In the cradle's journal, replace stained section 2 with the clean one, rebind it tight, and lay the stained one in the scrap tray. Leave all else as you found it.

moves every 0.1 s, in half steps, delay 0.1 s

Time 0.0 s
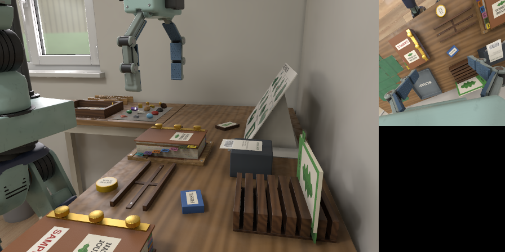C517 R484522382499600500543500590138e408420413

hold
R507510517500504500500
R516524543500508500500
R527538567500512500500
R532548580500516500500
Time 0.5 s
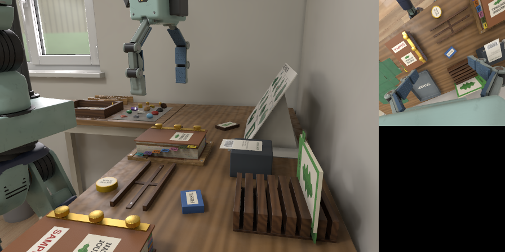C517 R486525388499600500547500589138e410420414

R535550585500518500500
R536552589500518500500
R534550590501518497500
R532550589501518497495
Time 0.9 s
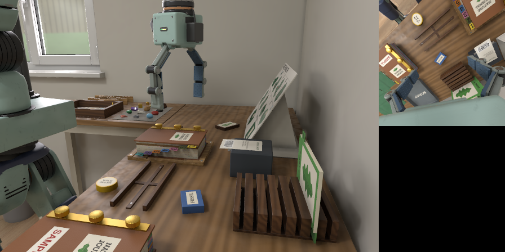C517 R495538409499600499559501580138e420424419

R527548593502522499500
R523546594502526499490
R515542600501532497500
R504536601501538497485
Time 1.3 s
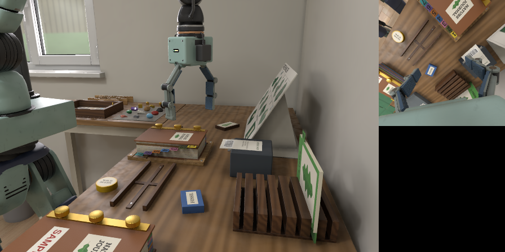C517 R500548430500600500574501567125e428428426

R492530602502546499500
R481526602502554499477
R469518600500558500500
R460510600500564500472
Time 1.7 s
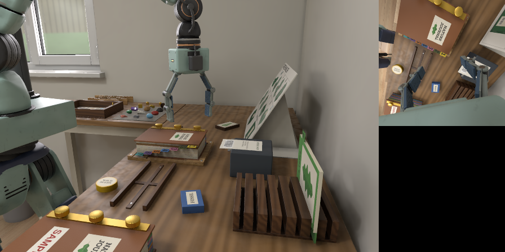C517 R496554452500600499594500534097e428429437

R453502597502568499500
R444498592502570499470
R439494590502570499500
R436494589501572502472
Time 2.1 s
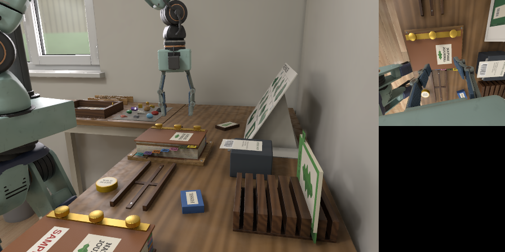C517 R485554472501600500599499483060e421428447

R438496588501574502500
R438500588501574502485
R451516569503568501500
R473542538500558500500e490516548
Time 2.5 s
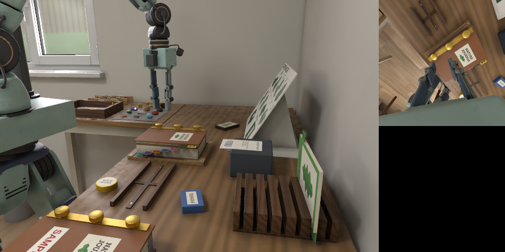C517 R473553489500600500580500440040e415427454

R492542512500538500500e497518543
R500520504500516500500
hold
hold
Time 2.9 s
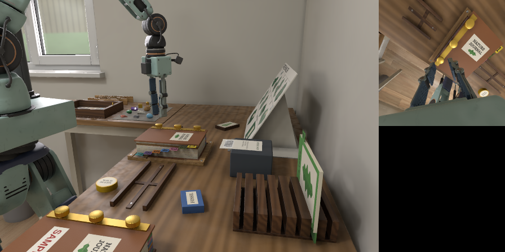C517 R471560492500600499563499423040e413430462

R500504500502500499500
R497522503503504501500e505510515
R496542506501508502500e505522533
R498548505498510501500e504526540
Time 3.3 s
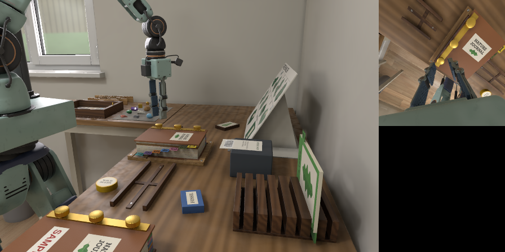C517 R471564492500600500561500421040e414433465

R499540503499508498500e502522534
R500522500e500512520
hold
R500500500
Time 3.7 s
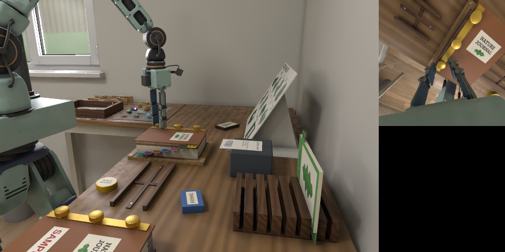C517 R471570493500600500558500418040e414436470

R498500501500500500474
hold
hold
hold
hold
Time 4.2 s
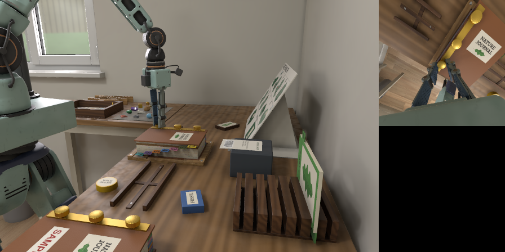C517 R470570493500600500558500418024e414436470

hold
R502500499500492500500
R502500499500454500500
R502500499500412500500
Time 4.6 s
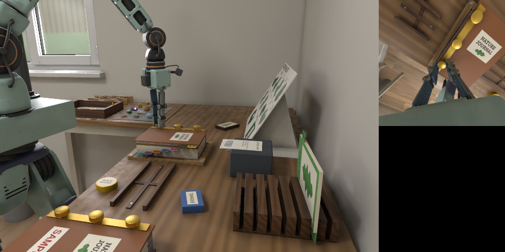C517 R470570493500600500559500419023e414436470

R501500497500392500500
R501500497500388500500
R501500497500388500500
R501500497499388498500
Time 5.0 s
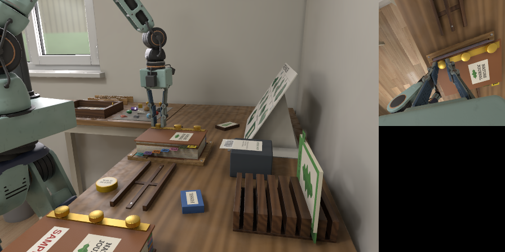C517 R470570493500600500600500490023e420434463

R501500497499390498500
R503500497500390500500
R503500497500388500500
R504500498499388498500
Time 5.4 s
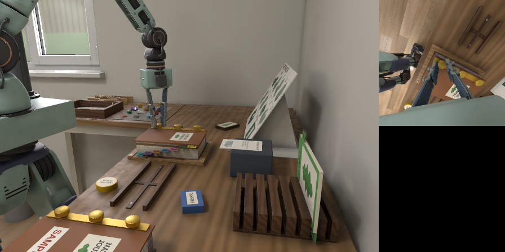C517 R470570493500600500581500559023e423434458

R502500499499390498500
R502500499500390500500
R504500498500390500500
R504500498500388500500
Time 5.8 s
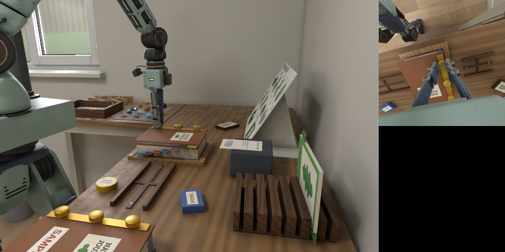C517 R470570493500600500511500599023e428434453

R502500499499390498500
R502500499499390498500
R502500499500390500500
R502500499500388500500
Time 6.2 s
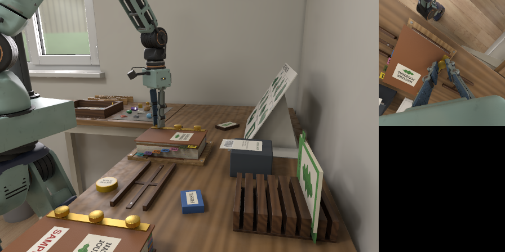C517 R470570493500600500426500567023e434435445

R502500499499390498500
R502500499499390498500
R502500499500388500500
R502500499500388500500
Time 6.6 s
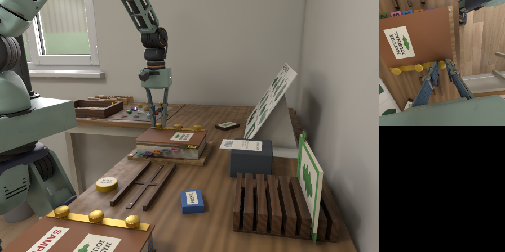C517 R470570493500600500400500501023e438437440

R500500500500388500500
R499500498500390500500
R499500498500390500500
R499500498500390500500
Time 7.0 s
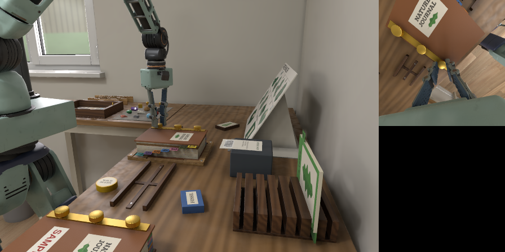C517 R470570493500600500432500427023e444441434

R499500498500392500500
R499502498500390500500
R499502498500390500500
R498502496500388500500
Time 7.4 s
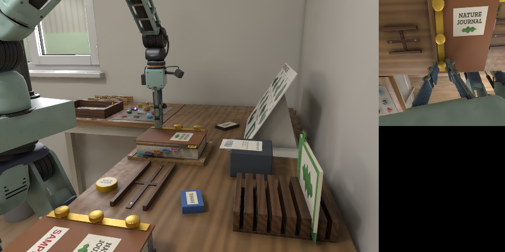C517 R470569493500600500519500402023e451447426

R498502496500390500500
R500502496500398500513e526534469
R500502496498436501500
hold
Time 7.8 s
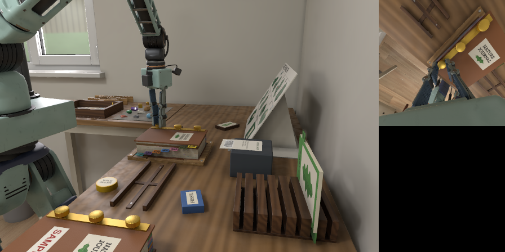C517 R471570493500600500582500442030e455453420

R496500502500496500500
R498500501500508500500
R500500500500546500500
R501500502500588500500
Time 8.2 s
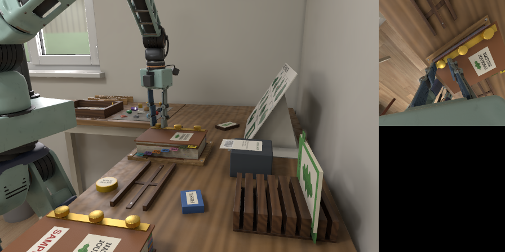C517 R470570493500600500581500441036e454452421

R499500503500608500500
R500498500500612500500
R500498500500612500500
R500500500500610500500
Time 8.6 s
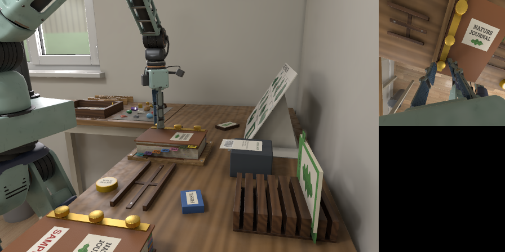C517 R470570493500600500514500401036e449445427

R500500500500610500500
R500500500500610500500
R500500500500610500500
R500500500500610500500
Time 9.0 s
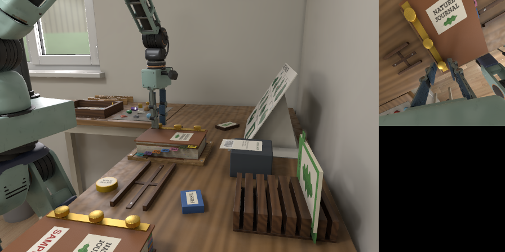C517 R470570493500600500445500417036e445442432

R500498500500610500500
R500498500500610500500
R500500500500610500500
R500500500500610500500
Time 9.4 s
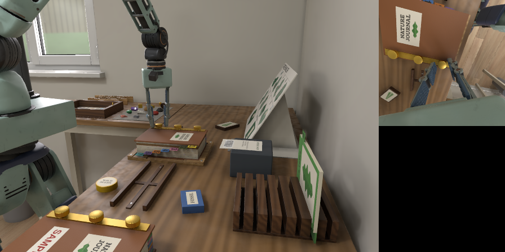C517 R470570493500600500401500485036e439438439

R501500502500610500500
R498500501500608500500
R500500500500608500500
R500500500500610500500
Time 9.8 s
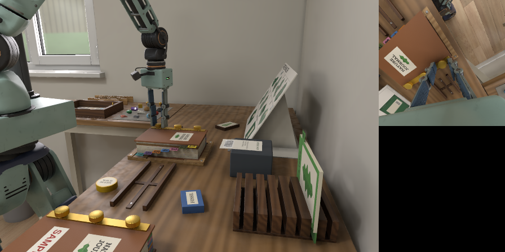C517 R470570493500600500429500570036e432435447

R501500502500610500500
R500500500500610500500
R500498500500610500500
R500500500500612500500
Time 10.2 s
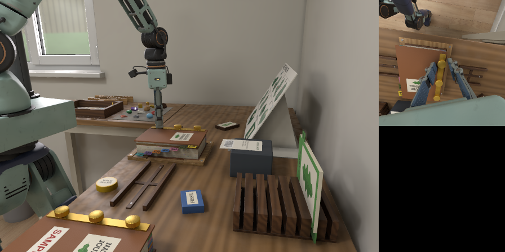C517 R470570493500600500493500600036e429434452

R500500500500610500500
R500500500500610500500
R500500500502608499500
R500500500502610499500
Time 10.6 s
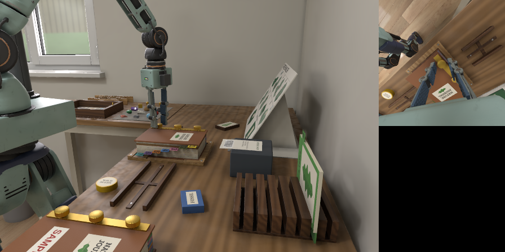C517 R471570493500600500576500564036e423434459

R498500501501610502500
R498500501501610502500
R500500500500610500500
R500500500500610500500
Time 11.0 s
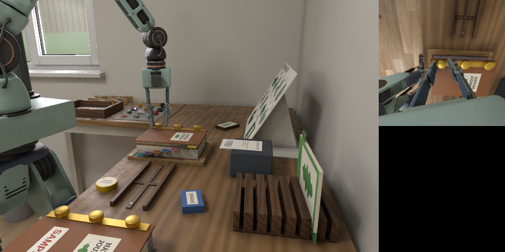C517 R470570493500600500600500496036e419434463

R500500500500610500500
R500500500500602500500
R500500500500564500500
R500500500500522500500
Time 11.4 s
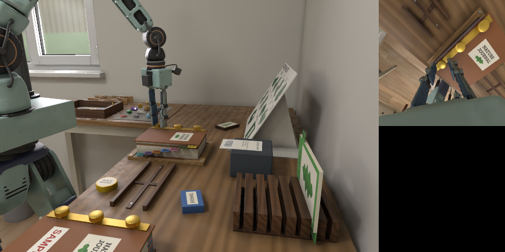C517 R470570493500600500566500425036e415435469

hold
hold
R500500500500500500477
hold
hold
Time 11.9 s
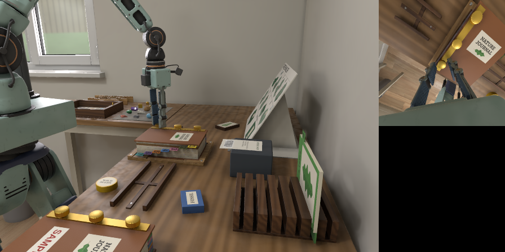C517 R470570493500600500559500419036e414435470

hold
hold
hold
R500500500500474500500
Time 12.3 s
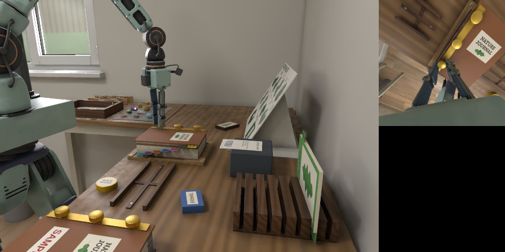C517 R470570493500600500559500419024e414435470

R500500500500430500500
R500500500500400500500
R500500500500392500500
R502500499499390498500
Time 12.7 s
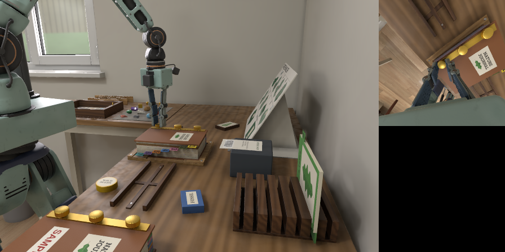C517 R470570493500600500588500452023e417435467

R502500499499390498500
R502500499499388498500
R502500499499388498500
R502500499499390498500
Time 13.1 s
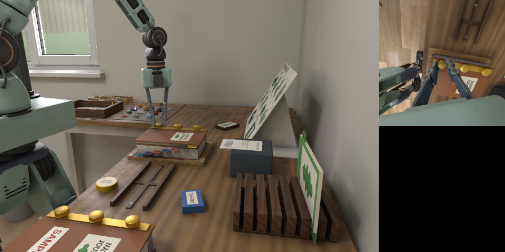C517 R470570493500600500595500532023e421434461

R502500499500390500500
R502500499500390500500
R502500499500390500500
R502500499500388500500
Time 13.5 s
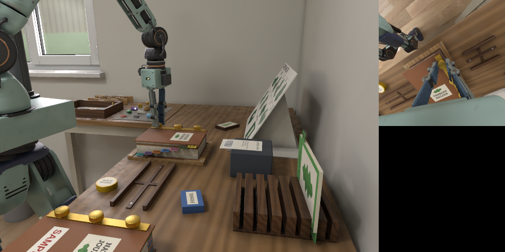C517 R470569493500600500530500595023e427434454

R504500498500390500500
R502500499499390498500
R502500499501390497500
R502502499500390500500
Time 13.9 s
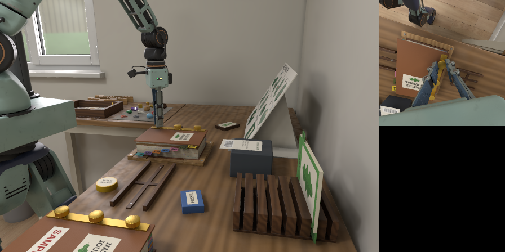C517 R470569493500600500450500586023e432434448

R502502499500388500500
R502502499500390500500
R502502499500388500500
R502502499500388500500
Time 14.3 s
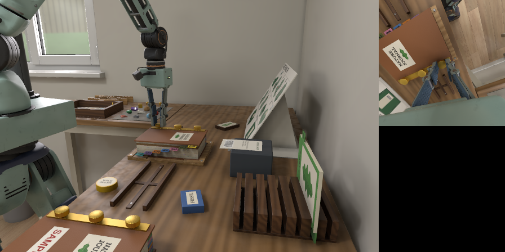C517 R470569493500600500402500520023e437436441

R502502499499392498500
R500502500499390498500
R500502500500388500500
R499502498500390500500
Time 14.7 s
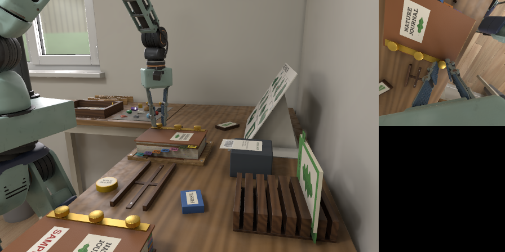C517 R470569493500600500413500450023e441439437

R499502498500390500500
R499502498500390500500
R499502498500390500500
R499502498500390500500
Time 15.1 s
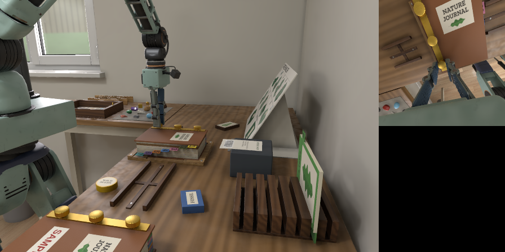C517 R470569493500600500489500401023e448444428

R498502496500390500500
R498502496498388501500
R498502496498390501500
R500502496498414501513
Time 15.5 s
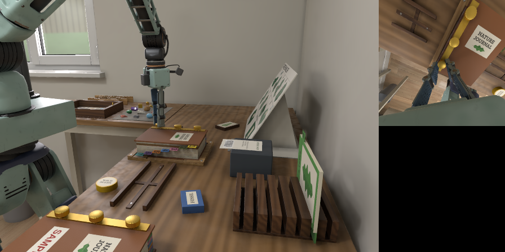C517 R470569493500600500558500418023e452449424

R500502496500458500500
hold
hold
hold
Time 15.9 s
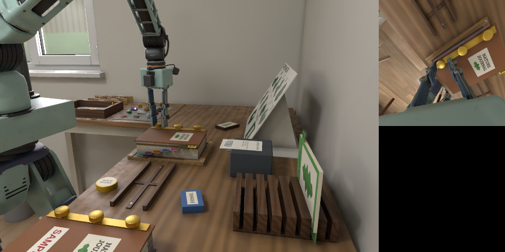C517 R471569493500600501585500447037e454452420

hold
R500500500498524501500
R500500500498566501500
R498500501500596500500
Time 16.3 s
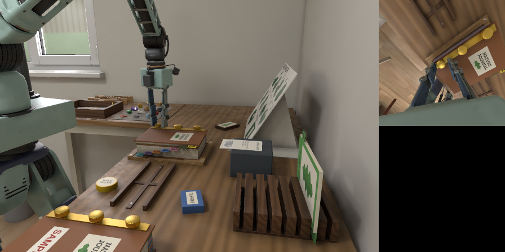C517 R471569493500600500581500441037e454451421

R498500501502606499500
R500500500500606500500
R500500500500604500500e480480524
R501500502500604500500
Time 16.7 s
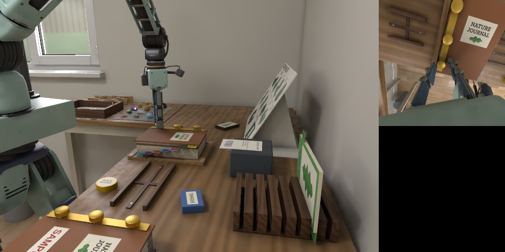C517 R470570493500600500509500400037e448444428

R500500500500606500500
R500498500500606500500
R500498500500606500500
R500500500500606500500
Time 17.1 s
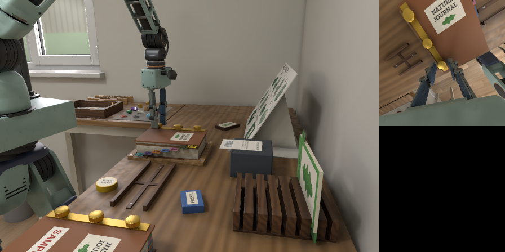C517 R470569493500600500442500418037e444441433

R501500502500604500500
R500500500500606500500
R500498500500606500500
R500500500500604500500
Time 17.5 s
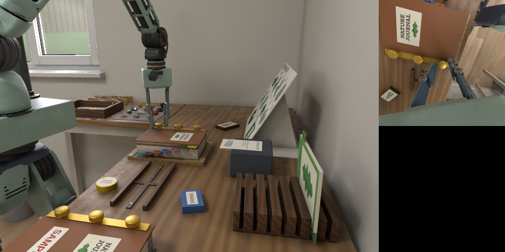C517 R470569493500600500401500485037e439437439

R500500500500604500500
R500500500500604500500
R500500500500604500500
R500500500500606500500
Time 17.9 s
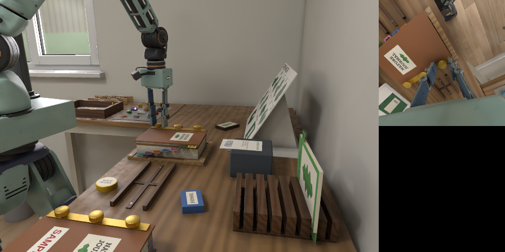C517 R470569493500600500419500559037e434435445

R500500500500606500500
R500500500500608500500
R501500502502606499500
R501498502502604499500
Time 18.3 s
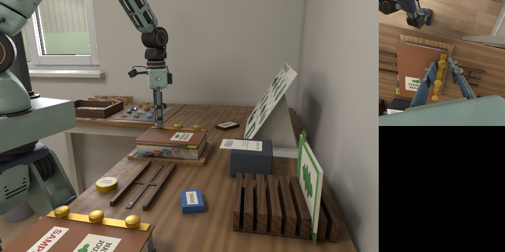C517 R470570493500600500497500600037e428434453

R500498500500604500500
R498500501501606502500
R498502501501606502500
R499500498500606500500
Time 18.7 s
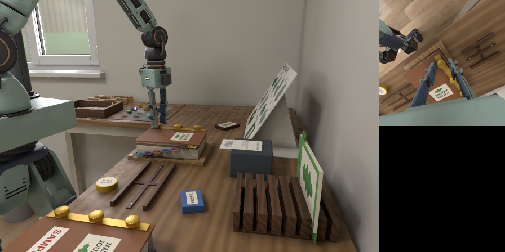C517 R470569493500600500569500572037e423434458

R500500500500604500500
R500500500500606500500
R500500500500606500500
R500500500500606500500
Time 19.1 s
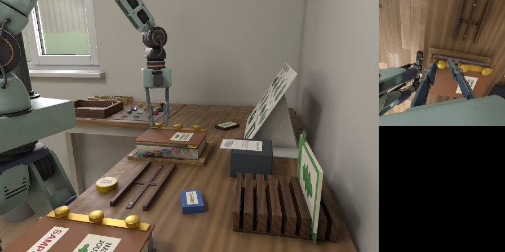C517 R470569493500600500599500511037e420434462

R500500500500606500500
R501500502500606500500
R498502501501604502500e473512538
R500502500501582502500e470514541
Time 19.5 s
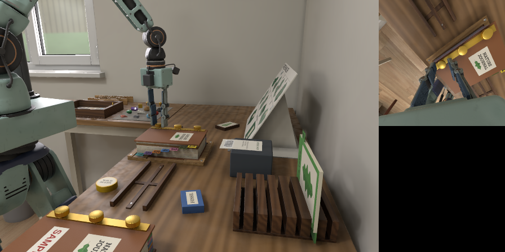C517 R470569493500600500577500436037e415435468

R501500502500538500500
hold
R499500498500500500500
R500500500
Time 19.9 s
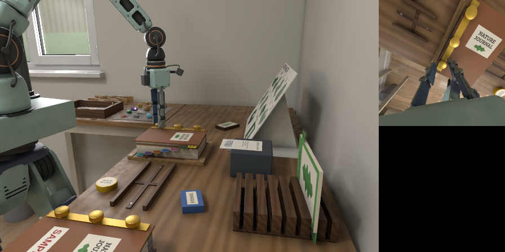C517 R470569493500600500548500412037e411437474

R500500500500500500477
hold
hold
hold
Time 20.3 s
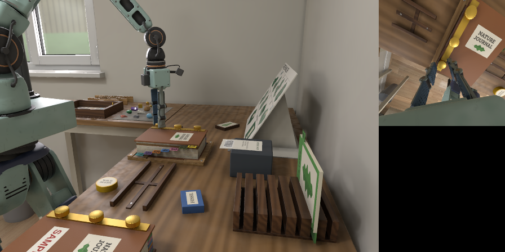C517 R470569493500600500548500412031e411437474

hold
hold
R500500500500474500500
R500500500499430498500
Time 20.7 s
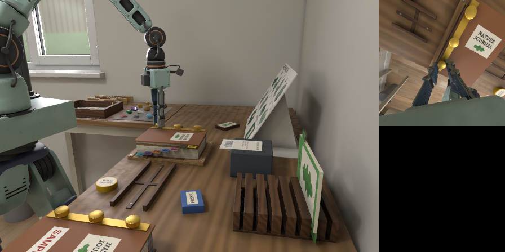C517 R470570493500600500548500412023e411437474

R500500500499400498500
R500500500500392500500
R500500500500390500500
R502500499499390498500
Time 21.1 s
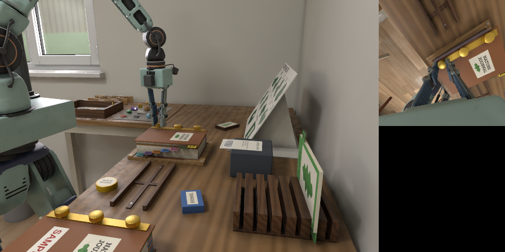C517 R470570493500600500592500460023e415435469

R502500499499390498500
R502500499500390500500
R502500499500390500500
R502500499499392498500
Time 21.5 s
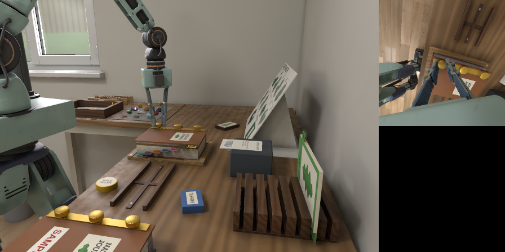C517 R470569493500600500586500550023e421434461

R502500499499392498500
R502500499500390500500
R504500498500388500500
R504500498500392500500
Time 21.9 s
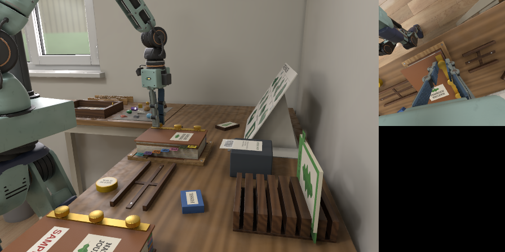C517 R470569493500600500521500598023e426434455

R502500499500392500500
R502500499500390500500
R502500499500388500500
R502500499500390500500
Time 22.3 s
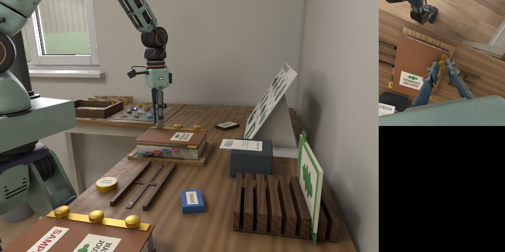C517 R470569493500600500451500587023e429434451

R502500499500390500500
R502500499500388500500
R502500499500388500500
R502500499499390498500
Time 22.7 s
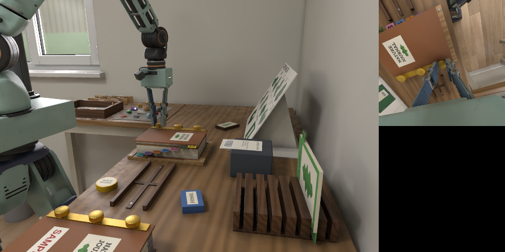C517 R470569493500600500401500511023e436436443

R502500499499392498500
R501500497500390500500
R501500497500390500500
R501500497500388500500
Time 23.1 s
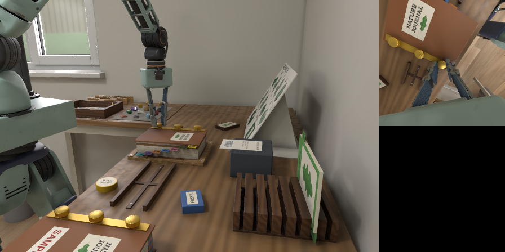C517 R470569493500600500418500443023e440438438

R499500498500390500500
R499500498500392500500
R499500498500390500500
R501500497500388500500
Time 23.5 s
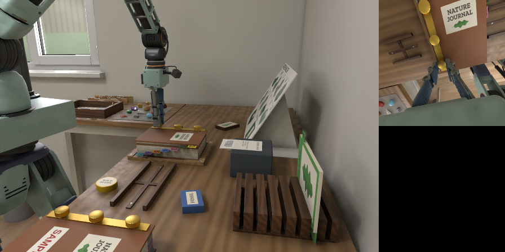C517 R470569493500600500487500401023e445442432

R501500497500388500500
R500502496500390500500
R500500496500414500513
R500500496498460501500
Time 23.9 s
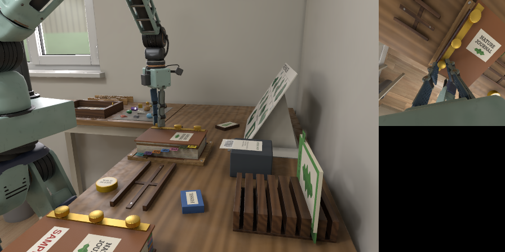C517 R470569493500600500565500424023e451447425

R499502498
hold
R498500501500524500500
R499500498500566500500
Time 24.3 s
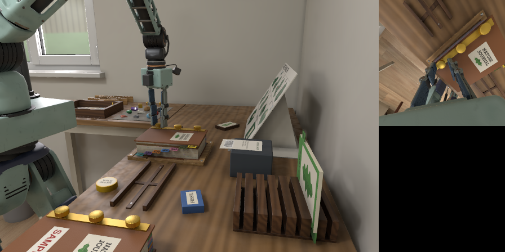C517 R470569493500600500578500437036e452449424

R500500500500594500500
R501500502500604500500
R500500500502606499500
R500500500500606500500
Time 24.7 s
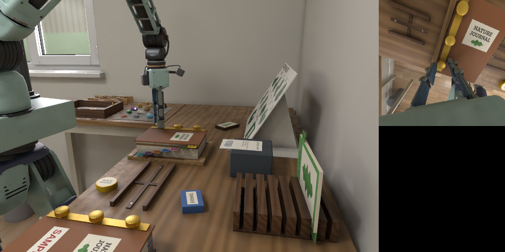C517 R471569493500600500517500401036e446443430

R498498501500604500500
R501498502500604500500
R500500500500606500500
R500500500500606500500
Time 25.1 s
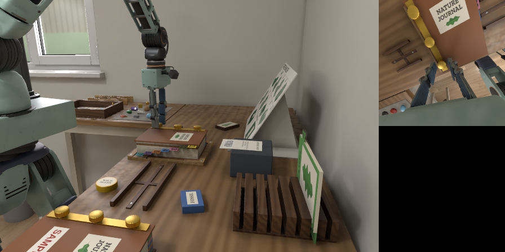C517 R470569493500600500450500413036e442440435

R500500500500604500500
R500498500500604500500
R500500500500604500500
R500500500500606500500
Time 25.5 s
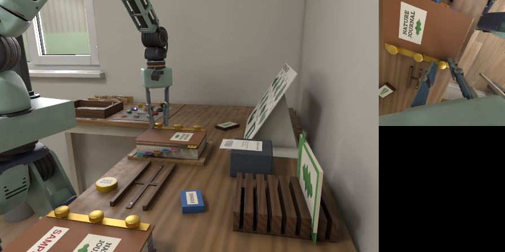C517 R471569493500600500401500485036e436436442

R498500501500604500500
R501500502500604500500
R500500500500604500500
R500500500500606500500
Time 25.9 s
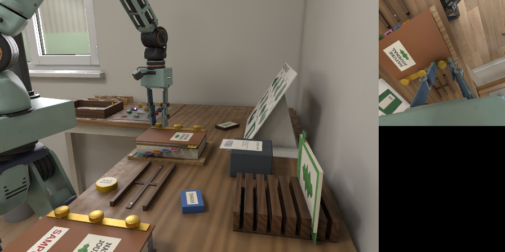C517 R470569493500600500414500551036e432435447

R500500500500606500500
R501498502502604499500
R500498500502604499500
R499500498501604502500
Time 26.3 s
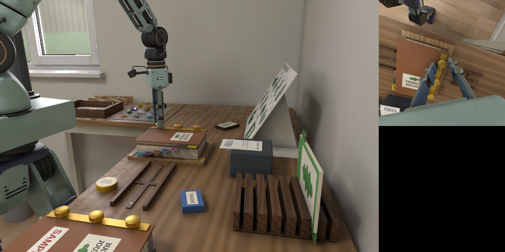C517 R471569493500600500477500597036e428434453

R500502500501604502500
R501502502500604500500
R498500501500606500500
R498500501500604500500
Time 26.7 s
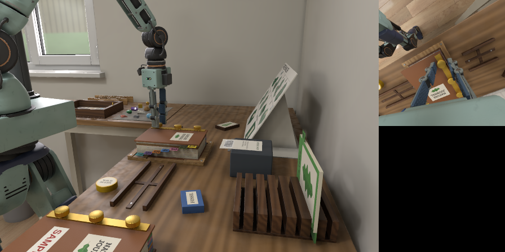C517 R471569493500600500553500585036e423433458

R500500500500604500500
R500500500501604502500
R500500500501606502500
R500500500500604500500
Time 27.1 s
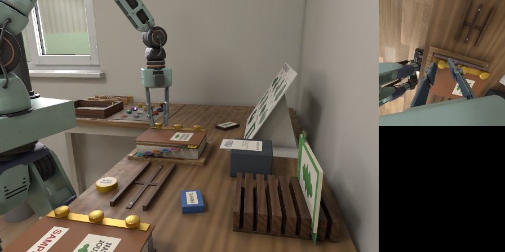C517 R470569493500600500599500512036e418434465

R500500500500604500500
R500500500500606500500
R500500500500604500500
R498500501500604500500e465516546
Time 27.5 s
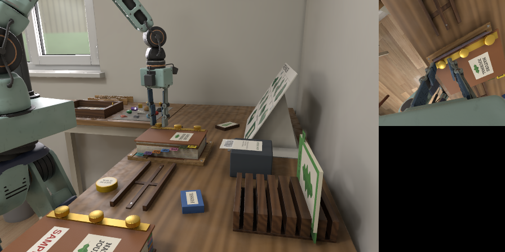C517 R470569493500600500578500438036e413436471

R500500500500580500500e464520548
R501500502500538500500
hold
hold
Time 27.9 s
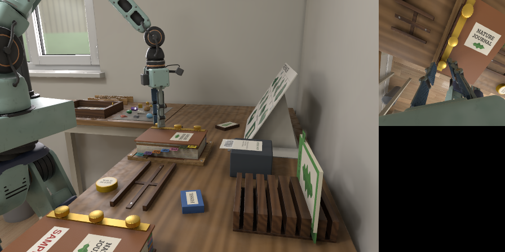C517 R471569493500600500541500409036e409438477

hold
R498500501500500500477
hold
hold
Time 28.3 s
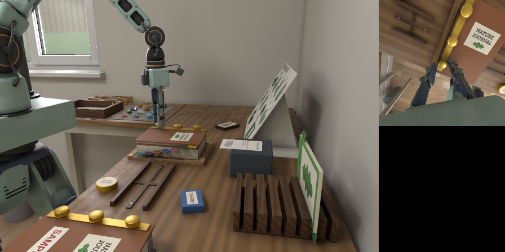C517 R470569493500600500541500409029e409438477

hold
hold
hold
R500500500500474500500
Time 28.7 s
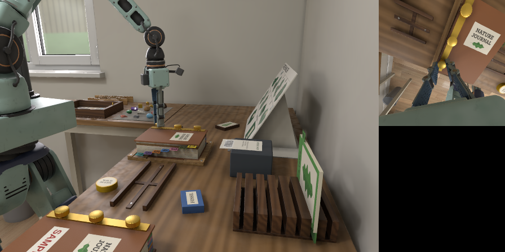C517 R470569493500600500541500409023e409438477

R500500500500430500500
R500500500500400500500
R500500500500392500500
R500500500499392498500
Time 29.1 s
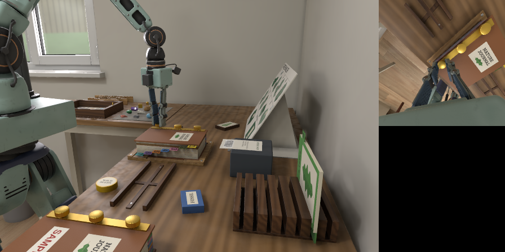C517 R470569493500600500583500444023e412436473

R500500500499390498500
R502500499500392500500
R501500497500392500500
R501500497500390500500
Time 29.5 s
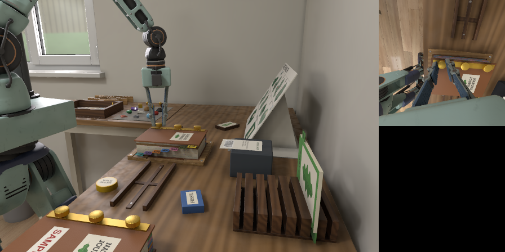C517 R470569493500600500598500522023e416435467

R502500499500390500500
R502500499500392500500
R504500498499390498500
R504500498499390498500
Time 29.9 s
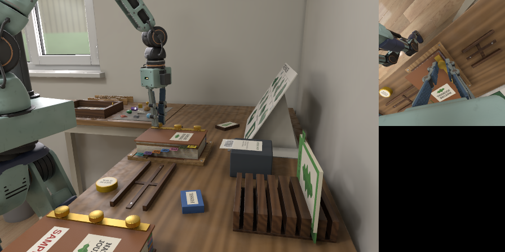C517 R470569493500600500549500587023e421434461

R504500498500390500500
R504500498500392500500
R502500499500392500500
R502500499500390500500
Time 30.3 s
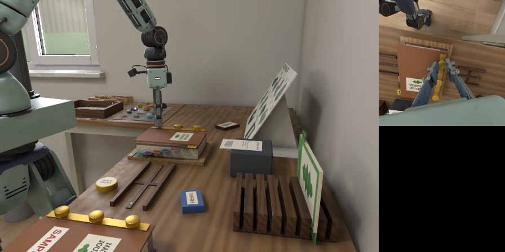C517 R470569493500600500470500595023e426433455

R502500499500390500500
R502500499499390498500
R502500499499390498500
R502500499500392500500e518506477
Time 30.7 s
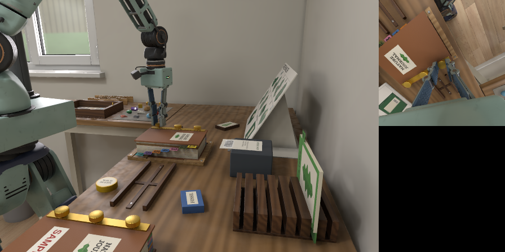C517 R470569493500600500409500542023e431434449

R502500499500392500500
R502500499500390500500
R500502500500390500500
R500502500500390500500
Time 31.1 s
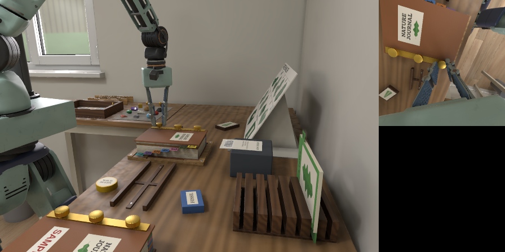C517 R470569493500600500412500452023e436436442

R500502500500392500500
R499502498500390500500
R499502498500390500500
R499502498500390500500
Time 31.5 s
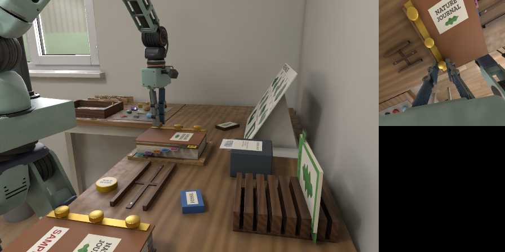C517 R470569493500600500466500406023e440438437

R499502498500390500500
R499502498500392500500
R498502496500392500500
R498498496500416500500
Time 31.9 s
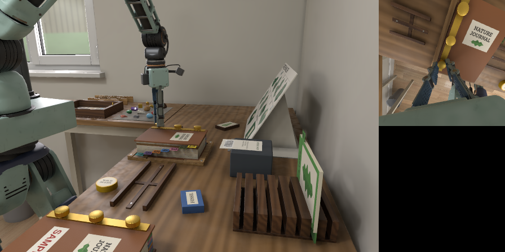C517 R470569493500600500546500411023e446443430

R498494496498458501500
R499492498
hold
hold
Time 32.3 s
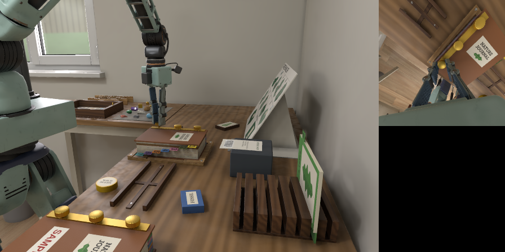C517 R470568493500600500569500428023e448445427

hold
R500496500
R500494500
R500494500
hold
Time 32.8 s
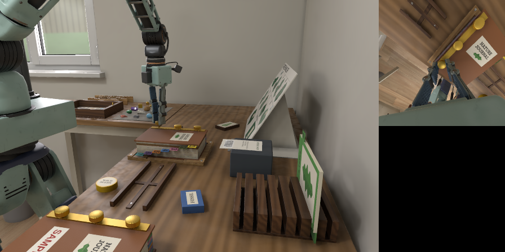C517 R470567493500600500569500428023e448444427

hold
hold
R500496500500540500500
R500494500500580500500
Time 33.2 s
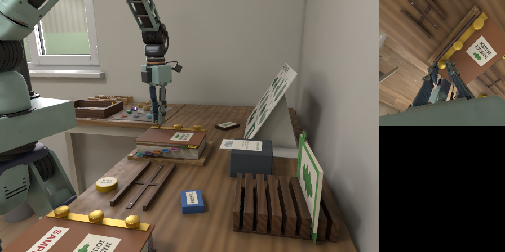C517 R470566493500600500559500420023e447443427

R501492508502594499500
R504494514500596500500
R505498522500598500500
R505500526500598500500
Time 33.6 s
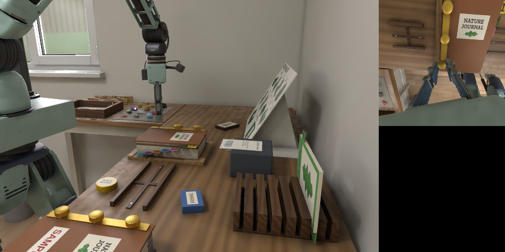C517 R471565496500600500491500400023e442440434

R505498526500598500500
R507498527500600500500
R506500528500598500500
R506500528502600499500
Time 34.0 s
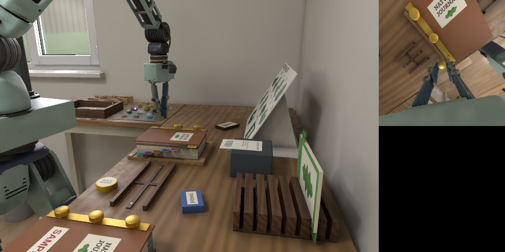C517 R472565501500600500432500427023e440439441

R506504524502598499500
R504512520500598500500
R503530512500592500500
R501548506500584500500
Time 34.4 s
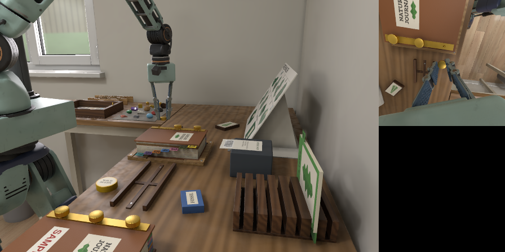C517 R473567506500600500400500491023e437439449

R501566502500552500500
R500578500
R500568500
R500546500
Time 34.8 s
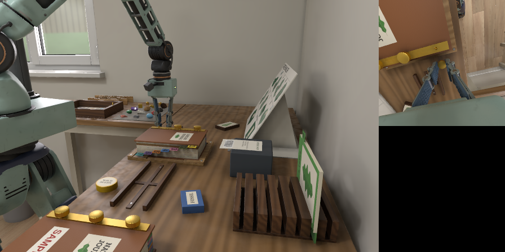C517 R473584506500600500403500522023e441447458

R500522500
hold
hold
R500502500500502500513
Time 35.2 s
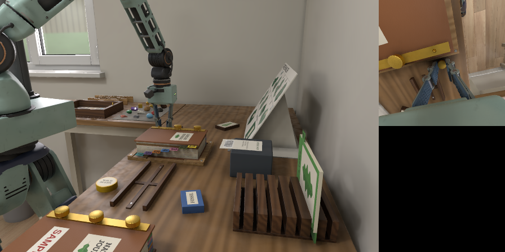C517 R473586506500600500402500522023e442449459

hold
hold
hold
hold
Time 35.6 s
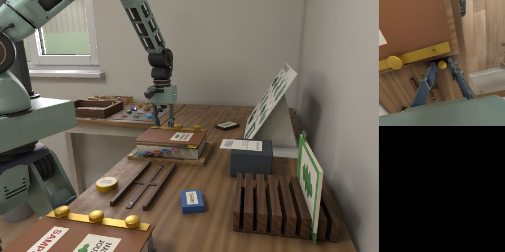C517 R473586506500600500403500523036e442449460

hold
R500482500
R500454500
R500428500
R499410498
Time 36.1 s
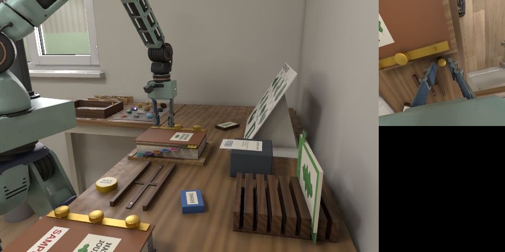C517 R473580506500600500403500523036e440446458

R501416497500520500500
R507442491501558502500
R512470488501586502500
R513488486499598503500
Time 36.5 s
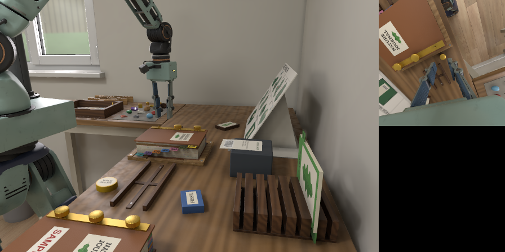C517 R474565504500600501413500549036e433437453

R513496486498600501500
R513500486500600500500
R513500486500602500500e481496521
R513500484500602500500
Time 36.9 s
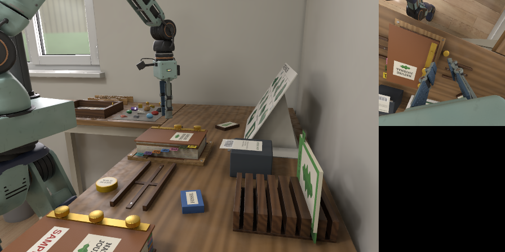C517 R477564501500600500471500596036e429436456

R513500486500600500503
R514500483500600500500
R513500484500600500500
R512500486500600500500
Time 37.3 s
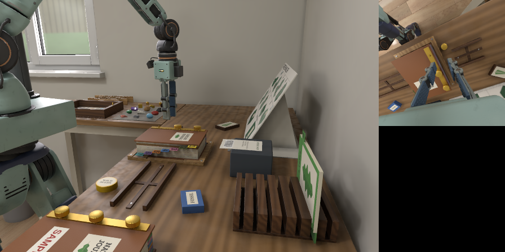C517 R480564498500600500546500589036e426436460

R513500486500600500503
R513500486500600500503
R513500484500600500500
R513500484500600500500
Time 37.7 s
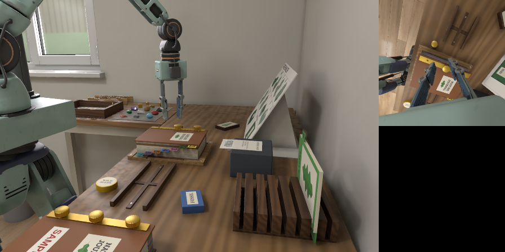C517 R483564494500600500594500533039e423436464

R513500484500602500500
R513500486500602500500
R513500486500600500500
R512502486500600500500
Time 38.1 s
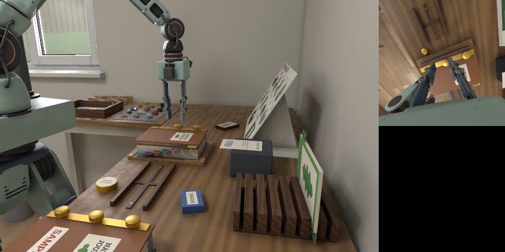C517 R486563491500600500591500458039e421438468

R509506490500600500500
R504512494500594500500e485522541
R503512497500572500500e482526545
R502506499500536500500e488516527
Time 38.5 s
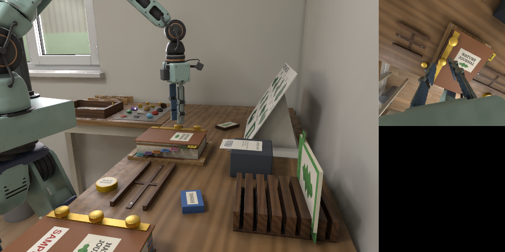C517 R487565489500600500541500409039e419441474

hold
hold
R500500500
R500510500500504500500
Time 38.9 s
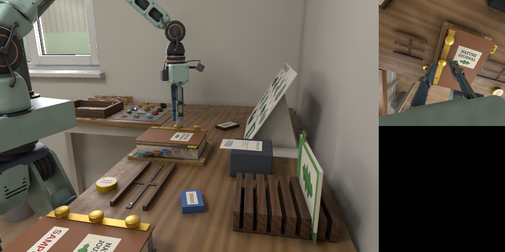C517 R487566489500600500532500405039e417443478

R501526497500514500500e501520522
R500528496500516500474e499526527
R500514500
hold
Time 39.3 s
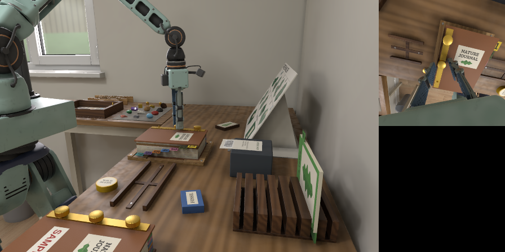C517 R487570488500600500524500403032e417447482

hold
hold
hold
R499500498500476500500
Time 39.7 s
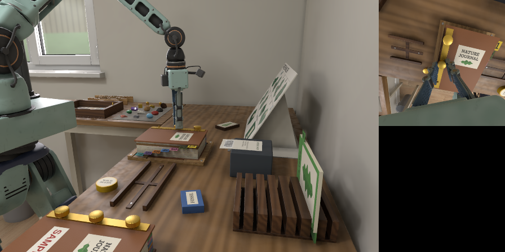C517 R487570488500600500525500403024e417447482

R499500498500432500500
R499500498500398500500
R501500497499388498500
R501500497499386498500
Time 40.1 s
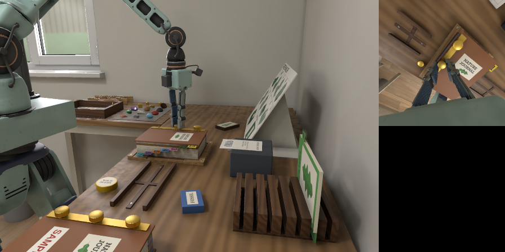C517 R487570489500600500578500437023e421444476

R501500497499388498500
R501500497499390498500
R503500497499388498500
R502500495499388498500
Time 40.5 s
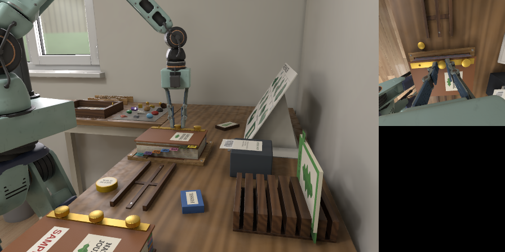C517 R487570489499600500600500505023e424441470

R503500497499390498500
R503500497499388498500
R503500497499388498500
R505500496499388498500
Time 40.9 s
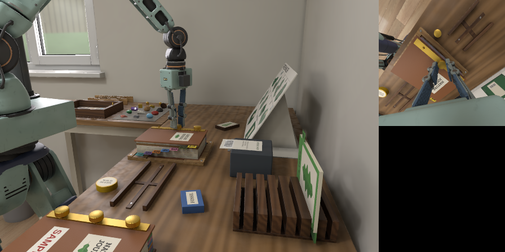C517 R487570489499600500555501584023e429439462

R505500496501390497500
R505500496501390497500
R505500496499388498500
R505500496500388500500
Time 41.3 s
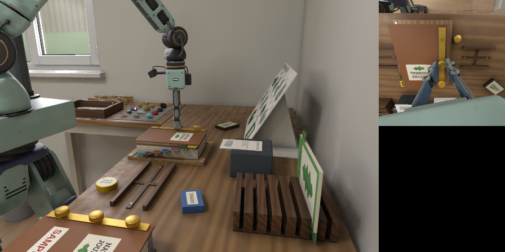C517 R487570489500600500486500599023e432439457

R506500498500388500500e519502472
R504500498499388498500
R504500498499388498500
R504500498500388500500
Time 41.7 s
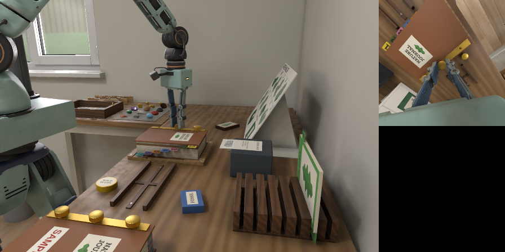C517 R487570489500600500417500556023e436439451

R504500498500388500500
R503500497499388498500
R503500497499390498500
R501500497500388500500
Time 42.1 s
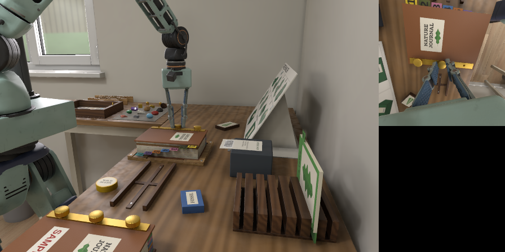C517 R487570489500600500403500476023e441440444

R501500497500390500500
R501500497500388500500
R501500497500388500500
R500500496500390500500
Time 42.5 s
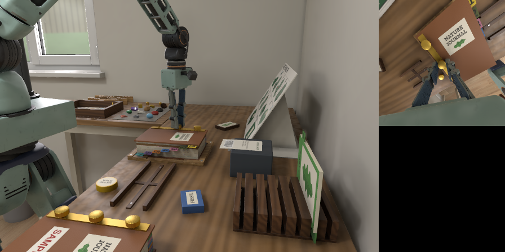C517 R487570489500600500453500412023e445443437

R500500496500390500500
R500502496500390500500
R499502494500388500500
R499502494500412500513
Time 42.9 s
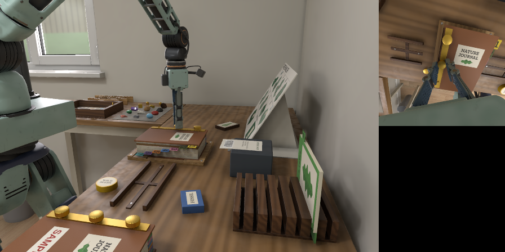C517 R488570489500600500533500406023e450447430

R499502494500456500500
hold
hold
R498500501500526500500e493490514
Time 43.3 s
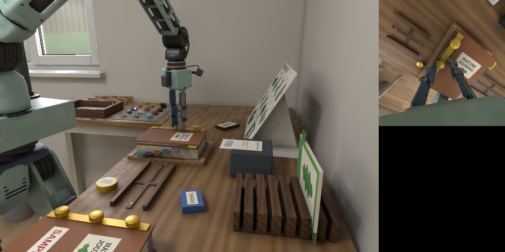C517 R488570488500600500559500419037e452449426

R500500500500570500500
R501498502500600500500
R501500502500608500500
R500500500500610500500
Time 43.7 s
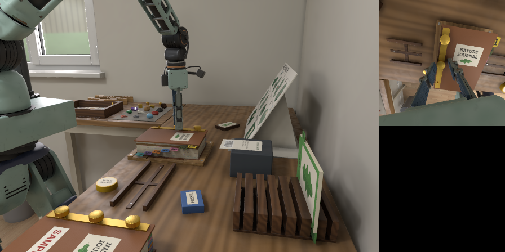C517 R488570488500600500498500400037e448445432

R500500500500610500500
R500498500500612500500
R500498500500610500500
R500498500500610500500
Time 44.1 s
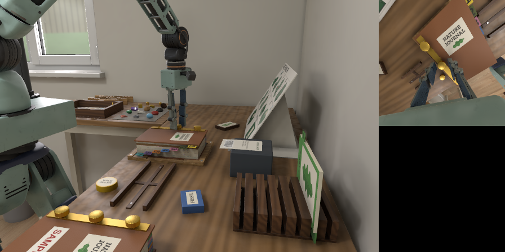C517 R488570488500600500432500427037e445442437

R500500500500610500500
R500500500500612500500
R500500500500610500500
R500500500500608500500
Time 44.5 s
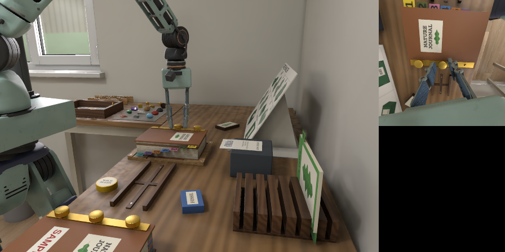C517 R487570488500600500401500512037e440440445

R501500502502608499500
R501500502502610499500
R500500500501610502500
R500500500501610502500e478500536
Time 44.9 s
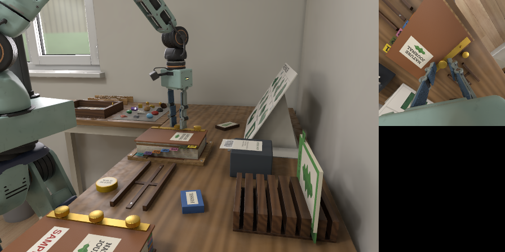C517 R488570488500600500442500581037e436439452

R500500500500610500500
R498500501500610500500
R500500500500612500500
R500500500501610502500
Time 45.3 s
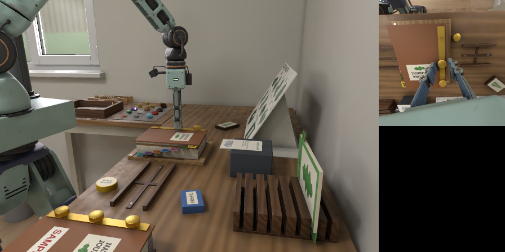C517 R488570488500600500521500598037e431439459

R500500500501610502500
R500500500500610500500
R500500500500610500500
R498500501500610500500
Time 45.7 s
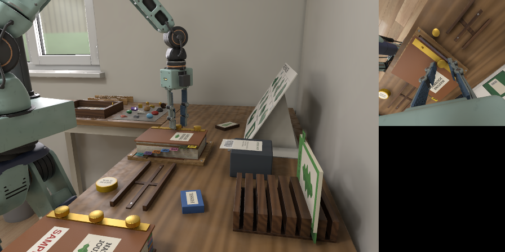C517 R488570488500600500581500559037e428440464

R500500500500612500500
R500500500500610500500
R500500500501610502500
R500500500501608502500
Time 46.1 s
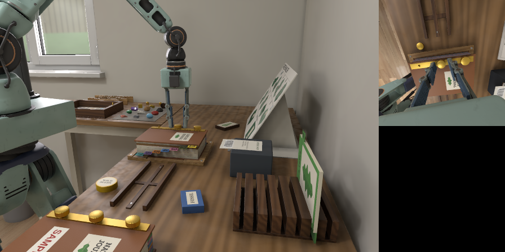C517 R487570488500600500598500479037e424441470

R501502502500608500500e477518538
R498502501500610500500
R498500501500610500500
R500500500500586500500e481520537
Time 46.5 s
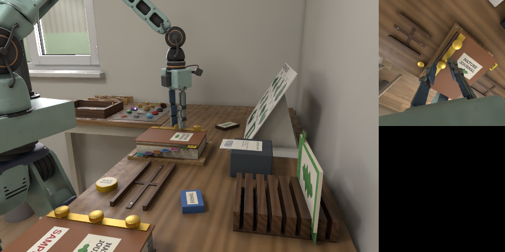C517 R487570488500600500542500409037e418445480

R500500500500540500500
R500500500500510500500
hold
hold
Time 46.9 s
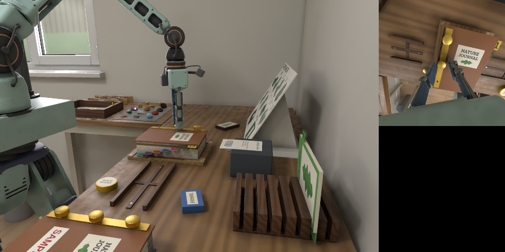C517 R487570488500600500524500403037e417447482

R500500500500498500477
R500500500
hold
hold
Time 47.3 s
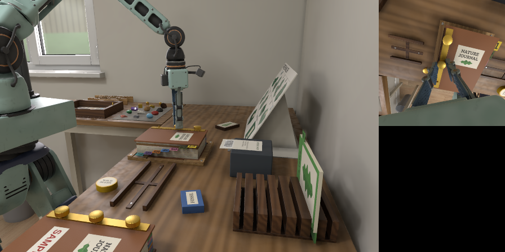C517 R487570488500600500525500403024e417447482

hold
hold
R500500500498476501500
R499500498498432501500
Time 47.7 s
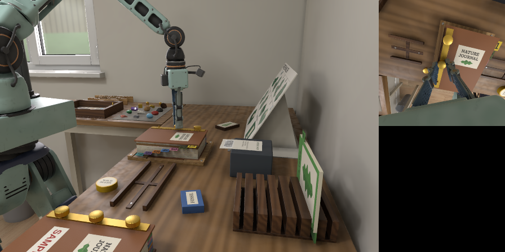C517 R487570488500600500527500404023e417447482

R501500497500400500500
R501500497500392500500
R501500497499390498500
R501500497500388500500
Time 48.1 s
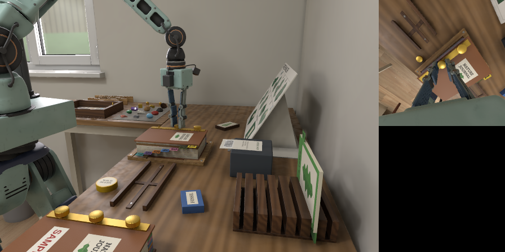C517 R487570489500600500584500446023e420444477

R501500497500390500500
R501500497500390500500
R503500497499388498500
R503500497499388498500
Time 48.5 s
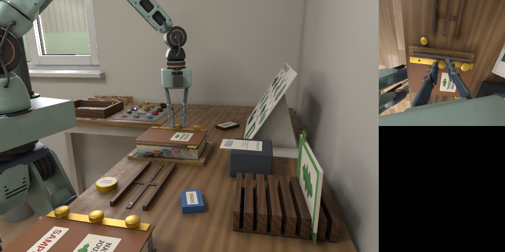C517 R487570489500600500597500526023e424441470

R503500497500390500500
R503500497500390500500e517496473
R503500497499388498500
R503500497499390498500
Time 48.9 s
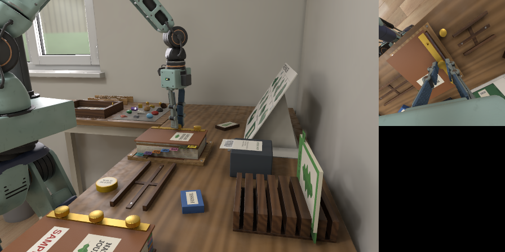C517 R487570489500600500536500593023e429439462

R503500497500390500500
R503500497500390500500
R503500497499390498500
R503500497499388498500
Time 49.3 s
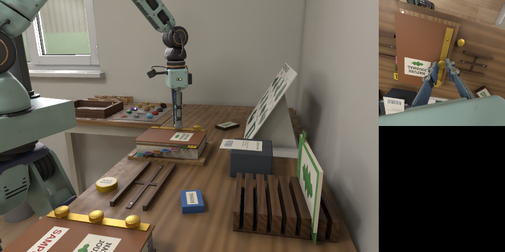C517 R487570489500600500465500594023e432439456

R503500497500388500500
R503500497500388500500
R503500497499390498500
R503500497499390498500
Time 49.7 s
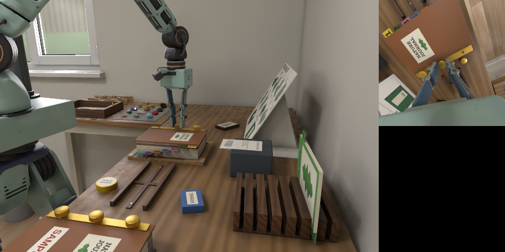C517 R487569489500600500407500537023e437439449

R503500497499388498500
R503500497499390498500
R503500497499390498500
R501500497499388498500
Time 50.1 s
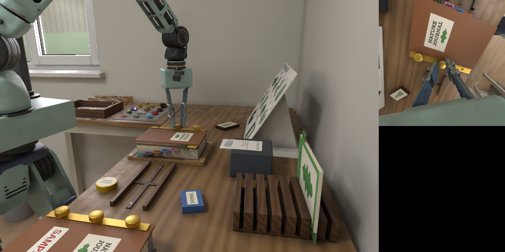C517 R487569489500600500410500456023e441440442

R501500497499390498500e517510473
R500502496500390500500
R500502496500390500500
R500502496500388500500
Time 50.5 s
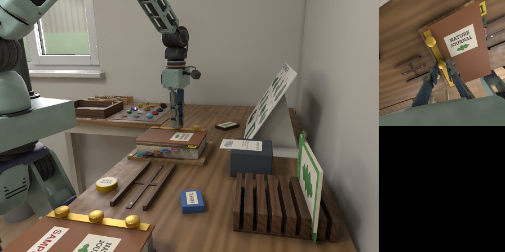C517 R487569489500600500473500404023e446443436

R500502496500390500500
R500502496500388500500
R499502494500416500513
R501502493500460500500
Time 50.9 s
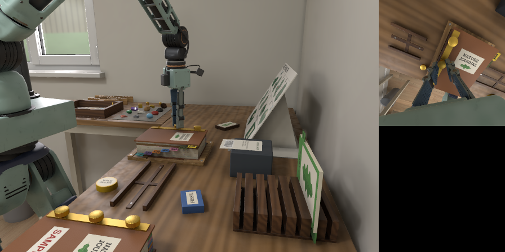C517 R487569489500600500555500417024e451448428

hold
R500500500
hold
hold
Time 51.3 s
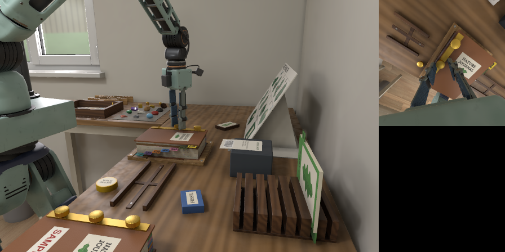C517 R488569488500600500559500419036e451448427

R500500500500524500500
R500500500500566500500
R498500501500596500500
R499500503500604500500
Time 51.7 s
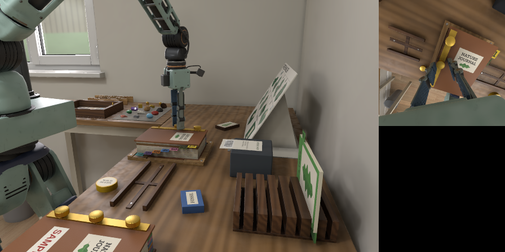C517 R488569488500600500531500405036e450447429

R501500502500604500500
R500500500500606500500e476482536
R500498500500606500500
R500498500500604500500
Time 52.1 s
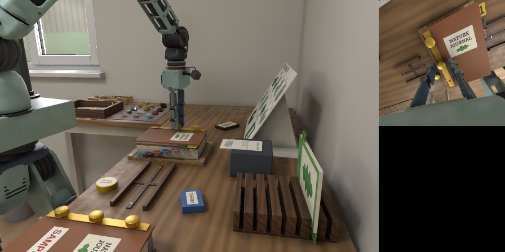C517 R487570488500600500453500411036e445443436

R500500500500604500500
R500500500500604500500
R500500500501604502500
R500500500501604502500
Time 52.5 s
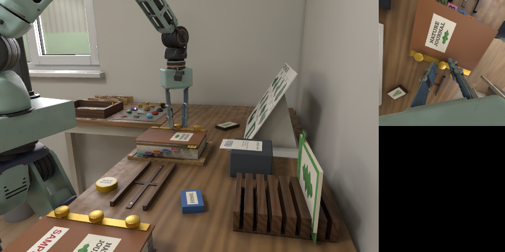C517 R487569488500600500405500470036e441440442

R501500502500606500500
R501500502500604500500
R500500500500604500500
R500500500500604500500
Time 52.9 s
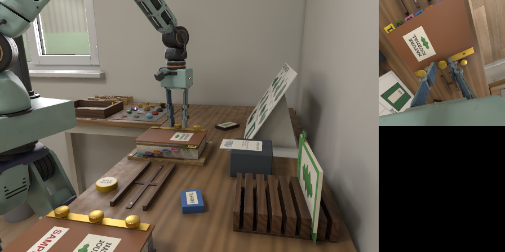C517 R488570488500600500417500556036e436439450

R498500501500604500500
R500500500500604500500
R500500500501606502500e478500536
R500500500501606502500
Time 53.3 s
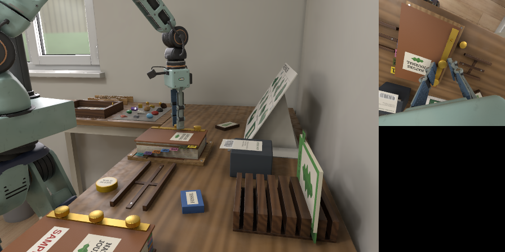C517 R488569488500600500472500596036e433439455

R500500500500604500500
R500500500500604500500
R500500500500604500500
R500500500500604500500
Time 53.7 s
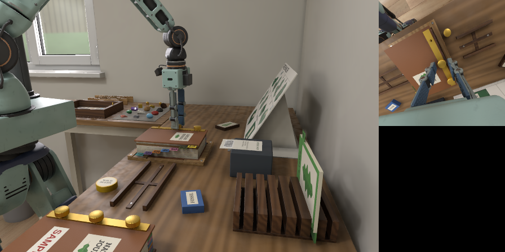C517 R488569488500600500548500587036e429439462

R500500500500604500500
R500500500500602500500
R500500500500604500500
R498500501501604502500
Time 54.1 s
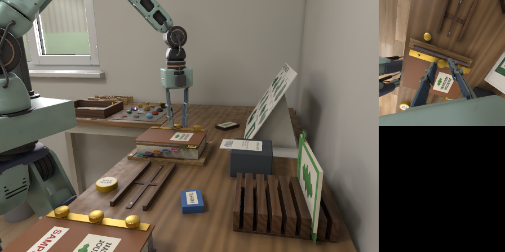C517 R488569488500600500598500518036e424441470

R500500500501606502500
R501500502500604500500
R500502500500604500500
R500500500500606500500
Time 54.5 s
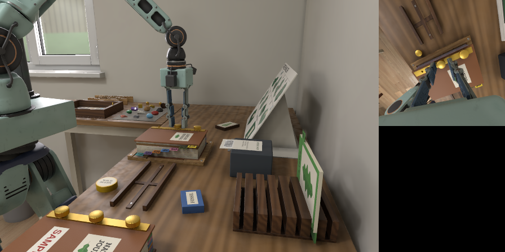C517 R487569488500600500587500451036e422443474

R500500500500606500500e476520536
R498500501500604500500
R498500501500580500500e480522535
R500500500500540500500
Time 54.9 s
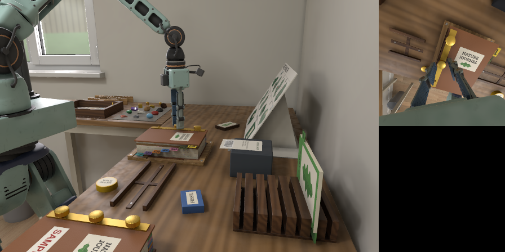C517 R487569488500600500523500403036e416448483

hold
hold
R500500500500498500477
hold
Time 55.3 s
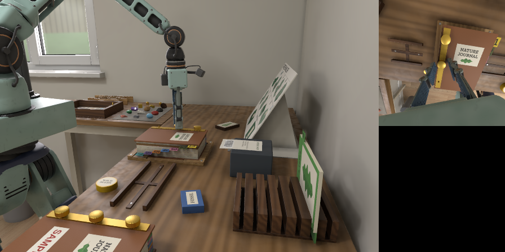C517 R487569488500600500518500402036e416448484

hold
hold
hold
hold
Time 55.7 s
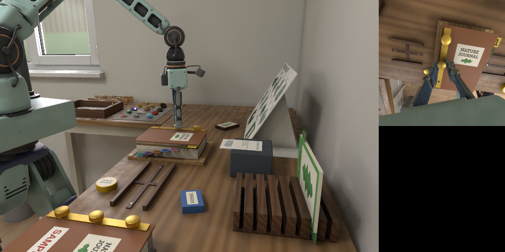C517 R487569488500600500519500402023e416448484

R500500500500494500500
R500500500500454500500
R499500498500412500500
R501500497500394500500
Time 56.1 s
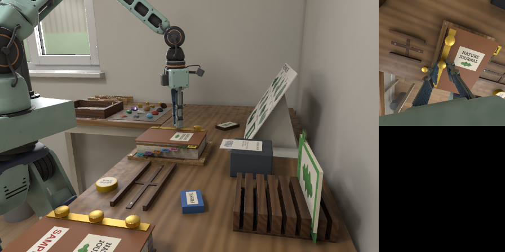C517 R487569489500600500550500414023e417446481

R501500497500390500500
R501500497499388498500
R501500497499388498500
R501500497499390498500
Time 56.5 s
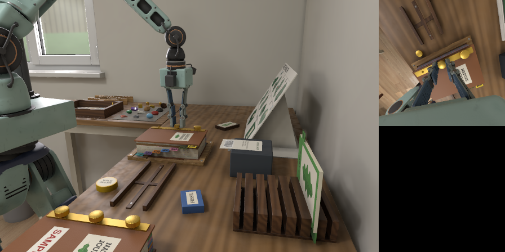C517 R487569489500600500595500469023e421443475

R503500497500390500500
R503500497500390500500
R503500497499388498500
R503500497499390498500e515492474
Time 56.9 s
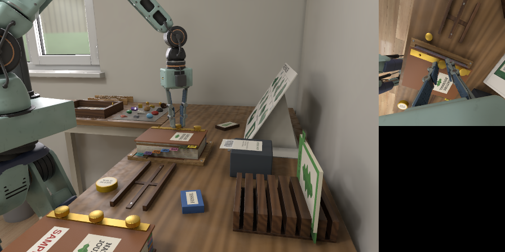C517 R487569489500600500587500549023e425440468

R503500497499390498500
R503500497499390498500
R503500497500388500500
R503500497500392500500
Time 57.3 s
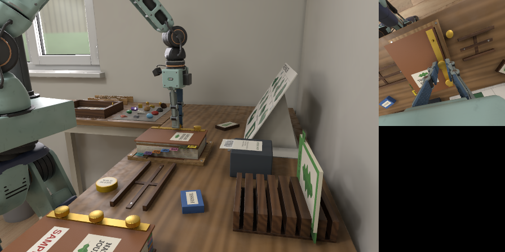C517 R487569489500600500522500598023e429439462

R503500497499390498500
R503500497499390498500
R503500497500388500500
R503500497500388500500
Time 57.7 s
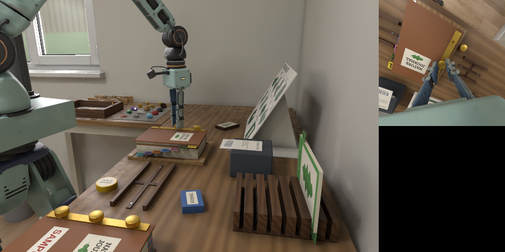C517 R487569489500600500443500582023e433438455

R503500497499390498500
R503500497499392498500
R503500497499388498500e516506476
R503500497499390498500
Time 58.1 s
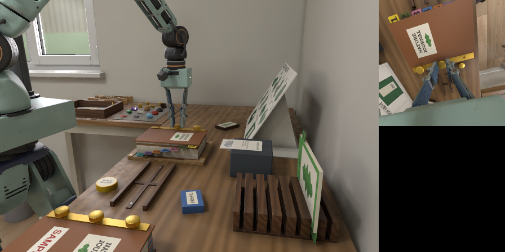C517 R487569489500600500401500512023e438439448

R503500497499390498500
R501500497499390498500
R501502497499390498500
R501502497500390500500
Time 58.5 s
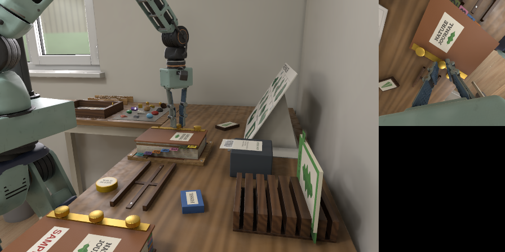C517 R487569489500600500424500435023e441441442

R500502496500390500500
R500502496500388500500
R500502496500388500500
R500502496500390500500
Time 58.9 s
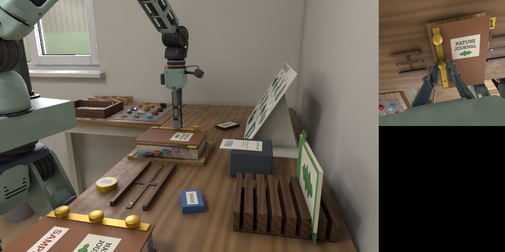C517 R487569489500600500508500400023e447444433

R500502496498398501513
R499502494498438501500
R499502494500476500500
hold
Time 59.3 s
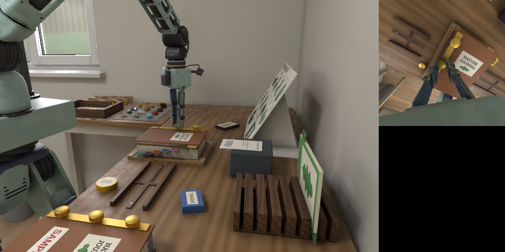C517 R487569489500600500554500416023e450447429

hold
hold
hold
hold
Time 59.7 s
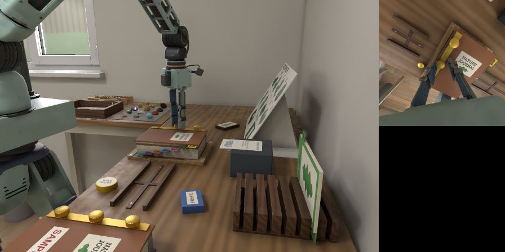C517 R488569488500600500555500416036e450447428

R501500502500508500500
R500500500500544500500
R500500500500584500500
R500500500500600500500e478480536
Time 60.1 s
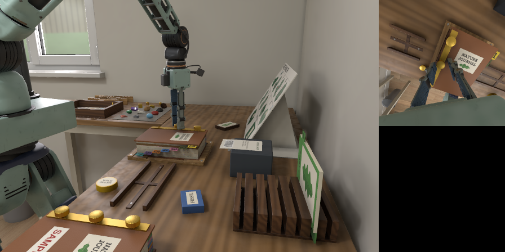C517 R488569488500600500534500406036e449446430

R501500502500602500500
R500498500500604500500
R500500500500604500500
R500500500500606500500
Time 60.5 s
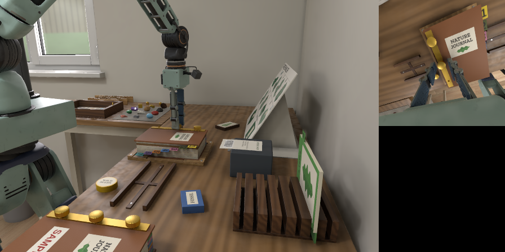C517 R488569488500600500458500409036e445442437

R499500503501604502500
R500498500501604502500
R500500500500604500500
R500500500500604500500
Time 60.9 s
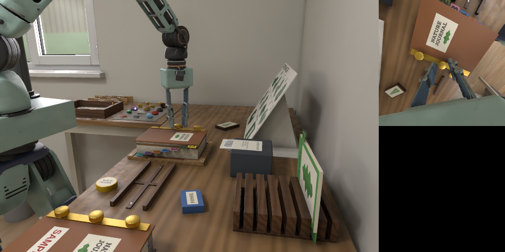C517 R488569488500600500406500466036e441440443

R500500500500602500500
R500500500500604500500
R500500500500606500500
R500500500500604500500
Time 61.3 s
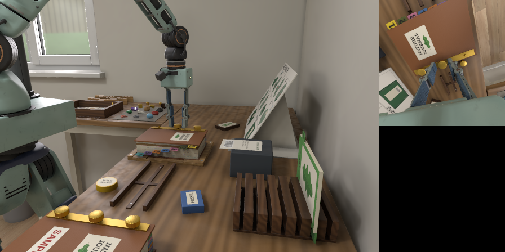C517 R487569488500600500410500543036e437439449

R500500500501602502500e480500535
R500500500501604502500
R501500502500606500500
R500500500500606500500
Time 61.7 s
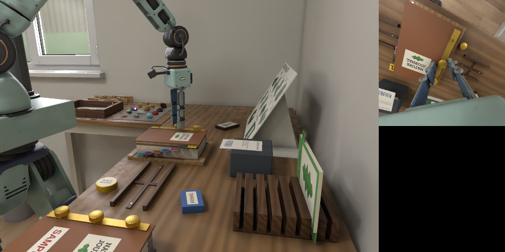C517 R488569488500600500466500594036e433439456

R498500501500604500500
R498500501500604500500
R500500500501604502500
R500500500501602502500
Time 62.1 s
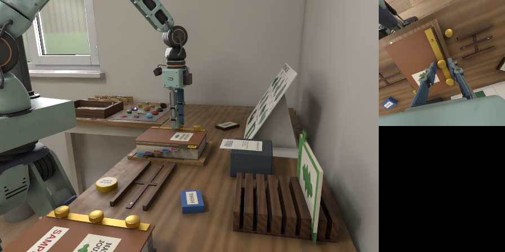C517 R487569488500600500552500586036e428439464

R500500500500604500500
R500500500500604500500
R500500500500604500500
R500500500500604500500
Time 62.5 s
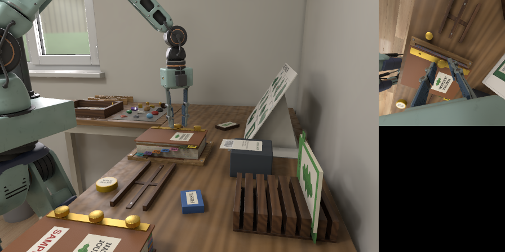C517 R488569488500600500597500523036e424441470

R499500503500602500500
R500500500500602500500e478516536
R500502500500604500500
R500502500500604500500
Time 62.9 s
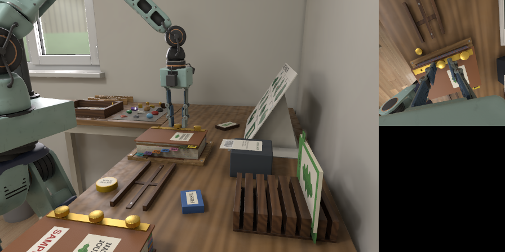C517 R487569488500600500586500448036e420444477

R500500500501604502500
R500500500501604502500
R500500500500596500500e479524537
R501500502500562500500
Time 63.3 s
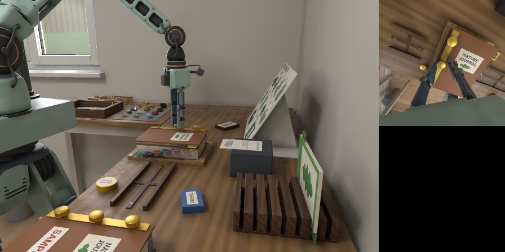C517 R487569488500600500534500406036e417447481

R498500501500522500500
hold
R500500500
R500500500500498500477
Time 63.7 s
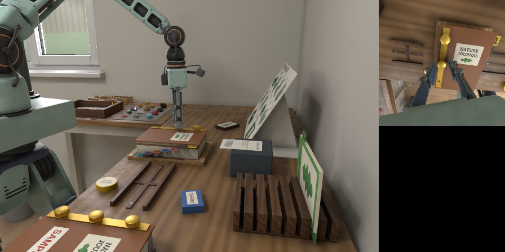C517 R487569488500600500516500401036e415449485

hold
R500500500500500500500
hold
hold
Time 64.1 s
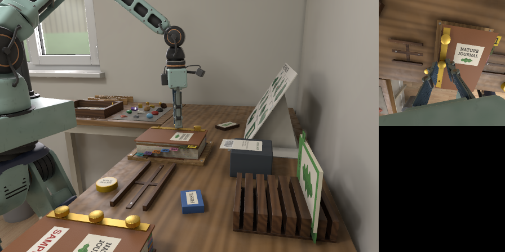C517 R487569488500600500517500401024e415449485

hold
R502500499500492500500
R502500499500454500500
R502500499499414498500
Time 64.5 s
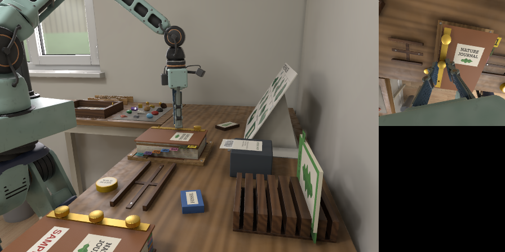C517 R487569488500600500531500405023e416448484

R502500499499396498500
R501500497499390498500e517484473
R501500497499390498500
R501500497499390498500
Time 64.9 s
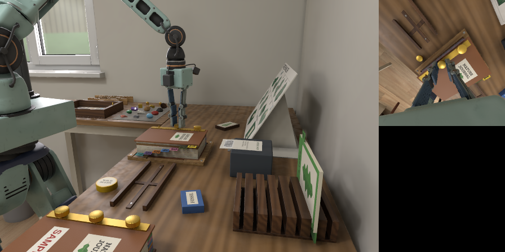C517 R487569489500600500590500456023e420444477

R501500497499390498500
R501500497499390498500
R503500497499390498500
R503500497499390498500
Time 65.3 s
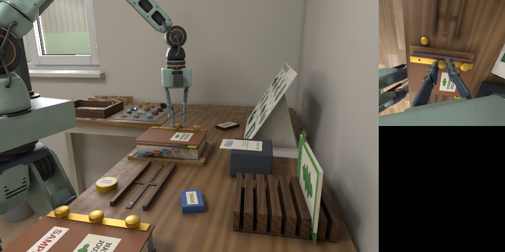C517 R487569489500600500596500527023e423442472

R503500497499390498500
R503500497499390498500
R503500497500390500500
R503500497500390500500
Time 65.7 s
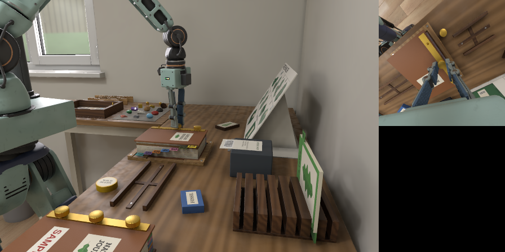C517 R487569489500600500545500589023e427440465

R503500497500392500500
R503500497499392498500
R503500497499390498500e515498474
R503500497500390500500
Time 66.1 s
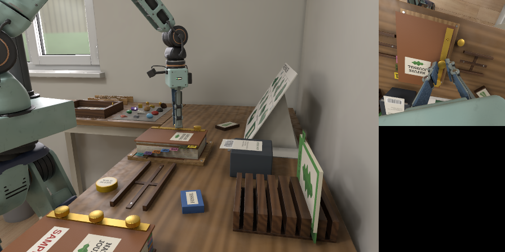C517 R487569489500600500456500590023e432438457

R503500497500390500500
R503500497500390500500
R503500497499390498500
R503500497499392498500
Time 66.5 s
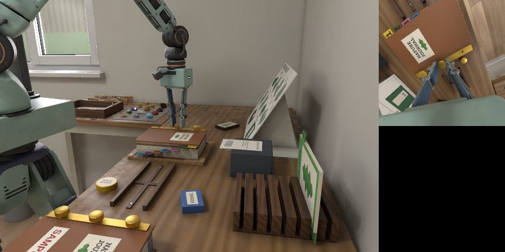C517 R487569489500600500407500537023e435439451

R503500497500392500500
R503502497500390500500
R503502497499388498500e516506476
R501502497499390498500
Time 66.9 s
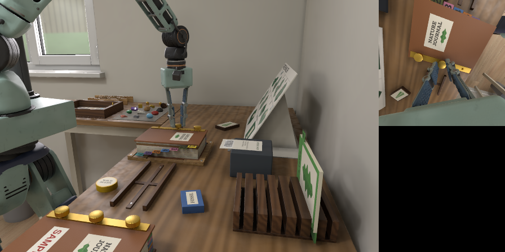C517 R487569489500600500415500448023e440440443

R501502497499392498500
R500502496500392500500
R500502496500392500500
R500502496500390500500
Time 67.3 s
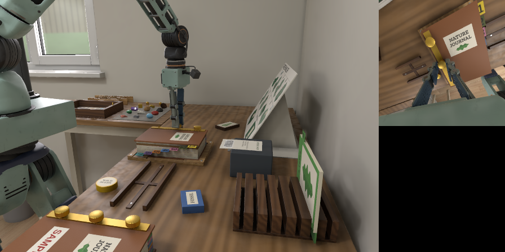C517 R487569489500600500471500404023e443442438

R500502496498392501500
R500500496497398499500
R500496496500438500500
R500492496500478500500
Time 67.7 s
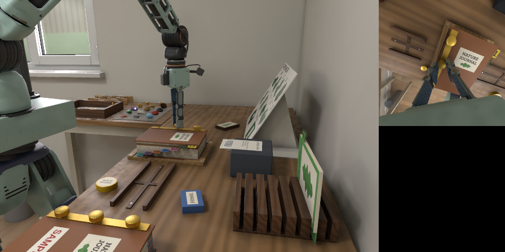C517 R487568489500600501547500412023e448445431

R500494496
hold
hold
hold
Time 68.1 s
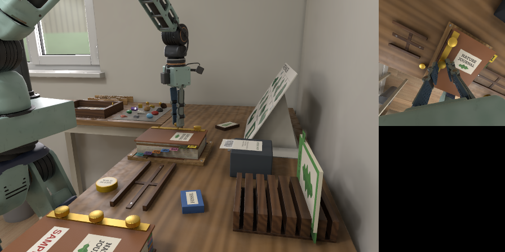C517 R488568488500600500548500412023e448445430

R500494500500542500500
R501486502500584500500
R501486513500598500500
R503492523501600502500
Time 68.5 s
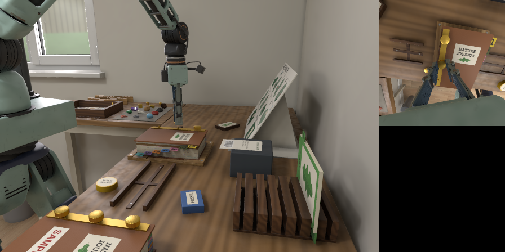C517 R488566489500600500510500400023e446443432

R506498528500602500500e484496548
R506500530500602500500e485498552
R506498534500604500500
R508500534500602500500
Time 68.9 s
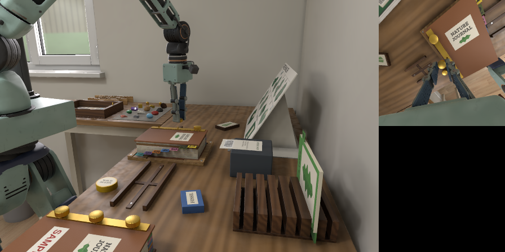C517 R489565496500600500431500428023e442442445

R506504530500602500500
R505510526502602499500
R503524518502600499500
R503544512500594500500
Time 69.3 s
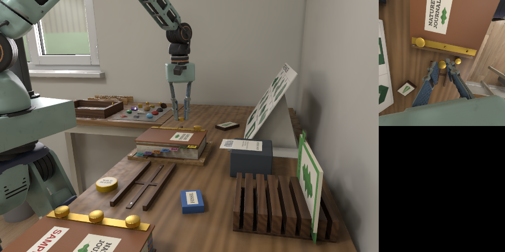C517 R490568501500600500400500497023e440444454

R502568506500558500500
R501582502
R499570498
R499546498
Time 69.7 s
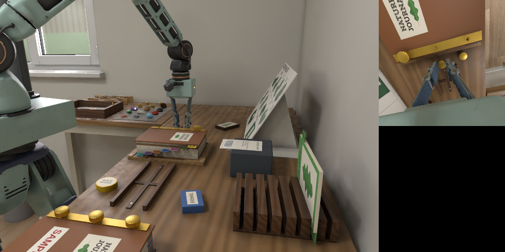C517 R490582502500600500402500522023e443450459

R500522500
hold
R500502500500500500500
hold
R500502500500502500513
hold
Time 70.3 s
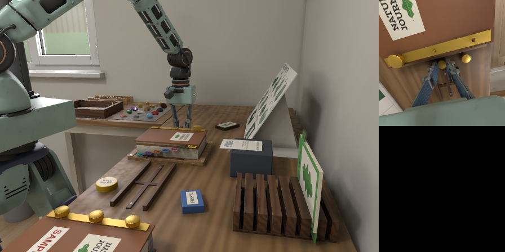C517 R490586502500600500402500522023e445453460

hold
hold
R500494500
R500468500
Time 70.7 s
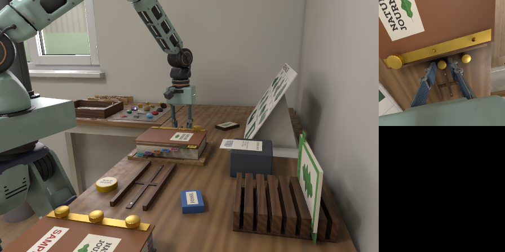C517 R490586502500600500403500523037e445453460

R500438500
R500412500
R499406498500508500500
R504428494501544502500
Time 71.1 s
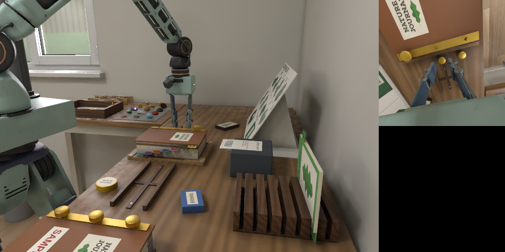C517 R490575502500600500403500523037e441447457

R510458487499582503500e472482510
R513484486499600503500
R514494487500604500500
R513500484500606500500
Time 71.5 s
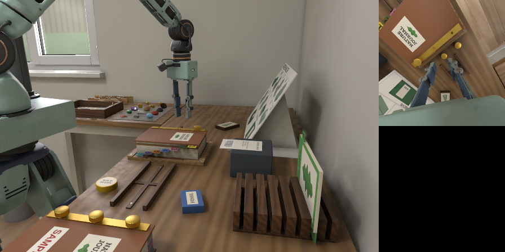C517 R492564500500600500426500568037e435442458

R513502484500606500500
R513500486500604500500
R513500486500604500500
R513500484501604502500
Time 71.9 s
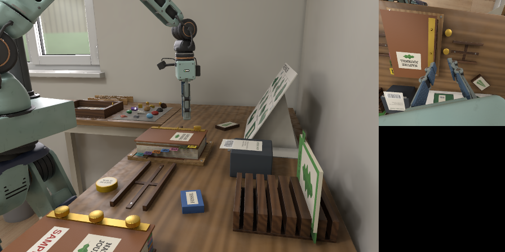C517 R495564496500600500507500600037e432442463

R513500484501604502503
R513500486500602500500
R513500486500604500500e487510530
R513500486500606500500e487510530
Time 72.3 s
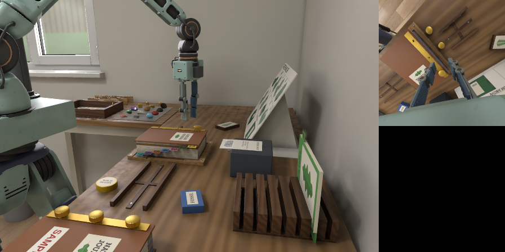C517 R498564493500600500568500573040e431443466

R513500486500604500500
R513500484500604500500
R513500484500604500500
R512500486500604500500
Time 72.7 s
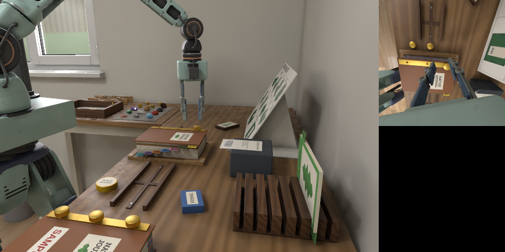C517 R501564489500600500600500502040e429446471

R512502486500604500500
R513502486500604500500
R512504486501604502500
R508508492500600500500
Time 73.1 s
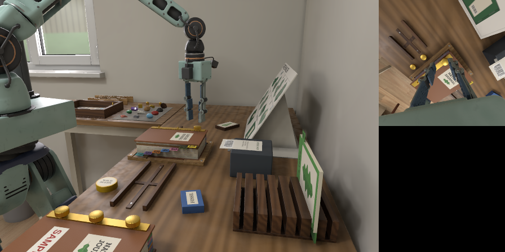C517 R503564486500600500572500431040e428449476

R503512497500590500500e491526530
R502508499500554500500
R501504497500520500500
hold
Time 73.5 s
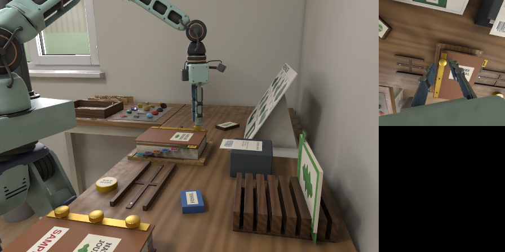C517 R505566485500600500517500401040e427454481

R498500501
hold
hold
R501516497500502500500
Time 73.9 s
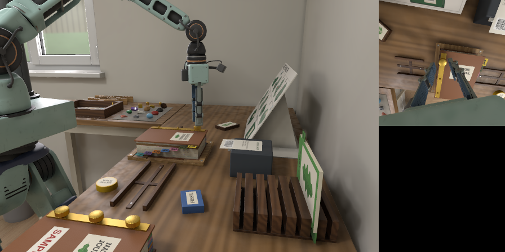C517 R504566485500600500517500401040e427454481

R500530496500506500474
R500526496
hold
hold
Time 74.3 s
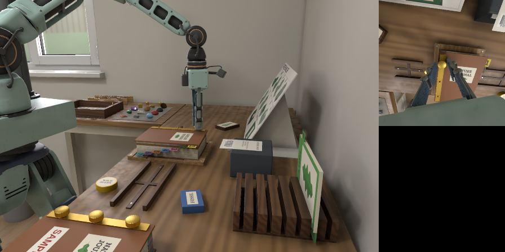C517 R504570484500600500514500401027e428456482

hold
hold
R499498498500492500500
R499498498500454500500
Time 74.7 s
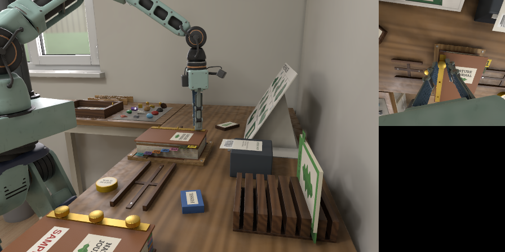C517 R504570484500600500514500401023e428456482

R499498498500412500500
R499498498500392500500
R499498498499388498500
R499498498499386498500
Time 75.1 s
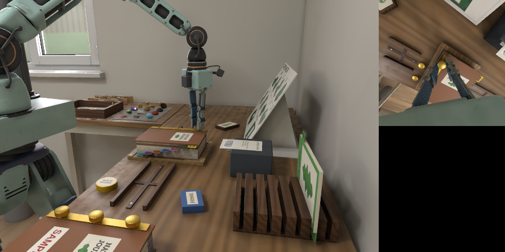C517 R504570484500600500571500429023e431452476

R501498497497388499500
R501498497497388499500
R500498496500390500500
R502498495500388500500
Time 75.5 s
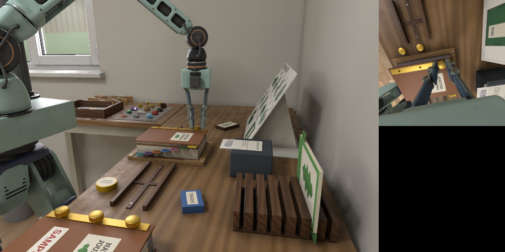C517 R504570485500600500600500505023e434449469

R502498495499390498500e514490472
R503498497499390498500
R503498497500388500500
R503498497500390500500
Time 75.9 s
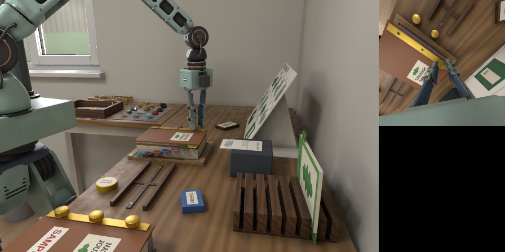C517 R504570485500600500563500577023e438447463

R503498497499388498500
R503498497499388498500
R503498497500390500500
R503498497500392500500
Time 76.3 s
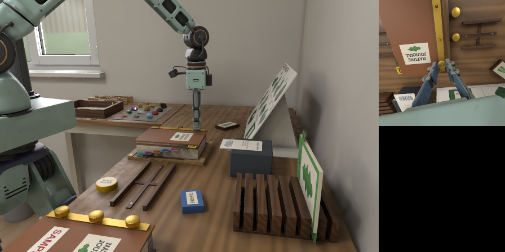C517 R504570485500600500485500599023e441446455

R503498497499390498500
R503500497499390498500
R503500497500390500500
R503500497500390500500e513502475
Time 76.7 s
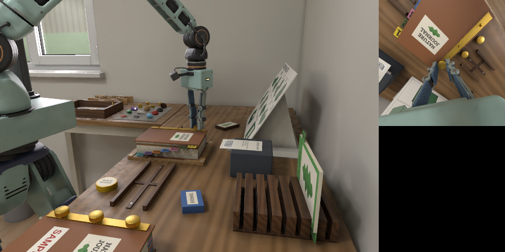C517 R504570484500600500423500563023e444446450

R503500497499388498500
R501500497499390498500
R501500497499390498500
R501500497500390500500
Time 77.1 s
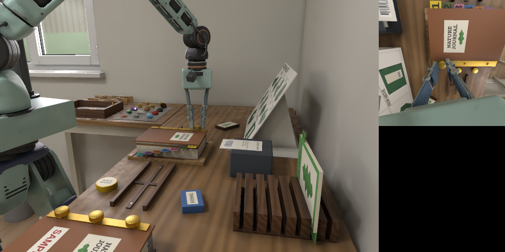C517 R504570484500600500401500486023e447447444

R501500497500390500500
R501500497500390500500
R500500496500390500500
R500500496500390500500
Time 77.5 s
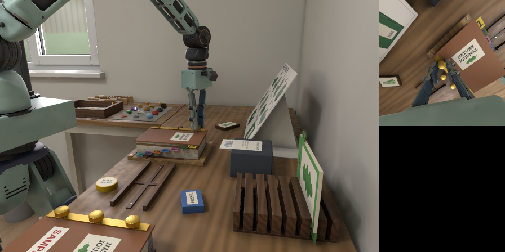C517 R504570485500600500444500417023e451449437

R498500496500390500500
R498500494500390500500
R499500494500398500513
R499500494500436500500
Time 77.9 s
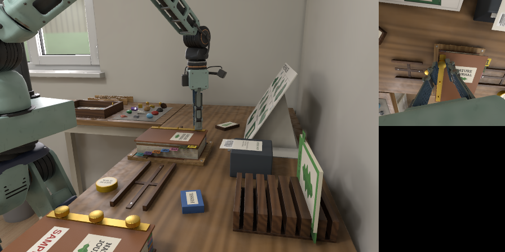C517 R505570485500600500523500403023e454452430

R499500494500478500500
R498502501500496500500
R499502503500508500500
R498500501500546500500
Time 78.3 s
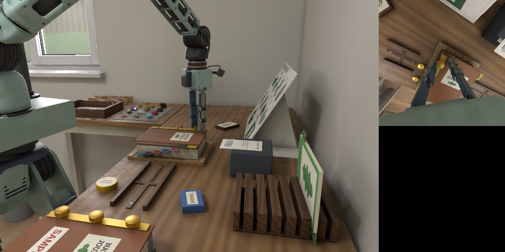C517 R505570484500600500550500413036e456454427

R498498501501588502500
R499498503501606502500
R501500502500610500500
R500500500500610500500
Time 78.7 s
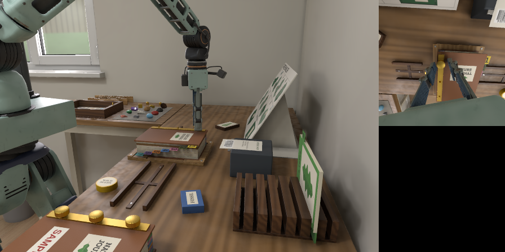C517 R504570484500600500498500400036e454451431

R500500500500610500500
R500500500500610500500
R501500502500610500500
R500500500500612500500
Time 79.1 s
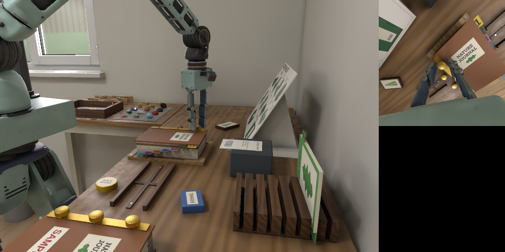C517 R504570484500600500425500434036e450448438

R500500500501610502500
R500498500501610502500e481494537
R500500500500610500500
R501500502500610500500
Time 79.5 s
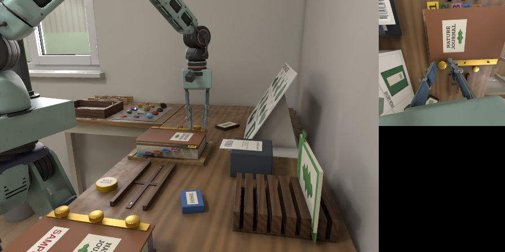C517 R504570484500600500401500511036e446446445

R500500500500610500500
R500500500500610500500
R498500501500610500500
R500500500501610502500
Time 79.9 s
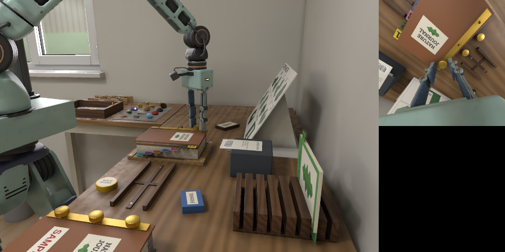C517 R504570484500600500442500581036e442446452

R500500500501610502500
R500500500500610500500
R501500502500608500500
R500500500500610500500
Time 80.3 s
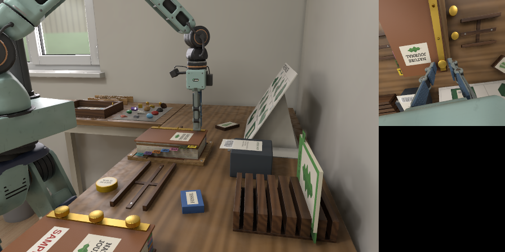C517 R504570484500600500521500598036e439446459

R500500500500610500500
R498500501500610500500
R500500500501610502500e484510538
R500500500501610502500
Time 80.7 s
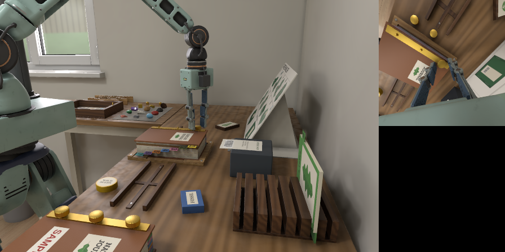C517 R504570484500600500586500550036e436447466

R501500502500608500500
R500502500500610500500
R500500500500610500500
R500500500500610500500
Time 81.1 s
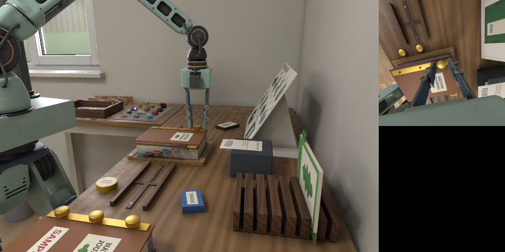C517 R504570484500600500595500470036e433450473

R500500500500610500500
R500500500500612500500
R500502500500602500500
R498500501500562500500
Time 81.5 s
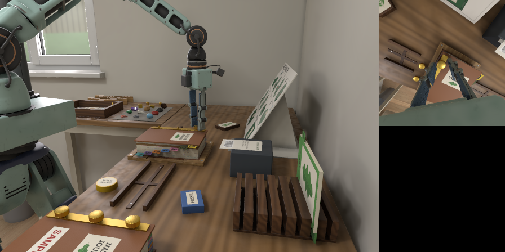C517 R505570484500600500541500409036e429453480

R500500500500524500500
hold
hold
R500500500500498500477
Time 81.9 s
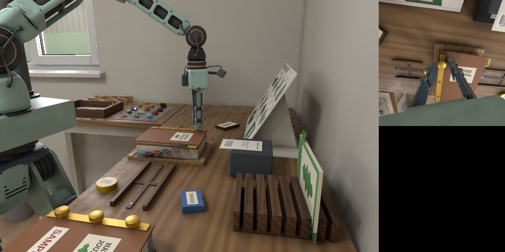C517 R505570484500600500514500401036e428455482

hold
hold
hold
hold
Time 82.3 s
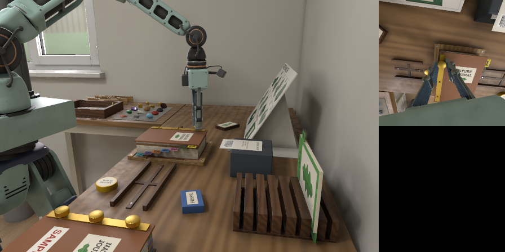C517 R505570484500600500514500401024e428455482

hold
R499500498500492500500
R499500498500454500500e503496492
R499500498500414500500
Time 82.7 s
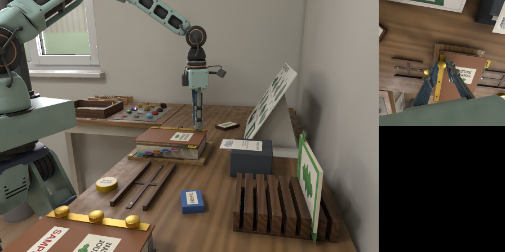C517 R505570484500600500521500402023e428455481

R499500498498392501500
R499500498498390501500
R499500498500388500500
R500500496499388498500
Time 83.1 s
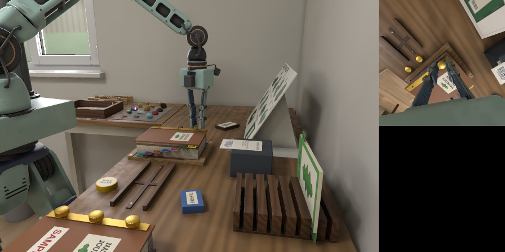C517 R504570485500600500584500446023e431452476

R500500496499390498500
R500500496499388498500
R502500495500388500500
R502500495499388498500
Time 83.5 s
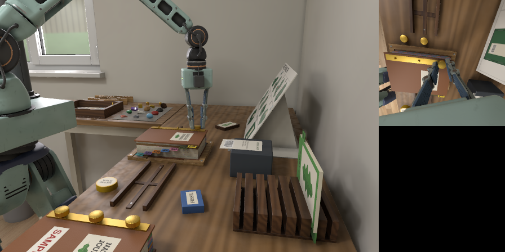C517 R504570485500600500597500526023e434448469

R502500495499390498500
R503500497499388498500
R503500497499386498500
R503500497499388498500
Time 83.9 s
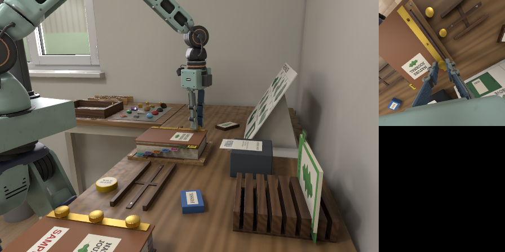C517 R504570485500600500546500589023e438446462

R505500496500388500500e515498474
R505500496500388500500
R503500497499388498500
R503500497499388498500
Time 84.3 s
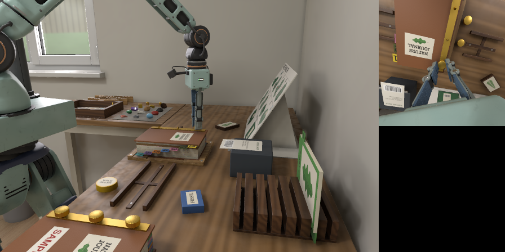C517 R504570484499600500466500594023e441446456

R503500497499388498500
R503500497499388498500
R504500498499390498500
R504500498499390498500
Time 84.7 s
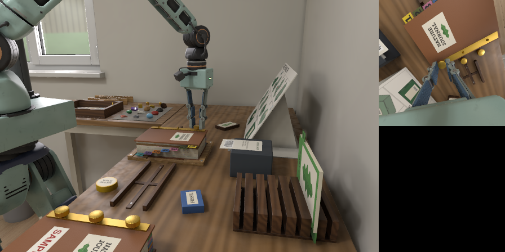C517 R504570484500600500407500537023e444446449

R501500497499388498500
R501500497499388498500
R501500497499390498500
R501500497499390498500
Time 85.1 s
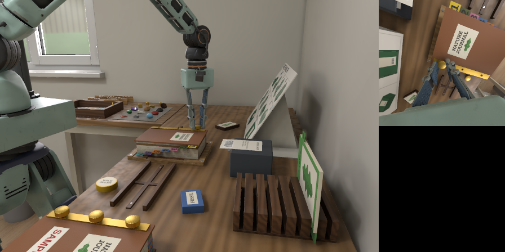C517 R504569484500600500410500456023e448447442

R501502497500390500500
R500502496500390500500
R498502496500390500500
R498502496500390500500
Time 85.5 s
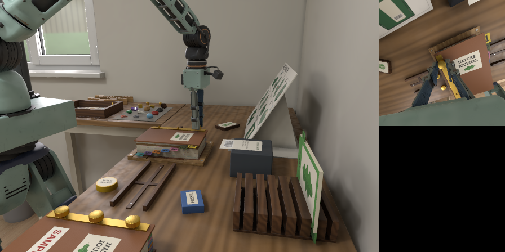C517 R505569485500600500473500404023e452450435

R498502494500390500500
R499502494500398500513
R499502494500436500500
R499502494498476501500
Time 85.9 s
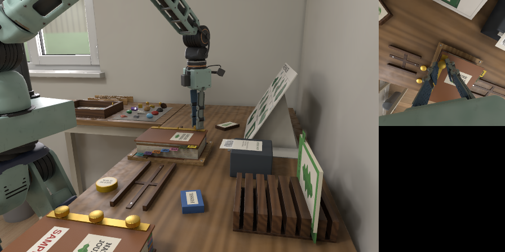C517 R505569484501600500549500413031e456454427

hold
R499500503500508500500
R498500501500548500500
R498500501501588502500
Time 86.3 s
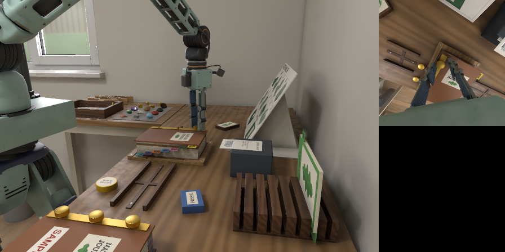C517 R505570484500600500545500411037e456454427

R501500502500606500500e482480534
R502500499500610500500
R500498500500612500500
R500498500500610500500
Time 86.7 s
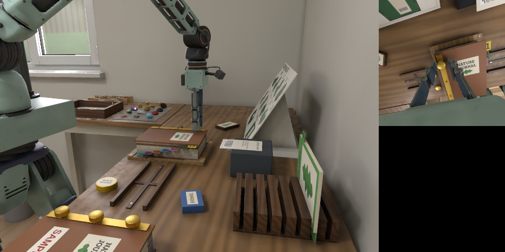C517 R504570484500600500467500406037e453450434

R501500502500608500500
R500500500500610500500
R500500500500610500500
R500500500500610500500
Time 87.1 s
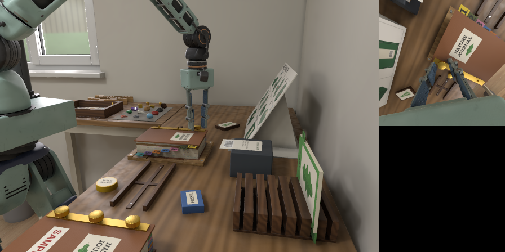C517 R504570484500600500408500460037e449448440

R500500500500610500500
R500500500500610500500
R500500500500610500500
R501500502500610500500
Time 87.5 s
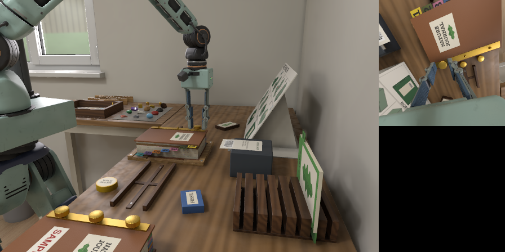C517 R504570484500600500409500541037e446446447

R499500503500612500500e479498537
R500498500500610500500
R500498500501610502500
R500500500501610502500
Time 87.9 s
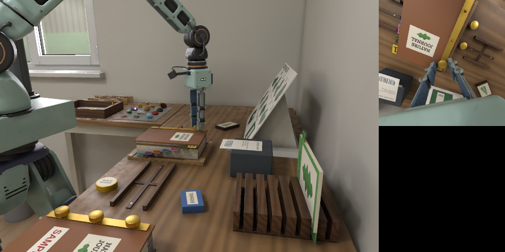C517 R504569484500600500479500598037e441446455

R500502500500610500500
R500500500500610500500
R500500500500610500500
R500500500500610500500
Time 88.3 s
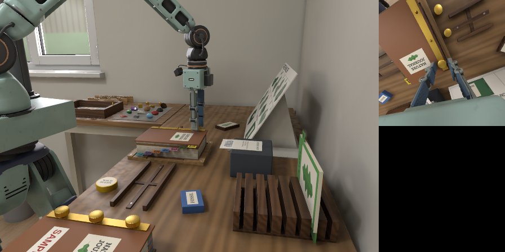C517 R505569484500600500558500581037e438446462

R499500503500610500500e480508539
R498500501500610500500
R500502500500608500500
R500502500500610500500
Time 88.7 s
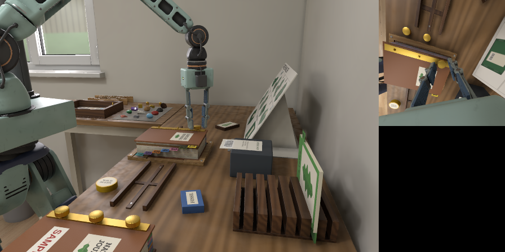C517 R504569484500600500597500522037e435448468

R500500500500610500500
R500500500500610500500
R500500500500610500500
R500500500501610502500
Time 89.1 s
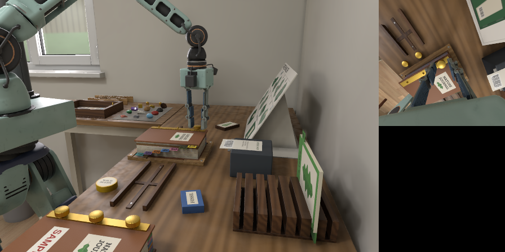C517 R504570484500600500575500434037e431451476

R500500500501610502500
R500502500500602500500e484522533
R501500502500564500500
R498500501500522500500
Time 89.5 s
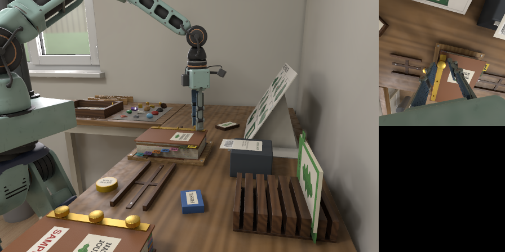C517 R504570484500600500519500402037e429455481

hold
hold
R500500500500500500477
hold
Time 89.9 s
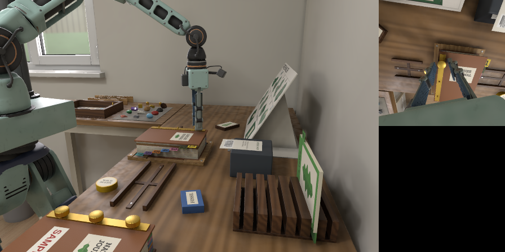C517 R504570484500600500515500401034e428455482

hold
hold
hold
hold
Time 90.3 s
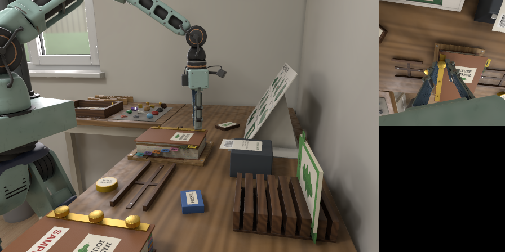C517 R504570484500600500515500401023e428455482

R500500500500492500500
R500500500500452500500
R502500499499412498500
R501500497499392498500
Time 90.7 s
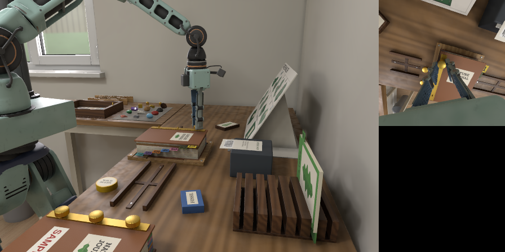C517 R504570484500600500538500408023e429454481

R501500497499390498500
R501500497499390498500
R501500497499390498500
R501500497499388498500
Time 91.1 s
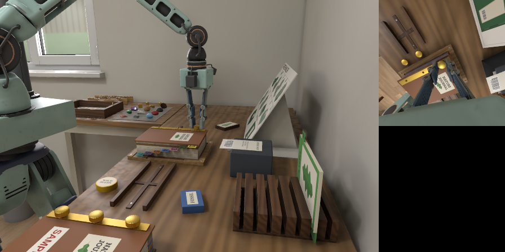C517 R504570484500600500597500475023e433449472

R501500497499390498500
R501500497499390498500
R501500497499388498500
R503500497499388498500e512492473
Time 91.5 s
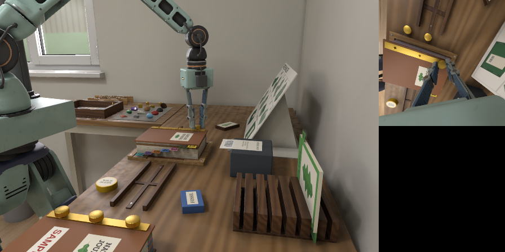C517 R504570485500600500589500546023e435448467

R503500497500390500500
R503500497500390500500
R503500497499390498500
R503500497499390498500
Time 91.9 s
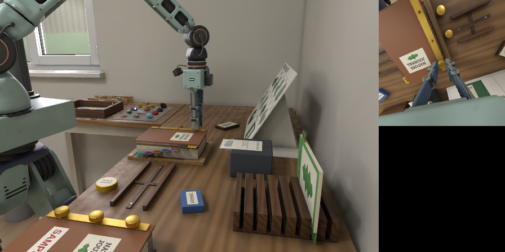C517 R504569485500600500515500599023e439446459

R503500497500390500500
R503500497500390500500
R503500497499388498500
R503500497499392498500
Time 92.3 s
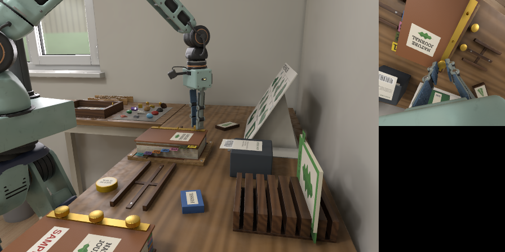C517 R504569485500600500445500584023e442446453

R503500497499390498500
R503500497499390498500
R503500497499390498500
R501500497499388498500
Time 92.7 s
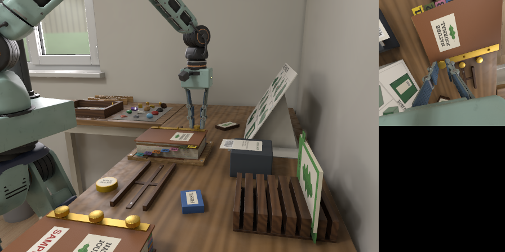C517 R504569485500600500401500516023e446446446

R501500497499390498500e513506475
R501500497499390498500
R500500496499390498500
R500500496500388500500
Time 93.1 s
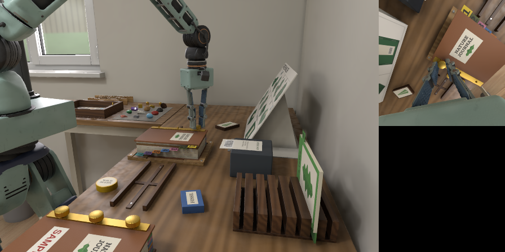C517 R504569485500600500422500438023e449448440

R500500496500390500500
R500500496500390500500
R500500496498390501500
R500502496498388501500
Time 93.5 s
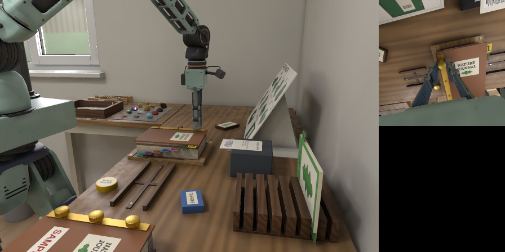C517 R504569485500600500493500400023e453450433

R499502494500396500513
R499502494500436500500
hold
hold
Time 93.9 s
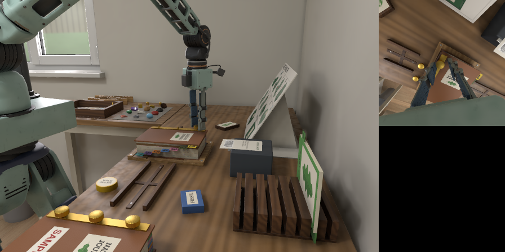C517 R505569484500600500551500414036e456454427

R498500501500508500500
R500500500500544500500
R501500502500582500500
R501500502500600500500
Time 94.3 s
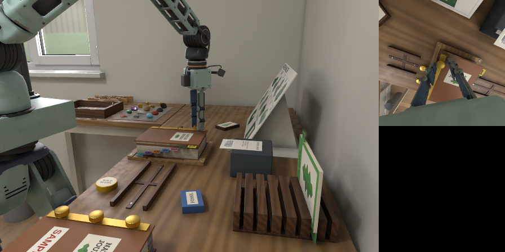C517 R505569484500600500531500405036e455453428

R500500500500604500500
R500500500500604500500
R498498501500606500500e481484537
R500498500500604500500
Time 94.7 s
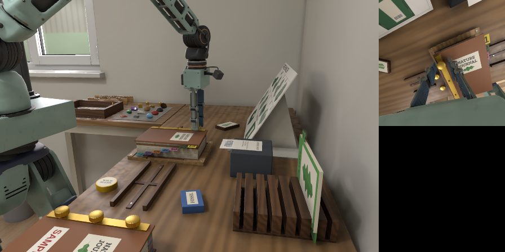C517 R504569484500600500455500411036e452450434

R500498500500604500500
R500500500501604502500
R501500502500602500500
R500500500500604500500
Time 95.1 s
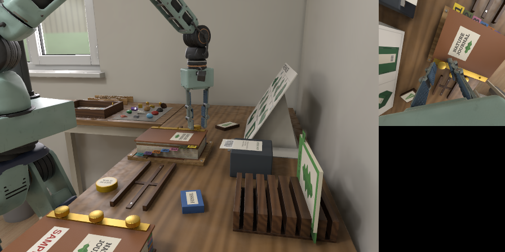C517 R504569484500600500405500469036e448447441

R498500501500604500500
R500500500500604500500
R500500500500604500500
R500500500500604500500
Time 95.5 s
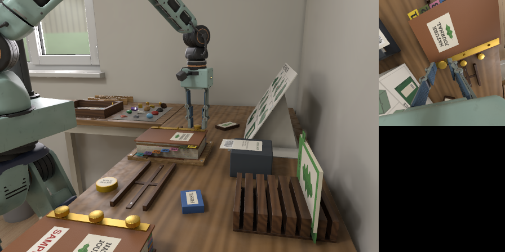C517 R504569484500600500416500554036e444446449

R500500500500604500500
R501500502500602500500e484498533
R500500500500604500500
R500500500500604500500
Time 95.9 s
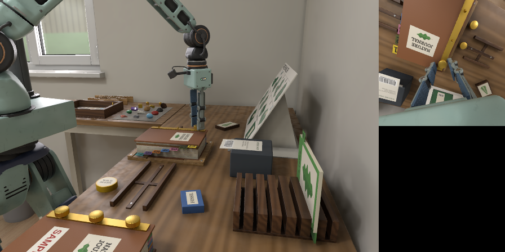C517 R504569484500600500469500595036e442445454

R500500500503604501500
R500500500502604499500
R500500500500604500500
R499500503500604500500
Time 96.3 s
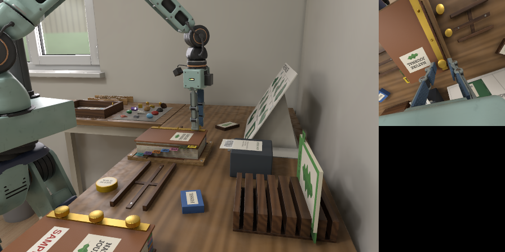C517 R504569484500600500545500589036e439446460

R500500500501604502500e483510536
R499502498501604502500
R500502500500604500500
R501500502500604500500
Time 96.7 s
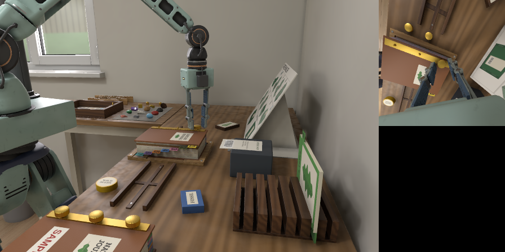C517 R504569484500600500598500521036e434448469

R498500501500604500500
R500500500500604500500
R500500500500604500500
R500500500501604502500
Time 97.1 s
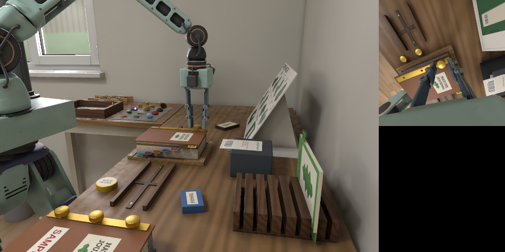C517 R504569484500600500589500455036e432450474

R498500501501604502500
R500500500500604500500
R500502500500596500500
R501500502500560500500
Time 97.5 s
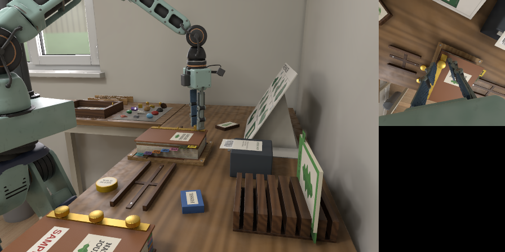C517 R504569484500600500532500405036e429453479

R500500500500522500500
hold
hold
R500500500500498500477
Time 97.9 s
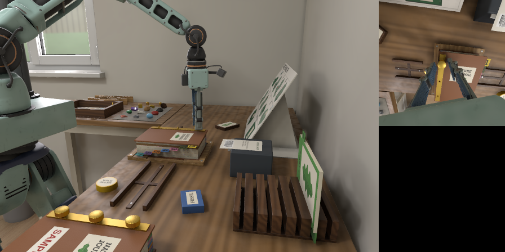C517 R504569484500600500514500401036e428455481

hold
R500500500500500500500
hold
hold
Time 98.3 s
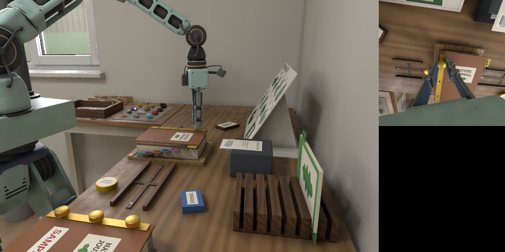C517 R504569484500600500514500401024e428455481

hold
R500500500500492500500
R500500500500454500500e504496494
R500500500500414500500
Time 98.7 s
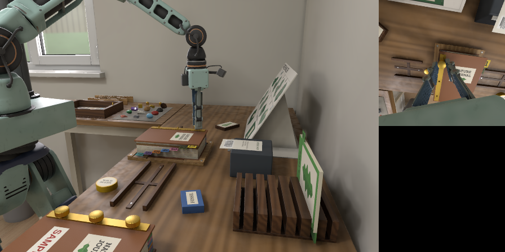C517 R504569484500600500528500404023e429454481

R501500497499394498500
R501500497499390498500
R501500497497390499500
R501500497498392501500
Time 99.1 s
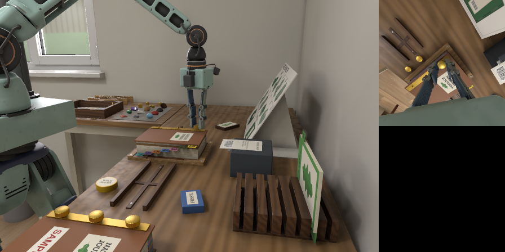C517 R504569484500600500584500446023e431451476

R501500497500392500500
R501500497499390498500
R501500497499390498500
R501500497500390500500
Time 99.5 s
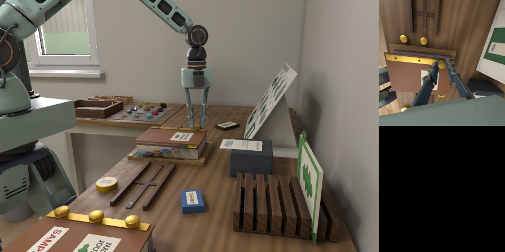C517 R504569485500600500597500525023e434448469

R503500497500390500500
R503500497500390500500
R503500497499390498500
R503500497499390498500
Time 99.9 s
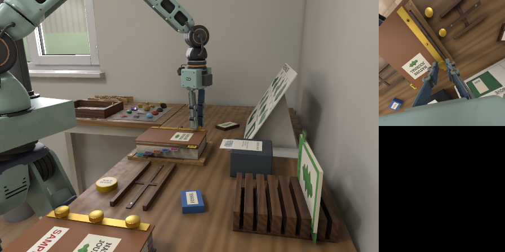C517 R504569485500600500538500592023e438446460

R503500497500390500500e512498473
R503500497500390500500
R503500497499390498500
R503500497499392498500
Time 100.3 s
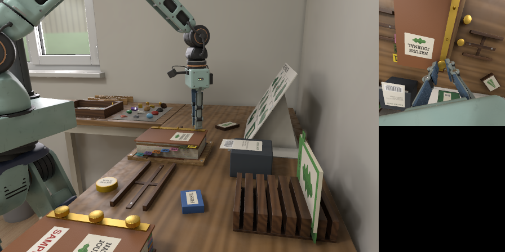C517 R504569485500600500467500594023e441446456

R503500497500390500500
R503500497500390500500
R503500497499390498500
R501500497499390498500
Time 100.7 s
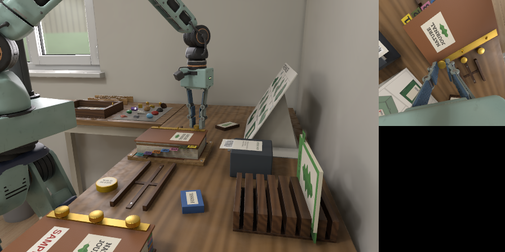C517 R504569485500600500405500530023e445446447

R501500497499390498500
R501500497499390498500
R501500497500392500500
R501500497500392500500
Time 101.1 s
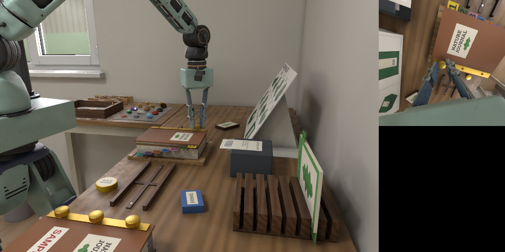C517 R504569485500600500409500459023e448447442

R500500496499390498500
R500500496499392498500
R500500496500392500500
R500500496498392501500e516514476
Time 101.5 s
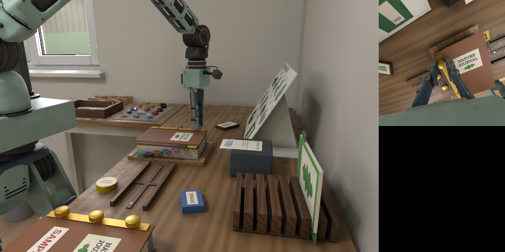C517 R504569485500600500468501405023e451449435

R500502496498390501500
R500502496500398500500
R500496496500436500500
R500492496
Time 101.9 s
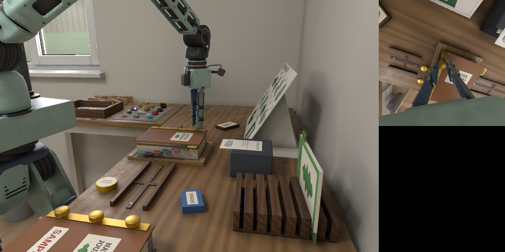C517 R504569485500600501543501410023e455453429

hold
R497498499
R498500501
hold
R500498500500506500500
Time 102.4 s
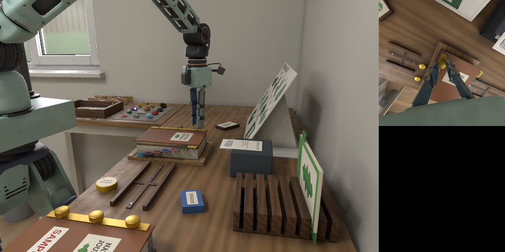C517 R504568484500600500546500411023e455453428

R500492500500540500500
R499486503500578500500
R501488513500596500500
R505492522500602500500
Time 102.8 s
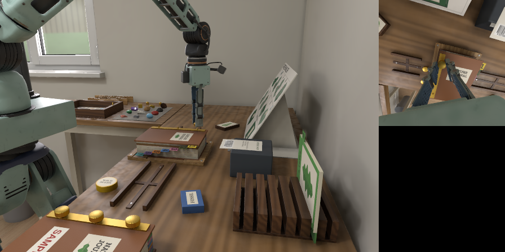C517 R504566484500600500518500402023e453450430

R506498530500602500500
R507500532500600500500
R507500532500600500500
R507500532500602500500
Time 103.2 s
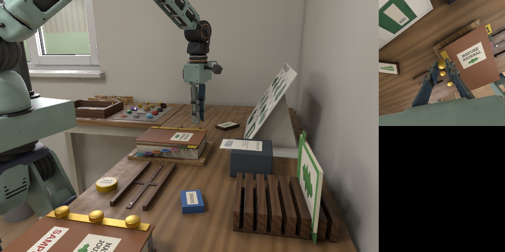C517 R506566490500600500445500417023e451450439

R507502532500604500500
R506508528500600500500
R504526520502600499500
R502546510502592499500
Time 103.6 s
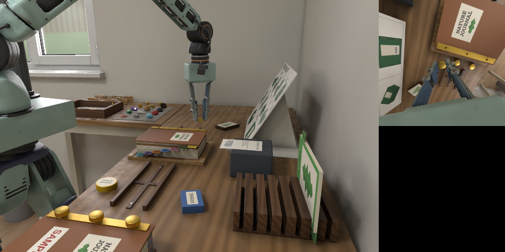C517 R507566496500600500402500479023e449451449

R502568504500558500500
R501580502
R500572500
R500548500
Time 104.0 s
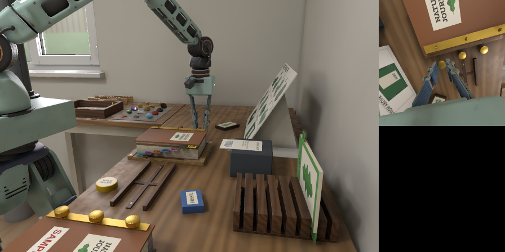C517 R508580498499600500403500523023e452458455

R500522500
hold
hold
R499500498500502500513
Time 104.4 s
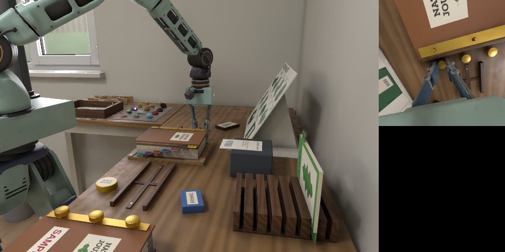C517 R508586498500600500402500522023e453461456

hold
hold
hold
R500494500
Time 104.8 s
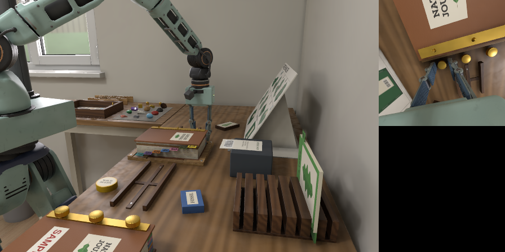C517 R507586498500600500403500523036e453461456

R500462500
R498428501
R497404499500504500500e467448490
R493402499500516500497
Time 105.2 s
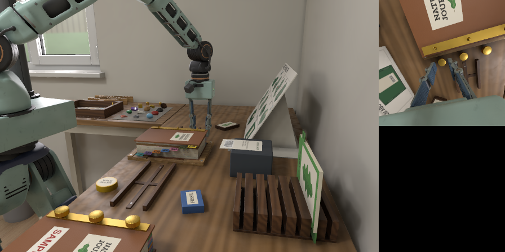C517 R507578498500600500403500523036e451457454

R478426494498550501500
R460456489496584500494
R453478488495600498500
R450490485494604496496
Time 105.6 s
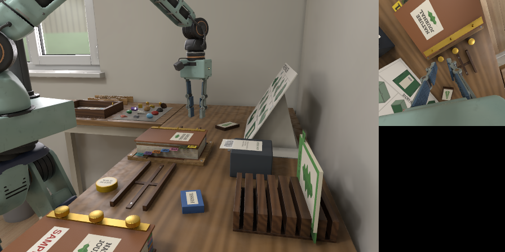C517 R503562496501600498417501556030e441445455

R449510478498602496500
R449524474503602497500
R458528473506598499500
R469524479508588503500
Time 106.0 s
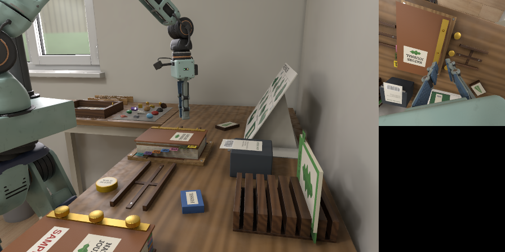C517 R492564492502600496480504598026e431439459

R484514487506556504500
R496504495
hold
hold
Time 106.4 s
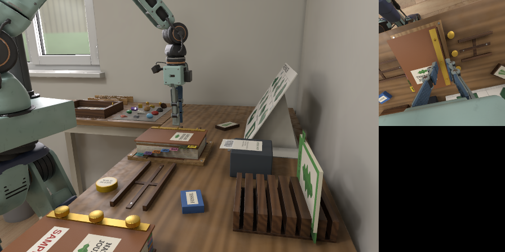C517 R487567489500600500523500597026e430438459

R500512500
R499522498
R499526498
R499522498
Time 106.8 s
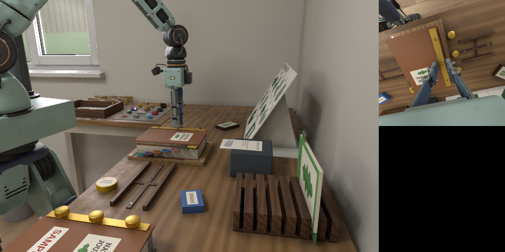C517 R487569489500600500523500597026e431439459

R498512501
hold
hold
R500502500500500500487
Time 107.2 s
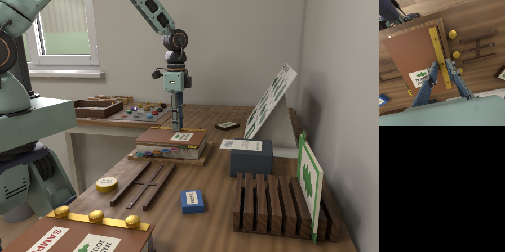C517 R487572488500600500523500597026e432440460

hold
hold
hold
hold
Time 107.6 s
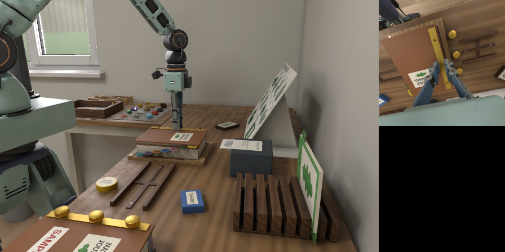C517 R487572488500600500523500597017e432440460

hold
R498480496
R495460485
R489466450
R481486417
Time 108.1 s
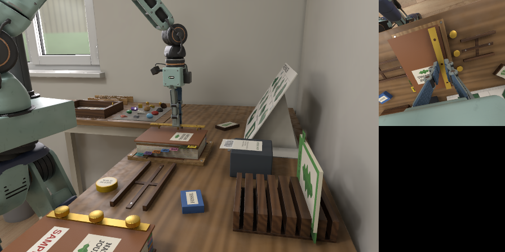C517 R486567486500600500523500597017e430437458

R481498399500500500500
R480498398
R478500398
R478500398
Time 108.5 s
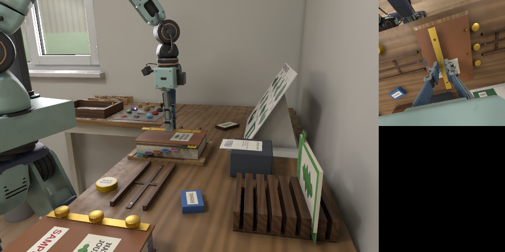C517 R482566465500600501522499597017e426431447

R477500397e486482462
R478502398
R478514403
R481530410
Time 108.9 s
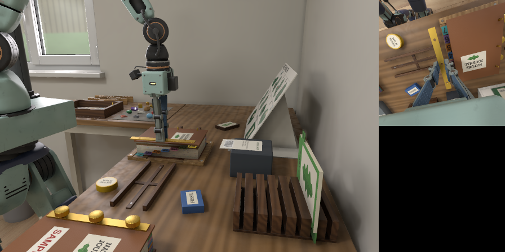C517 R477567443500600501522499597017e424427438

R487556434
R491576458
R497568482
R498548496
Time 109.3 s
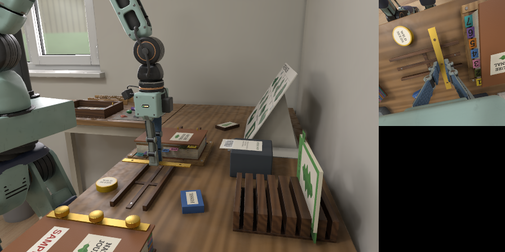C517 R474581430499600500522500597017e434432432

R500524500
hold
hold
R501502502500500500510
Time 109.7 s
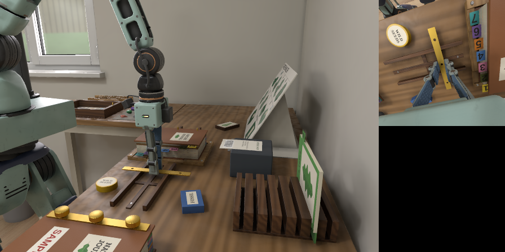C517 R474584430500600500523500597017e437434432

R501502502500500500508
hold
hold
R501480502502500499500
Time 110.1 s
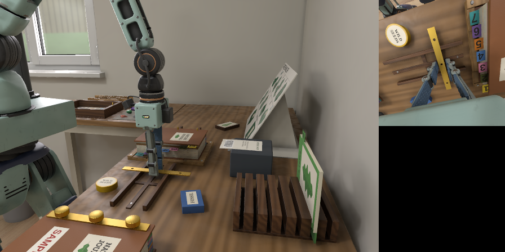C517 R474584430500600500523500597025e437434432

R500448504504500498500
R500434515514500496500
R502446530529500496500
R504462535537498495497
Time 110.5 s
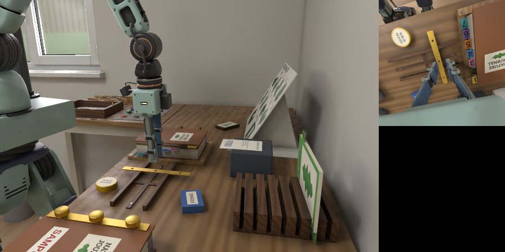C517 R474573434502599511522489597025e428428425

R502470536541498493500
R493474534541500493500
R486478528543500493500
R478482520542500491500
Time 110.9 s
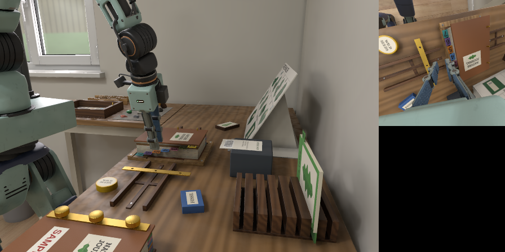C517 R473568440506593536521464591022e425427412

R469486513542500491500e487516414
R465490509542500491500e491526413
R468494507542500491497e495538404
R477496503540500491500e502550399
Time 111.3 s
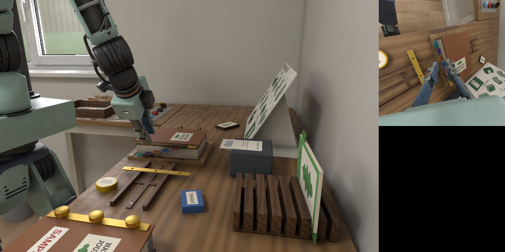C517 R466564443513575565517434573022e421432389

R487498501540500491500e507562399
R500504500539500490500
R508508499539500490500
R512508497540500491500
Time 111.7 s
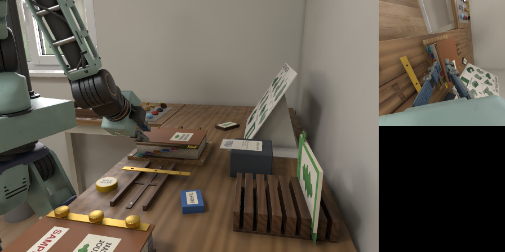C517 R465565444518551584511414550019e423448367

R517510495538500492500
R518510497535502491500
R516508497529502492500
R510504498518502497500
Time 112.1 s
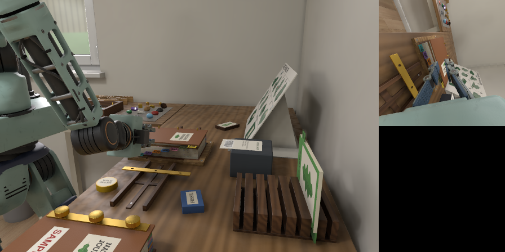C517 R469566443521528594506404527019e426464356

R504502500508500499500
R501500502502500499500
hold
hold
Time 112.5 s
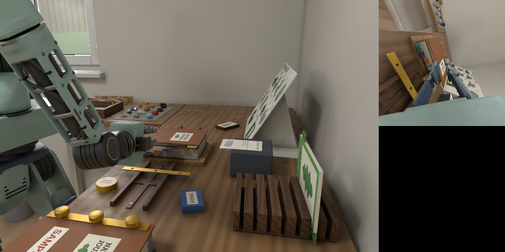C517 R470567443522522595505402521019e427471352

R502520521498502501500
R505540541
R506540543500502500500
R508530534
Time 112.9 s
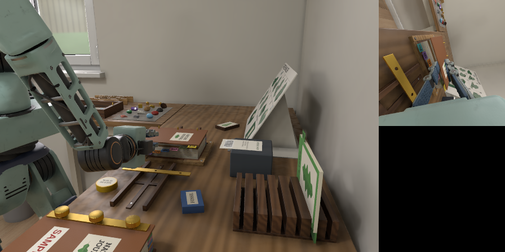C517 R471573450523522595505403522019e430479351

R505516526
R505508522
R503502512
R502496504
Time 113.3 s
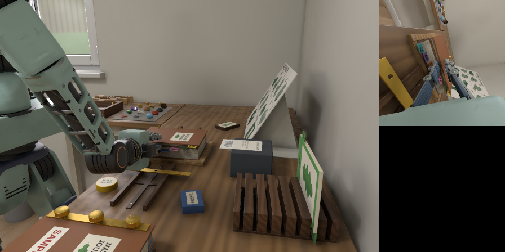C517 R472575454523522595505403522019e432483351

R501488502
R501480502
R499476503
R500476504
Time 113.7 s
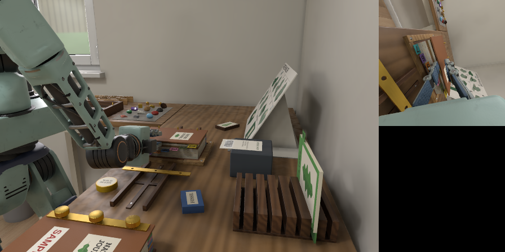C517 R472572454523523595505403522020e431480352

R502484510
R505492517
R506500524
R506502524
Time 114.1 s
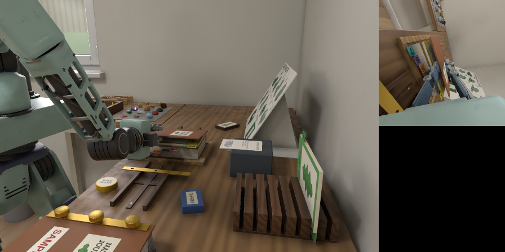C517 R472569457523523595505403522020e431478353

R504502514
hold
hold
R500500500500500500480
hold
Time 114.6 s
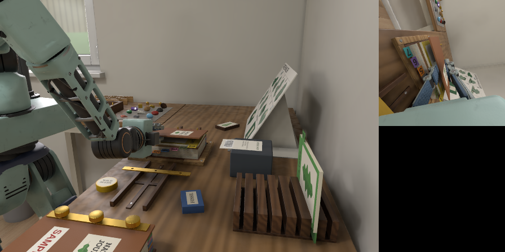C517 R473570460523523595505403522019e433480353

hold
hold
hold
hold
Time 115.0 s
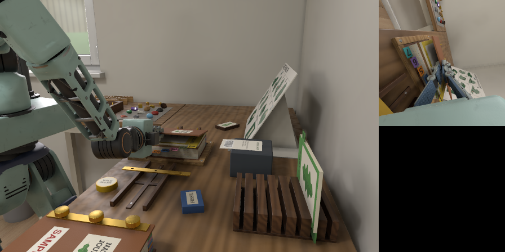C517 R473570460523522595505403522003e433480353

hold
hold
R499490498
R500478500
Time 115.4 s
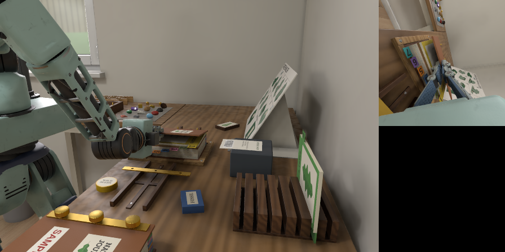C517 R473569460523523595505403522003e432479353

R500466500
R500458496499500498500e488454512
R508444483491498489500e477426523
R518432471482494477500
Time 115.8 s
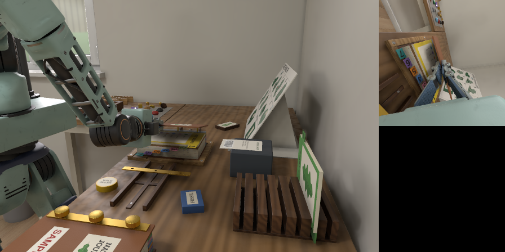C517 R474560458523526594502403526003e429467356

R528426453467490464500
R537428438457486455500
R540430431454482454500
R542432425453478457500
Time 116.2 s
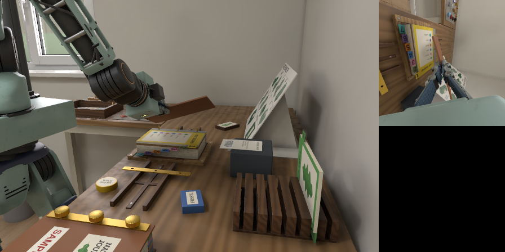C517 R481545445525546585471420552003e416440371

R543440423452476464500
R546448419452478470500
R548458414454478479500
R550464409454480485500
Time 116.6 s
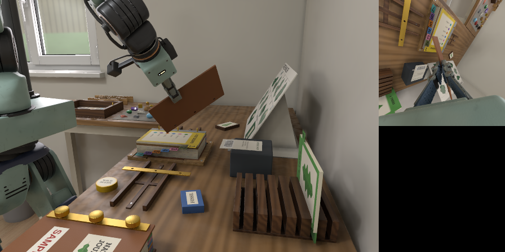C517 R490533427523570568445452568003e408427388

R550470409457480490500
R551476406456480493500
R554482403455480496500
R555488406455478498500
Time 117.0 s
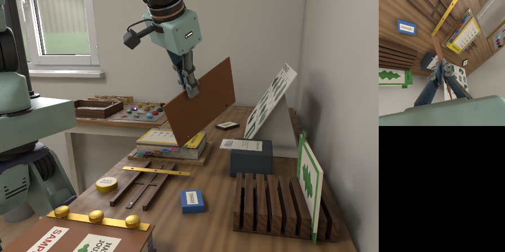C517 R500528409519586548434476571003e410425392

R560500411456470499500
R565512419454462500500
R574532435455448502500
R578550453459438505500
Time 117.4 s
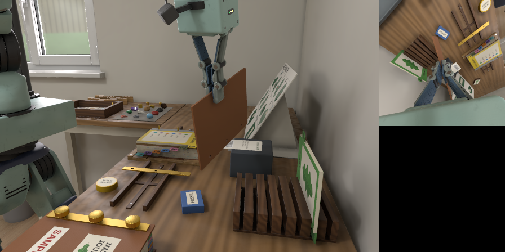C517 R513528391510597520417497556003e422431392

R568556471468440507500
R553548481477450508500
R527530493487472506500
R508514499
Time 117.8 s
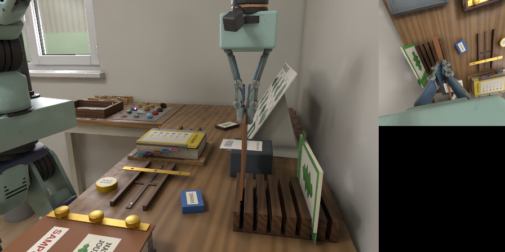C517 R527538384499600500402499518003e442446393

hold
hold
R501502502502500499500
hold
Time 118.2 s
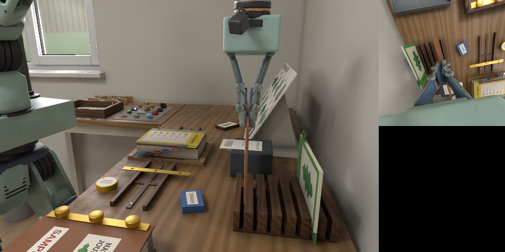C517 R527538384500600500402500518003e442446392

R497510497
R492526491502502499500
R492534491
R496532495
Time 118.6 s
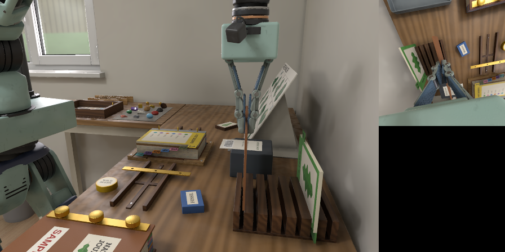C517 R525543383500600501402500519003e442446391

R500530500
R500528500
R500520500
hold
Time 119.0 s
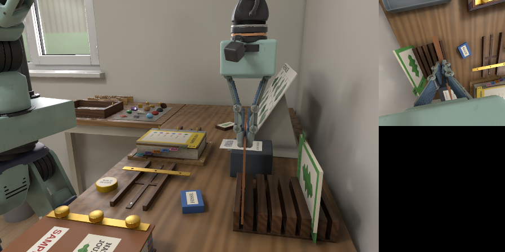C517 R525549383500600501402500519003e443448390

hold
hold
R500514500
R500528500
R500532500500502500500
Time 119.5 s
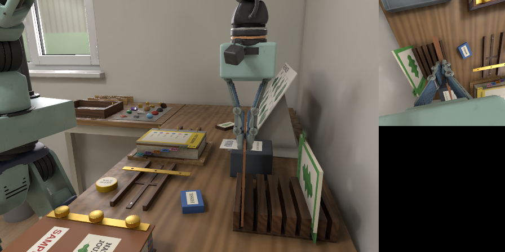C517 R525550383500600501402500519003e443448390

R500524500500502500516
R500512500
hold
hold
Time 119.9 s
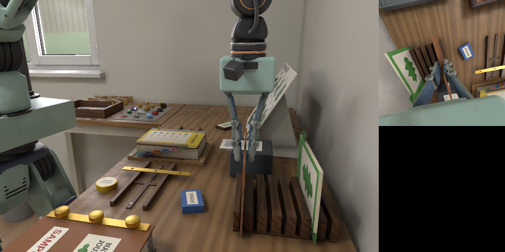C517 R525555383500600501402500519018e445450390

R500496500
R500468500
R497438503502502499500
R486422523514518496500
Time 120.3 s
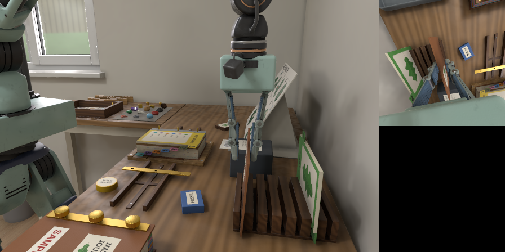C517 R525553383500600501402500519022e444449390

R474428546526536495497
R464436557536546498500
R457444567544548501500
R452464564547546504500
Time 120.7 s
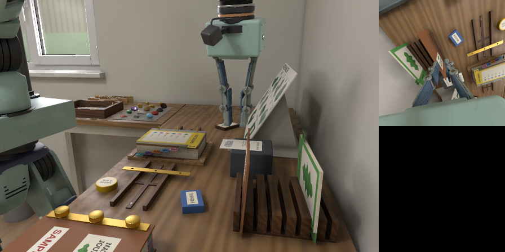C517 R520537391505598517409498541019e434440390

R446482562548540505500
R440504558546532506500
R434520559546528506497
R431538556547524508500
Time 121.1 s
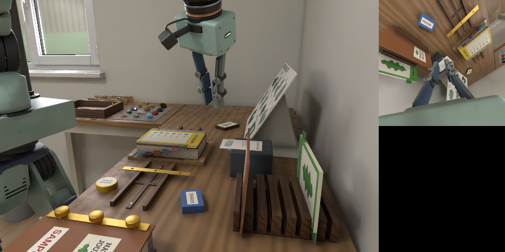C517 R507533407513586549427475563019e419433384

R433550553548520510500
R446560552549522514500
R459566552551526522500
R475572554553530532500
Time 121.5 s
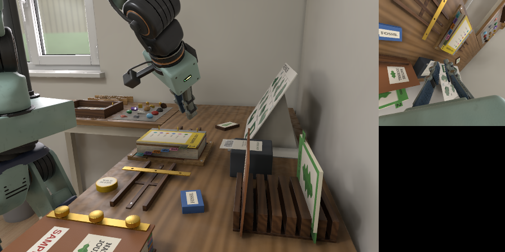C517 R494544419518566573441447561016e417442369

R492576551552534541500
R508578553555534551500
R519578553554530555500
R519570544546522550500
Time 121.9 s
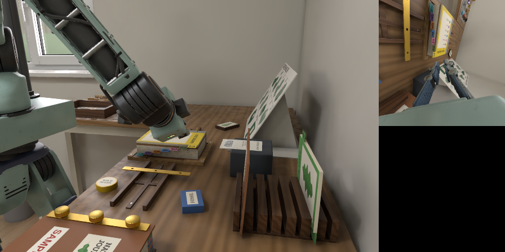C517 R493558429521541589473415546016e425461357

R514554533535516541500
R508530518519510524500
hold
hold
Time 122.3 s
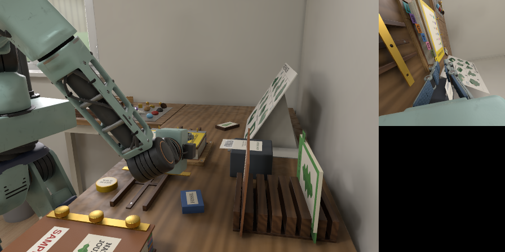C517 R496570436522522595506403522016e434482353

hold
R503520512499500498500
R507536525500498496500
R508532534
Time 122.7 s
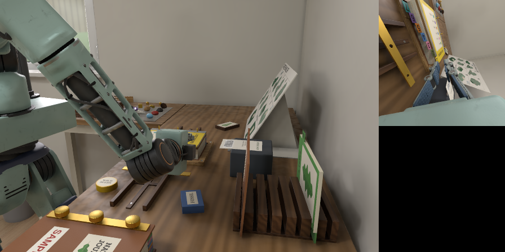C517 R497571437523523595505403522016e434483353

R509520535
R508510534
R506502530
R503492518
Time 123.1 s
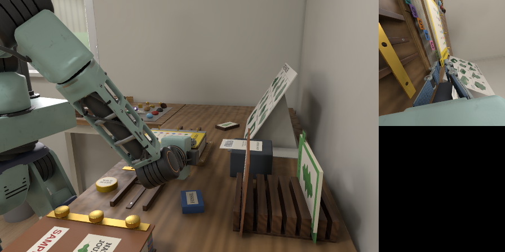C517 R498576445522522595503402522016e438489354

R501484508
R501476502
R501472502
R500472504
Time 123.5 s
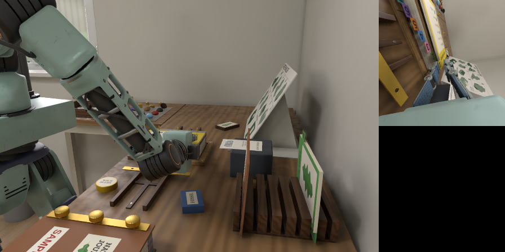C517 R499573447522522595504403522016e438487355

R500476504
R501484502
R501494502
hold
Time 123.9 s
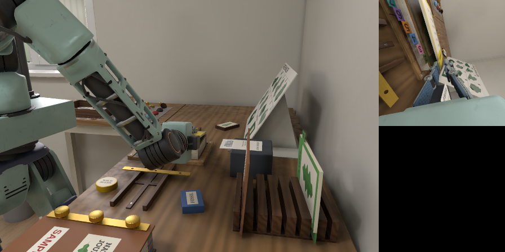C517 R499568448523523595504403522016e437483356

R500500500500500500484
R500500500
hold
hold
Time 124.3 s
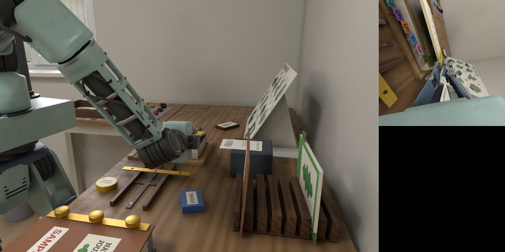C517 R499568448523523595504403522005e437483356

hold
hold
R500488500
R500474500
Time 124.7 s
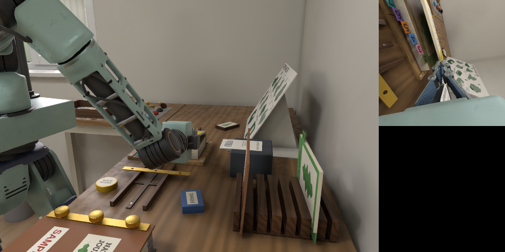C517 R499568448523523595504403522001e437482356

R500466500
R502466506503500501500
R509478535
R516490572
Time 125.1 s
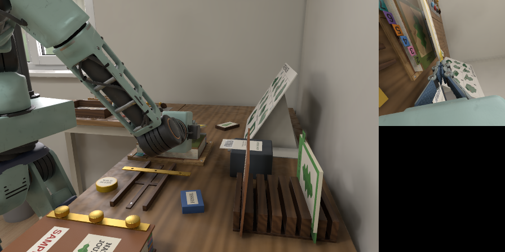C517 R500562449523523595504403522000e436477356

R522496597501500502500e542514532
R523500603
R521504600499500503500
R521510593499500503500
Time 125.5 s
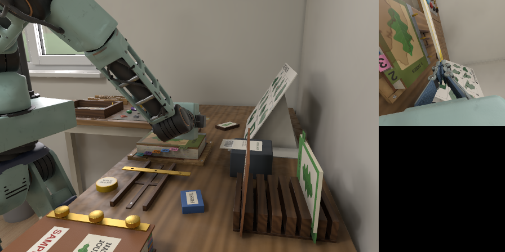C517 R504561470522523595504403522000e444480362

R520522581494500502500
R515530565491500504500
R512524547486502504500
R510516537485502505500
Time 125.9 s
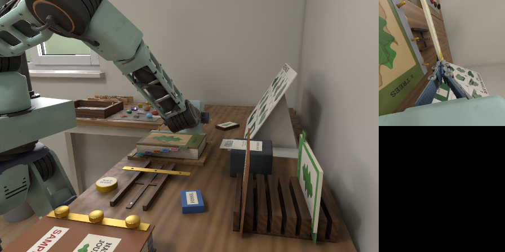C517 R508566486521529593507404528000e452485371

R506506524480500504500
R505498515480500504500
R503494512481500506500
R501492513479500507500
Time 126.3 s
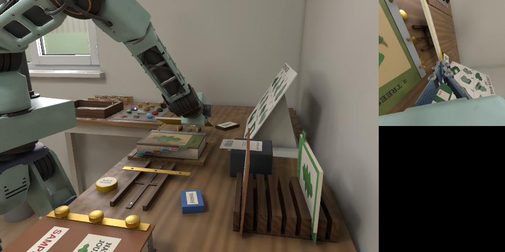C517 R509567491521543588509410542000e455478379

R504484514478500505500
R501476513478500505500
R500476504481500506500
R498476496483500505500
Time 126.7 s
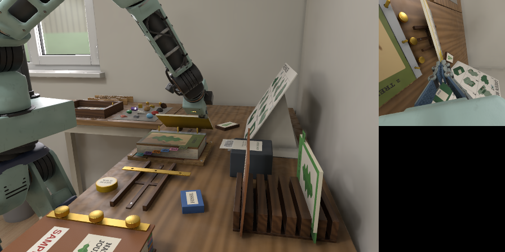C517 R510563494519558580513418556000e455462393

R500472489485500505500
R498464486486500502500
R499442477489498496500
R500418465493496490500
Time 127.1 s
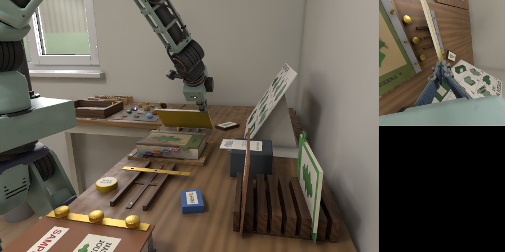C517 R509557491517567572514426565000e449448405

R505406456490494482500
R509404455488490477500
R511402454485490476500
R512402451485490476500
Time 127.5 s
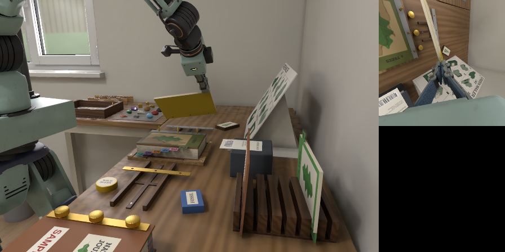C517 R511534480525571566498432573000e429430409

R512402451485490476500
R512404453483488477500
R515406448481486476500
R517410445476482475500
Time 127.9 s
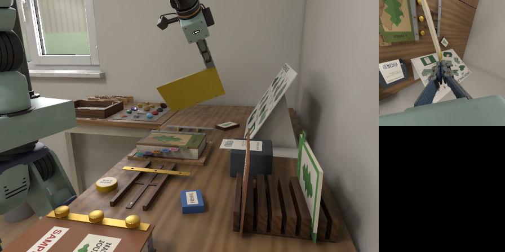C517 R513515471531573560482442580000e417423412

R523416438469476474500
R529424435464470472500
R538432427455460472500
R545448417447452473500
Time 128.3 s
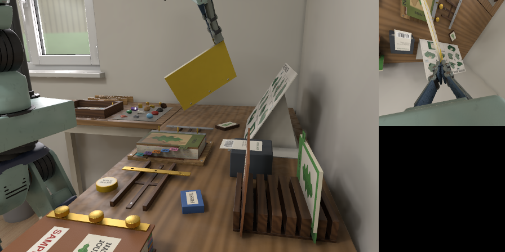C517 R518497457536580547456470585000e409420415

R552474414442442477500
R558496412437434481500
R560520411440434491500
R555538415447440499500
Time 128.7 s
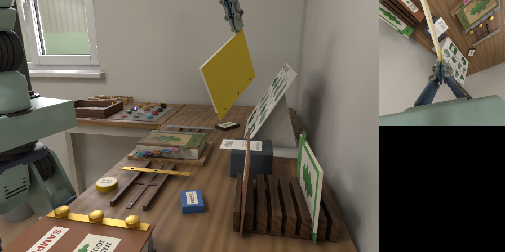C517 R531493435531593521417516553000e422425412

R545560424457452507500
R536576432469464513500
R527588442481476517500
R520596450489488520500
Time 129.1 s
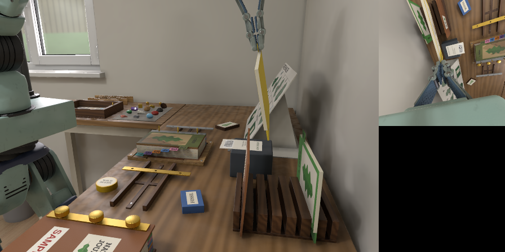C517 R539506421520598506405518524000e436434410

R514600457493494520500
R514598461493496520500
R511582465494498516500
R508562473497500512500
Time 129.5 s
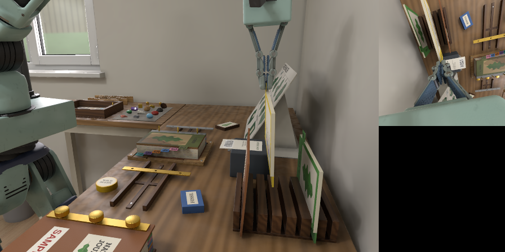C517 R542527411504600502402503519000e450449408

R503534486
R500510496498500501500
R498498501
hold
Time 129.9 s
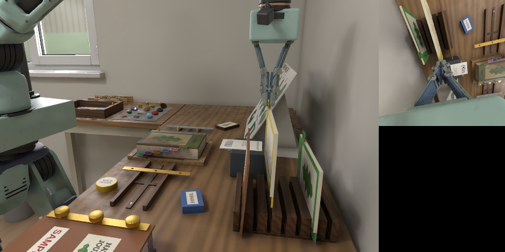C517 R543533408500600500402500519000e455455407

R500502500
R499516498
R498532494
R499536494497500499500
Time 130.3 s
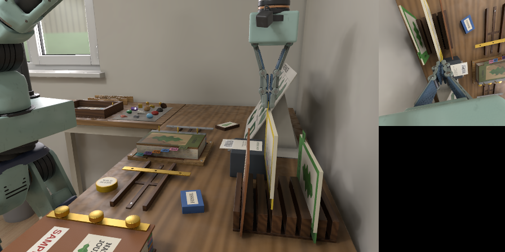C517 R542537408500600500402500519000e455456407

R501528497
R503524501
R504524500
R506516498
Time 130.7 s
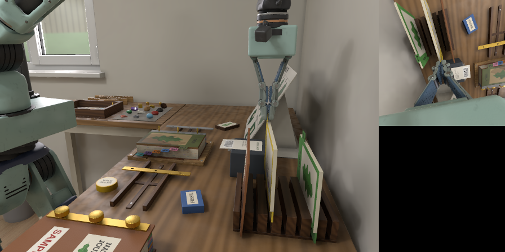C517 R543542408501600499402501519000e456456407

hold
hold
hold
R502510499
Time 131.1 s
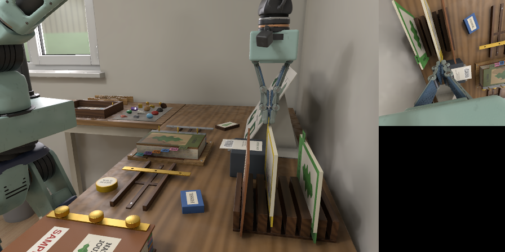C517 R543544408500600500402500519000e457458406

R500524500
R500532500
R499526498500500500516
R498516501
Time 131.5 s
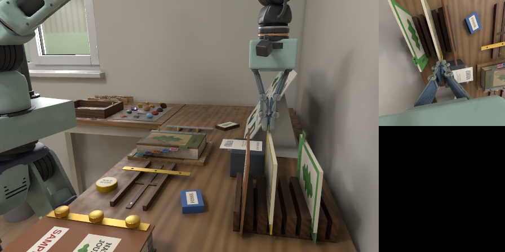C517 R543549408500600500402501519001e457459406

R498506501
hold
R500492500
R500466500
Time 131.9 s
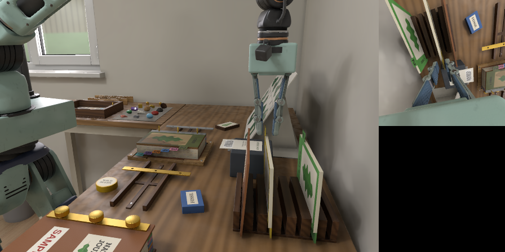C517 R543550408500600500402500519022e457459406

R494438502504502498500
R471430515514506496500
R444436526526512495497
R425448533537518495500
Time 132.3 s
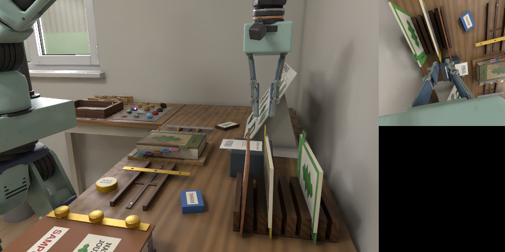C517 R539538410503600506403501522022e453453405

R414462533542524497496
R406482525545530502500
R405498517546536506500
R404514509549542513500
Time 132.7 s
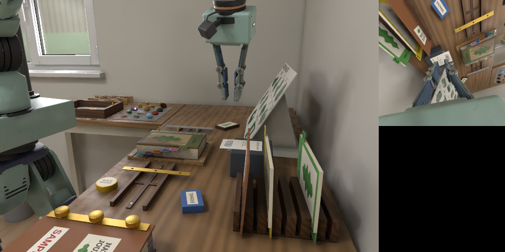C517 R520531416509593535409493541018e434437395

R403526503550544520500e442486457
R412542503550546524500
R424552511549546529497
R439562520552544534500
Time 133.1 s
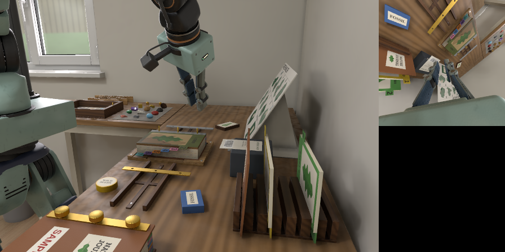C517 R500538418514577562430463561018e420433386

R454568531553540536500
R467576540552538541500
R479582548551536543500
R488586553552532545500
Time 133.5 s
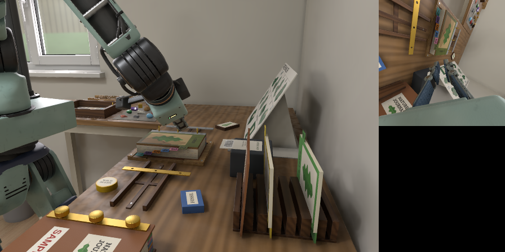C517 R491553425518552583465424555015e422445370

R493584553552526545500
R496572545543520540500
R496556537533514531500
R496530521518508516500
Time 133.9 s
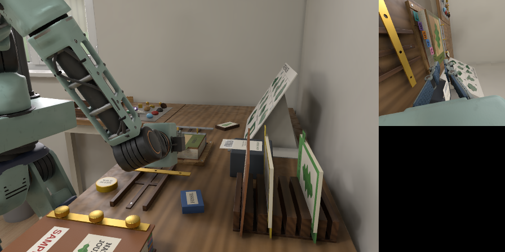C517 R490569436521526594500404527015e432472356

R498510505504502505500
hold
hold
R504518514
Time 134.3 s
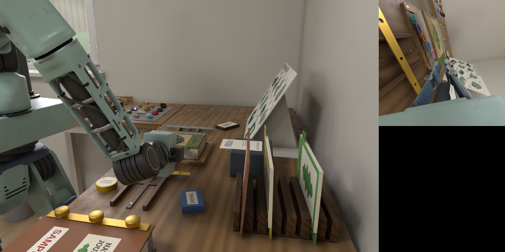C517 R489572438522522595505403522015e434479354

R506534528499500498500
R509532535
R508520534
R507510532
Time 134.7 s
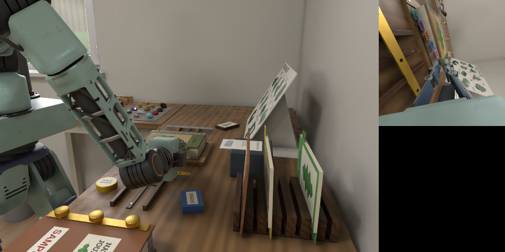C517 R491577444522522595504403522015e437485355

R506502530
R504492520
R501484508
R501476502
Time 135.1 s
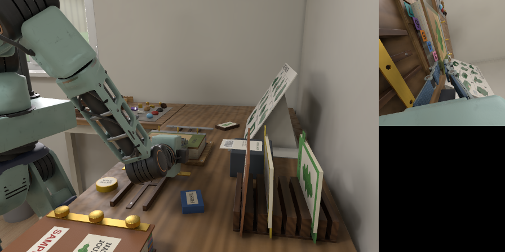C517 R492577449522523595504403522015e439486356

R501472502
R502472504
R500476504
R500486504
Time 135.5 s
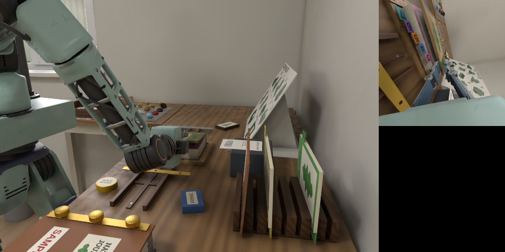C517 R492571450522523595504403522015e438480357

R501496502
hold
R500500500502500499485
hold
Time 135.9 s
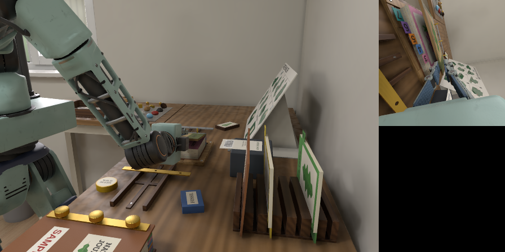C517 R492570450522523595504403522015e438480357

R500500500500500500500
hold
hold
hold
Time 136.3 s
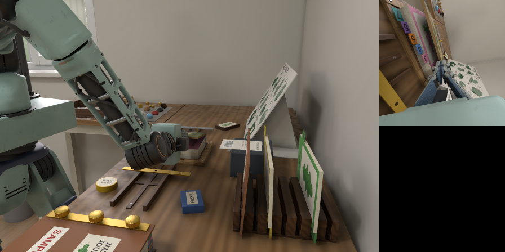C517 R492570450522522595504403522001e438480357

hold
hold
R500484500
R500468500
R500458500
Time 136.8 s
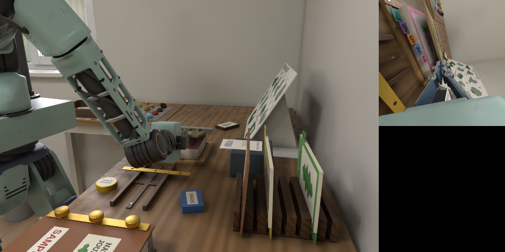C517 R492568450523523595504403522000e437479357

R502458506
R509472535e510482518
R516488572
R521502589501500502500
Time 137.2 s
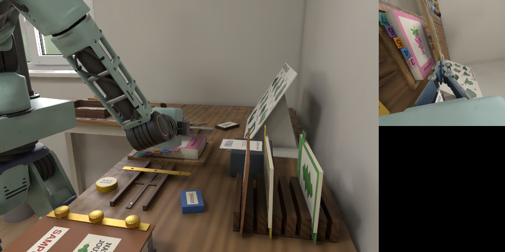C517 R493561455523523595504403523000e436472359

R521512589497500503500
R516522578494500502500
R513530566491500504500
R512524547486502504500
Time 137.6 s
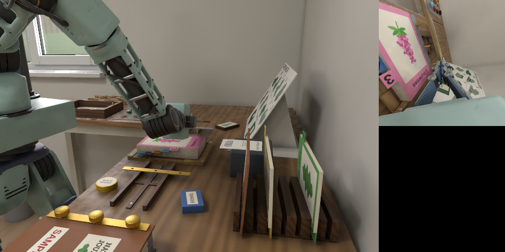C517 R498564473522526594506404526000e445477365

R508514534482502503500
R505504522480500504500
R503498516481500506500
R504494514481500506500
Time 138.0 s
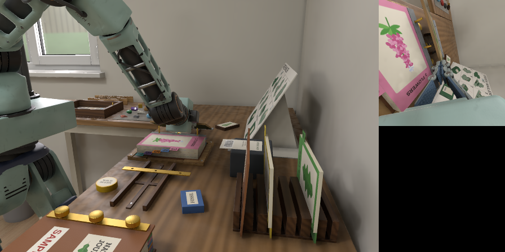C517 R499567480521540589509408539000e449473372

R503488512478500505500
R503482512478500505500
R500476511479500507500
R499476503481500506500
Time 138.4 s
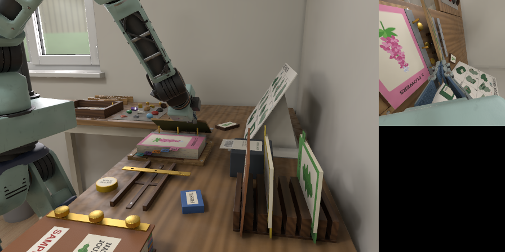C517 R500564483519555581513417554000e449460383

R498476496484500503500
R498472490486500504500
R498464481489498505500
R500444465491498504500
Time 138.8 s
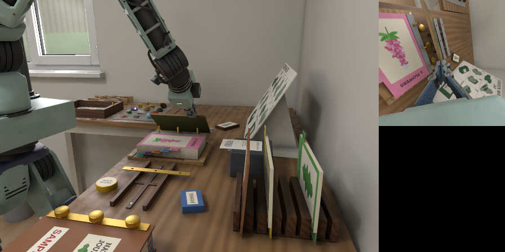C517 R499559481517565574515424563000e444446396

R503428446493496505500
R505422430493494509500
R507426421492494512500
R509428420490494513500
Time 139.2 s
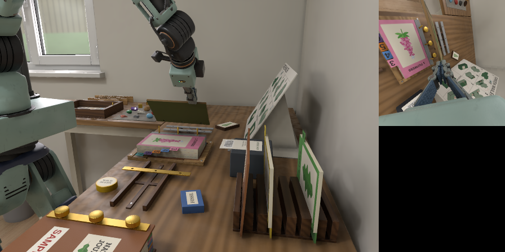C517 R500542467510571569518430569000e430432405

R510428417490492511500
R509430415490490511500
R508434414489490509500
R509440409487484506500
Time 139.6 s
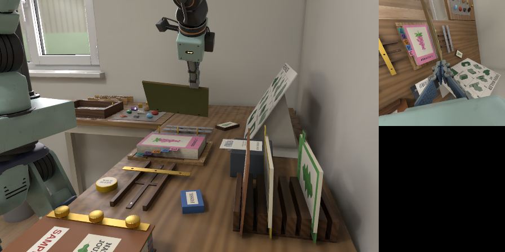C517 R502528451501577564518437575000e426429406

R508448407483478501500
R507458401480470498500
R506466397478464494500
R506478393475454491500
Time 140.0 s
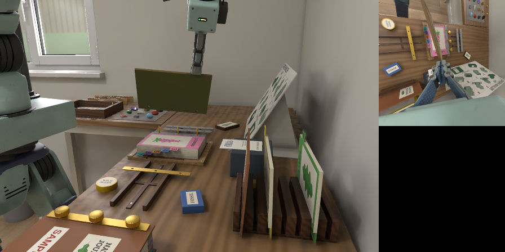C517 R503517430490585551503449586000e427430404

R503490392472446490500
R503500392472438490500
R501510393473432492500
R500518395474428496500
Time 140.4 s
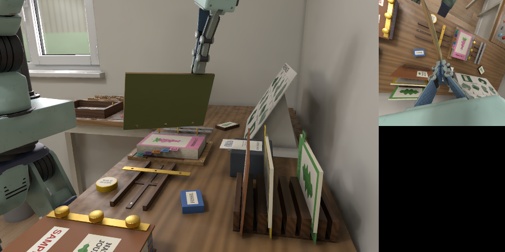C517 R504515406480594526464468587000e431433402

R500524395473422499500
R502530394476420504500
R504532394478418510500
R504536394483416516500
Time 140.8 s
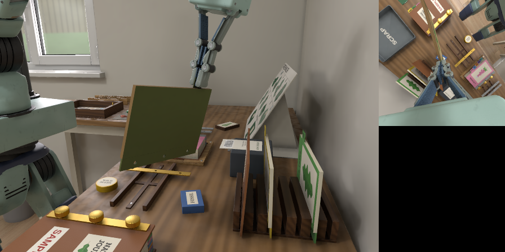C517 R504520383473596495421481558000e436437400

R504538394485416520500
R505542395488418523500
R506546397490418526500
R508550397493420529500
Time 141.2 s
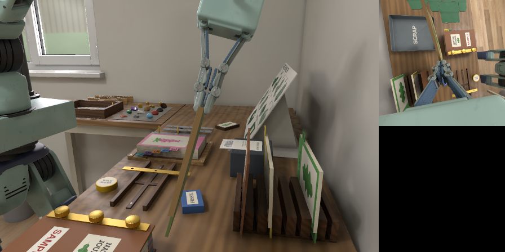C517 R505527361471590468404471505000e440442397

R508552398495420533500
R507554401495422535500
R509554405494424537500
R509556405494426542500
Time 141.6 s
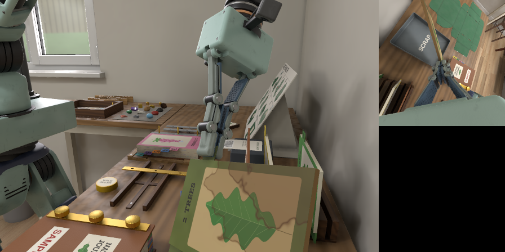C517 R506539336475580446431446451000e444449391

R510556406495430544500
R508550418495440539500
R505538437496454532500
R503522466497472519500
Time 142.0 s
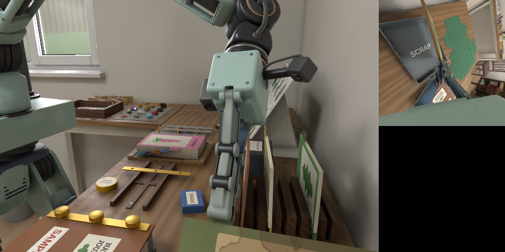C517 R508548320479572434471431433000e447455386

R502510488
hold
hold
hold
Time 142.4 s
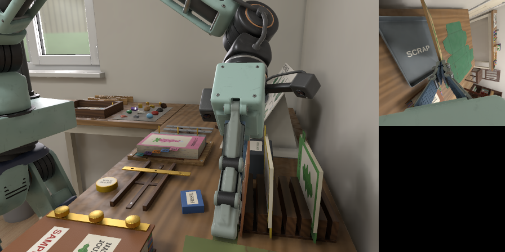C517 R508549318480571432480430432000e448457385

hold
R487518499496500502500
R476536495496502500500
R482546495496502500500
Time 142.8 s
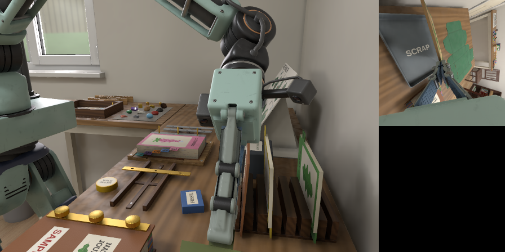C517 R505553317480570431480428433000e448458385

R494544496
R498538501494500502500
R500528500494500501510
R501514502496500502507
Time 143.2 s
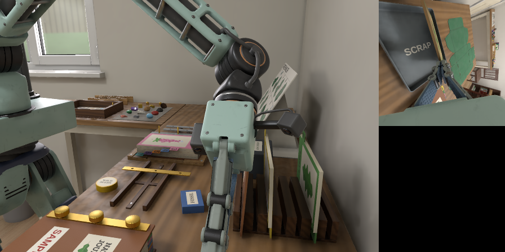C517 R505561317479568429480426435000e450461385

R500504500
hold
R501502502502500499505
R503514512507500497500
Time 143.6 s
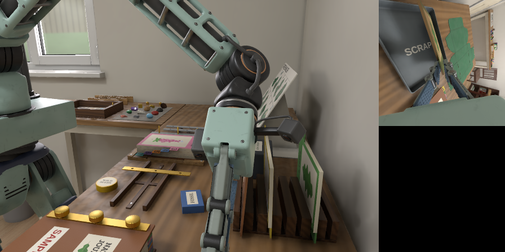C517 R505562317478567429480426436015e452463385

R506528519514500496506
R508534523517500495500
R507536521519500494500
R504538520519498494500
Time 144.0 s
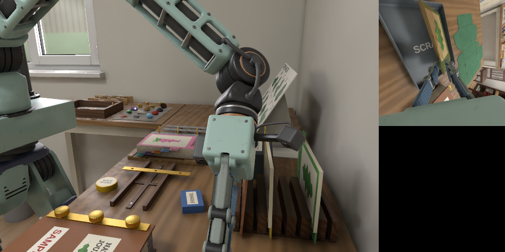C517 R506568321481574436478433429021e451464383

R505538515519500494500
R504538514517500495500
R503538512517500495503
R502538510515500495500
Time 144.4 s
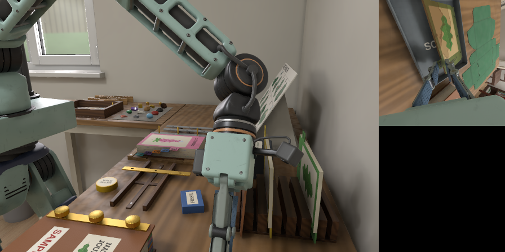C517 R507577324484583447476444420021e450466379

R504532509514500496500
R504518509512500497500
R502506510507500497500
R502492510504500498500
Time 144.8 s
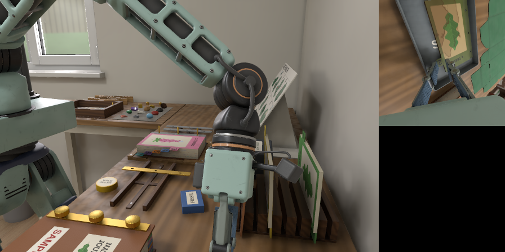C517 R508582326486588455474453416024e449469375

R503482512
R503486507502500499500
hold
hold
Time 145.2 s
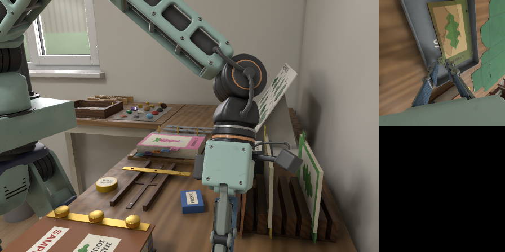C517 R508580328487589457474455415024e448467375

R500498500
R500496500
R500482500
R500466500
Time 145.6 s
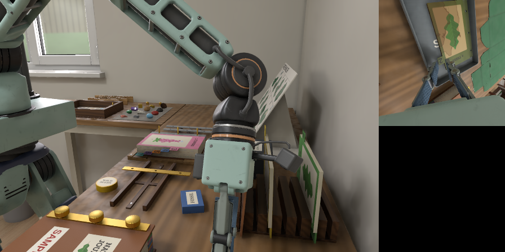C517 R508579328487589457474455415024e447466375

R500460500
R500464500
R498478501
hold
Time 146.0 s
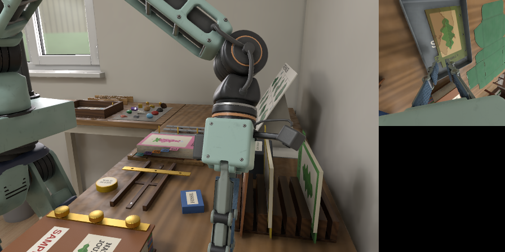C517 R508571328487589457474455415024e445462376

hold
hold
B504501500
B515503500
B526506500
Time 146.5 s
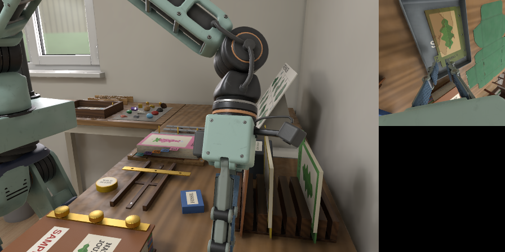C517 R509571328487589457474455415024e445461376

B529506500
B520504500
hold
hold
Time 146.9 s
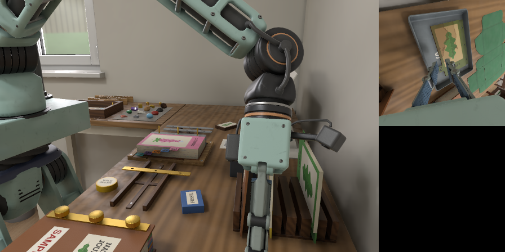C517 R519571325487589457474455415024e456462374

hold
hold
hold
hold
R516480521504508494500
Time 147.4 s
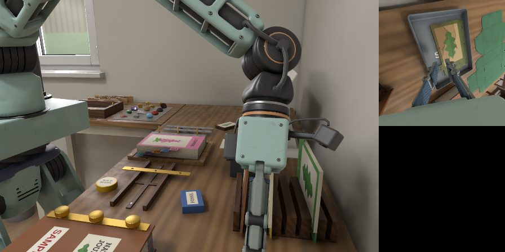C517 R518571326487589457474455415024e456462374

R532460545509516490500
R543446560510522487500
R547446563512526486500
R547446564511532484500
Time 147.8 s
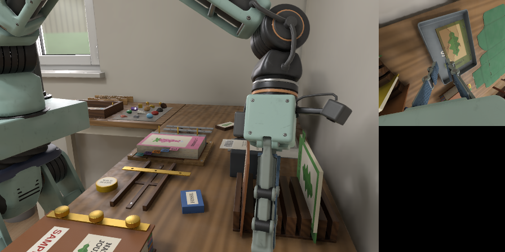C517 R524564334489592462462461416024e456459376

R546446567512538482497
R548448571511546480500
R545452570511554480500
R545458574511564480500
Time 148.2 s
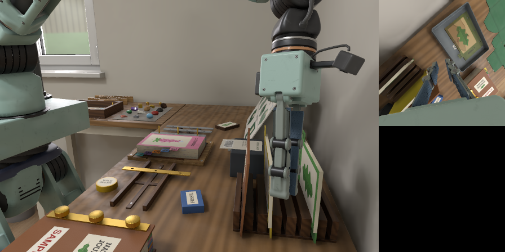C517 R536550350492596474431476432024e459458383

R546462576514568481500
R549468577514568483500
R550472576515566485500
R553478577515564489500
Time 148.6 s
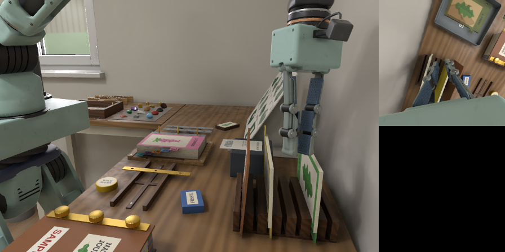C517 R545543365495599485406491468021e463459388

R554482575516560491500
R547488564514548492500
R535492546511536495500
R520496526507520497500
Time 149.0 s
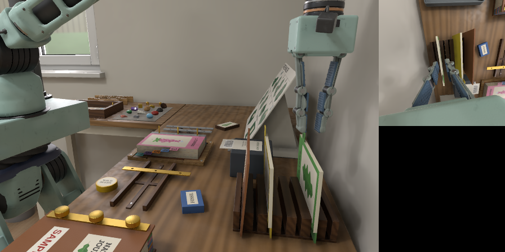C517 R557539382499600498401499513021e472470396

hold
hold
R499498498500500500500
hold
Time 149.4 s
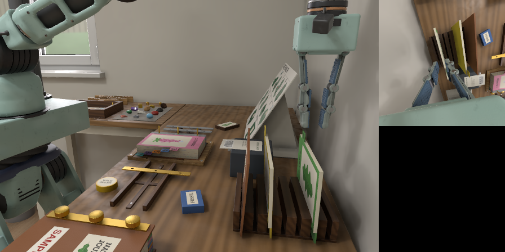C517 R559538384500600500402500519021e472471396

hold
R497528497499500498500
R496554495
R496562495499502498500
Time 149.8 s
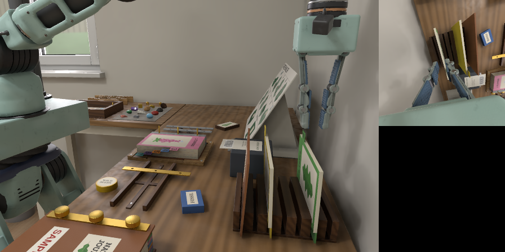C517 R559540384500600500402500519021e471470396

R497558499
R497550499
R499542498
R502526499
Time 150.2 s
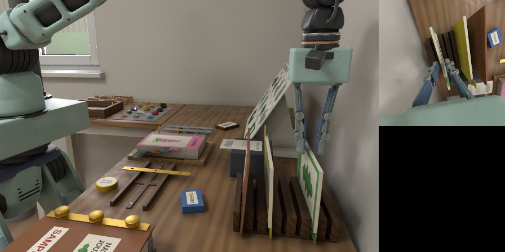C517 R558553383501600499402501520021e471470394

hold
hold
R500498500502500499479
hold
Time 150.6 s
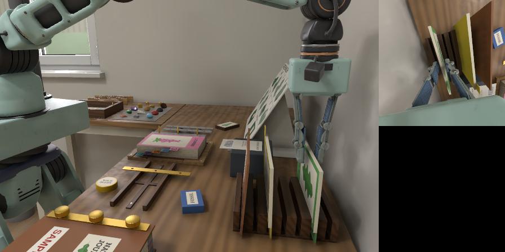C517 R558556383501600499402501520021e471471393

hold
hold
hold
hold
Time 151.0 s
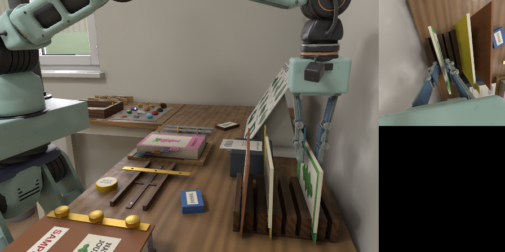C517 R558556383501600500402501520021e471471393

hold
hold
hold
hold
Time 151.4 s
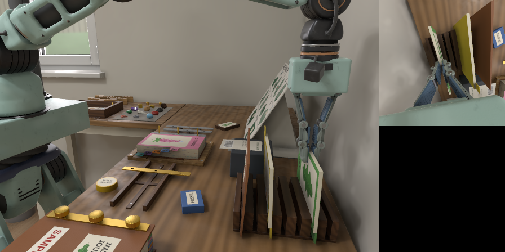C517 R558556383501600500402501520006e471471393

hold
hold
R500484500
R500466500
R498444501
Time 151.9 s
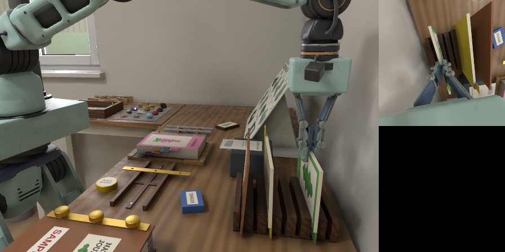C517 R558554383501600500402501520005e471470393

R497432503499500498500
R487424510499508492500
R476424519497518484500
R465414526498524479500
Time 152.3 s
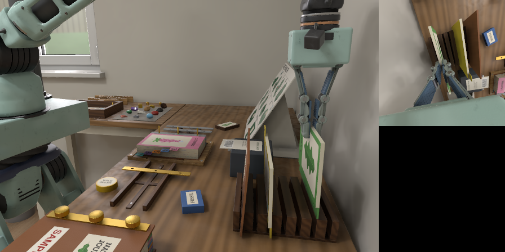C517 R557542384504600500403504522005e467463394

R463410531499526478500e415396511
R462410534503528477500
R460412533506530478500
R452420540513538479500
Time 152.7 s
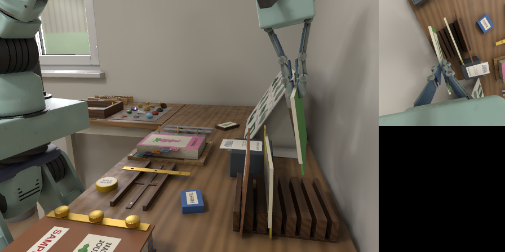C517 R548521391523597496413523543005e443434398

R444428548523544482500
R433446553533552486500
R427462558544558492500
R424484561552562499500
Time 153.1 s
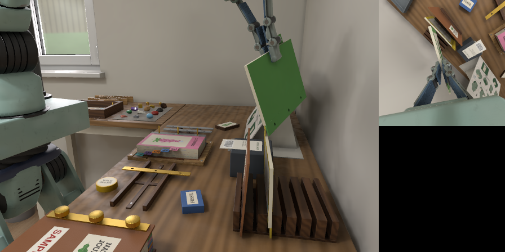C517 R537508400535594501433524571005e427424404

R420500563560562507500
R420518563563560514500
R424530561563552519500
R428542560563544519500
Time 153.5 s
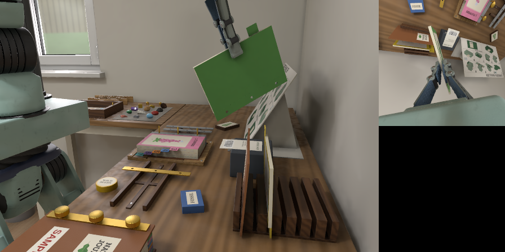C517 R518508416538589526479481596005e408417412

R431550556561534520500
R435558552556524519500
R438564549551514517500
R444570546547506512500
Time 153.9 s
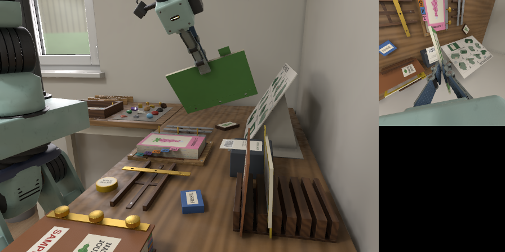C517 R503520428536577553506441581005e408417410

R447576545545500509500
R451580538544496505500
R453584538540492502500
R454584535538490501500
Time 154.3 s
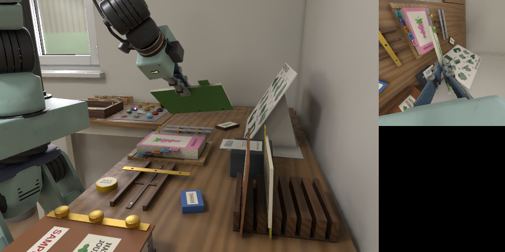C517 R493534436533559574511420559005e418423396

R455586537537490499500
R456584534536490498500
R456582534536490498500
R463572529530490500500
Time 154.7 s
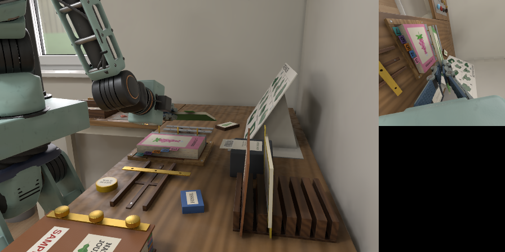C517 R483552444528534590506406534005e436446369

R471556523524492500500
R481530512
R493508505
hold
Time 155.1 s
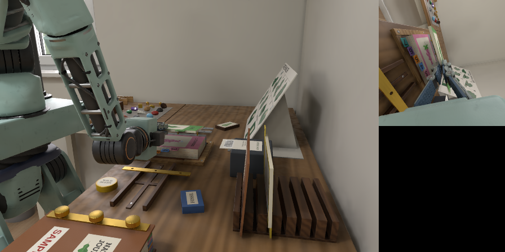C517 R477564449523517596504402517005e445469356

hold
R503500518502500499500
R507502536
R510502544
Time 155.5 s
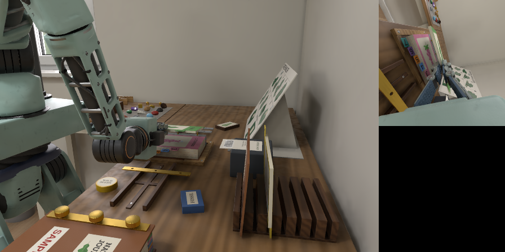C517 R477564451523518596504402517005e445470357

R509504540
R505506526
R502510510
R501512502
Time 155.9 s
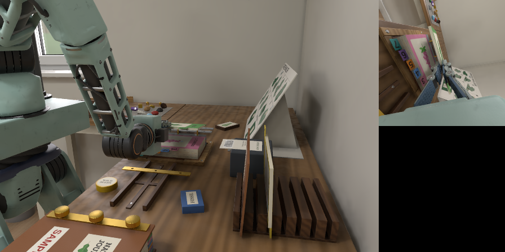C517 R479565459523517596504402517005e449474358

R500512500
R500510500
R499510498
R499512498
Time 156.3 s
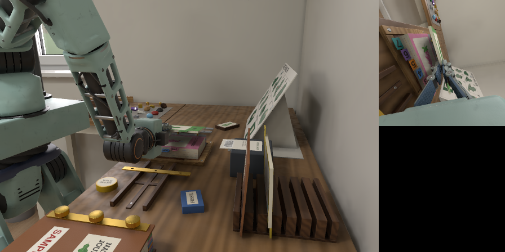C517 R479568459523517596504402517005e450476358

R502514499
R502514499
R500514500
R498514501
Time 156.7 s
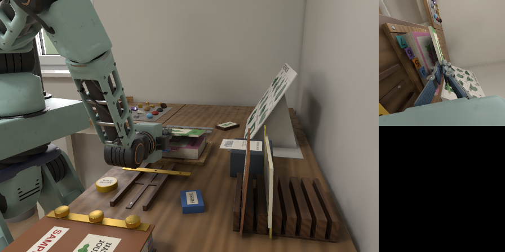C517 R480571459523517596504402517005e451479357

R500514500
R500508500
hold
hold
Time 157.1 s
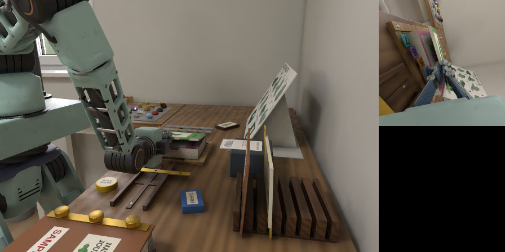C517 R479573459523517596504402517005e451482357

hold
R500500500500500500510
R500500500500500500507
hold
hold
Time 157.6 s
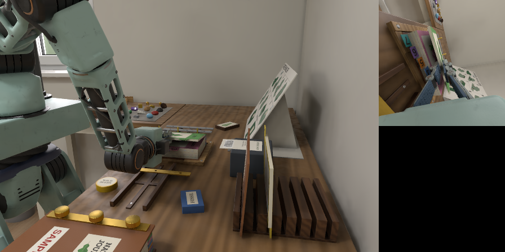C517 R479573459523518596504402517015e451481357

R500500500498500501500
R499496494486500504500
R498492490473500507505
R498492490463500510500
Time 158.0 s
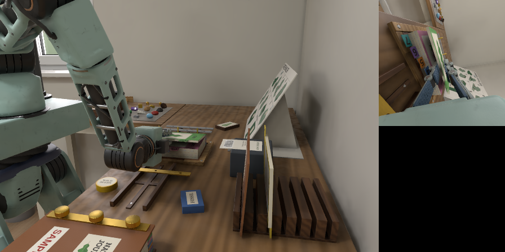C517 R479573459523522595505402521013e451478358

R499494492460500509510
R499496494460500509500
R498496496465500509500
R499500498468500507500
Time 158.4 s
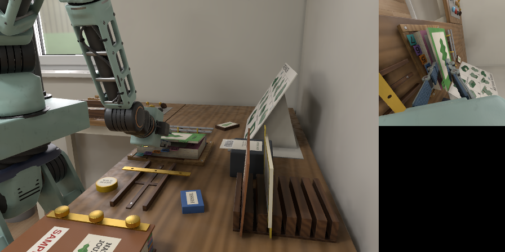C517 R479572457520552583512415551024e447451373

R500504500472500506503
R500502500476500506500
R501496497481500506500
R499472492481500506500
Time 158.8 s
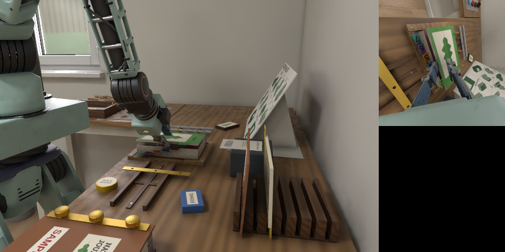C517 R479572456517568572515426566027e445443382

R499450494479500507500
R506440530476496510500
R518442571475494513500
R523452594475496513500
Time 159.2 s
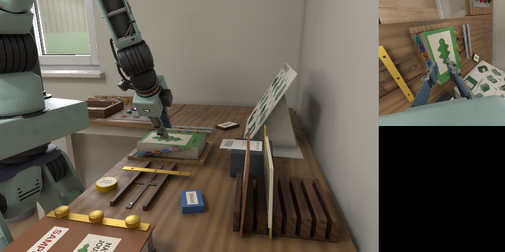C517 R479563457513579560519439577027e436429401

R523462599477498512500
R523478599478498510500
R523494603477498508500
R521512604477500508500
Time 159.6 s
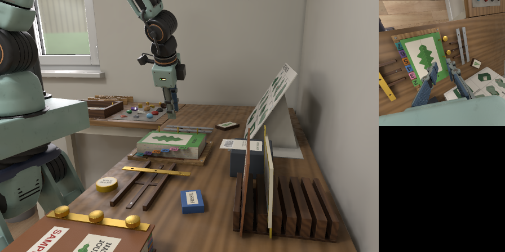C517 R485555480503590543520458588027e433425428

R521524604478502505500
R519538599475502502500
R516548593474502500500
R517558589471502499500
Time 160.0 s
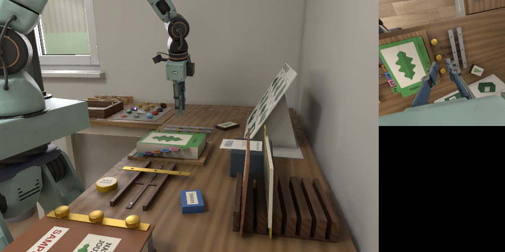C517 R490561502499597525522476595027e440435451

R515566581469502498500
R510560568473500499500
R506548550480500498500
R503526527488502498500
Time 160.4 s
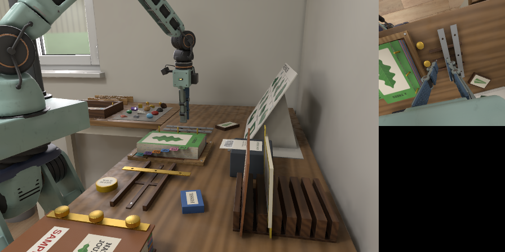C517 R493573517499600505522495597027e441447469

hold
hold
hold
R506520504
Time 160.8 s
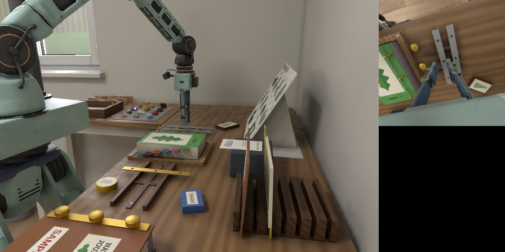C517 R494576520500600500523500597027e441452474

R509536507
R507540506
R502530504
R500516500
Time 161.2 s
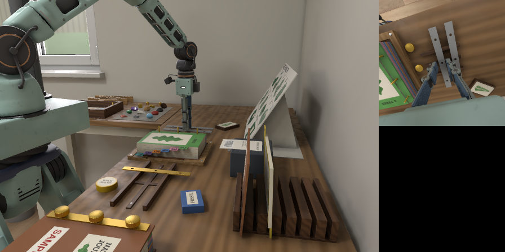C517 R495583521500600500523500597027e444457477

R500506500
hold
R500500500500500500488
hold
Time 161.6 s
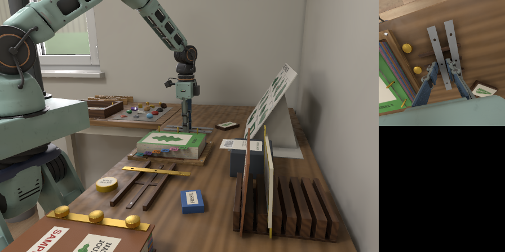C517 R495585521500600500523500597027e444458477

hold
hold
hold
hold
R498476494
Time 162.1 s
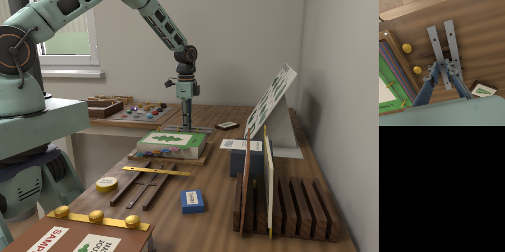C517 R495584521500600500523500597019e444458477

R495454485
R490448461
R485456439
R484460428
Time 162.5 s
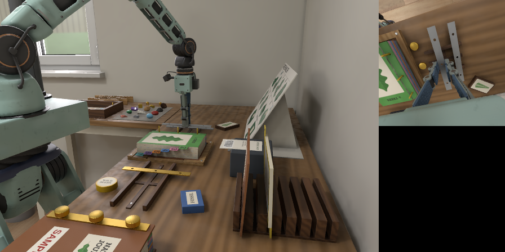C517 R494577517500600500523500597019e442451473

R485462430498498501500
R486468443
R488476457
R494488476
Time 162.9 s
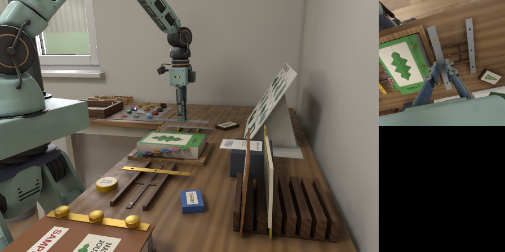C517 R490569503500600501522499598019e437440463

hold
hold
hold
R497498484
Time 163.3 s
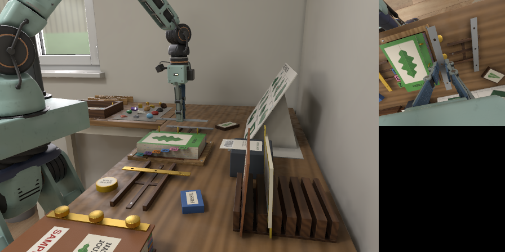C517 R490567500500600500522500598019e437438461

R496498465
R493500453
R490504452
R492508466
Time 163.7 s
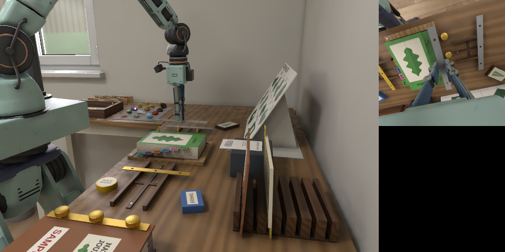C517 R489567493500600500522500598019e436436458

R495512485
R498514496e500506509
R499514498
R500512500
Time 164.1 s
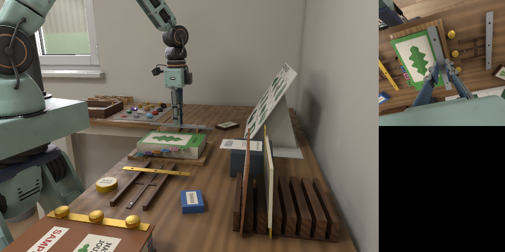C517 R488570489500600500522500598019e436436457

R500512500
R500516500
R500520500
R500514500
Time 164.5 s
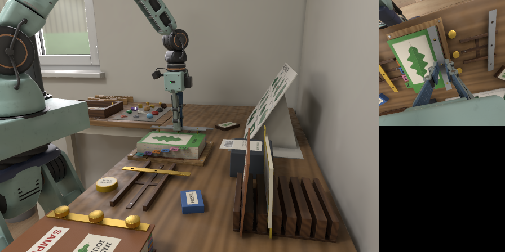C517 R487572489500600500522500598019e437437458

hold
R500500500
hold
R500500500500500500510
R500500500500500500509
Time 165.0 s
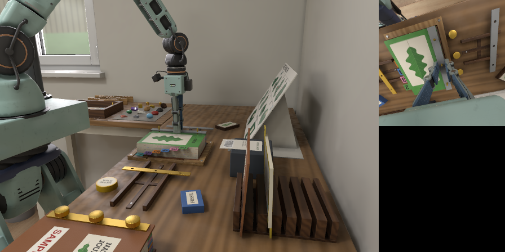C517 R488574489500600500522500598019e438438459

hold
hold
R500494500
R506464498502500504500
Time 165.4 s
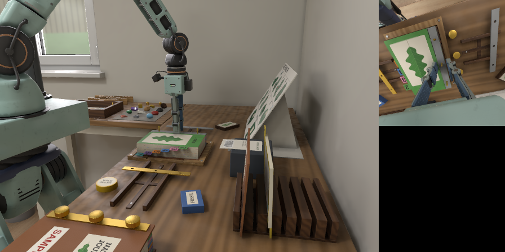C517 R487574489500600500522500598028e438438459

R512430493505500511497
R525416483511496521500
R539416468515488529500
R547430447513468525500
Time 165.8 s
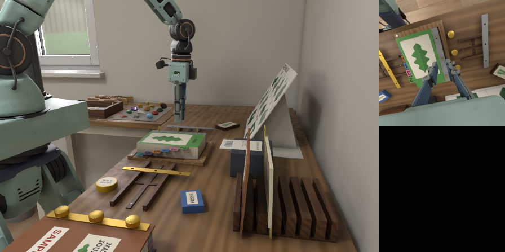C517 R490562487492600504521498598025e438434452

R548444429511448515500
R545458417511436506500
R544468411512430502497
R546474406510430498500
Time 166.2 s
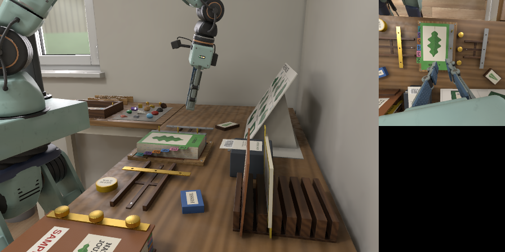C517 R501548470477597507481489598025e447436438

R545478407507436497500
R544480405507440495500
R544484405508446494500
R544488405506454493500
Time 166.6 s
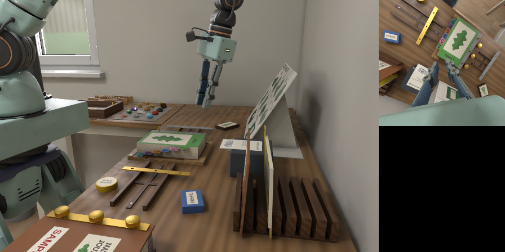C517 R511543450478597502438484577022e450437428

R544490405505458491500
R543490407505462491500
R544492405502468490500
R543494403502472488500
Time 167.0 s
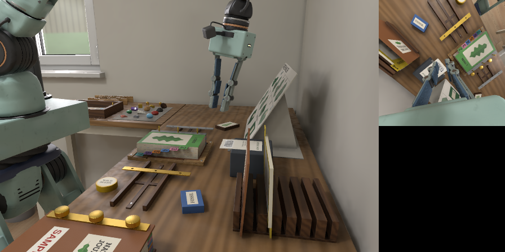C517 R520541429483599501417485554022e452438419

R543494403502474488500e505506467
R543494403502474488500
R545496407502474488500
R544496405501476487500
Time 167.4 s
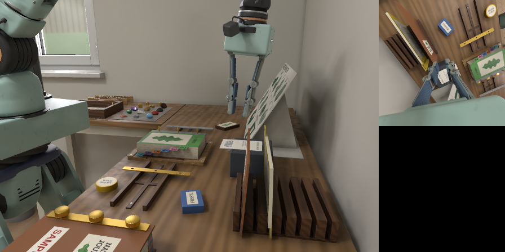C517 R529540411490599500408490539022e453439413

R542494406501478487500
R536496421500480489500
R529498437499484492500
R516500467
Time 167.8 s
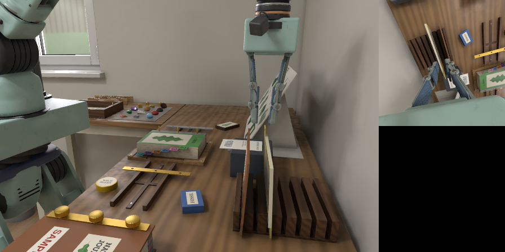C517 R538539389499600501402498521022e456444402

R504498489499498498500
hold
hold
R496528502498500496500
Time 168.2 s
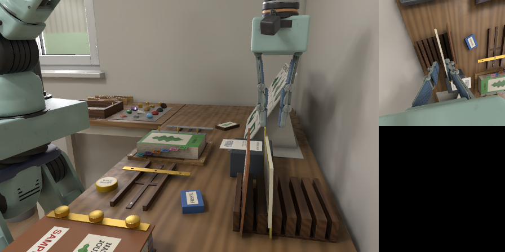C517 R539538387500600500402500519022e456445401

R492554501498502494500
R491562500498502496500
R496558500
R500552500499500498500
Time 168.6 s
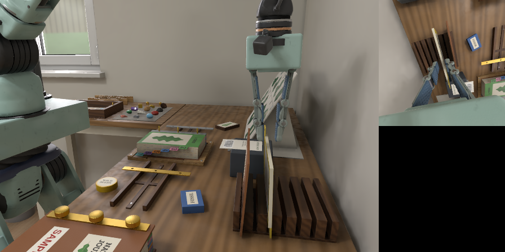C517 R538549387502600499402503519022e457445401

R502544499
R502524499
hold
hold
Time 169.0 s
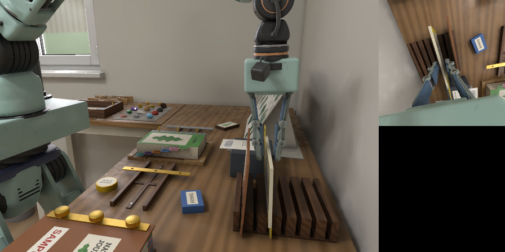C517 R538557387503600499402503519022e458447401

R501500502500500500478
hold
R500500500
hold
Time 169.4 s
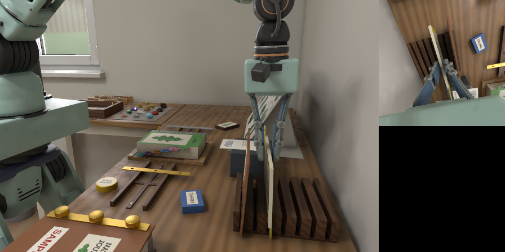C517 R538557387503600499402503519010e458447401

hold
hold
hold
hold
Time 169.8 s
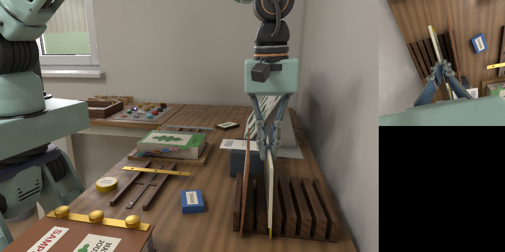C517 R538557387503600499402503519005e458447401

R498484501
R498466501
R496444502
R496430502502500499500
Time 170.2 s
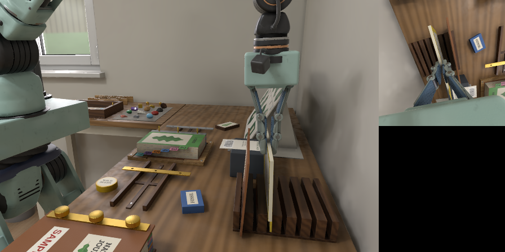C517 R538552387503600499402503519005e457446401

R494420511503500497500
R489416520503500492500
R486408528502502490500
R485400531505502491500
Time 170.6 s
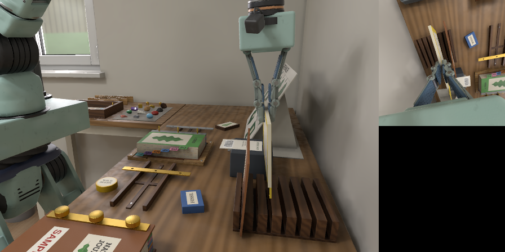C517 R536535390507600501402507520005e450439402

R481398532505502491500
R476402534509506492500
R462416547519516494500
R448438557531528495500
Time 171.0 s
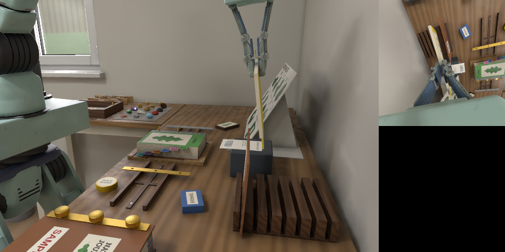C517 R530511399515599508405513527005e434427407

R436478563542538501500
R426512565550544511500
R426540560552546519500
R431556556552544523500
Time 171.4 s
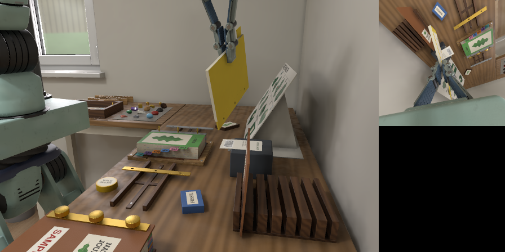C517 R515511413517592535418493557005e421421407

R432566555551544528500
R435568552549540529500
R435570552550538531500
R437572551550536531500
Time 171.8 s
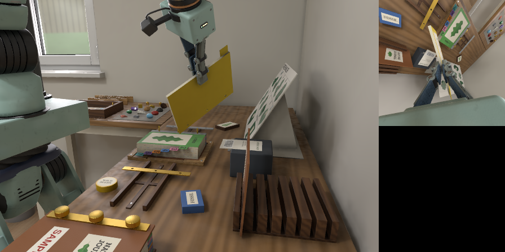C517 R502524424515579560440459569005e420421405

R442576551548532531500e543528459
R446578552548528531500
R450578550548526531500
R452580549548524531500
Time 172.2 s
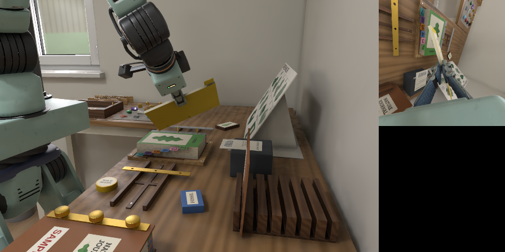C517 R490540435517555582470424558005e429427395

R453580548548520530500
R456580550548518530500
R462570543542514526500
R470552531531508521500
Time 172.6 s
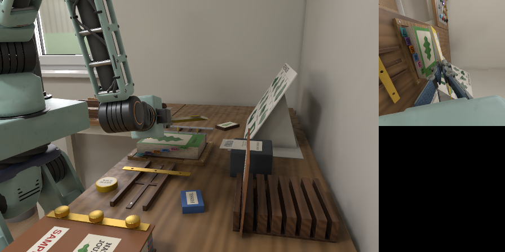C517 R480557446521526594496404527005e446449375

R481528517516504513500
hold
R498500501
hold
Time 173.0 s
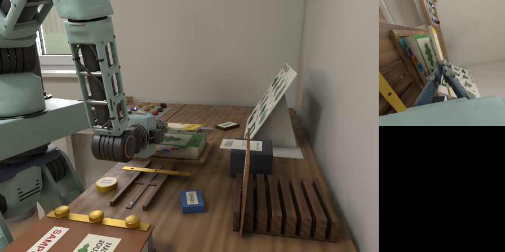C517 R477562449523518596504402517005e452464368

R502500504
R504504520
R507508536502498499500
R509512542
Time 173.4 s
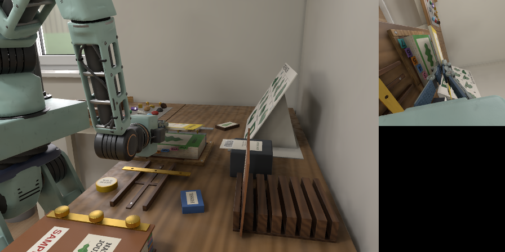C517 R478563452522518596504402517005e453464368

R509512540500500500500
R507512525
R503512512
R501512502
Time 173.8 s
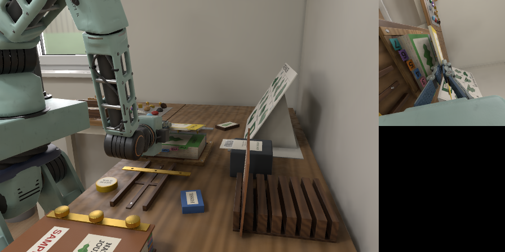C517 R479566459522517596504402517005e458469370

R500510500
R500510500
R500510500
R500512500
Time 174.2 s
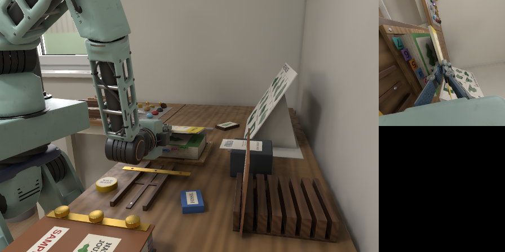C517 R479569460522517596504401517005e458472369

R500514500
R498514501
R498514501e507512501
R500508500e506508504
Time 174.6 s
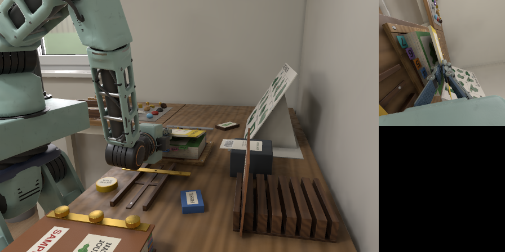C517 R479571459522517596504402517005e459474369

R500502500e504502505
hold
hold
R500500500500500500510
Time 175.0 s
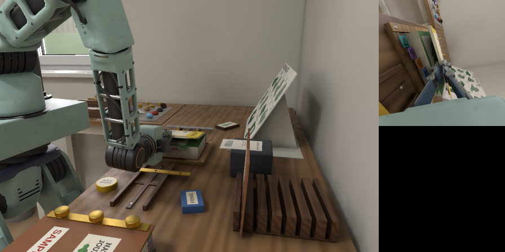C517 R479572459522517596504402517005e460475369

R500500500500500500507
hold
hold
R498498496492500501504
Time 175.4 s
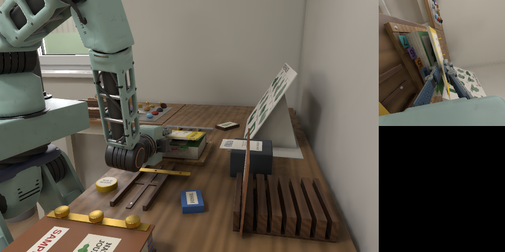C517 R479572460522517596504402517013e460475369

R499494492480500504500
R498492490468500507506
R498494490463500510500
R499494492463500510500
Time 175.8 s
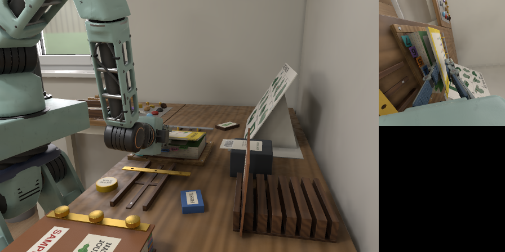C517 R479571458521538590509408537021e456458378

R500496496464500507503
R500500500466500506505
R500504500470500506500
R500506500475500507500
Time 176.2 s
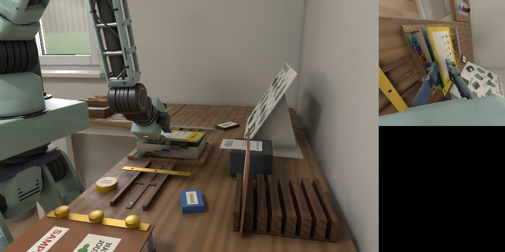C517 R479571457518561577514421560026e450443391

R500504500478500505500
R499492492480500504500
R496472480483500505500
R500462500481498506503
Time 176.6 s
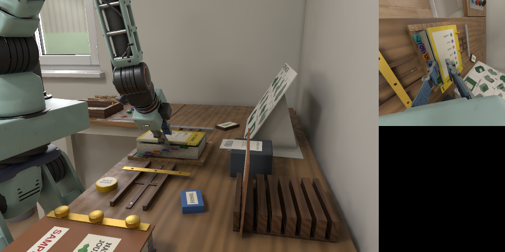C517 R479570455516572568516430570026e446437398

R512468549480496509500
R523478588481496511500
R524484601481496511500
R522488602481496511500
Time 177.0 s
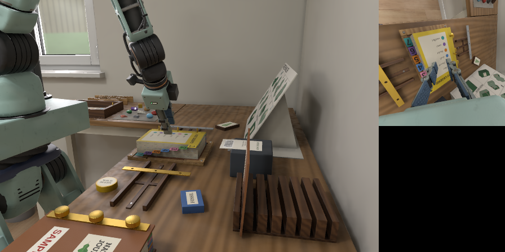C517 R481564467509582556518443580029e438428412

R521494600480498509500
R519498601480500509500
R516502602479502507500
R516506602478502505500
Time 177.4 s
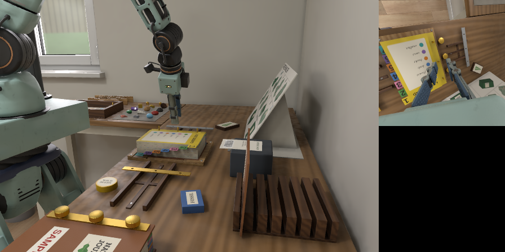C517 R487563491501591541520460589029e438430437

R517510604476502504500
R516516602476502504500e492542619
R518522601475502502500e492554619
R518530597474500500500e495568613
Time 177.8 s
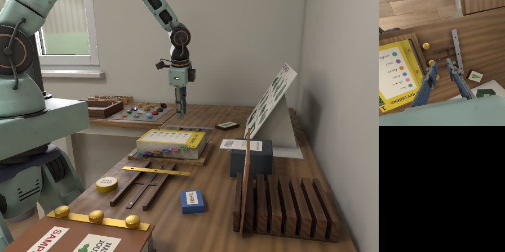C517 R491566510499597525522476595029e438436455

R520540592471502499500
R522542580472502497500
R520538566479502496500
R511526541488500497500
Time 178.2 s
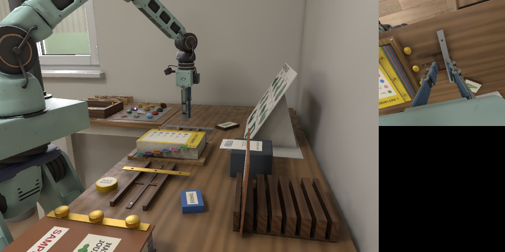C517 R495574528499600504522497597029e437454479

R504512520495500498500
hold
R502498499
hold
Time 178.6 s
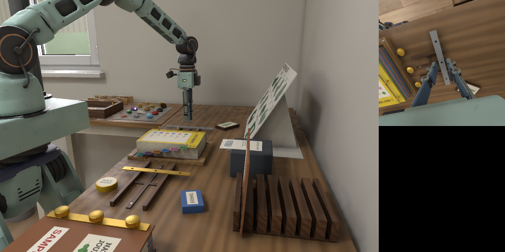C517 R496577532500600499523501597029e437462485

hold
R504518498
R507536495
R505540496
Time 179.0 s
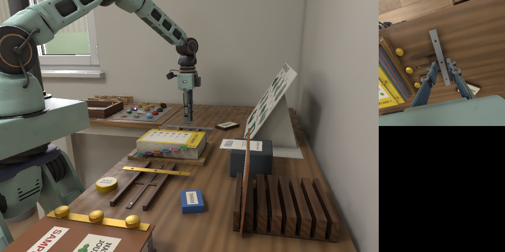C517 R497579532500600500523500597029e438462485

R502530499
R500516500
hold
hold
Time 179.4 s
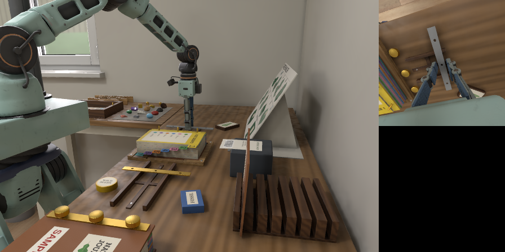C517 R497585531500600500523500597029e439466486

R500500500500500500487
hold
hold
hold
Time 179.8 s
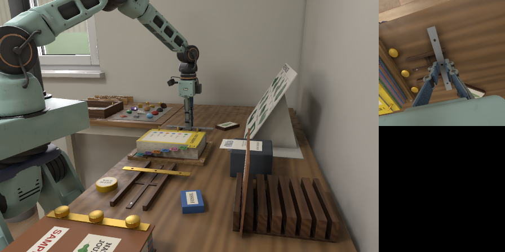C517 R497585531500600500523500597019e439466486

hold
hold
R498472486
R492448466
R486444438
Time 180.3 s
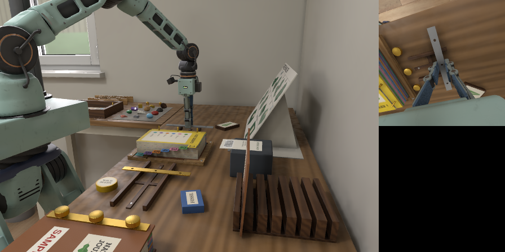C517 R497581529500600500523500597019e439464486

R481458415
R478464403
R478464405
R482470418
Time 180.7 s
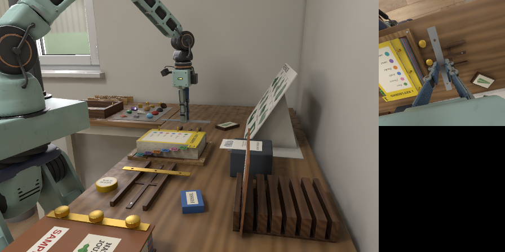C517 R492571511501600501523499597019e435448475

R486476436
R491488465
hold
hold
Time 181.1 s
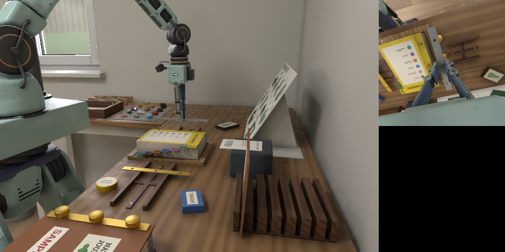C517 R490567500500600500523500597019e432439467

R501500502
R501498497
R497498484
R494500466500502500500
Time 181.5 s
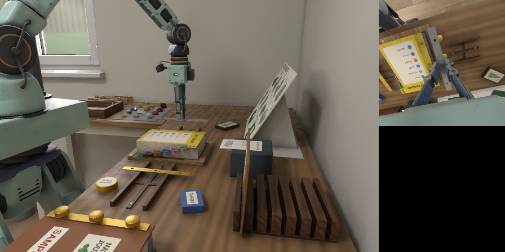C517 R490567499500600500522500597019e432439467

R491502454e493486483
R491504454e493486483
R493508468e497492488
R495512483e503500497
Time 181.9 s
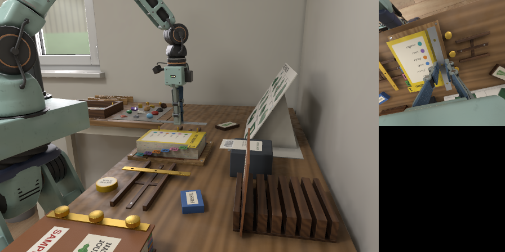C517 R488568490500600500523500597019e431436464

R498514494e503504503
R499514498
R500512500
R500510500
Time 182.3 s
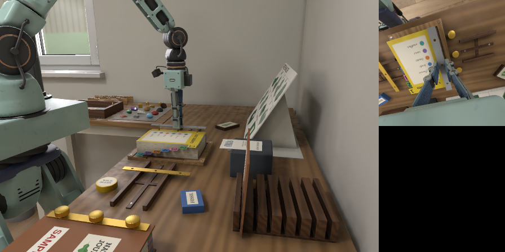C517 R487571489500600500523500597019e432437464

R500508500
R500508500
hold
R500502500
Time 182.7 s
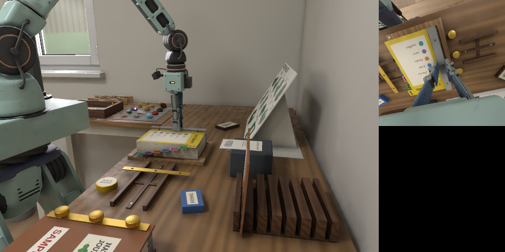C517 R487572489500600500523500597019e432438464

hold
hold
R500500500500500500510
R500500500500500500509
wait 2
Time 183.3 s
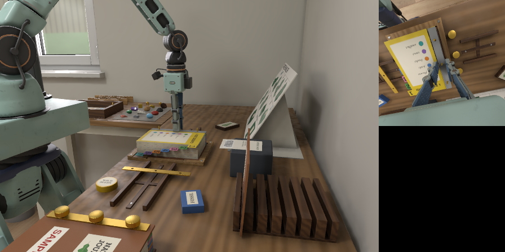C517 R487572489500600500523500597028e433438464

R504484494500496500500
R507456482500492500500
R517446458502482499500
R526458430500468500500
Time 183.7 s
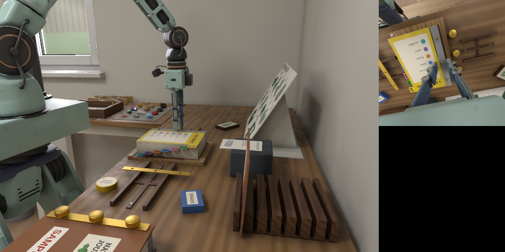C517 R488568487500600500520500598028e431436462

R536472412500460500497
R538474405500456500500
R536474406498458501500
R536474408497458499500
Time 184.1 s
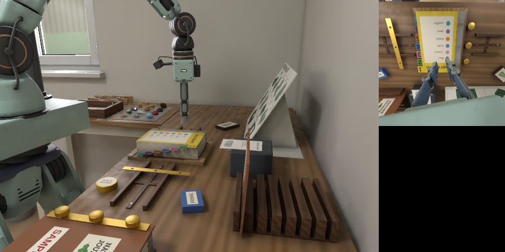C517 R495560470500600501493499600025e433431449

R537474410499456498500
R536472408500456500500
R536474408498458501497
R536476408497458499500
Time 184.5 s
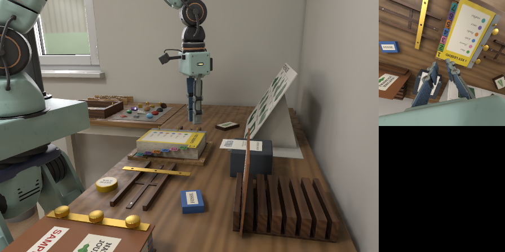C517 R503554450500600501461499592025e435428438

R536474408497456499500
R535472409500456500500e514502466
R536472408500456500500
R538474407497458499500
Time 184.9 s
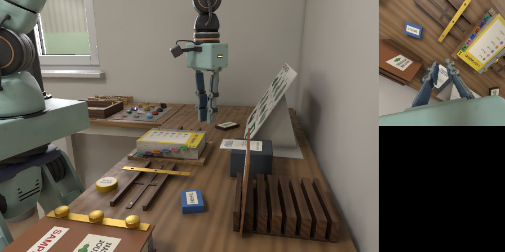C517 R510549430500600501434499575022e438428429

R536474408497458499500
R535474409500458500500
R536474406500456500500
R536474408499456498500
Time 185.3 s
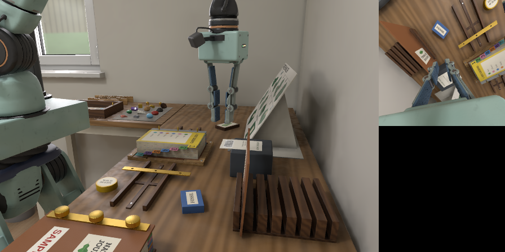C517 R518543410500600500414500550022e442430420

R532476418499462498500
R525480432497468499500
R519488453497478499500
hold
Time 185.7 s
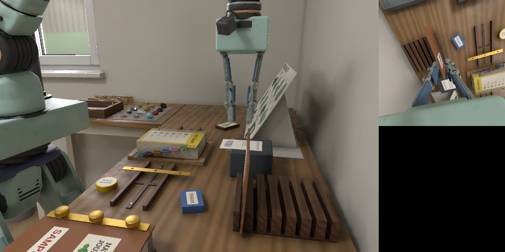C517 R525538392500600500403500523022e446434412

R501498497500498500500
hold
hold
R508528499500500504500
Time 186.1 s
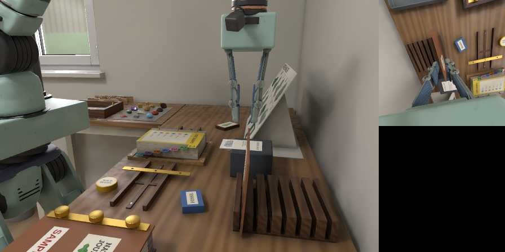C517 R526537389500600500402500519022e447435410

R514554498501500508500
R514568498501500508500
R508560499501500506500
R502552499
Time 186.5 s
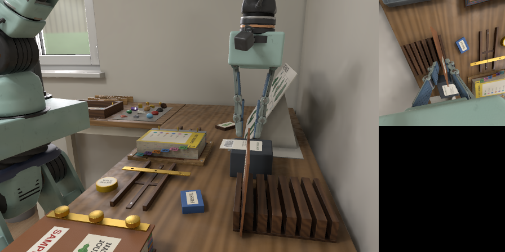C517 R528548389494600501402494519022e456442409

R500544500
R497526499
hold
R500500500
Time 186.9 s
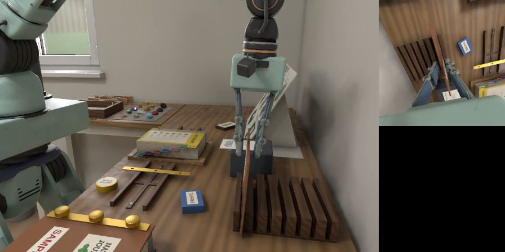C517 R528555389494600501402494519022e457444408

R500500500500500500478
R500500500
hold
hold
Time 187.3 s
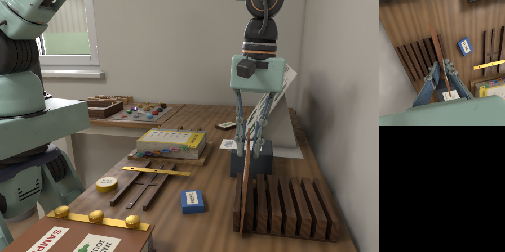C517 R528555389494600501402494519011e457444408

hold
hold
hold
hold
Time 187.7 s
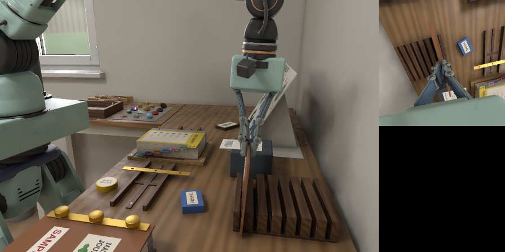C517 R528555389494600501402494519003e458444408

R502484499
R502466499
R503444501
R501432502502504499500
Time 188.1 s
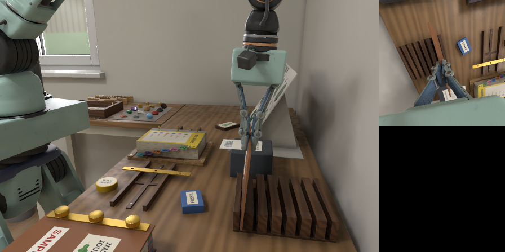C517 R529551389494600501402494519003e457443408

R482430510511528495500e461464506
R461430521521554493500
R447426529528570494500
R443426534532574499500
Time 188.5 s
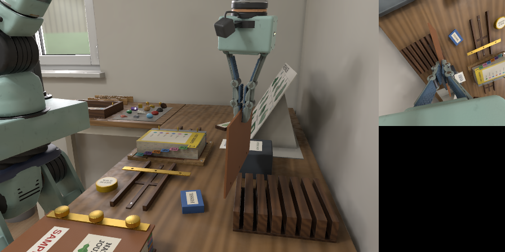C517 R523535392500599512410494544003e448435409

R438436544538574503500
R437450556543568508500
R440474567546556511500
R444496577547546512500
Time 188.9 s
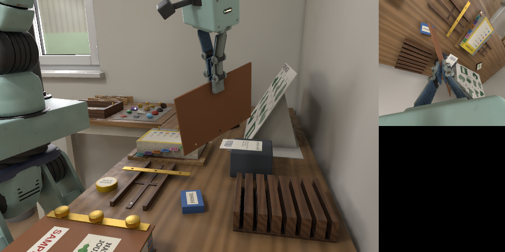C517 R510523402511592537445475580003e430425409

R444514583547536512500
R447526584545526513500
R451538582545520513500
R452548580545518513500
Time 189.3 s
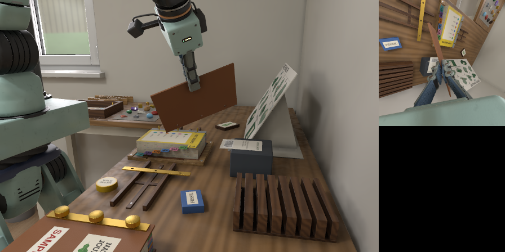C517 R497528422517574565471440575003e424422408

R452556575545516513500
R451562569546514515500
R454570561546514515500e582552452
R456578554545514518500
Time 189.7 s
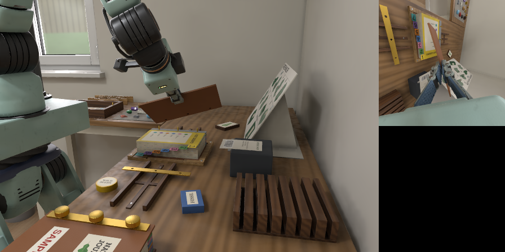C517 R488539436519553582485419556003e431426402

R456582545545512518500
R460580539544508516500
R465570535537506515500
R473554527527504512500
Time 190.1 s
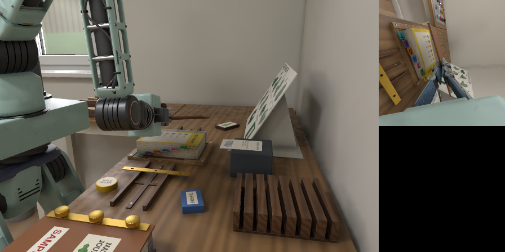C517 R480556446522525594499403526003e452447387

R483528516514502507500
R494508502
hold
R500500500
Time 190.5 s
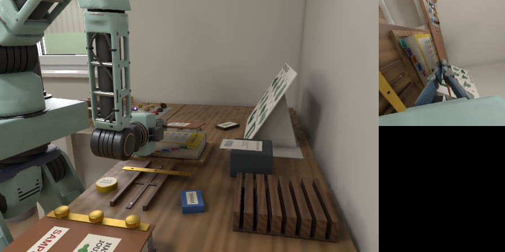C517 R477561449522518596504402517003e459461380

R502502504502500499500
R504506520
R508512538
R509518546
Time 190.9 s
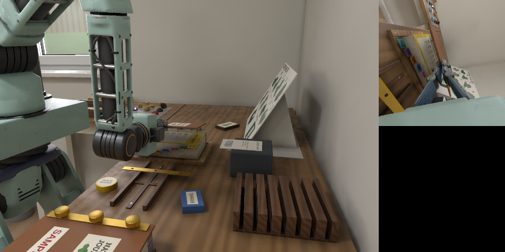C517 R478563453522517596503401517003e461463381

R509520542e523522518
R506518528
R502516510
R500512500
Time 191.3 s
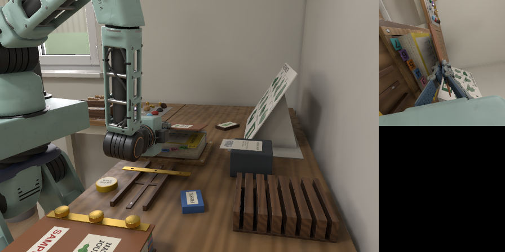C517 R479566459522517596504401517003e465466384

R502510499
R500510500
R500510500
R500510500
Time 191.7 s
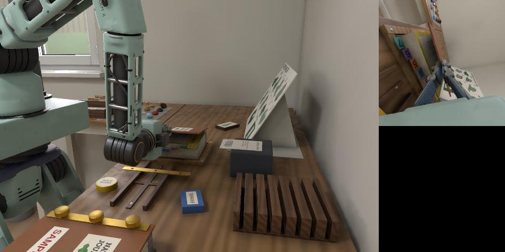C517 R479569459522517596504401517003e466469383

R500512500
hold
hold
hold
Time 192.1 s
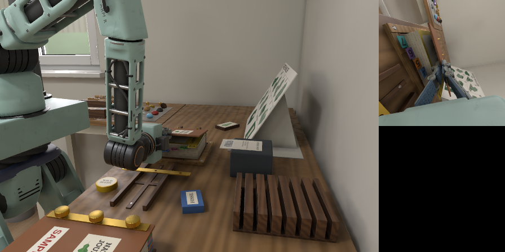C517 R479570459523517596503402517003e467471383

R501500502500500500510
R500500500500500500505
hold
R500500500
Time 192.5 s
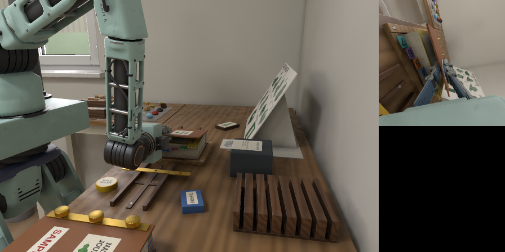C517 R479570459523518596504402517011e467471383

R499498498493500503505
R499494492481500506500
R497490488468500507509
R497490488462500508500
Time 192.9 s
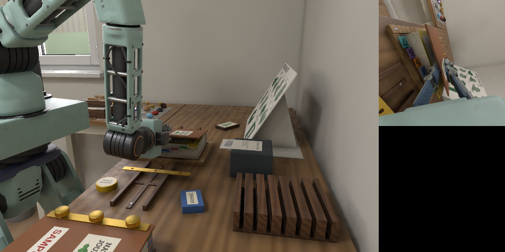C517 R479570458522527594507404526018e465465385

R499494492462500508500
R498498494463500510503
R501500497466500508505
R500504500470500506500
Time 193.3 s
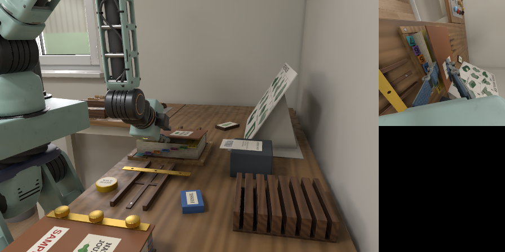C517 R479569456519554582512416552025e456446398

R500508500475500507500
R500506500478500505500
R499494492480500504500
R495474478480500504500
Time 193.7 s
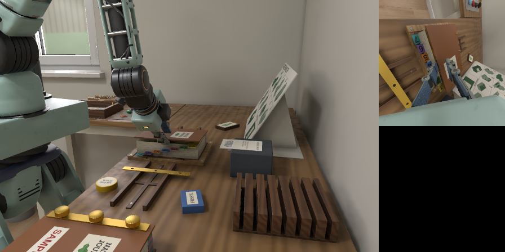C517 R478570456517569571516427567026e449437407

R495480459476500506500
R501514441469498509500
R505540437464498511500
R503546446461498510500
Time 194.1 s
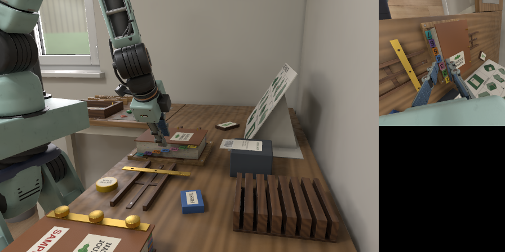C517 R478570446512583555519444581026e440429413

R497540458458500509500
R493530464458500509500e494498568
R490516467458500509500
R485504471458500509500
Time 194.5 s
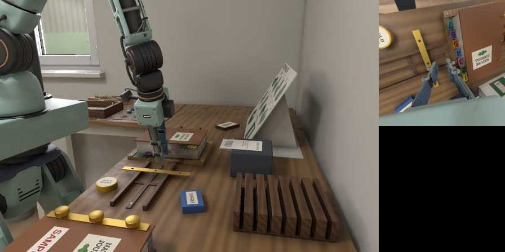C517 R477577436505596528521471593026e441429422

R484496474461500506500
R485496480467500505500
R489498485478500505500
hold
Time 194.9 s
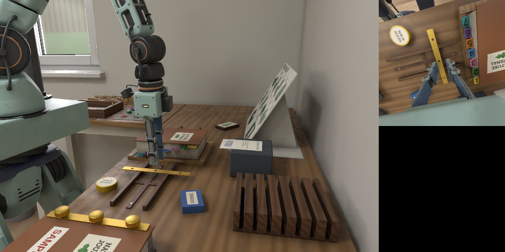C517 R474577431501600503522497598026e435429439

R498500496496500502500
R498500501
hold
hold
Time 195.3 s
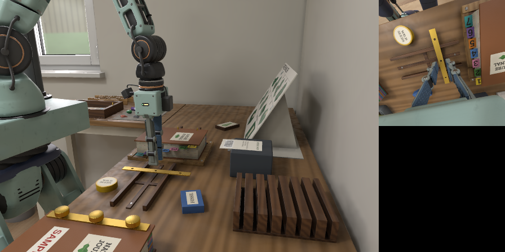C517 R474577431500600500522500598026e434429443

R497518497
R494536496
R497538497500502500500
R499528498
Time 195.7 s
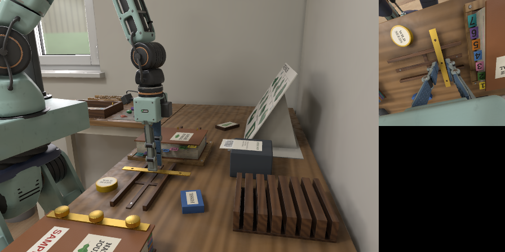C517 R473582430500600500522500598026e438431443

R500516500
hold
hold
R500498500500500500488
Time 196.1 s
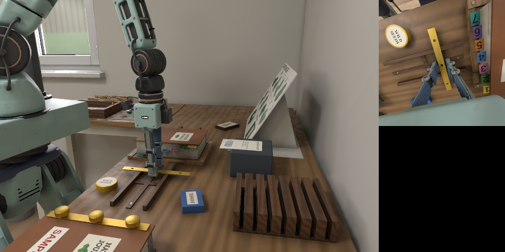C517 R473585430500600500523500597026e442433442

hold
R500500500
hold
hold
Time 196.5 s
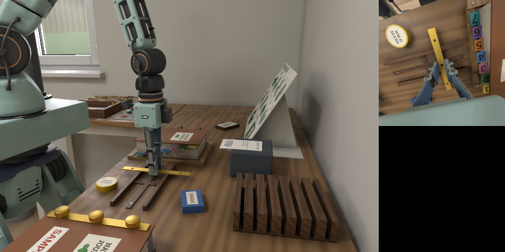C517 R473584430500600500523500597017e441433442

hold
R501472508
R501444523499500503500
R504434550497500503500
R509438572494500507500
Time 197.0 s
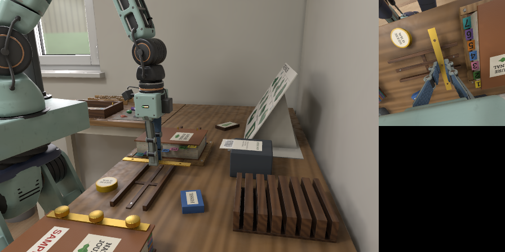C517 R474575435499600499523501597017e432429447

R516450587494500507500e454498555
R523464593e469506550
R526478596
R529486597
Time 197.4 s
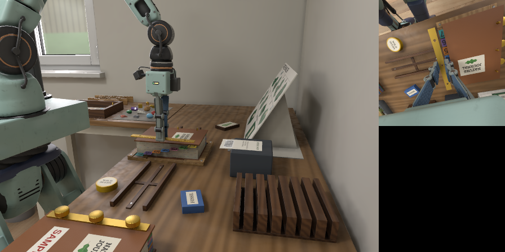C517 R478567452496600496523505597017e425429455

R527496597504498498500
R524502596507498495500
R520506583506500493500
R513508564506500493500
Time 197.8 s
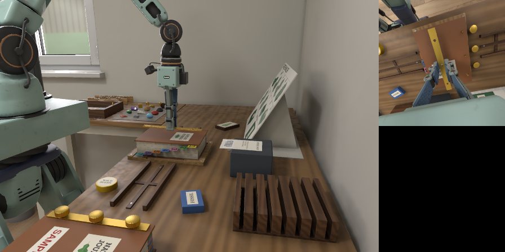C517 R484566473498600498522503598017e424433463

R507506536
hold
hold
hold
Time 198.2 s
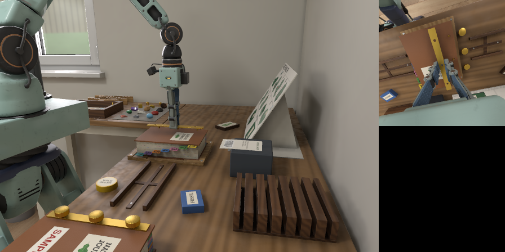C517 R485567479500600500522500598017e424435466

R502498514500502500500
R505498531500504500500
R509500540e498516525
R509504540e500516524
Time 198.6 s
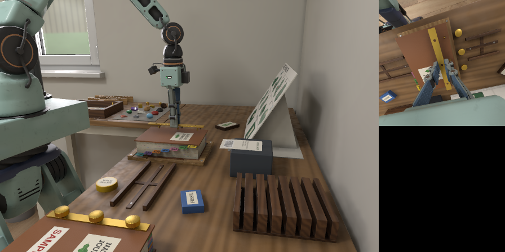C517 R486567485500600500524500597017e424437469

R506508528e503514516
R504510514502500499500e504510509
R502512504
R500512500
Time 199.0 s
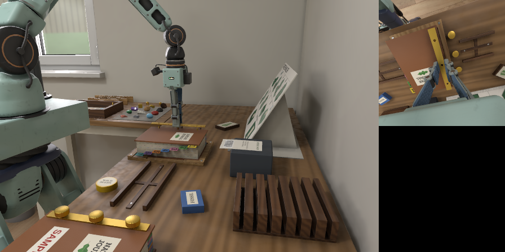C517 R487569488500600500524500597017e425439472

R500512500
R500510500
hold
hold
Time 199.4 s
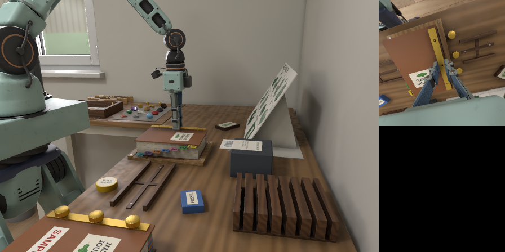C517 R487571489500600500524500597017e426440473

hold
R500500500500500500510
R500500500500500500508
hold
hold
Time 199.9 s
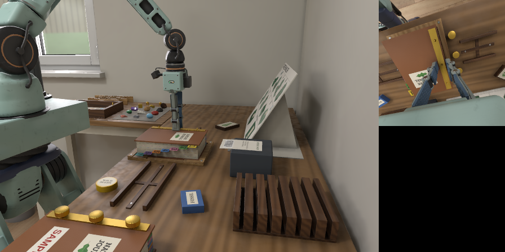C517 R487571489500600500524500597025e426440473

R497486503500492500500
R493464509500480500500
R483460521500454500506
R472478536500424500500
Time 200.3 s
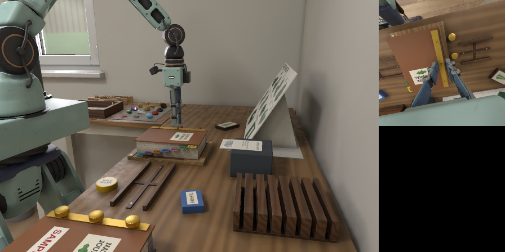C517 R485566491500600500506500600026e423437470

R465496546498404501509
R465502546497400499500
R465504546499398498503e498496496
R465506546500398500500e502500499
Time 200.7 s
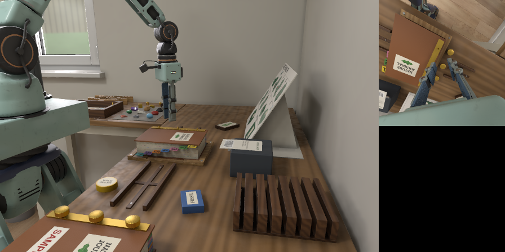C517 R479565499501600500445501583037e423435468

R472524536500404500500e514508503
R483550521500414500500e530520509
R493566509500440500500e536530517
R497568503501472502500e533534521
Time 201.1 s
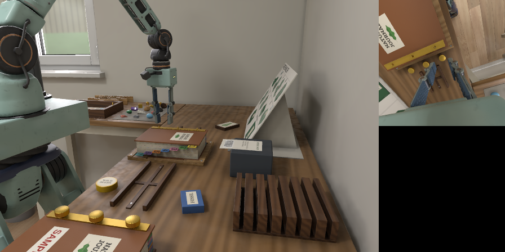C517 R474575506500600499403501526039e428439470

R498548501
R500522500502500499500
hold
hold
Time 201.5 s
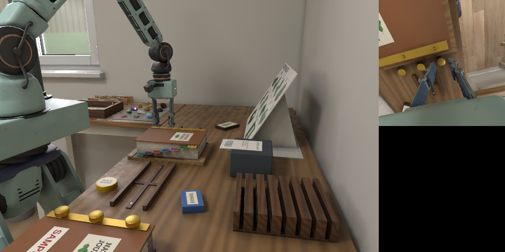C517 R473581506500600500403500523039e430442472

hold
R501512497
R500522496
R500524496
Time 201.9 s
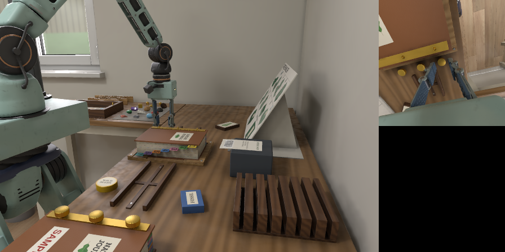C517 R473584506500600500403500523039e431443473

R501520497
hold
R500504500
R500500500500500500475
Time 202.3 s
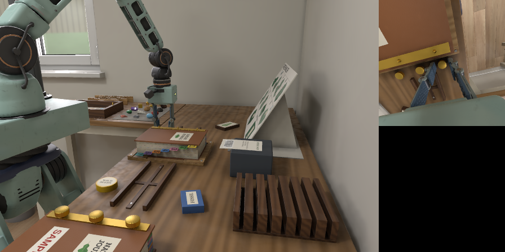C517 R474586506500600500403500523039e433445474

hold
R500500500
hold
hold
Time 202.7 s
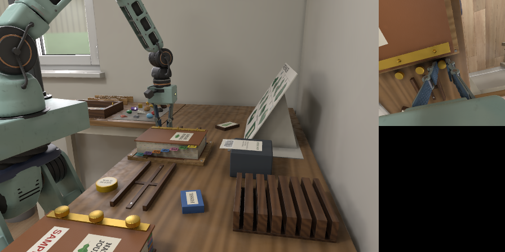C517 R474586506500600500403500523024e433445474

hold
hold
hold
R500468500
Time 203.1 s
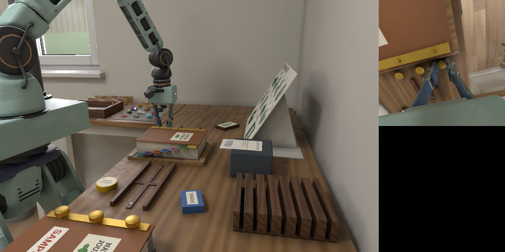C517 R474586506500600500403500523023e433445474

R498438501500496500500
R500424500500476500500
R500430500498452501500
R502442499498426501500
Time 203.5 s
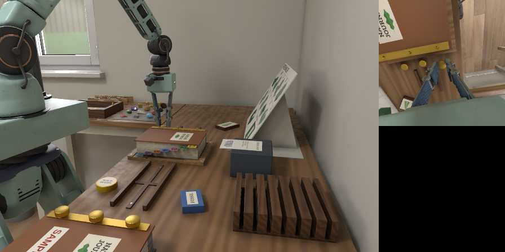C517 R473574506500600500401500511023e429439469

R500456500500406500500e502478464
R499462498500396500500
R498466496500394500500
R499470492500394500500
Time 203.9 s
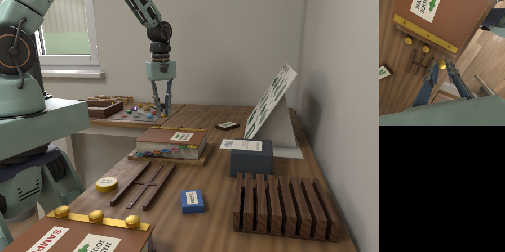C517 R473563505500600500424500435023e430433458

R496476486500394500500
R495484478499394498500e505488465
R493490473499394498500e504488468
R491494469500392500500e506488465
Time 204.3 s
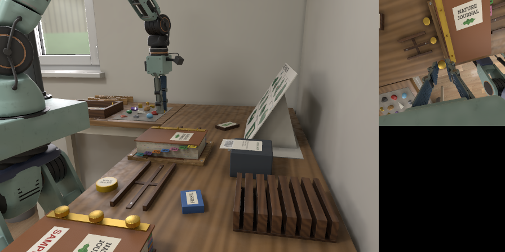C517 R472559501501600500493500400023e431430450

R491500465500394500500
R491502465500398500500
R492500466498406501500
R496500480498442501500
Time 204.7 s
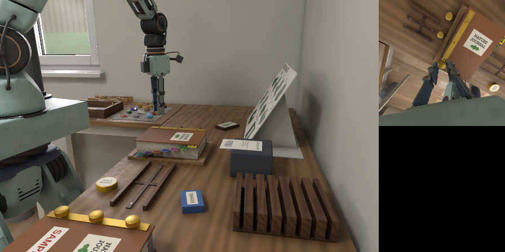C517 R470559494500600500558500418023e433428444

hold
R500500500500498500500
hold
hold
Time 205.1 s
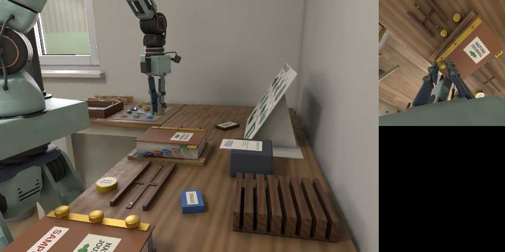C517 R470559493500600500571500429023e433428441

R501518502e518510497
R501534502e534520498
R503540501e537522499
R501534502e530520500
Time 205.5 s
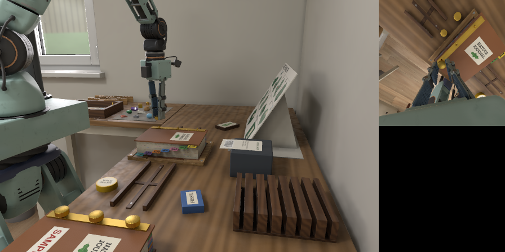C517 R470564493500600500570500429023e437430441

R500526500e520514502
R500516500
R499510498
R500506500500506500500
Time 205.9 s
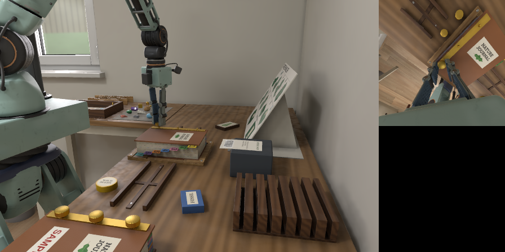C517 R470569493500600500570500429023e442433441

R500502500500546500500
R501500497500588500500
R502500499500606500500
R500500500500608500500
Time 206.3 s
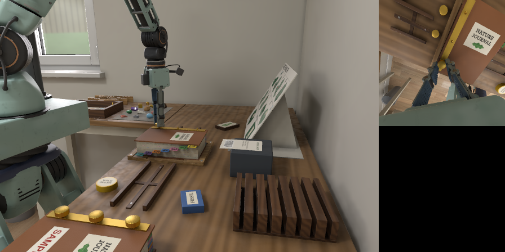C517 R470569493500600500534500406023e440433444

R501500502500610500500
R499500503500608500500e473496529
R499500503500610500500
R499500503502610499500
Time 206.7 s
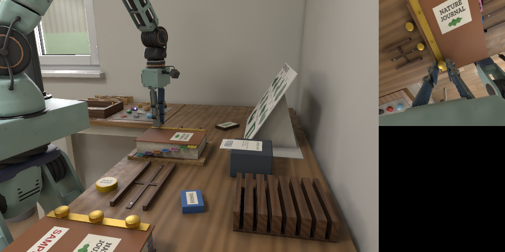C517 R470569493500600499445500416023e434431451

R499500503503610501500
R498500501503608501500e476498526
R498500501500608500500
R498500501500608500500
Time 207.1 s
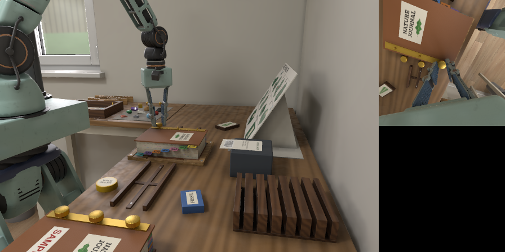C517 R470569493500600500404500473023e430431454

R501500502500608500500
R501500502500610500500
R503500501500608500500
R503500501503610501500e477504527
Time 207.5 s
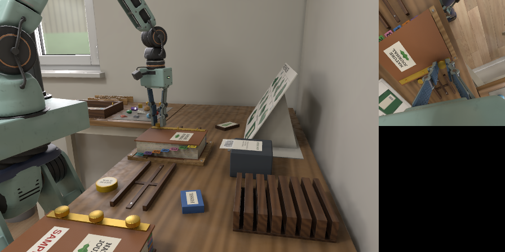C517 R470569493500600500415500553023e425431459

R501500502502608499500
R501500502500608500500
R501500502501608502500
R501500502500610500500
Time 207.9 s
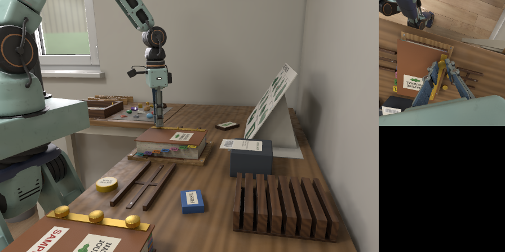C517 R470569493500600500481500598023e420432465

R501500502500608500500
R501500502502608499500
R500500500500608500500e471514530
R500500500500610500500
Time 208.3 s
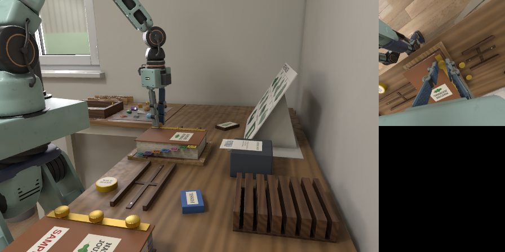C517 R470569493500600500567500574023e414435472

R500500500500610500500
R500500500500610500500
R500500500500610500500e470520532
R500500500500608500500e476518526
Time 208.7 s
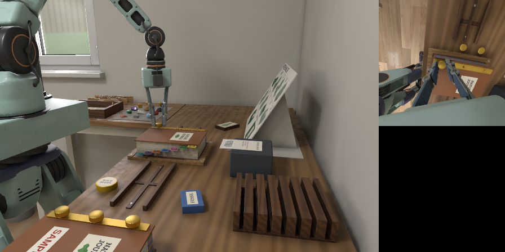C517 R470569493500600500599500512023e410437477

R500500500500610500500e487510514
R500500500500608500500e494504507
R498500501500608500500e497502503
R498500501501610502500e500500500
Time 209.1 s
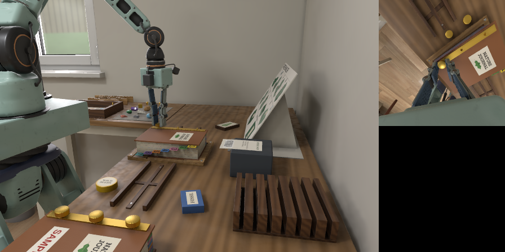C517 R470569493500600499576499435023e406440481

R498500501503608501500e500500500
R498500501503574501500
R498500501501530502500
hold
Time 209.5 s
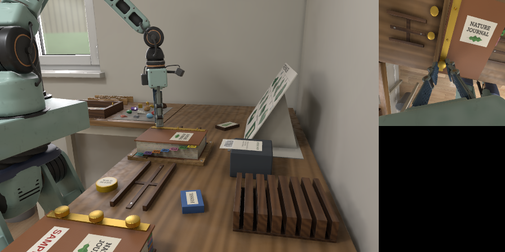C517 R471569493500600500522500403023e405440481

R498500501500500500500
hold
hold
R498500501501500502514
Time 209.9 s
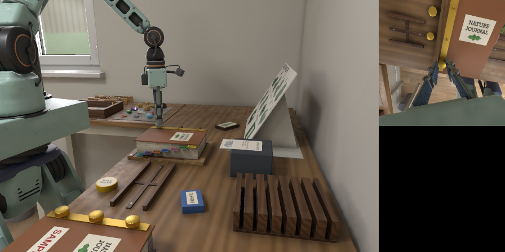C517 R471569493500600500521499402023e405441482

hold
hold
hold
R500500500500492500500
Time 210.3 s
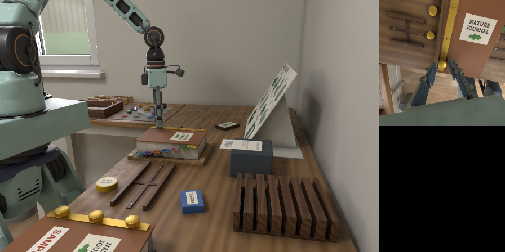C517 R470569493500600500521500402037e405441482

R500500500499454498500e504496494
R502500499499412498500e510492487
R500500500500392500500
R502500499500390500500
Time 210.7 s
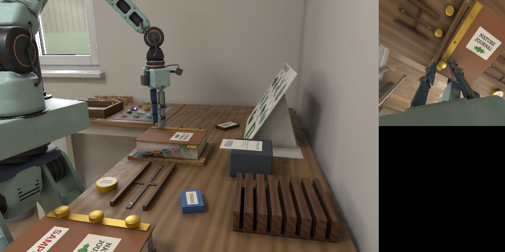C517 R470569493500600500561499421037e406440480

R502500499500390500500
R500500500500390500500
R500500500499388498500
R499500498500388500500
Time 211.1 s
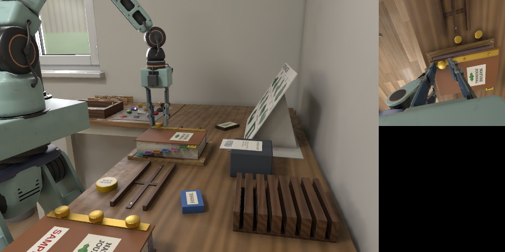C517 R470569493500600500600500503037e414435472

R500498500500390500500
R500500500500390500500
R500500500500392500500
R499500498500390500500
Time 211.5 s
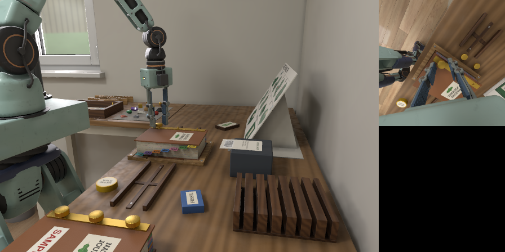C517 R470569493500600500573500568037e418433467

R500500500500388500500
R500500500500390500500
R500500500500390500500
R500500500500390500500
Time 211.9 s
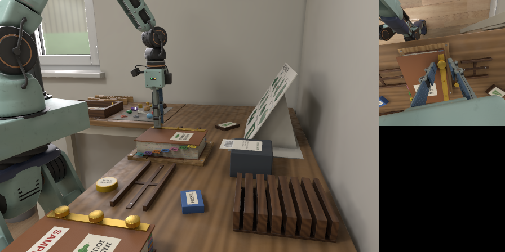C517 R470569493500600500498500600037e424432461

R500500500500390500500
R500500500499388498500
R499500498499390498500e518498481
R499500498500390500500
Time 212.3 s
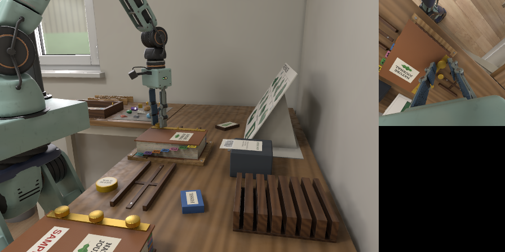C517 R470569493501600500418501557037e430431455

R500500500500390500500
R502500499500390500500
R500500500500390500500
R500500500500392500500
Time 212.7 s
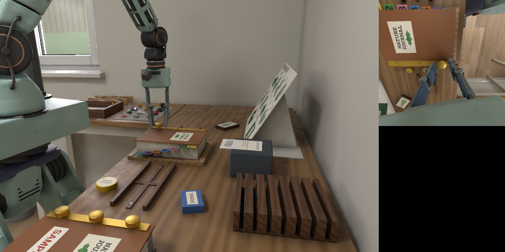C517 R470569493500600500401500489037e434431450

R500500500499390498500e520506481
R500500500499390498500
R500502500498388501500
R499502498498390501500
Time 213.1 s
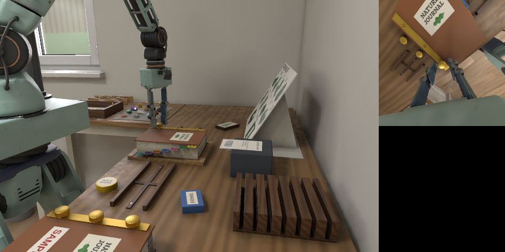C517 R470569493500600500442500419037e439432445

R499500498500390500500
R500500500500388500500
R500500500500390500500e522512475
R500500500500392500500
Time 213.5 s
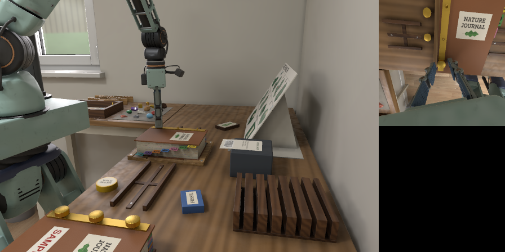C517 R470569493500600500521500402037e445435439

R500500500500390500500
R499502498500396500500
R500502500500436500500
R500500500500478500500
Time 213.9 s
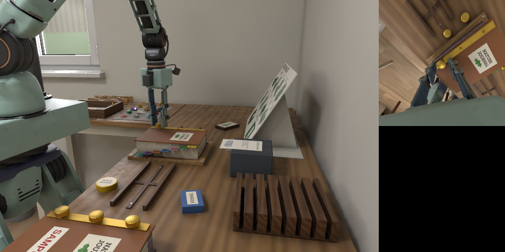C517 R470569493500600500584500446037e451438433

hold
R500500500500500500476
hold
hold
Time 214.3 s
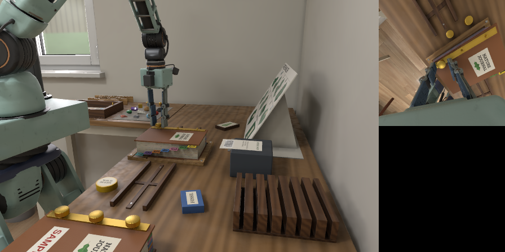C517 R470569493500600500585500448027e451439433

hold
hold
hold
R502500499500508500500
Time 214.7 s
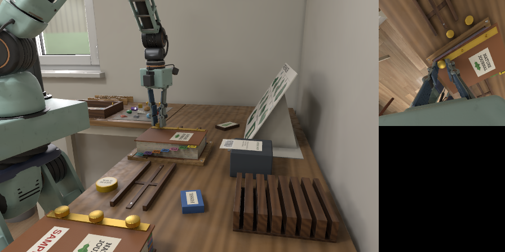C517 R470569493500600500585500448024e451439433

R502500499500546500500
R502500499500584500500
R502500499500604500500
R502500499500608500500e470482531
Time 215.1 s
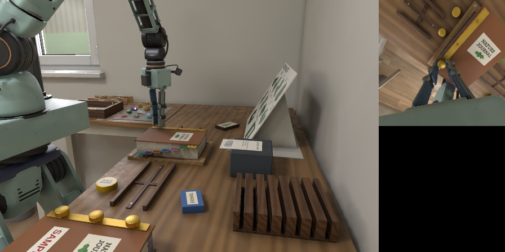C517 R470569493500600500548500412023e448436437

R502500499500608500500
R502500499502608499500
R502498499502606499500
R502498499500608500500
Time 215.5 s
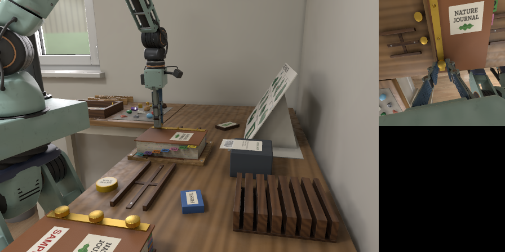C517 R470570493500600500481500402023e443434441

R502498499500608500500
R501498497500608500500
R501498497500606500500
R502498499500606500500e471492530
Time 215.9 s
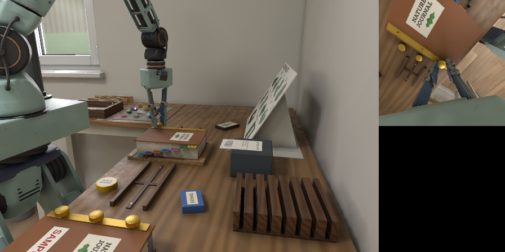C517 R470570493500600500411500454023e437432447

R502498499500608500500
R502498499500608500500
R500498500500606500500
R500498500500606500500
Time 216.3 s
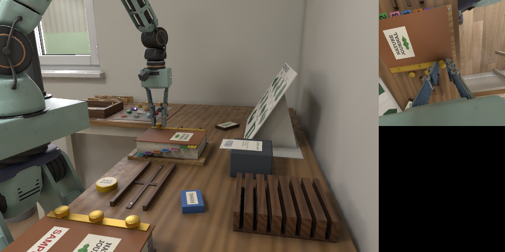C517 R470570493500600500403500523023e433431452

R500498500500606500500
R500498500501606502500
R500498500501606502500
R498498501500604500500
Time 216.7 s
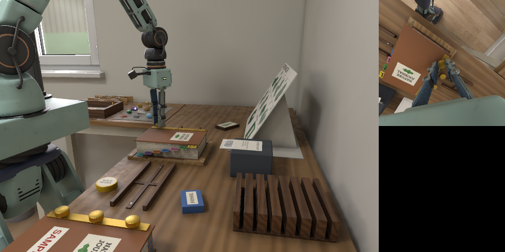C517 R470570493500600500458500591023e427431458

R498498501500606500500
R498498501503608501500e474504525
R498498501503606501500
R498498501500604500500
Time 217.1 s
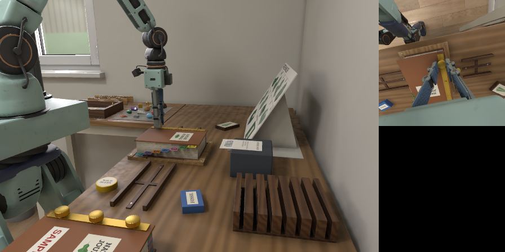C517 R470570493500600500526500597023e424432462

R499498503500606500500
R499498503500606500500
R501498502500604500500
R500498500502604499500
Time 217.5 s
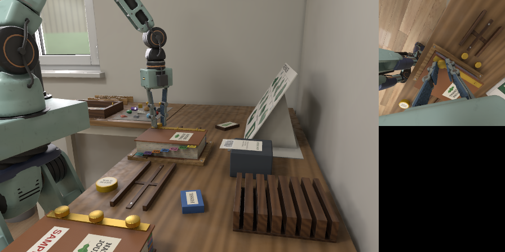C517 R470570493500600499587500549023e418433468

R501498502502606499500
R501498502501606502500
R501498502501606502500e470516532
R501498502500604500500
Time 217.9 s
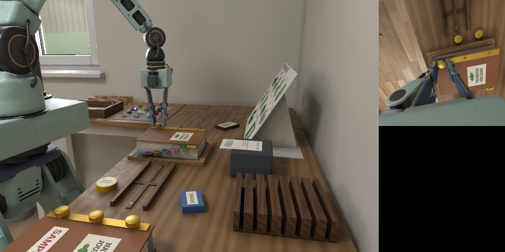C517 R470570493500600500593500463023e412436475

R501498502500606500500
R501498502500600500500
R503498501500562500500
hold
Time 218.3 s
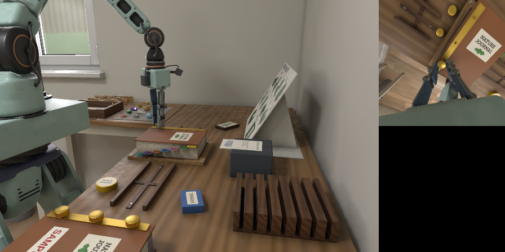C517 R470570493500600500552500415023e407439480

R503498501
hold
R503498501502498499513
hold
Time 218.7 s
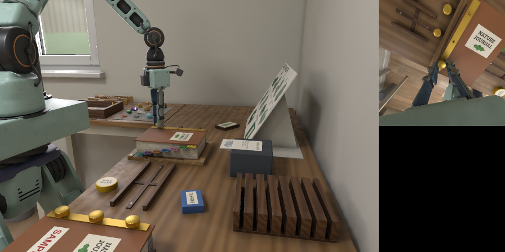C517 R470569493500600500549500413026e407440480

hold
hold
R499502498500492500500
R499502498500456500500
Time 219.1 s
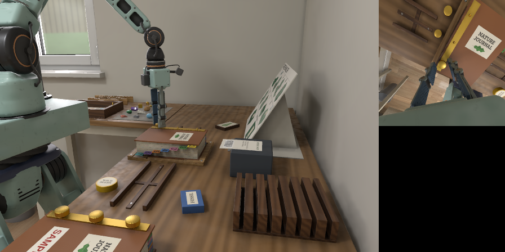C517 R470569493500600500550500413037e407439480

R499500498497414499500
R502498499499394498500
R500500500500392500500
R500500500500392500500
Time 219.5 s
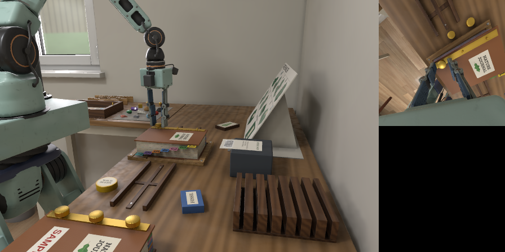C517 R470570493500600500595500469037e413436474

R500500500500392500500
R500498500499392498500
R500500500499392498500
R500500500500392500500e521492478
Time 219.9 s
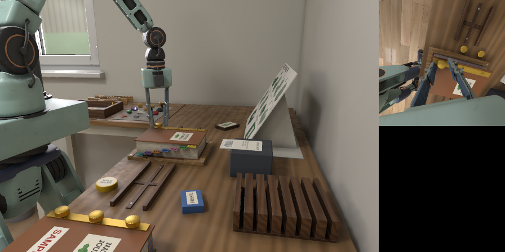C517 R470570493501600500588500548037e418433468

R500500500500392500500
R500500500500392500500
R500500500500392500500
R502500499500392500500
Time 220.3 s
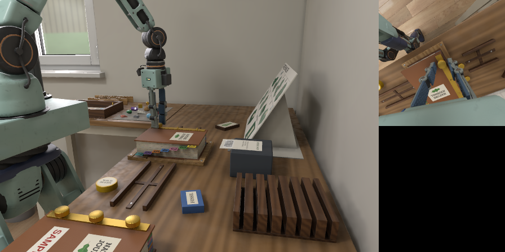C517 R470570493500600500534500594037e422432464

R500500500499392498500
R499500498499392498500
R499500498500392500500
R500500500498392501500
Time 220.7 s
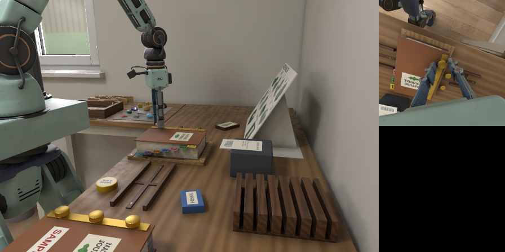C517 R470570493500600500455500589037e427431458

R500500500500392500500
R500500500500392500500
R502500499500392500500e518500481
R500500500499392498500
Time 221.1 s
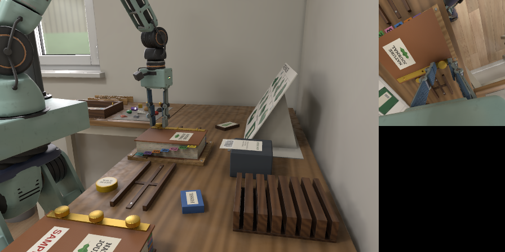C517 R470570493500600500404500528037e432431453

R498500501499392498500
R499500498500394500500
R502500499498394501500
R500500500498392501500
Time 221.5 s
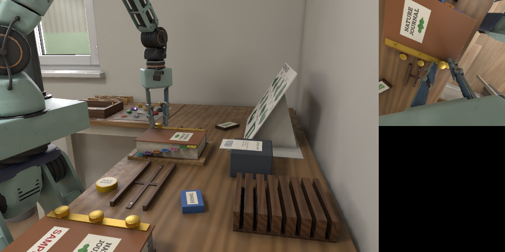C517 R470569493500600500419500441037e438432447

R498500501500390500500
R499500498500392500500
R499502498500394500500
R501502502500392500500
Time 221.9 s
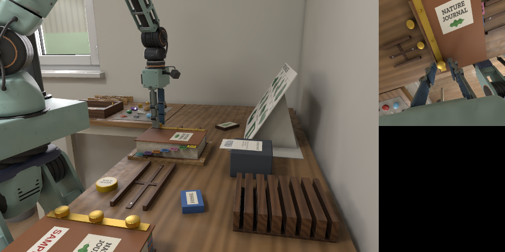C517 R470569493500600500478500402037e442433442

R500500500500390500500e522510475
R500500500500392500500
R500500500500392500500
R501502497500392500500
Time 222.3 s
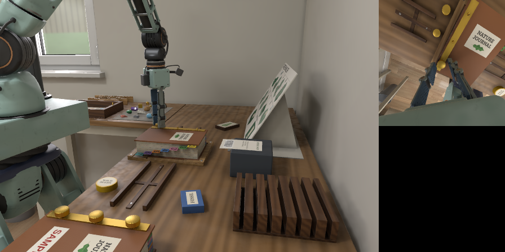C517 R470569493500600500557500418037e447436437

R499502498500400500500e538524462
R498500501500438500500
R501500502500480500500
hold
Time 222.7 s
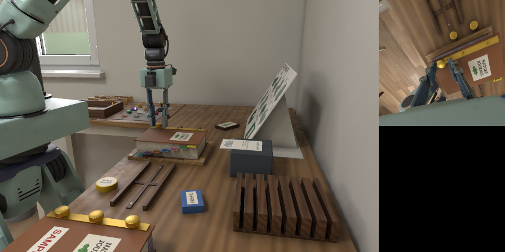C517 R470570493500600500593500463037e454440430

R500500500500500500477
hold
hold
hold
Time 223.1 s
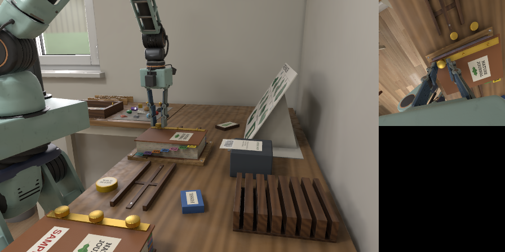C517 R470570493500600500593500463024e454440430

hold
hold
R502500499500508500500
R502500499500546500500
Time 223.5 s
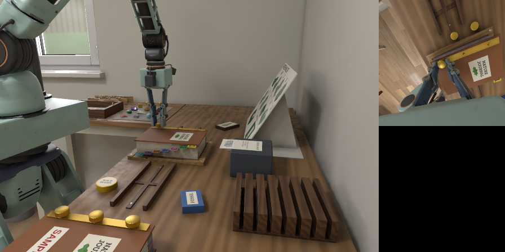C517 R470570493500600500593500462023e454440430

R502500499500586500500
R502500499500606500500
R502500499500612500500
R502500499500610500500
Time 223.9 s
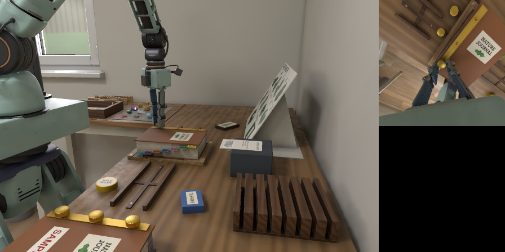C517 R470570493500600500553500415023e450438434

R502500499500610500500
R504500498500610500500
R503500497500610500500
R503500497499610498500
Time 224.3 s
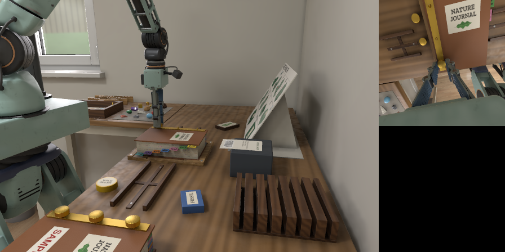C517 R470570493499600500473500404023e445435440

R503500497499608498500
R503500497500612500500
R503500497500610500500
R501500497500608500500
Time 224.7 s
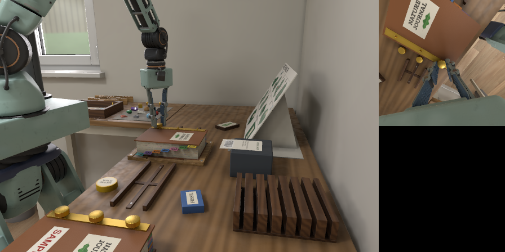C517 R470570493499600501411500454023e440433445

R501500497500612500500
R501500497498610501500
R501500497498610501500e470496531
R499500498500610500500
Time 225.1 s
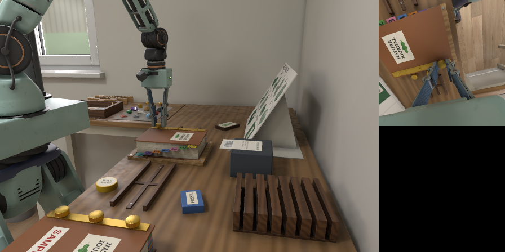C517 R470570493500600500406500533023e435432450

R499500498500610500500
R499500498501608502500
R499500498501610502500
R497500499501608502500
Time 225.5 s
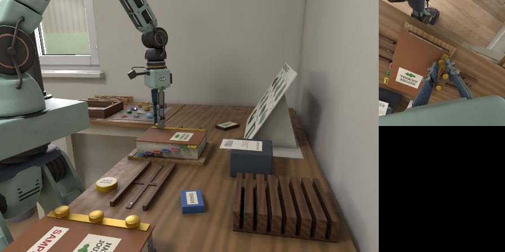C517 R471570493500600500471500596023e428431457

R497500499500608500500
R498500501500608500500
R498498501501610502500
R498500501503610501500
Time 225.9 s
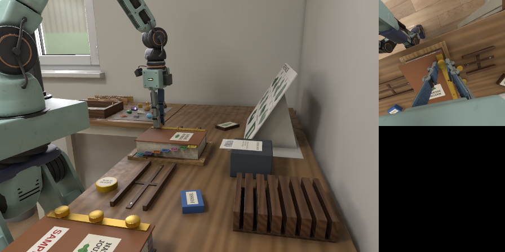C517 R471570493500600500541500591023e424432461

R499500503502608499500e471506528
R499498503500608500500
R499498503500608500500
R499500503500610500500
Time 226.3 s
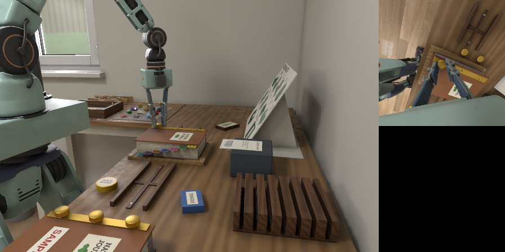C517 R470570493500600500597500523023e418433468

R499500503500610500500
R501500502501608502500
R501500502503610501500
R501500502500610500500
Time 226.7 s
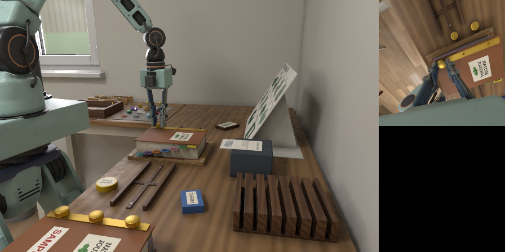C517 R470570493500600500588500453023e414435473

R502500504500600500500
R503498503500562500500e483512521
hold
hold
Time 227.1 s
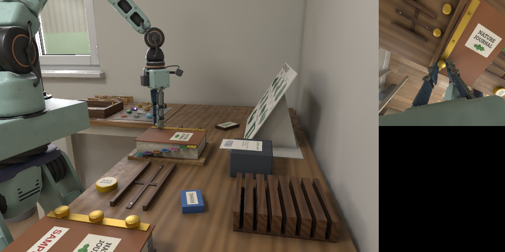C517 R470570493500600499547500412023e409438478

R503498501
R503498501502500499514
hold
R501500502500498500500
R500502500
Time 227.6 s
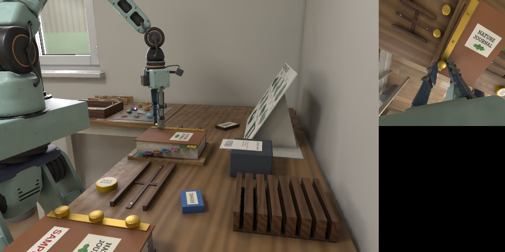C517 R470570493500600500546500411033e409438478

R499500498500492500500
R501500497500456500500
R500500500500416500500
R500500500499398498500
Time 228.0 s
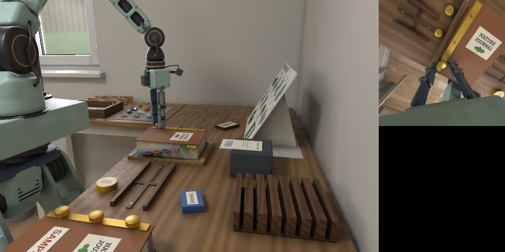C517 R470570493500600500558500419037e410438477

R500500500499396498500
R499500498500396500500
R502500499500396500500
R500500500500396500500
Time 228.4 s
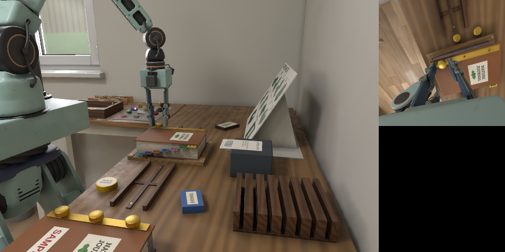C517 R470570493500600500600500492037e417434469

R500500500500396500500
R500498500500396500500
R500500500500396500500e517494479
R500500500499396498500
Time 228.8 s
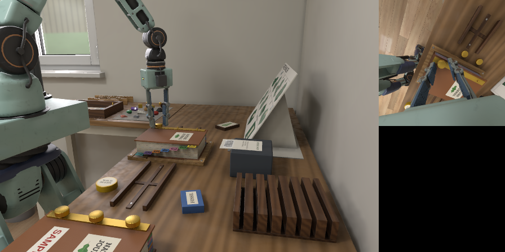C517 R470570493500600500582500558037e421433465

R500500500499396498500
R500500500500396500500
R499500498500396500500
R500500500500396500500
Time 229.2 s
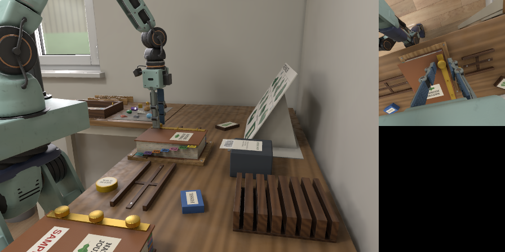C517 R470570493500600500517500598037e425432461

R500500500500396500500
R502500499500396500500
R502500499500396500500
R500500500499396498500
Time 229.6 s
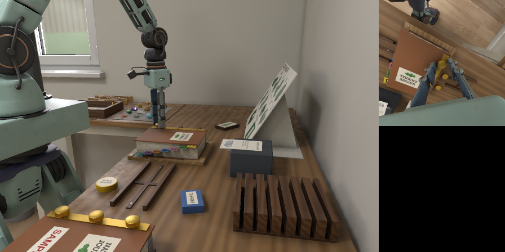C517 R470570493500600500442500582037e430431455

R500500500499396498500
R499500498498398501500
R499500498498398501500
R500502500500396500500e518504481
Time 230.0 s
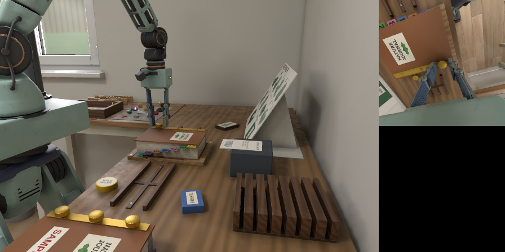C517 R470570493500600500401500517037e435432450

R500502500500396500500
R500500500500396500500
R500500500500396500500
R500500500500396500500
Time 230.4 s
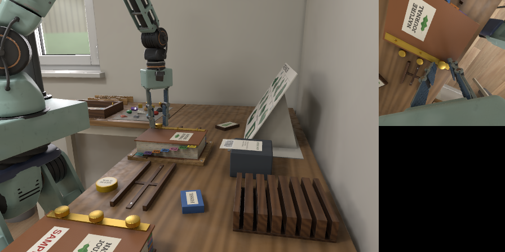C517 R470570493500600500425500434037e441433444

R500500500500396500500
R500500500500398500500
R499500498500404500500
R500500500500440500500
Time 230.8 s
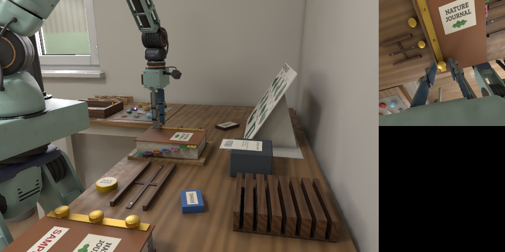C517 R470570493500600500483500401037e445435440

R500500500500478500500
hold
R500500500500502500476
hold
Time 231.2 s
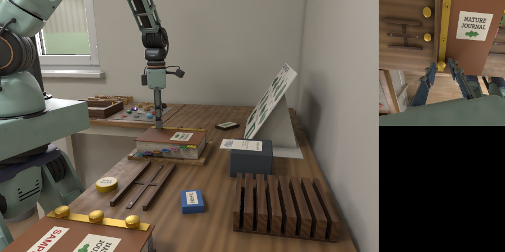C517 R470570493500600500511500401037e447436437

R500500500
hold
hold
hold
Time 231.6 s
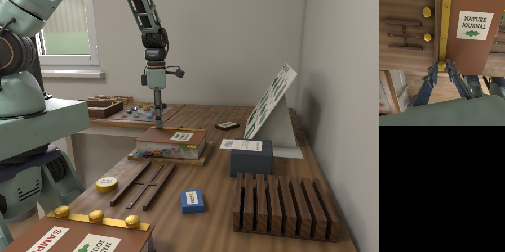C517 R470570493500600500510500401024e447436438

R499500498500506500500
R499500498500544500500
R499500498500584500500
R499500498500604500500
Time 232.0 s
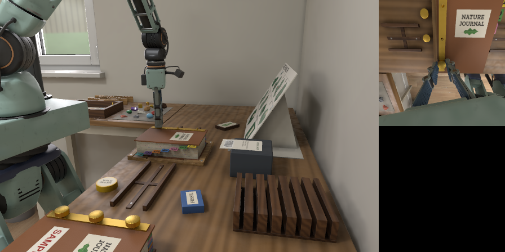C517 R470570493500600500488500401023e445435440

R500500500500606500500e470488532
R500500500500606500500
R500500500500606500500
R500500500500606500500
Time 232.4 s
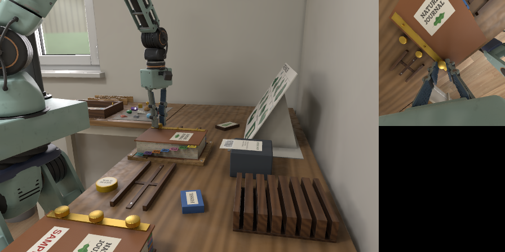C517 R470570493500600500421500439023e439433446

R500500500500606500500
R500500500500608500500
R501500502500608500500
R501500502500604500500
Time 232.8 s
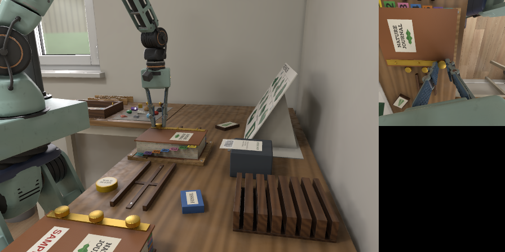C517 R470570493500600500401500515023e434432451

R503500501500606500500
R503500501502608499500
R503500501502604499500
R500500500501604502500e474500526
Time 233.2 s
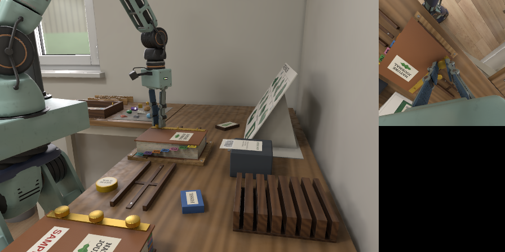C517 R470570493500600500435500576023e431431455

R500500500501606502500
R500500500500606500500
R500500500500606500500
R500500500500606500500
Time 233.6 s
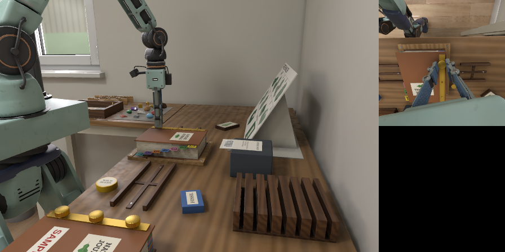C517 R470570493500600500508500600023e425432460

R500500500500606500500
R500500500500604500500
R500500500500606500500
R500500500500606500500
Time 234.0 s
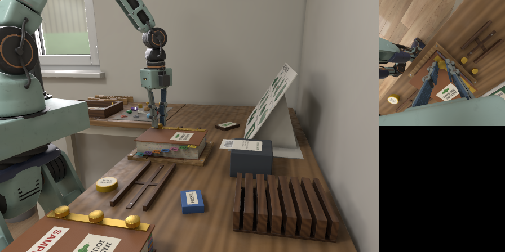C517 R470570493500600500577500564023e421433465

R500500500500606500500
R500500500500606500500
R500500500500600500500e472512532
R500500500500564500500
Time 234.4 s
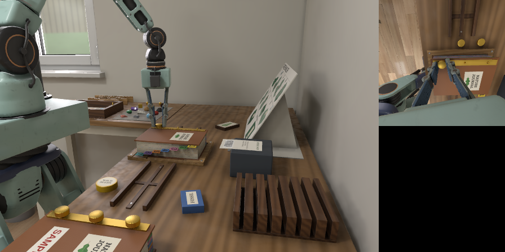C517 R470570493500600500600500490024e416434470

R500500500500522500500
hold
R500500500500502500500
hold
R500500500500506500500
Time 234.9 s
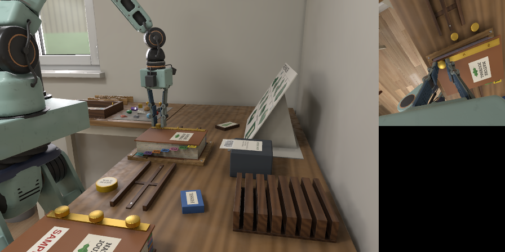C517 R470570493500600500593500463023e414435473

R500500500500530500500
R500500500500558500500
R500500500500572500500
R498502501500566500500
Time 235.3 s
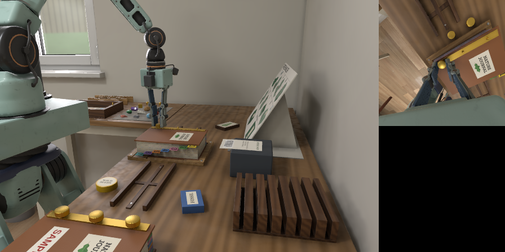C517 R470570493500600500583500445024e412436475

R498500501500540500500
R498500501500514500500
hold
hold
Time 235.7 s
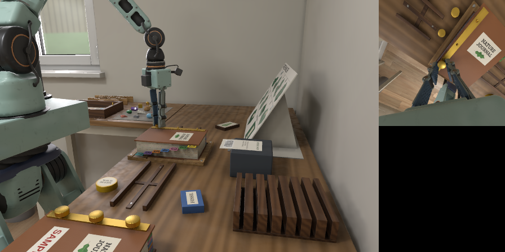C517 R470570493500600500562500422023e410437477

R500500500500502500513
hold
hold
hold
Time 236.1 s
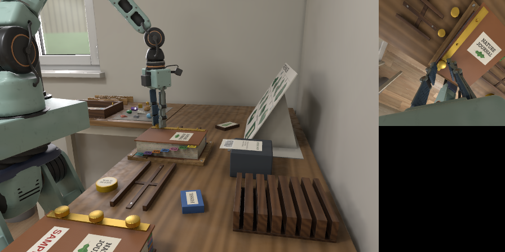C517 R470570493500600500562500421036e410438477

R503490501500488500500
R505474502500466500500
R513470505500438500500
R519484509500412500500
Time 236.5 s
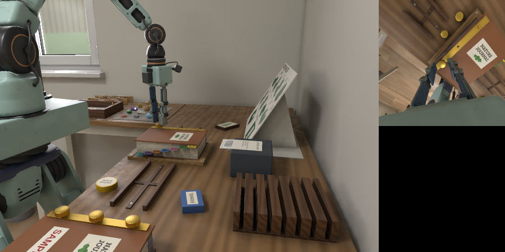C517 R471566493500600500575500434036e410436475

R524498511500398500500
R524500511500394500500
R524500509499392498500
R522500510499392498500
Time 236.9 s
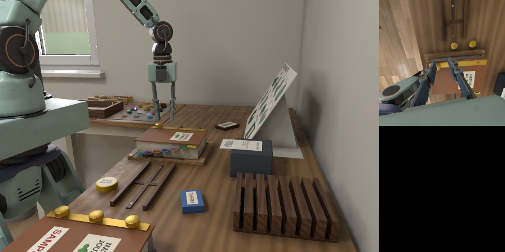C517 R476565496500600500600500504036e417435470

R522500510500392500503e531504487
R524500511500392500500
R523502512500392500500
R522500510500392500500
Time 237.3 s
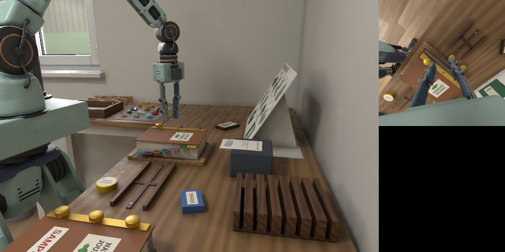C517 R482566498500600500558500582039e426436466

R524500509500390500500
R524500511502392499500
R523502512502392499500
R522502510499392498500
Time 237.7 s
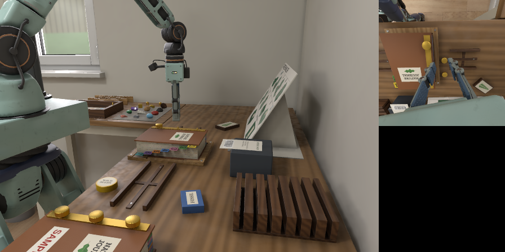C517 R487566501500600500479500598039e434437462

R518506507499392498500
R514514507500390500500
R511526504500396500500
R504542500500406500500e533522495
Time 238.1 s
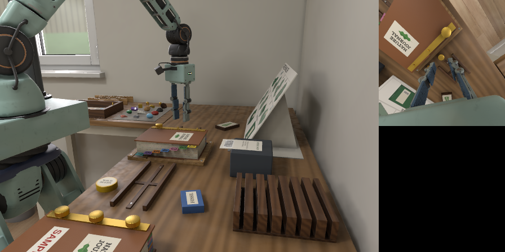C517 R490568502500600500420500560039e440439459

R500554500500430500500
R500562500500468500500
R500552500
R500526500501500497500
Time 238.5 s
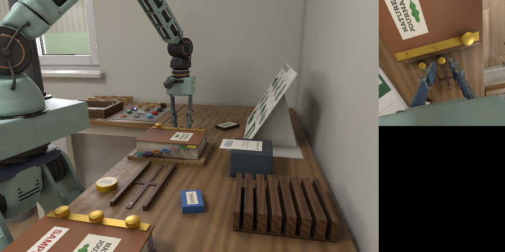C517 R490580502499600500403499523039e447445459

hold
R500498500500500500500
hold
hold
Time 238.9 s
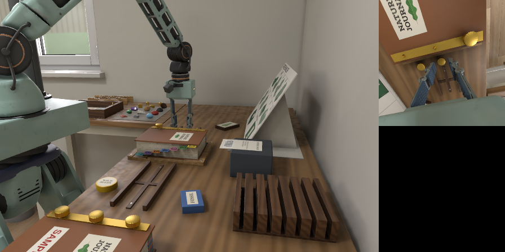C517 R490581503500600500403500522039e448447460

R498510496
R500520496
R500524496
R502520499
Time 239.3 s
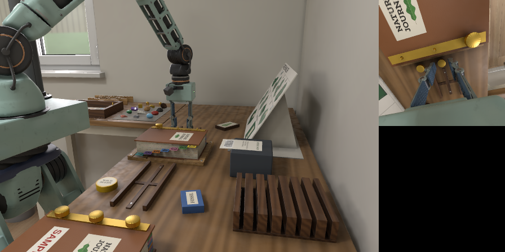C517 R490584502500600500403500522039e449448461

R500512500
hold
hold
R500500500500500500474
hold
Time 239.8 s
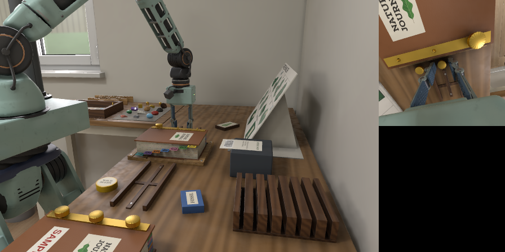C517 R490586502500600500403500522039e450449462

hold
hold
hold
hold
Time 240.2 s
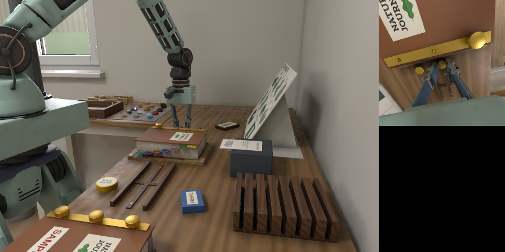C517 R490586502500600500403500522024e450450462

hold
hold
R500470500
R500442500500498500500
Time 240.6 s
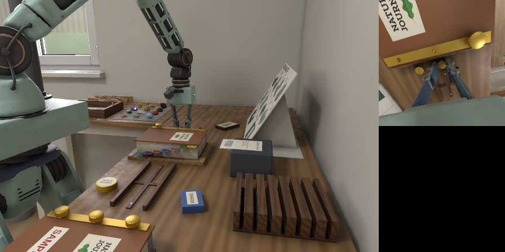C517 R490586502500600500403500522023e449448461

R499428498500484500500
R499432498500464500500
R500444500500436500500
R500458500498412501500
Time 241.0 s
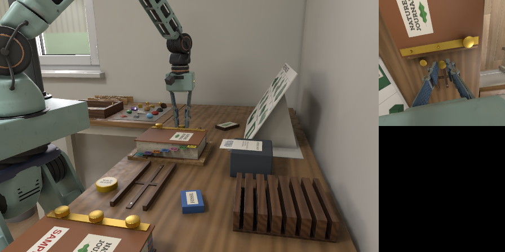C517 R490573502500600500400500509023e446442456

R500466500498402501500
R500468500500402500500
R498470496500402500500
R499474492500402500500
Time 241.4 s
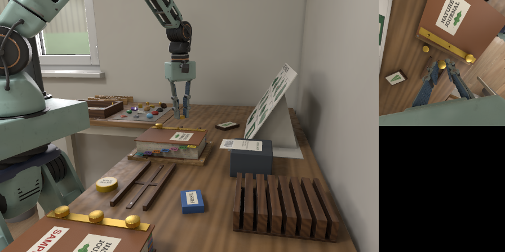C517 R490564502500600500418500443023e447439448

R496480486500402500500e505492467
R494486481500400500500e505494467
R494490476500400500500
R494496472500402500500
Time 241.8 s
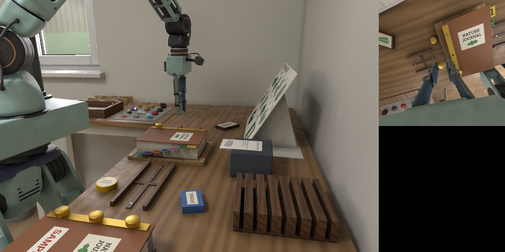C517 R490559499500600500479500402023e448438441

R494498470500402500500
R491500469498400501500
R493500468498404501500
R492502471500416500500
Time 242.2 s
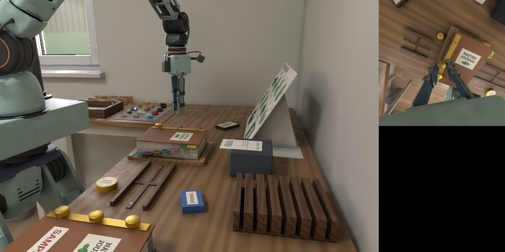C517 R488559493500600500551500414023e451438431

R497500482500448500500
R499500494500480500500
hold
hold
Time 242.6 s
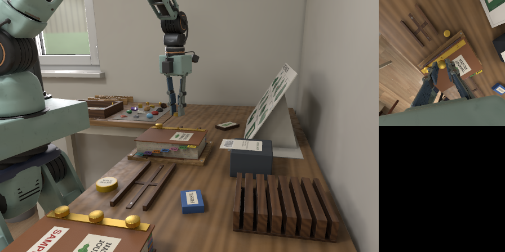C517 R487559489500600500581500442023e452438426

R501518502e519516494
R502534504e533530490
R501540502e530528498
R500536500
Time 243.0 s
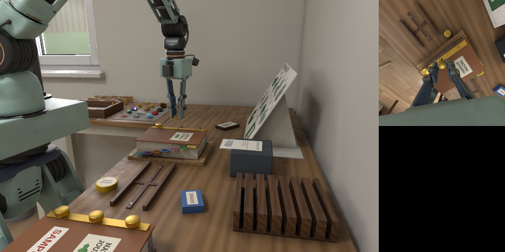C517 R487564489500600500581500442023e457443425

R498526501
R500516500
R500508500
R500506500500508500500
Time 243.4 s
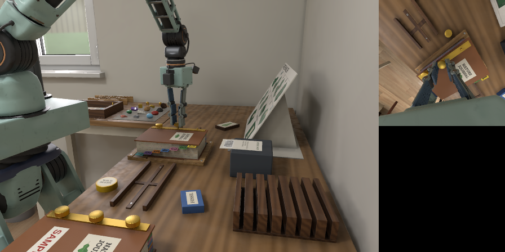C517 R487568489500600500581500442023e459445426

R502502499500544500500
R502500499500584500500
R502500499500604500500e472478536
R503500501500606500500
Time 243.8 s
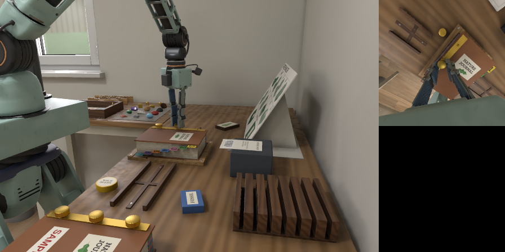C517 R487569489500600500550500413023e456442430

R501500502500608500500
R501500502500606500500
R499500503500604500500
R499500503500606500500
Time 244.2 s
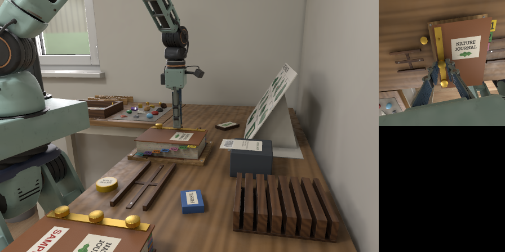C517 R487569489500600500481500402023e452439436

R499500503502608499500
R498500501502606499500
R500500500500606500500e473490533
R500500500500606500500
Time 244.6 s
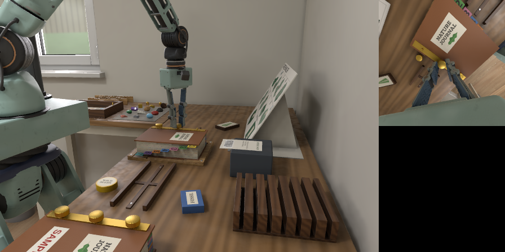C517 R487569489500600500412500453023e446437444

R500500500500608500500
R500500500500606500500
R503500501500606500500
R503500501500606500500
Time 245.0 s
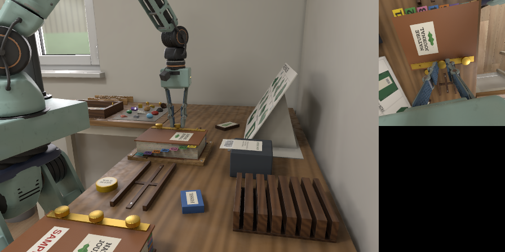C517 R487569489500600500402500522023e442436448

R501500502502604499500
R501500502502606499500
R501498502503606501500
R501498502501606502500
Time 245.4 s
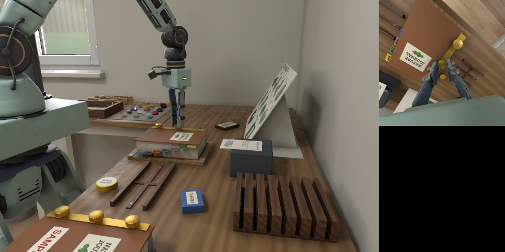C517 R487569489500600500448500585023e438435454

R501500502500604500500
R499500503502604499500e477502532
R501500502502606499500
R499500503500606500500
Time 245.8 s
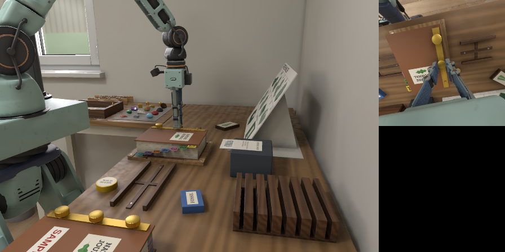C517 R487569489500600500534500594023e432436462

R499500503500608500500
R499500503502606499500
R499500503503606501500
R500500504501606502500
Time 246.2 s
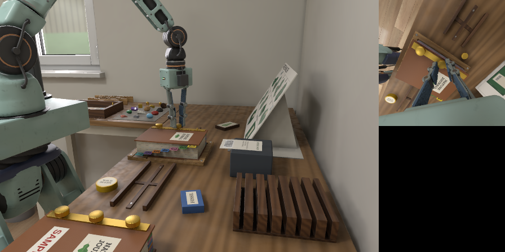C517 R487569489500600500587500549023e429437466

R500500504500606500500
R500500504500608500500
R499500503502606499500e475516533
R499500503502606499500
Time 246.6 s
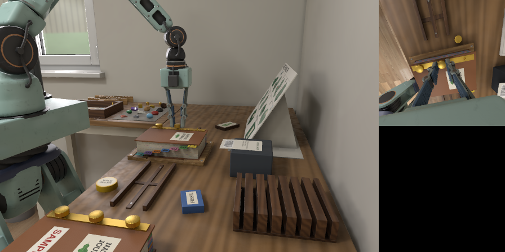C517 R487569489500600500596500472023e425439473

R499500503500606500500
R499500503501600502500
R499500503501562502500
R499500503500522500500
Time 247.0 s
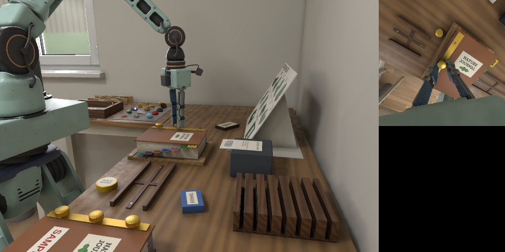C517 R487569489500600500548500412023e420443479

hold
hold
R499500503500498500513
hold
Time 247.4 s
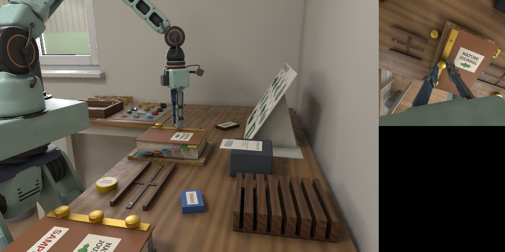C517 R487569489500600500538500408023e419444480

R498500501
hold
R499500498501492502500
R499502498500454500500
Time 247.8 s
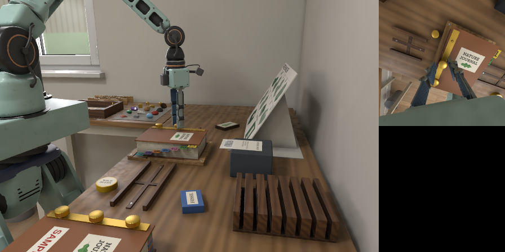C517 R487569489501600500539500408036e419444480

R499502498500414500500
R499500498500396500500
R502498499499394498500
R500500500499392498500
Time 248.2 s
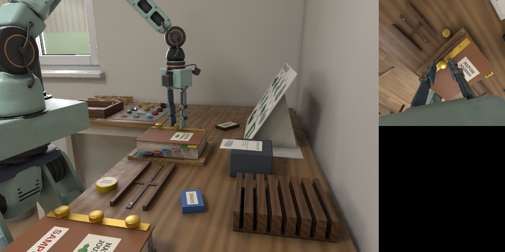C517 R487569489500600500581500441036e423441475

R500500500500392500500
R502500499500390500500
R500500500500392500500e518490475
R498500501500394500500
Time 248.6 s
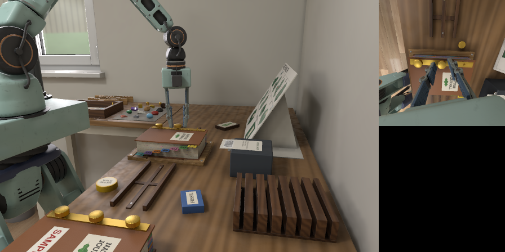C517 R487569489500600500596500528036e429437467

R500498500499392498500
R502498499499392498500
R499500498500392500500
R500500500500392500500
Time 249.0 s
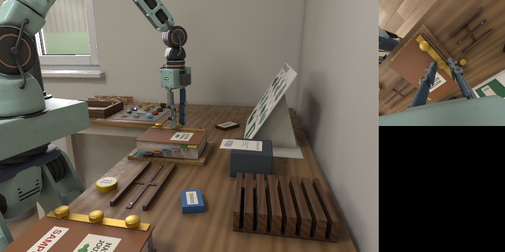C517 R487569489500600500554500584036e432436463

R500500500500392500500
R500500500499390498500
R500500500499394498500
R499500498498394501500
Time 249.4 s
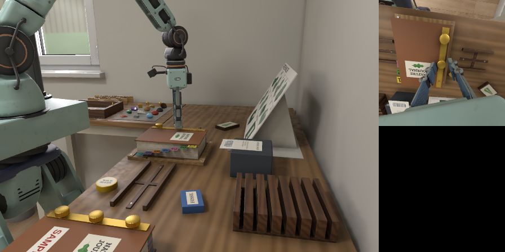C517 R487569489501600500475500597036e436435456

R500500500498394501500
R500502500500390500500
R500502500500392500500
R499500498500392500500e516502478
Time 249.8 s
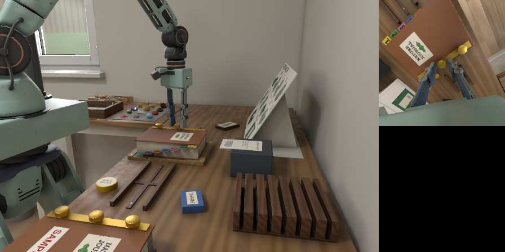C517 R487569489500600500408500539036e442436448

R500500500500392500500
R500500500499392498500
R502500499499392498500
R499500498500392500500
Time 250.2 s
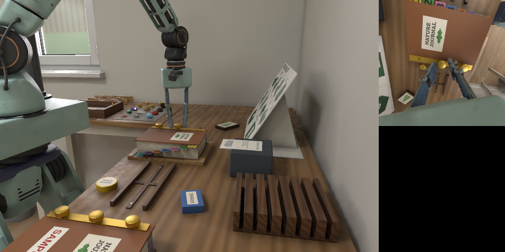C517 R487569489500600500405500470036e445436445

R500500500498392501500
R500500500500394500500
R500500500500392500500
R499502498500390500500
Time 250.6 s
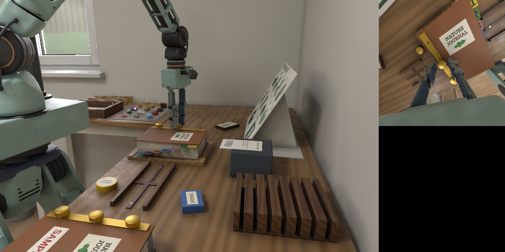C517 R487569489500600500456500410036e450438438

R500502500500392500500
R500500500500394500500
R500500500500392500500
R499500498500390500500e519518474
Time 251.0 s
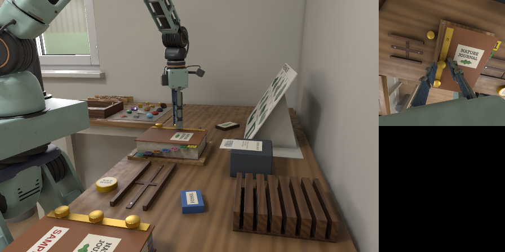C517 R487569489500600500545500411036e457443429

R500502500500398500500e522520471
R500502500500438500500
R500500500500478500500
hold
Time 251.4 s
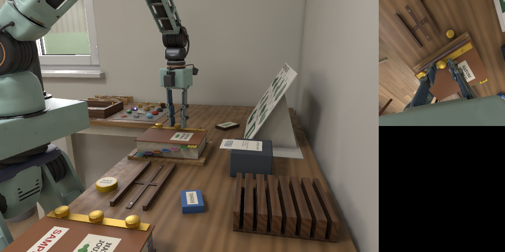C517 R487569489500600500587500451036e460446425

R500500500500502500477
hold
R500500500
R500500500500500500500
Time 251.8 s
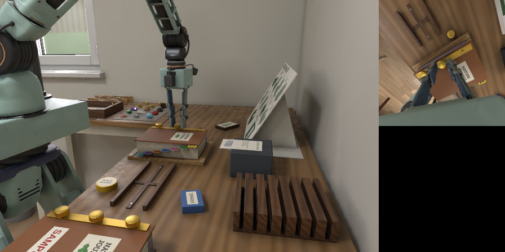C517 R487569489500600500587500451024e460446425

hold
hold
R500498500500508500500
R500500500500544500500
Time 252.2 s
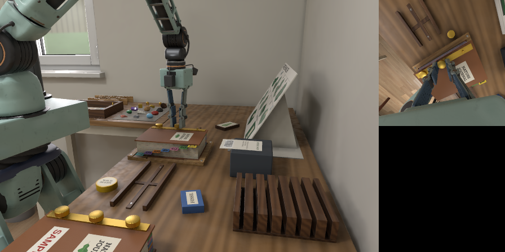C517 R487569489500600500587500451023e460446425

R500500500500584500500
R500498500500604500500
R500498500500608500500
R500498500500608500500
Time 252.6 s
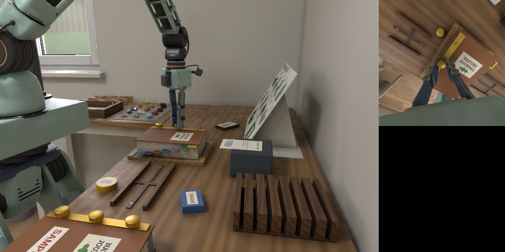C517 R487570489500600500550500414023e457443430

R500498500500608500500
R500498500500606500500
R502498499500606500500
R502498499500608500500
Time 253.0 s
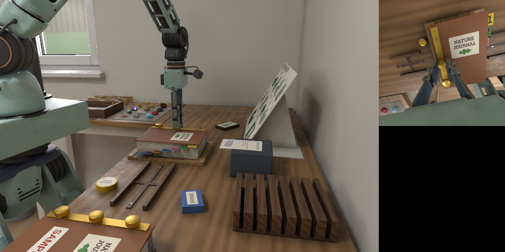C517 R487570489500600500472500404023e452439436

R500498500500610500500
R500498500500608500500
R500498500500606500500
R500498500500608500500
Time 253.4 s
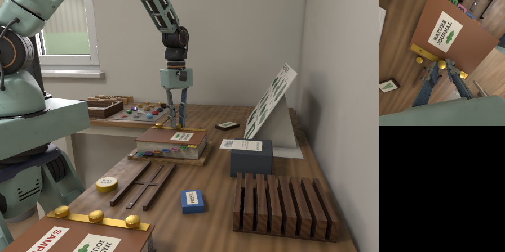C517 R487570489500600500411500454023e447437442

R500498500500608500500
R500498500500608500500
R500498500500606500500
R500498500500608500500
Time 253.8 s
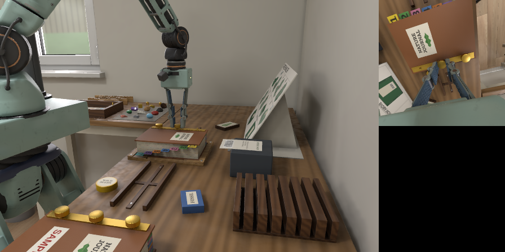C517 R487570489500600500406500533023e443436448

R500498500500608500500
R498498501500608500500
R498498501500606500500e474498531
R498498501502606499500
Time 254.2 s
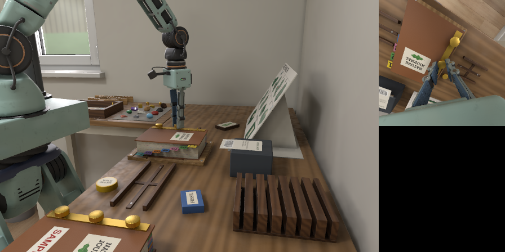C517 R487570489500600500459500591023e439436454

R498498501502608499500
R498498501501608502500
R499498503501606502500
R499498503503608501500
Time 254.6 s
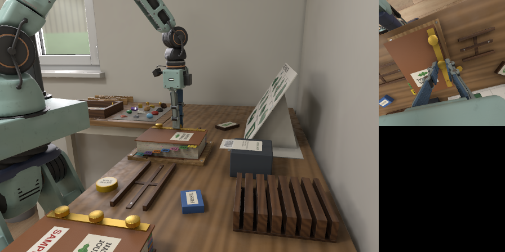C517 R487570489500600500538500593023e434436460

R499498503502608499500
R499498503500608500500
R499498503500606500500e473508533
R499498503502608499500
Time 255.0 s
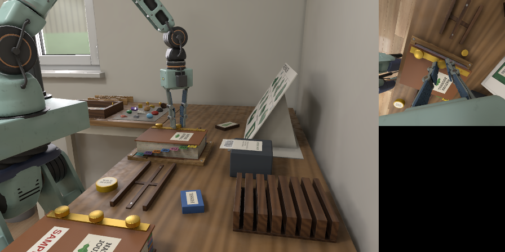C517 R487570489500600500593500536023e430437466

R500498504502606499500
R500498504500608500500
R500498504500606500500
R500498504502608499500
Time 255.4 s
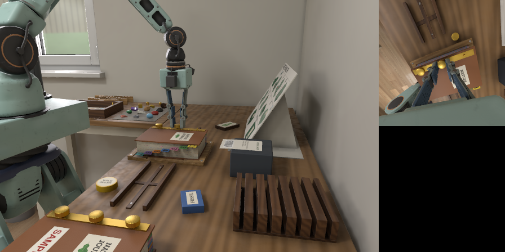C517 R487570489500600500590500457023e425440473

R500498504503600501500
R502498504500562500500
R502498504500522500500
hold
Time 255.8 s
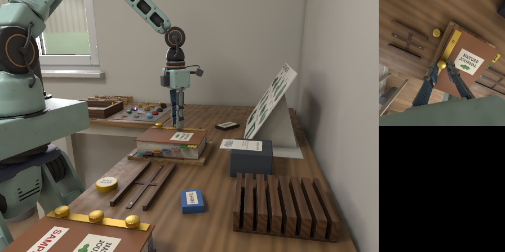C517 R487570489500600499544499410023e421443479

hold
R502498504502498499513
hold
hold
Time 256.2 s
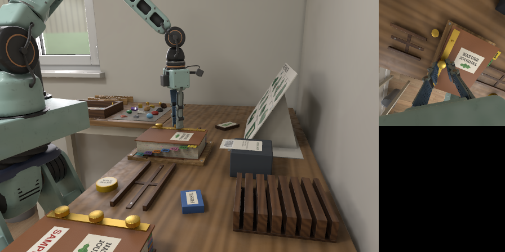C517 R487570489500600500542500409027e421443479

hold
hold
hold
R499500498500476500500
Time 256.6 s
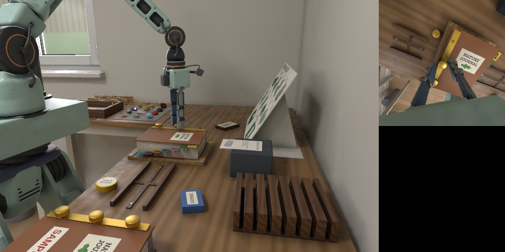C517 R487570489500600500543500410037e421443479

R499500498500432500500
R499500498499402498500
R500500500499394498500
R500500500498392501500e518490475
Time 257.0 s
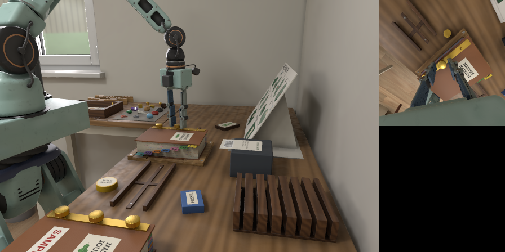C517 R487570489500600500583500444037e423440475

R502500499498390501500
R500500500500394500500
R500498500502394499500
R499500498500394500500
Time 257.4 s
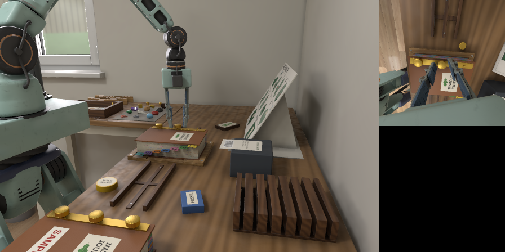C517 R487570489500600500595500532037e429437467

R500500500499392498500
R500500500499392498500
R500500500500392500500
R500500500500394500500
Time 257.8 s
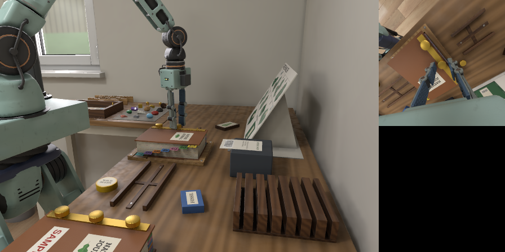C517 R487570489500600500550500586037e432436462

R502500499500394500500
R500500500500394500500
R500500500500394500500
R499500498499392498500
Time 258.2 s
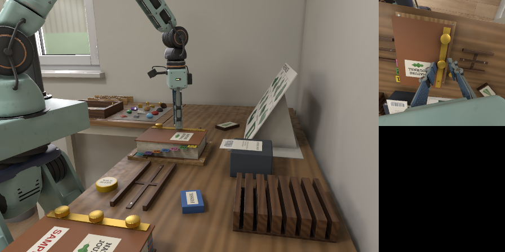C517 R487570489500600500473500596037e437436455

R499500498499390498500
R500500500498392501500e517502479
R500500500498394501500
R500500500500394500500
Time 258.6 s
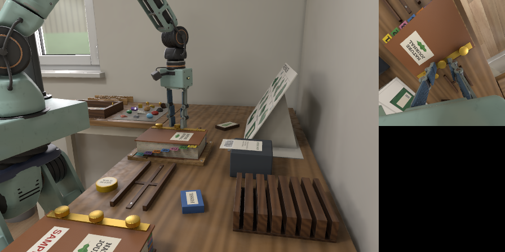C517 R487570489500600500407500537037e442436449

R499500498500392500500
R500500500500392500500
R500502500500392500500
R500502500500392500500
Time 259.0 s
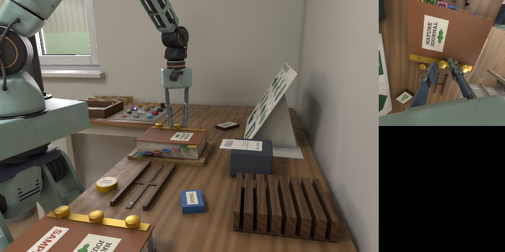C517 R487569489500600500406500466037e446437444

R500500500500394500500
R500500500499392498500
R499500498499392498500
R500500500500394500500
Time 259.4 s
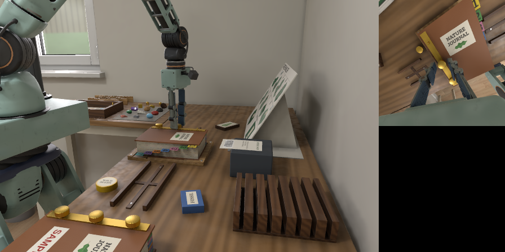C517 R487570489500600500460500408037e451439437

R500500500500392500500
R500502500500392500500e521516473
R500500500500394500500
R500500500500394500500
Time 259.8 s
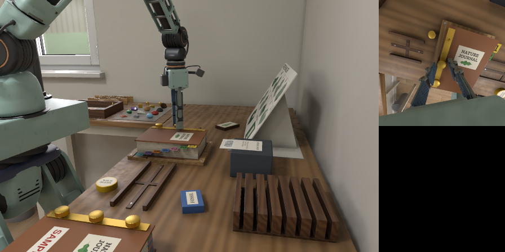C517 R487570489500600500539500408037e455442431

R499500498500392500500
R499502498498416501500e525524472
R500502500500460500500
R501500502500490500500
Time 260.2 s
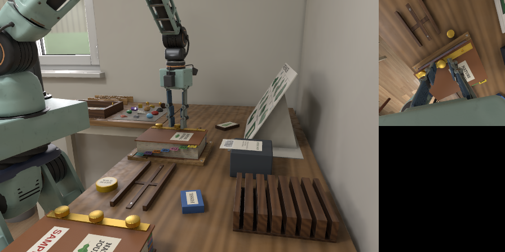C517 R487570489500600500588500452037e461447424

hold
R500500500500502500477
hold
hold
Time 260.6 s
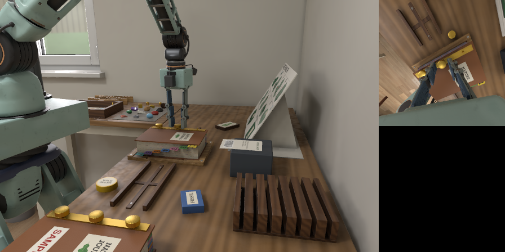C517 R487570489500600500588500453033e461447424

hold
hold
hold
R500500500500524500500
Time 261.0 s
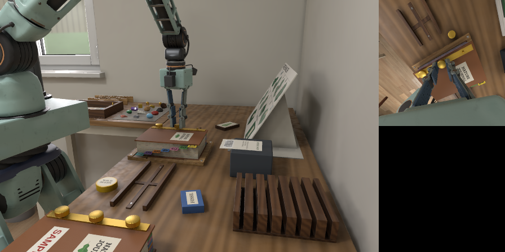C517 R487570489500600500588500453024e461447424

R500500500500566500500
R500500500500598500500
R500500500500606500500
R500500500500606500500
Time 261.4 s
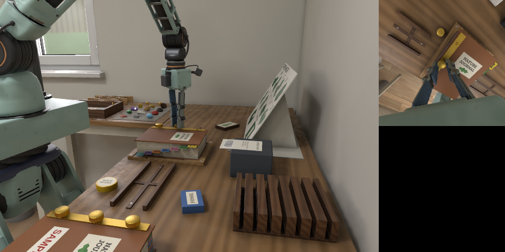C517 R487570489500600500553500415023e458445427

R502500499500610500500
R502500499500610500500
R502500499502608499500
R502500499502608499500
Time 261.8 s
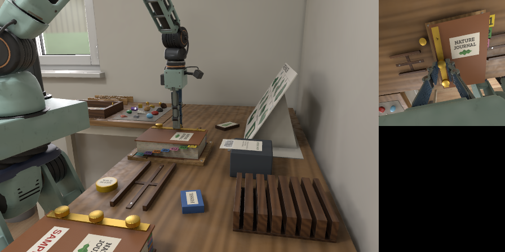C517 R487570489500600500464500407023e452440435

R502500499500606500500
R502500499500608500500
R502500499500608500500
R501500497500608500500
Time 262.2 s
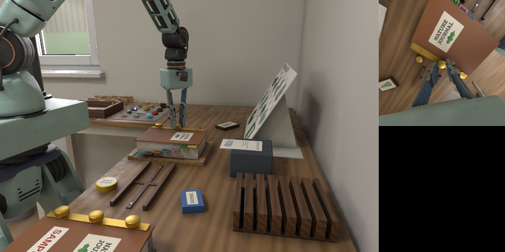C517 R487570489500600500412500452023e449438440

R499498498500608500500
R499498498500606500500
R499498498500608500500
R499498498500608500500
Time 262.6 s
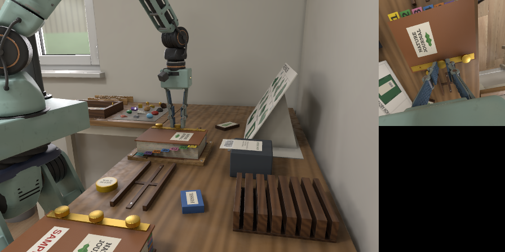C517 R487570489500600501408500540023e443436447

R499498498499608503500
R500498500501608502500
R498498501500608500500e476498534
R498498501500608500500
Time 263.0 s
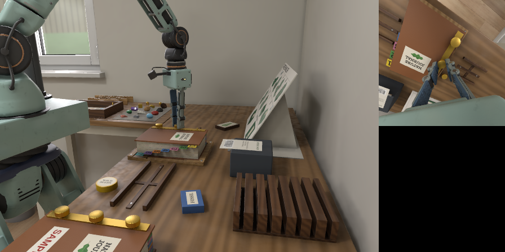C517 R487570489500600500457500590023e440436452

R498498501501608502500
R498498501501606502500
R498498501502608499500
R499498503502608499500
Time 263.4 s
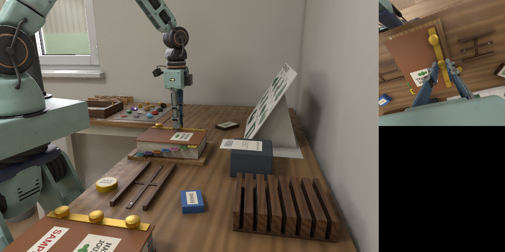C517 R487570489500600500535500594023e436436458

R499498503500608500500
R499498503500606500500
R499498503502606499500
R499498503503608501500e475510533
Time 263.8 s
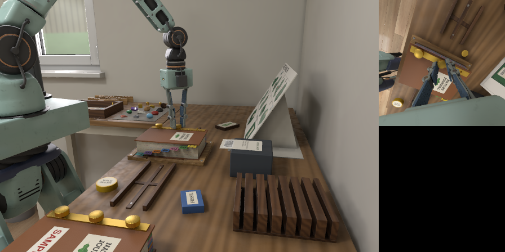C517 R487570489500600499592500539023e431437464

R500498504503608501500
R500498504500608500500
R500498504500606500500
R502498504500608500500
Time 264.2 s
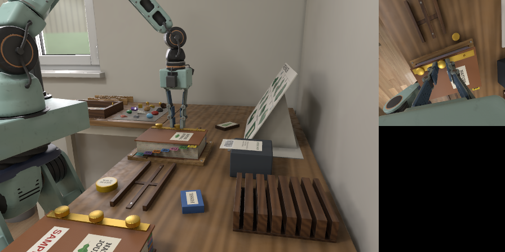C517 R487570489500600500591500459023e426439471

R502498504500608500500
R502498504502584499500
R502498504502540499500
hold
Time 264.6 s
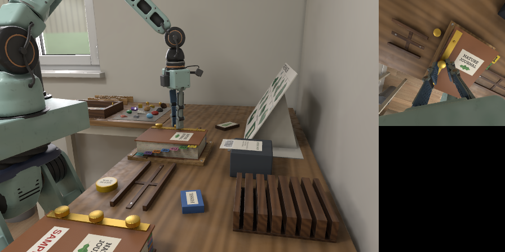C517 R487570489500600500546500411023e421442477

hold
R502498504502500499513
hold
R501500502500498500500
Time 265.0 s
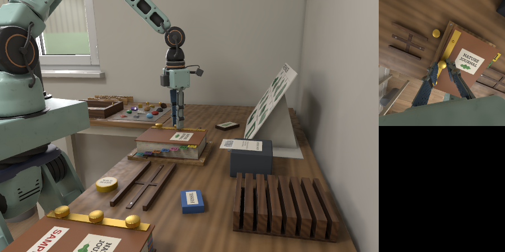C517 R487570489500600500544500410031e421442478

hold
R499502498500492500500
R499500498500456500500
R499500498500416500500
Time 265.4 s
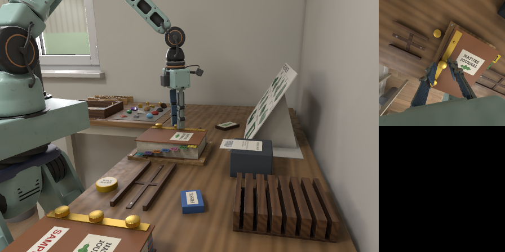C517 R487570489500600500557500418037e422441476

R502500499500400500500
R500500500500396500500
R500500500499396498500
R499500498499396498500
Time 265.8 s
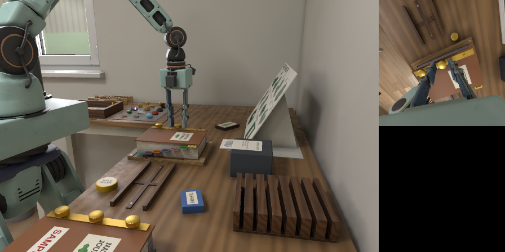C517 R487570489500600500596500471037e426439471

R499500498500396500500
R502500499500396500500
R501498502500396500500
R500500500499396498500
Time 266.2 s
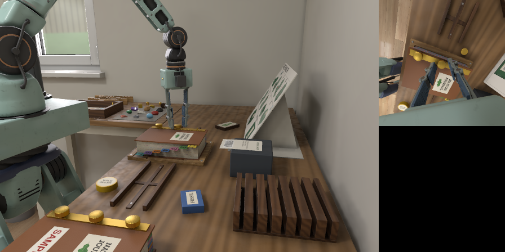C517 R487570489500600500583500556037e432437463

R499500498499396498500
R500500500498396501500
R500500500498394501500
R500500500500396500500
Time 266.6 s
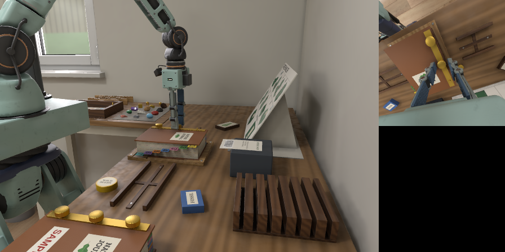C517 R487570489500600500528500596037e435436459

R500500500500398500500
R499500498500398500500e516500478
R500500500500396500500
R500500500500394500500
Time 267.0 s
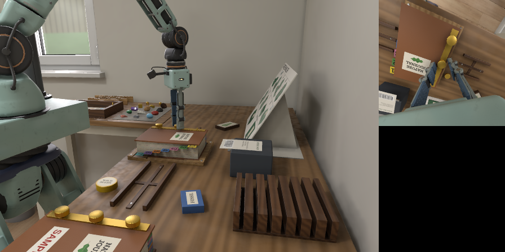C517 R487570489500600500452500588037e439436453

R499500498500396500500
R500500500500398500500
R500500500499396498500
R500502500499396498500
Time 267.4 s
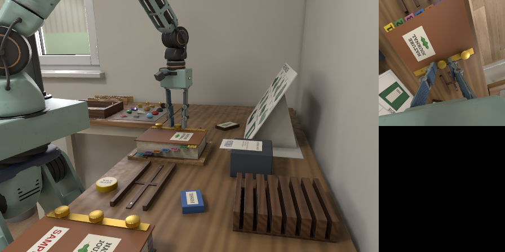C517 R487570489500600500404500528037e443436447

R500502500500396500500
R500500500500394500500
R500500500500396500500
R499500498498398501500
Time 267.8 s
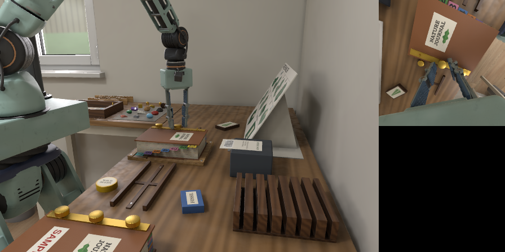C517 R487570489500600500413500451037e448438441

R502500499500396500500
R500500500500396500500
R499500498500398500500e516510478
R500502500500404500500
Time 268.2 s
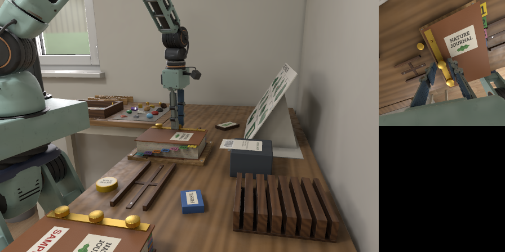C517 R487570489500600500482500402037e454441434

R500500500500440500500
R500500500500478500500
hold
R500500500500502500477
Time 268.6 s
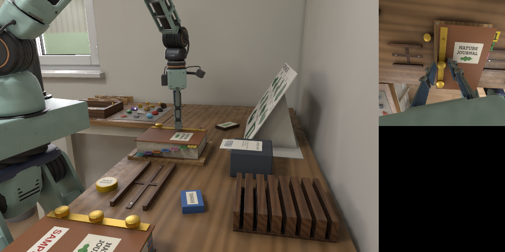C517 R487570489500600500510500400037e455442432

R500500500
hold
hold
hold
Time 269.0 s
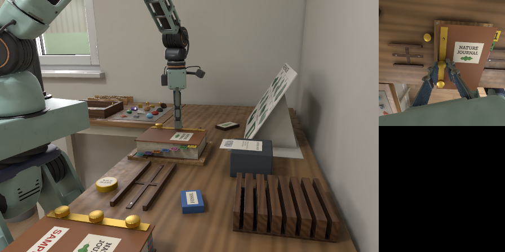C517 R487570489500600500509500400024e455442432

hold
R499500498500506500500
R499500498500544500500
R500500500500584500500
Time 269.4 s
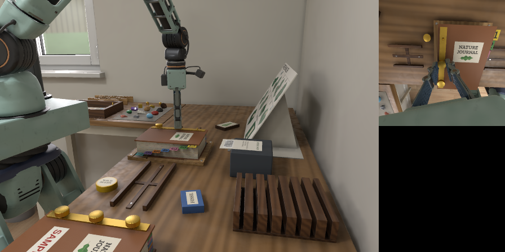C517 R487570489500600500495500400023e454441433

R500500500500602500500
R500500500500606500500
R500500500500606500500
R500500500500606500500
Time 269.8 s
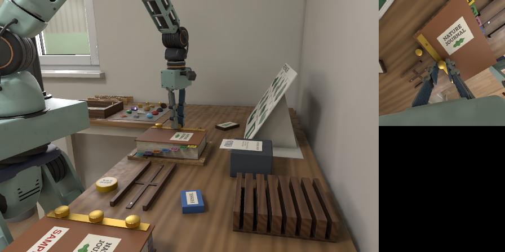C517 R487570489500600500426500433023e450438439

R500500500500606500500
R500500500500606500500
R500500500500604500500
R501500502500606500500
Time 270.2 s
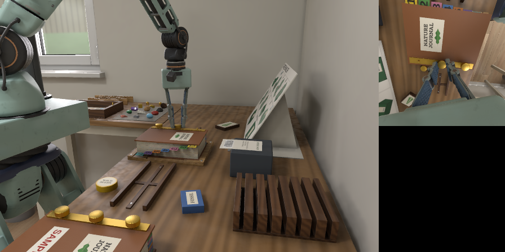C517 R487570489500600500400500496023e446437443

R501500502500606500500
R501500502500606500500
R501500502500606500500
R501500502503606501500
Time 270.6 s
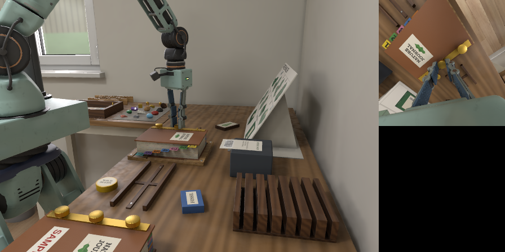C517 R487570489500600500428500569023e442436450

R501500502502608499500
R501500502500606500500
R501500502500606500500
R501500502502604499500e477502532
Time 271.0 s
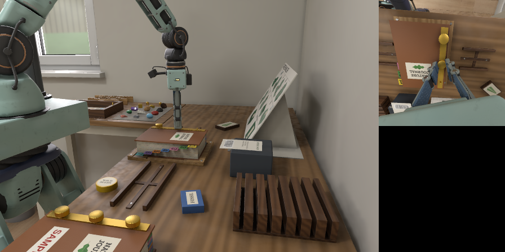C517 R487570489500600500500500600023e438436455

R501500502502604499500
R501500502500606500500
R501500502500606500500
R501500502502606499500
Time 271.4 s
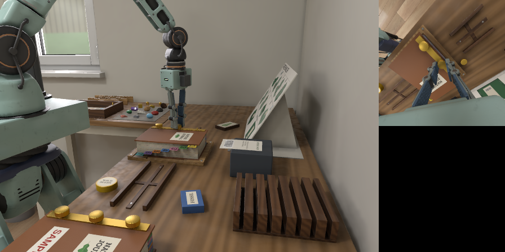C517 R487570489500600500571500570023e433436462

R501500502502608499500
R501500502500608500500
R501500502500606500500
R500500500500602500500
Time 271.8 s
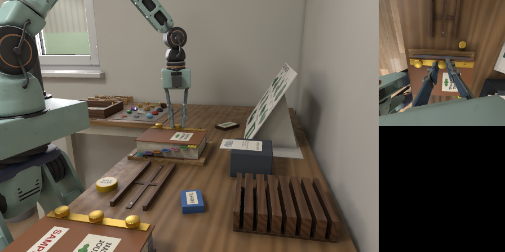C517 R487570489500600500600500498024e429438468

R500500500500564500500
R499500498500524500500
hold
hold
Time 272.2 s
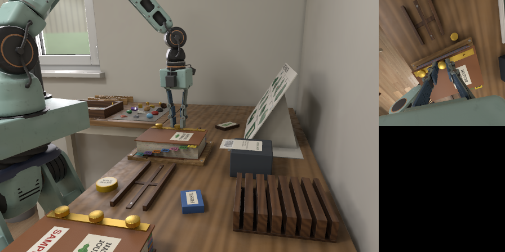C517 R487570489500600500592500461023e426439472

R499500498500530500500
R499500498501560502500
R498500501500572500500
R499500503500566500500
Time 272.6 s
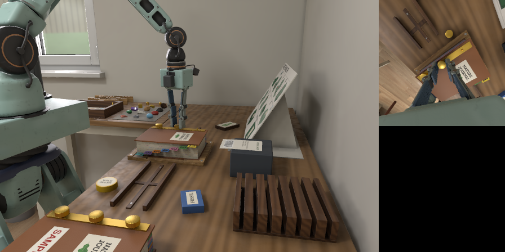C517 R487570489500600500578500437024e425440473

R498500501500540500500
hold
hold
R498500501500502500513
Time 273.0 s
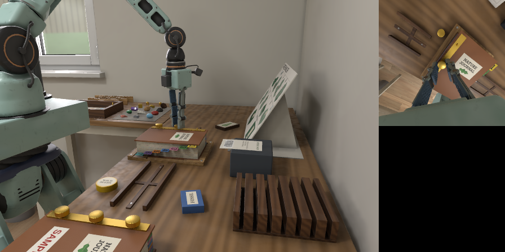C517 R488570489500600500561500421023e423441476

hold
hold
hold
R501498502500496500500
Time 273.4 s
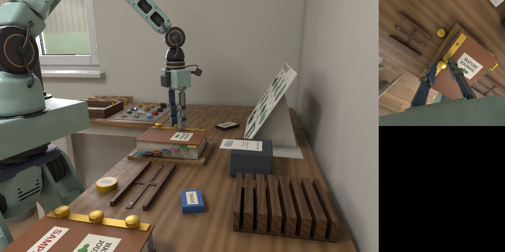C517 R487570489501600500560500420037e423441476

R505482502500478500500e498494494
R511468504500454500500
R516474506500424500500
R521492508498402501500
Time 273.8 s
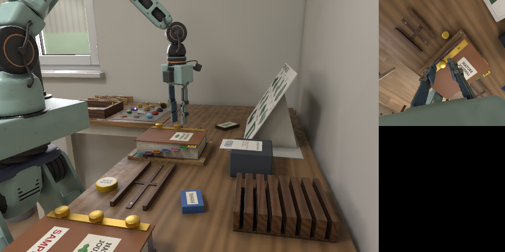C517 R489566490501600500578500437037e423439474

R524500511498392501500
R524502511500392500500
R524500511502390499500
R524500511501390497503
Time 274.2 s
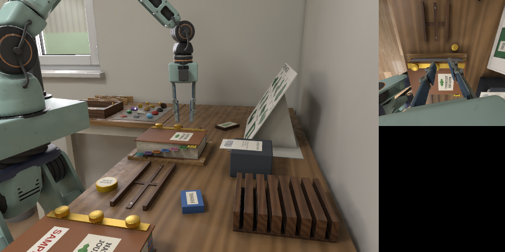C517 R494565493500600500597500523037e432439468

R522500510499392498500
R522500510500392500500
R524500509500392500500
R524502509500392500500
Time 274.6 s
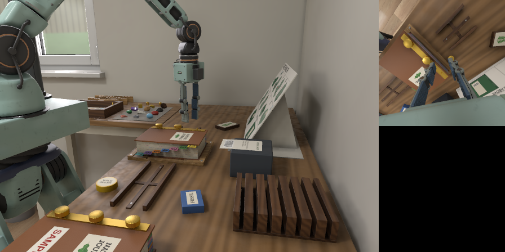C517 R500565495500600500549500587040e439441463

R523502512500392500500e528512484
R523502512500392500500
R522500510500392500500
R521502508500390500500
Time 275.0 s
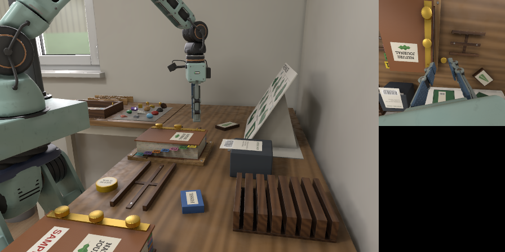C517 R505566497500600500470500595040e445444459

R518510507502390499500
R513520505501394497500
R505534502499400498500
R501546502500412500500
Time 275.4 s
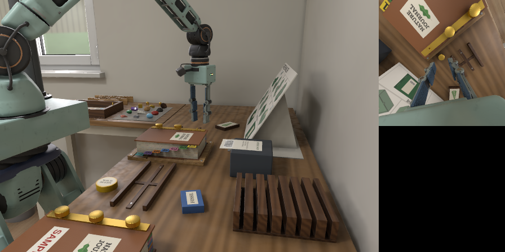C517 R507570499500600500410500544040e452447454

R500560500500448500500
R502562499
R500538500
R500512500
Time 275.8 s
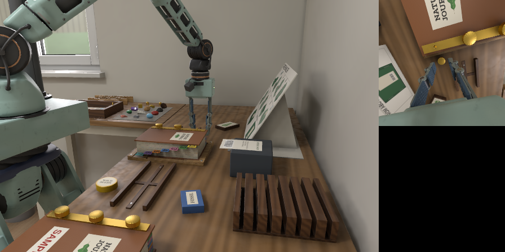C517 R507581498500600500403500522040e457453454

hold
hold
R499512498
R498522496
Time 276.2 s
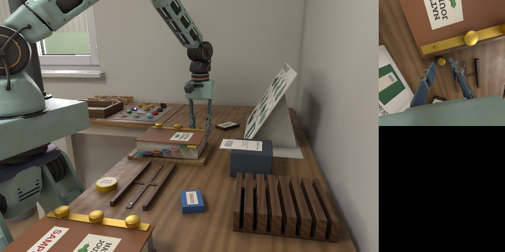C517 R508582498500600500403500523040e458454455

R498524496
R500518500
R500512500
hold
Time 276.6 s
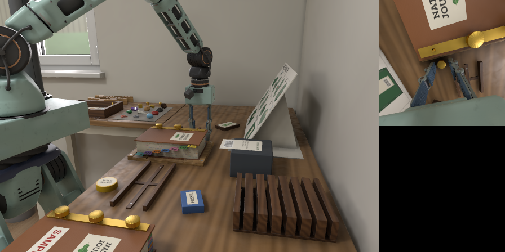C517 R507586498500600500403500523040e459456455

hold
R500500500500500500474
hold
hold
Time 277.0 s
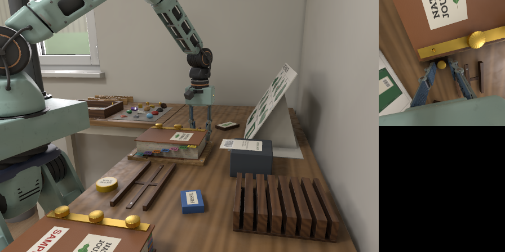C517 R507586498500600500403500523035e459456456

hold
hold
hold
hold
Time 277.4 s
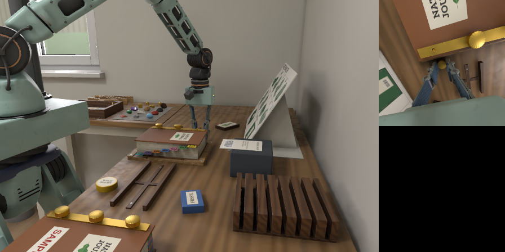C517 R507586498500600500403500523023e459456456

hold
R500466500
R500434500500496500500
R500422500500474500500
R499430498500450500500
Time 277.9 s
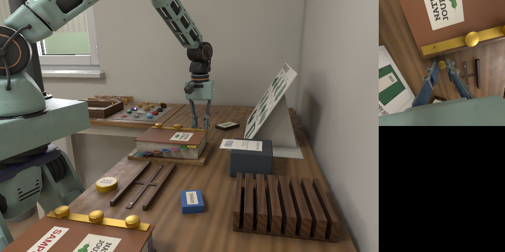C517 R507579498500600500402500522023e457452454

R500444500498422501500
R500456500498402501500
R501464497500394500500
R499466494500392500500e505490467
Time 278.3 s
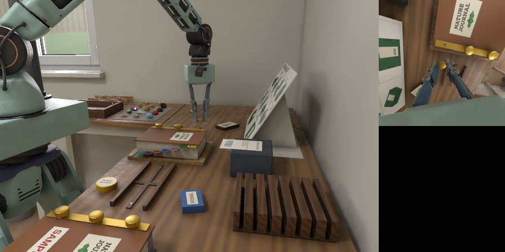C517 R507566498500600500409500459023e456447445

R496470491500392500500e504492468
R496478486500390500500
R495486478500392500500
R494490472500392500500
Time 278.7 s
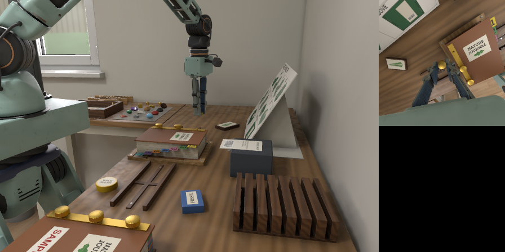C517 R507560496500600500459500409023e457445439

R492494466500392500500
R491498465498392501500
R490500463498396501500
R491502469500408500500
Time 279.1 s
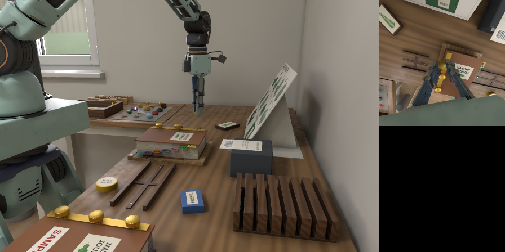C517 R505559488500600500547500412023e459445426

R496502480500444500500
R499500494500480500500
R500500500
hold
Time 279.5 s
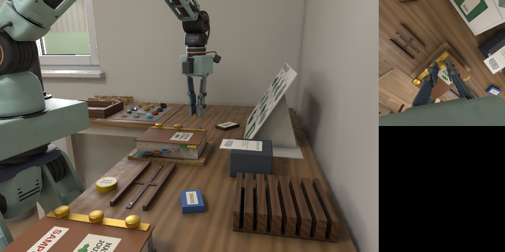C517 R504559485500600500575500433023e460446422

R500502500
R501518502
R502534504
R501538502
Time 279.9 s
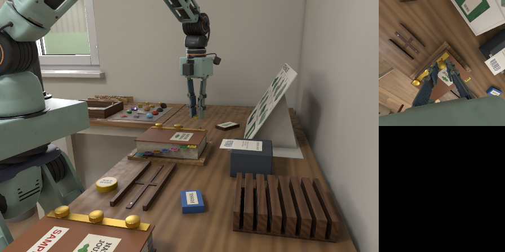C517 R504561485500600500575500433023e460447422

R500536500
R500526500
R500516500
R500508500
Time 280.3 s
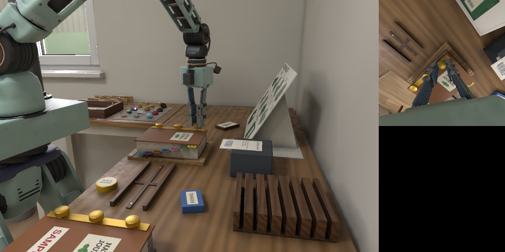C517 R504568485500600500574500433023e463450424

R500504500500506500500
R500502500500544500500
R500500500500584500500
R501500502500602500500
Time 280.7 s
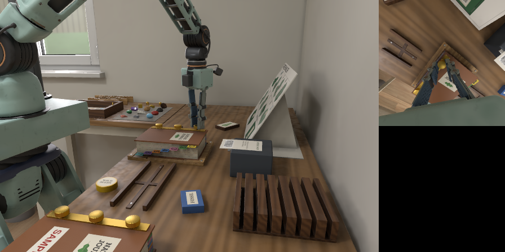C517 R504569485500600500550500413023e462449426

R501500502500604500500
R502500504500604500500
R500500504500604500500
R500500504500604500500
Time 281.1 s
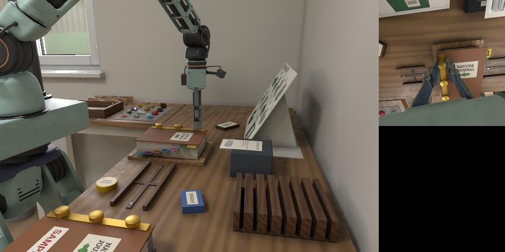C517 R504569485500600500483500402023e459446431

R499500503500604500500
R499500503502606499500
R498500501502606499500e478486534
R498500501500606500500
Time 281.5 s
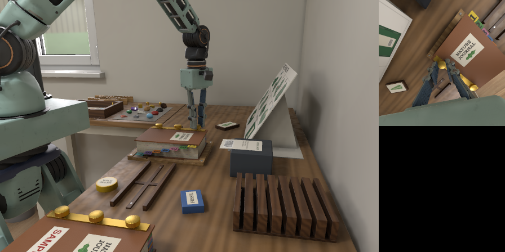C517 R504569485500600500412500452023e454443440

R498500501500604500500
R501500502500604500500
R501500502500604500500
R501498502502604499500
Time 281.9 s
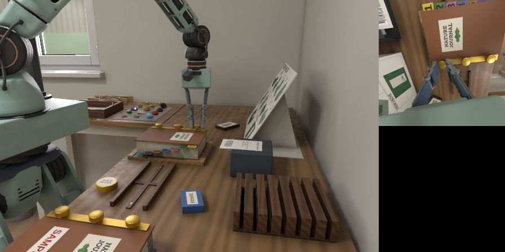C517 R504569485500600499404500528023e450442446

R503498501502606499500
R502498504500604500500
R502498504502604499500
R501498502502606499500
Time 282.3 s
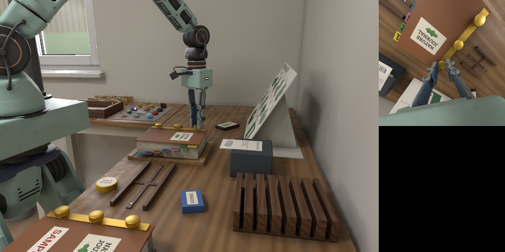C517 R504569485500600499444501583023e448441451

R501498502502604499500e481502532
R501498502503606501500
R501498502502606499500
R501498502502604499500
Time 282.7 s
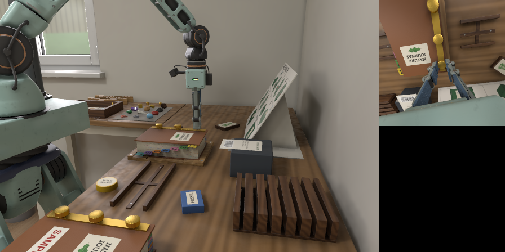C517 R504569485500600500521500598023e444442458

R501498502502604499500
R501498502502604499500
R501498502502604499500
R501498502502604499500
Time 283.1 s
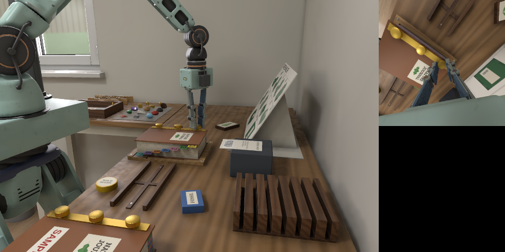C517 R504569485500600500589500546023e439443465

R501498502500604500500e480512535
R501498502500606500500
R501498502502604499500
R501498502502604499500
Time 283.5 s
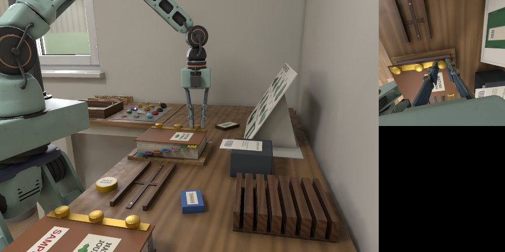C517 R504569485500600500598500478023e436445471

R499498503500604500500
R499498503501606502500
R499498503501598502500e484520533
R500498504500560500500
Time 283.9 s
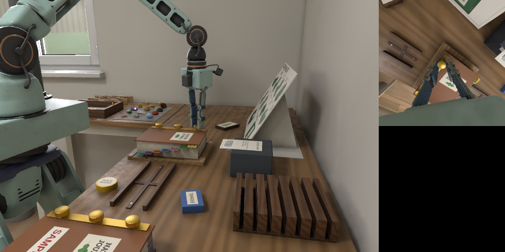C517 R504569485500600500553500415023e433448477

R500498504500520500500
hold
hold
R499500503502498499514
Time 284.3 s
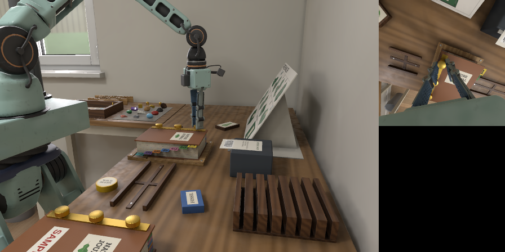C517 R504569485500600499538499407023e431450480

hold
hold
hold
R499500498500476500500
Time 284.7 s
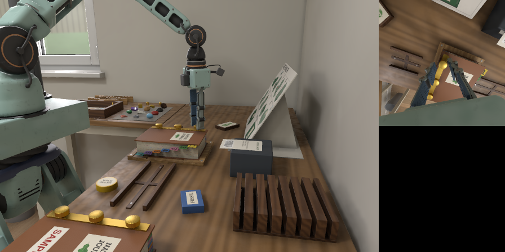C517 R504569485500600500538500408037e431450480

R499500498500434500500
R501500497498404501500
R500500500498396501500
R500500500499394498500
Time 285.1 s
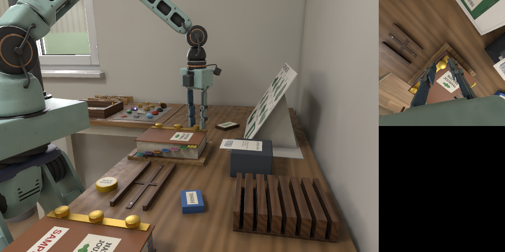C517 R504569485500600500579500438037e433448476

R500498500500394500500
R500500500500394500500
R500500500500394500500
R499500498500396500500
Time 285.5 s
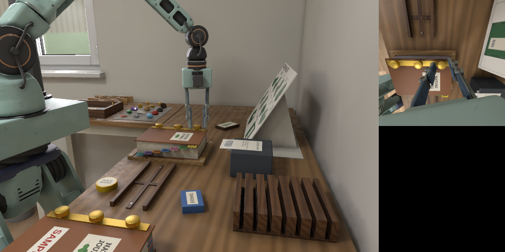C517 R504569485500600500599500514037e437444469

R500500500500394500500
R500500500500396500500
R500500500500396500500
R500500500500394500500e513496475
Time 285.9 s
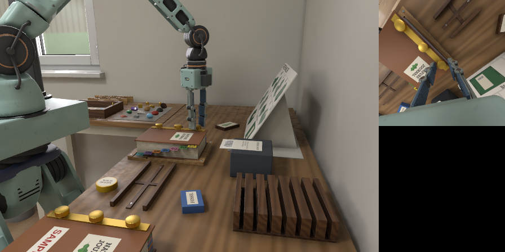C517 R504569485500600500559500581037e441442462

R502500499499394498500
R500500500499396498500
R499500498500396500500
R499500498500394500500
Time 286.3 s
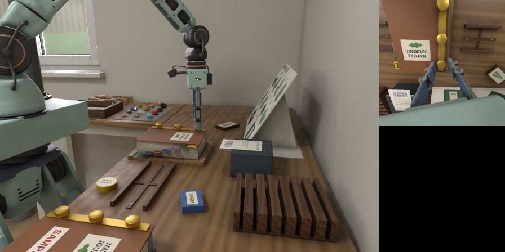C517 R504569485500600500474500596037e445441455

R500500500500396500500
R500500500498396501500
R500500500498394501500
R500500500500394500500
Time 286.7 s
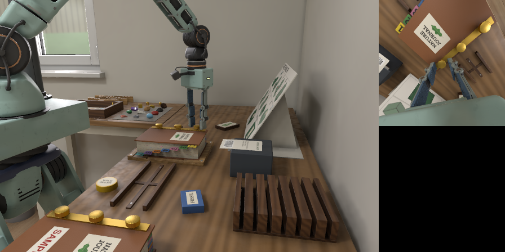C517 R504569485500600500418500557037e448441450

R500500500500396500500
R499500498500394500500
R500500500500396500500
R499500498500396500500
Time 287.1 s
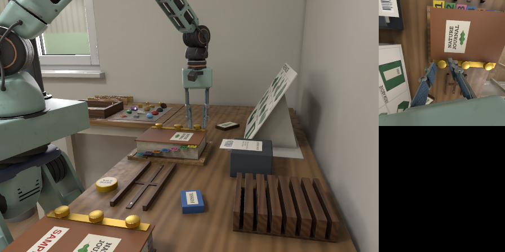C517 R504569485500600500402500482037e452442443

R500502500500394500500e516506476
R500502500500394500500
R500500500500396500500
R500500500500394500500
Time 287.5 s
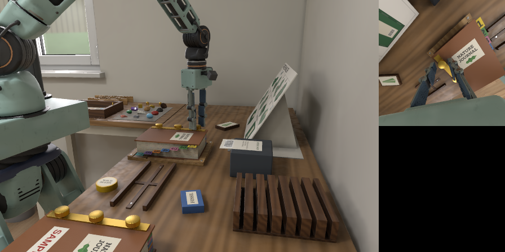C517 R504569485500600500444500417037e456444437

R500500500500394500500
R500500500500396500500
R499500498500394500500
R500500500500394500500
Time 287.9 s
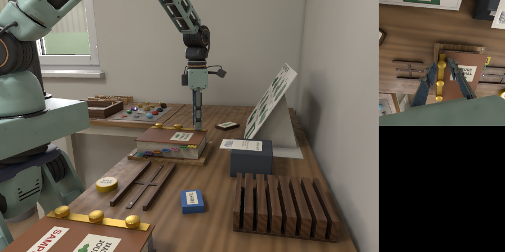C517 R504569485500600500531500405037e461448428

R500502500500396500500
R500502500500418500500
R499500498500462500500
hold
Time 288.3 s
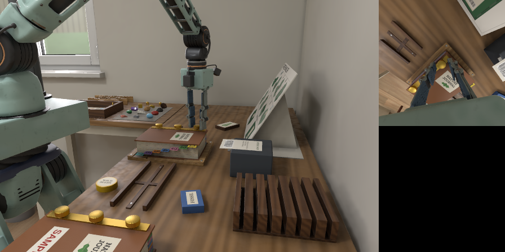C517 R504569485500600500577500436037e464451424

hold
R500502500500500500476
hold
hold
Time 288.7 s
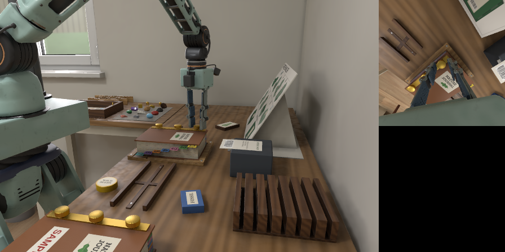C517 R504569485500600500577500437026e464451424

hold
hold
hold
R500500500500524500500
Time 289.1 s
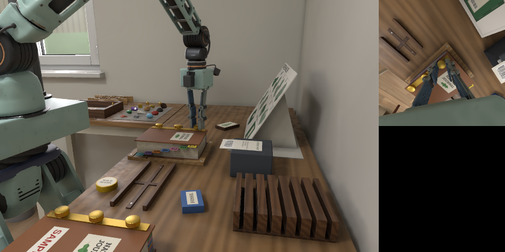C517 R504569485500600500577500436023e464451424

R500500500500566500500
R500500500500596500500
R500498500500606500500
R501498502502606499500
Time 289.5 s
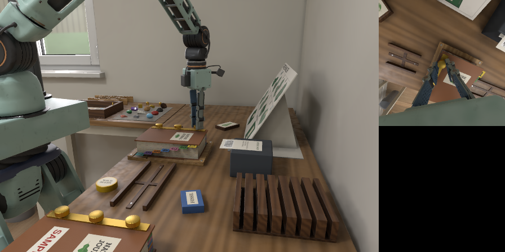C517 R504570485500600500535500406023e462449427

R500498500502606499500
R501498502500604500500
R501498502500606500500e478484536
R500498500502606499500
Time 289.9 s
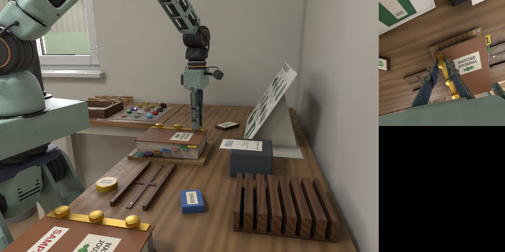C517 R504570485500600500448500414023e457445435

R500498500500606500500
R500498500500606500500
R500498500500604500500
R500498500500606500500
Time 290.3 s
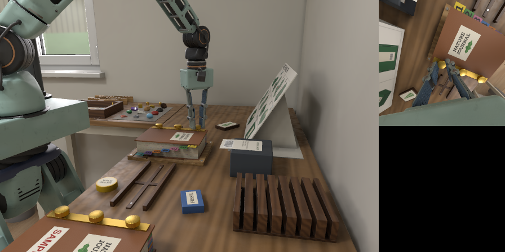C517 R504570485500600500403500476023e453442442

R500498500500606500500
R500498500500606500500
R500498500500606500500
R500498500500606500500
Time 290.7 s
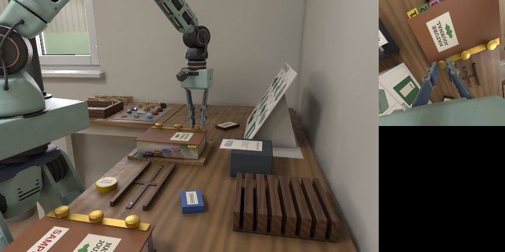C517 R504570485500600500411500545023e450442447

R499498503500606500500e478498534
R499498503502604499500
R499498503503604501500
R499498503503604501500
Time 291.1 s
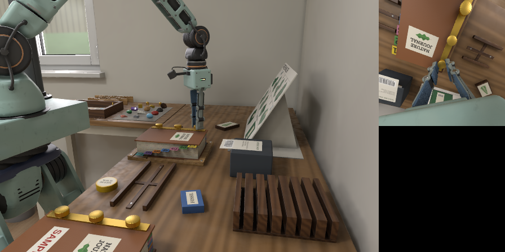C517 R504570485500600500470500595023e446441454

R499498503500604500500
R499498503500604500500
R499498503502606499500
R499498503502606499500e478506536
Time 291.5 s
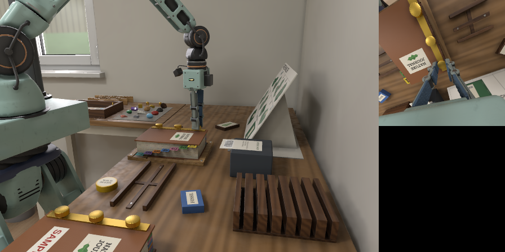C517 R504570485500600500547500588023e443442460

R499498503502606499500
R500498504502606499500
R500498504503606501500
R500498504502606499500
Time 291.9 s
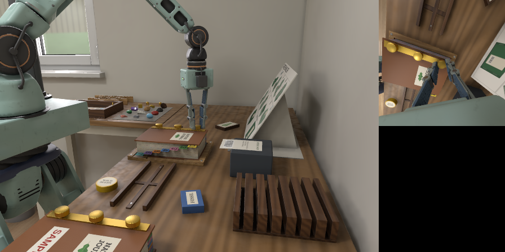C517 R504570485500600500596500528023e439444467

R500498504500606500500
R500498504501606502500
R500498504502604499500
R500498504502606499500
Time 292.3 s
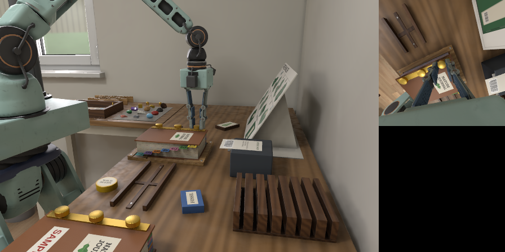C517 R504570485500600500582500443023e434447475

R500498504502606499500
R500498504500582500500e484518529
R502498504501540502500
R502498504502510499500
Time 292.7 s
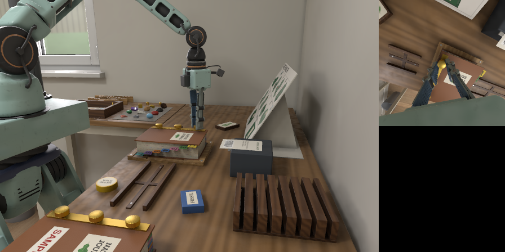C517 R504570485500600499538499408023e432450479

R502498504502500499500
hold
R502498504502498499514
hold
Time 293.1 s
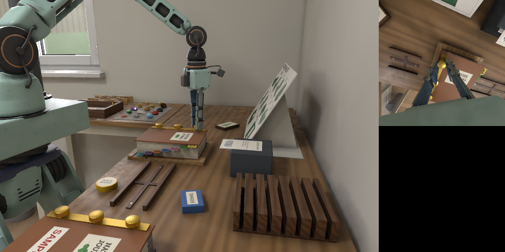C517 R504570485500600500537500407026e431450480

R499500503
hold
R499502498500476500500
R499500498498434501500
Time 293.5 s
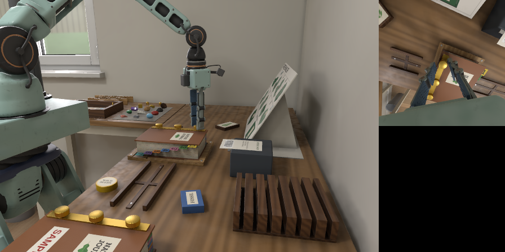C517 R504570485500600500539500408037e431450480

R499500498498404501500
R500500500500396500500
R500500500500394500500
R499500498500394500500
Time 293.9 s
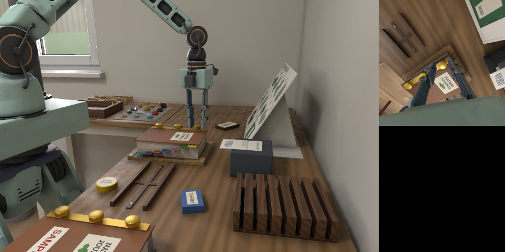C517 R504570485500600500593500464037e435446473

R500500500500394500500
R502500499499396498500
R500500500499394498500e513490475
R500500500500394500500
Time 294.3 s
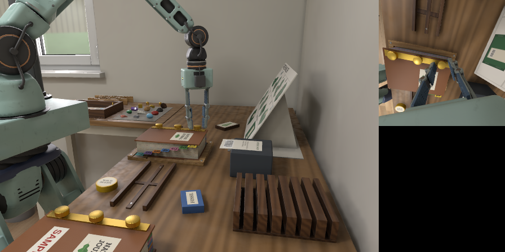C517 R504570485500600500594500533037e438444467

R500498500500396500500
R499498498500394500500
R499500498500396500500
R500500500500396500500
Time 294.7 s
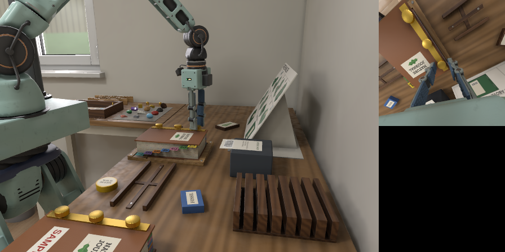C517 R504570485500600500543500590037e442442461

R500500500500394500500
R500500500500394500500
R502500499500394500500
R500500500499394498500
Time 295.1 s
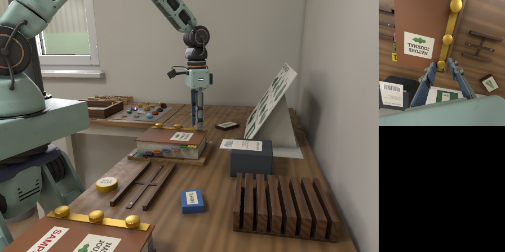C517 R504570485500600500465500594037e446441454

R500502500499394498500
R500500500498396501500e515502478
R499500498498396501500
R499500498500394500500
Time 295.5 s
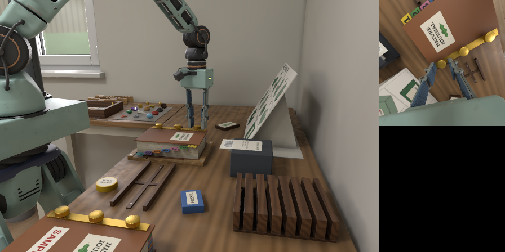C517 R504569485500600500409500541037e450441448

R499500498500394500500
R500500500500394500500
R501502502500394500500
R500502500500394500500
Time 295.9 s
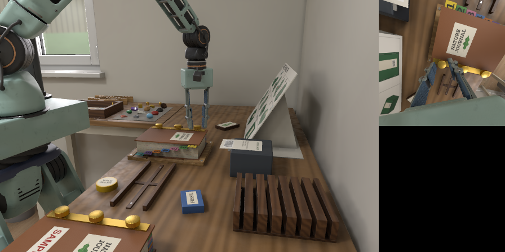C517 R504569485500600500407500463037e453442442

R499500498500394500500
R500500500500394500500
R500500500500394500500
R500500500500394500500
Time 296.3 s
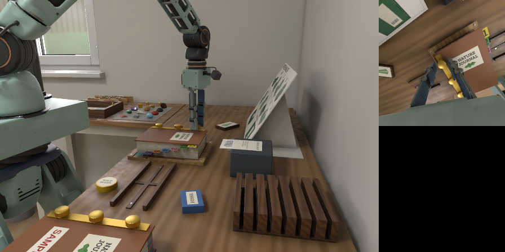C517 R504570485500600500462500407037e458445435

R500500500500396500500
R499502498500396500500
R500502500500394500500e513514475
R499500498500392500500
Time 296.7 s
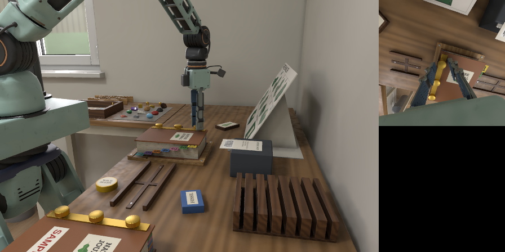C517 R504570485500600500539500408037e462448428

R500500500500416500500
R500500500500462500500
R500500500
hold
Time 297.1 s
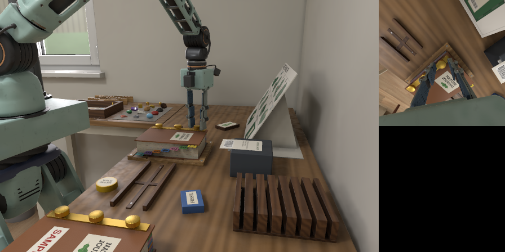C517 R504570485500600500577500437037e464451424

R500500500500500500476
hold
hold
hold
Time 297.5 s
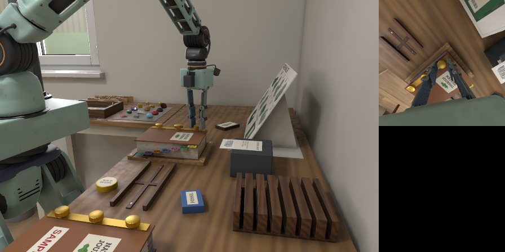C517 R504570485500600500578500437024e464451424

hold
hold
R500500500500524500500
R500500500502566499500
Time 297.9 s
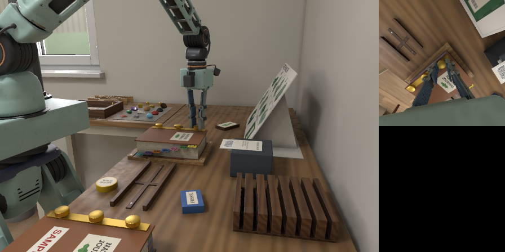C517 R504570485500600500573500432023e464451425

R500500500500596500500
R500500500500606500500
R500500500500608500500
R500500500500606500500
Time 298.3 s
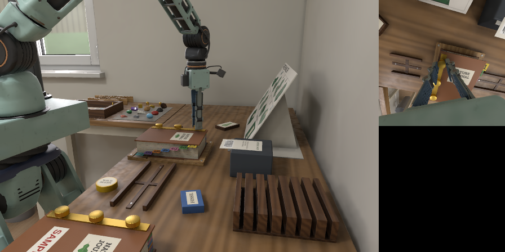C517 R504570485500600500516500401023e461448429

R500500500500606500500
R500500500500606500500
R500500500500604500500
R500500500500606500500
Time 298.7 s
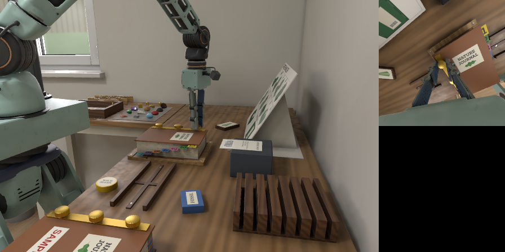C517 R504570485500600500440500420023e457445435

R500500500500604500500
R500500500500606500500
R500500500500606500500
R500500500500606500500e478492536
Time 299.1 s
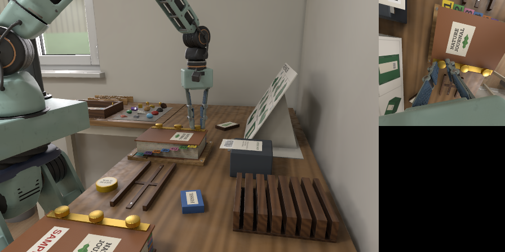C517 R504570485500600500401500487023e453443442

R500500500500604500500
R500500500500604500500
R500500500500604500500
R500500500500606500500
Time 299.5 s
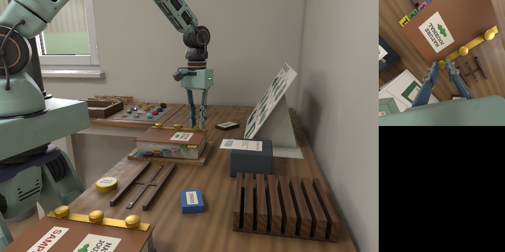C517 R504570485500600500421500561023e449442449

R501500502500606500500
R499500503502606499500
R499500503502604499500
R499500503503606501500
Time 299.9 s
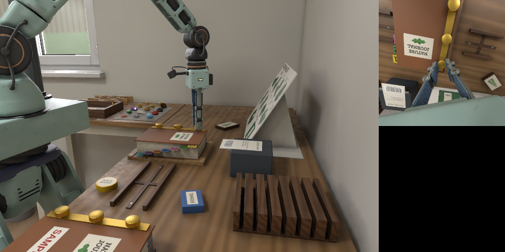C517 R504570485500600500499500600023e445441457

R499500503503606501500
R499500503501606502500
R499500503500604500500e478506536
R499500503502604499500
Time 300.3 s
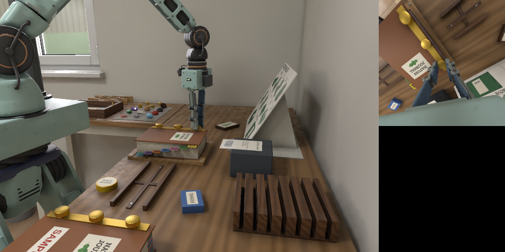C517 R504570485500600500564500577023e442442461

R500500504502606499500
R500500504500604500500
R500500504500604500500
R500500504502604499500
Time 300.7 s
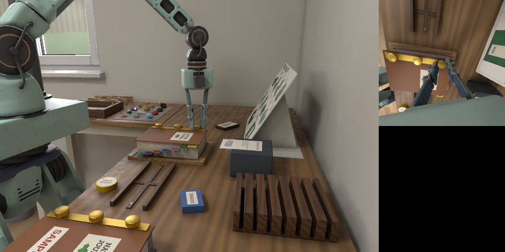C517 R504570485500600499600500509023e438444468

R500500504502606499500
R500500504503606501500
R500500504503606501500e481520537
R500500504500604500500
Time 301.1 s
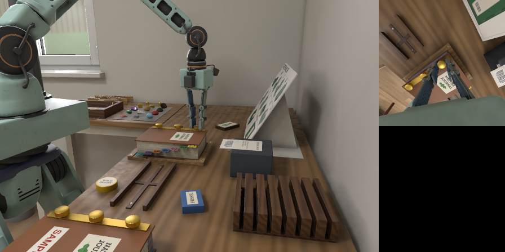C517 R504570485500600500575500434023e434447475

R501500506500580500500
R502500504502538499500
R502500504502510499500
hold
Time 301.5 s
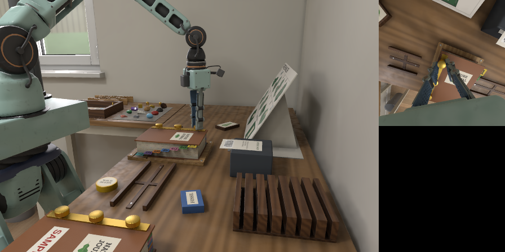C517 R504570485500600500537500407023e431450480

hold
R502500504500498500514
hold
R500500504
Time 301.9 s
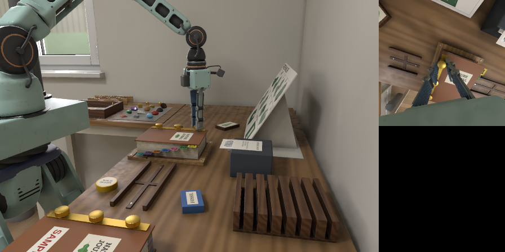C517 R504570485500600499537499407027e431450481

hold
hold
hold
R500500500500476500500
R502500499500432500500
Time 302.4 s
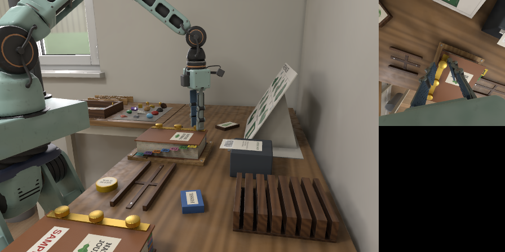C517 R504570485500600500540500408037e431450480

R501500497500400500500
R499500498500392500500
R500498500500390500500
R500500500500390500500
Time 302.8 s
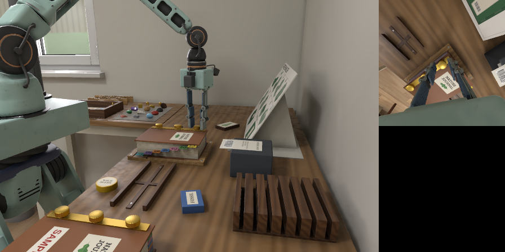C517 R504570485500600500586500449037e435447475

R500500500499390498500
R500500500499390498500
R500500500500390500500
R502500499500390500500
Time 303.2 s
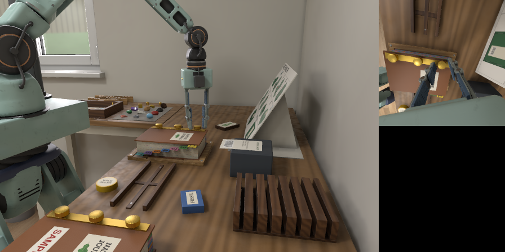C517 R504570485500600500592500539037e440443466

R500498500500392500500
R499500498500390500500
R499500498500390500500
R500500500500390500500e515498474
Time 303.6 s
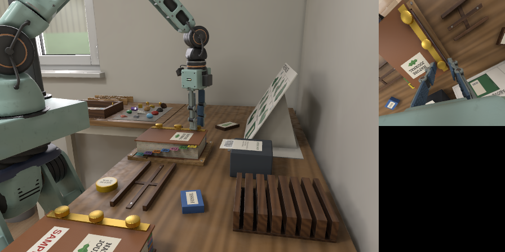C517 R504570485500600500544500590037e443442460

R500500500499390498500
R500500500499390498500
R500500500500392500500
R500500500498392501500
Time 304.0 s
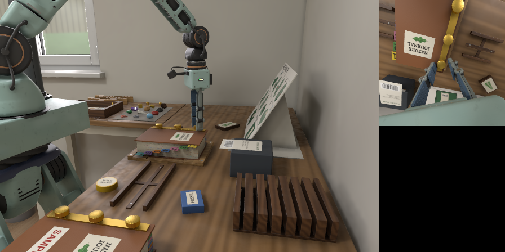C517 R504570485501600500452500588037e447441452

R500500500498392501500
R500500500500390500500
R499502498500392500500
R499502498500390500500
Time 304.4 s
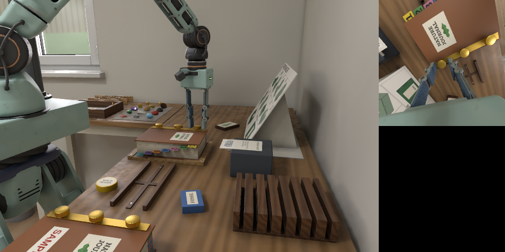C517 R504570485500600500403500525037e451442445

R500500500500390500500
R500500500500390500500
R500500500500390500500
R500500500500390500500
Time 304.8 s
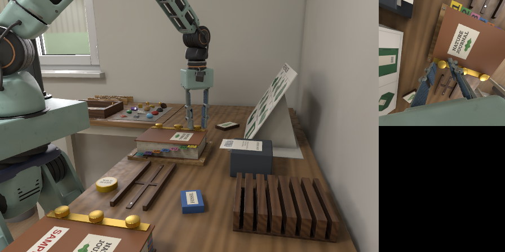C517 R504570485500600500411500454037e455443440

R500500500500390500500e515508474
R499502498500390500500
R500500500500390500500
R500500500500390500500
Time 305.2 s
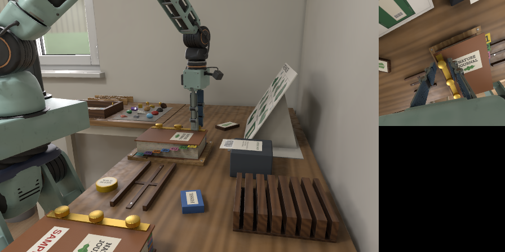C517 R504570485500600500474500403037e459446434

R500500500500414500500
R500500500500460500500
hold
hold
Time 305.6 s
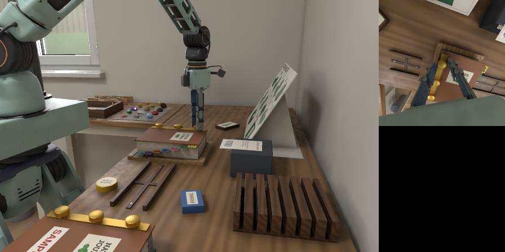C517 R504570485500600500533500406037e462448429

R500500500502502499476
hold
R499500498500500500500
hold
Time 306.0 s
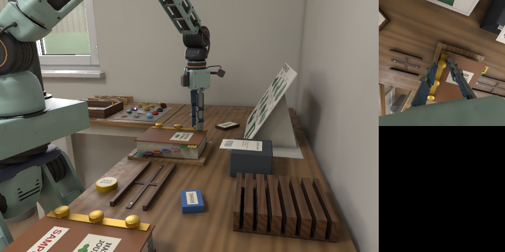C517 R504570485500600500532500405025e461448428

hold
hold
R500502500500524500500
R500502500500566500500
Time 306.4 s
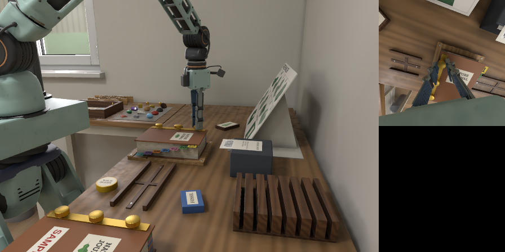C517 R504570485500600500533500405023e461448428

R500502500500594500500
R500502500500604500500
R500500500500606500500
R500500500500606500500
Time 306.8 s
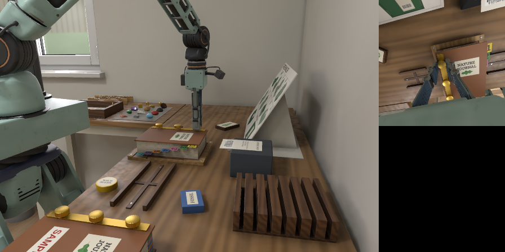C517 R504570485500600500472500404023e458445433

R500500500500604500500
R500500500500606500500
R500500500500606500500
R501500502500604500500
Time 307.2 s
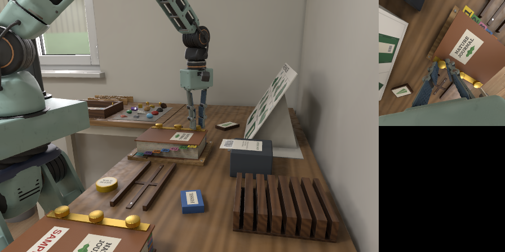C517 R504570485500600500412500453023e455443440

R501500502501604502500
R501500502500602500500e479494533
R501500502500606500500
R501500502502606499500
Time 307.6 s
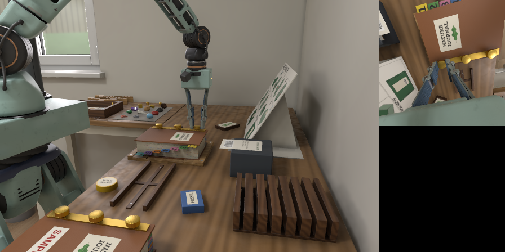C517 R504570485500600500408500538023e450442448

R501500502502604499500
R501500502501604502500
R501500502501604502500
R501500502502604499500
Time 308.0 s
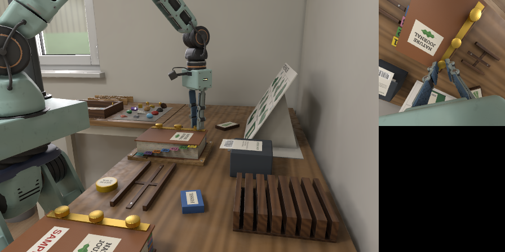C517 R504570485500600500454500589023e447442453

R499500503502604499500
R499500503500604500500e478504536
R499500503500604500500
R499500503502604499500
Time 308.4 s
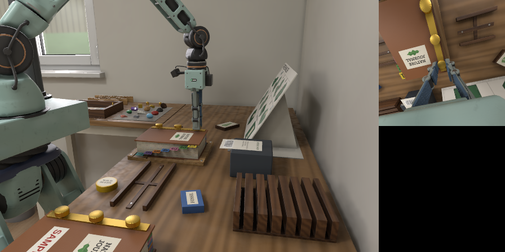C517 R504570485500600500531500595023e443442459

R499500503502604499500
R500500504500602500500
R500500504501604502500
R500500504503604501500
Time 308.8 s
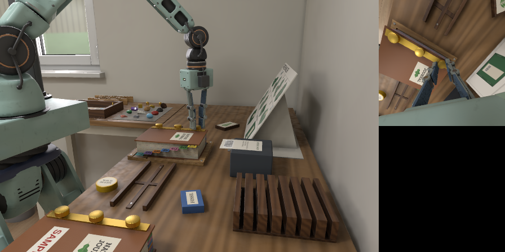C517 R504570485500600500589500546023e439443466

R500500504502606499500
R501500502500606500500e479516537
R499500498500582500500
R499500498500542500500
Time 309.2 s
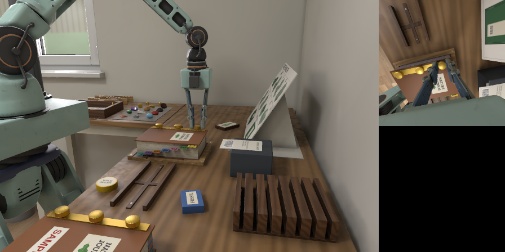C517 R504570486500600500596500470024e436446472

hold
hold
R497500499500530500500
R497500499501560502500
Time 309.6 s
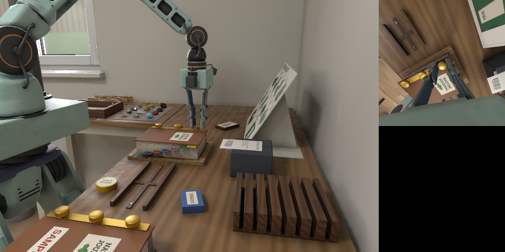C517 R505570485501600500589500454024e435447474

R498502501501570502500
R497500503500564500500
R496500502500542500500
R497502503501518502500
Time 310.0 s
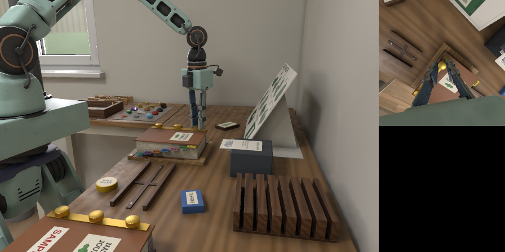C517 R505570485501600500559500420024e433449478

hold
hold
R497500503500500500513
hold
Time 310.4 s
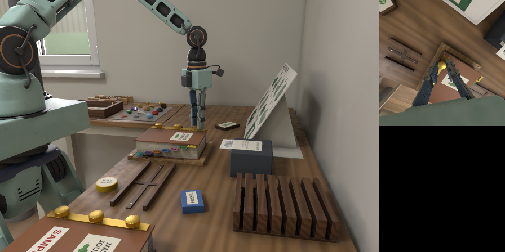C517 R505570485500600500553500415024e432449478

hold
hold
R501498497
R501478497
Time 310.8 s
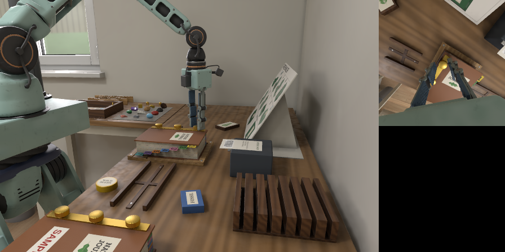C517 R504570485500600500553500415037e432449478

R500454500500500500507
R500436500
R498428501500500500512
R500416500
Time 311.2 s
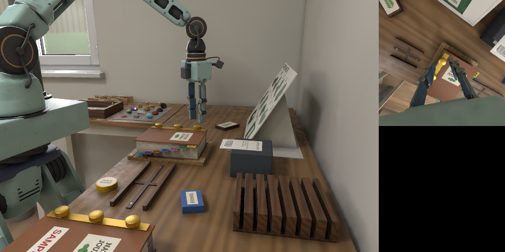C517 R504559485501600500553500415046e428443475

R500414500501500502510
R500424500
R499446498498500501500
R500470500
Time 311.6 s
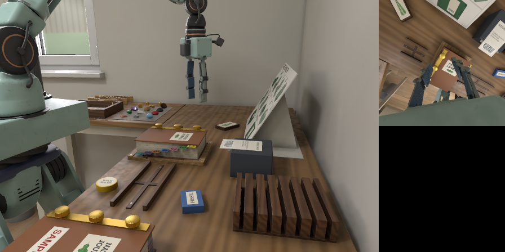C517 R504542485500600501553500415060e424437471

hold
hold
hold
R500500500
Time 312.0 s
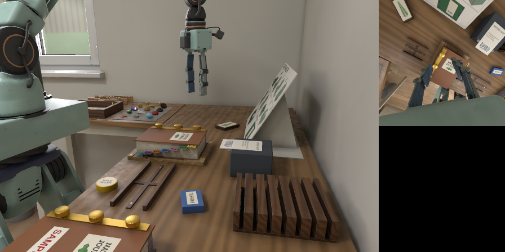C517 R504540485500600500553500415060e423437470

hold
hold
hold
hold
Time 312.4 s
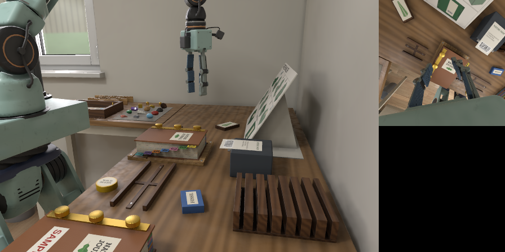C517 R504540485500600500553500415060e423437470

hold
hold
hold
hold
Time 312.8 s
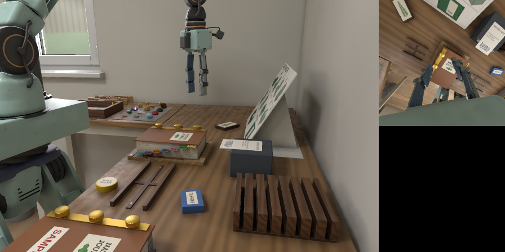C517 R504540485500600500553500415060e423437470

done
